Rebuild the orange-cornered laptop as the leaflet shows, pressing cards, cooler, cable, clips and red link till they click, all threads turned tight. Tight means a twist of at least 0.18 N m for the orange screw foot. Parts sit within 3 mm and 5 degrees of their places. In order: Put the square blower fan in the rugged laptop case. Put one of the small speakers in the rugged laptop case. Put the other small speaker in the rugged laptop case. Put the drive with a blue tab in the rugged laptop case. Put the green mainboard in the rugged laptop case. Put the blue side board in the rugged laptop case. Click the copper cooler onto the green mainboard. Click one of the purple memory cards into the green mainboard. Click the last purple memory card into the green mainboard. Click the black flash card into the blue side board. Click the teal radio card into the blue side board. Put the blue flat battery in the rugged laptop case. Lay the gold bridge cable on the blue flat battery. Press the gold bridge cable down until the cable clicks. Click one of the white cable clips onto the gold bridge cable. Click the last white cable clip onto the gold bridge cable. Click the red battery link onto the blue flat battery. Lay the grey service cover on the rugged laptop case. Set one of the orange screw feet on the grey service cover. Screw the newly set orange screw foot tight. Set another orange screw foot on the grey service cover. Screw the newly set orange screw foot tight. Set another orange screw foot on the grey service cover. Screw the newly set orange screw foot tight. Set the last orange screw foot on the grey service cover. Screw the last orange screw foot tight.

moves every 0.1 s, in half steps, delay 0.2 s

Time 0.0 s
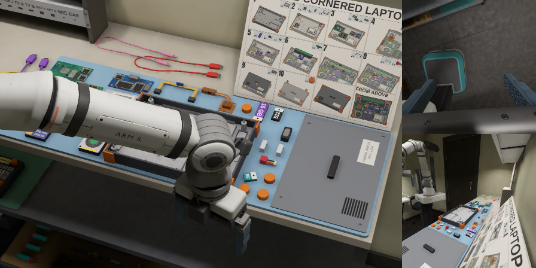C546 R497736418500600500582500443110e414638403

hold
B503500500
B510500502
B519500503
B529500506
B537500508
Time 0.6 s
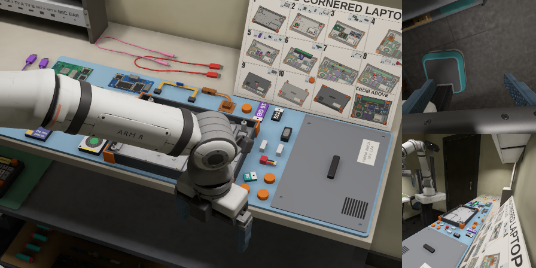C546 R499736421500600500582500443110e416638406

B544501511
B549501513
B551501513
B550501513
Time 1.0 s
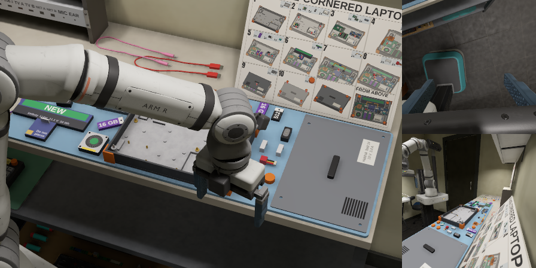C546 R510736440500600500583500445110e425638421

B548501512
B544501510
B537501509
B528502506
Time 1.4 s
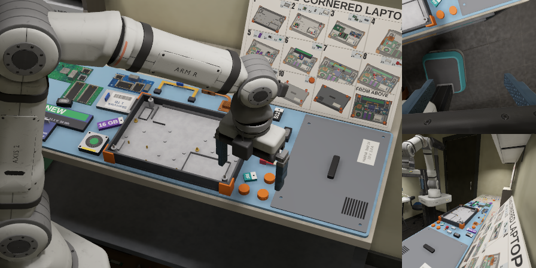C546 R518736457500600500585500447110e436638438

B517502503
B508503499
hold
hold
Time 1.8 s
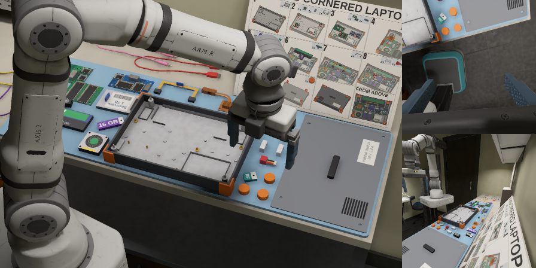C546 R522736465500600500585500448110e440638445

R499500503 B500500500
R492494512500498500500
R481486524500494500500
R468476544500490500500
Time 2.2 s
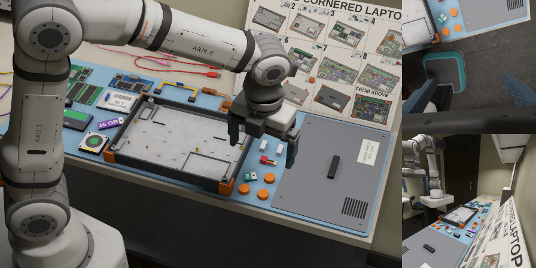C546 R521735467500600500586500449110e439638445

R455468562500486500500
R440458580500484500500
R432454592500484500500
R428450598501484502500
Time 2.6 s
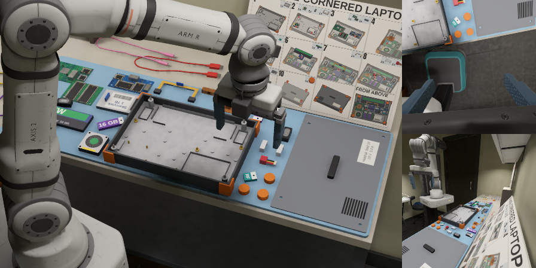C546 R511728480501600499591499458110e432637446

R428450600501484502500
R428450600503484501500
R428450600503484501500
R428448598501484502500
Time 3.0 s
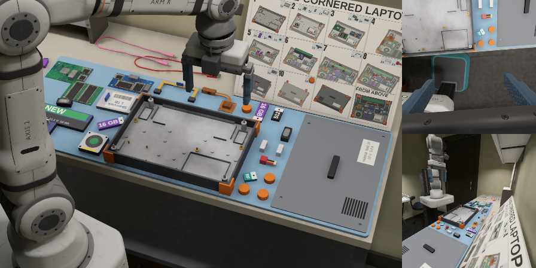C546 R498719498501600500594499467110e425636446

R430450597501484502500
R437456588501484502500
R446464574501486502500
R462474553501488502500
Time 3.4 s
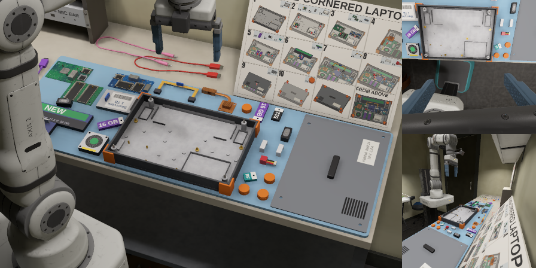C546 R484709517501600500597499478110e424636448

R477484534503492501500
R489492515
R496496506
R500498500500500500500
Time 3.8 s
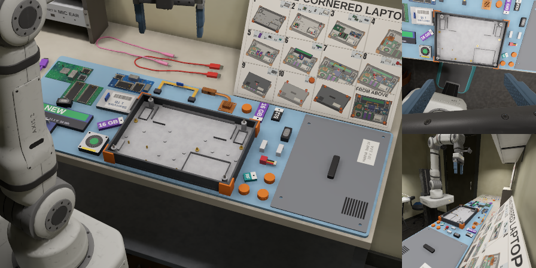C546 R478705525500600500599500484110e424636450

R500500500
R498502501500498500460
R492512501500492500460
R482528503500482500462
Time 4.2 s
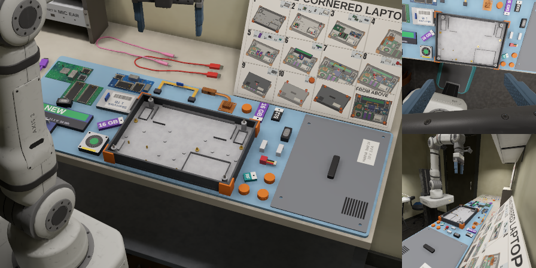C546 R478706525500600500599500485103e424636450

R465550504500470500500
R452570508500460500500
R437590509500454500500
R429602510500450500500
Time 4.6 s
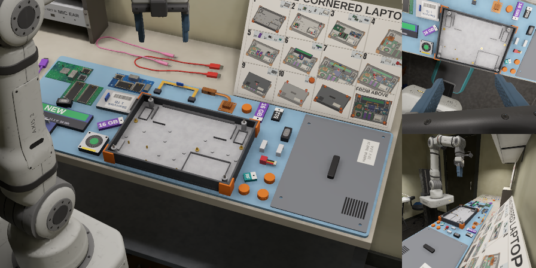C546 R472715526500600500600500503072e423636450

R425608511500450500500
R423610512500450500500
R423610512501450502500
R423610510501450502500
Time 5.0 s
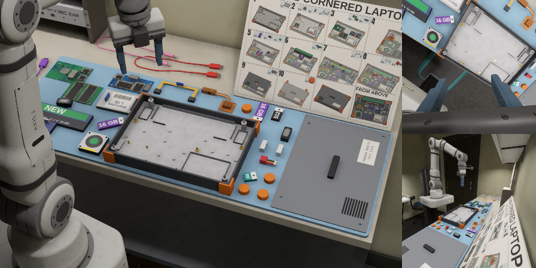C546 R457737528501600500593500538070e422636453

R425610511501452502500
R425610511502450499500
R425610511502450499500
R424608509501450502500
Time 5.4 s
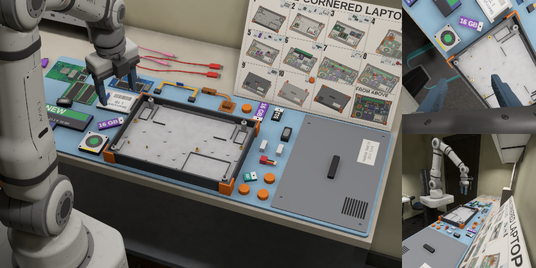C546 R441760530501600500574500568070e423639464

R433596510501454502500
R444582510501456502500
R460558507500466500500
R474540504500476500500
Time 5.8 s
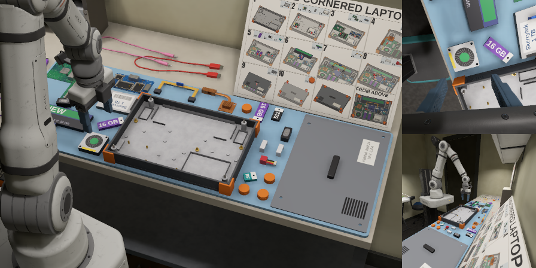C546 R426781532500600500544500590070e421644480

R488538502503488501500
R496546500
R500544500500500500500
R500532500
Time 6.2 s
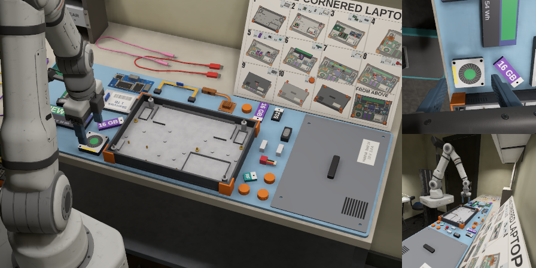C546 R424789533500600500537500593070e420648489

R500516500
hold
hold
hold
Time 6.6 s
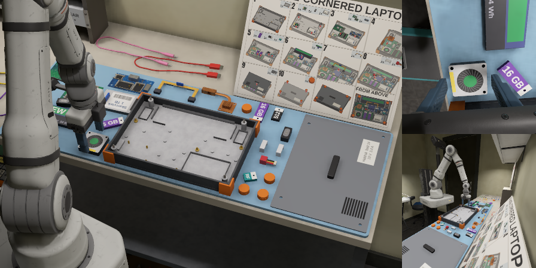C546 R424793533500600500537500593070e420651493

R502508499
R502518499
R502516499
R502508499
hold
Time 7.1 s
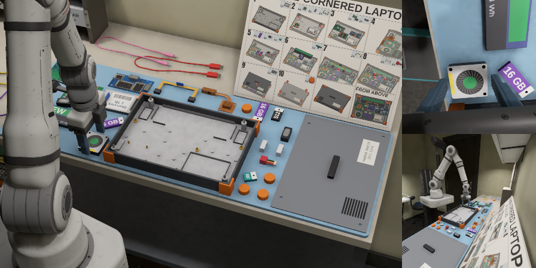C546 R424796533500600500537500593070e420652495

R499500498
R498500501500500500460
R500500500500500500460
R500500500500500500460
hold
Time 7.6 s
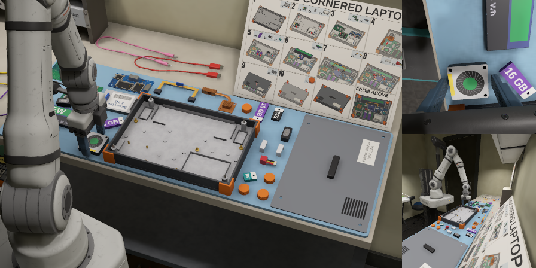C546 R424796533500600500537500593070e420652495

R500500500500500500460
R500500500500500500490
R500500500500500500490
R500500500500500500490
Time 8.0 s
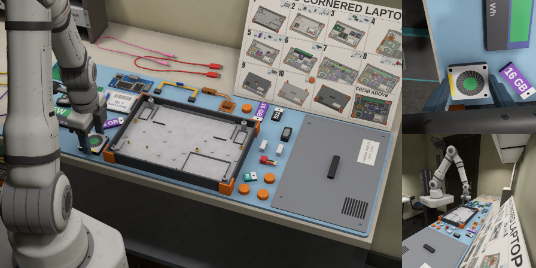C546 R424796533500600500537500593059e420652495

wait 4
R500480500
R500460500
R499438498
R502432499500502500500
R507444497500516500500
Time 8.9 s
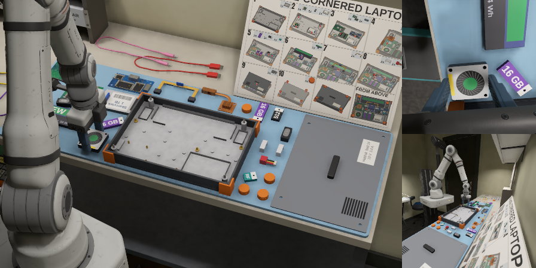C546 R424791533500600500537500593059e420648489

R515466494500536500500
R528482489500558500500
R542488486500576500500
R552492480500586500500
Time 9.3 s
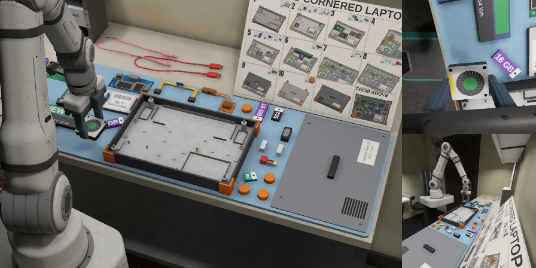C546 R426781532500600500552500586059e421644481

R560496477500592500500
R564502476500594500500
R564506476500594500500
R556510479499590498500
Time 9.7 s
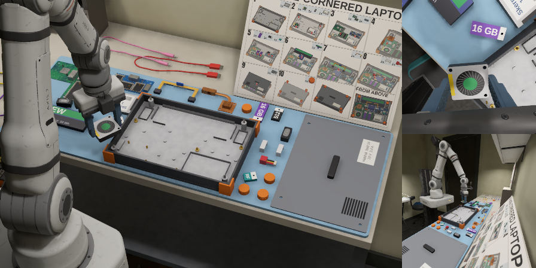C546 R437780528500600500592500539059e426643478

R547510482499584498500
R534510487499566498500
R522510492500548500500
R511506496500524500500
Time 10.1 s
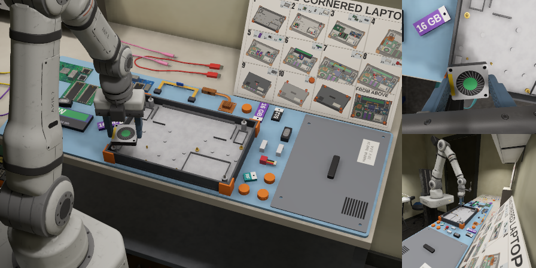C546 R448781524500600500598500479059e431644478

R504502499500508500500
hold
hold
R497516499500500500500
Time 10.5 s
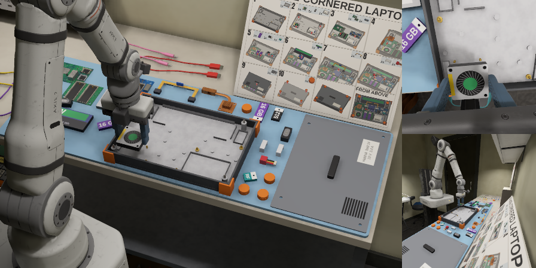C546 R450783523500600500593500464059e432644478

R497532499
R499540498
R499534498
R499524498
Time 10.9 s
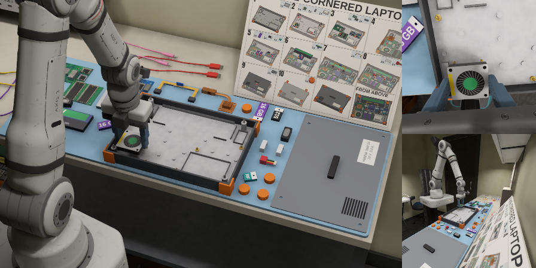C546 R450788523500600500593500464059e433647483

R500516500
R500512500
R500510500
R500506500
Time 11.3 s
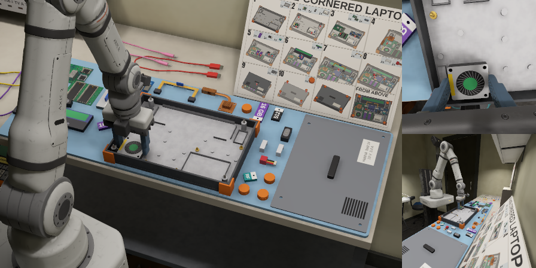C546 R450792522500600500593500464059e435649487

R500504500
hold
R500504500
hold
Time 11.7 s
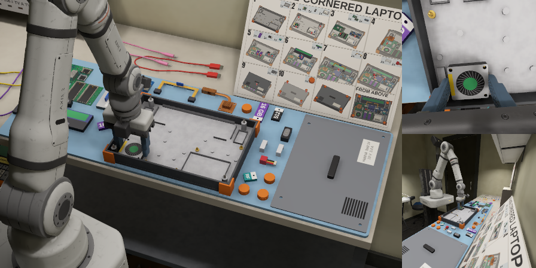C546 R450793523500600500593500464059e435650487

hold
R500504500500500500510
R500504500500500500507
hold
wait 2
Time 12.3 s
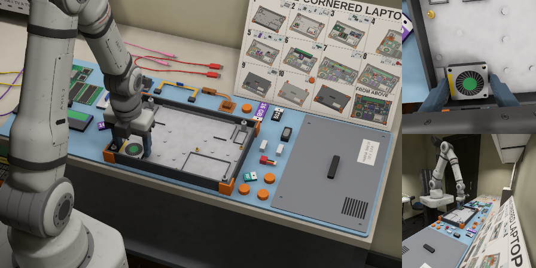C546 R450793522500600500593501464066e435650487

hold
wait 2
R500490500
R500474500
R500458500
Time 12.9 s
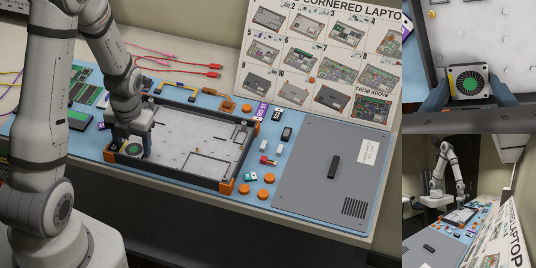C546 R450793523499600500593501464066e435649487

R502450499499500498463
R516454503
R532464505
R560476507
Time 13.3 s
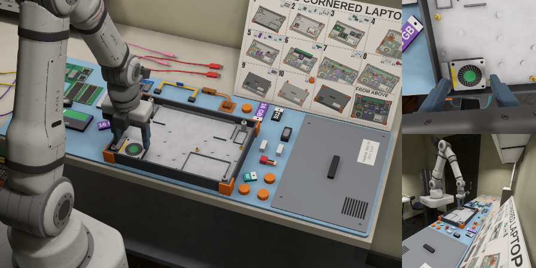C546 R451783523501600500593500464063e432645479

R586484513
R610492514
R626498517
R635500518500502500500
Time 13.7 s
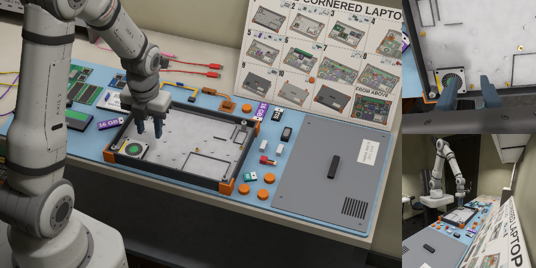C546 R467780525500600500593500464029e439646478

R635500518
R635500518
R635502518
R635502518
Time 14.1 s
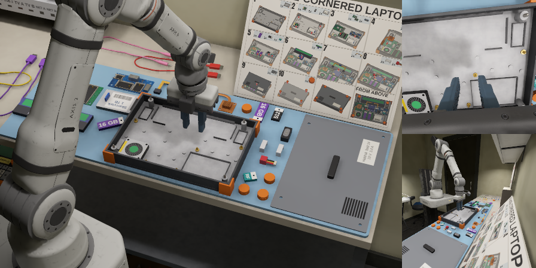C546 R494779529499600500593500463029e453652482

R635502518
R633504518
R631510519
R618516518
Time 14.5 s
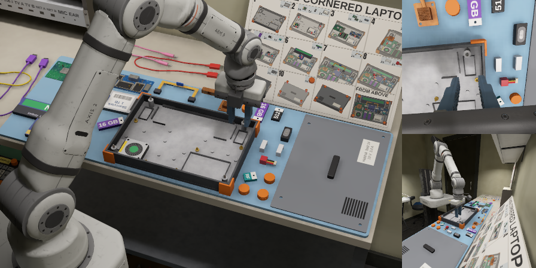C546 R522780532500600500593500463029e468663485

R599516514
R570514510
R545516506
R520530503
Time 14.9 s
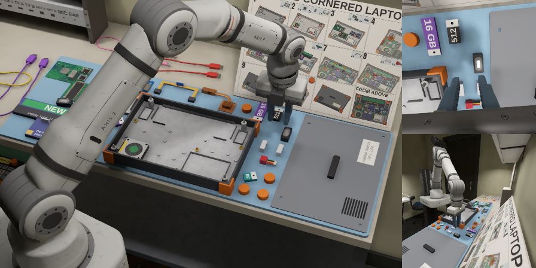C546 R543783535500600500593500463029e480675488

R507544502
R500544500
R498532501
R498516501
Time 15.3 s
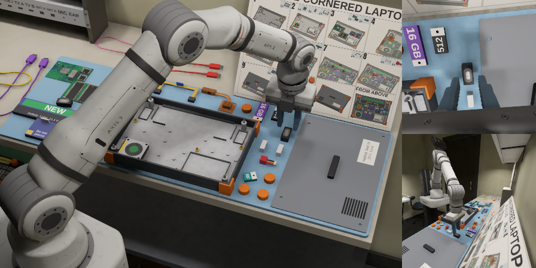C546 R545790535500600500593500463029e483680490

hold
hold
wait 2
R500510500
R500520500
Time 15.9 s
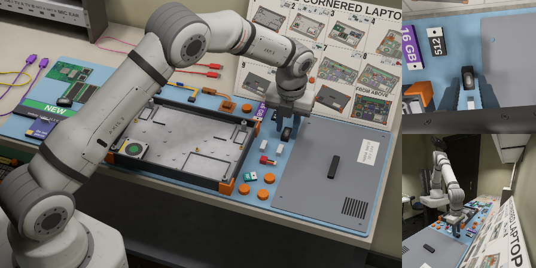C546 R545792536500600500593500463029e484681490

R500518500
R501508502
R498502501
hold
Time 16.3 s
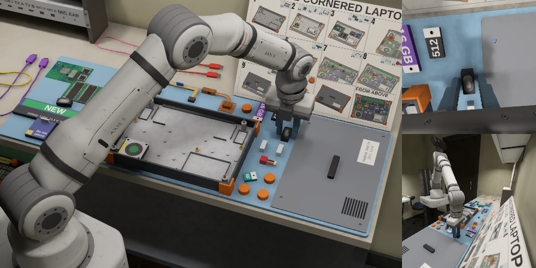C546 R545795536500600500593500463029e484683491

R500500500500500500471
hold
hold
hold
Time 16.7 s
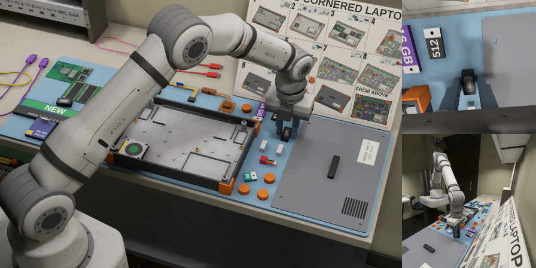C546 R545796536500600500593500463020e484683491

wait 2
R499480498
R499460498
R500438500
R497430499
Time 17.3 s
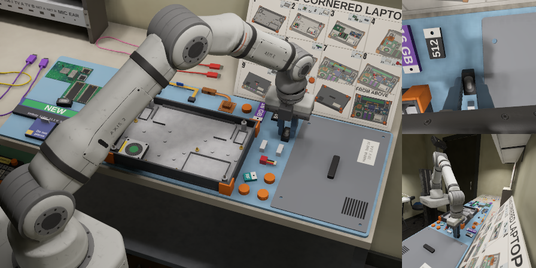C546 R545793536500600500593500463019e483681490

R485442499
R464464496
R433484493
R409494491
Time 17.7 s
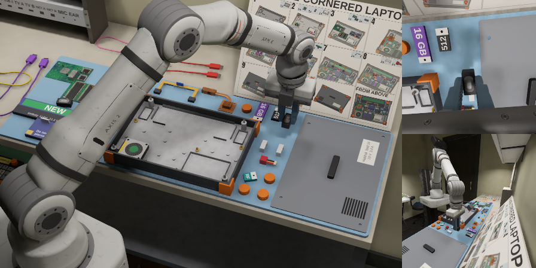C546 R543781535500600500593500463019e479674488

R397502487
R402506490
R424510492501498502500
R451508495
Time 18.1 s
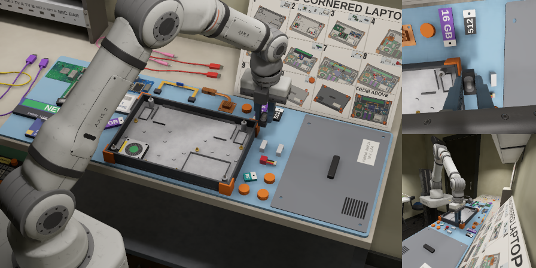C546 R525781534501600500593499463019e468664486

R477506496
R493502498
hold
hold
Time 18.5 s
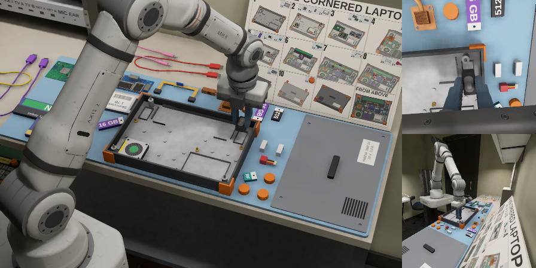C546 R516782533500600500593500464019e465661486

R500516500
R500534500
R501542502
R500534500
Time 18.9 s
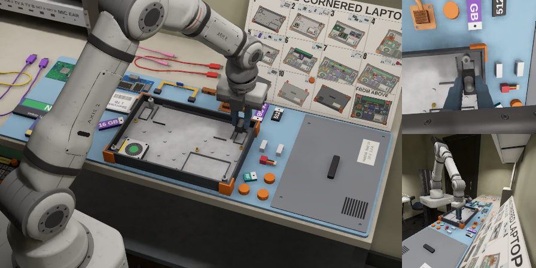C546 R516785533500600500593500464019e467663487

R500524500
R499516498
R500512500
R500510500
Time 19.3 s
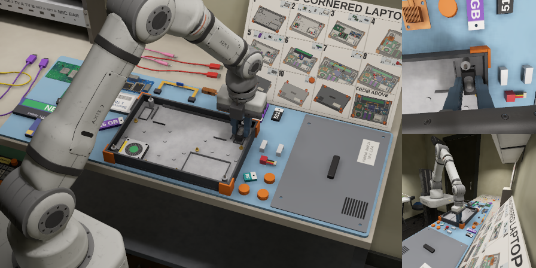C546 R516791533500600500593500464019e469666489

R500506500
R500506500
hold
hold
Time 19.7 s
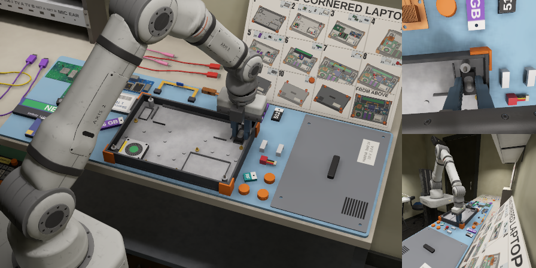C546 R516793533500600500593500464019e469667489

R500504500500500500510
R500504500500500500507
hold
hold
hold
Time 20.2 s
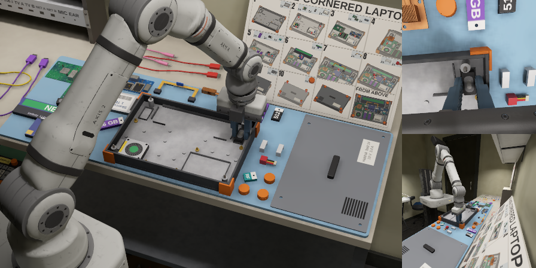C546 R516793533500600500593500464026e469667490

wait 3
R498488501
R498474501
R500458500
R497452499
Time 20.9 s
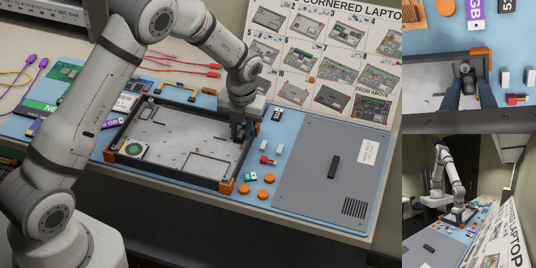C546 R516791533500600500593500464026e468666489

R486454503500506500500
R469464509500514500500
R445476519500524500500
R423484527500532500500
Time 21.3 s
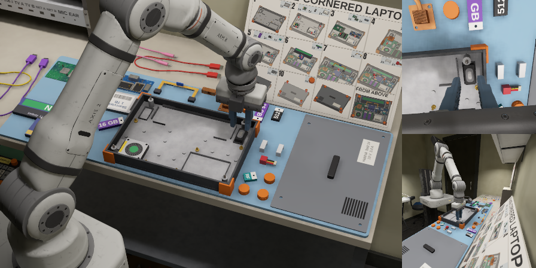C546 R514783533500600500592500461026e464661486

R400490535500536500500
R386496539500538500500
R379500541500538500500
R379500541501538502500
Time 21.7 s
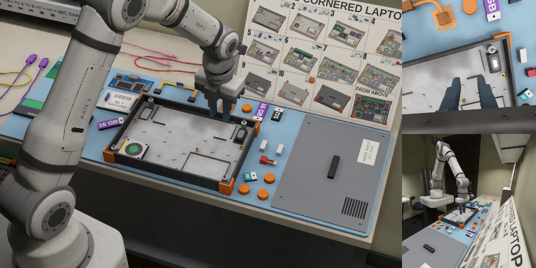C546 R498780539501600500581500441026e453656488

R379498541501538502500
R379498541501538502500
R377500542500538500500
R379500541500538500500
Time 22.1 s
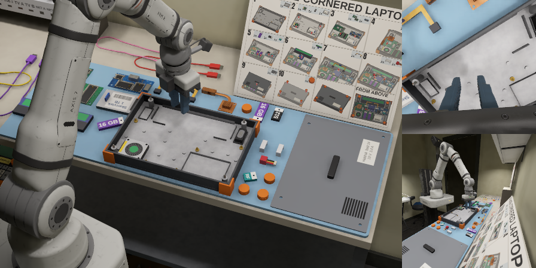C546 R473780548501600500562500422026e441653491

R379500541501538502500
R379500541501538502500
R379500541501538502500
R379502541501540502500
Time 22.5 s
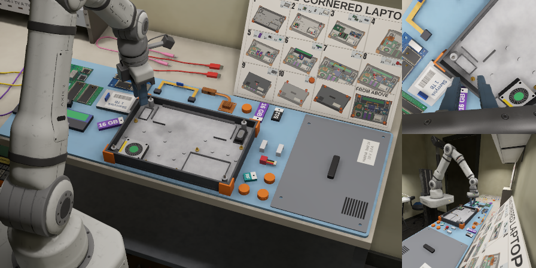C546 R448780556501600500539500408026e429653495

R379506541501540502500
R381510541501538502500
R393514538501536502500
R409514532500534500500
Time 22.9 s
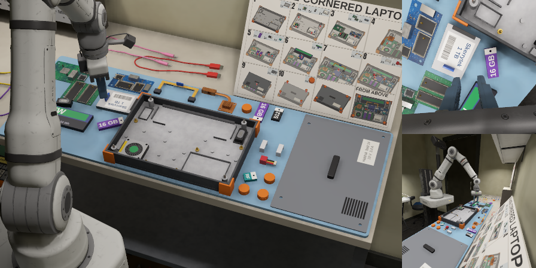C546 R423780564501600500512500401026e417656500

R436514522500528500500
R458516514501520502500
R481530507
R494544502
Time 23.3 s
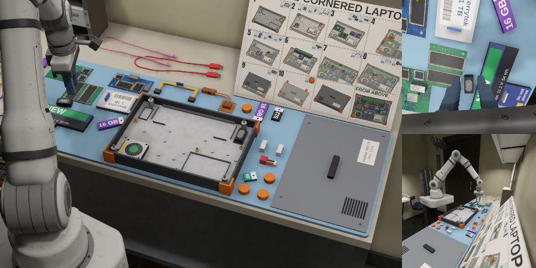C546 R406783570501600500490500400026e410660505

R500544500500500500500
R502532499
R502516499
hold
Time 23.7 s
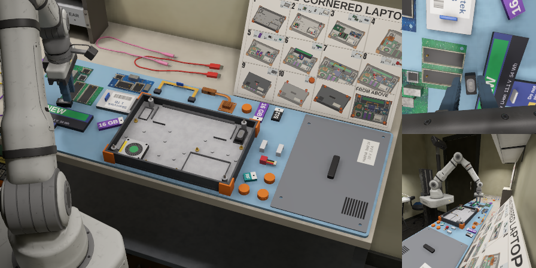C546 R405791571500600500488500401026e410664509

hold
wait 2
R500510500
R500520500500502500500
R500518500
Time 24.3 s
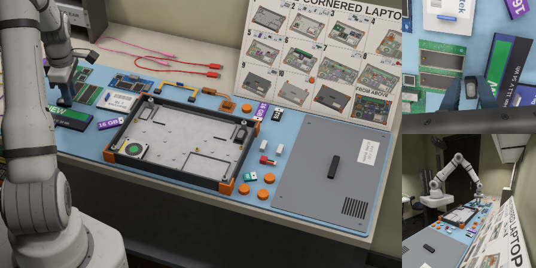C546 R405793571500600500488500401026e410665510

R500510500500502500474
R499502498
R499500496
hold
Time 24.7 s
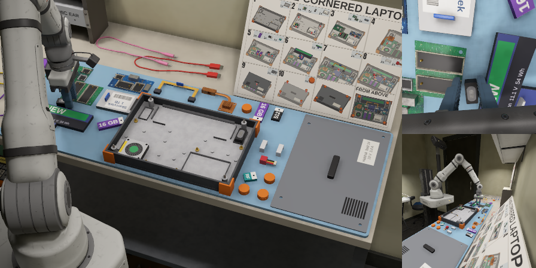C546 R405796571500600500486500401026e409666511

hold
hold
R500482500
R500460500
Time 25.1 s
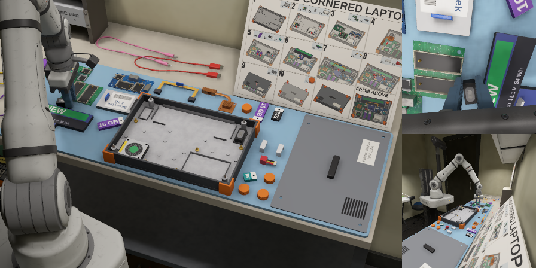C546 R405796570500600500486500401019e409666511

R500438500
R502430499500496500500
R514440497500486500500
R532458494500470500500
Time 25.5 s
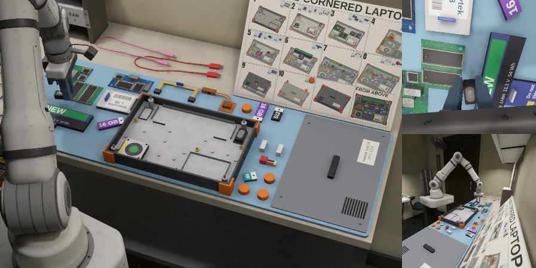C546 R405785570500600500487500401019e410660505

R560474488500452500500
R584484485500436500500
R607492479500426500500
R622496478500422500500
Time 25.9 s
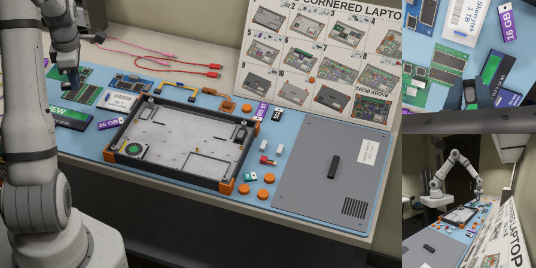C546 R416779568500600501519501402019e416656501

R628502477499420498500
R628510477499420498500
R616514478499422498500
R597514480499428498500
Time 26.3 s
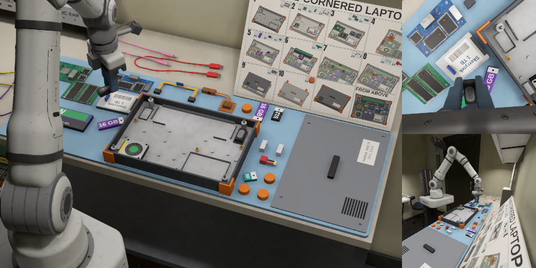C546 R441779564500600500568501426019e428655499

R568514487499442498500
R542514493499460498500
R520510497500478500500
hold
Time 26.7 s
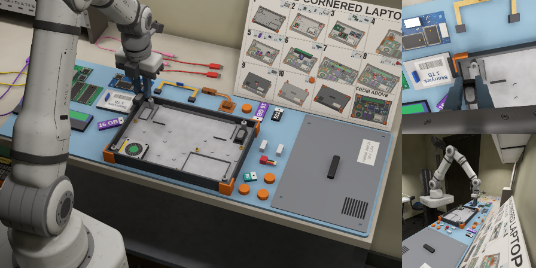C546 R456782561500600500592500460019e436657499

hold
hold
hold
R500516500
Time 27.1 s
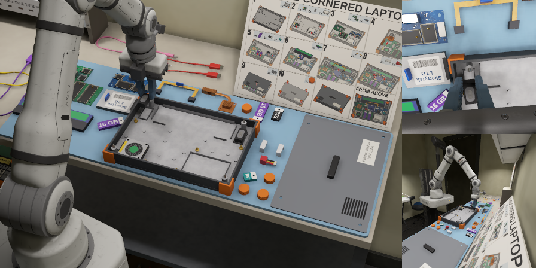C546 R457782561500600500593500463019e436658499

R500532500
R500540500500502500500
R500534500
R500524500
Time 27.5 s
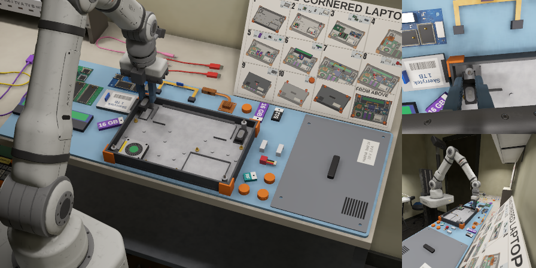C546 R457788561500600500593500463019e437660502

R500516500
R500512500
R500510500
R500508500
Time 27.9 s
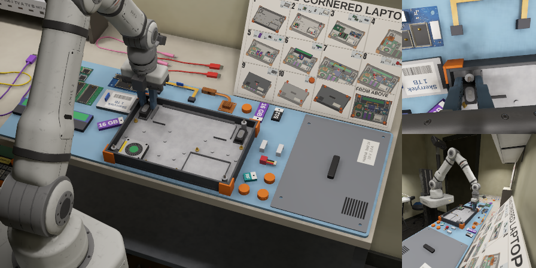C546 R457792561500600500593500463019e438662504

hold
R500502500
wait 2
R500502500500500500510
R500502500500500500507
hold
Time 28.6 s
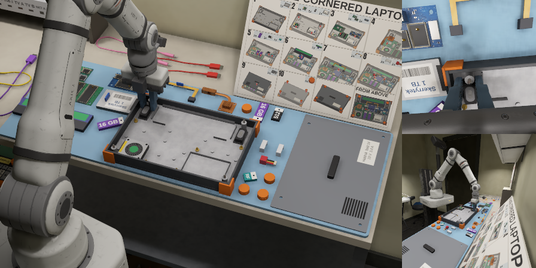C546 R457793561500600500593500463019e438663505

hold
R499502498
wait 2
R499488498
R499474498
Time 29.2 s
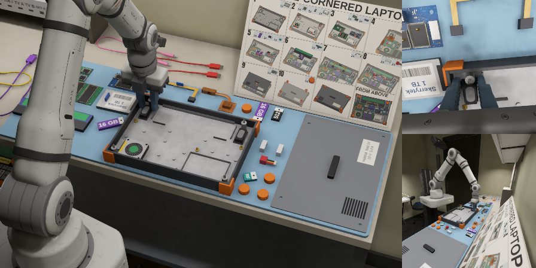C546 R457793561500600500593500463026e438663505

R500458500
R498452501500500500487
R486458508
R465468515500498500500
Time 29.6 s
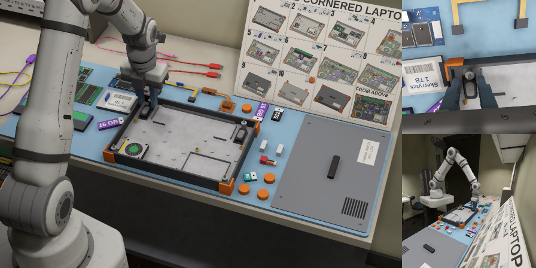C546 R457787561500600500593500463026e437659501

R436484528500496500500
R412494538500496500500
R400506542500496500500
R404510540500496500500
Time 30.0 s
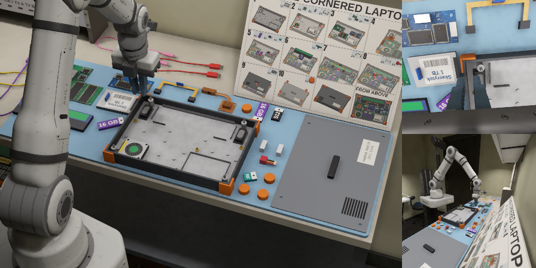C546 R448782565500600500593500464013e430658501

R427510532
R452512520501498502500
R478522510
R493534503
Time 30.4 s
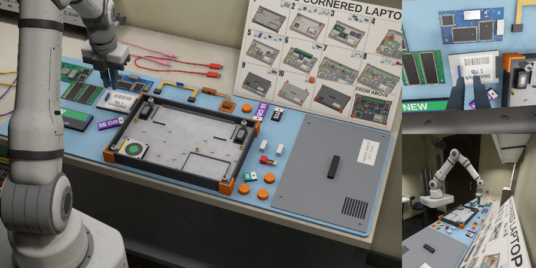C546 R431783572501600500594499466013e423661506

R500534500500500500500
R502524499
R499512498
hold
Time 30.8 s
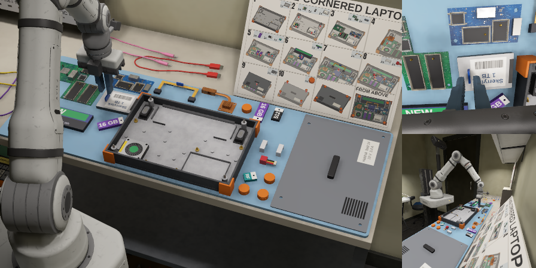C546 R429789573500600500594500467013e422664509

R500500500
hold
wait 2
R500514500
R500524500
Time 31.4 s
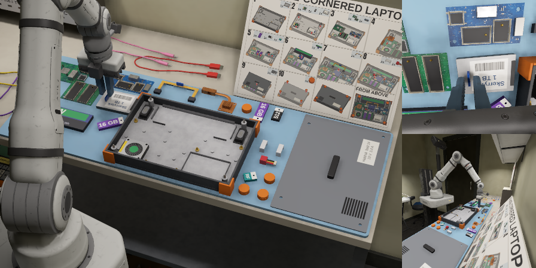C546 R429790573500600500594500467013e423664510

R500524500
R500512500
hold
hold
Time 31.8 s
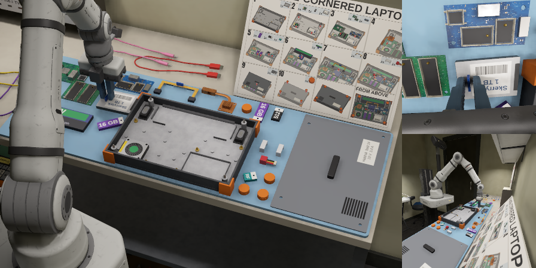C546 R429795573500600500594500467013e423666512

R500500500500500500487
hold
hold
hold
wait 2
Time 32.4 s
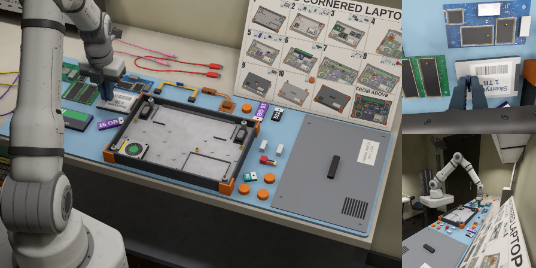C546 R429795573500600500594500467004e423667512

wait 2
R500480500
R500458500
R499436498
R501430497500502500500
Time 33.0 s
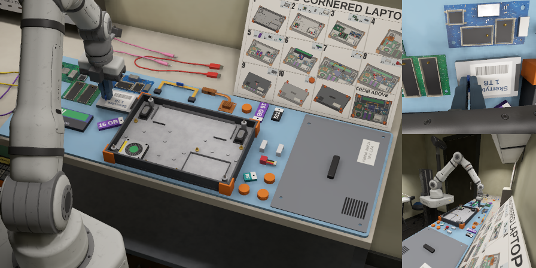C546 R429791573500600500594500467004e423664510

R509440490500518500500
R523458481500538500500
R541474461498564501500
R557482447498582501500
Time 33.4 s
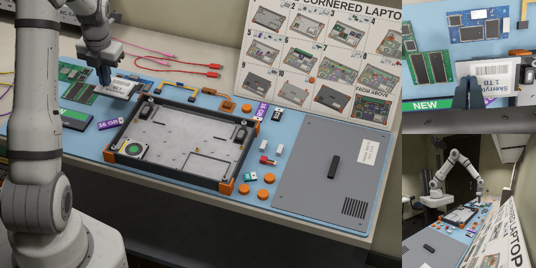C546 R432779570500600501587500450004e423658503

R572490430499594498500
R582496422499600498500
R586498416500602500500
R588498416500604500500
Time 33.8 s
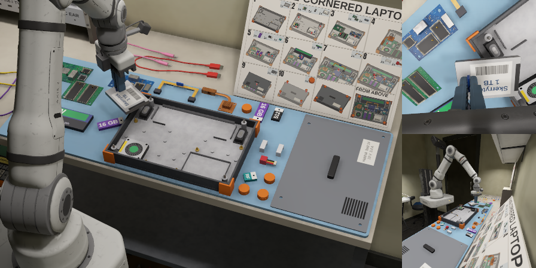C546 R445777558500600500545500411004e429653494

R588498416499604498500
R588498416497602499500
R589498417497602499500
R589498417499602498500
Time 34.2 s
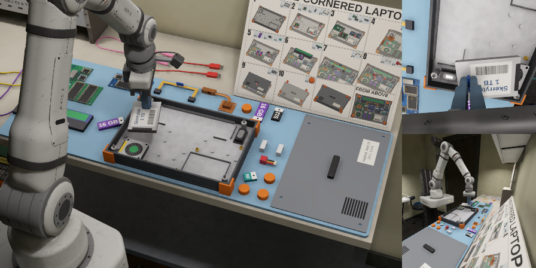C546 R463777541500600501473500404004e437649485

R588498416499602498500
R588498416500602500500
R588504416498604501500
R587510418497602499500
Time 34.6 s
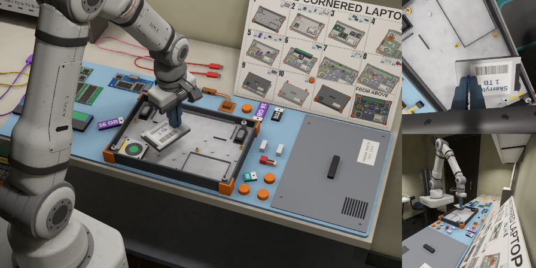C546 R481777524500600501416500446004e444647476

R579514425497598499500
R567514439499592498500
R548514456499574498500
R531512474499550498500
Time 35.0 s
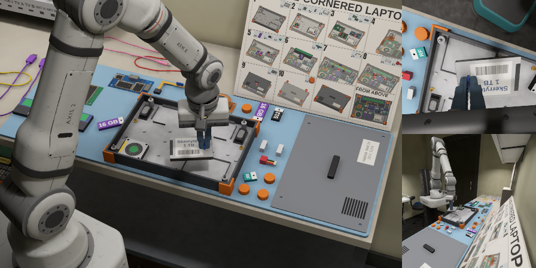C546 R497779508500600500401500514004e453648471

R515508488500526500500
hold
hold
hold
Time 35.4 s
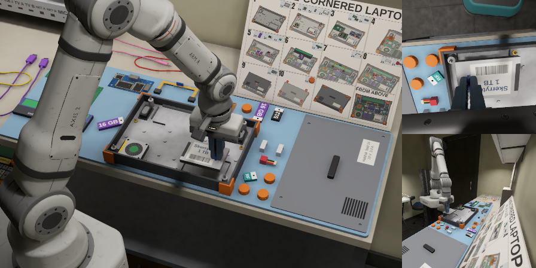C546 R501781505500600500407500537004e456649470

R500516500
R499532498
R499540498
R499534498
R500524500
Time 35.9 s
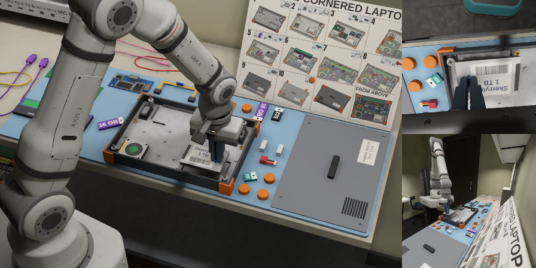C546 R501785505500600500407500536004e459651473

R500516500
R500510500
R499508498
R500508500
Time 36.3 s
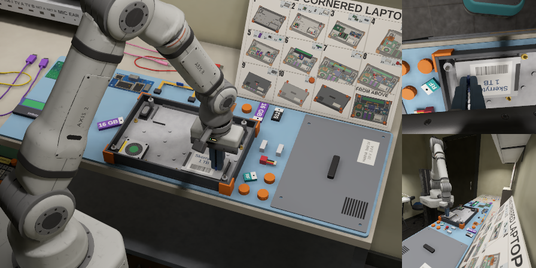C546 R501790505500600500407500536004e461653475

R500506500
hold
R500500500
R500500500502500499500
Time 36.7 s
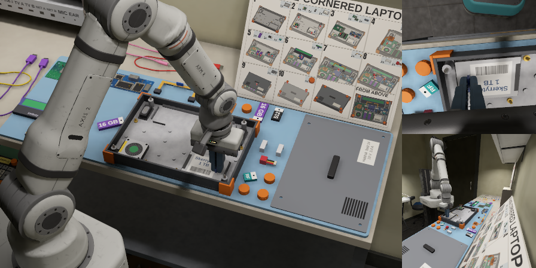C546 R501792505500600500407500536004e462654475

hold
hold
R500502500500500500510
hold
hold
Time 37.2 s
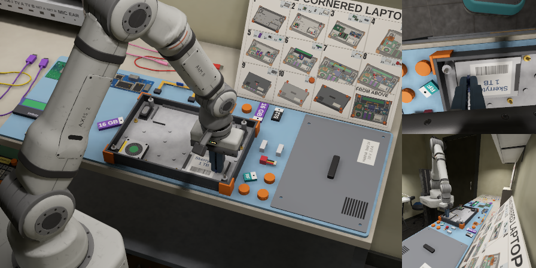C546 R501792505500600501407500536004e462654475

hold
hold
hold
R500486500
R500474500
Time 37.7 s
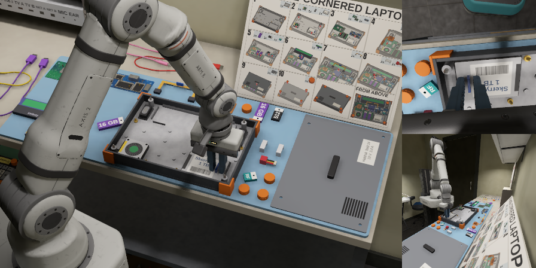C546 R501792505500600501407500536014e462654475

R500462500
R496458501500500500528
R489460511500494500500
R476466522500484500500
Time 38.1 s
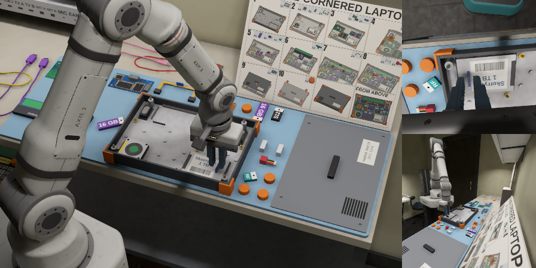C546 R501785505500600501407500537014e458651472

R458476541500474500500
R439484559500466500500
R420492577500462500500
R408498586500460500500
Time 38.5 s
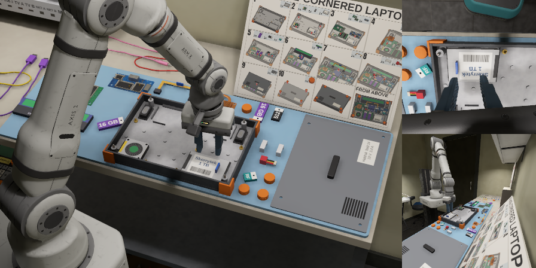C546 R493780513501600501402500521042e451648473

R404500592500460500500
R402500592501458502500
R402500592501458502500
R402500592501458502500
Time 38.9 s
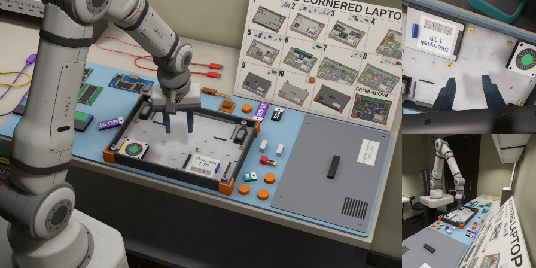C546 R474780531501600500400501492042e442648481

R403500594501460502500
R403500594501460502500
R402500592501458502500
R402500592501458502500
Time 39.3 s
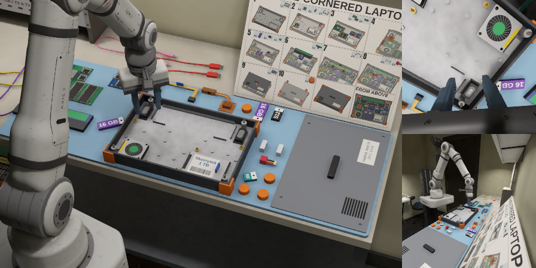C546 R454780549500600500407500464042e434651491

R403500594500458500500
R405500594500458500500
R405500594501458502500
R404502592501460502500
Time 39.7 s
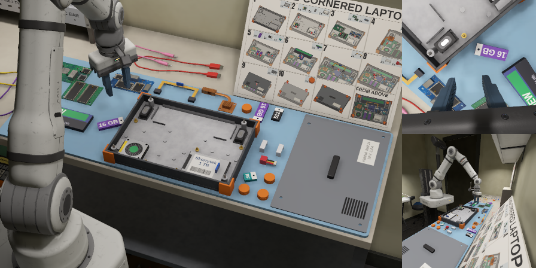C546 R434779568501600500422500438042e424657502

R402506592501460502500
R404512592503460501500
R416514583503460501500
R430516569500462500500
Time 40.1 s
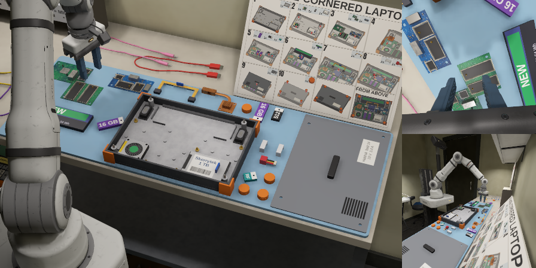C546 R414781587500600500443500418042e415667513

R450514549500470500500
R467518532501480502500
R486530514503490501500
R495544504
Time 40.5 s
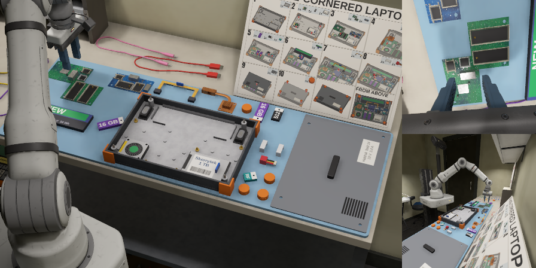C546 R403784598500600500462500408042e409676520

R500542500
R502532499
R502516499
hold
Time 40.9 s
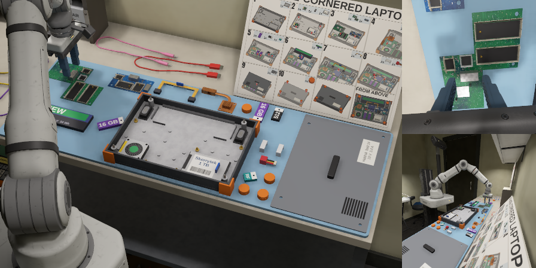C546 R402792599500600500464500407042e408680523

hold
hold
R499510498
R499520498
R499518498
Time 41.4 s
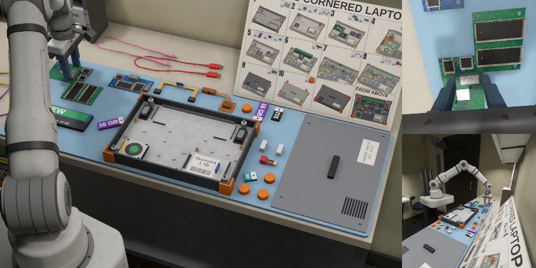C546 R402793599500600501463501407042e408681523

R500508500
hold
R500500500500500500460
hold
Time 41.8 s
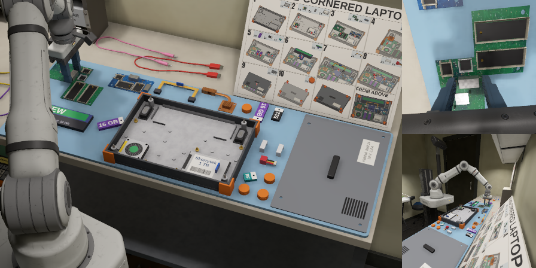C546 R402796598500600500463501407042e408682524

hold
hold
hold
hold
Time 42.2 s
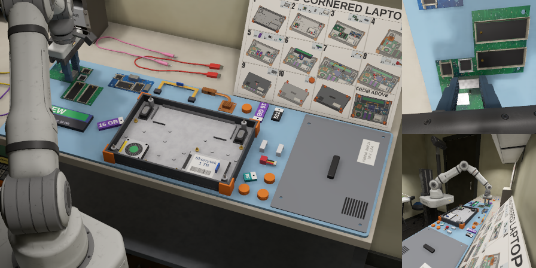C546 R402796599500600500463500407031e408682524

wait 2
R500480500
R500460500
R500436500
R501430497
R509438490
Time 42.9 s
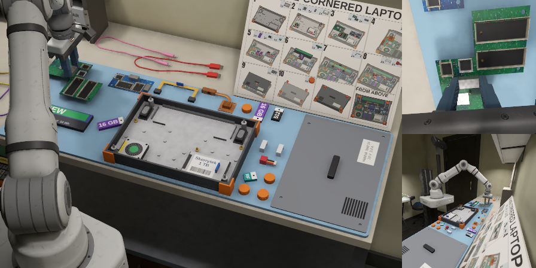C546 R402787599500600501463501407031e409678521

R521458477
R538474460
R553482442
R570490425
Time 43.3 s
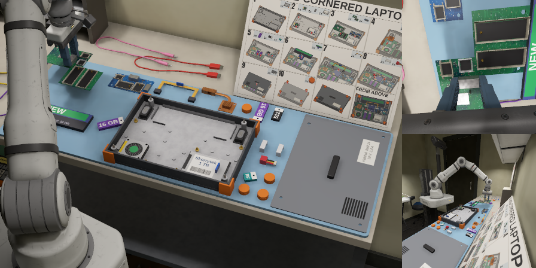C546 R406779594500600501463501407031e411671516

R579494415
R583498409
R583498409
R583498409
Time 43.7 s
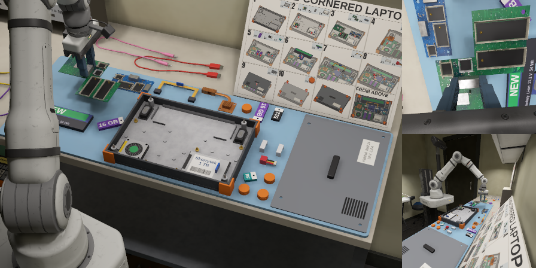C546 R422778578500600501463501407031e419660506

R585498408
R585498408
R583498409
R583504409
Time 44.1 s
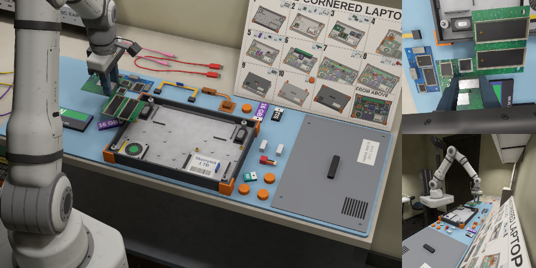C546 R441778557500600501463501407031e427653495

R582510411
R575512421
R563512434
R544514453
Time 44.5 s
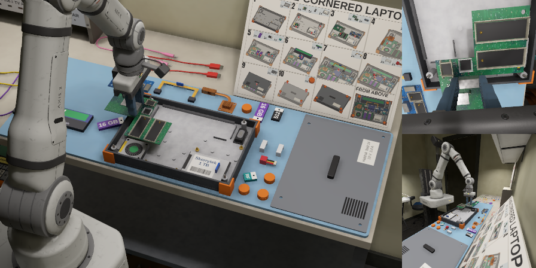C546 R455780541500600501463501407031e434649486

R527514469
R514508486
R504502494
hold
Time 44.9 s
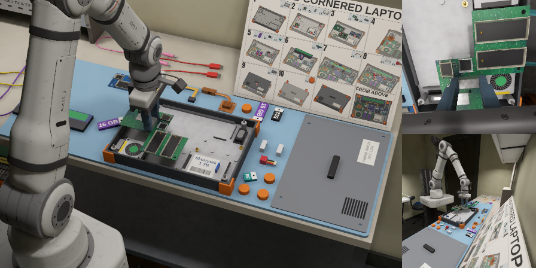C546 R462782534500600500463500407031e438649484

hold
R498514501
R500530500501500502500
R500536500
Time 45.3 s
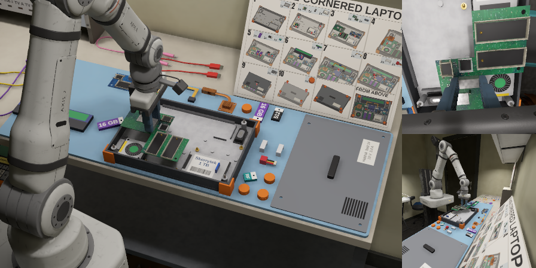C546 R462783534500600500463501407031e438649485

R500530500
R500522500
R500516500
R500510500
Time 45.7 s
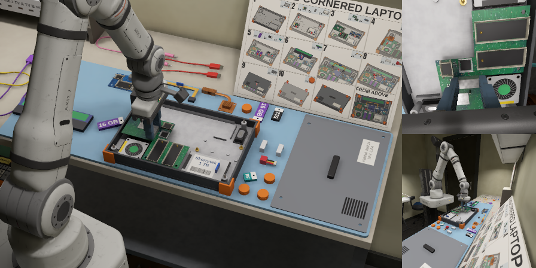C546 R462790534499600501463500407031e440652490

R500508500
R500506500
R500506500
hold
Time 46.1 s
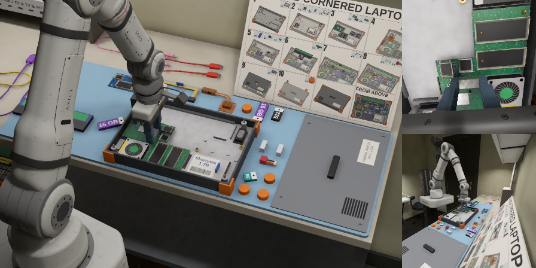C546 R462792534499600501463500407031e441653491

hold
hold
R500500500501500502510
R500500500501500502506
hold
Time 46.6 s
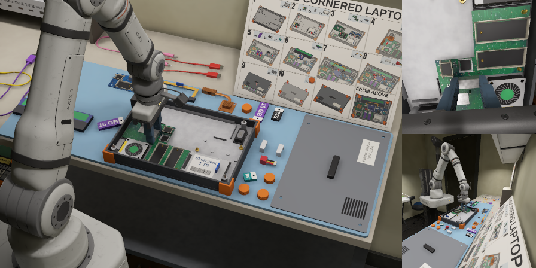C546 R462792534500600501463500407031e441654491

hold
hold
hold
hold
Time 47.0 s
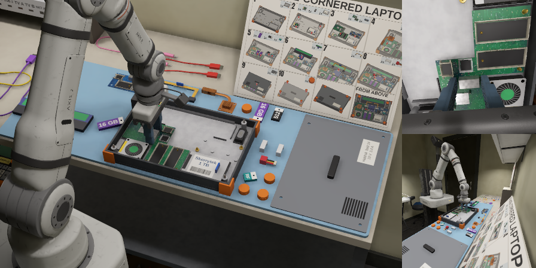C546 R462792534499600501463500407037e441654491

hold
R500488500
R500476500
R500462500
R499456503500498500497
R496458512500486500500
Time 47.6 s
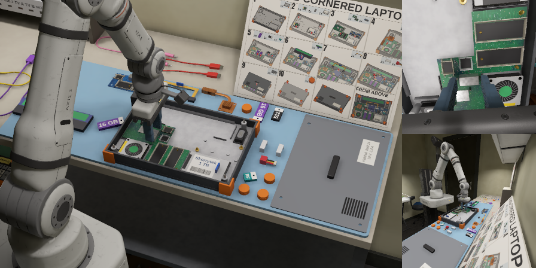C546 R462788534499600501463500407037e440651488

R492466529500470500500
R486476552500452500500
R479484576499438498500
R473492598499428498500
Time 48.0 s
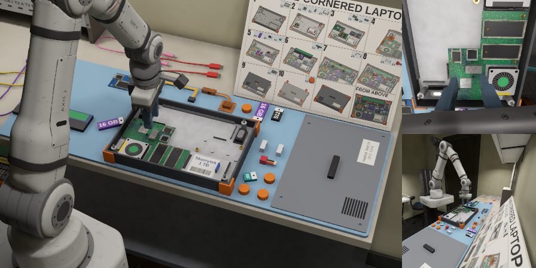C546 R460781540499600501482501402034e437650487

R469498612500424500500
R470500618500422500500
R469502621500422500500
R469506621502422499500
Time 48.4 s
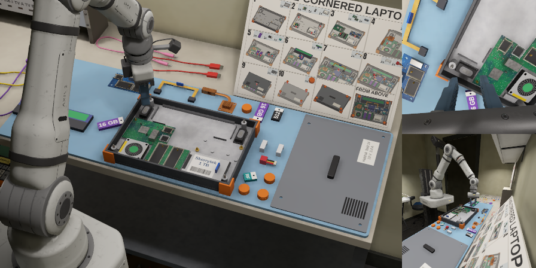C546 R455779561500600500534500406034e434656498

R469510616503424501500
R473514604503426501500
R476514588500430500500
R483514562500446500500
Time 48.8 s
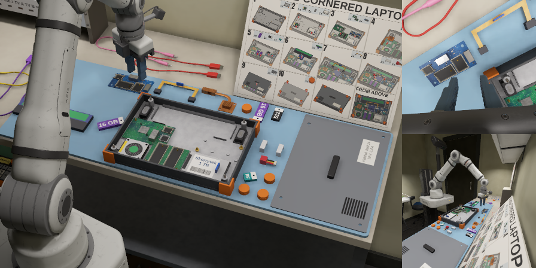C546 R448781585500600500578500437034e432668512

R490518540502462499500
R496530518503480501500
R498542505
R500544500
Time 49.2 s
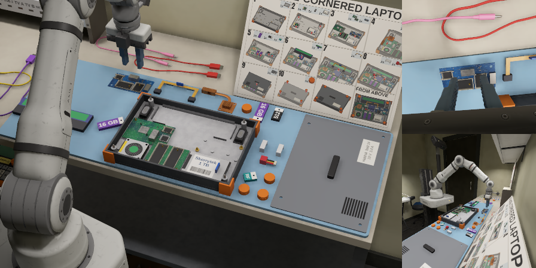C546 R446785595500600500593500463034e431676519

R501532497
R501516497
hold
R500500500
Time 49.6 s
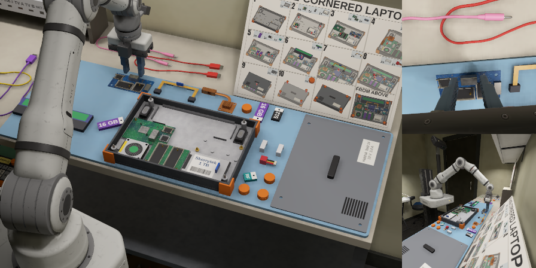C546 R446792594500600500593500463034e431679521

hold
R500502500
R500512500
R500522500
R500522500
R500512500500500500466
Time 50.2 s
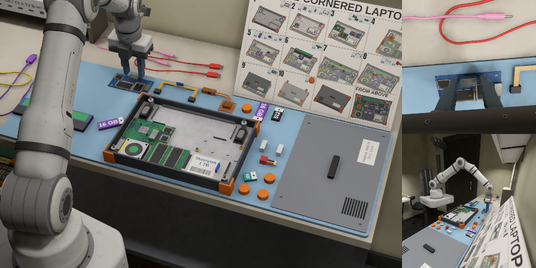C546 R446794595500600500593500463034e432680522

hold
R498500501
hold
hold
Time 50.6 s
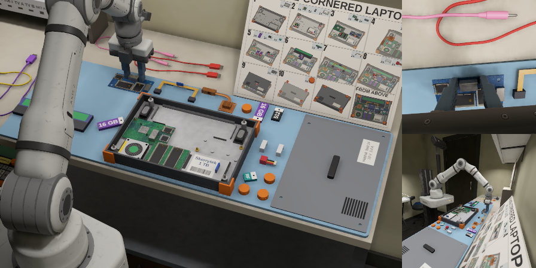C546 R446796595500600500593500463028e432681522

hold
R500480500
R500460500
R500438500
R501430497
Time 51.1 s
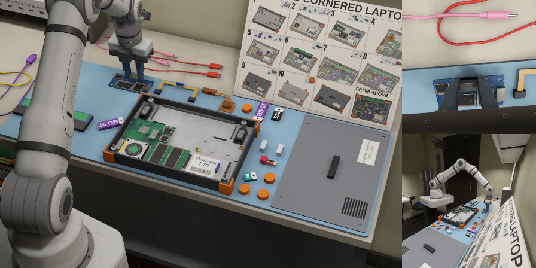C546 R446794595500600500593500463027e431679521

R509440490
R519458476
R537476456
R553482442
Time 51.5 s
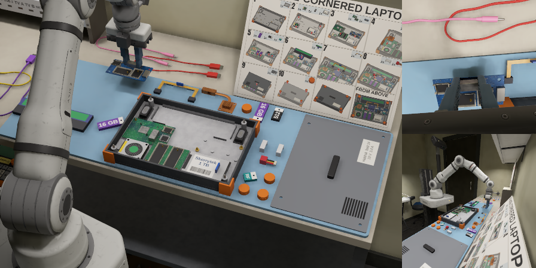C546 R448781593500600500593500463027e432673516

R570490425
R578494413
R583498407
R582498405499500498500
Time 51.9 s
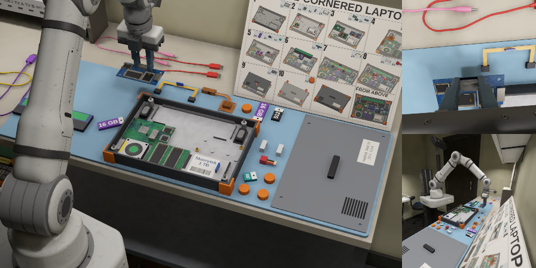C546 R458779581499600500593501463027e438665507

R583498407
R583498407
R583498407
R583500407
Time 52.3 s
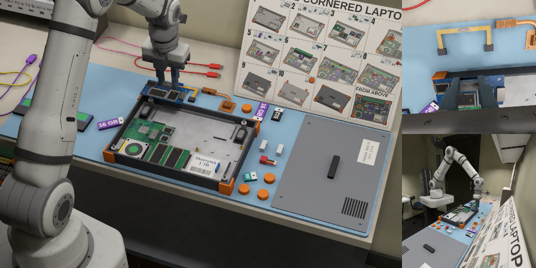C546 R475779561500600501593500463027e445659497

R583504409
R581510410
R573514417
R561514430
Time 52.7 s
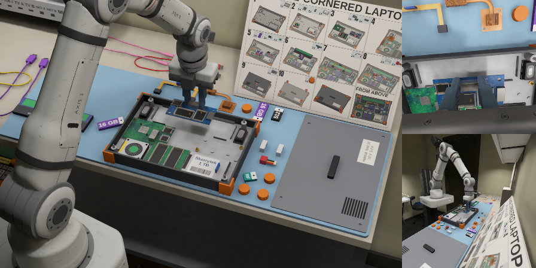C546 R492779542500600500593500463027e454656488

R544514451
R527512470
R511508485
R504502494
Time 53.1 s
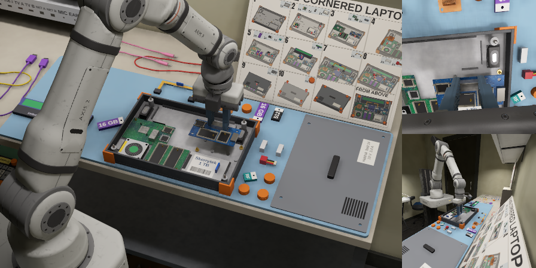C546 R504782530500600500593500463027e459657484

hold
hold
R498516501
R498532501498500501500
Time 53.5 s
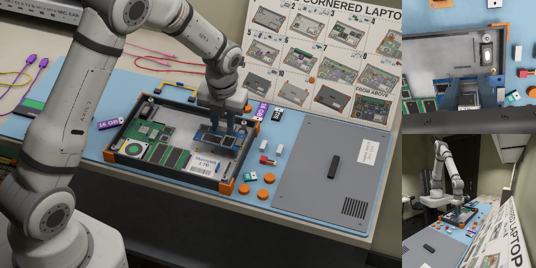C546 R505783528500600500593500463027e460657484

R500538500
R501530502
R499522498
R499516498
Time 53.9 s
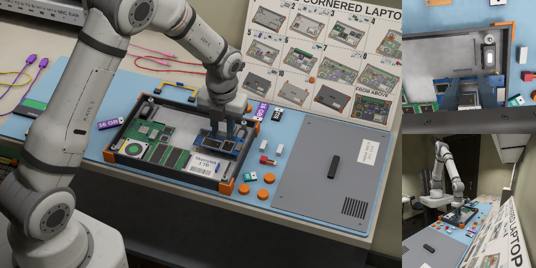C546 R505789529500600499593500463027e462660487

R500510500
R500508500
R500508500
R500506500
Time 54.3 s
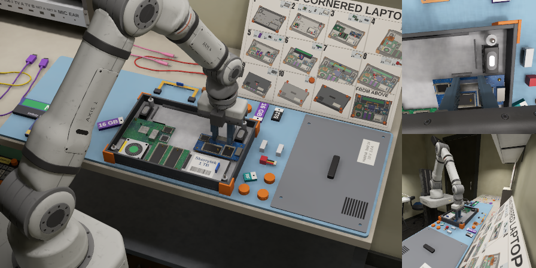C546 R505792528500600499593500464027e463661488

R500504500
hold
hold
R500502500500500500510
R500502500500500500507
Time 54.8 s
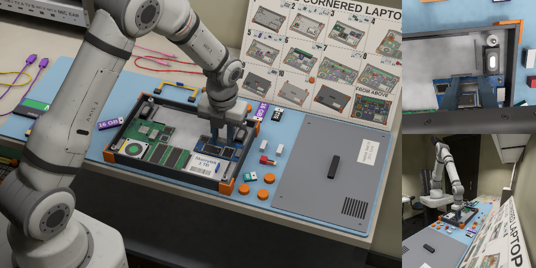C546 R505793528500600499593500464027e464662488

hold
hold
R500502500
hold
hold
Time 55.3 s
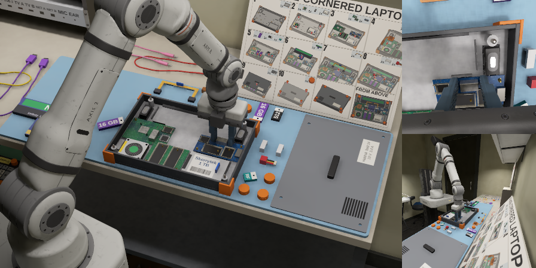C546 R505793528500600499593500464034e464662488

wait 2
R500488500
R500474500
R500458500
R501452502500500500497
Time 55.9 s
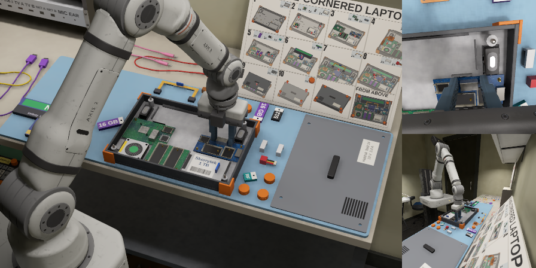C546 R505790528500600499593500464034e463661487

R503454520
R506466545
R509482582
R512496611
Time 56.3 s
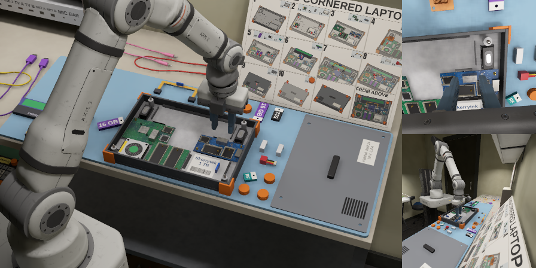C546 R505782533500600500593500464031e460658486

R513506625
R513512621502500499500
R511514592
R507516559
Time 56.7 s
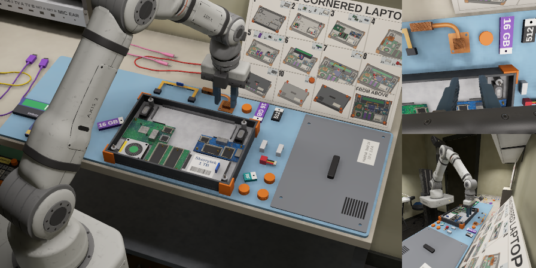C546 R508782556500600499593500464031e462668498

R504530528
R502544510
R500546500
R499534498
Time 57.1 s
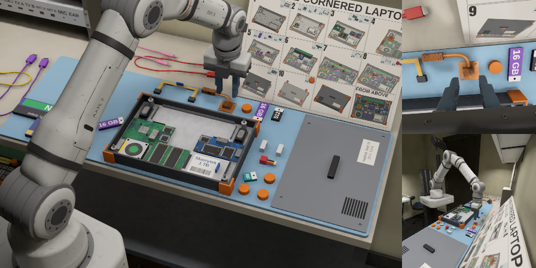C546 R509788564500600500593500464031e464676504

R499516498
hold
R500500500
hold
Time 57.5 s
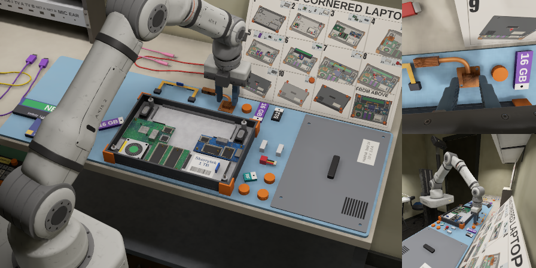C546 R509793564500600500593500464031e465678505

R500502500
R500512500
R500522500
R499520498
R500510500
hold
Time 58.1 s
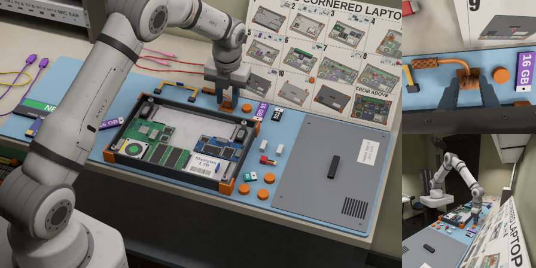C546 R509796564500600500593500464031e466680506

R500500500
R500500500500500500469
hold
hold
hold
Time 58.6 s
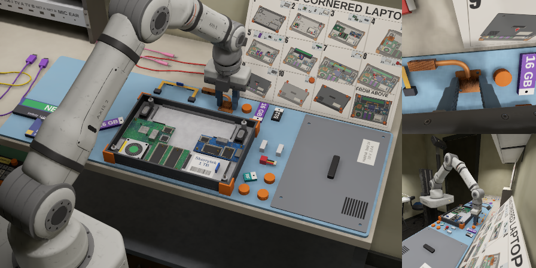C546 R509797564500600500593500464031e466680507

hold
hold
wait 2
R500480500
R500460500
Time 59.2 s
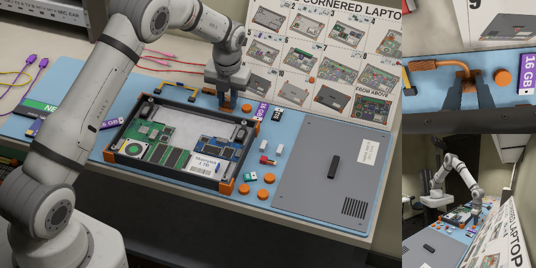C546 R509797564500600500593500464021e466680507

R500436500
R497430497500498500500
R487438494500486500500
R474458488500472500500
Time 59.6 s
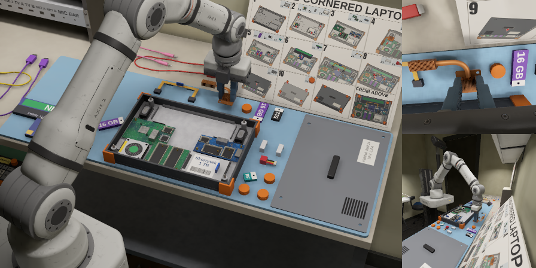C546 R509784564500600500594500465021e463674503

R452474480500452500500
R433482470500438500500
R412490460500428500500
R400494456500424500500
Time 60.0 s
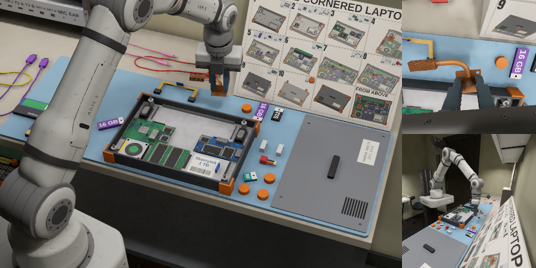C546 R500779560500600500600500494021e457666499

R395498454500422500500
R395498454498424501500
R394504452499424503500
R396510456499422503500
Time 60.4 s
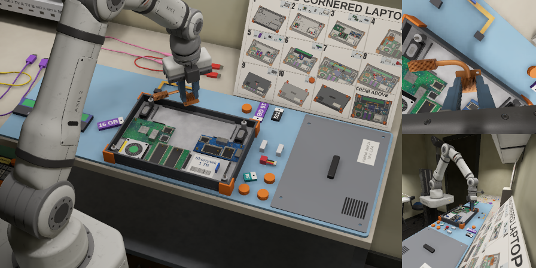C546 R477779550501600500585499552021e446656493

R405512459501424502500
R421512466500430500500
R446512475500446500500
R467512485500462500500
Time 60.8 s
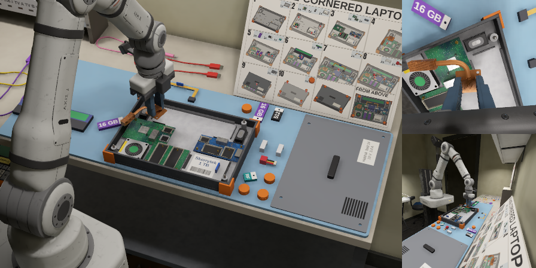C546 R458782542501600500548499588021e437651489

R484508491499480503500
hold
R500500500
hold
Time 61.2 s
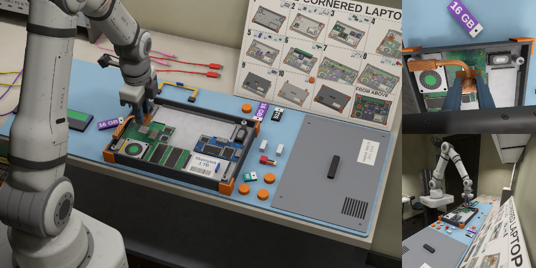C546 R455783541500600500536500593021e435650489

R500502500
R500514500
R498528501
R498532501
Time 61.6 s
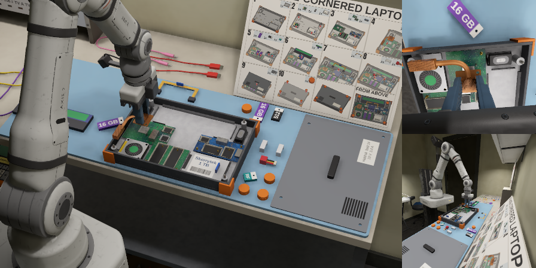C546 R455784541500600500537500593021e435651489

R498526501
R500518500
R500514500
R500514500
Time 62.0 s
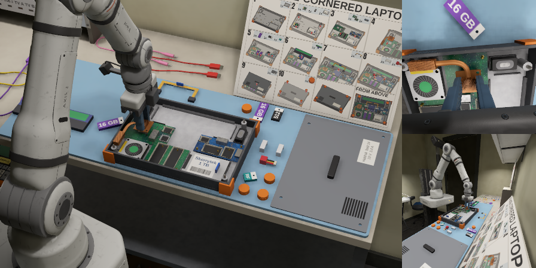C546 R455790541500600500537500593021e437654493

R499514498
hold
hold
R500508500
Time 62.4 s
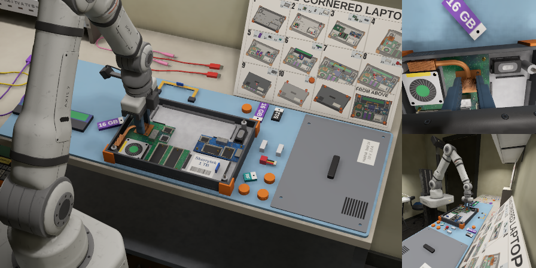C546 R455792541500600500537500593021e437655495

R500514500
R500518500
R500520500
hold
R500518500498500501500
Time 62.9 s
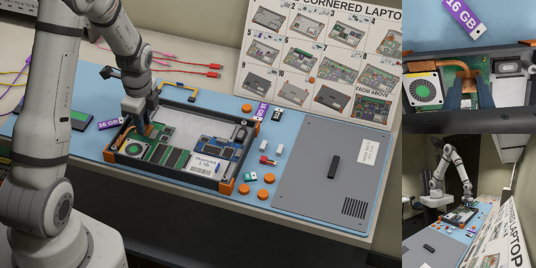C546 R455792541500600500537500593021e437655495

R500510500
R500504500
R500502500
hold
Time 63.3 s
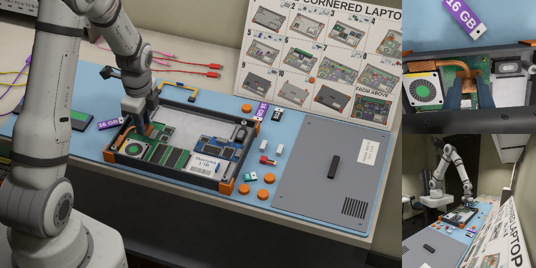C546 R455792541500600500537500593021e437655495

hold
R500502500500500500510
R500502500500500500507
hold
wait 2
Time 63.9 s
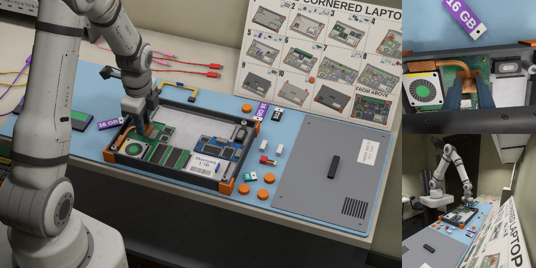C546 R455792541500600500537500593029e437655495

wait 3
R500488500
R500474500
R500460500
R503456501500502500503
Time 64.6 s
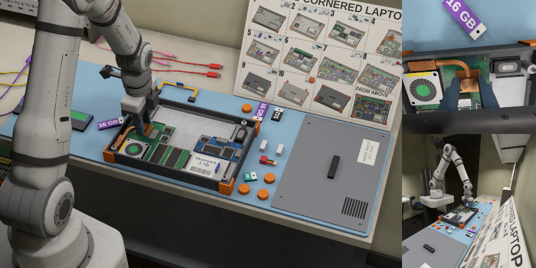C546 R455789541500600500537500593028e437654494

R514458503500512500500
R530466506500524500500
R556476513500540500500
R579484517500554500500
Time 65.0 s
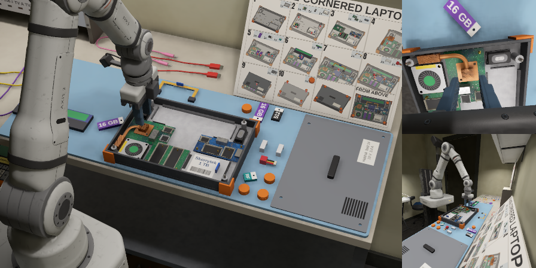C546 R458782541500600500544500590031e436650488

R602492521500562500500
R618496524500564500500
R625500526500566500500
R625502526499566498500
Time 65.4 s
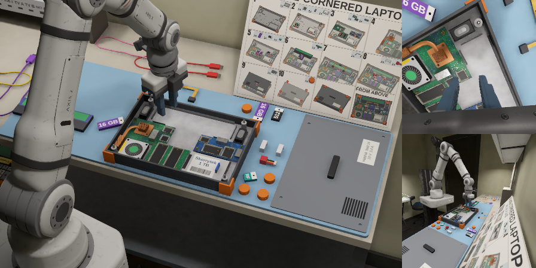C546 R477779546499600500576500564031e445654490

R623500526499566498500
R623500526499566498500
R623506526502566499500
R621512525501566497500
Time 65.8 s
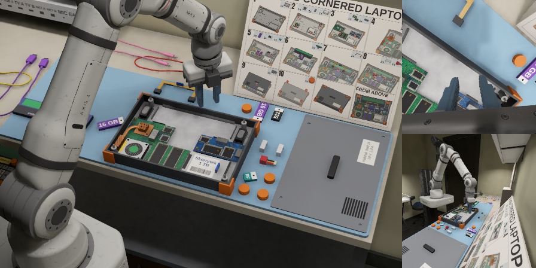C546 R503779551500600500597501522031e458663494

R609514523499564498500
R592514519499558498500
R565514514502546499500
R541518508502532499500
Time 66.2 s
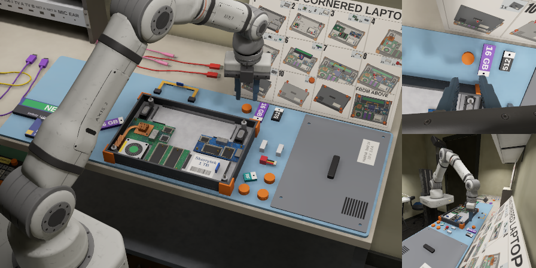C546 R527782556500600500596500473031e471675498

R518534504499516498500
R505552502499506498500
R501550502
R500536500
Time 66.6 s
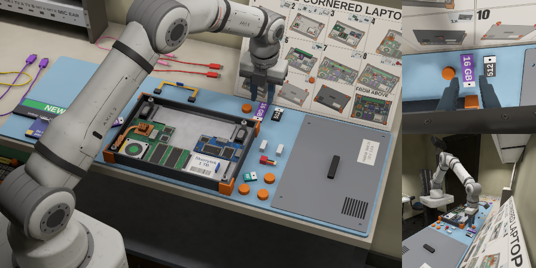C546 R531789557500600500593500463031e475682501

R499518498
hold
R500500500
hold
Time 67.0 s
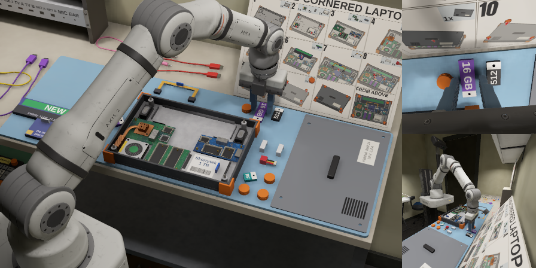C546 R531794557500600500593500463031e476684502

hold
R500508500
R498514501
R498514501
R500508500500498500469
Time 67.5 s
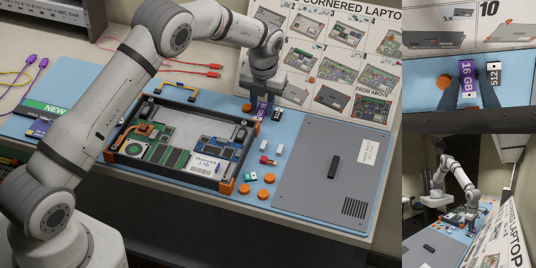C546 R531795557500600500593500463031e476685502

R498502501
R498500501
hold
hold
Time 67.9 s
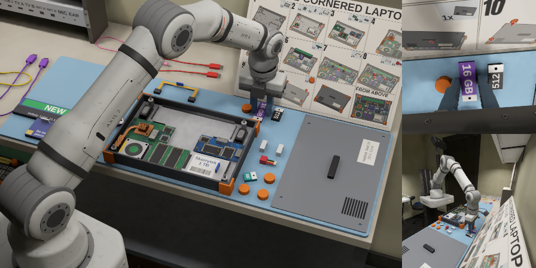C546 R531796557500600500593500464024e477686502

hold
R499480498
R499460498
R500438500
R497430499500504500500
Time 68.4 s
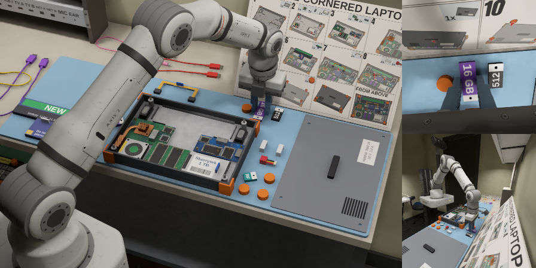C546 R531793557500600500593500464023e476684501

R492440495500518500500
R482458487500538500500
R470474477501562502500
R456482468501582502500
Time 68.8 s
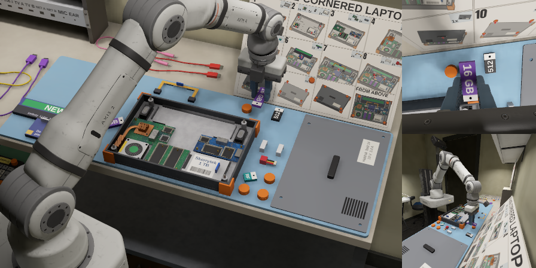C546 R529781556501600500588499452023e472677498

R443490457500594500500
R435496452498600501500
R432500449498602501500
R432500449501602502500
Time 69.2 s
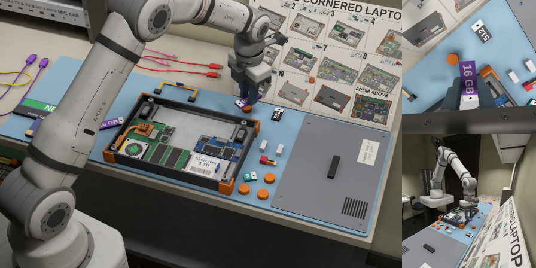C546 R518779548501600500542500409023e466667493

R432498449500602500500
R429498448500602500500
R430498450500602500500
R432498449501602502500
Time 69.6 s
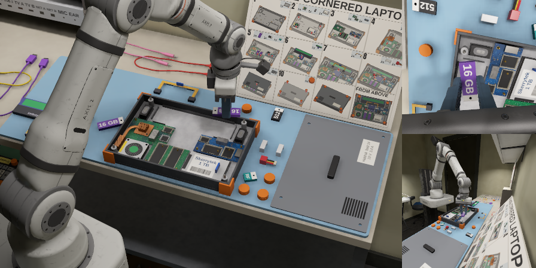C546 R504779537501600500472501404023e458657487

R432498449501604502500
R432500449499604503500
R432504449498602501500
R432510451498600501500
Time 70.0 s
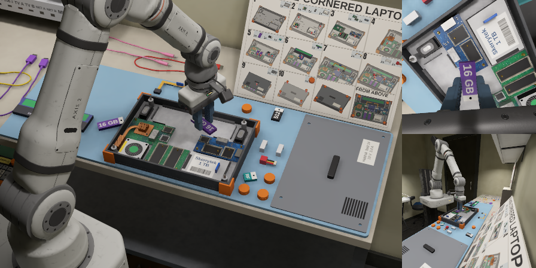C546 R490779527500600501415501448023e450650480

R440512454500598500500
R449514461500592500500
R464514473500574500500
R477516483500550500500
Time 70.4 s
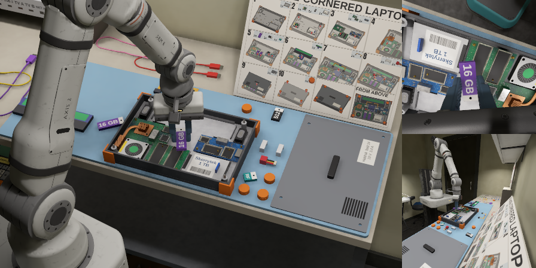C546 R477781518500600500401500513023e444646476

R488526492500526500500
R497534497
R500526500
R500510500500500500500
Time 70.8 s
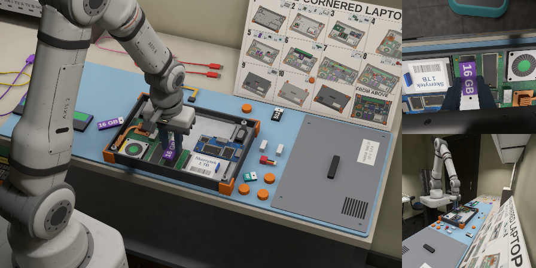C546 R474786515501600500407500536023e445648478

hold
hold
R500508500
R500516500
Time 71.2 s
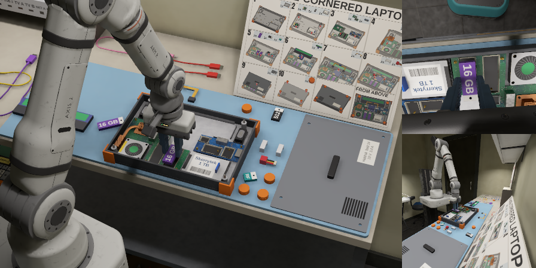C546 R474788515501600500407500537023e446648479

R500520500
R500516500
R500512500
R499510498
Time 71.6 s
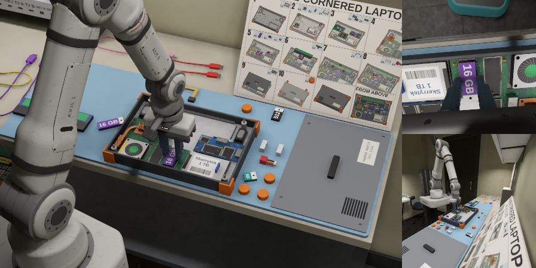C546 R474791515500600500407500537023e448650481

R500506500
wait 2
R500510500
R500514500
R500518500
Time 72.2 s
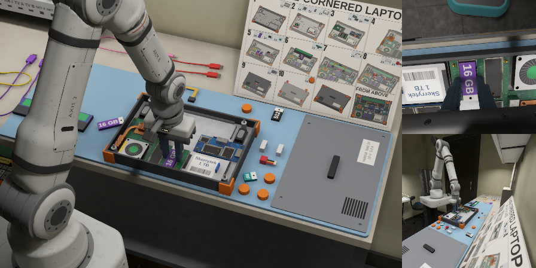C546 R474792515501600500407500536023e448651482

R500520500
hold
R500518500
R500510500
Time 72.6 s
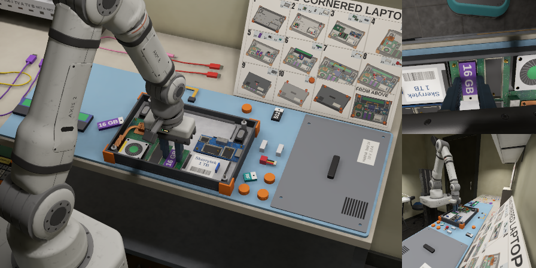C546 R474792515501600501407500536023e449651482

R500504500
R500502500
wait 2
R500502500500500500510
R500502500500500500507
hold
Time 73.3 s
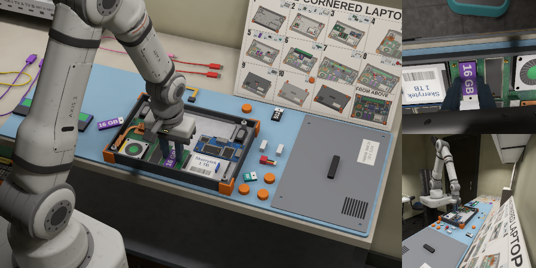C546 R474792515501600500407500536023e448651482

hold
hold
hold
hold
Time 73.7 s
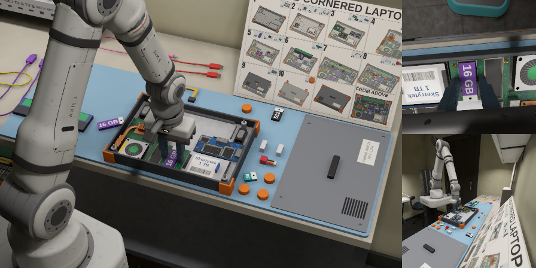C546 R474792515500600500407500536030e448651482

hold
R500488500
R500476500
R500462500
R498456501500498500503
R492458507500484500500
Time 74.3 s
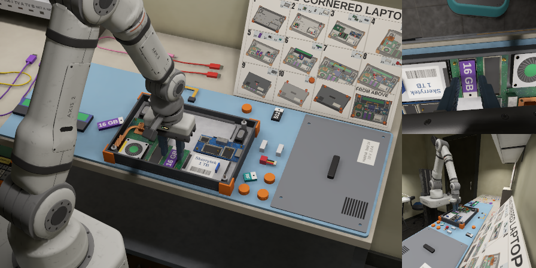C546 R474788515501600500407500536030e446648479

R483464513500466500500
R469476525500442500500
R456484536500424500500
R446492548500412500500
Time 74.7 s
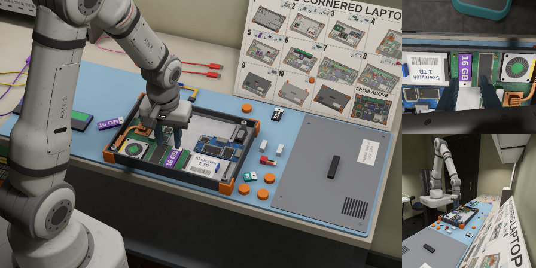C546 R471781518501600501401501515033e441645475

R438496556498408501500
R434500557498406501500
R432500558501406502500
R431500556501406502500
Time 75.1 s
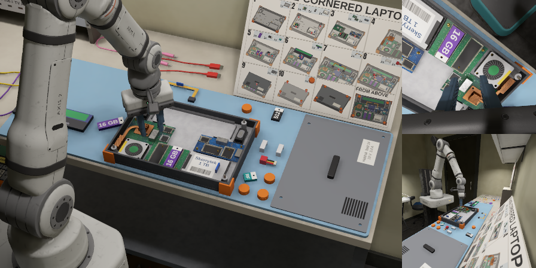C546 R459780529501600500412501452033e435646480

R431500556501406502500
R432506558500406500500
R436512556501406502500
R442514550501410502500
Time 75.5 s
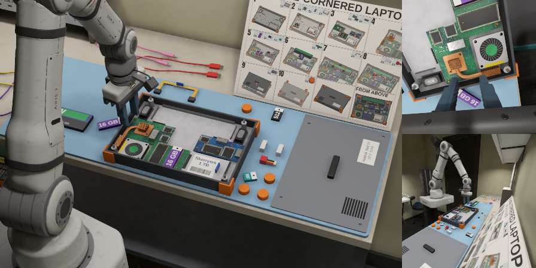C546 R445780540501600500461500408033e429648486

R450514542501416502500
R464514530500434500500
R477518519500454500500
R490534508500476500500
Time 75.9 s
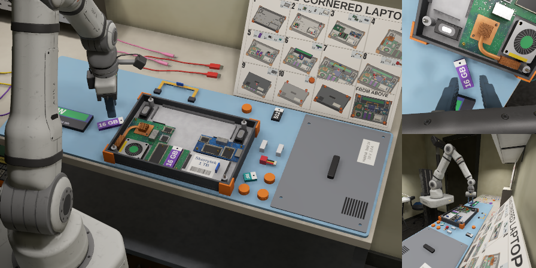C546 R434783549500600500518500402033e425651493

R497550503
R500550500
R500538500
R499520498
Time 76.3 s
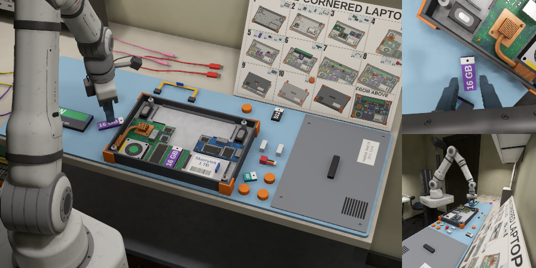C546 R433791550500600500529500404033e425656499

R500506500
hold
hold
hold
R500508500
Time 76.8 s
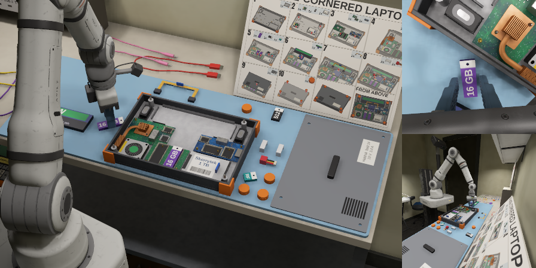C546 R433794550500600500528500404033e425657501

R500516500
R500514500
R500506500
hold
R500500500501498502467
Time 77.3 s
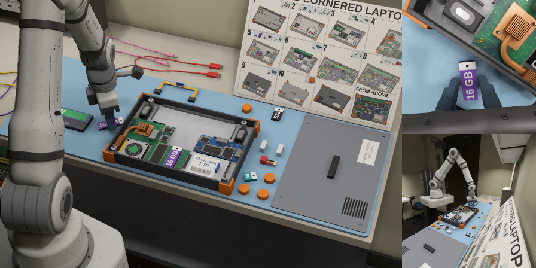C546 R433796550500600500528500404033e425658503

hold
R500500500500500500500
hold
hold
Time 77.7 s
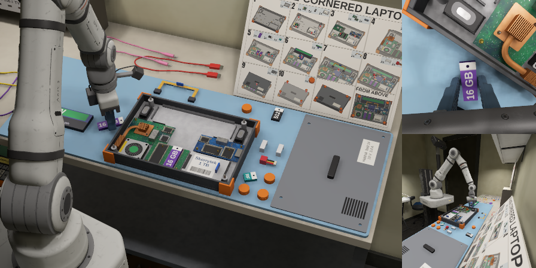C546 R433796550500600500529500404024e426658503

hold
R500482500
R500460500
R500438500
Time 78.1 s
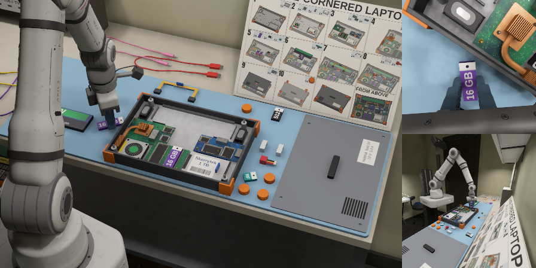C546 R433796550500600500529500404023e425658502

R501430497500498500500
R509440490500490500500
R520458480500480500500
R536476465500468500500
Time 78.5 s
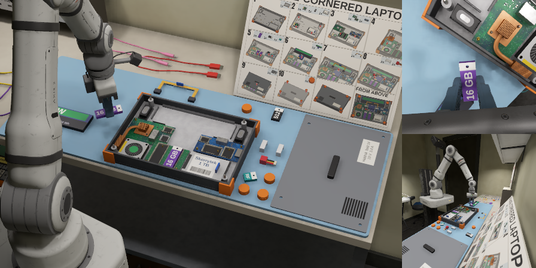C546 R434783550500600501532500405023e424651493

R550484451500456500500
R566490437500450500500
R575496427499448498500
R578504424499446498500
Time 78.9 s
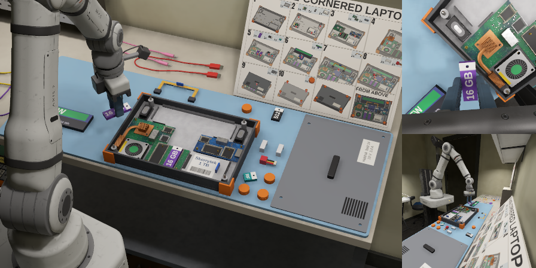C546 R443779540500600501557501418023e428647485

R576510424499446498500
R570514431497448499500
R559516441497450499500
R542514459499460498500
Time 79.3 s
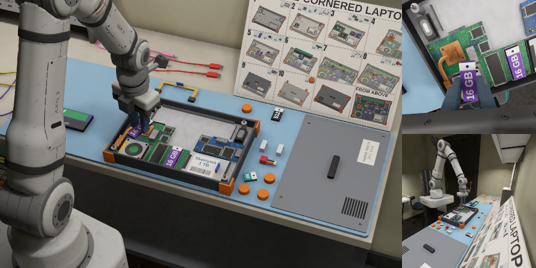C546 R459780525500600501583501444023e435645478

R526516473500472500500
R513526489500486500500
R505536496
R500526500
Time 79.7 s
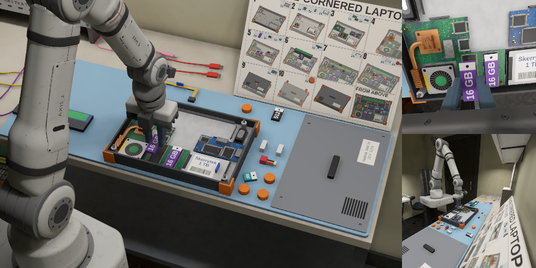C546 R465784519500600501593501463023e440646478

R500510500
hold
hold
R500508500
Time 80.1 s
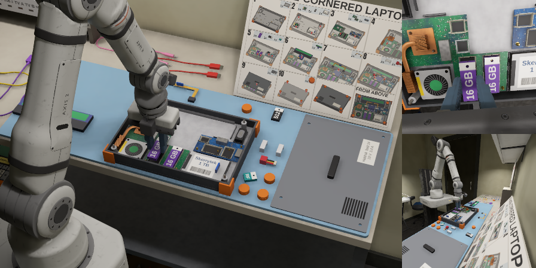C546 R465788519500600500593500463023e441648481

R500516500
R500518500
R500516500500498500500
R500512500
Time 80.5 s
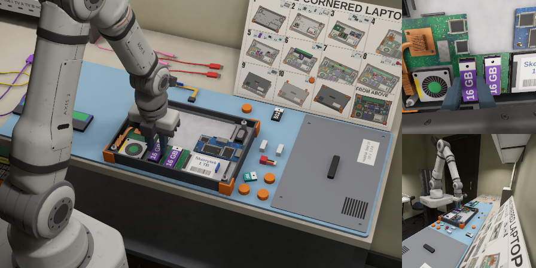C546 R465791519500600500593500463023e443649483

R500510500
R500506500
hold
hold
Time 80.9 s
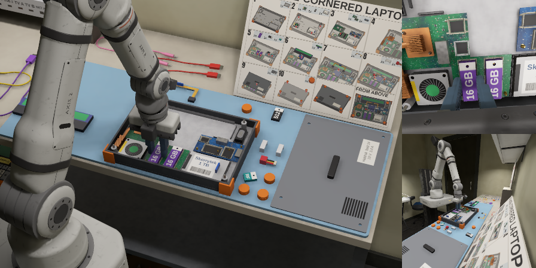C546 R465792519500600500593500464023e444650484

R500510500
R500514500
R500518500
R500520500
hold
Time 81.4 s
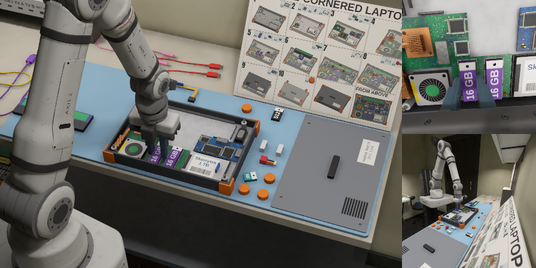C546 R465792519500600500593500464023e444650485

R500518500
R500510500
R500504500
R500502500
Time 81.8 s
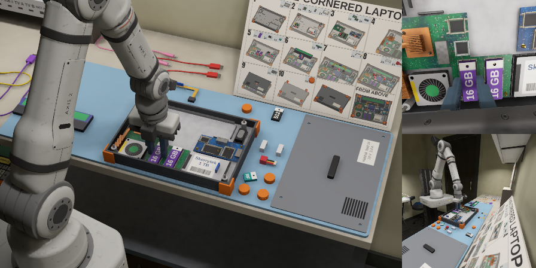C546 R465792519500600500593500464023e444650484

hold
hold
R500502500498500501510
R500502500498500501507
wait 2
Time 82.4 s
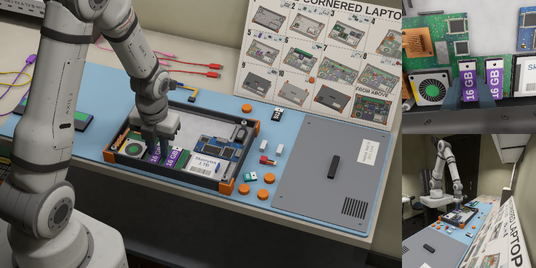C546 R465792519500600500593500464026e444650484

hold
hold
R500488500
R500474500
R500460500
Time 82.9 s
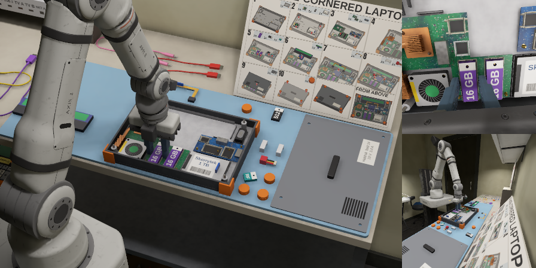C546 R465792519500600500593500464030e443650484

R503456501
R513460506
R529466515
R557476528
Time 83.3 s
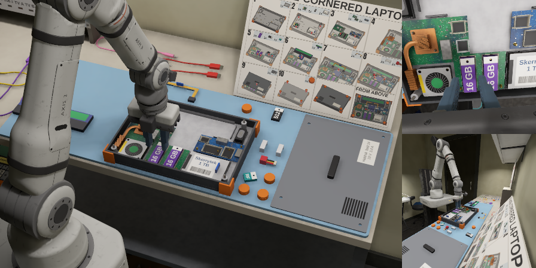C546 R466784519500600500593500464030e440646478

R581484538
R603492547
R617498554
R624500558501502497500
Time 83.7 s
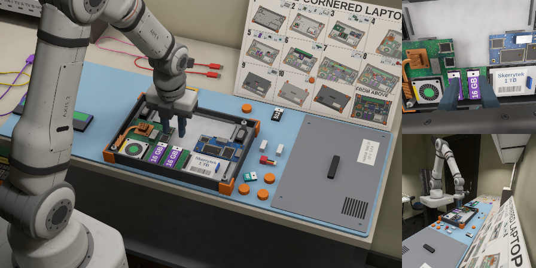C546 R481780527499600500593500464030e446649480

R626500557
R624500558
R624502558
R625506560
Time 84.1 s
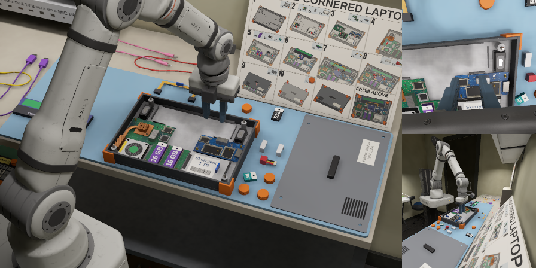C546 R507779538500600500593500463030e460659488

R622512557
R609514551
R593516542
R565514531502500499500
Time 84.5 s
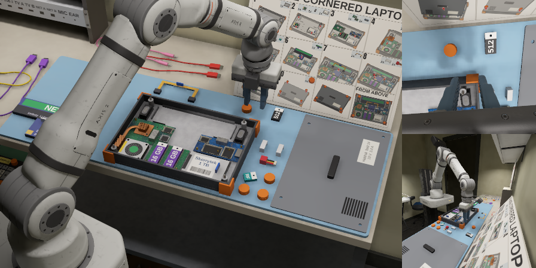C546 R531781550500600500593500463030e474675495

R542518521
R519534510
R506552504
R500550500
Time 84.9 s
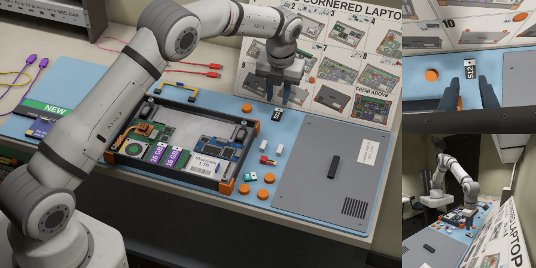C546 R541786555500600500593500463030e480686499

R500538500
R500518500
hold
hold
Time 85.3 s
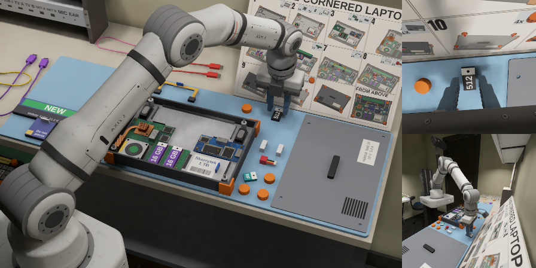C546 R541794555500600500593500463030e482690500

hold
hold
R499508498
R499514498
R499514498
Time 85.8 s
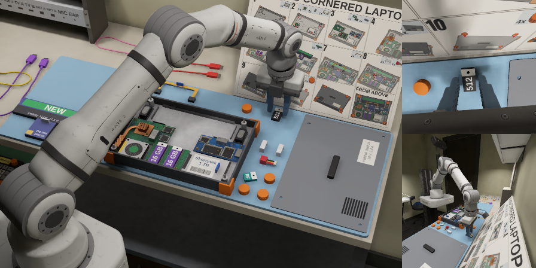C546 R541794555500600500593500463030e482690500

R500506500
R498502501
R500500500500500500470
R500500500
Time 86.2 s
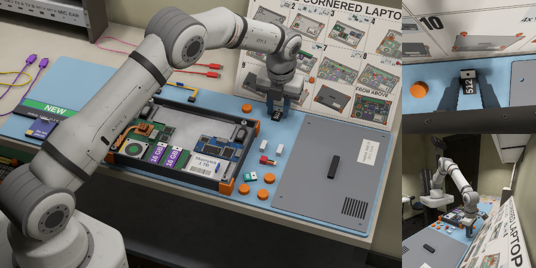C546 R541796555500600500593500463030e482691501

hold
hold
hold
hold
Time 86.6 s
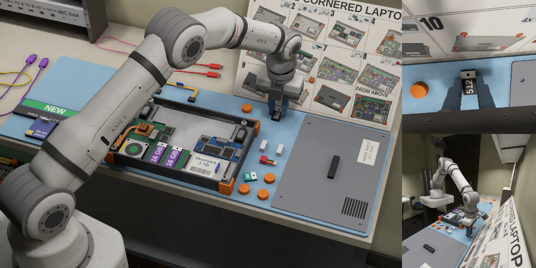C546 R541796555500600500593500463021e482691501

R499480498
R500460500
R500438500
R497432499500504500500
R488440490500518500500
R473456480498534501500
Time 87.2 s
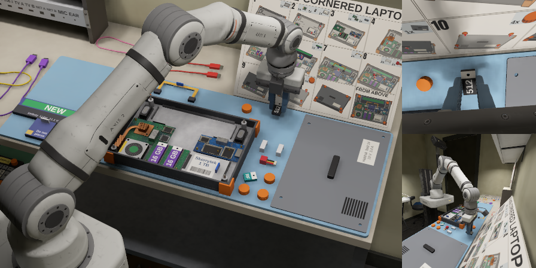C546 R541788555500600500593500463021e480685499

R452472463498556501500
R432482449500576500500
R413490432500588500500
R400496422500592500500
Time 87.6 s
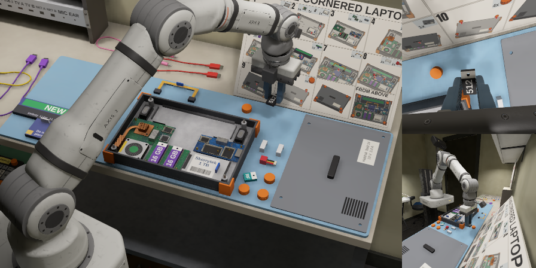C546 R534780549500600500578500437022e473673493

R394504418501594502500
R395508420501594502500
R404512427499592503500
R420514440498584501500
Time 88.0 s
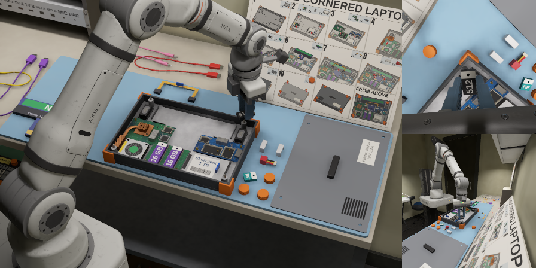C546 R511780532501600501515501401021e462658484

R443514457498568501500
R464514473501548502500
R484526487501524502500
R496534495
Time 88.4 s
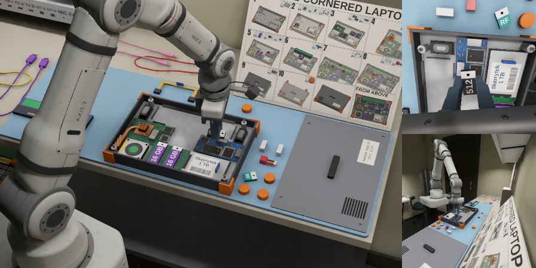C546 R499782523501600500470500405021e456653480

R500528500
hold
hold
hold
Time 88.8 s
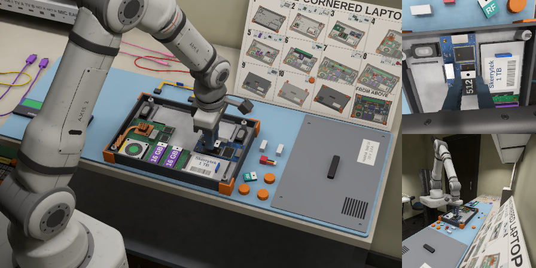C546 R498788522500600500464500407021e458655482

R500508500500502500500
R499516498
R501518497
R502514499
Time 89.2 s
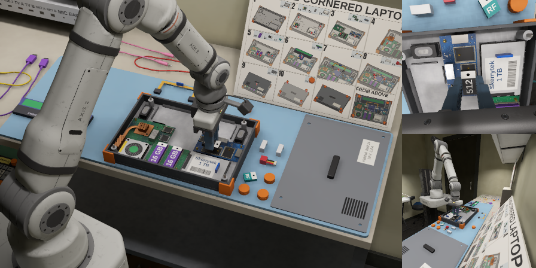C546 R498789522500600500463500407021e459656483

R500512500
R500510500
R500506500
hold
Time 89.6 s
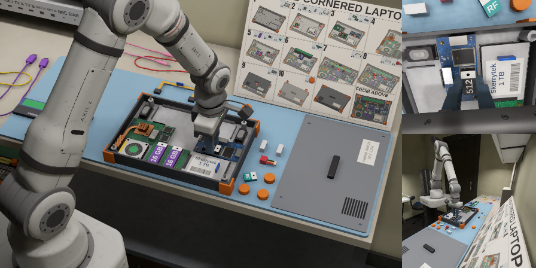C546 R498792521500600500463500407021e460657484

hold
R500508500
R500514500
R500518500
R500520500
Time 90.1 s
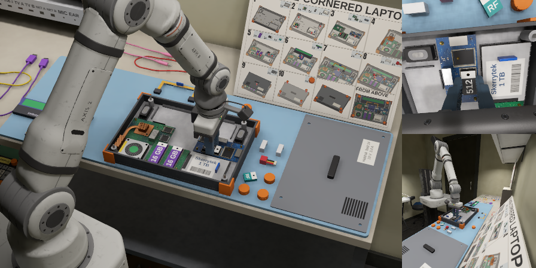C546 R498792521500600501463501407021e460657484

hold
hold
R500510500
R500504500
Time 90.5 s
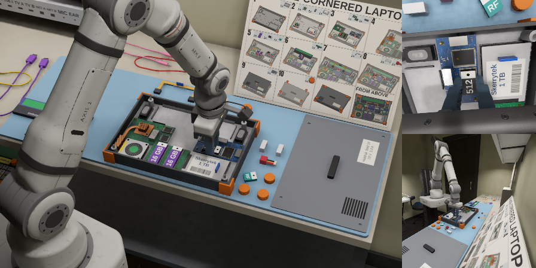C546 R498792521500600501463501407021e461657484

R500502500
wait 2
R500502500500500500510
R500502500500500500507
hold
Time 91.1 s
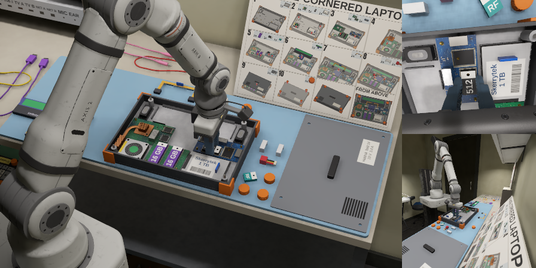C546 R498792521500600500463501407021e460657484

hold
hold
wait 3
R500488500
R499476498
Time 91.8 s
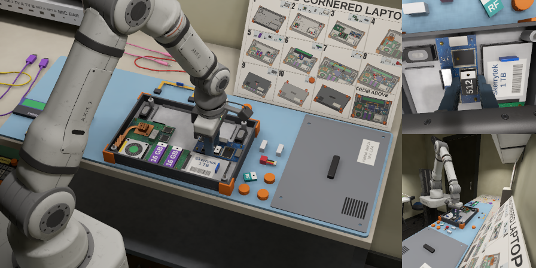C546 R498792522500600501463501407028e460657484

R500462500
R501456497500502500506
R513460489500520500500
R527470475500542500500
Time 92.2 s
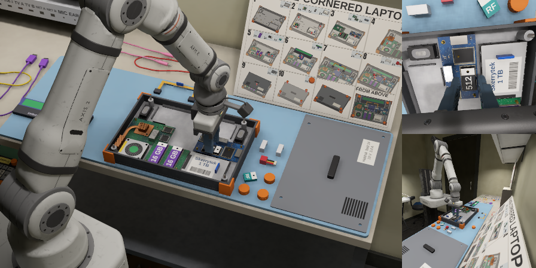C546 R498787521500600500463501407028e457654481

R551484453500570500500
R569494433500590500500
R580504423500600500500
R577508426500598500500
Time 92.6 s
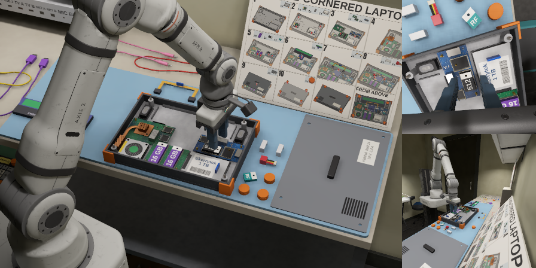C546 R505782515500600500433501426034e460653475

R559512446498580501500
R538516464498556501500
R517534483499530498500
R506550493
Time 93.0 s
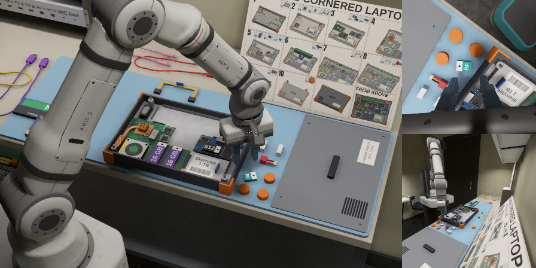C546 R520784501500600500401500483034e468655470

R500550500
R501538502
R498520501
hold
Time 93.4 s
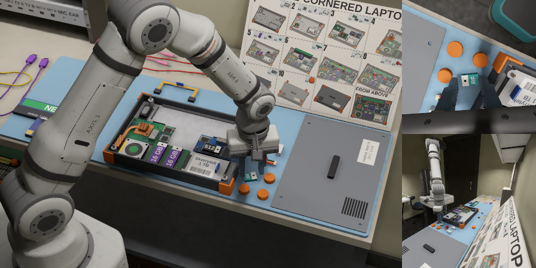C546 R521793500500600500401500488034e473660473

hold
hold
R500506500
R500514500
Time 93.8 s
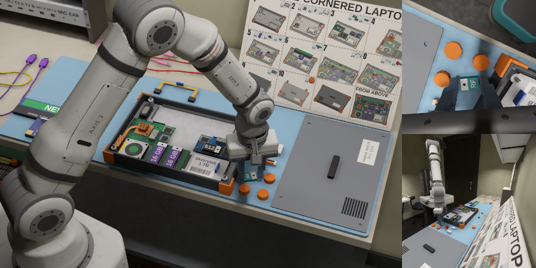C546 R520794500501600500401501488034e473660473

R500514500
hold
R499502498
R499500498500498500466
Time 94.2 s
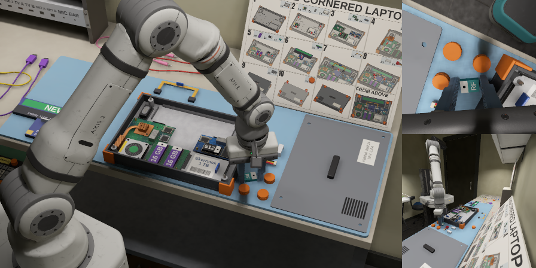C546 R520796500501600500401501488034e474661474

hold
hold
hold
hold
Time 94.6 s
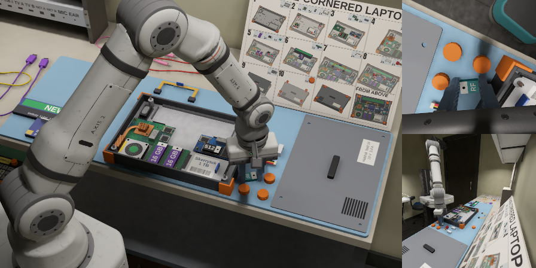C546 R520796500501600500401501487029e474661474

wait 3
R498482501
R498460501
R500438500
R500430500500498500500
R495446510500480500500
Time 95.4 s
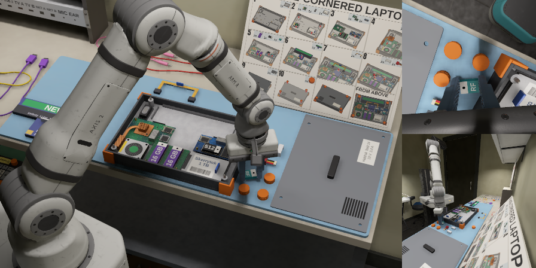C546 R520789500501600500401501487029e470658471

R487468522498458501500
R475488541498432501500
R465496556501412502500
R461502562501400502500
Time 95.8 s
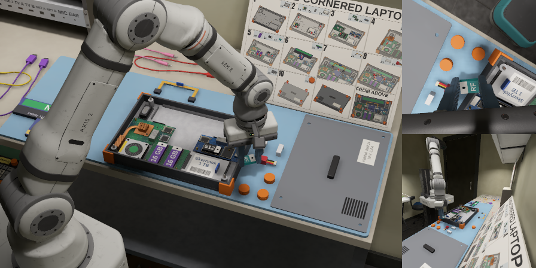C546 R518781505501600500408500461029e465654471

R463506561500402500500
R471508547500420500500
R482508530500444500500
R492520514503470501500
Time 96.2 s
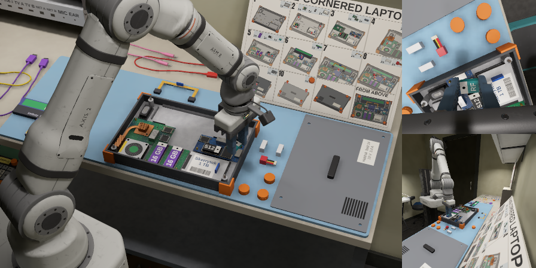C546 R511782515501600500446500416029e462655477

R498532505
R500528500
hold
R499500498
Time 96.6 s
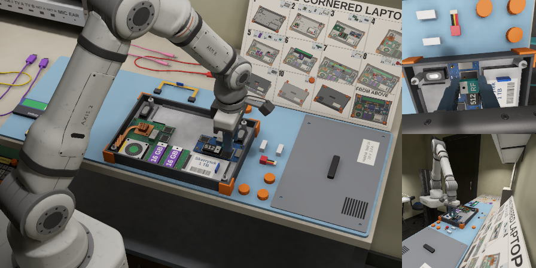C546 R509787518500600500463500407029e464657480

hold
R500502500
R500508500
R500516500
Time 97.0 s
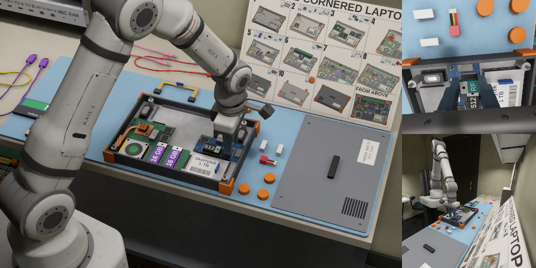C546 R509787518500600501463501407029e464657480

R500518500
R500514500
R499510498
R499510498
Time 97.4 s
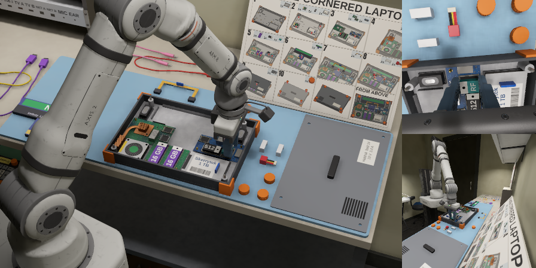C546 R509790518500600501463500407029e466659481

hold
hold
R500508500
R500514500
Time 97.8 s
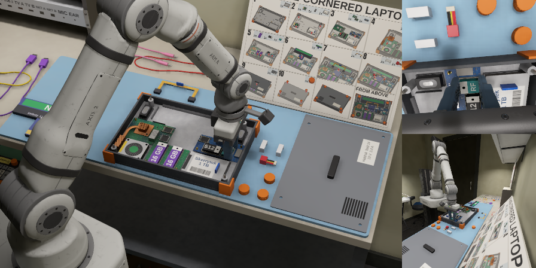C546 R509792518500600501463501407029e466659482

R500516500
R500520500
hold
hold
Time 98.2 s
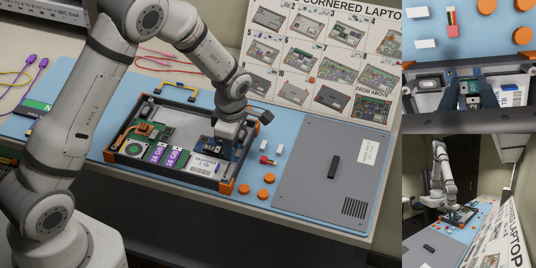C546 R509792518500600501463501407030e466660482

R500510500
R500502500
R500500500
hold
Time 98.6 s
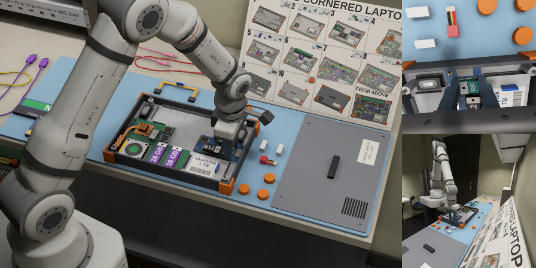C546 R509792518500600501463501407029e466660482

hold
R500500500498500501510
R500500500498500501507
hold
hold
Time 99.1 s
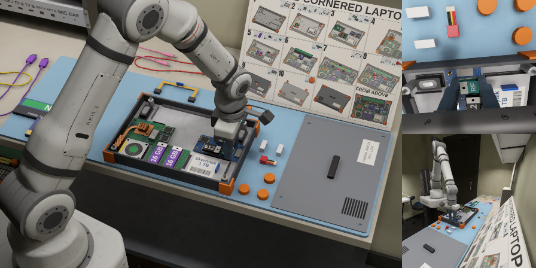C546 R509792518500600500463500407030e466660482

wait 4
R500488500
R500476500
R500462500
R498456501500500500477
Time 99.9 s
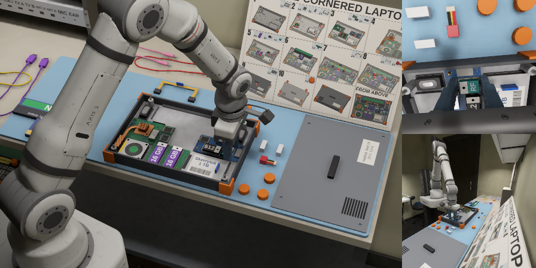C546 R510791518500600500463500407036e465659481

R486458503
R467466508
R440476516
R417484525
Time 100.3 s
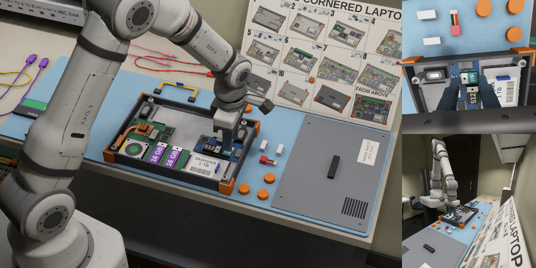C546 R508783518500600500463500407022e460654478

R394492531
R379496535
R370498536
R368500537
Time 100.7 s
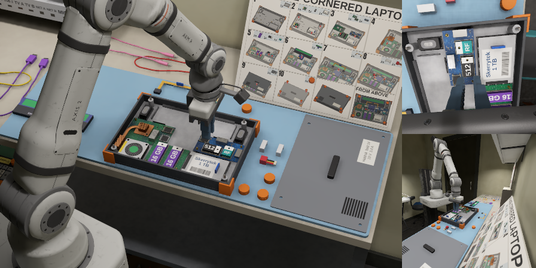C546 R490780524500600500463500407013e449649479

R371500538
R371500538
R369500539
R368500537
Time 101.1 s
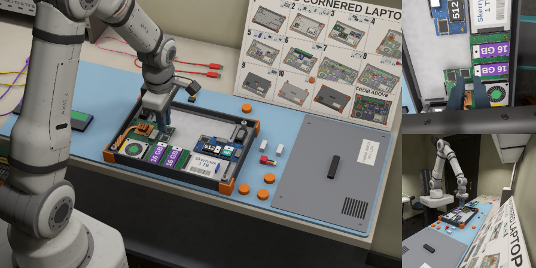C546 R463780531500600500463500407013e436647482

R369500539
R371500538
R369500539
R369500539
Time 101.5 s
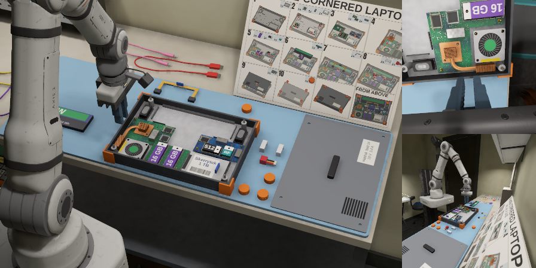C546 R436780539500600500463500407013e424647485

R369506539
R372512540
R385516535
R402514528
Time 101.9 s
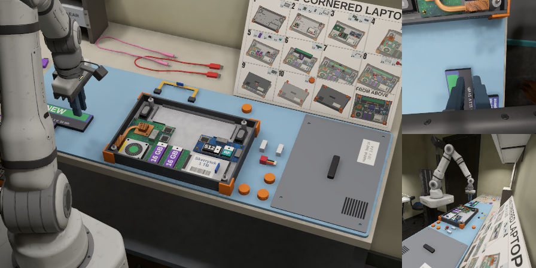C546 R410780546500600500463500407013e411649490

R431514520
R456516514
R479526508
R493534503
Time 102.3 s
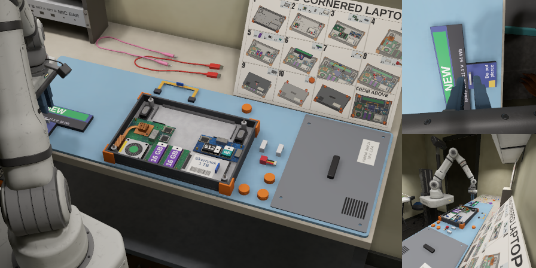C546 R392783551500600500463500407013e404653495

R500534500
R502526499
hold
hold
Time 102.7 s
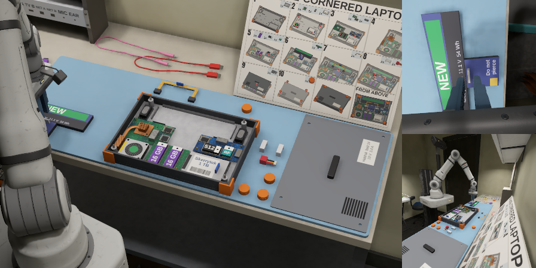C546 R390789552500600500463500407013e402656499

hold
R500500500
R500502500
R500514500
R500524500
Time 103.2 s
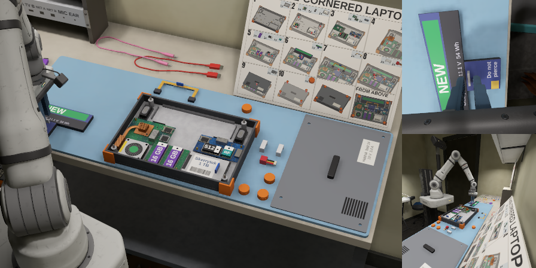C546 R391791552500600500463500407013e402657500

R500522500
R500512500
hold
hold
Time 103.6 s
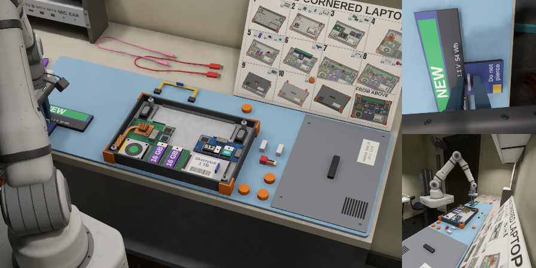C546 R391794552500600500463500407013e402659502

R500500500501500497487
hold
R500500500500500500500
hold
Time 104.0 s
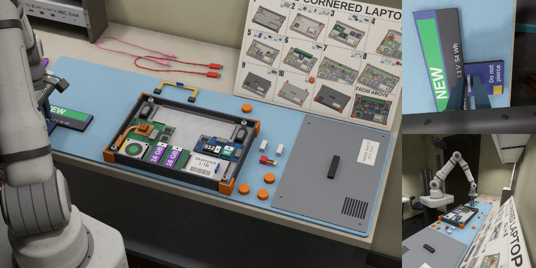C546 R391795552501600500463500407013e401659502

hold
hold
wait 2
R500480500
R500458500
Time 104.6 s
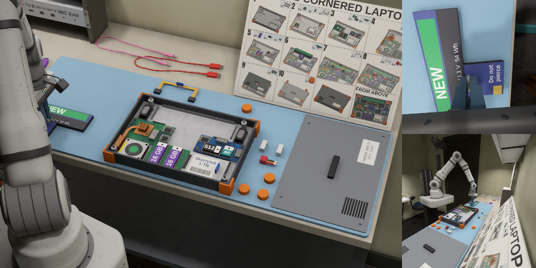C546 R391795552500600500463500407004e402659502

R500436500
R502428499
R515438499
R533456496
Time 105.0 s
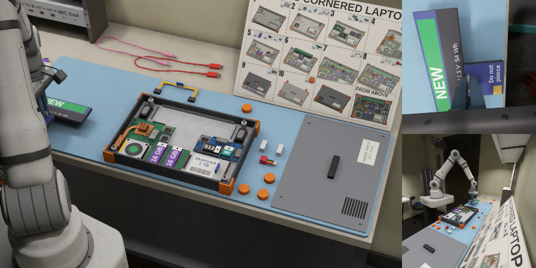C546 R391784552500600500463500407004e403653495

R559474491
R581482489
R607488483
R623494481
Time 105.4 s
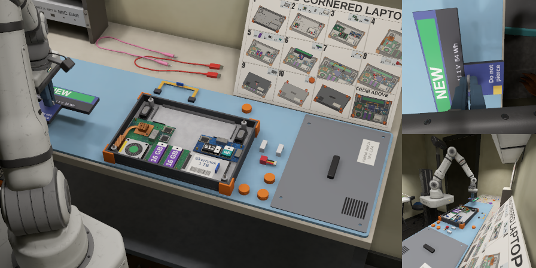C546 R401778551500600500463500407004e409649490

R630496481
R632498480
R632496480
R632498480
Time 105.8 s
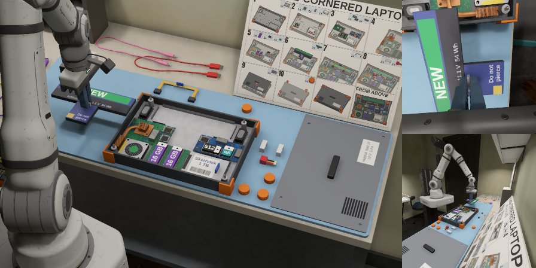C546 R427777547499600500463500407004e421648487

R632498480
R632498482
R632502482
R628508482
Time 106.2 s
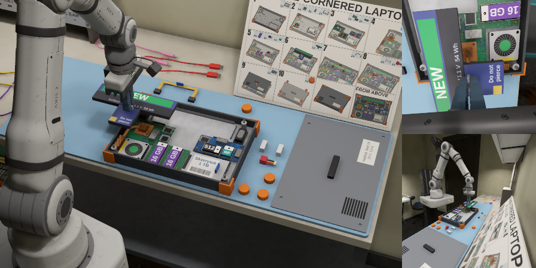C546 R454777543500600500463500407004e433648486

R615512482
R598514487
R569514491
R545512496
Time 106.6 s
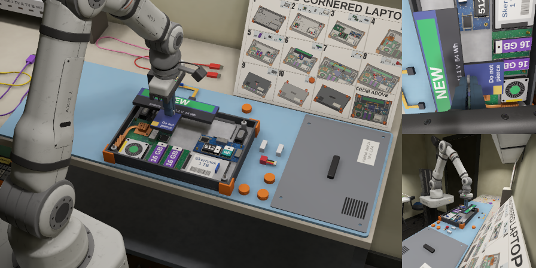C546 R479780539500600500463500407004e445652486

R521506499
hold
R499498498
R499498498
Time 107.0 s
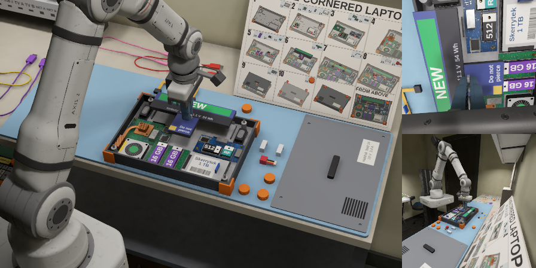C546 R483781539500600500463500407004e448654487

hold
hold
R500514500
R500532500499500498500
R500538500
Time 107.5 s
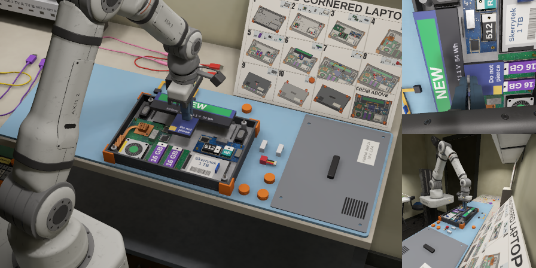C546 R483781539500600500463500407004e449654488

R500532500
R499522498
R500514500
R500510500
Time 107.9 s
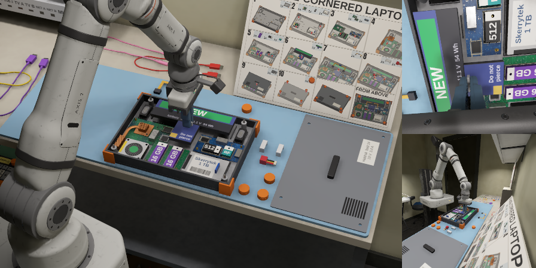C546 R483789538501600499463500407004e451657492

R500508500
R500506500
R500502500
hold
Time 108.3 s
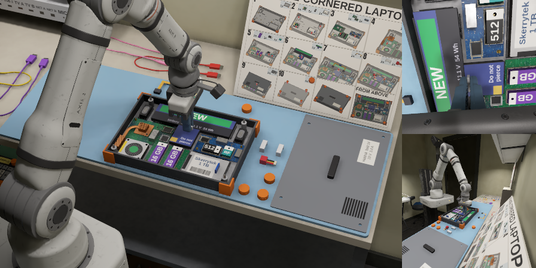C546 R483791539501600499463500407004e452659493

R500500500
hold
hold
R500502500499500498510
hold
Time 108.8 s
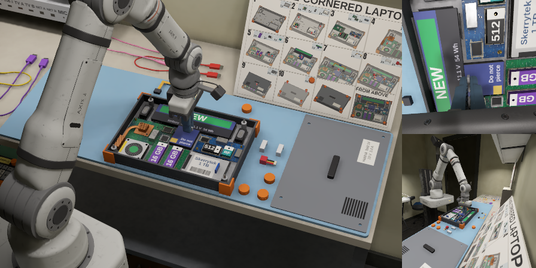C546 R483792539501600500463500407004e452659493

hold
R499500498
hold
hold
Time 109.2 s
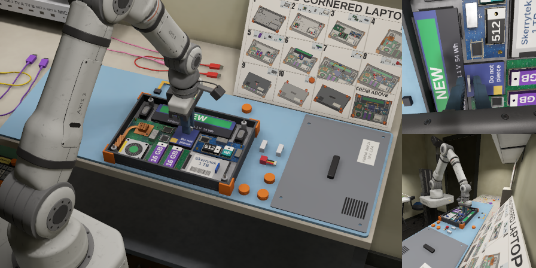C546 R483792539501600500463500407014e452659493

R500500500
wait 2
R500488500
R500476500
R500462500
R499458503
R499460513
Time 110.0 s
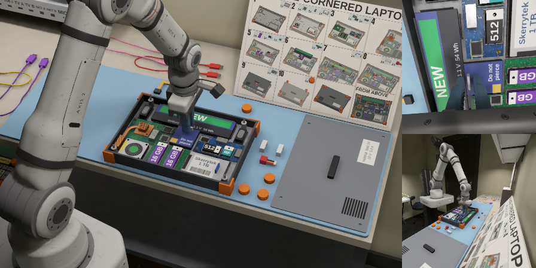C546 R483789539501600500463500407014e450657491

R495466527
R494476552
R490484574
R488492594501500502500
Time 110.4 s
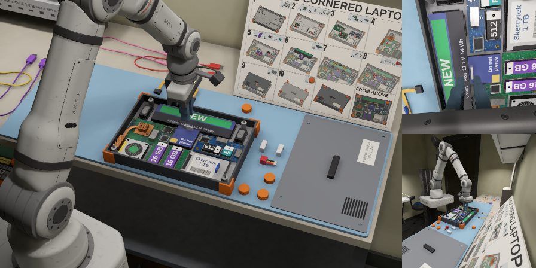C546 R483781542501600500463500407014e448655490

R485498608
R485506613
R485512613
R487514601
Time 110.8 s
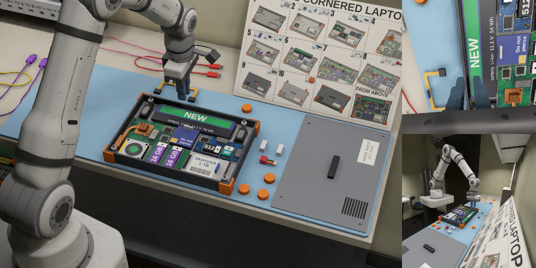C546 R480780562501600500463500407014e447663501

R489514585
R492514559
R495516538
R498528518
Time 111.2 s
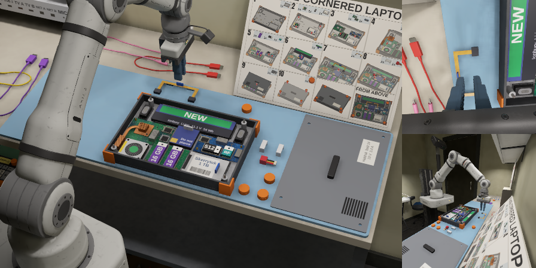C546 R478782582501600499463500407014e447673512

R500540506
R499542498
R499530498
R499516498
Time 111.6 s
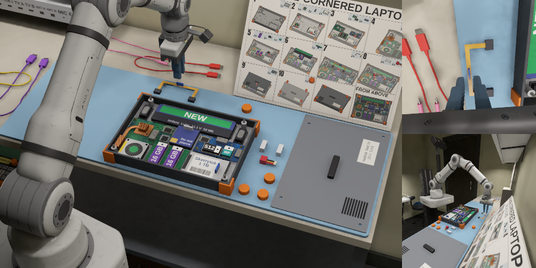C546 R477789585501600500463500407014e447678515

hold
hold
R500498500
hold
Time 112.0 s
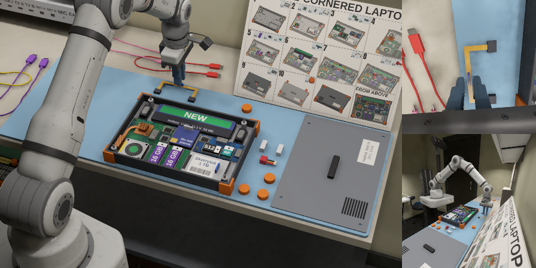C546 R477792585501600500463500407014e448679516

hold
R500510500
R500520500
R500520500
R500510500
R499504498
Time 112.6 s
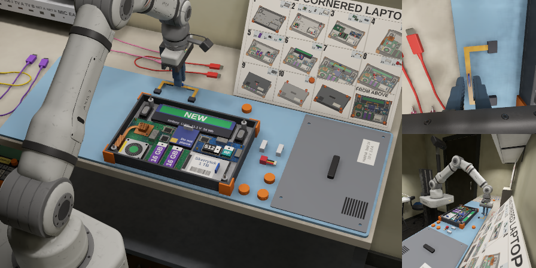C546 R477794585501600500463500407014e448681517

hold
R500500500501500502486
hold
hold
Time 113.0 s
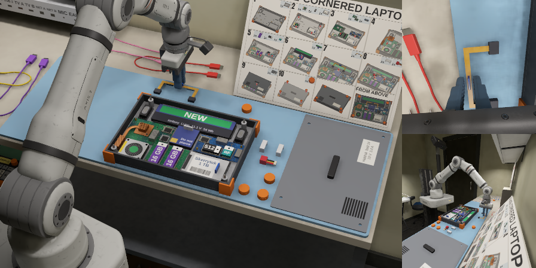C546 R477795585501600500463500407014e448681517

hold
hold
hold
hold
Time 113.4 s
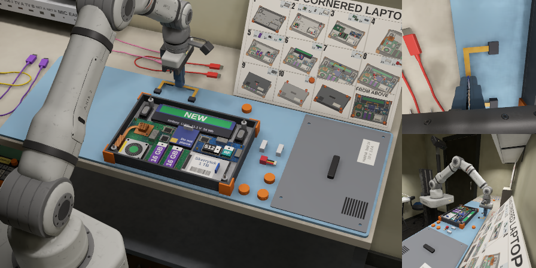C546 R477795585500600500463500407002e448681517

hold
R500480500
R500460500
R499438498
R500430496
R503440484
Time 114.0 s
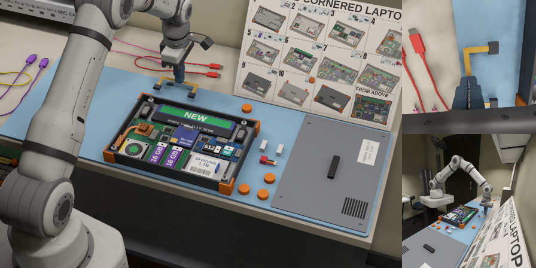C546 R477788585500600500463500407002e447677515

R507458467
R512474440
R519482414
R522496387
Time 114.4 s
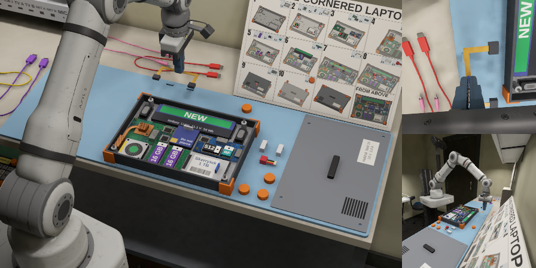C546 R479779579500600501463500407002e447669508

R526506375
R524512382
R520512400
R514514429
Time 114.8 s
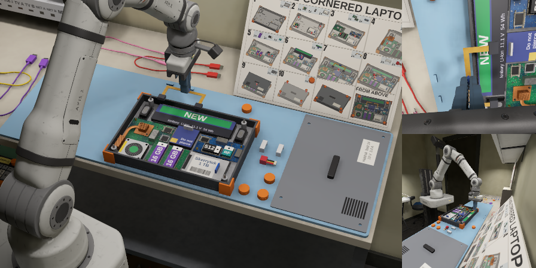C546 R484779555500600501463501407002e449659495

R508512454
R504508477
hold
hold
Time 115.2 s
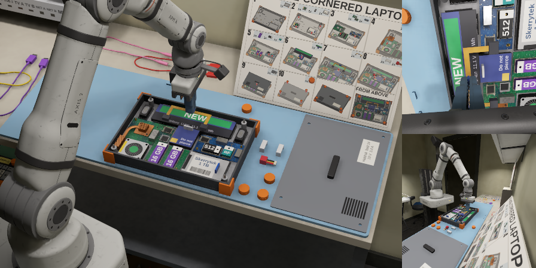C546 R486782544500600500463500407002e450656491

hold
R500514500
R502528499499502498500
R501534497
R499528498
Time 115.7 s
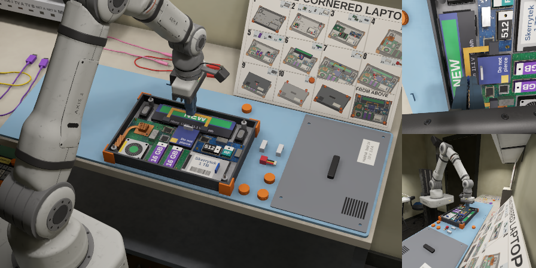C546 R486785544500600500463500407002e451658492

R497520499
R500516500
R500514500
R500510500
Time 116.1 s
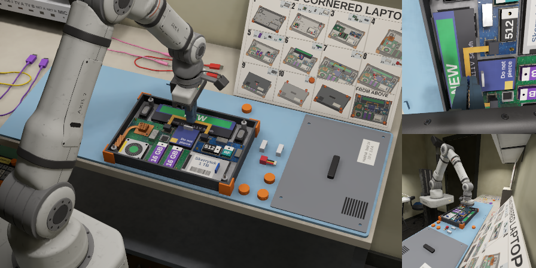C546 R486790544501600500462500407002e452660494

hold
R500502500
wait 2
R500502500500500500511
hold
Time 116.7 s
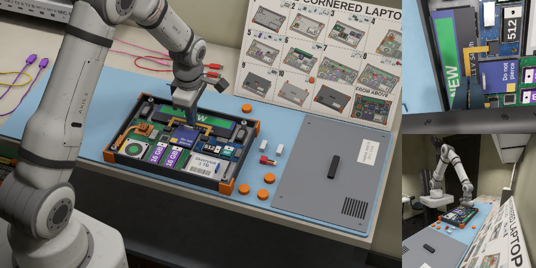C546 R486791544500600500462500407002e453661495

hold
hold
hold
hold
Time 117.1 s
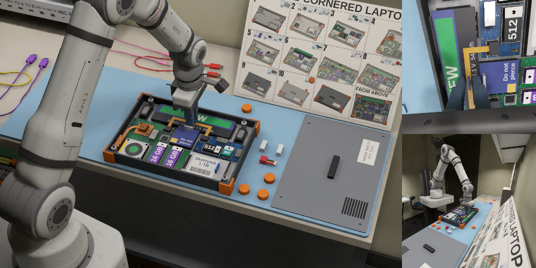C546 R486791544500600500463500407013e453661495

R500494500
R500486500
R500480500
R499478498500498500540
R499486496500484500540
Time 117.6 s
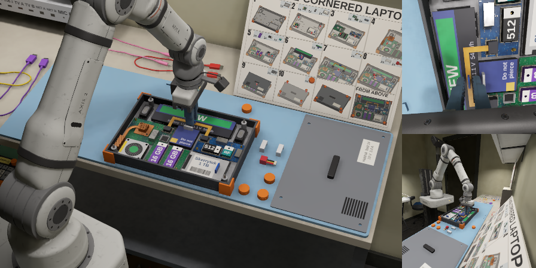C546 R486789544500600500463500407013e452660494

R498494494500466500540
R496498491500442500540
R494500485500424500540
R493500481500412500540
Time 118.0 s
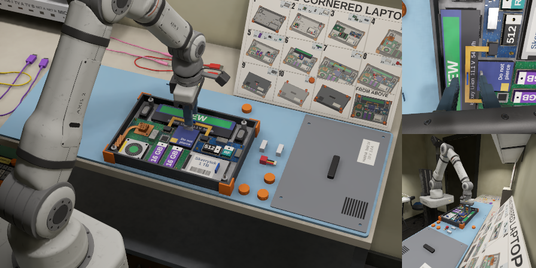C546 R485787543500600500484500401040e451658493

R492500478500406500540
R492500478500404500500
R492500478500404500500
R493498481500408500500
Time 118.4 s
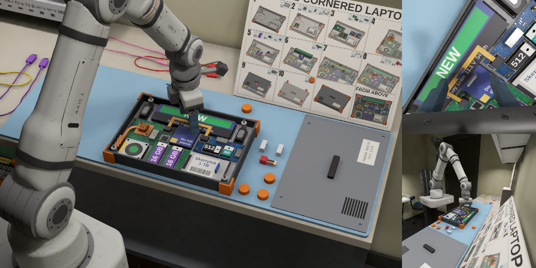C546 R483787538501600500555500416080e450656490

R492498484498414501500
R493500488498432501500
R496502491500452500500
R499508496500476500500
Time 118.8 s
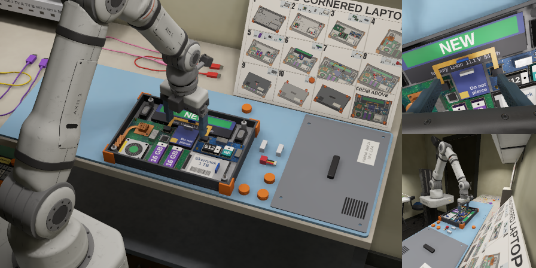C546 R482787535500600500589500454089e450655489

R499514498
R500516500
R500514500
R500510500
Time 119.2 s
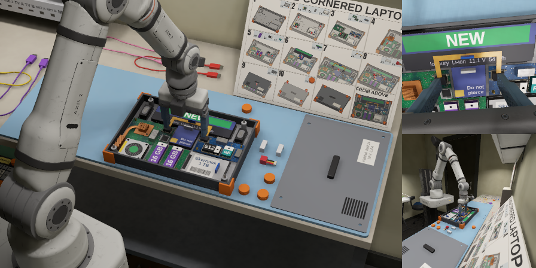C546 R482789535500600500593500463089e450656490

R500508500
hold
R500504500
hold
hold
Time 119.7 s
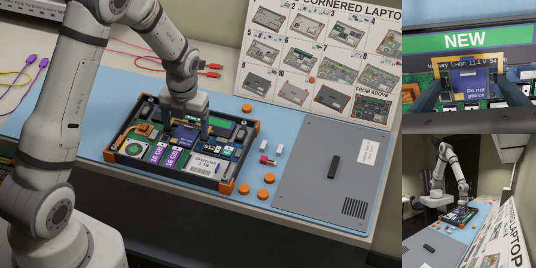C546 R482791535500600500593500463089e451657491

R500510500
R500514500
R500518500
R499520498
hold
R499518498
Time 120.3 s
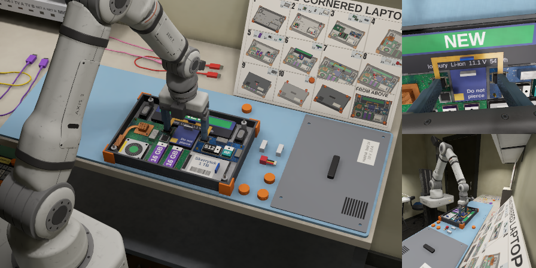C546 R482791535500600500593500463089e451657491

R499510498
R499504498
R499502498
hold
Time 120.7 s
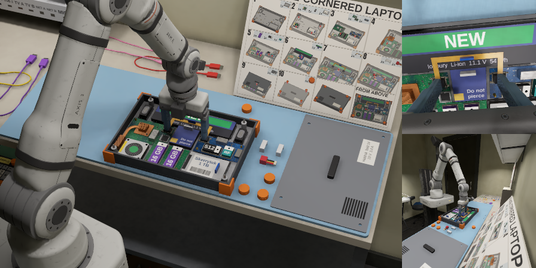C546 R482791535500600500593500463089e451657491

hold
R500492500
R500480500
R500468500
R501462497500502500460
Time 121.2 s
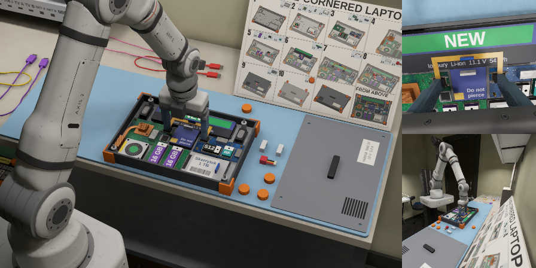C546 R482789535500600500593500463089e450656490

R512462498500514500460
R528466494500528500460
R551476489500546500500
R573484485500562500460
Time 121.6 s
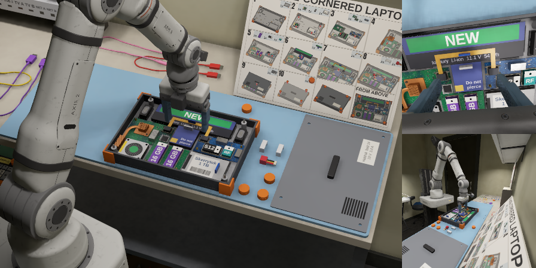C546 R484782534500600500589500454079e449653485

R593492480500572500500
R607498477500576500500
R612500475500578500500
R614500474500578500500
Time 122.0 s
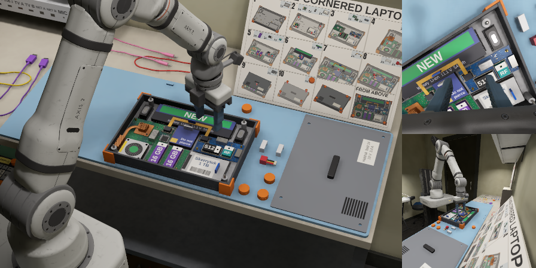C546 R502780531500600500558500418043e457655483

R614504474499578498500
R610512476499576498500
R599516478499574498500
R583514482500568500500
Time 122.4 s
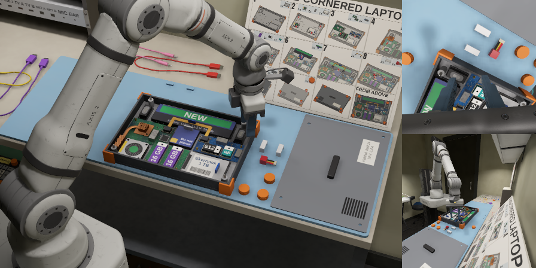C546 R526781525500600500506500400039e470662482

R559514486500554500500
R540516492499538498500
R518530497499520498500
R506544500
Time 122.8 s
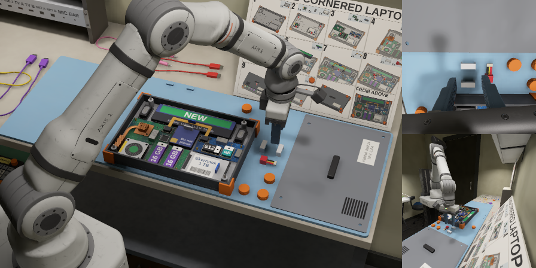C546 R540784522500600500465500406039e478669482

R499544498
R499532498
R497514499
R498506501
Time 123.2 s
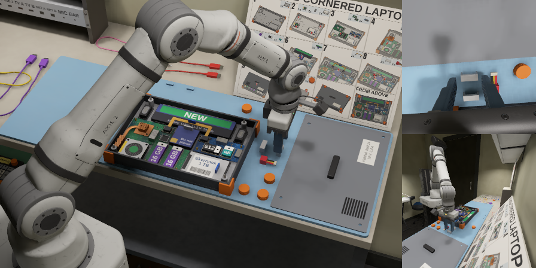C546 R540792522500600500464500407039e481673483

hold
hold
R500510500
R500520500
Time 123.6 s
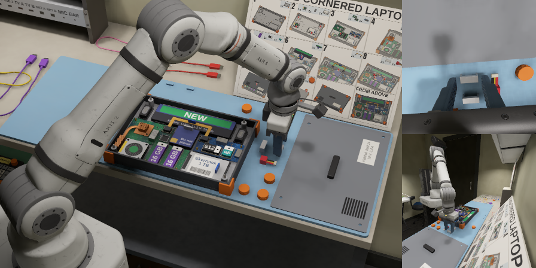C546 R540793522500600500464500407039e481673484

R500518500
R500508500
hold
R499502498500500500461
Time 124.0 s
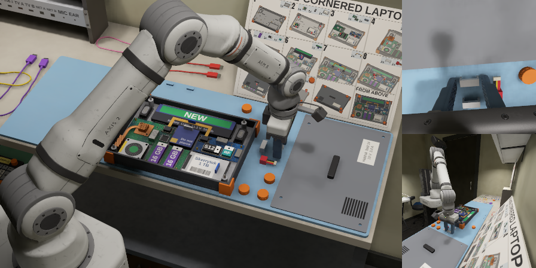C546 R540796522500600500464500407039e482675484

hold
R500500500
hold
hold
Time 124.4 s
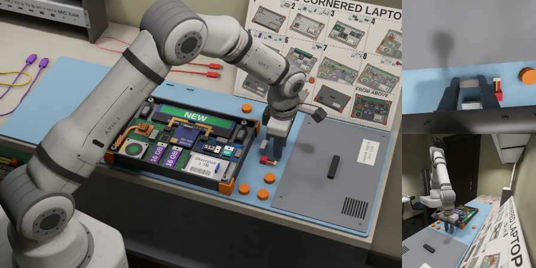C546 R540796522500600500464500407030e482675484

hold
R500480500
R500460500
R500438500
R497430499500498500500
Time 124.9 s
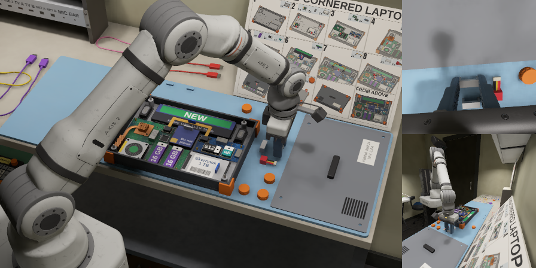C546 R540792523500600500464500407029e481673484

R487440500500484500500
R472458504500466500500
R450474508500442500500
R428482514500424500500
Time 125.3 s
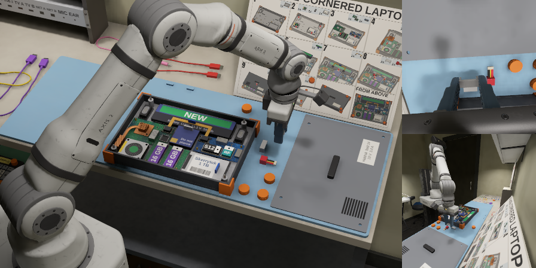C546 R538781523500600500471500404029e476666481

R406490516500412500500
R394496519500408500500
R387504519499406503500
R387510519499408503500
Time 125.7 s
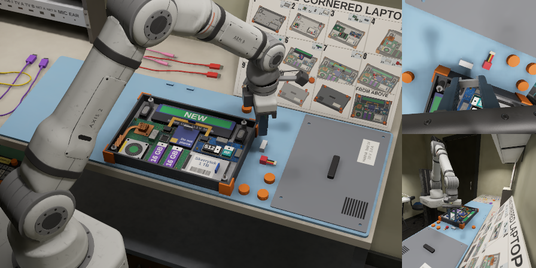C546 R522778525501600500525500403029e465658481

R399514517501410502500
R416512515500416500500
R441514509500434500500
R462516506500454500500
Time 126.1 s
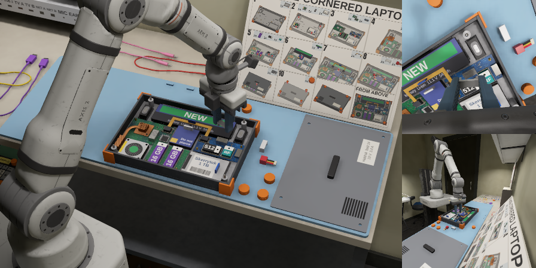C546 R499781529501600500583500444029e456654483

R484532502501476502500
R494544500
R500534500
R500514500500500500500
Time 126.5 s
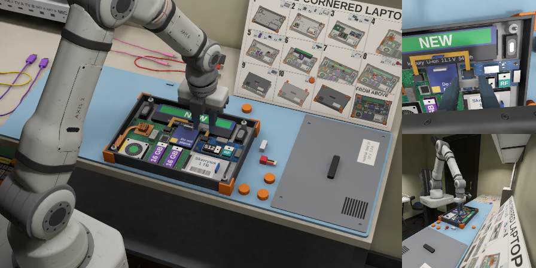C546 R494785530500600500593500463029e456656486

hold
hold
R500506500
R499512498
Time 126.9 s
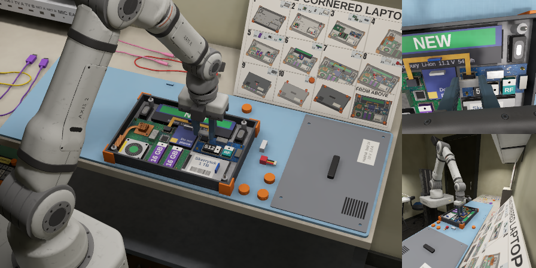C546 R494788530500600500593500463029e456657487

R499512498
R500510500
R500508500
R500508500
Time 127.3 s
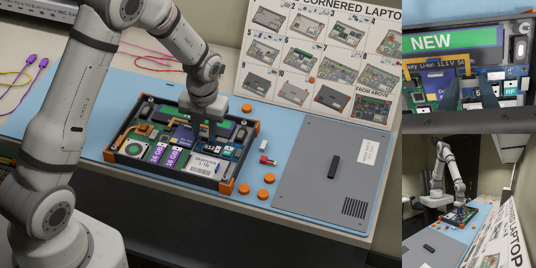C546 R494790530500600500593500463029e457658488

R500506500
hold
hold
R500508500
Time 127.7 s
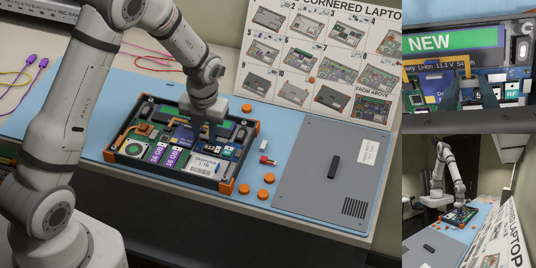C546 R494792530500600500593500463029e458658488

R500514500
R500518500
R500520500
hold
hold
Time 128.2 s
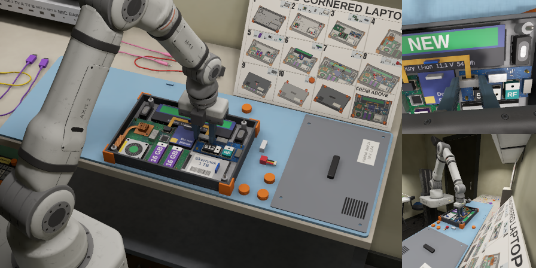C546 R494792530500600501593500463029e458659489

R500510500
R500502500
hold
hold
R499502498500500500510
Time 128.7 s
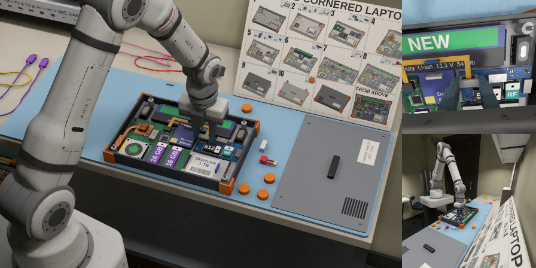C546 R494792530500600500593500463029e458659488

R499502498500500500507
hold
hold
hold
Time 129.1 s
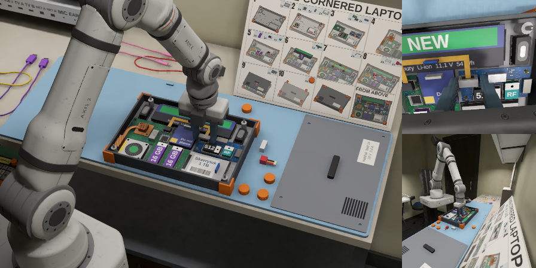C546 R494792530500600500593500463039e458658488

hold
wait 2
R502490499
R500476500
R500462500
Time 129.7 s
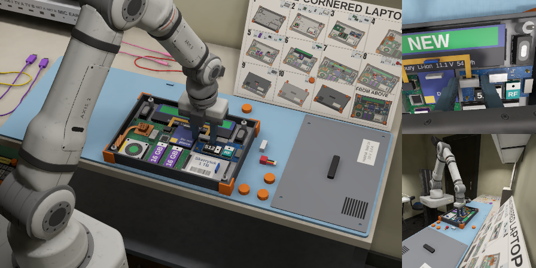C546 R493792530500600500593500463037e457658488

R502456499500502500503
R511460500500516500500
R523466498500536500500
R541476495500558500500
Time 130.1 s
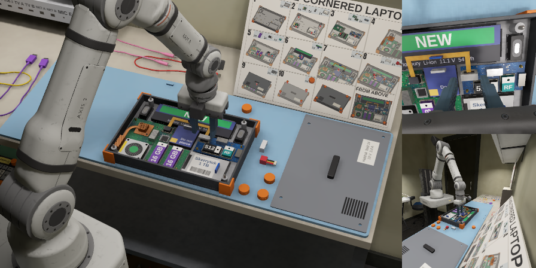C546 R494783530500600500591500459039e455654484

R557484493500576500500
R574494493500586500500
R584498492500592500500
R588506490500594500500
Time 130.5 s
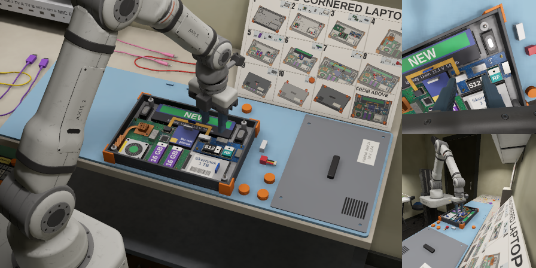C546 R503780529500600500567500426039e459655482

R588510490500594500500
R577514490500592500500
R567514492499584498500
R547514493499566498500
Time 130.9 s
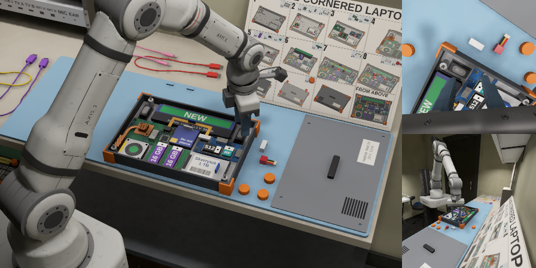C546 R521781527500600500507500400039e469662483

R531516497500546500500
R515530499500526500500
R504542500
R498542501
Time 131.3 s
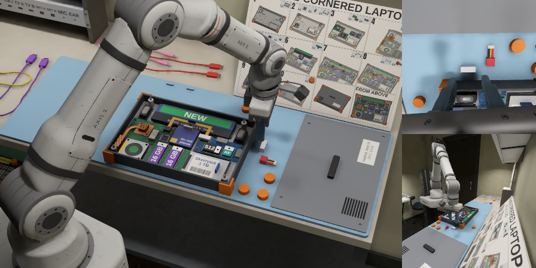C546 R530784526500600500465500406039e474667484

R498532501
R499516498
hold
hold
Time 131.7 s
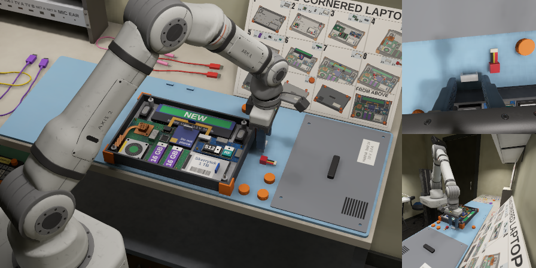C546 R530792526500600500463500407039e476670486

R500500500
R500502500
R500512500
R500520500
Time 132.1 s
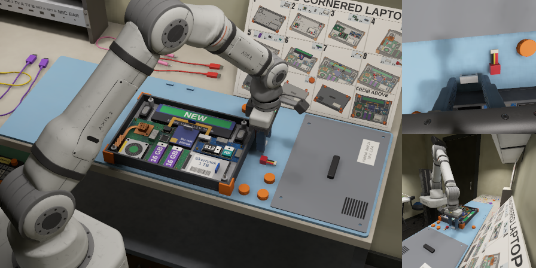C546 R530792526500600500463500407039e476670486

R500518500
R500510500
hold
hold
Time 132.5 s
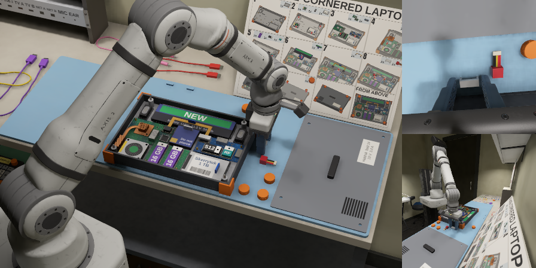C546 R530796526500600500463500407039e477672487

R500498500500500500461
hold
hold
hold
hold
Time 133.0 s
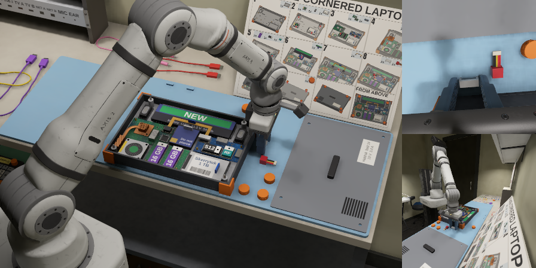C546 R530796526500600500463500407030e477672487

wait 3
R500482500
R500460500
R500438500
R497430499500498500500
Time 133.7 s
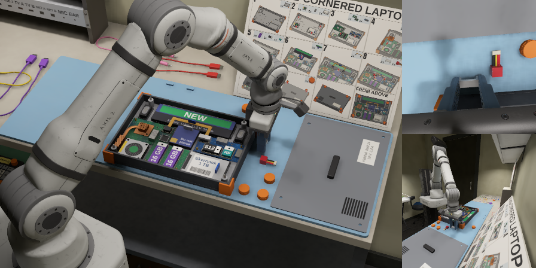C546 R530792526500600500463500407029e476670486

R488440502500486500500
R471458507500470500500
R447476512500452500500
R425484517500438500500
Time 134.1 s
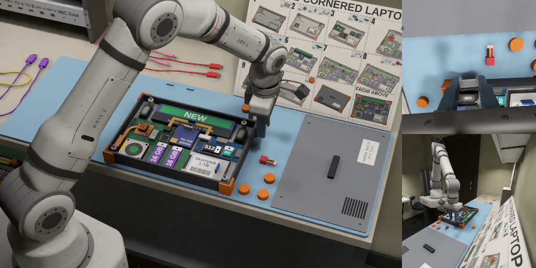C546 R527780527501600500473500404029e470663483

R403490521500428500500
R390494524500424500500
R383498525499422503500
R381500525499422503500
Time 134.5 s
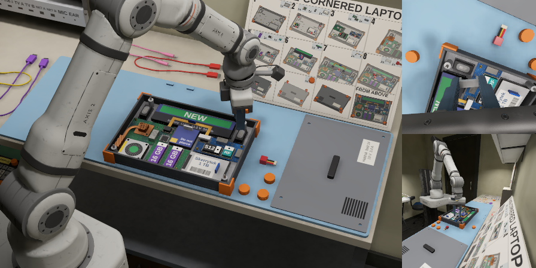C546 R509778531501600500521500402029e460656483

R384506527501422502500
R386510526500424500500
R397514522500426500500
R413514520501432502500
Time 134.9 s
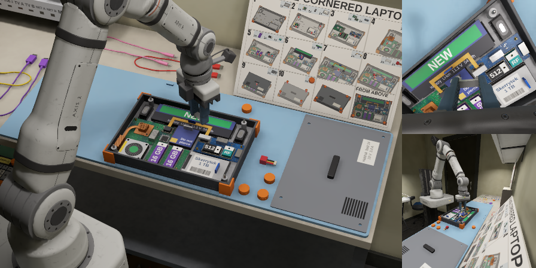C546 R485779536501600500569499428029e448652485

R438514512501446502500
R460516508501462502500
R480532503500480500500
R494544500
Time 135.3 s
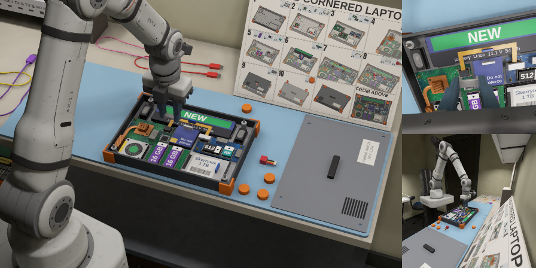C546 R471783539500600500593500462029e442652488

R500534500
R502514499500500500500
hold
R500498500
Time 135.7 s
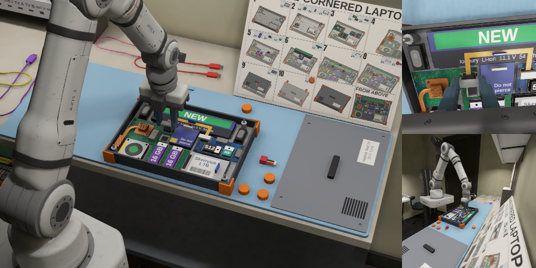C546 R470789539500600500593500463029e444655492

hold
hold
hold
R500498500
hold
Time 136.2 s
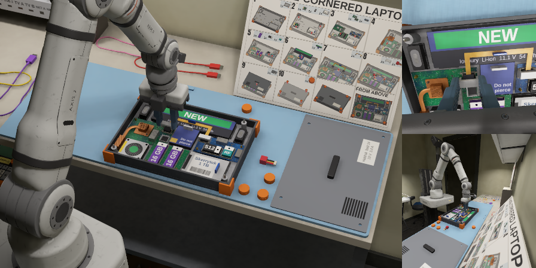C546 R470788539501600500593500464029e444655492

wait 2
R500506500
R500512500
R500512500
R500510500
R500510500
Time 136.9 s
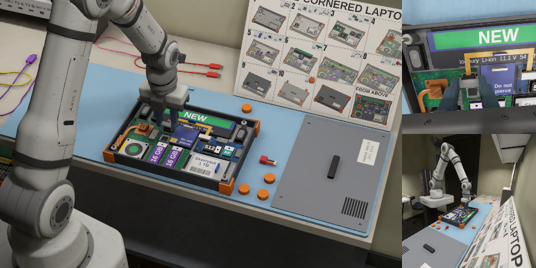C546 R470790539500600500593500463029e445655493

R500510500
hold
hold
R500508500
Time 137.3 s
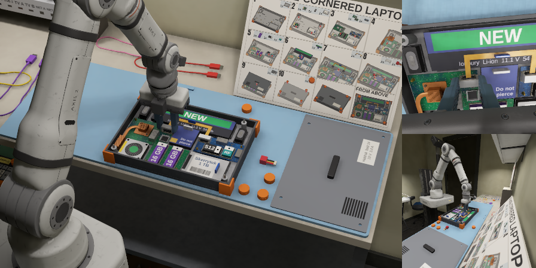C546 R470791539501600500593500463029e445656494

R500512500
R500516500
R500518500
R500518500
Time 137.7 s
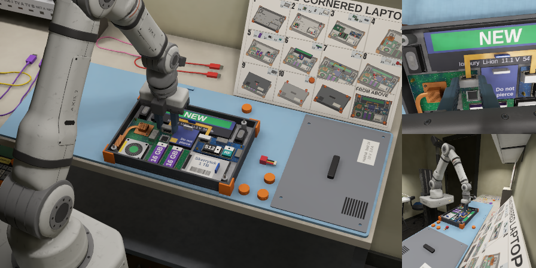C546 R470792539501600500593500463029e445656494

R500516500
R500510500
R500502500
R500500500
hold
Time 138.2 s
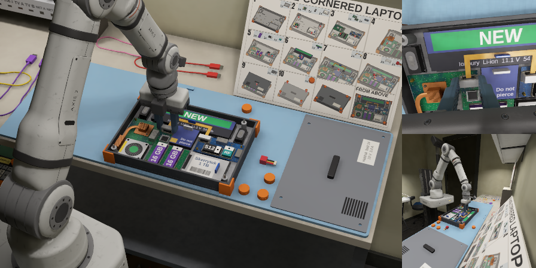C546 R470792539500600500593500463029e445656494

hold
hold
R500500500500500500510
R500500500500500500507
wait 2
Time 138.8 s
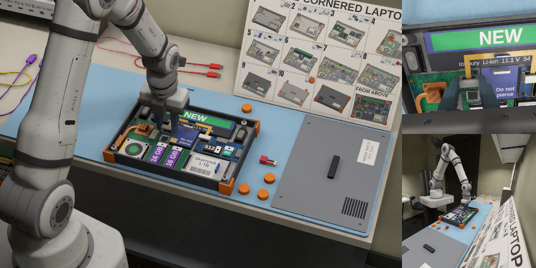C546 R470792539500600500593500464034e445656494

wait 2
R500488500
R500476500
R500464500
R502460499500502500489
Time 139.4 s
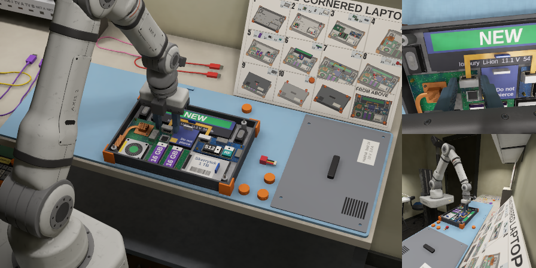C546 R470789540500600500593500464036e444655492

R513460495500514500500
R527466488500530500500
R554476478500548500500
R574484470500562500500
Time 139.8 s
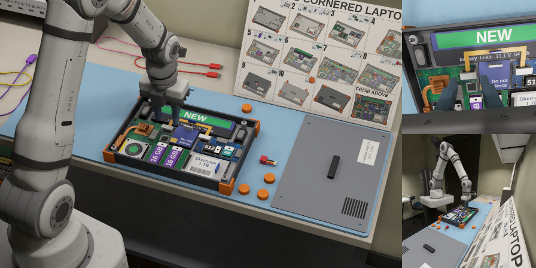C546 R472782539501600500591500458028e443652487

R596492460500572500500
R608496453500576500500
R614500451500578500500
R617502452500578500500
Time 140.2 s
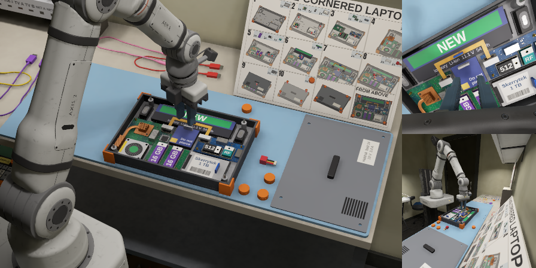C546 R488779532500600500563500422025e451652483

R617506452500576500500
R614510451499576498500
R601514456499574498500
R585514464499570498500
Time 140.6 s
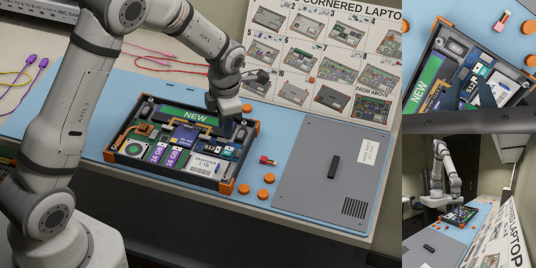C546 R512780522500600501513501401025e464657479

R561514475500554500500
R539516483500538500500
R518530491499520498500
R506544498
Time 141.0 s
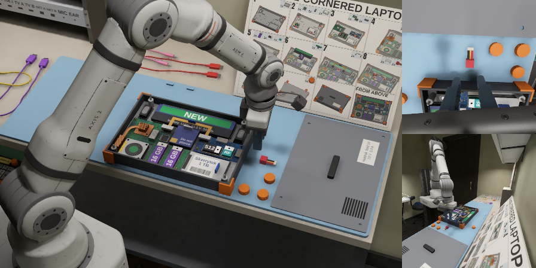C546 R528783515500600501469500405025e472662477

R500544500
R498532501
R500514500
hold
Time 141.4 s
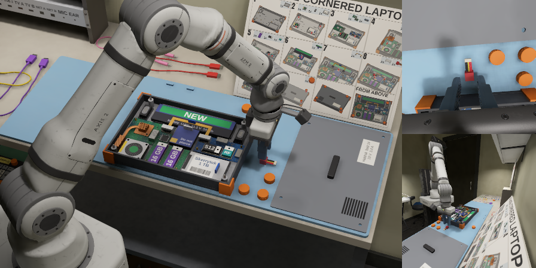C546 R529791515500600500464500407025e476666480

R500500500
hold
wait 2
R500512500
R500524500
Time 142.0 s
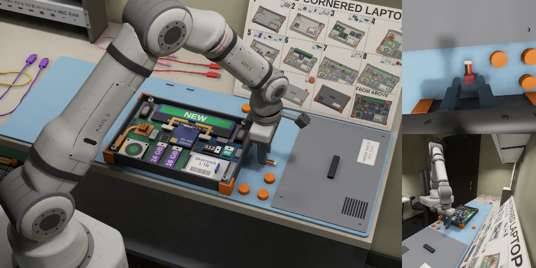C546 R529792515501600500464500407025e476666480

R500522500
R500510500
hold
hold
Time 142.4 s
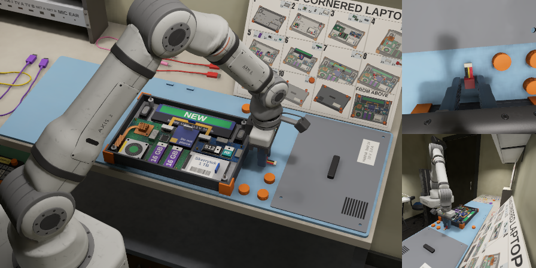C546 R529796515501600500464500407025e478668481

R500500500500500500475
hold
hold
hold
hold
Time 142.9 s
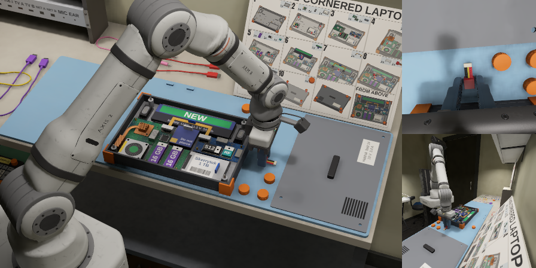C546 R529796515501600500464500407016e478668481

hold
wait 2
R500480500
R500460500
R500438500
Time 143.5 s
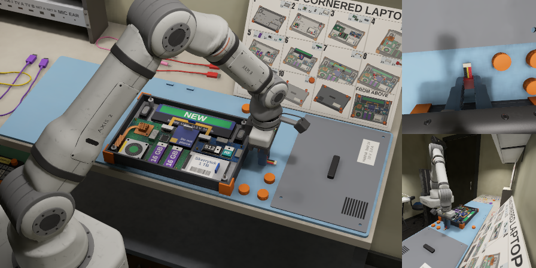C546 R529794515501600500464500407015e477667481

R498432501
R486440503
R471458507
R446474516
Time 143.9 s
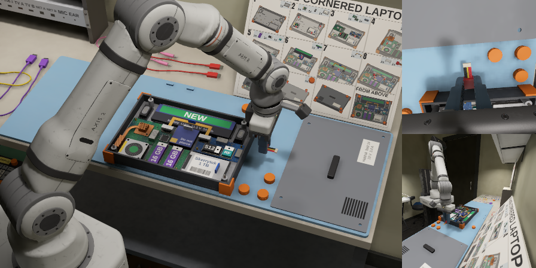C546 R528782515501600500464501407015e471661477

R423484523
R400490529
R388496532501500502500
R382498534
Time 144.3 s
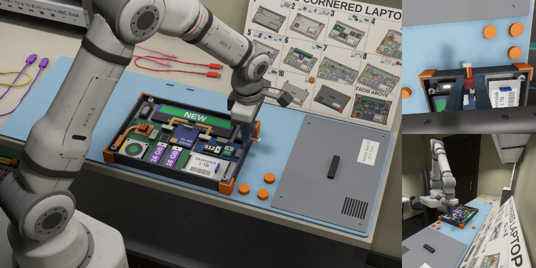C546 R514778519501600500464501407015e462655477

R380500534
R380504534
R382510534
R395512529
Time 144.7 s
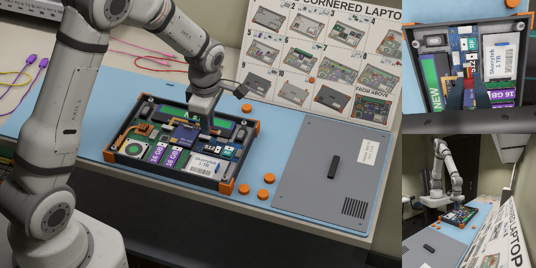C546 R489779526501600500464500407015e450650480

R411514525
R437514520
R459514511
R481508507
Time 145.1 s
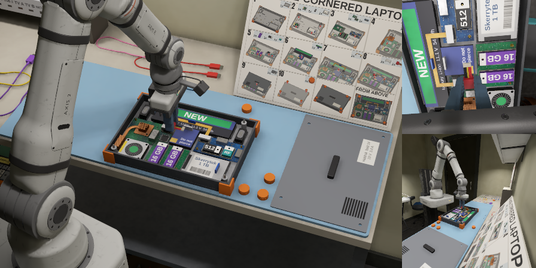C546 R471781531501600500464500407015e442649483

hold
R500500500
hold
hold
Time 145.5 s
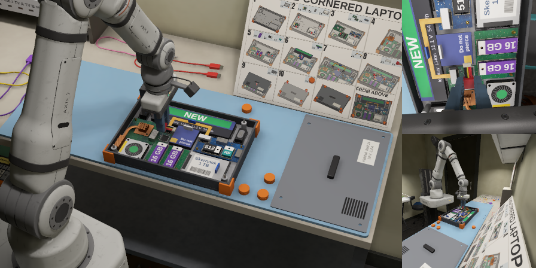C546 R469783532500600501464501407015e441649484

hold
R500514500
R499528498500502500500
R499534498
R500528500
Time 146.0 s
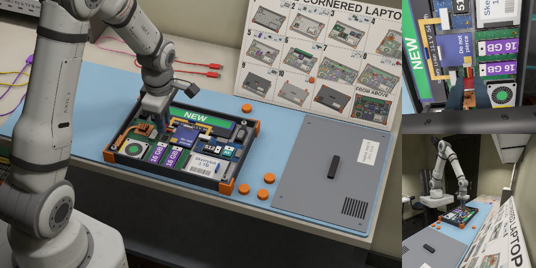C546 R469785532500600500463500407015e442651486

R500520500
R500514500
R500512500
R499512498
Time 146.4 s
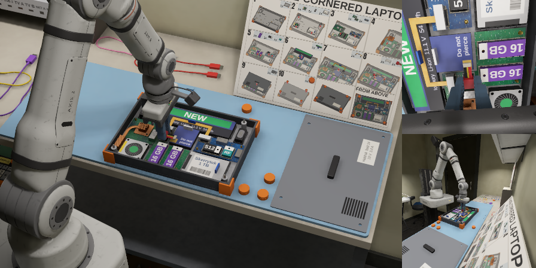C546 R469790532500600500463500407015e444653489

R500510500
R500504500
hold
R500504500500500500500
hold
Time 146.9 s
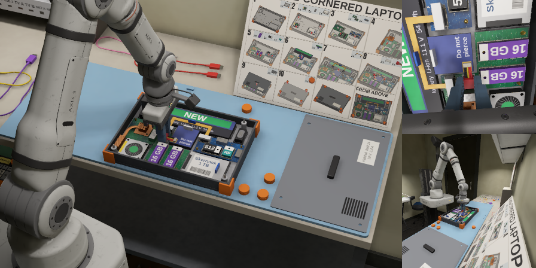C546 R469791532500600500463500407015e444654490

hold
R500508500
R500512500
R500516500
R500518500
R500518500
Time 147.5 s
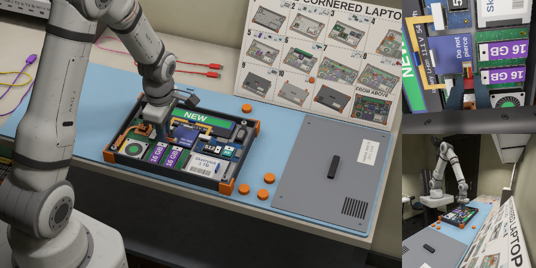C546 R469792532500600500463501407015e445654490

R500516500
R500510500
R500502500
R500500500
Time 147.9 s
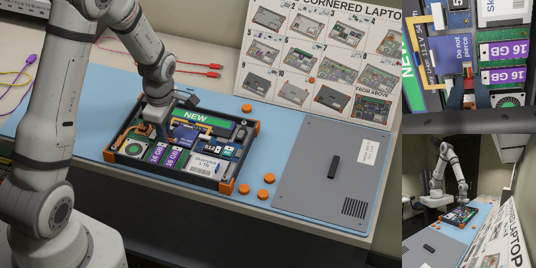C546 R469792532500600500463501407015e445654490

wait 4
R499502498
hold
hold
R499502498498500501510
R499502498498500501504
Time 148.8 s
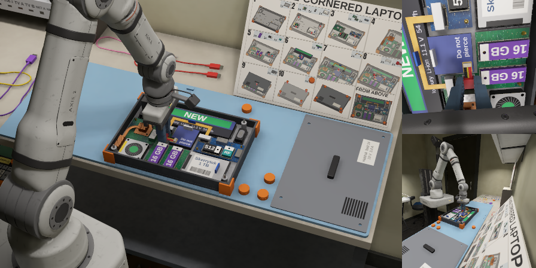C546 R469792532500600500463501407015e444654490

hold
hold
hold
hold
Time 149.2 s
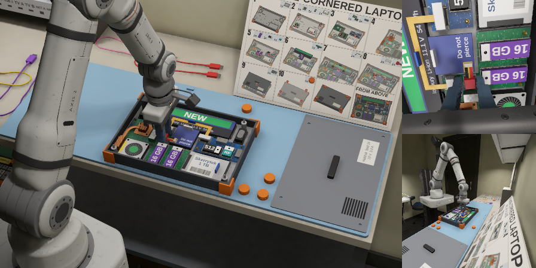C546 R469792532500600500463500407019e445654490

hold
R500488500
R500476500
R500462500
R502458499500498500506
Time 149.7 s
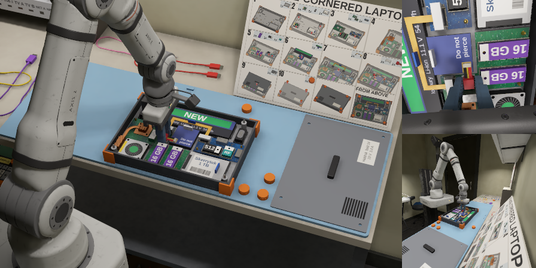C546 R469791532500600500463500407019e444653489

R514460497500492500500
R531466492500482500500
R557476487500468500500
R581484482500458500500
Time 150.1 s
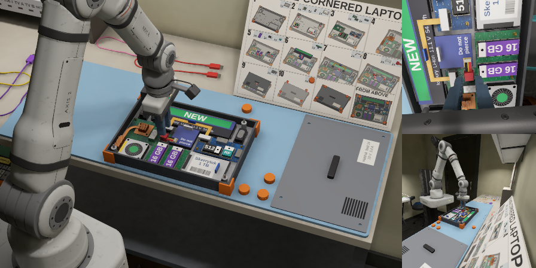C546 R470783531500600500467500406025e442649483

R602492475500454500500
R617496471500450500500
R625500468500448500500
R625500470500448500500
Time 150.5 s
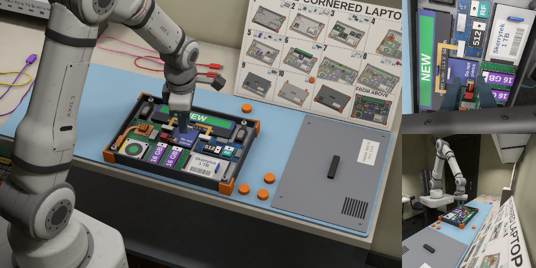C546 R488780527500600500495500400025e451651480

R625500470499450498500
R625500470499450498500
R625500470499448498500
R625500470500448500500
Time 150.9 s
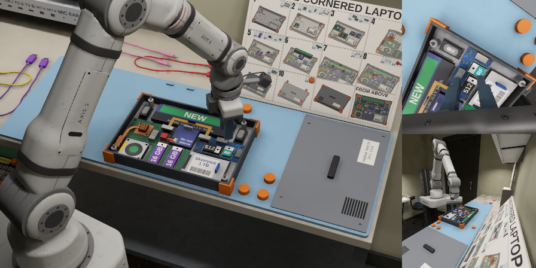C546 R513779521500600500531500405025e464657479

R625500470500448500500
R625502470499450498500
R625506470501450497500
R622512471501450497500
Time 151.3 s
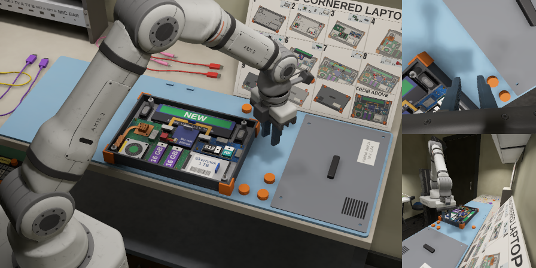C546 R539779515499600500563500423025e478666477

R610514474499450498500
R592516478499454498500
R565514486500464500500
R541518489500474500500
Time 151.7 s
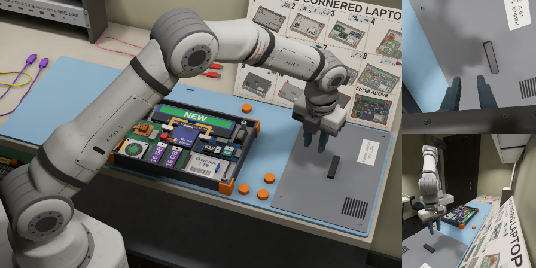C546 R563782509500600500586500449025e491679475

R519530495
R506544498
R500544500
R500534500
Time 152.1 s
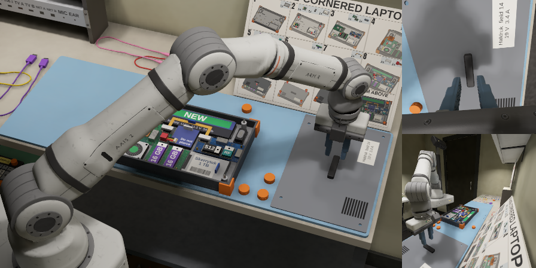C546 R571787507499600500593500463025e496686475

R500516500
hold
R500500500
hold
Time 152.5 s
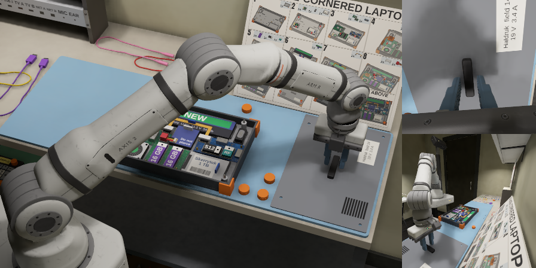C546 R571793507500600500593500463025e497688475

R500502500
R500512500
R498520501
R498518501500498500500
R500510500
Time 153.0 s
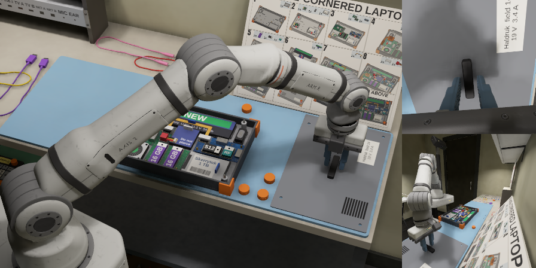C546 R571795507500600500593500463025e497689476

hold
hold
R500498500500500500475
hold
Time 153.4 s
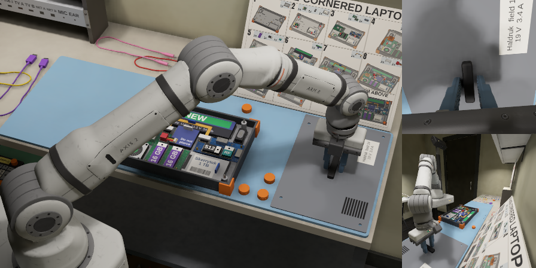C546 R571796507500600500593500464025e498690476

hold
hold
R499500498
hold
hold
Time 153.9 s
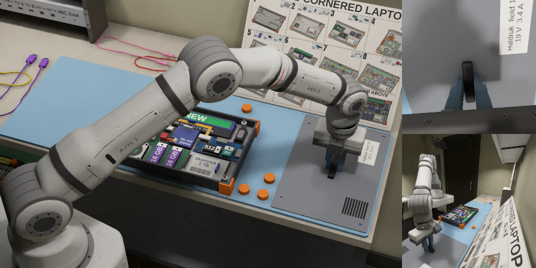C546 R571796507500600500593500464016e498690476

hold
R500482500
R500460500
R500436500
R496426500502502499500
R486436503502510499500
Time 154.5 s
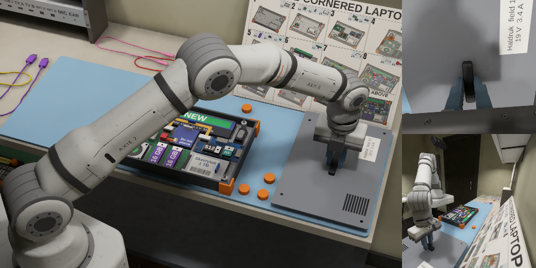C546 R570790507500600500593500464016e496686475

R469456508500522500500
R442474516498536501500
R419482522500546500500
R395488527500552500500
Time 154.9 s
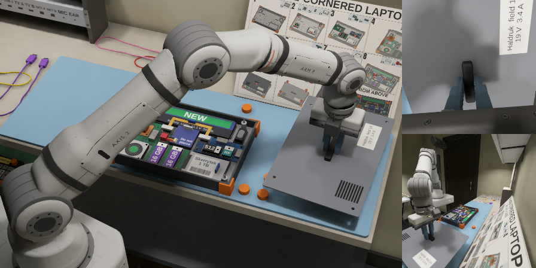C546 R564780509500600500587500450016e490677475

R380492528500554500500
R375496530498556501500
R373496531501556502500
R373496533501556502500
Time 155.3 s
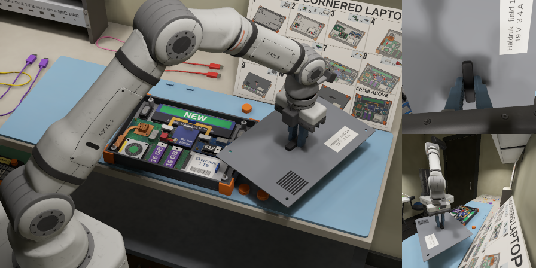C546 R541779515501600500561499421016e477665477

R373496531501558502500
R373498533501558502500
R373498533501556502500
R373502533500556500500
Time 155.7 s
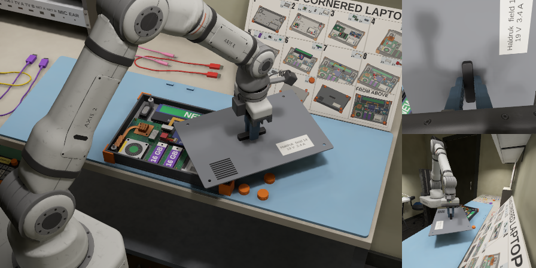C546 R515779521501600500524500403016e463656478

R375508530500556500500
R387512528501554502500
R406512523501550502500
R434512516501540502500
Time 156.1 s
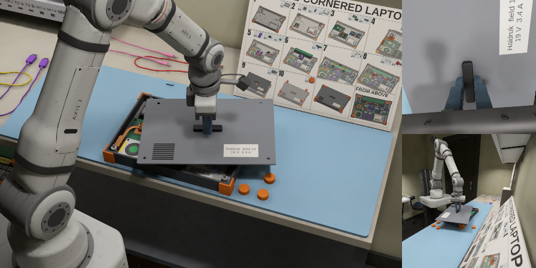C546 R490780527501600500485500401016e451651481

R457512512501528502500
R481506507501514502500
hold
hold
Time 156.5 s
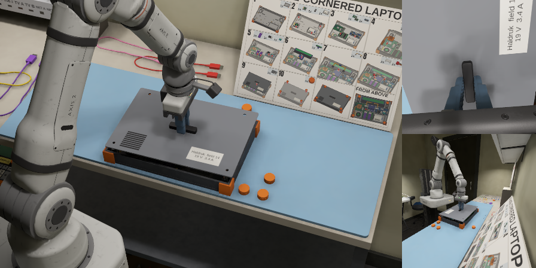C546 R480783530500600500464500407016e447651483

hold
R502508499
R501516497
R499518498
R500512500
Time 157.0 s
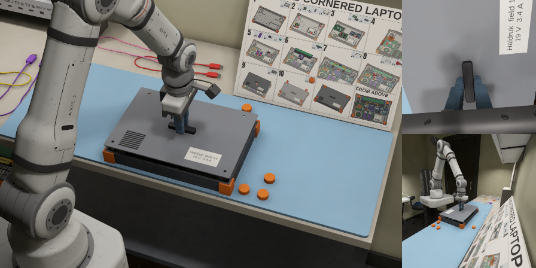C546 R480784530500600500464500407016e448652484

R500508500
R500508500
R500506500
R499504498
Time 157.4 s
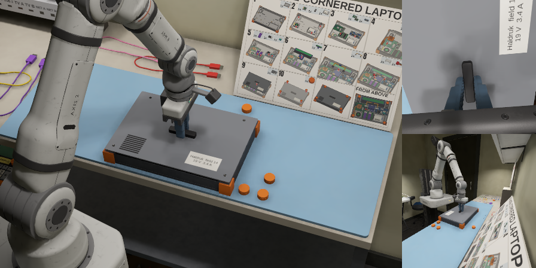C546 R480787530500600500464500407016e449653486

R499502498
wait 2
R499504498500500500510
R499504498500500500507
hold
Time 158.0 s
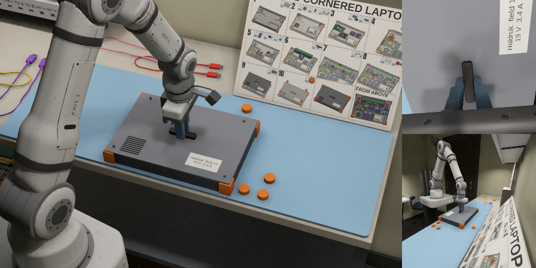C546 R480787530500600501464501407016e449653486

hold
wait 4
R500488500
R502474499500498500513
R509466496500482500500
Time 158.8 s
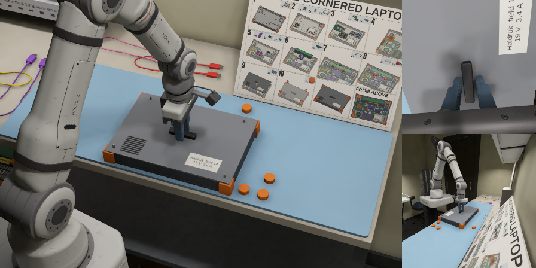C546 R480787530500600500464500407023e449653486

R517468489500462500500
R533476481500436500500
R546482474500416500500
R559492465500402500500
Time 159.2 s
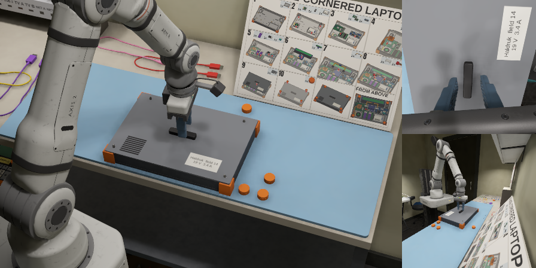C546 R484781528500600500488500401036e448650481

R567496462500396500500
R572500458500394500500
R572500458499394498500
R572500458499394498500
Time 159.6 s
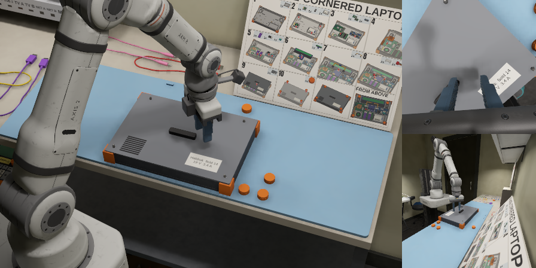C546 R497780520499600501556501417036e454651477

R572498458499394498500
R572500458500394500500
R572500458500394500500
R572504458499394498500
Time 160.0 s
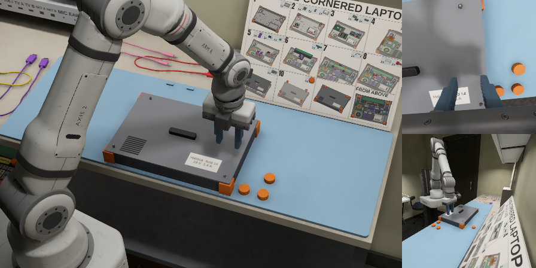C546 R512780512500600500597500477036e461653474

R570510459499394498500
R563514463499398498500
R553516470500406500500
R536514478500424500500
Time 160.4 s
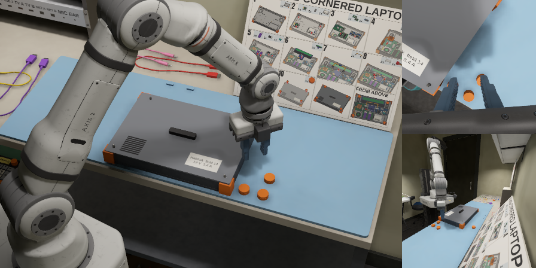C546 R526781504500600500587500549036e470657471

R522516485500446500500
R512530493499472498500
R504546499
R500546500
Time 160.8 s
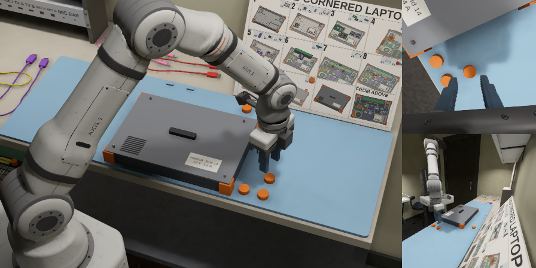C546 R531785500500600500561500580036e475660471

R499534498
R499518498
hold
hold
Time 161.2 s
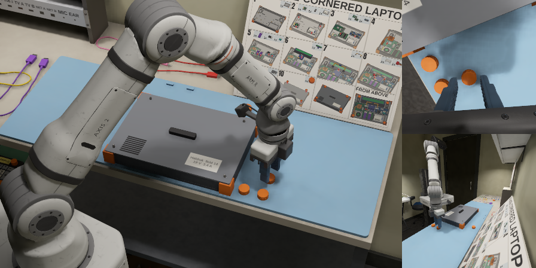C546 R532793500500600499560500580036e478664472

hold
R500510500
R500522500
R500520500
R500510500
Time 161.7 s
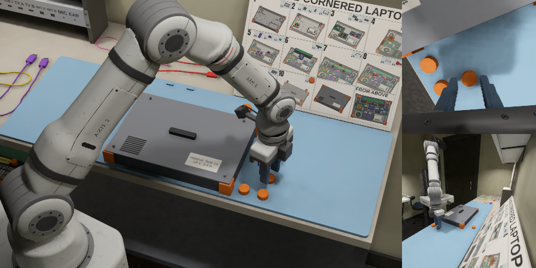C546 R531794500500600500560500580036e479665473

R500502500502500499500
hold
R500500500
R500500500500500500464
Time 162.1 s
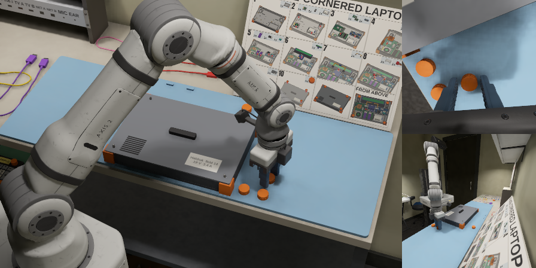C546 R532797500501600500560500580036e480666473

hold
hold
hold
hold
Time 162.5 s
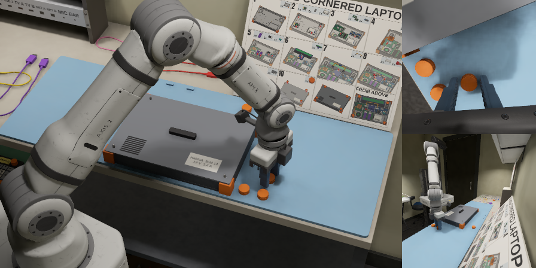C546 R532797500501600500560500580026e480666473

hold
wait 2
R500480500500488500500
R498460501500476500500
R498438501500462500500
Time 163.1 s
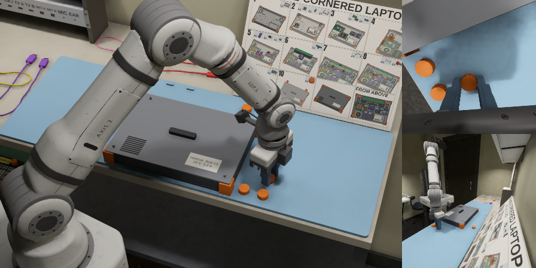C546 R532796500500600500558500581025e479665473

R498430501500452500500
R497440514500446500500
R490458531500442500500
R480474561498440501500
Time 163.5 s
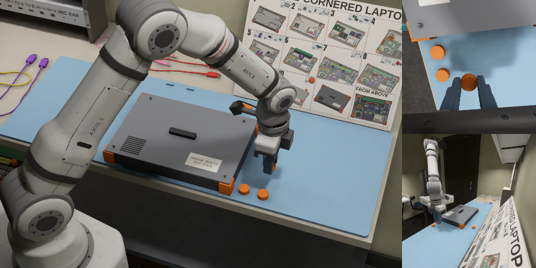C546 R531782502501600500525499597025e473659470

R472482585500440500500
R464494608500440500500
R462504619500442500500
R462510615501444502500
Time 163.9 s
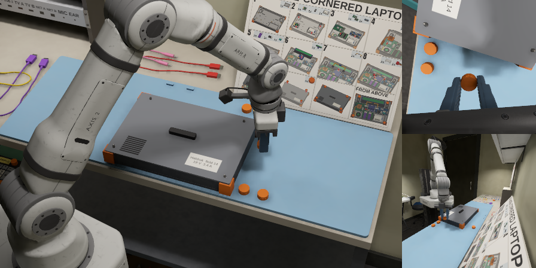C546 R526779517501600500487500599025e469659477

R468512597501446502500
R477512569503458501500
R486510544502472499500
R493506522502486499500
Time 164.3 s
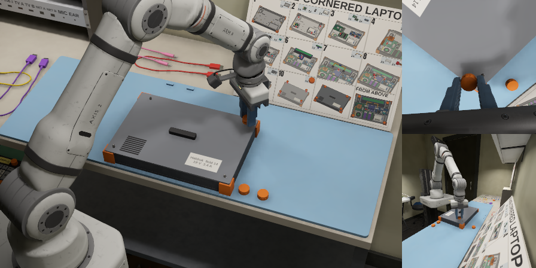C546 R519781537500600500452500588025e467664488

hold
R500500500
R501500497500500500500
R499502498
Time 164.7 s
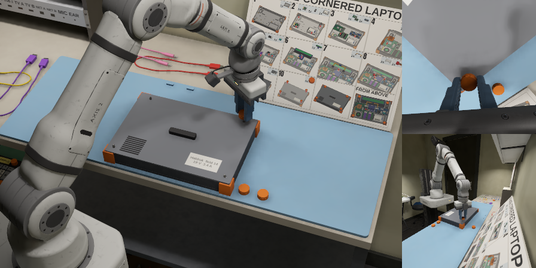C546 R518782540500600500447500585025e467665490

R499508498
R500514500
R500516500
R500514500
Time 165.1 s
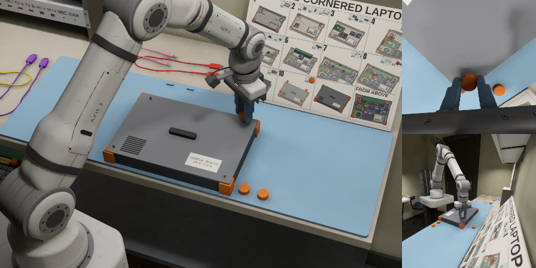C546 R518784540500600500447500584025e467666490

R500512500
R500510500
hold
hold
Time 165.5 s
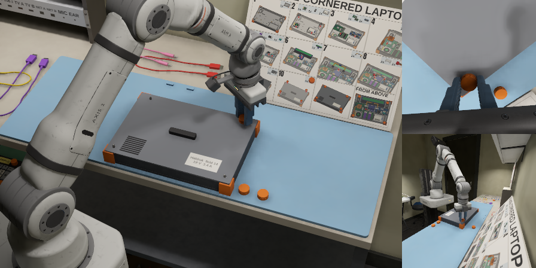C546 R519786540500600500447500585025e468667491

R499504498500546500500
R499504498500592500500
R499504498500616500500
R499504498500620500500
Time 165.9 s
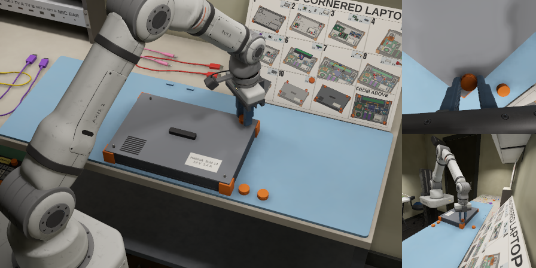C546 R519786540501600500474500597025e468667491

R499502498500620500500
R500502500500620500500
R500502500500620500500
R500502500500620500500
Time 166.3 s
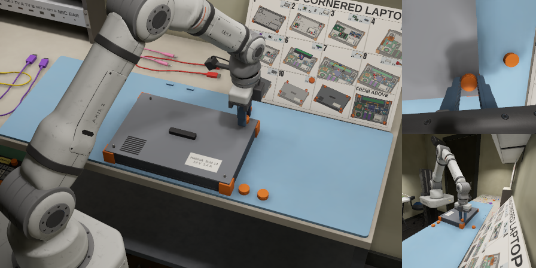C546 R519786540500600500554500584025e468667491

R500502500500618500500
R500502500502618499500
R500502500502620499500
R500502500500620500500
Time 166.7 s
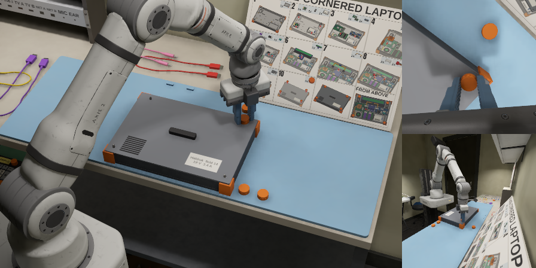C546 R518786540500600500599500517025e468667491

R500502500500620500500
R500502500500620500500
R500502500500620500500
R500502500500618500500
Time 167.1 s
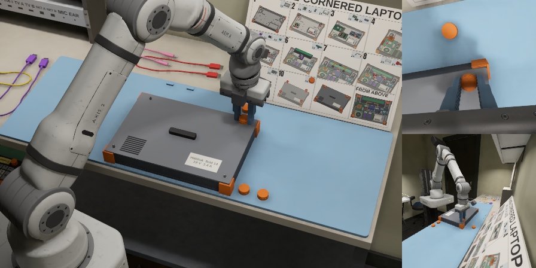C546 R518786540500600500571500430025e468667491

R500502500500618500500
R500502500500620500500
R500502500500620500500
R500502500500620500500
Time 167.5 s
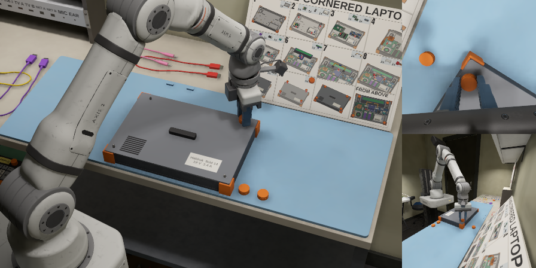C546 R518786540500600500496500400025e468667491

R502502499500620500500
R502502499500620500500
R502502499500620500500
R499502498500618500500
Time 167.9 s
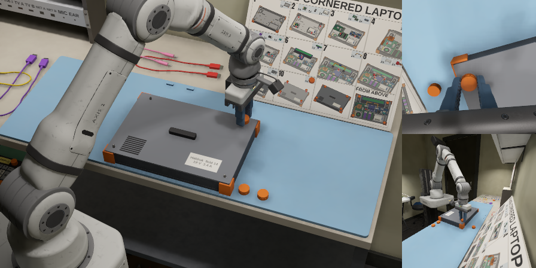C546 R518786540500600500423501436025e468667491

R499502498500618500500
R499502498500620500500
R499502498501620502500
R499502498501612502500
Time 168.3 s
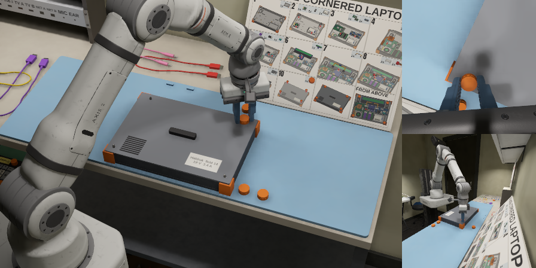C546 R518786540501600500400501504025e468667491

R499502498501572502500
R499502498499530503500
hold
hold
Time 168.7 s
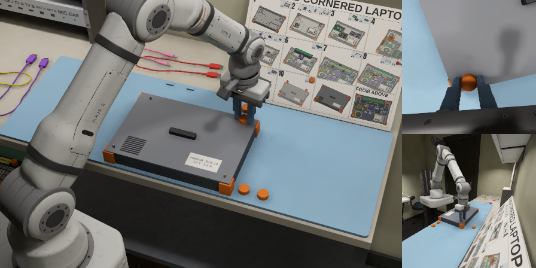C546 R519786540501600500416501554025e468667491

R499502498500492500510
R499502498500478500508
R499500498501442502500
R500498500501406502500
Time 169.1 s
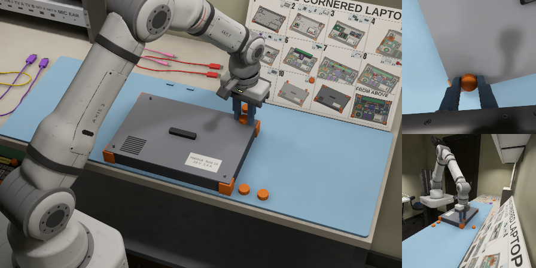C546 R518787540501600500413501549033e468667491

R500498500500386500500
R500500500500384500500
R500500500500384500500
R500500500500384500500
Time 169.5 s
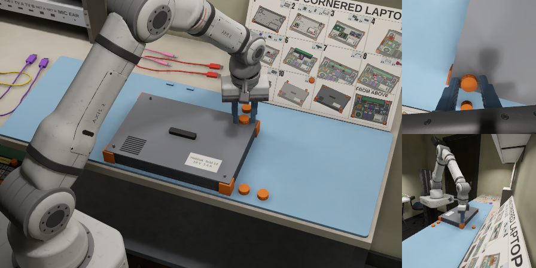C546 R518787540500600500402500479033e468667491

R500500500500382500500
R500500500500382500500
R500500500500384500500
R500498500500384500500
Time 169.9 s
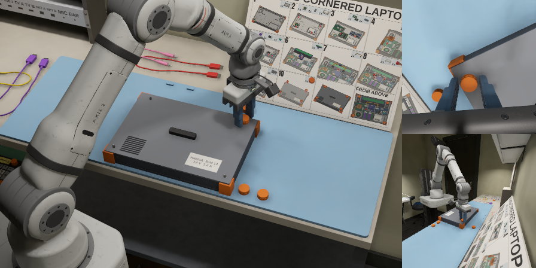C546 R519787540500600500449500414033e468667491

R500498500500384500500
R499500498500382500500
R499500498500382500500
R500500500500384500500
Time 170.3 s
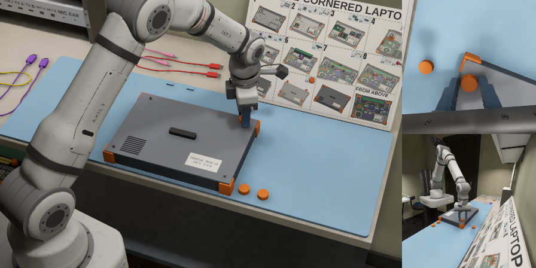C546 R519787540501600500529500404033e468667491

R500498500500384500500
R500500500500384500500
R500500500500384500500
R500500500500382500500
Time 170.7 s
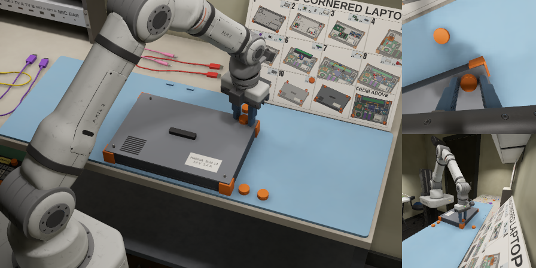C546 R519787540500600501590500456033e468667491

R500500500500382500500
R500500500500384500500
R500500500499384498500
R500498500499384498500
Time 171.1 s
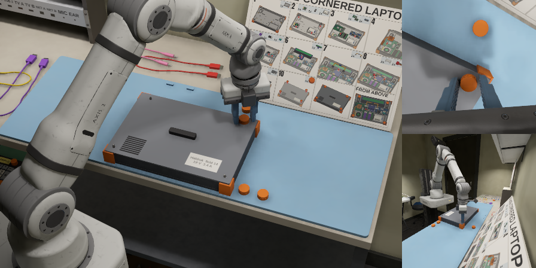C546 R519787540500600500589500546033e468667491

R497498499500382500500
R499500498500382500500
R500500500500384500500
R500500500500384500500
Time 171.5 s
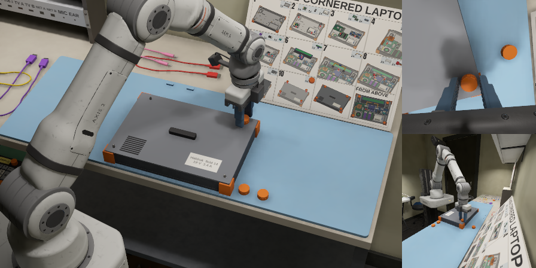C546 R518787540500600500535500594033e468667491

R500500500500384500500
R500500500500392500489
R500498500500436500500
R500498500500492500500
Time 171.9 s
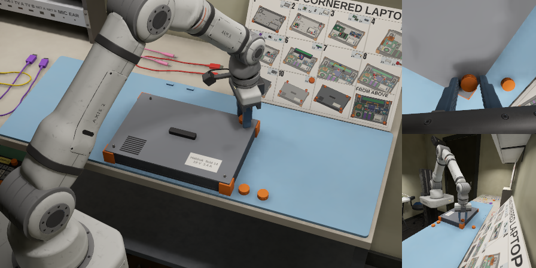C546 R519787540500600500457500590033e468667491

R500500500500552500500
R500500500500594500500
R500500500500614500500
R500500500500616500495
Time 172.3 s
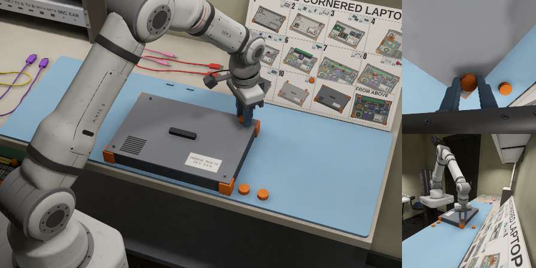C546 R518787540500600500480500598026e468667491

R500500500500616500500
R500500500500616500500
R500500500500618500500
R500500500500618500500
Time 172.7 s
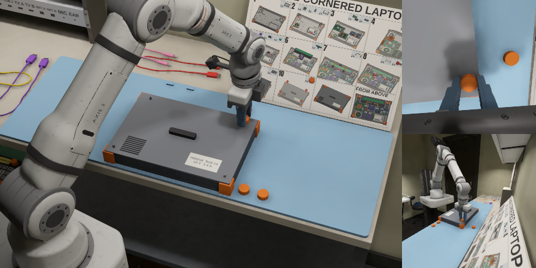C546 R518787540500600500558500581026e468667491

R500500500500616500500
R500500500500616500500
R500500500500616500500
R500500500500618500500
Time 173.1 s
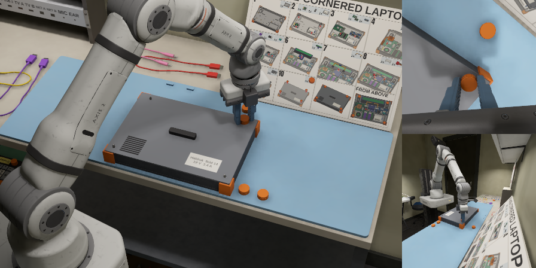C546 R518787540500600500599500512026e468667491

R500500500500618500500
R500500500500616500500
R500500500500616500500
R500498500500616500500
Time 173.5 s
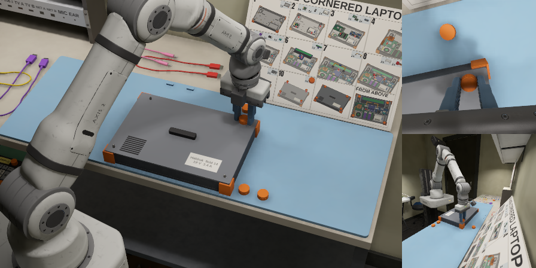C546 R518787540500600500576500435026e468667491

R500498500500618500500
R500498500500618500500
R500498500500616500500
R500498500500616500500
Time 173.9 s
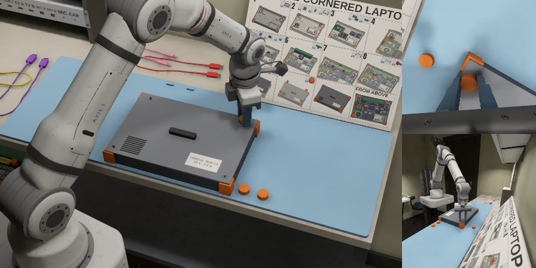C546 R518787540500600500503500400026e468667491

R500498500500616500500
R500498500500616500500
R500498500500616500500
R500498500500618500500
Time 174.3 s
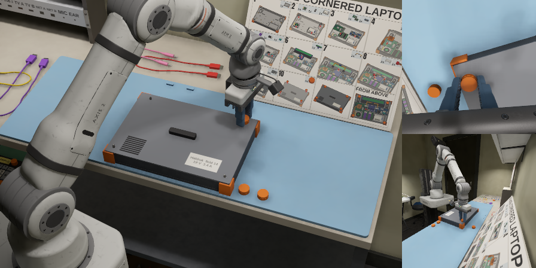C546 R518787540500600500429500429026e468667491

R500498500500618500500
R500498500500616500500
R500498500500616500500
R500498500500610500500
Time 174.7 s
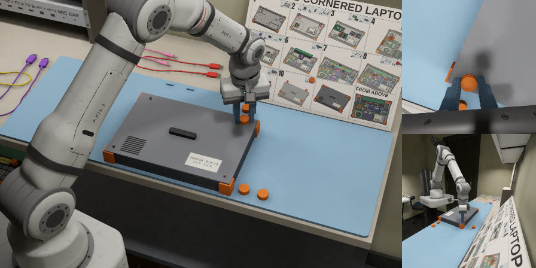C546 R518787540500600500400500504026e468667491

R500498500500572500500
hold
hold
R500498500500500500500
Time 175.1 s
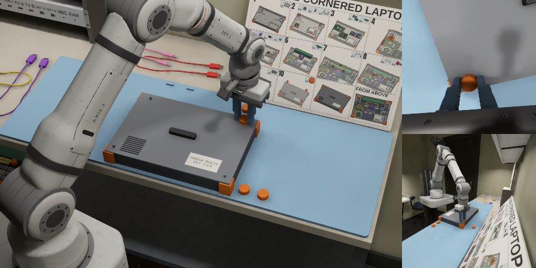C546 R518787540501600500416500554026e468667491

R500498500500500500510
R500498500500492500507
R500498500500478500500
R500498500500444500500
R499500498500408500500
R499500498500388500500
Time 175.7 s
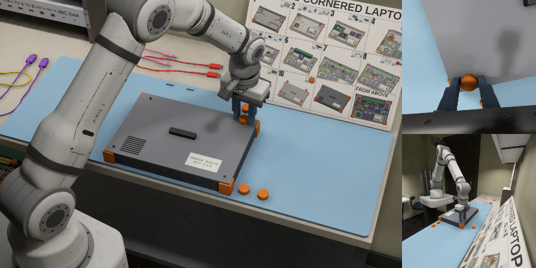C546 R519787540501600500407501537033e468667491

R499500498500384500500
R500500500500384500500
R500500500500384500500
R500500500498384501500
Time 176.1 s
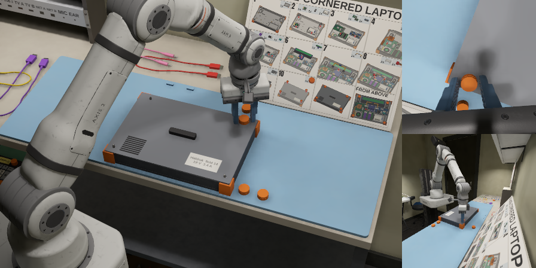C546 R518787540501600500405501469033e468667491

R500500500498382501500
R500500500500382500500
R500498500501384502500
R499498498500384500500
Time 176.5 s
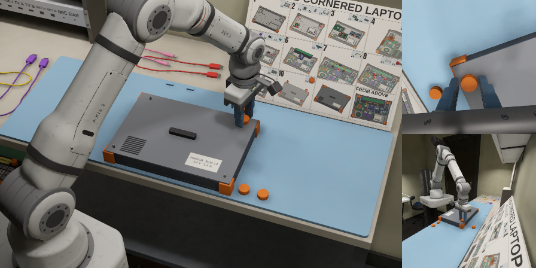C546 R519787540500600500459500409033e468667491

R500500500500384500500
R500500500500384500500
R500500500500384500500
R500500500500384500500
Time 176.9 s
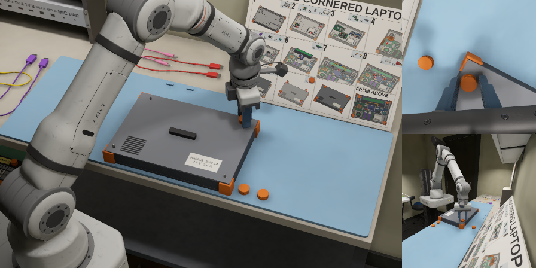C546 R519787540500600500539500408033e468667491

R500498500500384500500
R500498500500382500500
R499500498500382500500
R499500498500384500500
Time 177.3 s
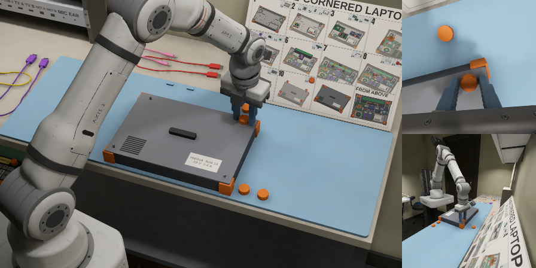C546 R519787540500600500594500466033e468667491

R500500500500384500500
R500500500500384500500
R500500500500384500500
R500498500500384500500
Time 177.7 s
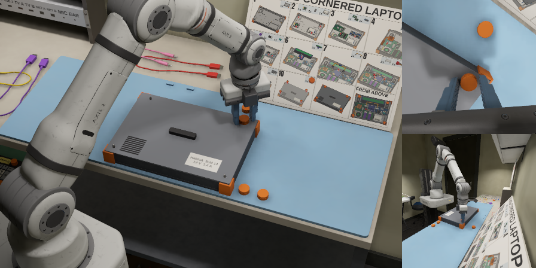C546 R519787540500600500589500546033e468667491

R500498500500384500500
R500500500500384500500
R500500500502384499500
R500500500502384499500
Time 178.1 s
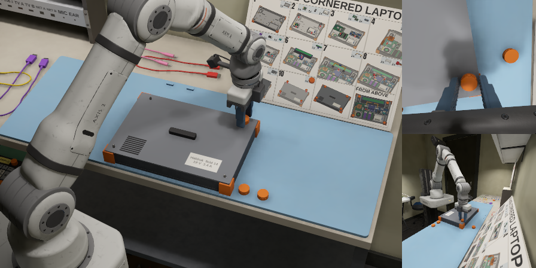C546 R519787540500600500527500596033e468667491

R500498500500392500489
R497500499500436500500
R500500500500492500500
R500500500500552500500
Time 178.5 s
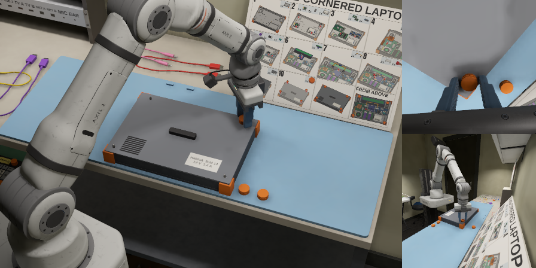C546 R519787540500600500452500588033e468667491

R500498500500592500500
R500498500500614500500
R500498500500618500495
R502498499500616500500
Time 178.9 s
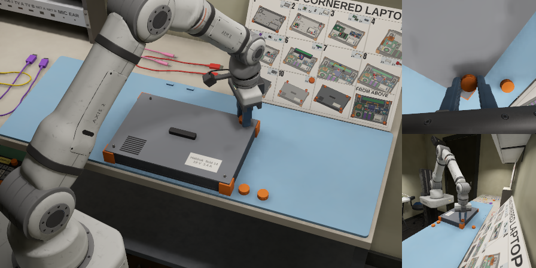C546 R518787540500600500501500600025e468667491

R502498499500616500500
R502498499500618500500
R501498497500618500500
R499498498500616500500
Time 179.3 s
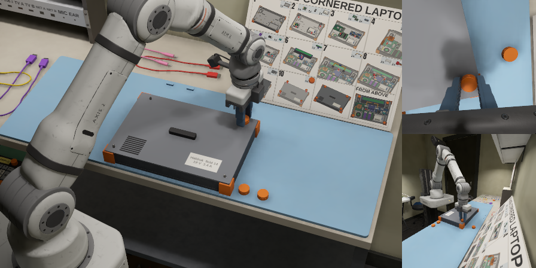C546 R518787540500600500567500574025e468667491

R499498498500616500500
R499498498498616501500
R499498498498616501500
R499498498500616500500
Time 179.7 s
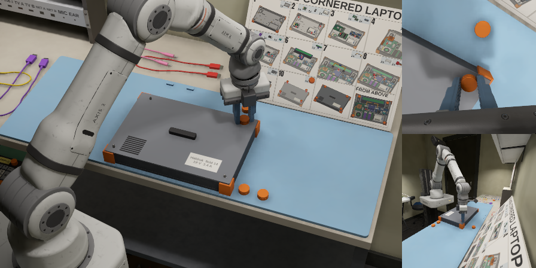C546 R518787540500600500600500501025e468667491

R499498498500618500500
R499498498500618500500
R499498498500616500500
R499498498500616500500
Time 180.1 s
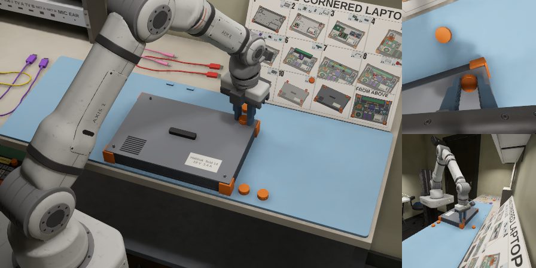C546 R519787540500600500568500427025e468667491

R499498498500616500500
R499498498500618500500
R499498498500618500500
R500498500500616500500
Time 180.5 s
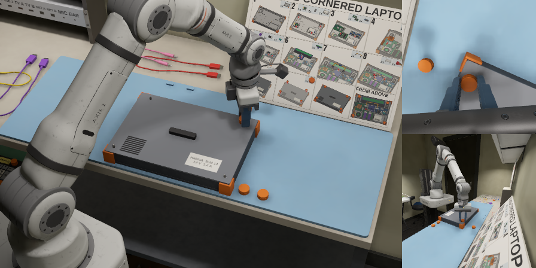C546 R519787540500600500493500400025e468667491

R500496500500616500500
R500496500500616500500
R500496500500618500500
R500496500500618500500
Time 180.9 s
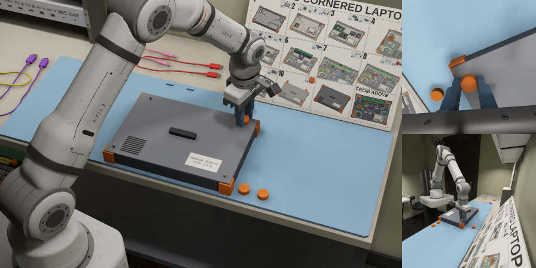C546 R519787540500600500422500438025e468667491

R500496500500616500500
R500496500500616500500
R500496500500610500500
R500496500500572500500
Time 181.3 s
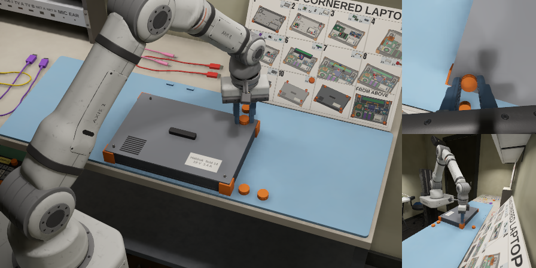C546 R518787540500600500401500515025e468667491

hold
hold
R500496500500500500500
R500496500500498500510
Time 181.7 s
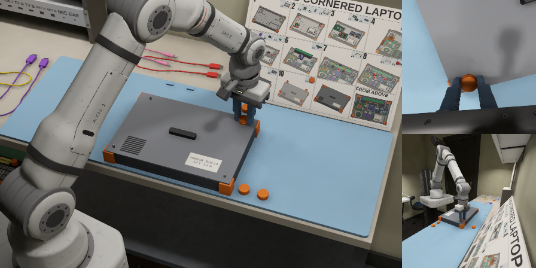C546 R518787540500600500416500554025e468667491

R500496500500492500508
R500496500500480500500
R499498498500444500500
R500500500500406500500
R500500500500388500500
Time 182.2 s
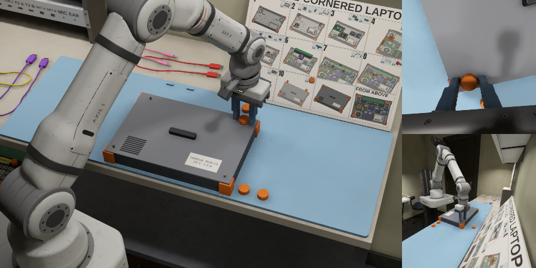C546 R518786540500600500411500545033e468667491

R500500500500384500500
R499500498500384500500
R499500498500384500500
R500500500500384500500
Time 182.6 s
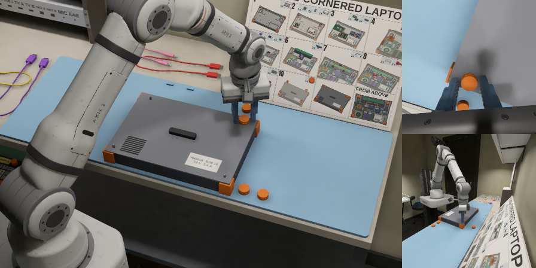C546 R519786540500600500405500469033e468667491

R500500500500382500500
R500500500500382500500
R499500498500384500500
R499500498500384500500
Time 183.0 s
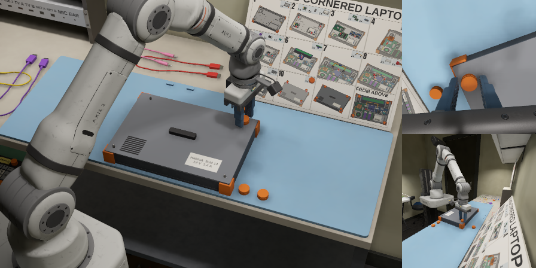C546 R519787540501600500458500409033e468667491

R500500500500384500500
R500498500498384501500
R500498500498384501500
R498500501500382500500
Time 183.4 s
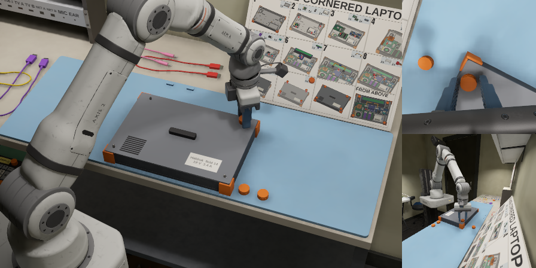C546 R519787540501600500538500408033e468667491

R500500500500392500483
R500500500500438500500
R500500500500492500500
R500500500500546500500
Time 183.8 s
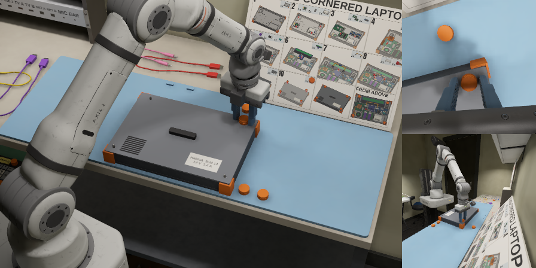C546 R519787540500600500592500461032e468667491

R500500500500582500500
R500500500500600500500
R500500500500604500500
R500500500500604500500
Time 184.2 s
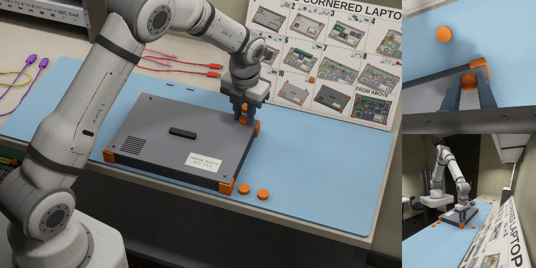C546 R518787540500600500572500430025e468667491

R500500500500602500500
R500500500500602500500
R500500500500604500500
R500500500500604500500
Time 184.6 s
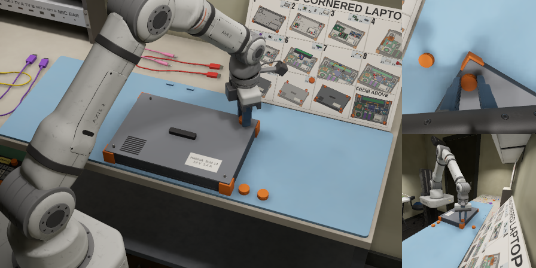C546 R518787540500600500507500400025e468667491

R500498500500604500500
R500498500500604500500
R500498500500604500500
R500498500500606500500
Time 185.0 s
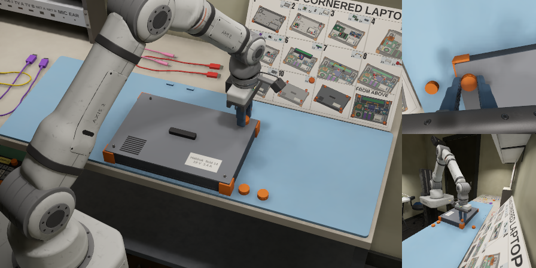C546 R518787540500600500439500421025e468667491

R500500500500600500500
R500500500500566500500
hold
R500500500500506500500
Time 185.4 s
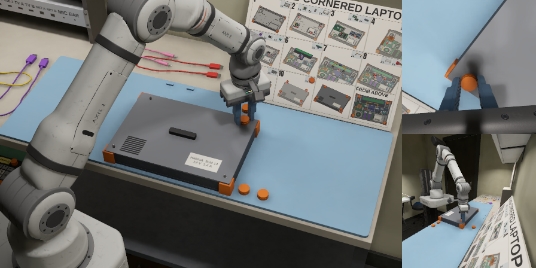C546 R519787540500600500403500477026e468667491

hold
R500500500500502500510
R500500500500502500508
hold
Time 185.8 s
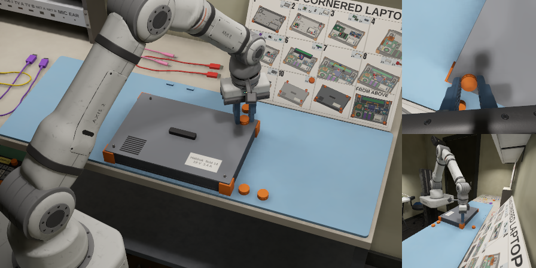C546 R519787540500600500402500482026e468667491

hold
hold
hold
hold
hold
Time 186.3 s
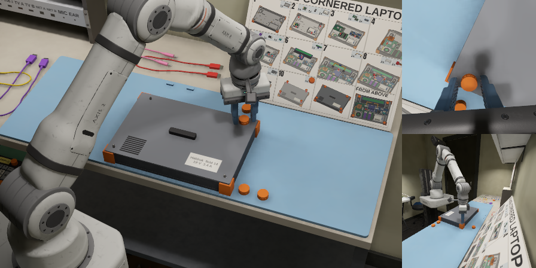C546 R519787540500600500401500483033e468667491

hold
R500490500500482500500
R499480498500460500500
R501472491500436500503
R502470482500420500500
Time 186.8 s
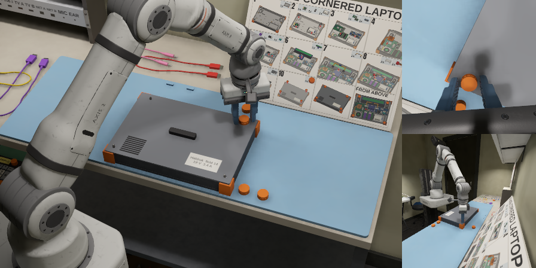C546 R519785540500600500405500470033e468666490

R505476468500408500500
R508484454500402500500
R509492439500398500500
R510496430500398500500
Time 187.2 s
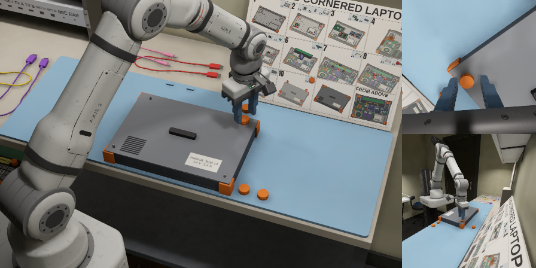C546 R519780534500600500440500420036e466662486

R511498427500398500500
R511498427500398500500
R513500427500398500500
R513500427499398498500
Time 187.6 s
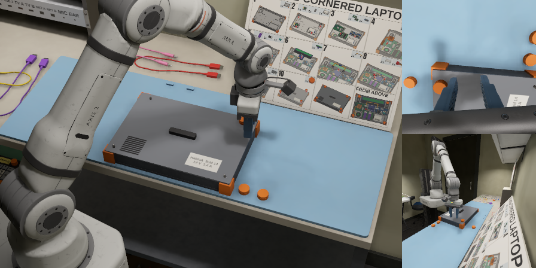C546 R522780520500600501508501400036e467658478

R511500427497398499500
R511500427498398501500
R511504427498398501500
R511510427500398500500
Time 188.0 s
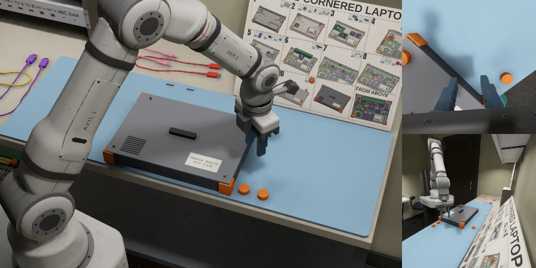C546 R524780507500600500565500424036e468655471

R508514435500402500500
R507514446500408500500
R507514461499428498500
R506516476499450498500
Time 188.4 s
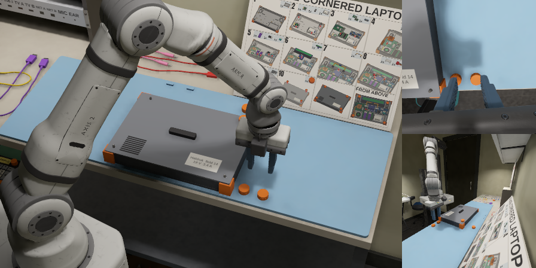C546 R526782492500600500599500484036e470655465

R502532489500472500500
R500548496
R499546498
R500534500
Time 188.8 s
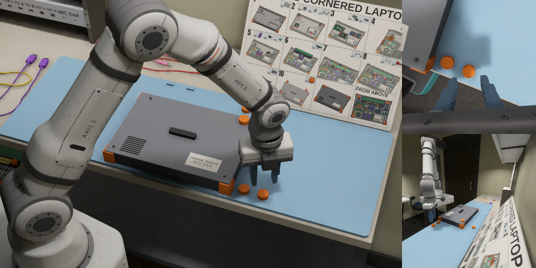C546 R527787488500600501599500516036e474657465

R498516501
hold
R500500500
hold
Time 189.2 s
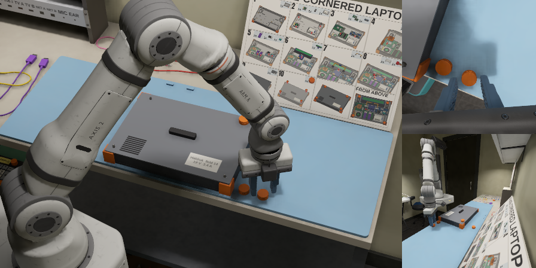C546 R527793488500600501599500516036e476660466

R500502500
R500512500
R500520500
R500518500
R500510500
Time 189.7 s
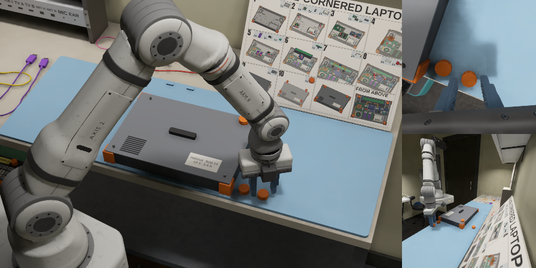C546 R527795488500600500599500516036e478661467

hold
hold
R500500500498500501464
hold
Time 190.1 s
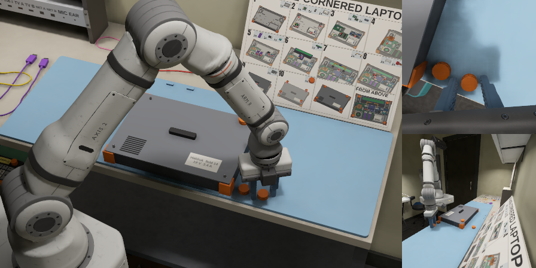C546 R527797488500600501599500516036e478662467

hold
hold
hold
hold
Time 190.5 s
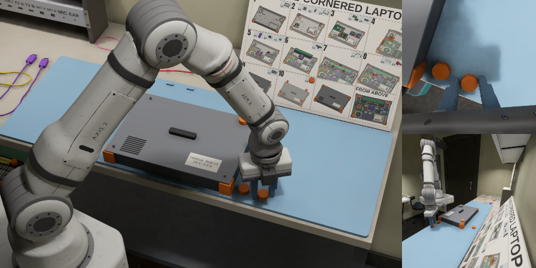C546 R527797488500600500599500516025e478662467

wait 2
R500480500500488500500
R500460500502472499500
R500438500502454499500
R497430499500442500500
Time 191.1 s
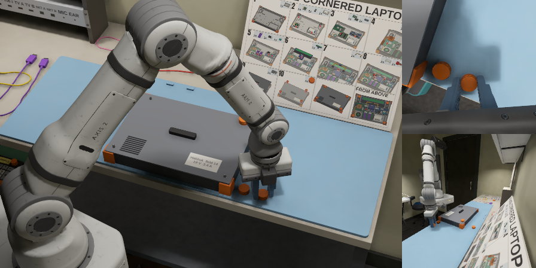C546 R527794488500600500598500521025e476660466

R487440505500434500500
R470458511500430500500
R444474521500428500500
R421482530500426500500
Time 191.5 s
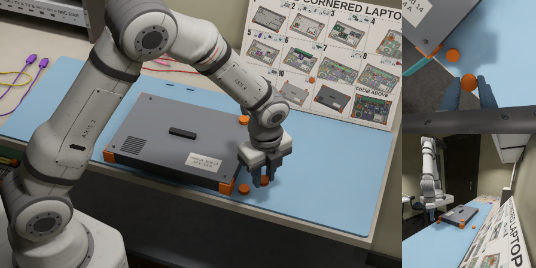C546 R525782489500600500581500559025e468653464

R397490539500426500500
R385496546500428500500
R377498548500428500500
R375498547501428502500
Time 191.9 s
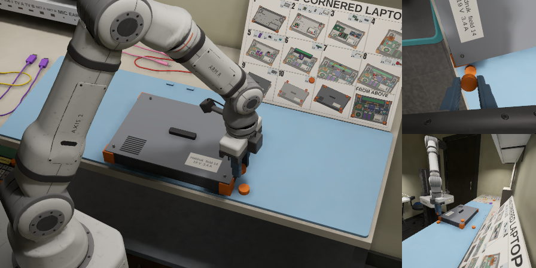C546 R508779495501600500540500592025e456647466

R375498547501428502500
R376498546501428502500
R376498546501426502500
R375498547501426502500
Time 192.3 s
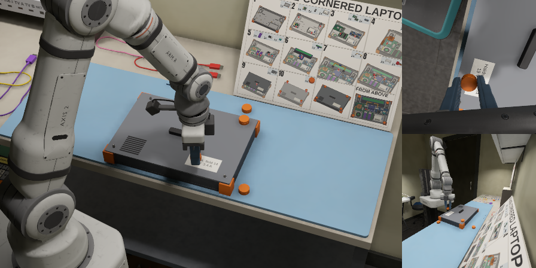C546 R482779505501600500490500599025e443643468

R375504547501428502500
R377508548501428502500
R390512543501430502500
R407514537501436502500
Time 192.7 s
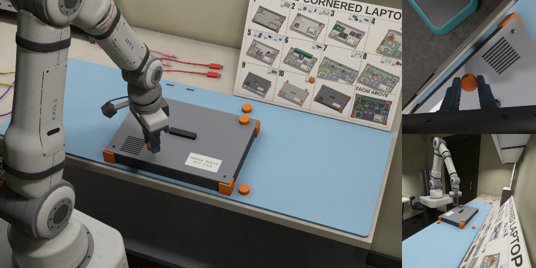C546 R454779516501600500436501577025e432642472

R434514525501450502500
R459514515501466502500
R479508508501482502500
hold
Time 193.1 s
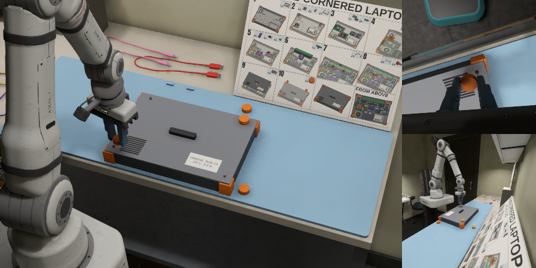C546 R440782521501600500414501550025e426643476

hold
hold
R501508502
R501516502
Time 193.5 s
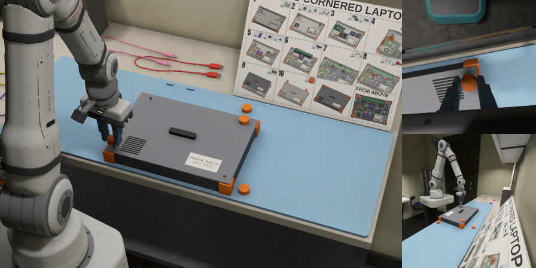C546 R438782521500600500411500546025e426643477

R500518500
R500514500
R500512500
R500508500
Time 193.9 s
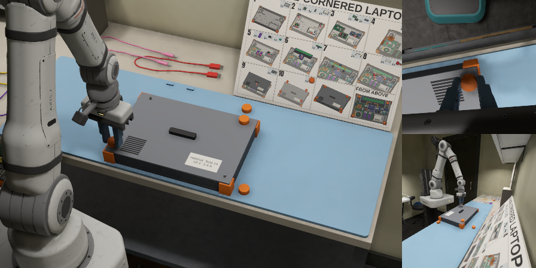C546 R438785522500600500411500546025e427645480

R500504500
hold
hold
R500502500500546500500
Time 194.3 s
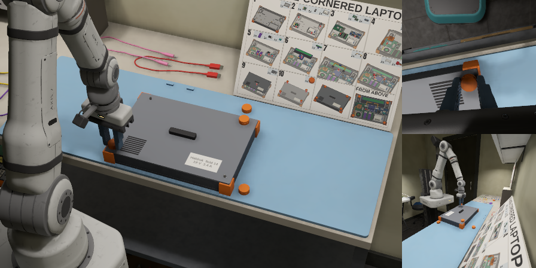C546 R438786522500600500411500546025e427645481

R500502500500592500500
R500502500500616500500
R500502500500618500500
R500502500500620500500
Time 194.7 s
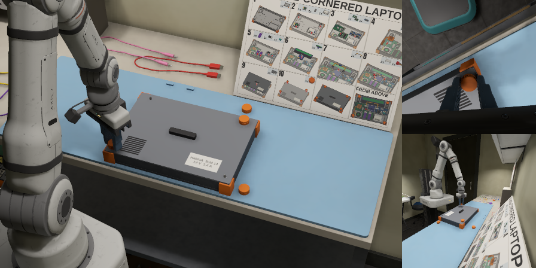C546 R438786522500600500445500583025e427645481

R500502500500620500500
R500502500500620500500
R500502500500618500500
R500502500500618500500
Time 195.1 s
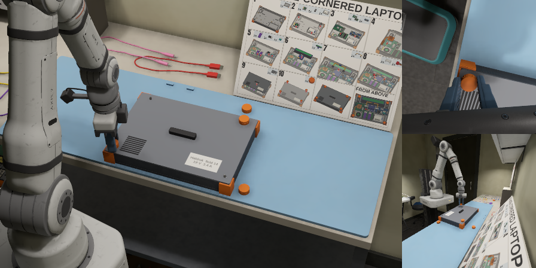C546 R438786522500600500525500597025e427645481

R500502500500620500500
R500502500500620500500
R500502500500620500500
R500502500500620500500
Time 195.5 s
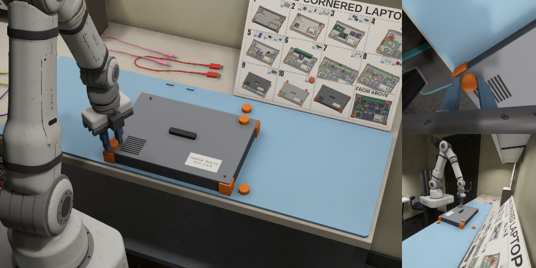C546 R438786522500600500588500547025e427645481

R500502500500620500500
R500502500500618500500
R500502500500618500500
R500502500500620500500
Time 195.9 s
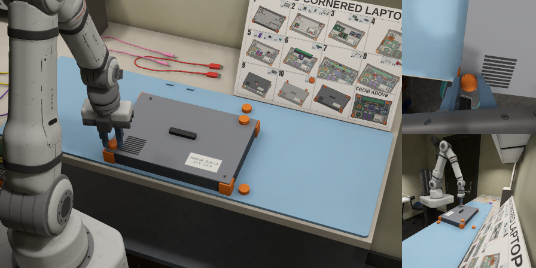C546 R438786522500600500594500466025e427645481

R500502500500620500500
R500502500500620500500
R500502500500618500500
R500502500500618500500
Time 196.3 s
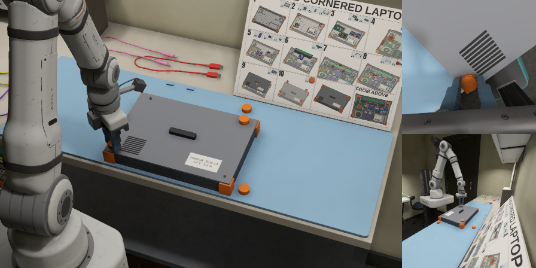C546 R438787522500600500538500407025e427645481

R500502500500620500500
R500502500500620500500
R500502500500620500500
R500502500500620500500
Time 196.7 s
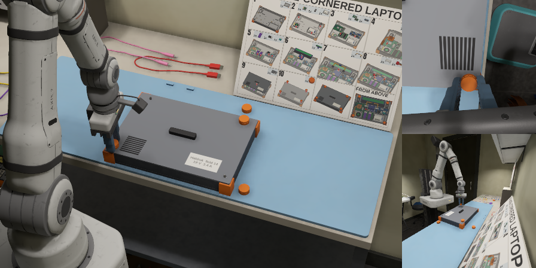C546 R438787522500600501448501415025e427645481

R500502500500620500500
R500502500500618500500
R500502500500610500500
R500502500500572500500
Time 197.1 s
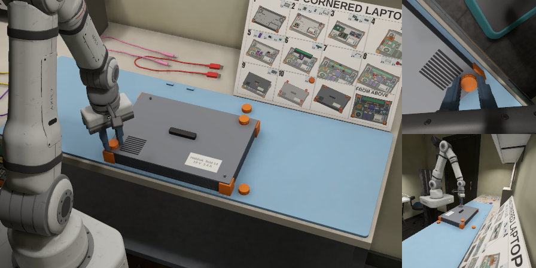C546 R438787522500600500404501472025e427645481

R500500500500532500500
hold
hold
R500502500498492501510
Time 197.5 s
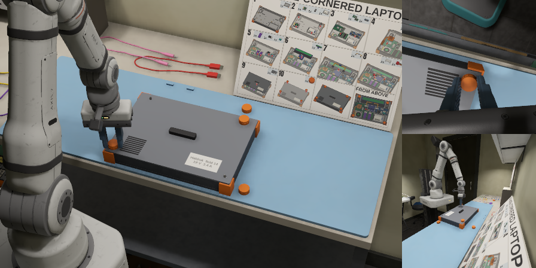C546 R438787522501600500400501504025e427645481

R500502500498478501508
R500500500501442502500
R500500500501406502500
R499500498500388500500
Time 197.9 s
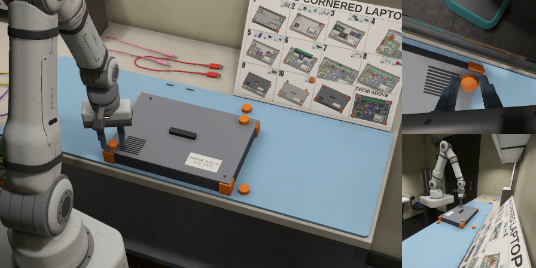C546 R438787522500600500401500485035e427645481

R500500500500384500500
R500500500500384500500
R500498500500382500500
R500500500500382500500
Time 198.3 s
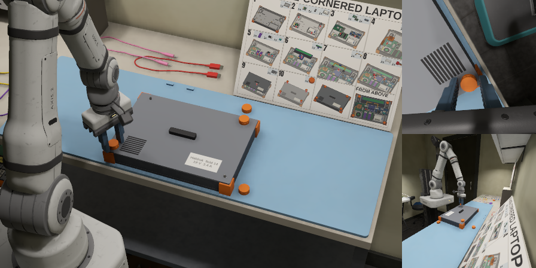C546 R438787522500600500442500418033e427645481

R500500500500384500500
R500500500500384500500
R500500500500384500500
R500500500500382500500
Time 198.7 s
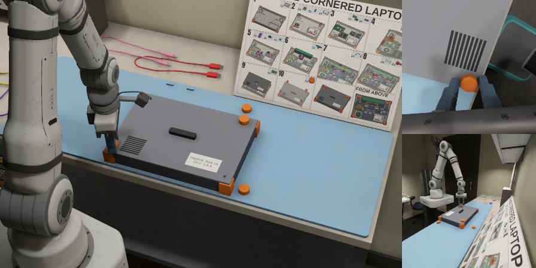C546 R438787522500600500521500402033e427645481

R500500500498382501500
R500498500498384501500
R500500500500384500500
R500500500500384500500
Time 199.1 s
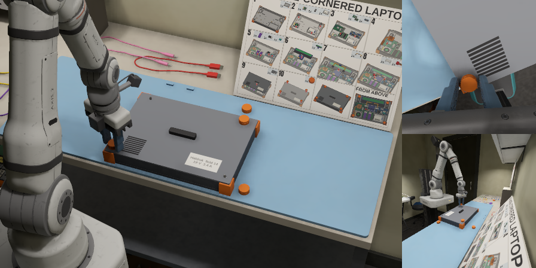C546 R438787522500600500586500450033e427645482

R499500498500384500500
R500500500500382500500
R500500500500382500500
R500500500500384500500
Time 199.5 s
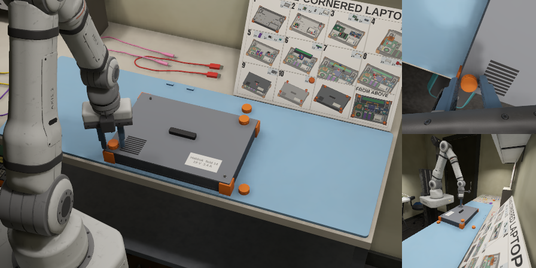C546 R438787522500600500592500539033e427645481

R500500500500384500500
R500498500500384500500
R500498500500382500500
R500500500500382500500
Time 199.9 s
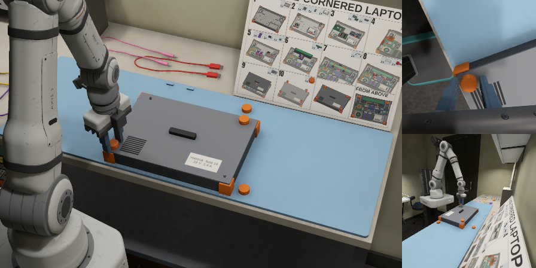C546 R438787522500600500543500590033e427645482

R500500500500384500500
R500500500500384500500
R500500500500384500500
R499500498500382500500
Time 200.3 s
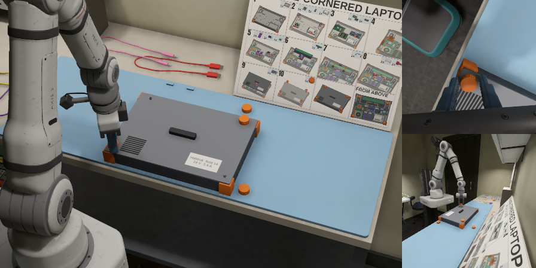C546 R438787522500600500463500593033e427645482

R500500500500392500489
R500500500500436500500
R500500500500492500500
R500500500500552500500
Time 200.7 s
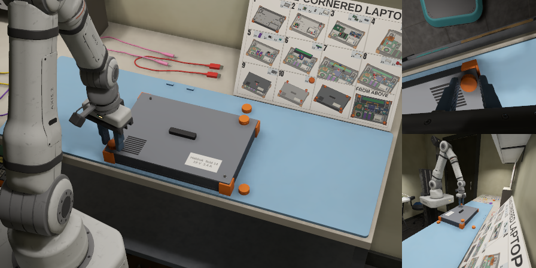C546 R438787522501600500412501548026e427645482

R500500500500594500500
R500500500500614500494
R500500500500618500500
R500500500500616500500
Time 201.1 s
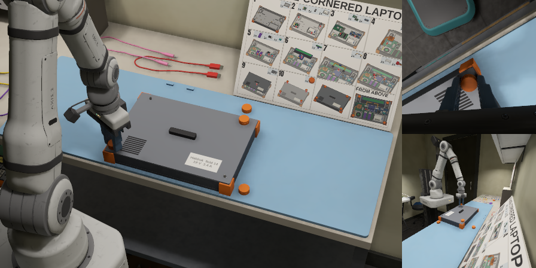C546 R438787522500600500458500591026e427645482

R500500500500616500500
R500498500500616500500
R500498500500618500500
R500498500500618500500
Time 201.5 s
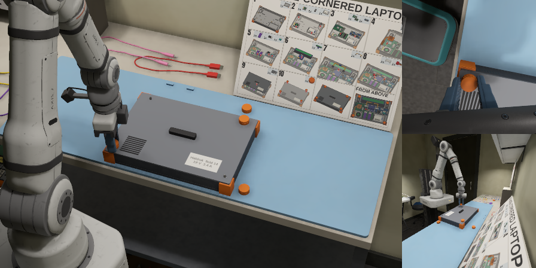C546 R438787522500600500529500596026e427645482

R500498500500616500500
R500498500499616498500
R500498500499616498500
R500498500500616500500
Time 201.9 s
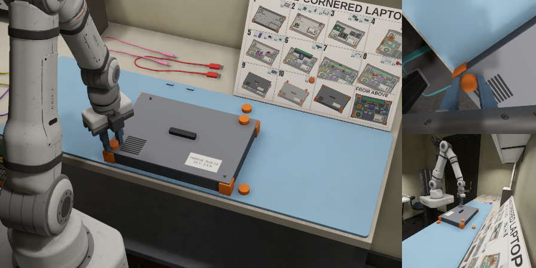C546 R438787522500600500590500544026e427645482

R500498500502618499500
R500498500502618499500
R500498500500616500500
R500498500500616500500
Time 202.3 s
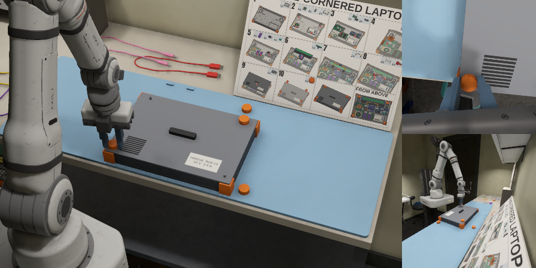C546 R438787522500600500593500463026e427645481

R500498500500616500500
R500498500500616500500
R500498500500618500500
R500498500500618500500
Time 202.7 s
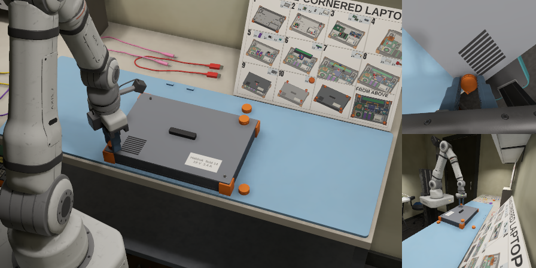C546 R438787522500600500537500407026e427645482

R500498500500616500500
R500498500500616500500
R500498500500616500500
R500498500500618500500
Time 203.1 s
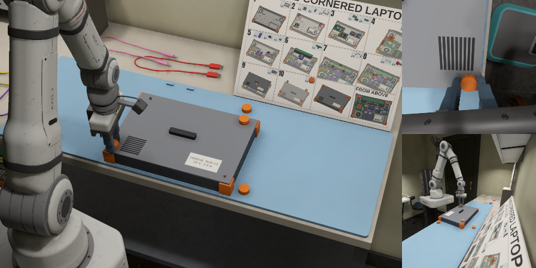C546 R438787522500600501456501410026e427645481

R500498500500618500500
R500498500500616500500
R500498500500608500500
R500498500500572500500
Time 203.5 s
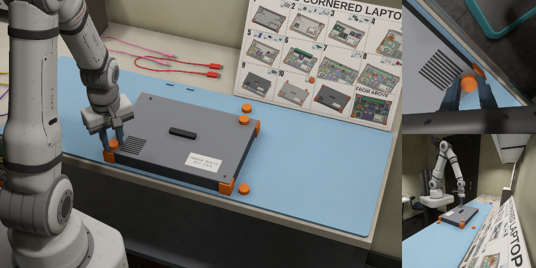C546 R438787522500600501404500471026e427645482

hold
hold
hold
hold
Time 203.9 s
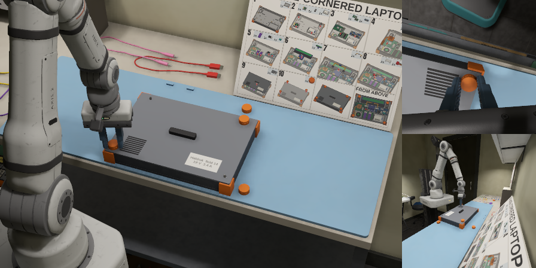C546 R438787522500600500400500502026e427645482

hold
R500496500
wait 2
R500496500500492500510
R500496500500478500507
R500496500500444500500
R499498498498408501500
R500500500498388501500
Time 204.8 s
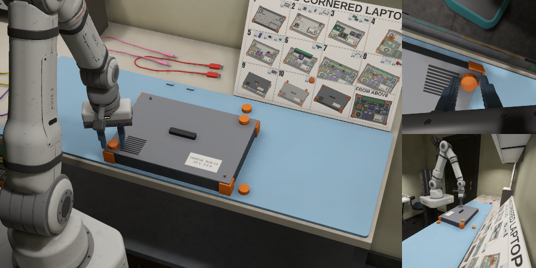C546 R438787522500600501401500484033e427645481

R500500500500384500500
R500500500500384500500
R499500498500384500500
R500500500500384500500
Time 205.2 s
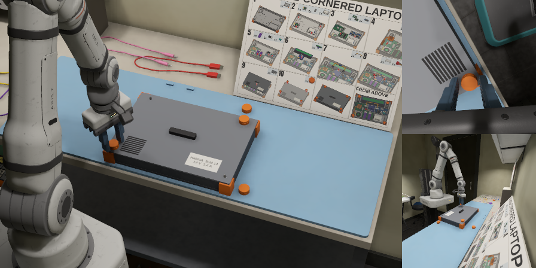C546 R438787522500600500443500418033e427645481

R500500500500384500500
R500498500500384500500
R500498500498384501500
R499500498498384501500
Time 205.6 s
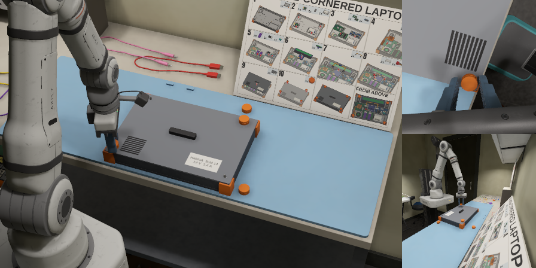C546 R438787522501600500521500402033e427645481

R500500500500384500500
R500500500500384500500
R500500500500382500500
R500500500500382500500
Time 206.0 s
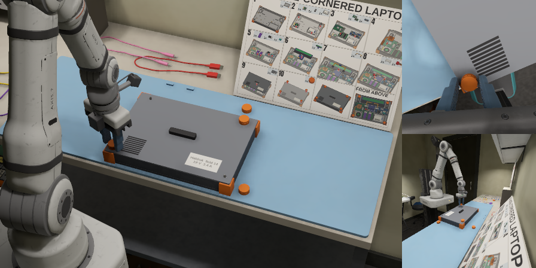C546 R438786522500600500586500449033e427645481

R500500500500384500500
R500498500500384500500
R500500500500384500500
R500500500500384500500
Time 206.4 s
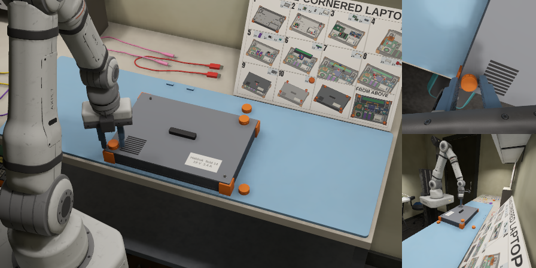C546 R438787522500600500596500529033e427645481

R499500498500384500500
R499498498500384500500
R500500500500384500500
R502500499500384500500
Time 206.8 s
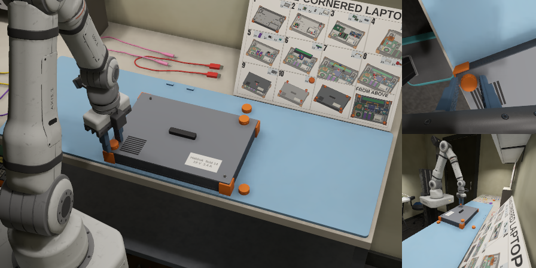C546 R438786522500600500544500590033e427645481

R500500500500384500500
R500498500500384500500
R500500500500384500500
R500500500500384500500
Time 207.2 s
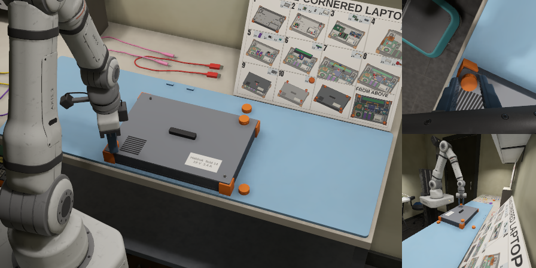C546 R438786522500600500464500593033e427645481

R500500500500392500489
R500500500500436500500
R500500500500492500500
R500500500500552500500
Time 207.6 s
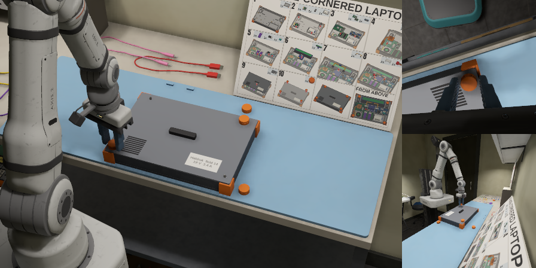C546 R438787522500600500413500549027e427645481

R500500500500594500500
R500500500500614500500
R500500500500616500495
R500500500500616500500
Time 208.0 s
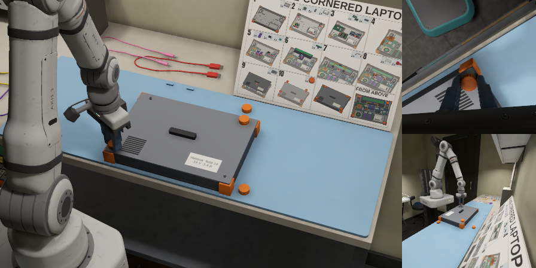C546 R438787522500600500451500587025e427645481

R500498500500616500500
R500498500500618500500
R500498500500618500500
R500498500499616498500
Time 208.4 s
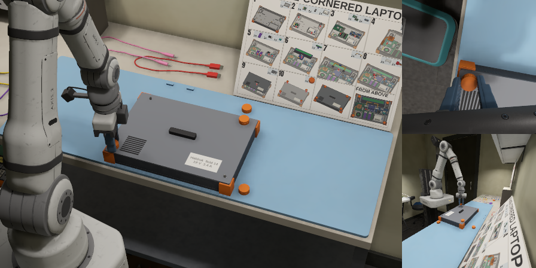C546 R438787522500600500530500595025e427645481

R500498500499616498500
R500498500500616500500
R500498500500618500500
R500498500500618500500
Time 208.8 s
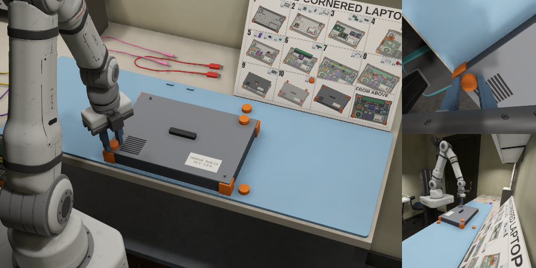C546 R438787522500600500591500542025e427645481

R500498500500616500500
R500498500500616500500
R500498500500616500500
R500498500500618500500
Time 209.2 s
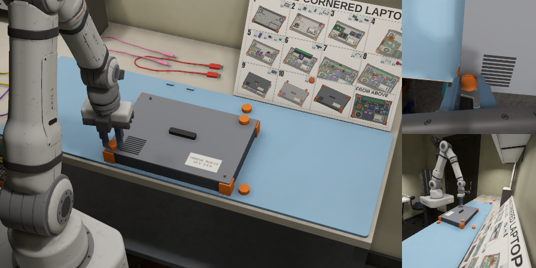C546 R438787522500600500593500462025e427645481

R500498500500618500500
R500498500499616498500
R500498500499616498500
R500498500500616500500
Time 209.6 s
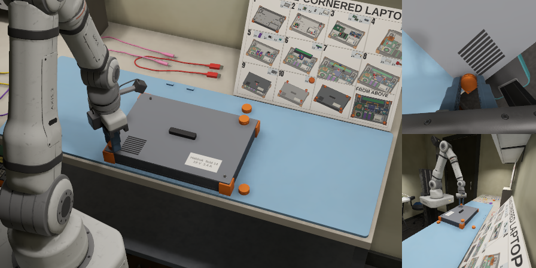C546 R438787522500600500525500403025e427645481

R500498500500616500500
R500498500500616500500
R500498500500618500500
R500498500500618500500
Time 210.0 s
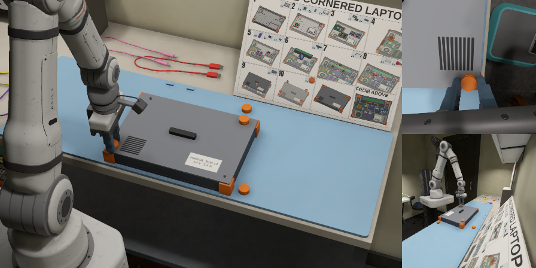C546 R438787522500600500455500411025e427645481

R500498500500616500500
R500498500500616500500
R500498500500610500500
R500498500500572500500
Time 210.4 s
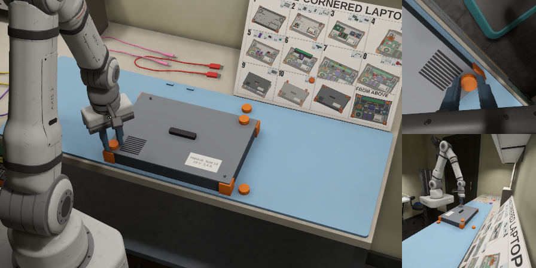C546 R438787522500600500404500473025e427645481

hold
hold
hold
R500498500500492500510
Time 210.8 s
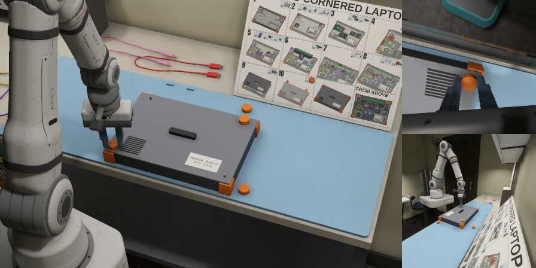C546 R438787522500600500400500504025e427645481

R500498500500478500508
R500498500500442500500
R500498500500408500500
R500500500500388500500
R500500500500384500500
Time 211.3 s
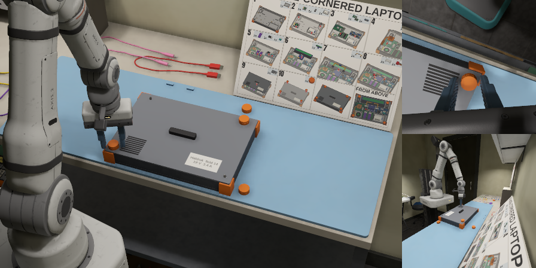C546 R438787522500600500403500477033e427645481

R499500498500384500500
R499500498500384500500
R500500500500384500500
R500500500500384500500
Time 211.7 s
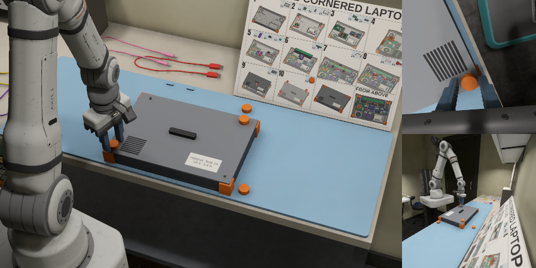C546 R438787522500600500450500413033e427645481

R500498500500384500500
R500498500500384500500
R500500500500384500500
R500500500500382500500
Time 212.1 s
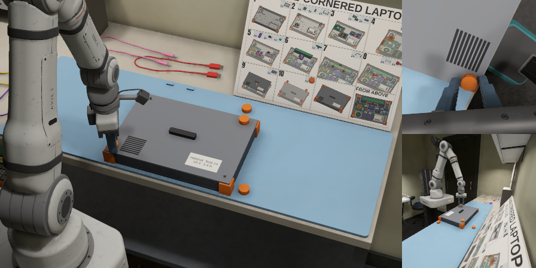C546 R438786522500600500530500405033e427645481

R500500500500382500500
R500500500500384500500
R500500500500384500500
R500500500500392500483
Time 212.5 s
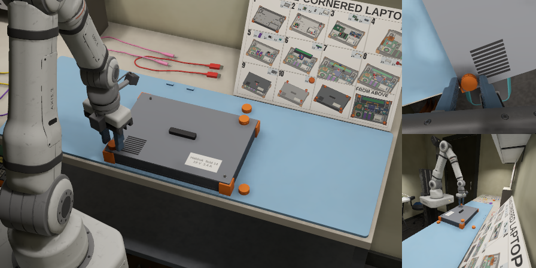C546 R438787522500600500594500467033e427645481

R500498500500438500500
R500500500500492500500
R500500500500546500500
R499500498500582500500
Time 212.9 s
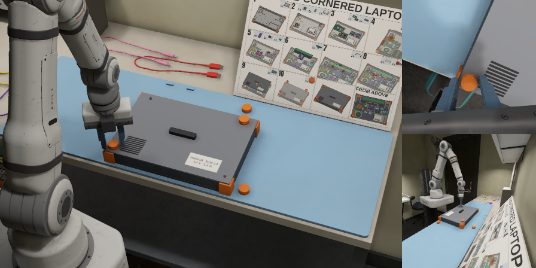C546 R438786522500600500599500512033e427645481

R499498498500600500500
R499498498500604500500
R499498498500604500500
R499498498500604500500
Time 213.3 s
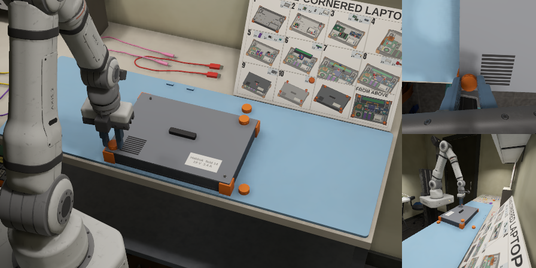C546 R438787522500600501587500450025e427645481

R499498498498602501500
R499498498498602501500
R500498500500604500500
R498498501500604500500
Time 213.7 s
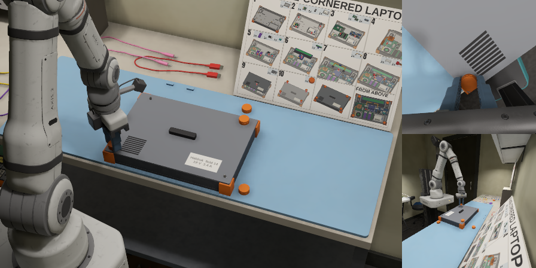C546 R439787522500600500540500408025e427645481

R498498501500604500500
R498498501500606500500
R500498500500606500500
R500498500500600500500
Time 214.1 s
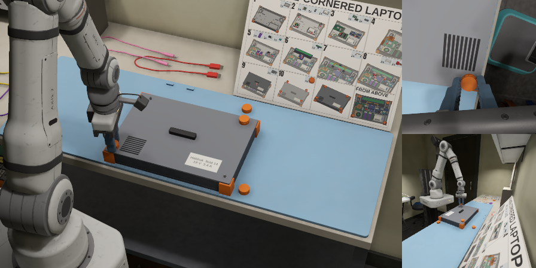C546 R438787522500600500461500408026e427645481

R500498500500566500500
R500500500500528500500
hold
hold
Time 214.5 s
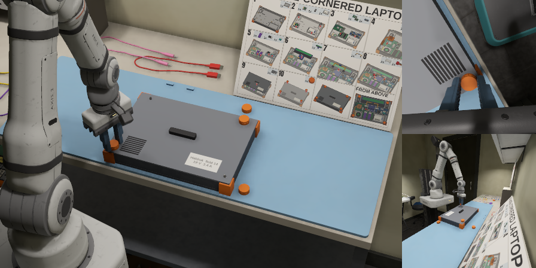C546 R438787522500600500424500435025e427645481

R500500500500502500510
R500500500500502500509
hold
hold
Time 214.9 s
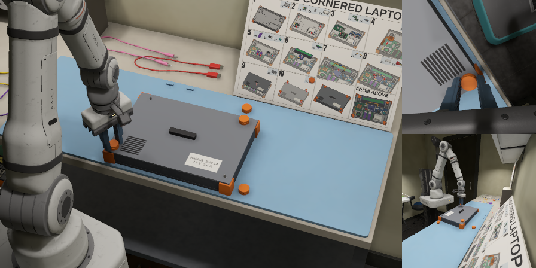C546 R438787522500600500423500436035e427645481

hold
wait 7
R500492500500482500500
R502482499500462500500
R512472504500440500500
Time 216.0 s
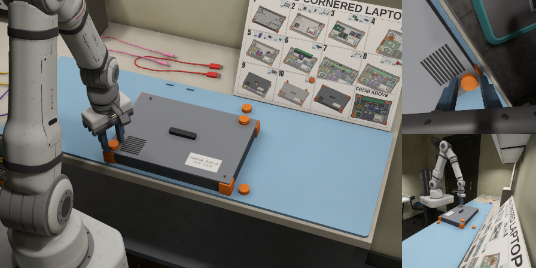C546 R438787522500600500423500436034e427645481

R526470512500422500500
R545476524500410500500
R565484531500406500500
R583492539500404500500
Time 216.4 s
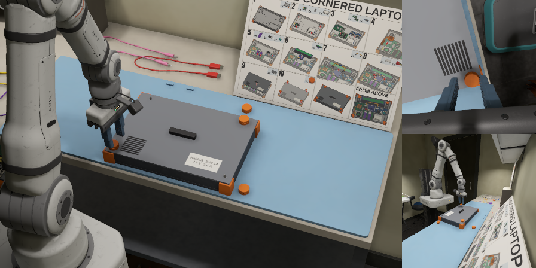C546 R442781523500600500460500408034e428643477

R596498545500402500500
R601500547499402498500
R603500547499402498500
R603500547500404500500
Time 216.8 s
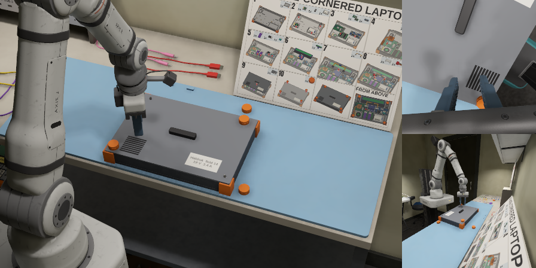C546 R459780532500600500527500404034e437647482

R603500547500404500500
R601500547502402499500
R601500547501402497500
R601500547501402497500
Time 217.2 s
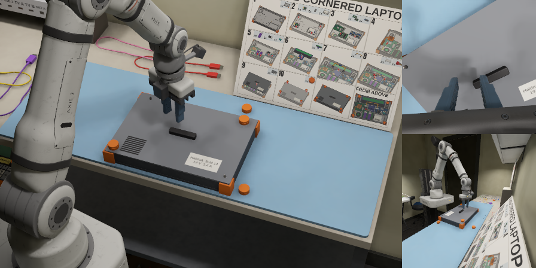C546 R480780541499600500582500442034e448654489

R603500547499402498500
R601506547500402500500
R600510546500404500500
R590514541502408499500
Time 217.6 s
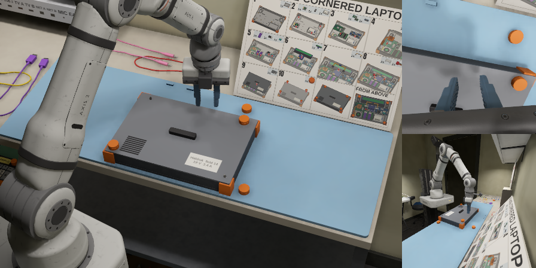C546 R504780552500600500599500517034e459664495

R575514536502414499500
R552514525502432499500
R534518517501452497500
R515532507501474497500
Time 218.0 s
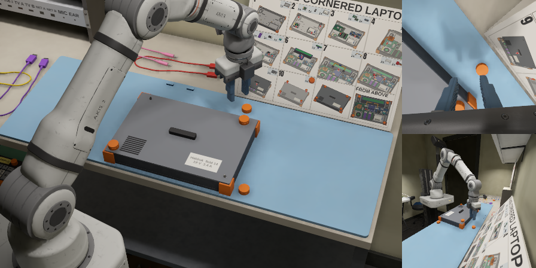C546 R519782559499600500576501565034e468675500

R504546500
R500546500
R500534500
R498516501
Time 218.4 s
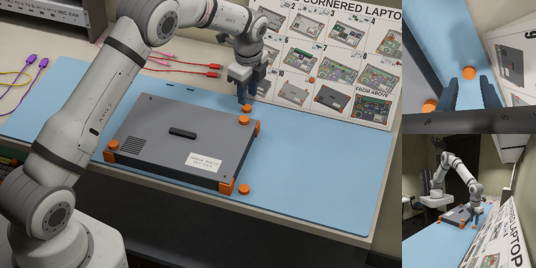C546 R522790560500600500564500577034e471680503

hold
hold
hold
R499512498
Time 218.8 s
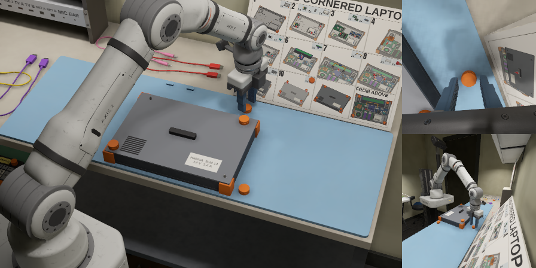C546 R522793561500600500564500577034e471681503

R499522498
R500522500
R500510500
hold
hold
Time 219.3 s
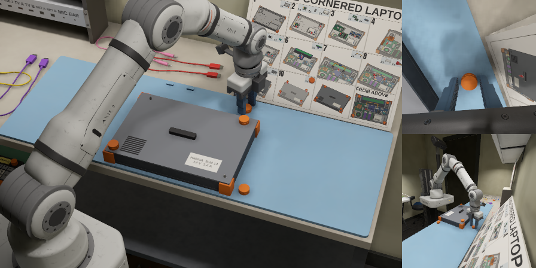C546 R522797561500600500564500577034e472683504

R500500500500500500466
hold
hold
hold
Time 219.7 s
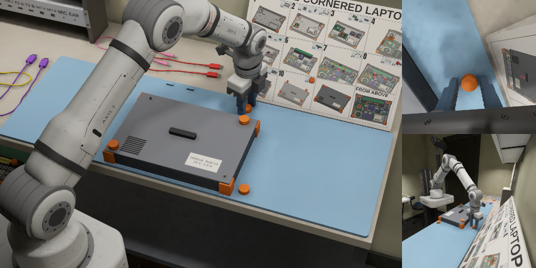C546 R522797560500600500564500577026e472683504

hold
hold
R500480500500488500500
R500458500500476500500
R500436500500460500500
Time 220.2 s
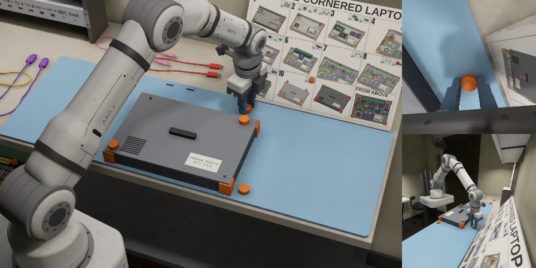C546 R522796561500600500562500578025e472683504

R497430499500450500500
R487440500500442500500
R470458501500438500500
R443474502498438501500
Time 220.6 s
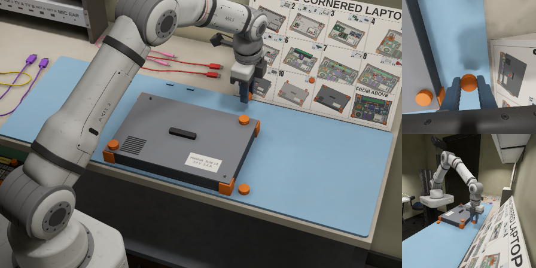C546 R520782561501600500528499596025e468676501

R420482504498438501500
R400488506500438500500
R384492505501436502500
R376496506501436502500
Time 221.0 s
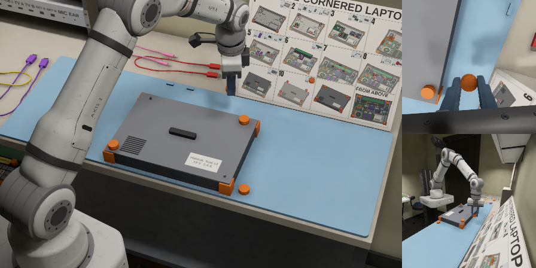C546 R506779561501600500489500599025e460668500

R376498506500438500500
R376502506500438500500
R378508505499438503500
R391512505499440503500
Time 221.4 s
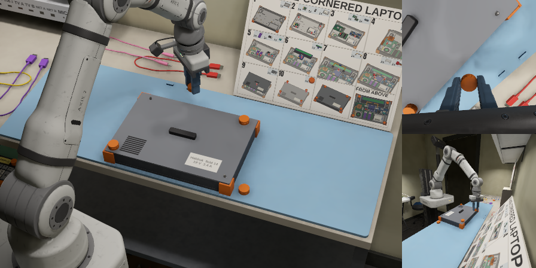C546 R480779562501600500447500585025e447661499

R410512506501444502500
R437512502501456502500
R460512500500470500500
R481508501500484500500
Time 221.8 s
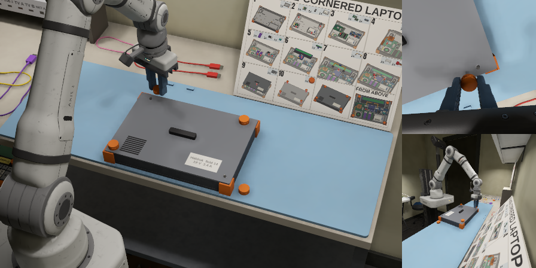C546 R461781563500600500418500558025e438659500

hold
hold
R500500500
hold
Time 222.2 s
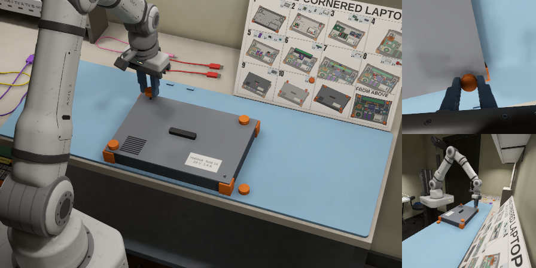C546 R459782563500600500414500552025e437659501

R500508500
R500514500
R500518500
R499514498
R499510498
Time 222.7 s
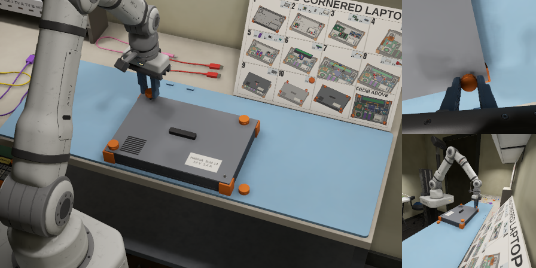C546 R459784564500600500414500552025e437660502

R500508500
hold
hold
R500502500500546500500
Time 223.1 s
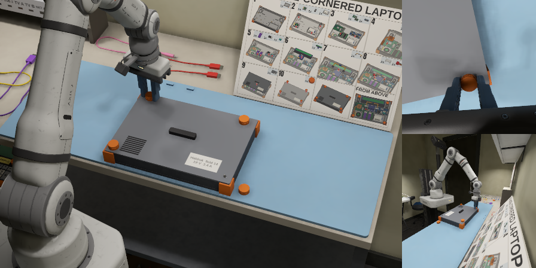C546 R459786564500600500414500552025e438661503

R500502500500594500500
R500502500500618500500
R500502500500618500500
R500502500500618500500
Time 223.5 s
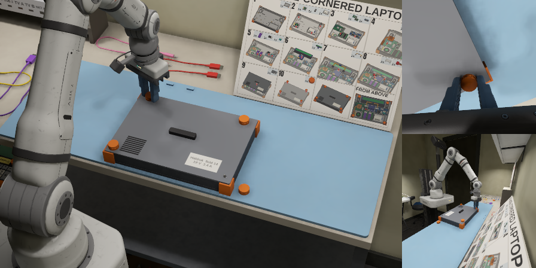C546 R459786564500600500442500582025e438661503

R500502500500620500500
R500502500500620500500
R500502500500620500500
R500502500500620500500
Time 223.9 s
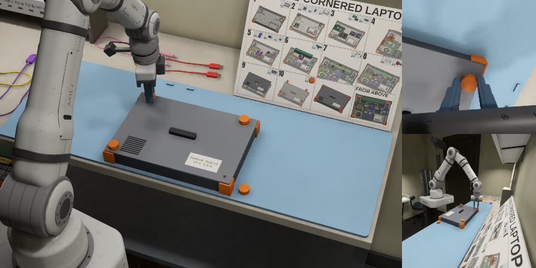C546 R459786563500600500522500598025e438661503

R500502500500620500500
R500502500500618500500
R500502500500618500500
R500502500500620500500
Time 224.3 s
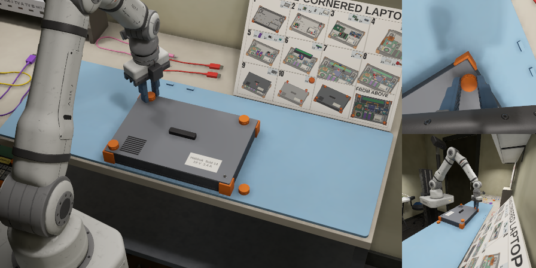C546 R459786563500600500587500549025e438661503

R500502500500620500500
R500500500500620500500
R500500500500620500500
R500500500500618500500
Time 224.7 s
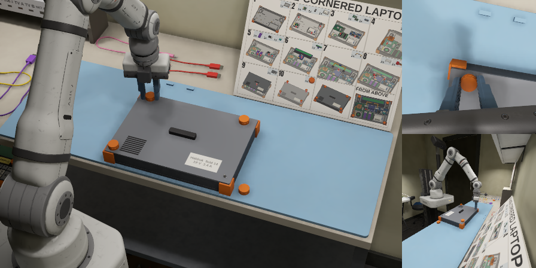C546 R459786563500600500591500459025e438661503

R500500500500618500500
R500500500500618500500
R500500500500618500500
R500500500500618500500
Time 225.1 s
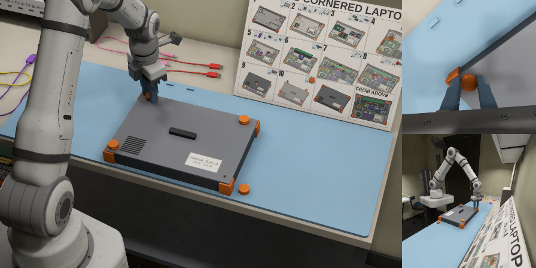C546 R459786563500600500540500408025e438661503

R500500500500618500500
R500500500500618500500
R500500500500618500500
R500500500500618500500
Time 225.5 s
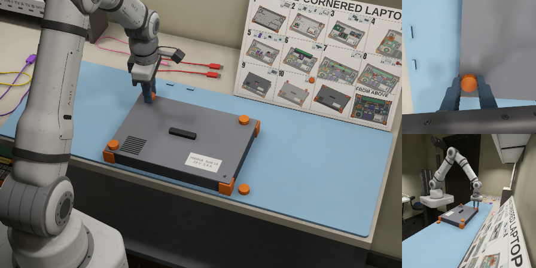C546 R459787564500600500459500409025e438661503

R500500500500618500500
R500500500500618500500
R500500500500610500500
R500500500500572500500
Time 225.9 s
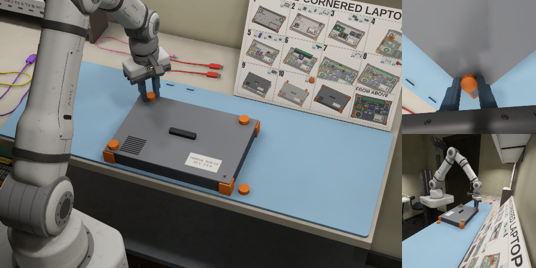C546 R459787564500600500402500479025e438661503

hold
R500500500500506500500
hold
hold
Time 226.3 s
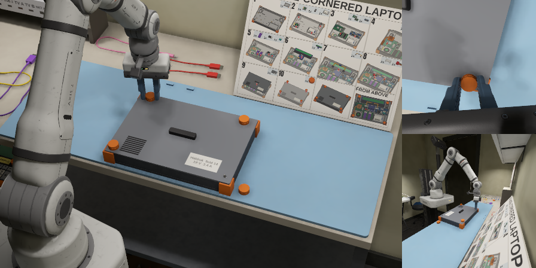C546 R459787564500600500401500511025e438661503

R500500500500492500510
R500500500500478500508
R500500500500442500500
R500500500500406500500
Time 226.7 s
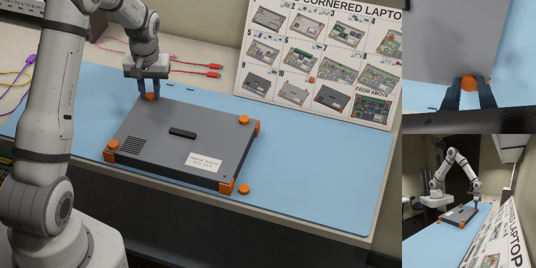C546 R459787564500600500400500505031e438661503

R500500500500388500500
R500500500500384500500
R500500500500384500500
R499500498500384500500
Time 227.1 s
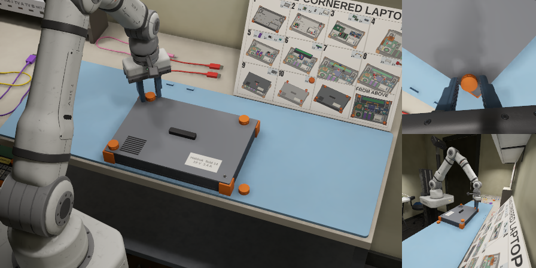C546 R459787564501600500416501446033e438661503

R499498498500384500500
R500498500498382501500
R500500500498382501500
R500500500500384500500
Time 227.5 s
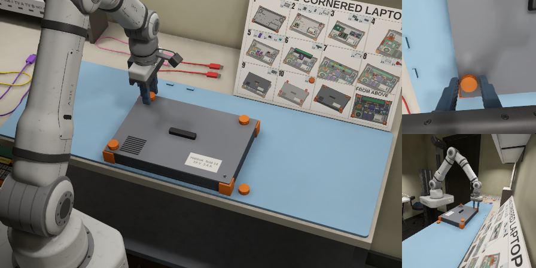C546 R459787563501600500482501402033e438661503

R500500500501384502500
R500498500500384500500
R500500500500384500500
R500500500500382500500
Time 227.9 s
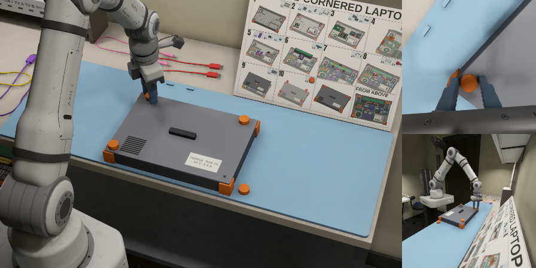C546 R459787564500600500561500421033e438661503

R499500498500382500500
R500500500500384500500
R500500500500384500500
R500498500500384500500
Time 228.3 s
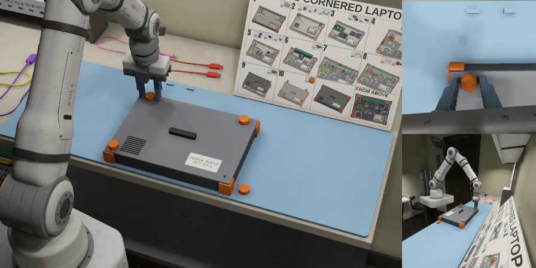C546 R459787563500600500600500491033e438661503

R500500500500384500500
R500500500500384500500
R500500500500382500500
R500498500500382500500
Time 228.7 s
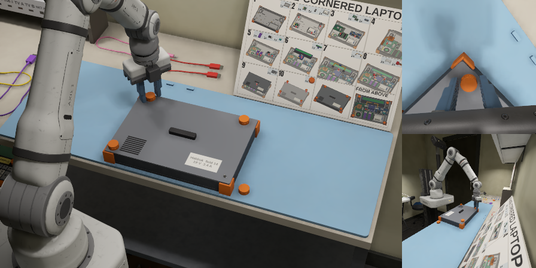C546 R459787564500600500574500567033e438661503

R499498498500384500500
R500500500500384500500
R500500500500384500500
R500500500500382500500
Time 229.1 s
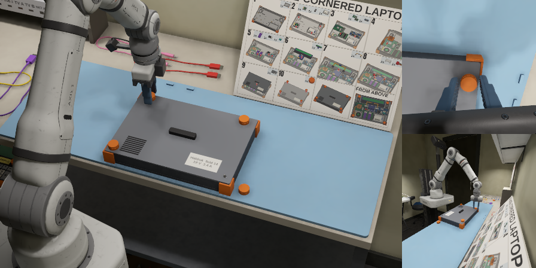C546 R459787563500600500491500600033e438661503

R500500500500382500500
R500500500500392500488
R500500500500438500500
R499500498501494502500
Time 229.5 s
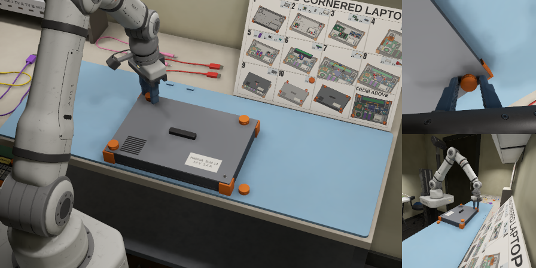C546 R459787564500600500427501568033e438661503

R499498498500552500500
R499498498500592500500
R500498500500612500495
R500498500500618500500
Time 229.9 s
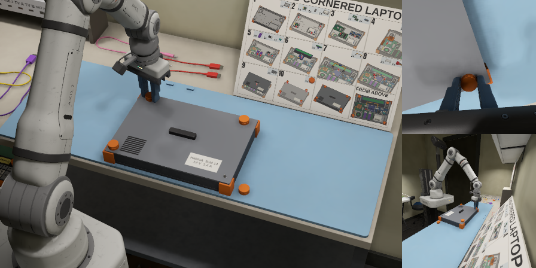C546 R459787564500600500431501573025e438661503

R500498500502618499500
R500498500500616500500
R500498500500616500500
R500498500500618500500
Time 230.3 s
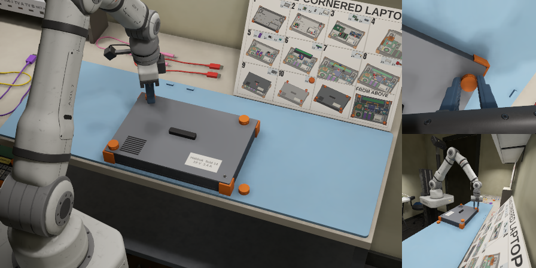C546 R459787563500600500507500600025e438661503

R500498500500618500500
R500498500500616500500
R500498500500616500500
R500498500500616500500
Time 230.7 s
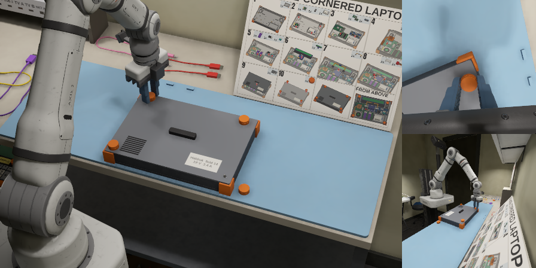C546 R459787563500600500578500563025e438661503

R500498500500616500500
R500498500500616500500
R500498500500618500500
R500498500500618500500
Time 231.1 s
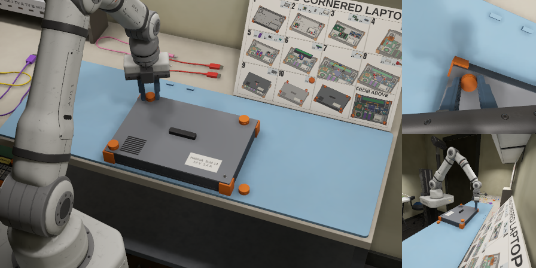C546 R459787563500600500599500486025e438661503

R500498500500616500500
R500498500500616500500
R502498499498616501500
R502498499498618501500
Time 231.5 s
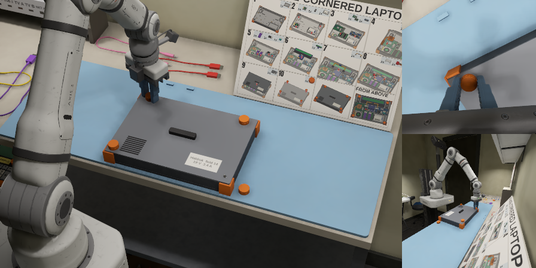C546 R459787563500600501557500418025e438661503

R502498499500618500500
R502498499499616498500
R502498499499616498500
R502498499499616498500
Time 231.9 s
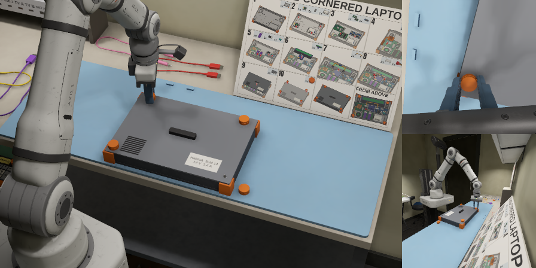C546 R459787564500600500477500403025e438661503

R502498499500618500500
R502498499500618500500
R502498499500616500500
R502498499500608500500
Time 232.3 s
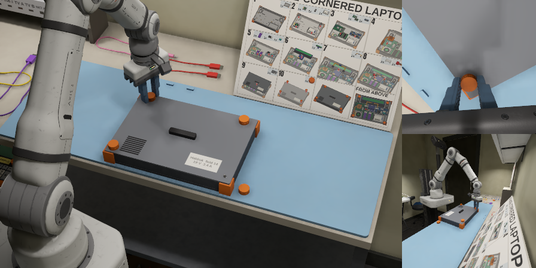C546 R459787564500600500408500460025e438661503

R502498499500570500500
R499498498500530500500
hold
hold
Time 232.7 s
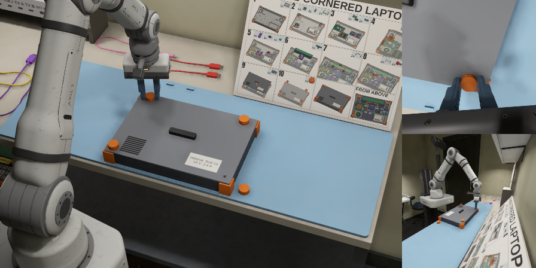C546 R459787564500600500401500510025e438661503

hold
hold
R499496498500492500510
R499496498500478500508
R499498498500442500500
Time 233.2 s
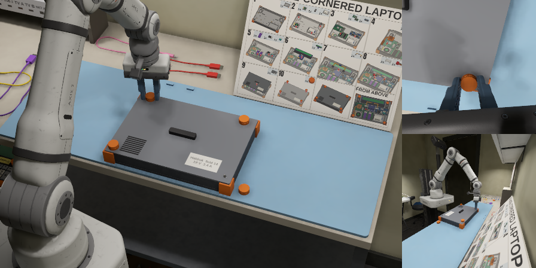C546 R459787564500600500400500509025e438661503

R500498500500406500500
R501500502500388500500
R500500500500384500500
R499500498500384500500
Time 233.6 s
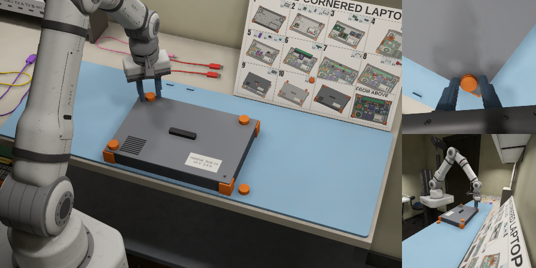C546 R459787564500600500411500455033e438661503

R500500500500382500500
R500500500500382500500
R500500500500384500500
R500498500500384500500
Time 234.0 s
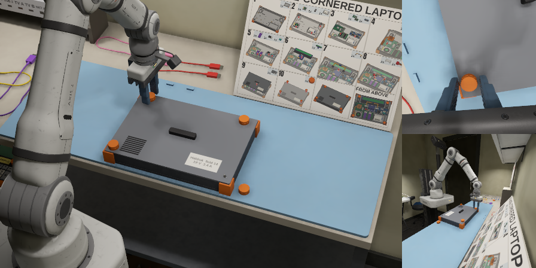C546 R459787564500600500473500404033e438661503

R500498500500384500500
R500500500500384500500
R500500500500384500500
R500500500500384500500
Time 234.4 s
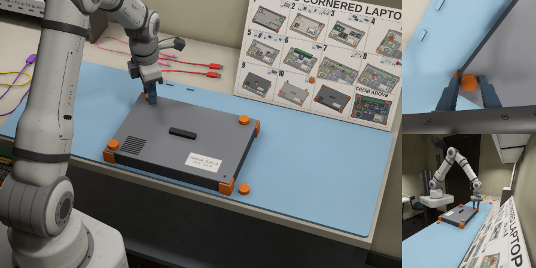C546 R459787564500600500552500415033e438661503

R500500500500384500500
R499500498500382500500
R499498498500382500500
R502498499500384500500
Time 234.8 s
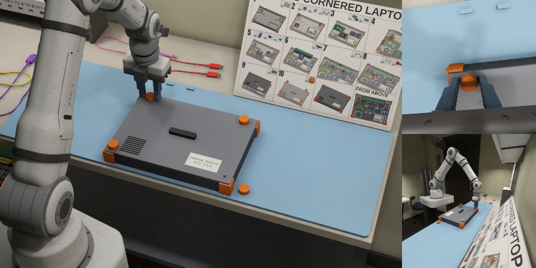C546 R459787564500600500598500481033e438661503

R502500499500384500500
R500500500500384500500
R500500500500384500500
R500498500500384500500
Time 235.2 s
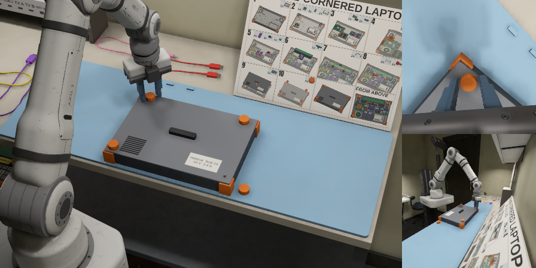C546 R459787563500600500581500559033e438661503

R500500500500384500500
R500500500502382499500
R500500500502382499500
R500498500500384500500
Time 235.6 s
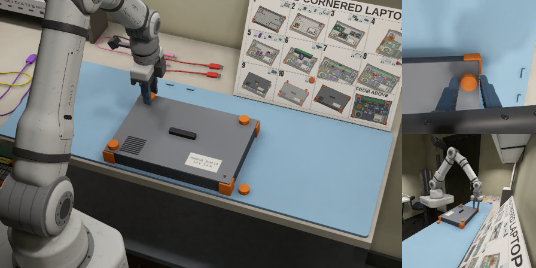C546 R459787564500600500501500600033e438661503

R500500500500384500500
R500500500500384500500
R499500498500392500488
R499498498500436500500
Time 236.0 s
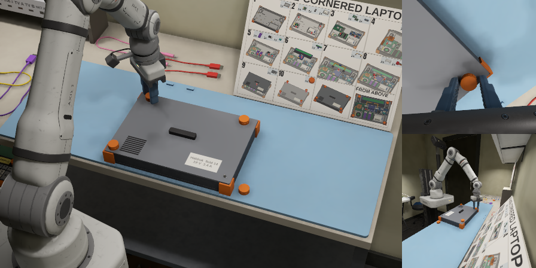C546 R459787564500600500435500576033e438661503

R500500500500492500500
R500500500500552500500
R500500500500594500500
R500500500500614500500
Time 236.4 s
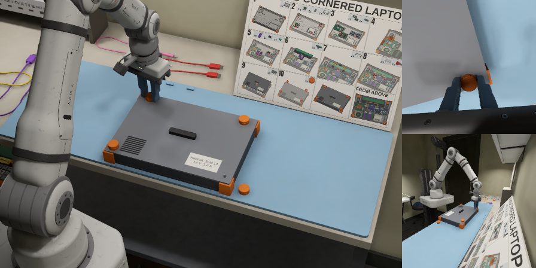C546 R459787563500600500425500566026e438661503

R500500500500618500495
R500500500500618500500
R500500500500616500500
R500500500500616500500
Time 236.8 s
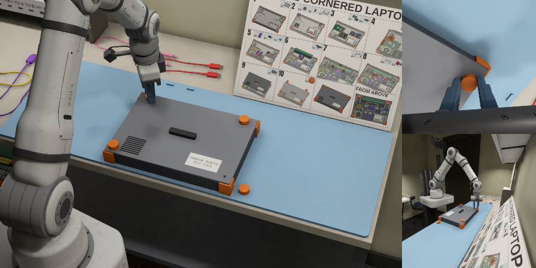C546 R459787563500600500497500600026e438661503

R500500500500616500500
R500500500500616500500
R500500500500616500500
R500500500500618500500
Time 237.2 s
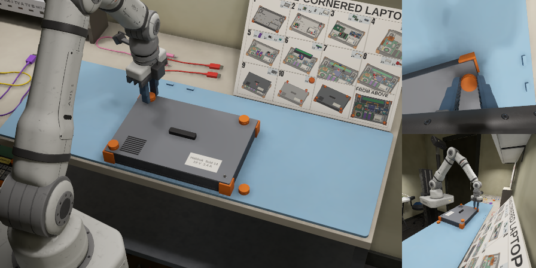C546 R459787564500600500578500563026e438661503

R500498500500618500500
R500498500500616500500
R500498500500616500500
R500498500500616500500
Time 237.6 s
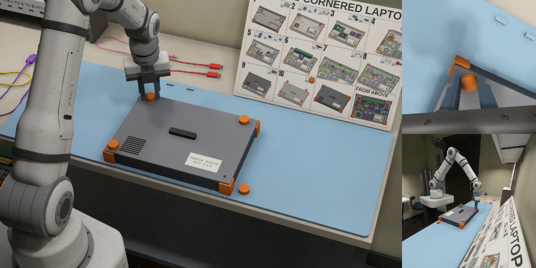C546 R459787564500600500600500496026e438661503

R500498500500618500500
R500498500500618500500
R500498500500616500500
R500498500500616500500
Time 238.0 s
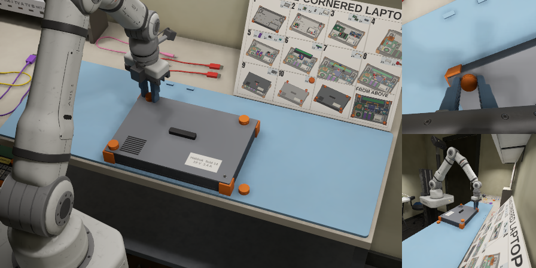C546 R459787564500600500556500417026e438661503

R500498500500616500500
R500498500500618500500
R500498500500618500500
R500498500500616500500
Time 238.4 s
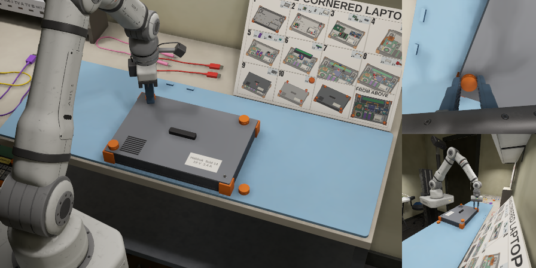C546 R459787563500600500487500401026e438661503

R500498500500616500500
R500498500500616500500
R500498500500616500500
R500498500500616500500
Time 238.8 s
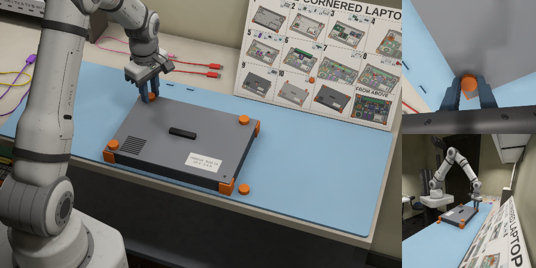C546 R459787563500600500419500442026e438661503

R500498500500610500500
R500498500500572500500
R500498500500530500500
hold
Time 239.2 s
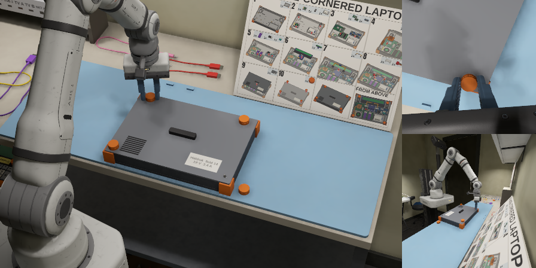C546 R459787563500600500400500509026e438661503

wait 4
R500496500
hold
hold
R500496500500492500510
R500496500501478502507
R500496500501442502500
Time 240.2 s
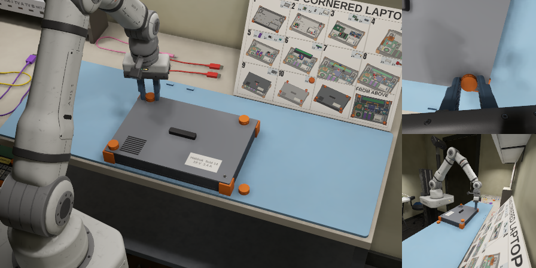C546 R459787563501600500401501511026e438661503

R500496500500406500500
R500500500500388500500
R500500500500384500500
R501500497500384500500
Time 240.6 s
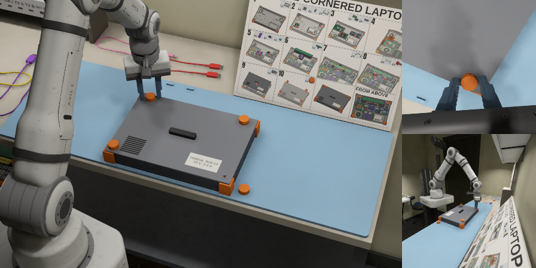C546 R459786564500600500407500464033e438661503

R499500498500382500500
R500500500500382500500
R500500500500384500500
R500500500500384500500
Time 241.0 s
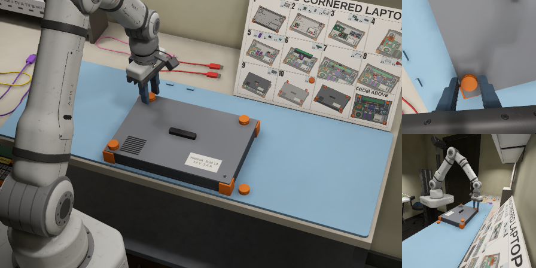C546 R459786563500600500464500407033e438661503

R499500498500384500500
R500500500500382500500
R500500500498382501500
R500498500498384501500
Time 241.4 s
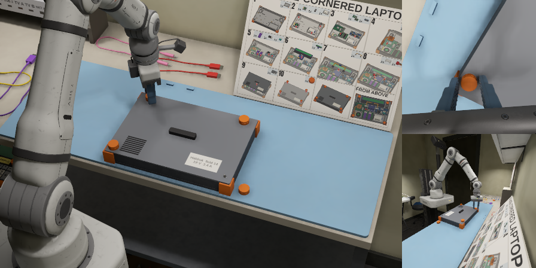C546 R459787563500600501553500415033e438661503

R500500500500384500500
R500500500500384500500
R499500498500392500484
R500498500500436500500
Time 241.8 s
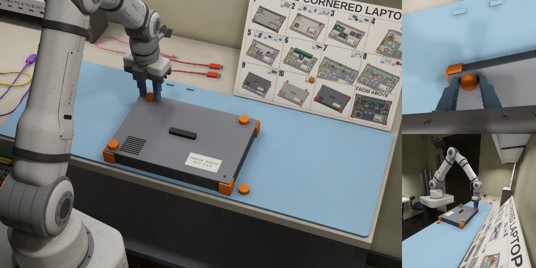C546 R459787564500600500596500471033e438661503

R500498500500490500500
R500500500500546500500
R500500500500584500500
R500500500500600500500
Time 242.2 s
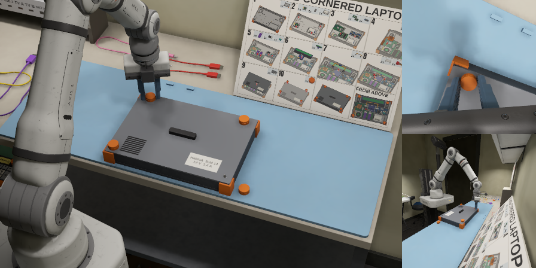C546 R459786563500600500600500503026e438661503

R500500500500604500500
R500500500500604500500
R500500500500602500500
R502500499499602498500
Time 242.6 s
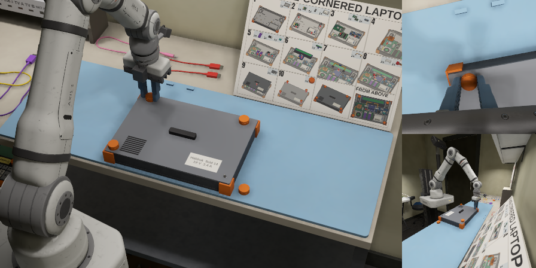C546 R459786563500600500578500438025e438661503

R502500499499604498500
R502500499500604500500
R502500499500602500500
R502500499500604500500
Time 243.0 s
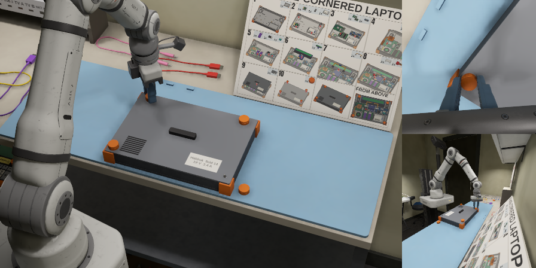C546 R459786564500600500517500402025e438661503

R502500499499604498500
R500500500500604500500
R498500501502598499500
R498500501500566500500
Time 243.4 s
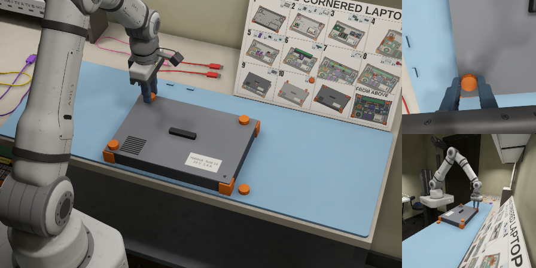C546 R459786563500600500441500419026e438661503

R500500500500528500500
hold
hold
hold
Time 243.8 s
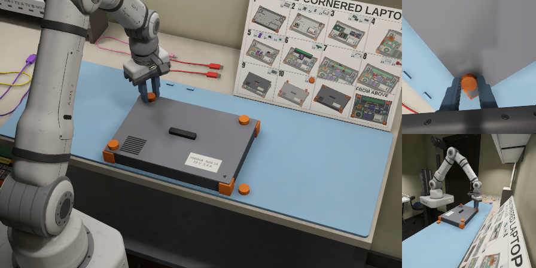C546 R459786563500600500421500439025e438661503

R500500500500544500500
R500500500500588500500
R500500500500610500500
R500500500500602500500
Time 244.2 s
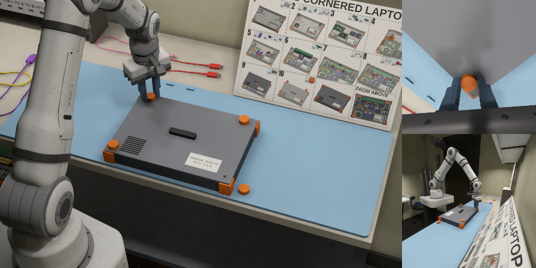C546 R459786563500600500407500464026e438661503

R500500500500568500500
hold
hold
hold
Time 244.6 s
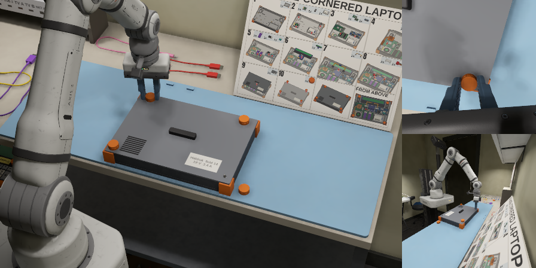C546 R459787563500600500401500511025e438661503

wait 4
R500500500500494500510
R500500500500480500508
R500500500500444500500
R500500500500410500500
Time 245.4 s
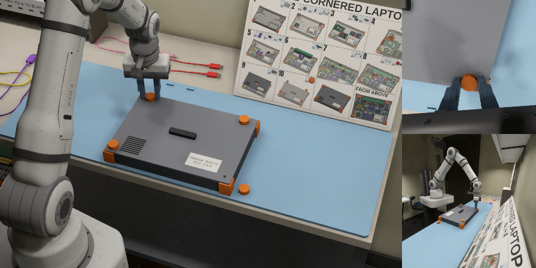C546 R459787563500600500400500502035e438661503

R500500500500392500500
R500500500500390500500
R500500500500390500500
R500500500500388500500
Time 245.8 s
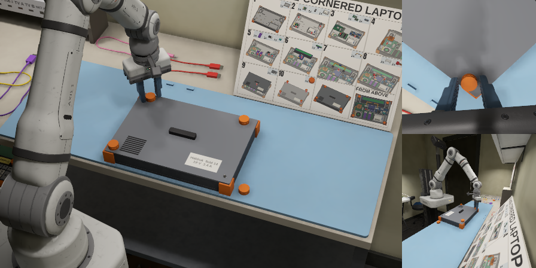C546 R459787563500600500419500441033e438661503

R500500500500388500500
R500500500500388500500
R500500500500390500500
R500500500500398500483
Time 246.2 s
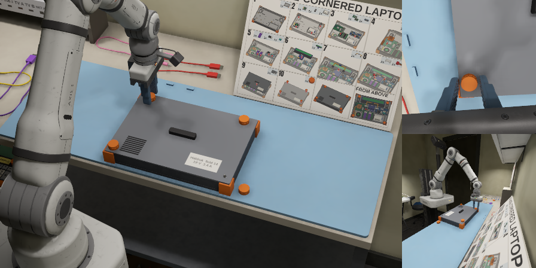C546 R459787564500600500485500401033e438661503

R499498498500440500500
R499498498500494500500
R500498500500552500500
R500498500500592500500
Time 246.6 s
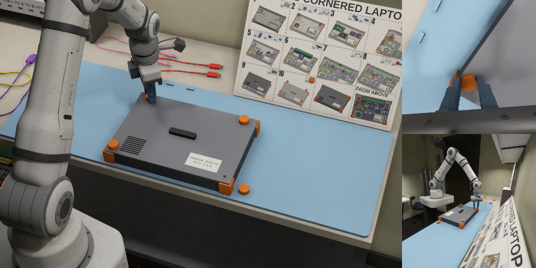C546 R459787564500600500528500404026e438661503

R500498500500612500500
R499498498500618500500
R500500500500618500500
R500500500500610500500
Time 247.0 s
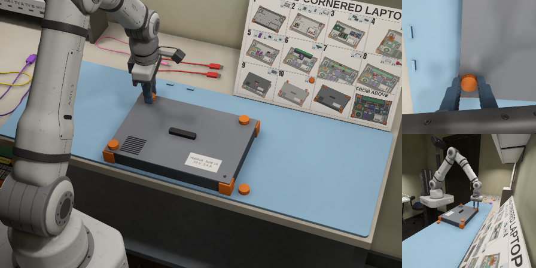C546 R459787564500600500460500408026e438661503

R500500500502572499500
hold
R500500500500508500500
hold
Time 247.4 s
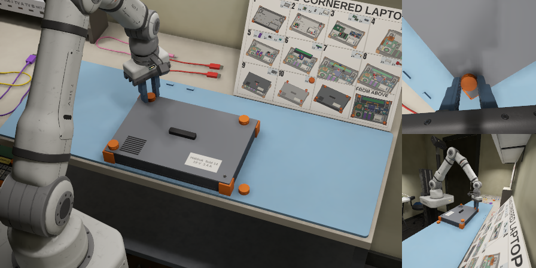C546 R459787564500600500420500440025e438661503

hold
R500500500500502500510
R500500500500502500508
hold
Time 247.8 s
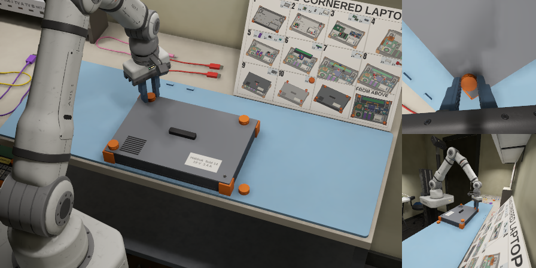C546 R459787564500600500420500441026e438661503

hold
hold
hold
R500490500500482500500
R501480497500462500500
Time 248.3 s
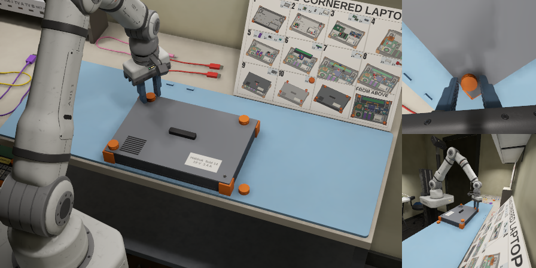C546 R459787564500600500419500441033e438661503

R505472492500440500503
R514470482500424500500
R527476469500412500500
R536484454500406500500
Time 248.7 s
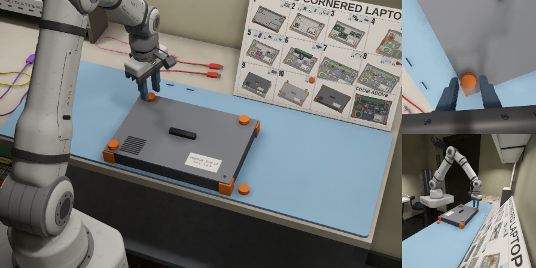C546 R460782562500600500447500415036e437658500

R545492443500404500500
R553496435500404500500
R555498430498402501500
R557498429498402501500
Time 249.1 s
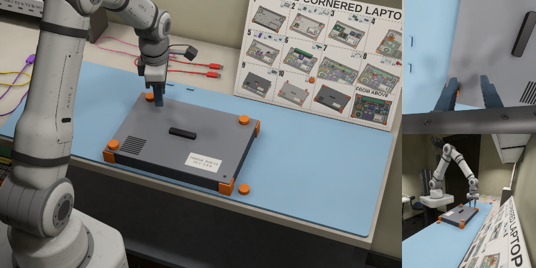C546 R469780551500600501511501401036e441654493

R555500430500404500500
R557500429500404500500
R557498429499402498500
R555500430499402498500
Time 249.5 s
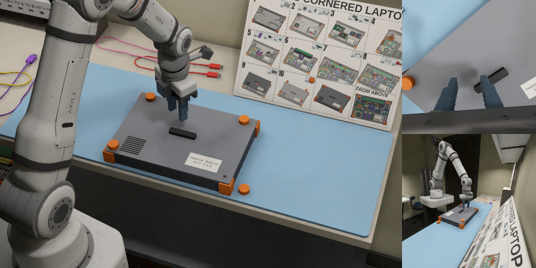C546 R481780537500600501572501430036e446652485

R555500430500402500500
R555498430500404500500
R557498429499404498500
R555500430499402498500
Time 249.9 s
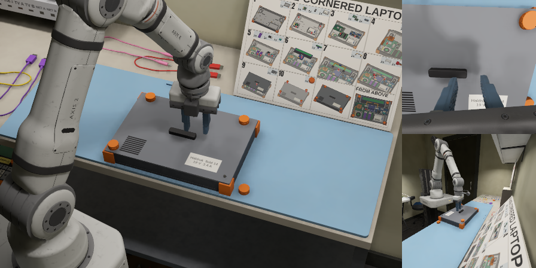C546 R492780522500600501600501492036e452650478

R555500430497402499500
R557500429497402499500
R555504430500404500500
R553510431500404500500
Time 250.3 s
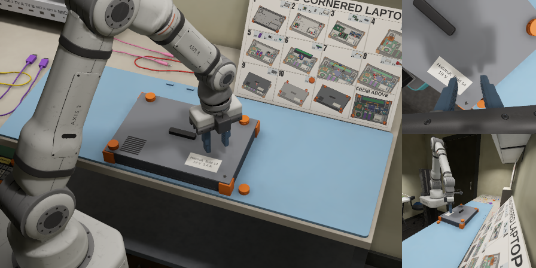C546 R503780508500600500582500557036e457650472

R550514439499406498500
R542514448499412498500
R529514463500432500500
R519518478500452500500
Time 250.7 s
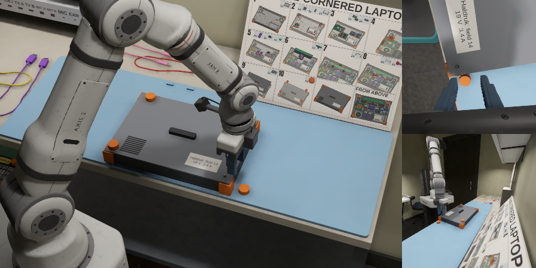C546 R513782495500600500530500595036e463651467

R509532490499474498500
R503546497
R499546498
R500534500
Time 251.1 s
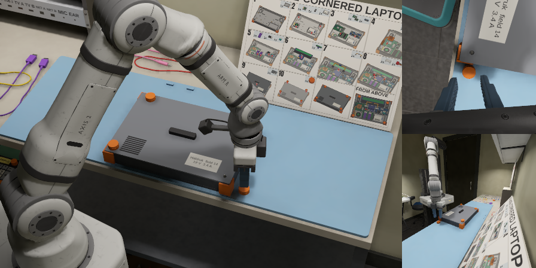C546 R516790492500600500508500600036e468654467

R500516500
hold
R500500500
hold
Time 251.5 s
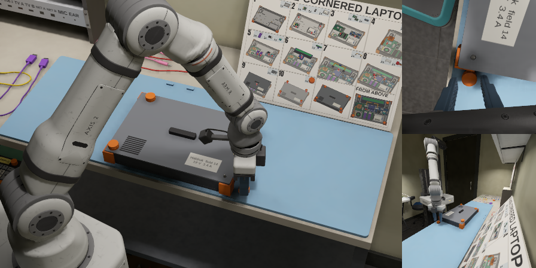C546 R516793492501600500508500600036e471657469

R498502501
R500512500
R500522500
R500520500
R500510500
hold
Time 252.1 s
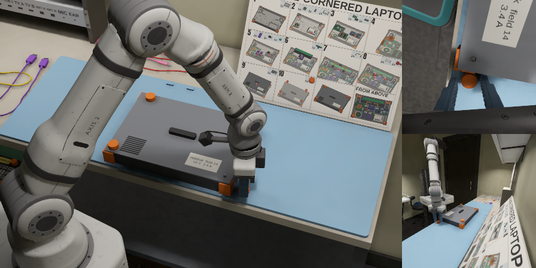C546 R516796492500600500509500600036e473659470

hold
R500500500500500500464
hold
hold
hold
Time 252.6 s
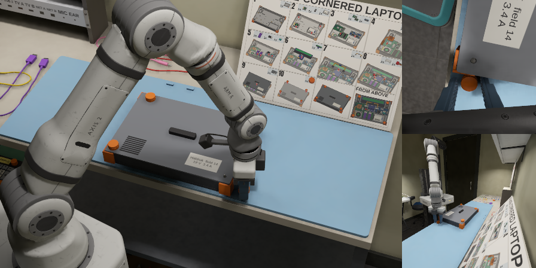C546 R516797492501600500509500600036e473659470

hold
hold
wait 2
R500480500
R500460500
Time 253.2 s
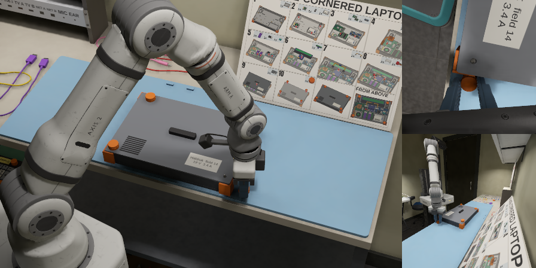C546 R516797492501600500509500600025e473659470

R500438500
R496432500501496502500
R477448507501474502500
R456472512500452500500
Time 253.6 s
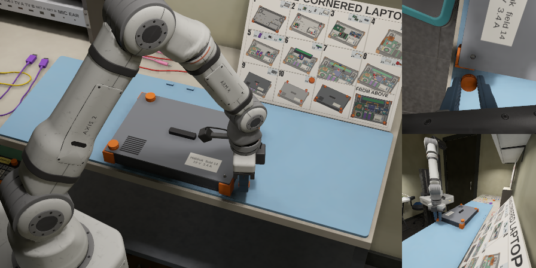C546 R516788492501600500508500600025e466653466

R445490514500442500500
R449496513500444500500
R469500508501464502500
hold
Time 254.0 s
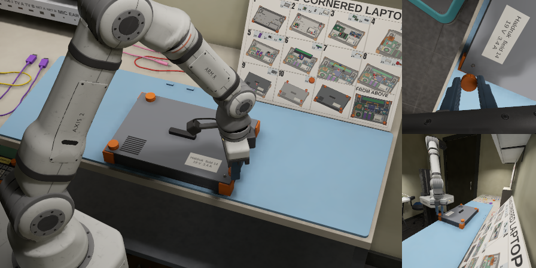C546 R507782495500600500476500597025e459649466

hold
hold
R500508500
R500514500
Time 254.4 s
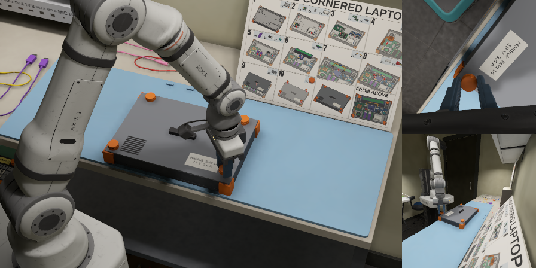C546 R505782495500600500466500594025e459649466

R502518499
R502514499499500498500
R500512500
R498508501
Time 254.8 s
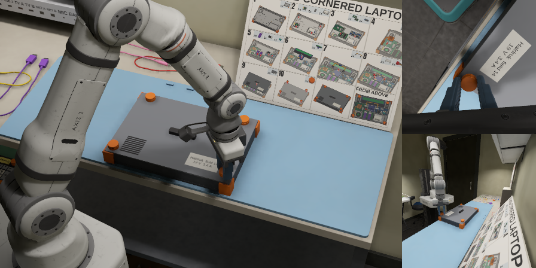C546 R505785495500600500466500594025e461650468

hold
hold
R500502500500546500500
R500502500500592500500
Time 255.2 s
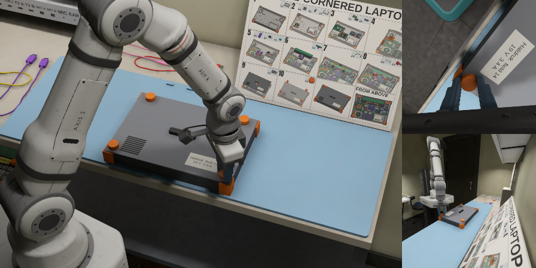C546 R505786495500600500466500594025e461650468

R500502500500618500500
R500502500500620500500
R500502500500620500500
R500502500500618500500
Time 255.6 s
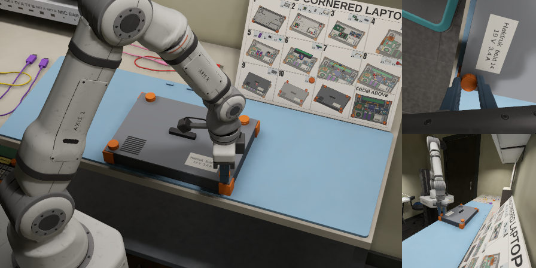C546 R505786495500600500526500596025e461651468

R500502500500618500500
R500502500500620500500
R500502500500620500500
R500502500500620500500
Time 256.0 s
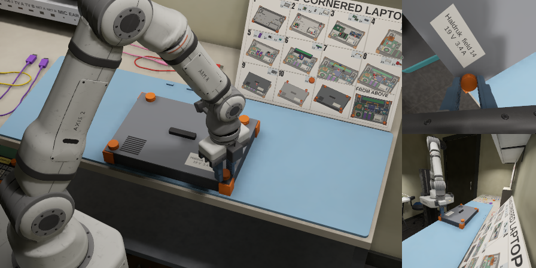C546 R505786495501600500589499546025e461650468

R500502500500620500500
R500502500500620500500
R502502499500620500500
R502502499500618500500
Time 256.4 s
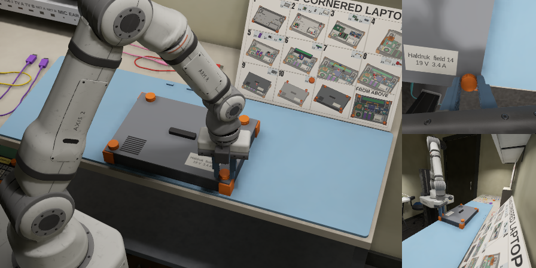C546 R505786495501600500593499464025e461651468

R502502499500618500500
R502502499500620500500
R502502499500620500500
R502502499500620500500
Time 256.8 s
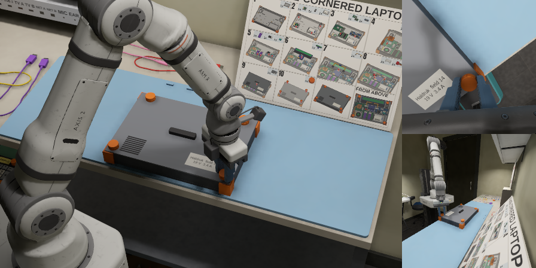C546 R505786495500600500537500407025e461651468

R502502499500620500500
R502502499500620500500
R502502499499620498500
R502502499499620498500
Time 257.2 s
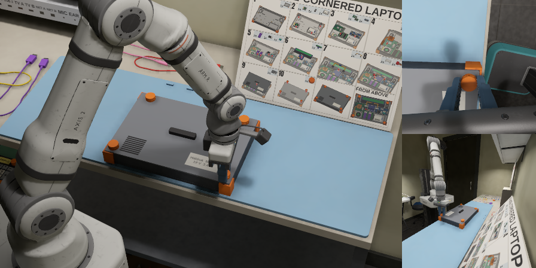C546 R505786495500600500446500416025e461651468

R502500499500618500500
R502500499500618500500
R502500499499620498500
R502500499499620498500
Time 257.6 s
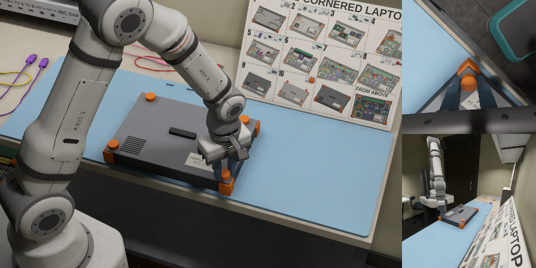C546 R505786495500600500404500473025e461651468

R502500499499618498500
R502500499499610498500
R502500499500572500500
R502500499499530498500
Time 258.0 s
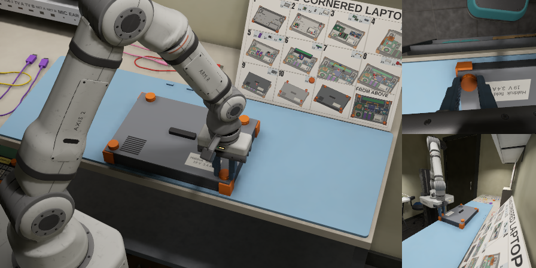C546 R505786495500600500415500553025e461651468

hold
hold
R502500499500492500510
R502500499500478500508
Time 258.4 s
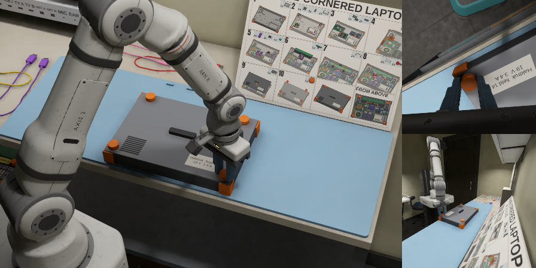C546 R505787495500600500430500571025e461651468

R499500498499442498500
R497500499499406498500
R498500501500386500500
R500500500500384500500
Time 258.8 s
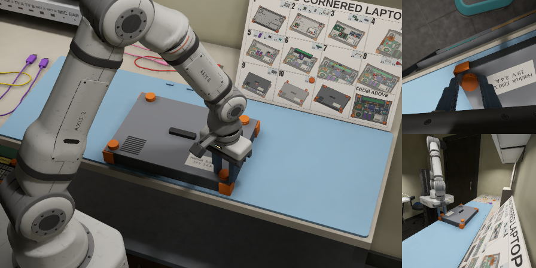C546 R505787495500600500413500549033e461651468

R502500499500384500500
R500500500500384500500
R500500500500384500500
R500500500500384500500
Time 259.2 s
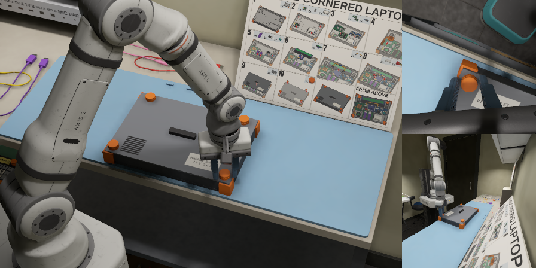C546 R505787495501600500405500469033e461651468

R500498500500384500500
R500500500500382500500
R500500500500382500500
R500500500500384500500
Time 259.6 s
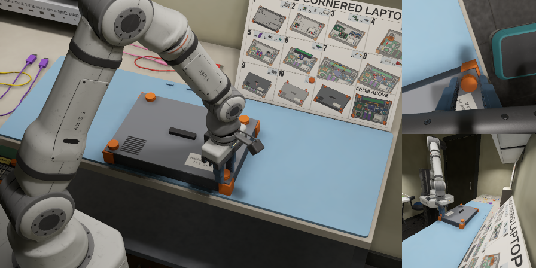C546 R505787495501600500458500409033e461651468

R500498500498384501500
R500500500498384501500
R500500500500384500500
R500500500500384500500
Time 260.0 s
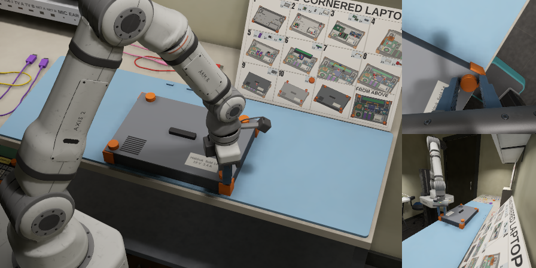C546 R505786495500600500538500408033e461651468

R499500498500384500500
R500500500500384500500
R500500500500384500500
R500498500500384500500
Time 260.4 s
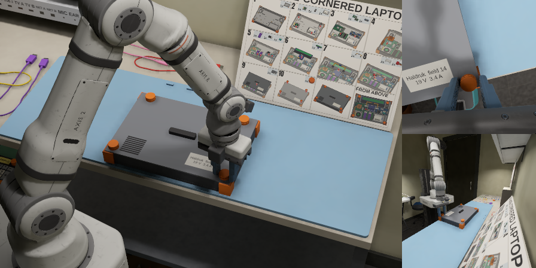C546 R505787495500600500594500465033e461651468

R500500500500382500500
R500500500500382500500
R500500500500384500500
R500498500500384500500
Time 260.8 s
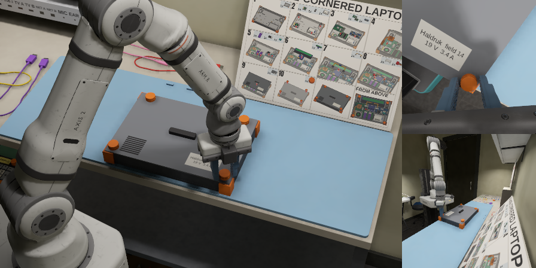C546 R505787495500600500589500545033e461651468

R500500500500384500500
R500500500500384500500
R500500500500384500500
R500498500500392500489
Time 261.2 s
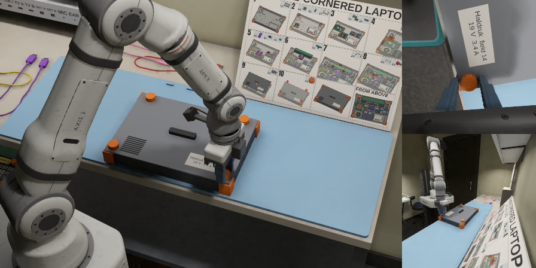C546 R505787495500600500527500596033e461651468

R500500500500436500500
R500500500500492500500
R499500498500552500500
R499500498500594500500
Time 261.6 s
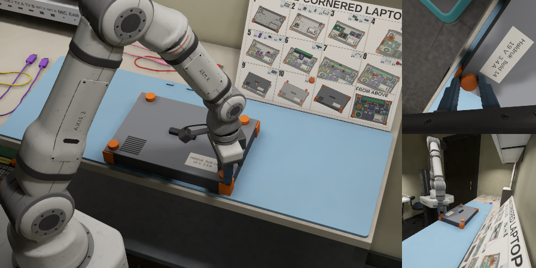C546 R505787495500600500470500595026e461651468

R499500498500614500495
R500500500500616500500
R500500500500616500500
R500500500500618500500
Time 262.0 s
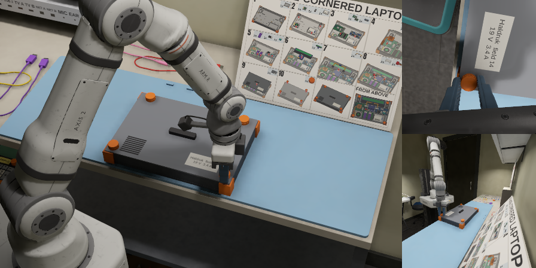C546 R505787495500600500533500594025e461651468

R500500500500618500500
R500500500500616500500
R500500500500616500500
R500500500500616500500
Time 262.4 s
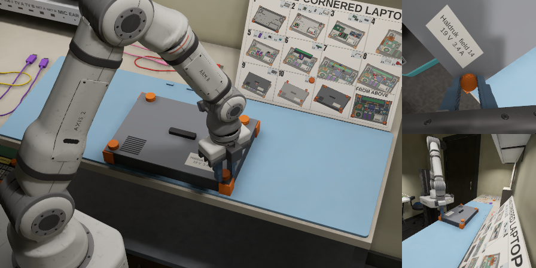C546 R505787495500600500592500540025e461651468

R500500500500616500500
R500500500500618500500
R502500499500618500500
R502500499500616500500
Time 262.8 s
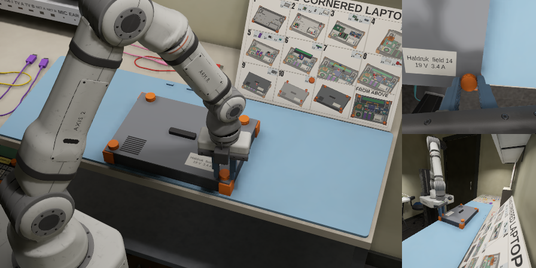C546 R505787495500600500587500450025e461651468

R502500499500616500500
R502500499500616500500
R502500499500616500500
R502500499498618501500
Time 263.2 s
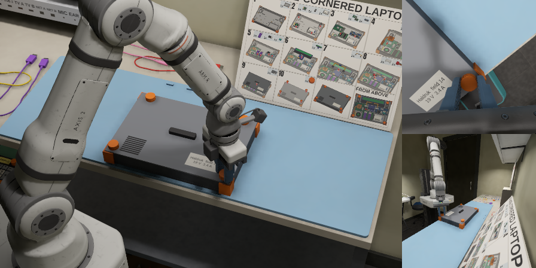C546 R505787495500600500532500405025e461651468

R502500499498618501500
R502498499500616500500
R502498499499616498500
R502498499499616498500
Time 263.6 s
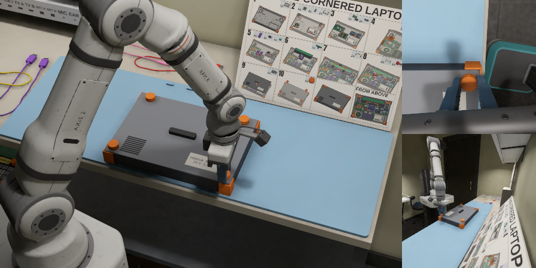C546 R505787495500600500452500412025e461651468

R501498497500616500500
R501498497500618500500
R501498497500618500500
R501498497500616500500
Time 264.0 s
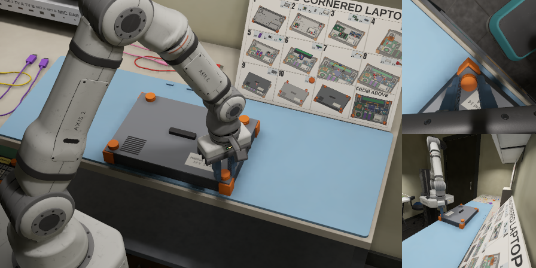C546 R505787496500600500401500486025e461651468

R501498497498616501500
R501498497498610501500
R499498498500572500500
hold
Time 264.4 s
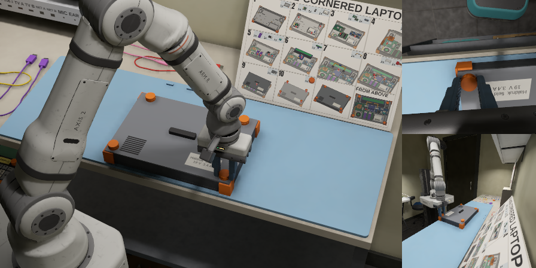C546 R505787495500600500416500554025e461651468

hold
hold
R499498498500492500510
R499498498500478500507
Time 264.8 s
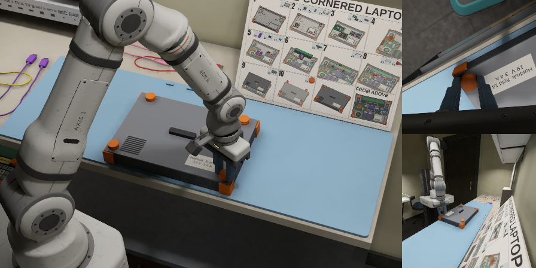C546 R505787495500600500430500571025e461651468

R499498498500442500500
R499498498500406500500
R500500500500388500500
R500500500500384500500
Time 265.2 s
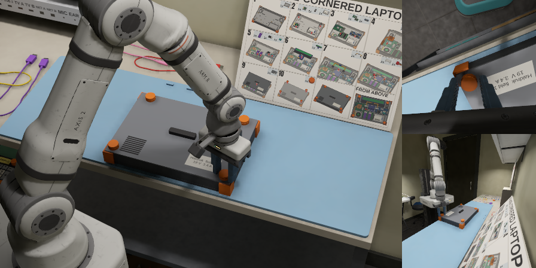C546 R505787495500600500409500540032e461651468

R500500500500384500500
R500500500500384500500
R500500500500384500500
R500500500500382500500
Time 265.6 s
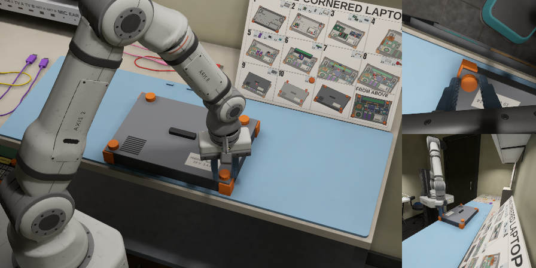C546 R505787495500600500405500470032e461651468

R500500500500382500500
R500500500500384500500
R500500500500384500500
R500498500500384500500
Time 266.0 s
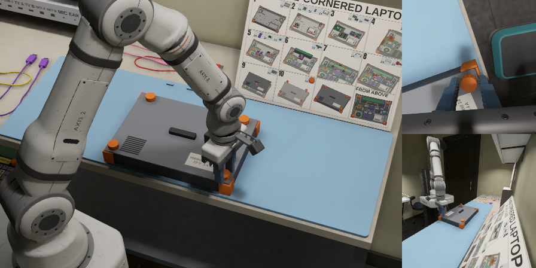C546 R505787495500600500458500409032e461651468

R500498500500384500500
R500500500500384500500
R500500500500384500500
R500500500500384500500
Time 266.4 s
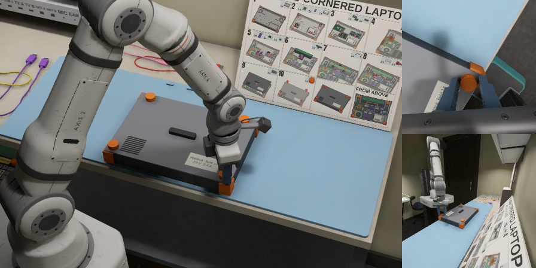C546 R505787495500600500537500407032e461651468

R500500500500382500500
R500500500500382500500
R500500500500384500500
R500498500500384500500
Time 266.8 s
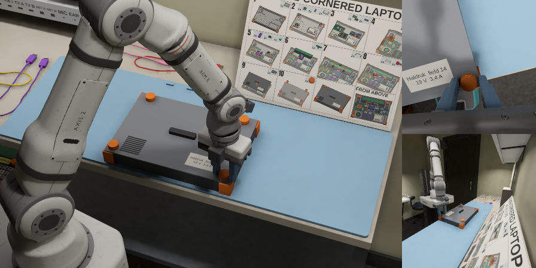C546 R505787495500600500594500465032e461651468

R500498500500384500500
R500500500500384500500
R500500500500384500500
R500500500500384500500
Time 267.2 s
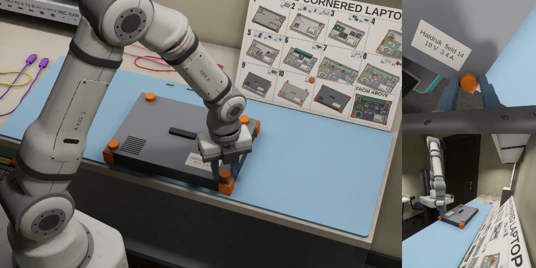C546 R505787495500600500589500545032e461651468

R500500500500384500500
R499500498500382500500
R499500498502382499500
R500498500502392499489
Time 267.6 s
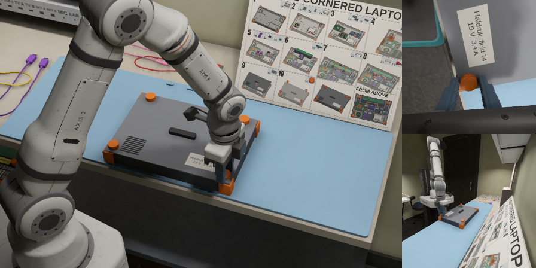C546 R505787495500600500528500596032e461651468

R500498500500438500500
R500500500500492500500
R500500500500552500500
R500500500500594500500
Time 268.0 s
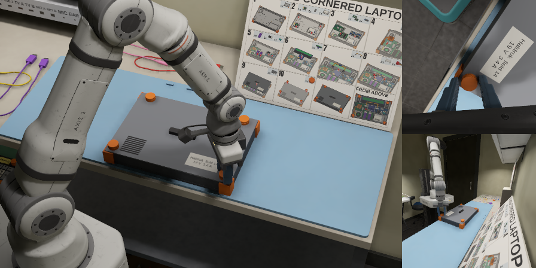C546 R505787495500600500470500595027e461651468

R500500500500614500500
R500500500500616500495
R500500500500616500500
R500500500500616500500
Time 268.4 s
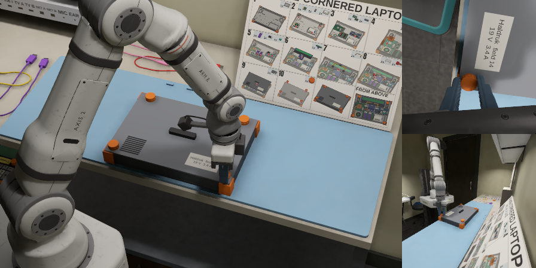C546 R505787495500600500533500594026e461651468

R500500500500618500500
R500500500500618500500
R500500500500616500500
R500500500500616500500
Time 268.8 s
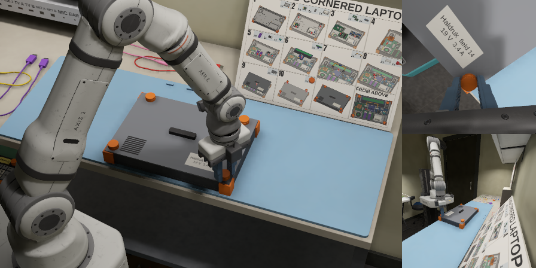C546 R505787495500600500592500539026e461651468

R500500500500616500500
R502500499500618500500
R502500499500618500500
R502500499500616500500
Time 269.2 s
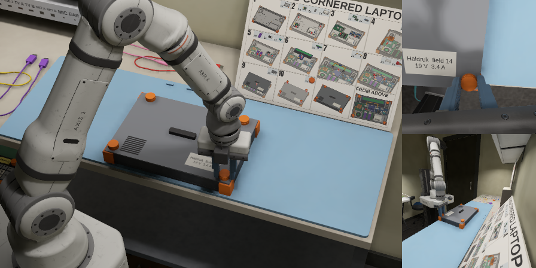C546 R505787495500600500591500459026e461651468

R502500499500616500500
R502500499500616500500
R502500499500618500500
R502500499500618500500
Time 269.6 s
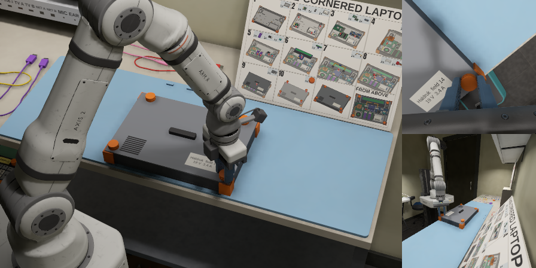C546 R505787495500600500532500405026e461651468

R502500499500616500500
R502500499500616500500
R502500499500616500500
R502500499500618500500
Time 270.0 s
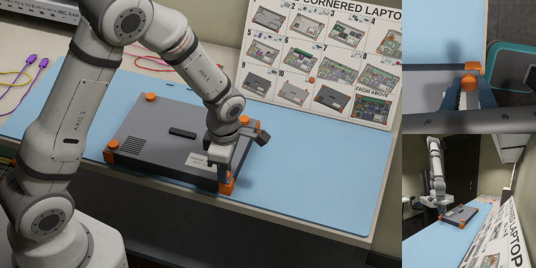C546 R505787495500600500452500412026e461651468

R502500499500618500500
R502500499500616500500
R502498499500616500500
R502498499500616500500
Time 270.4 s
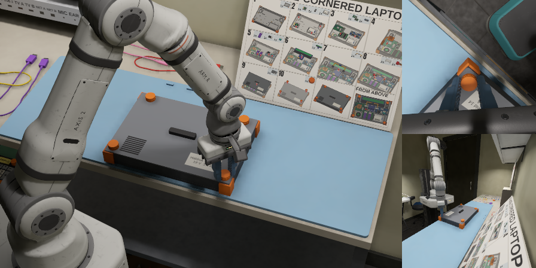C546 R505787495500600500403500476026e461651468

R502498499500616500500
R502498499500610500500
R502498499500572500500
hold
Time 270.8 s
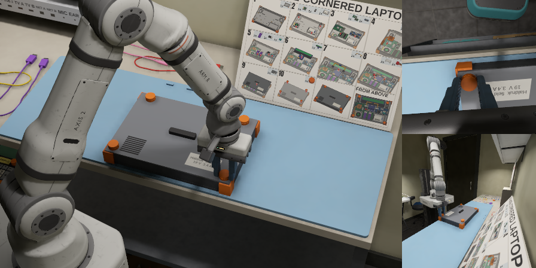C546 R505787495500600500416500555026e461651468

R500498500500504500500
hold
R500498500500498500510
R500498500500492500507
R500498500500478500500
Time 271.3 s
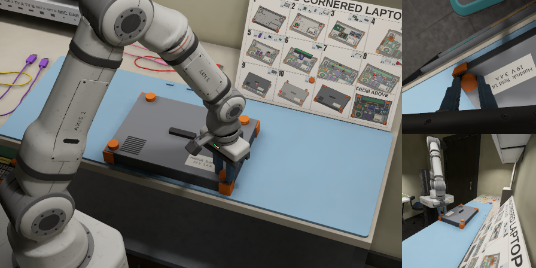C546 R505787495500600500430500572026e461651468

R499500498500442500500
R499500498500406500500
R500500500500388500500
R500500500500384500500
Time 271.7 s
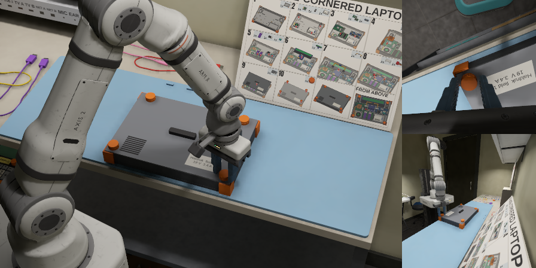C546 R505787495500600500413500549033e461651468

R500500500500384500500
R500500500500384500500
R500500500500382500500
R500500500500382500500
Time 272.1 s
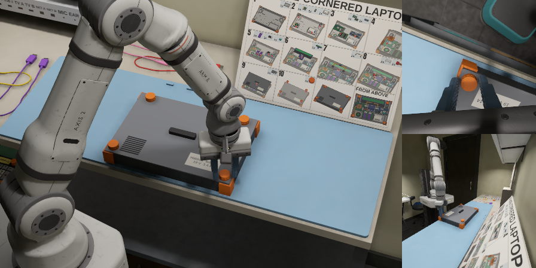C546 R505787495500600500408500461033e461651468

R500500500500382500500
R500500500500384500500
R500500500500384500500
R500498500500384500500
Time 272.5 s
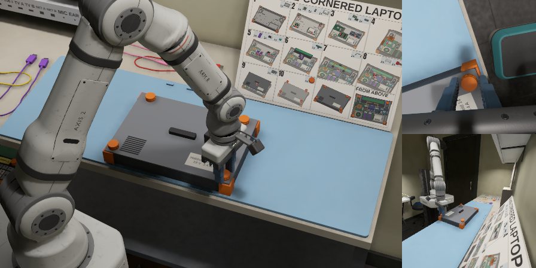C546 R505787495500600500458500409033e461651468

R500498500500382500500
R500500500500382500500
R500500500500382500500
R500500500500392500484
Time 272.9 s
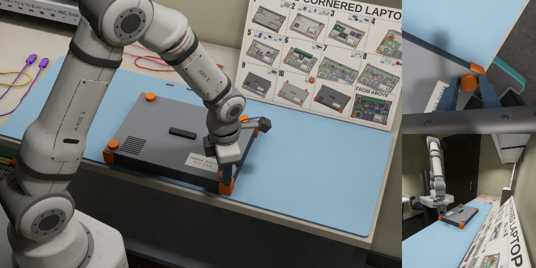C546 R505787495500600500538500408033e461651468

R499498498500438500500
R499500498500492500500
R500500500500546500500
R502500499500582500500
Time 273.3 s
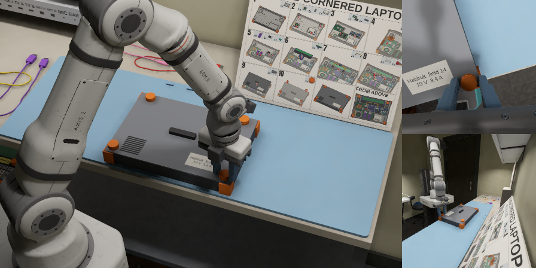C546 R505787495500600500583500444026e461651468

R502500499500600500500
R502500499498604501500
R502500499498604501500
R502500499499604498500
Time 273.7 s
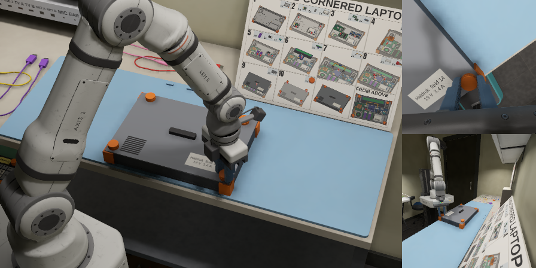C546 R505787495500600500531500405025e461651468

R502500499499604498500
R502500499500604500500
R502500499500604500500
R502500499500604500500
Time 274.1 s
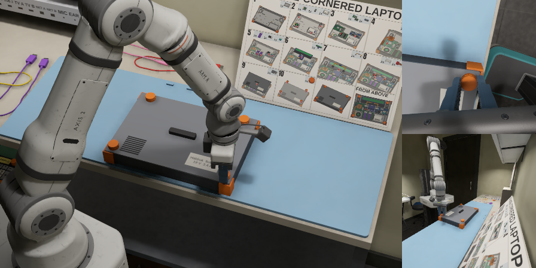C546 R505787495500600500468500405025e461651468

R502500499500604500500
R502500499500606500500
R500500500500606500500
R500500500500600500500
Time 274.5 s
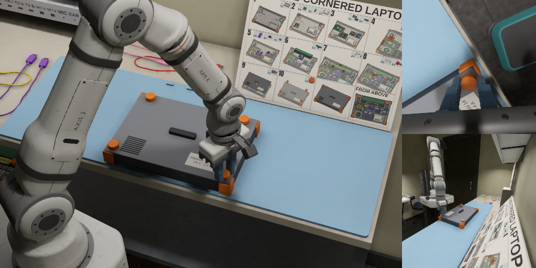C546 R505787495500600500414500449026e461651468

R500500500500566500500
hold
hold
hold
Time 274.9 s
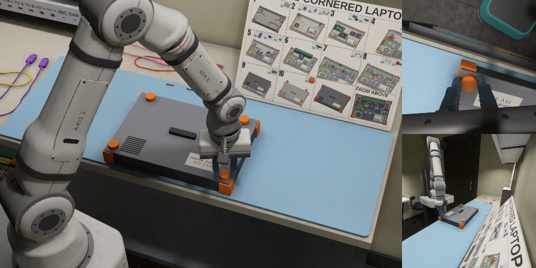C546 R505787495500600500400500503025e461651468

R500500500500502500510
R500500500500502500509
hold
hold
hold
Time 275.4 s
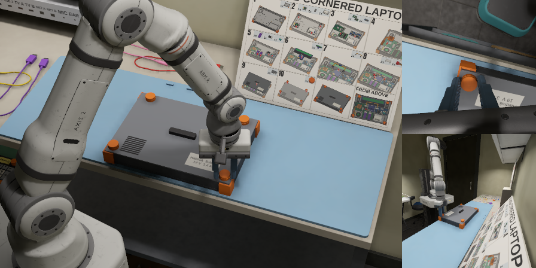C546 R505787495500600500400500504034e461651468

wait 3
R500490500
R500480500
R500470500
R499460496500500500540
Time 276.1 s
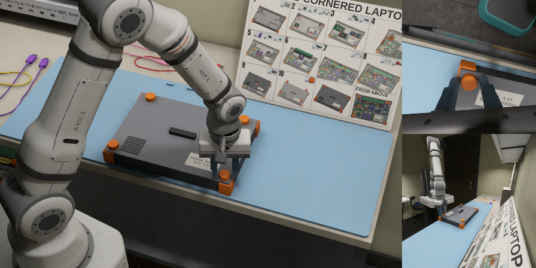C546 R505785495500600500400500504034e460650467

R493432481500500500540
R486408463500500500540
R481396456500500500540
R482406458498500501540
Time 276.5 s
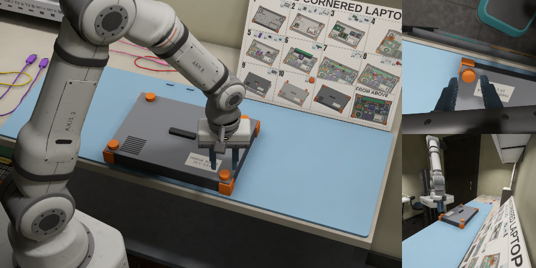C546 R504772492500600500400500504044e451644460

R490442474498500501540
R496478491498500501540
R500500500500500500539
R501502502
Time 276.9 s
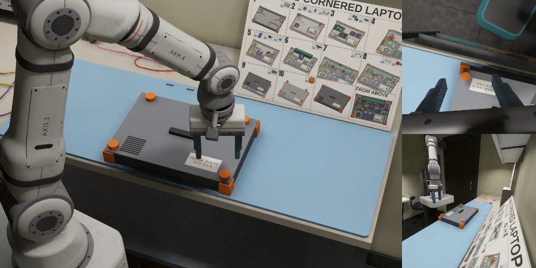C546 R501759486500600500400500504080e440639453

hold
hold
hold
hold
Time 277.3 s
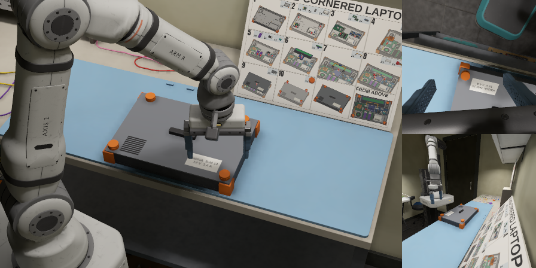C546 R501759486501600500400501504110e440639453

hold
hold
hold
hold
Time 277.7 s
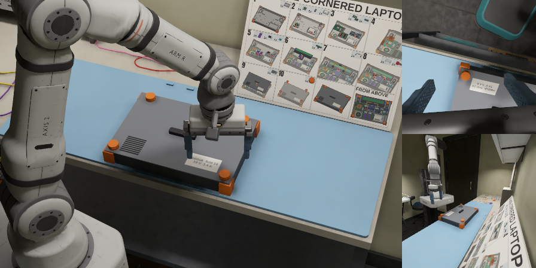C546 R501759486501600500400501504110e440639453

hold
hold
hold
hold
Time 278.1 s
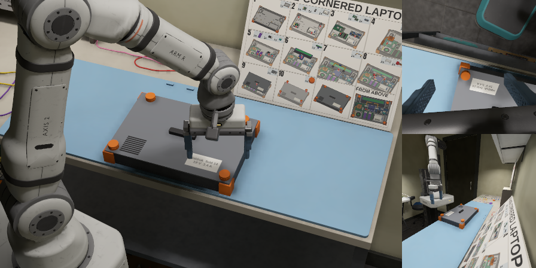C546 R501759486501600500400501504110e440639453

done
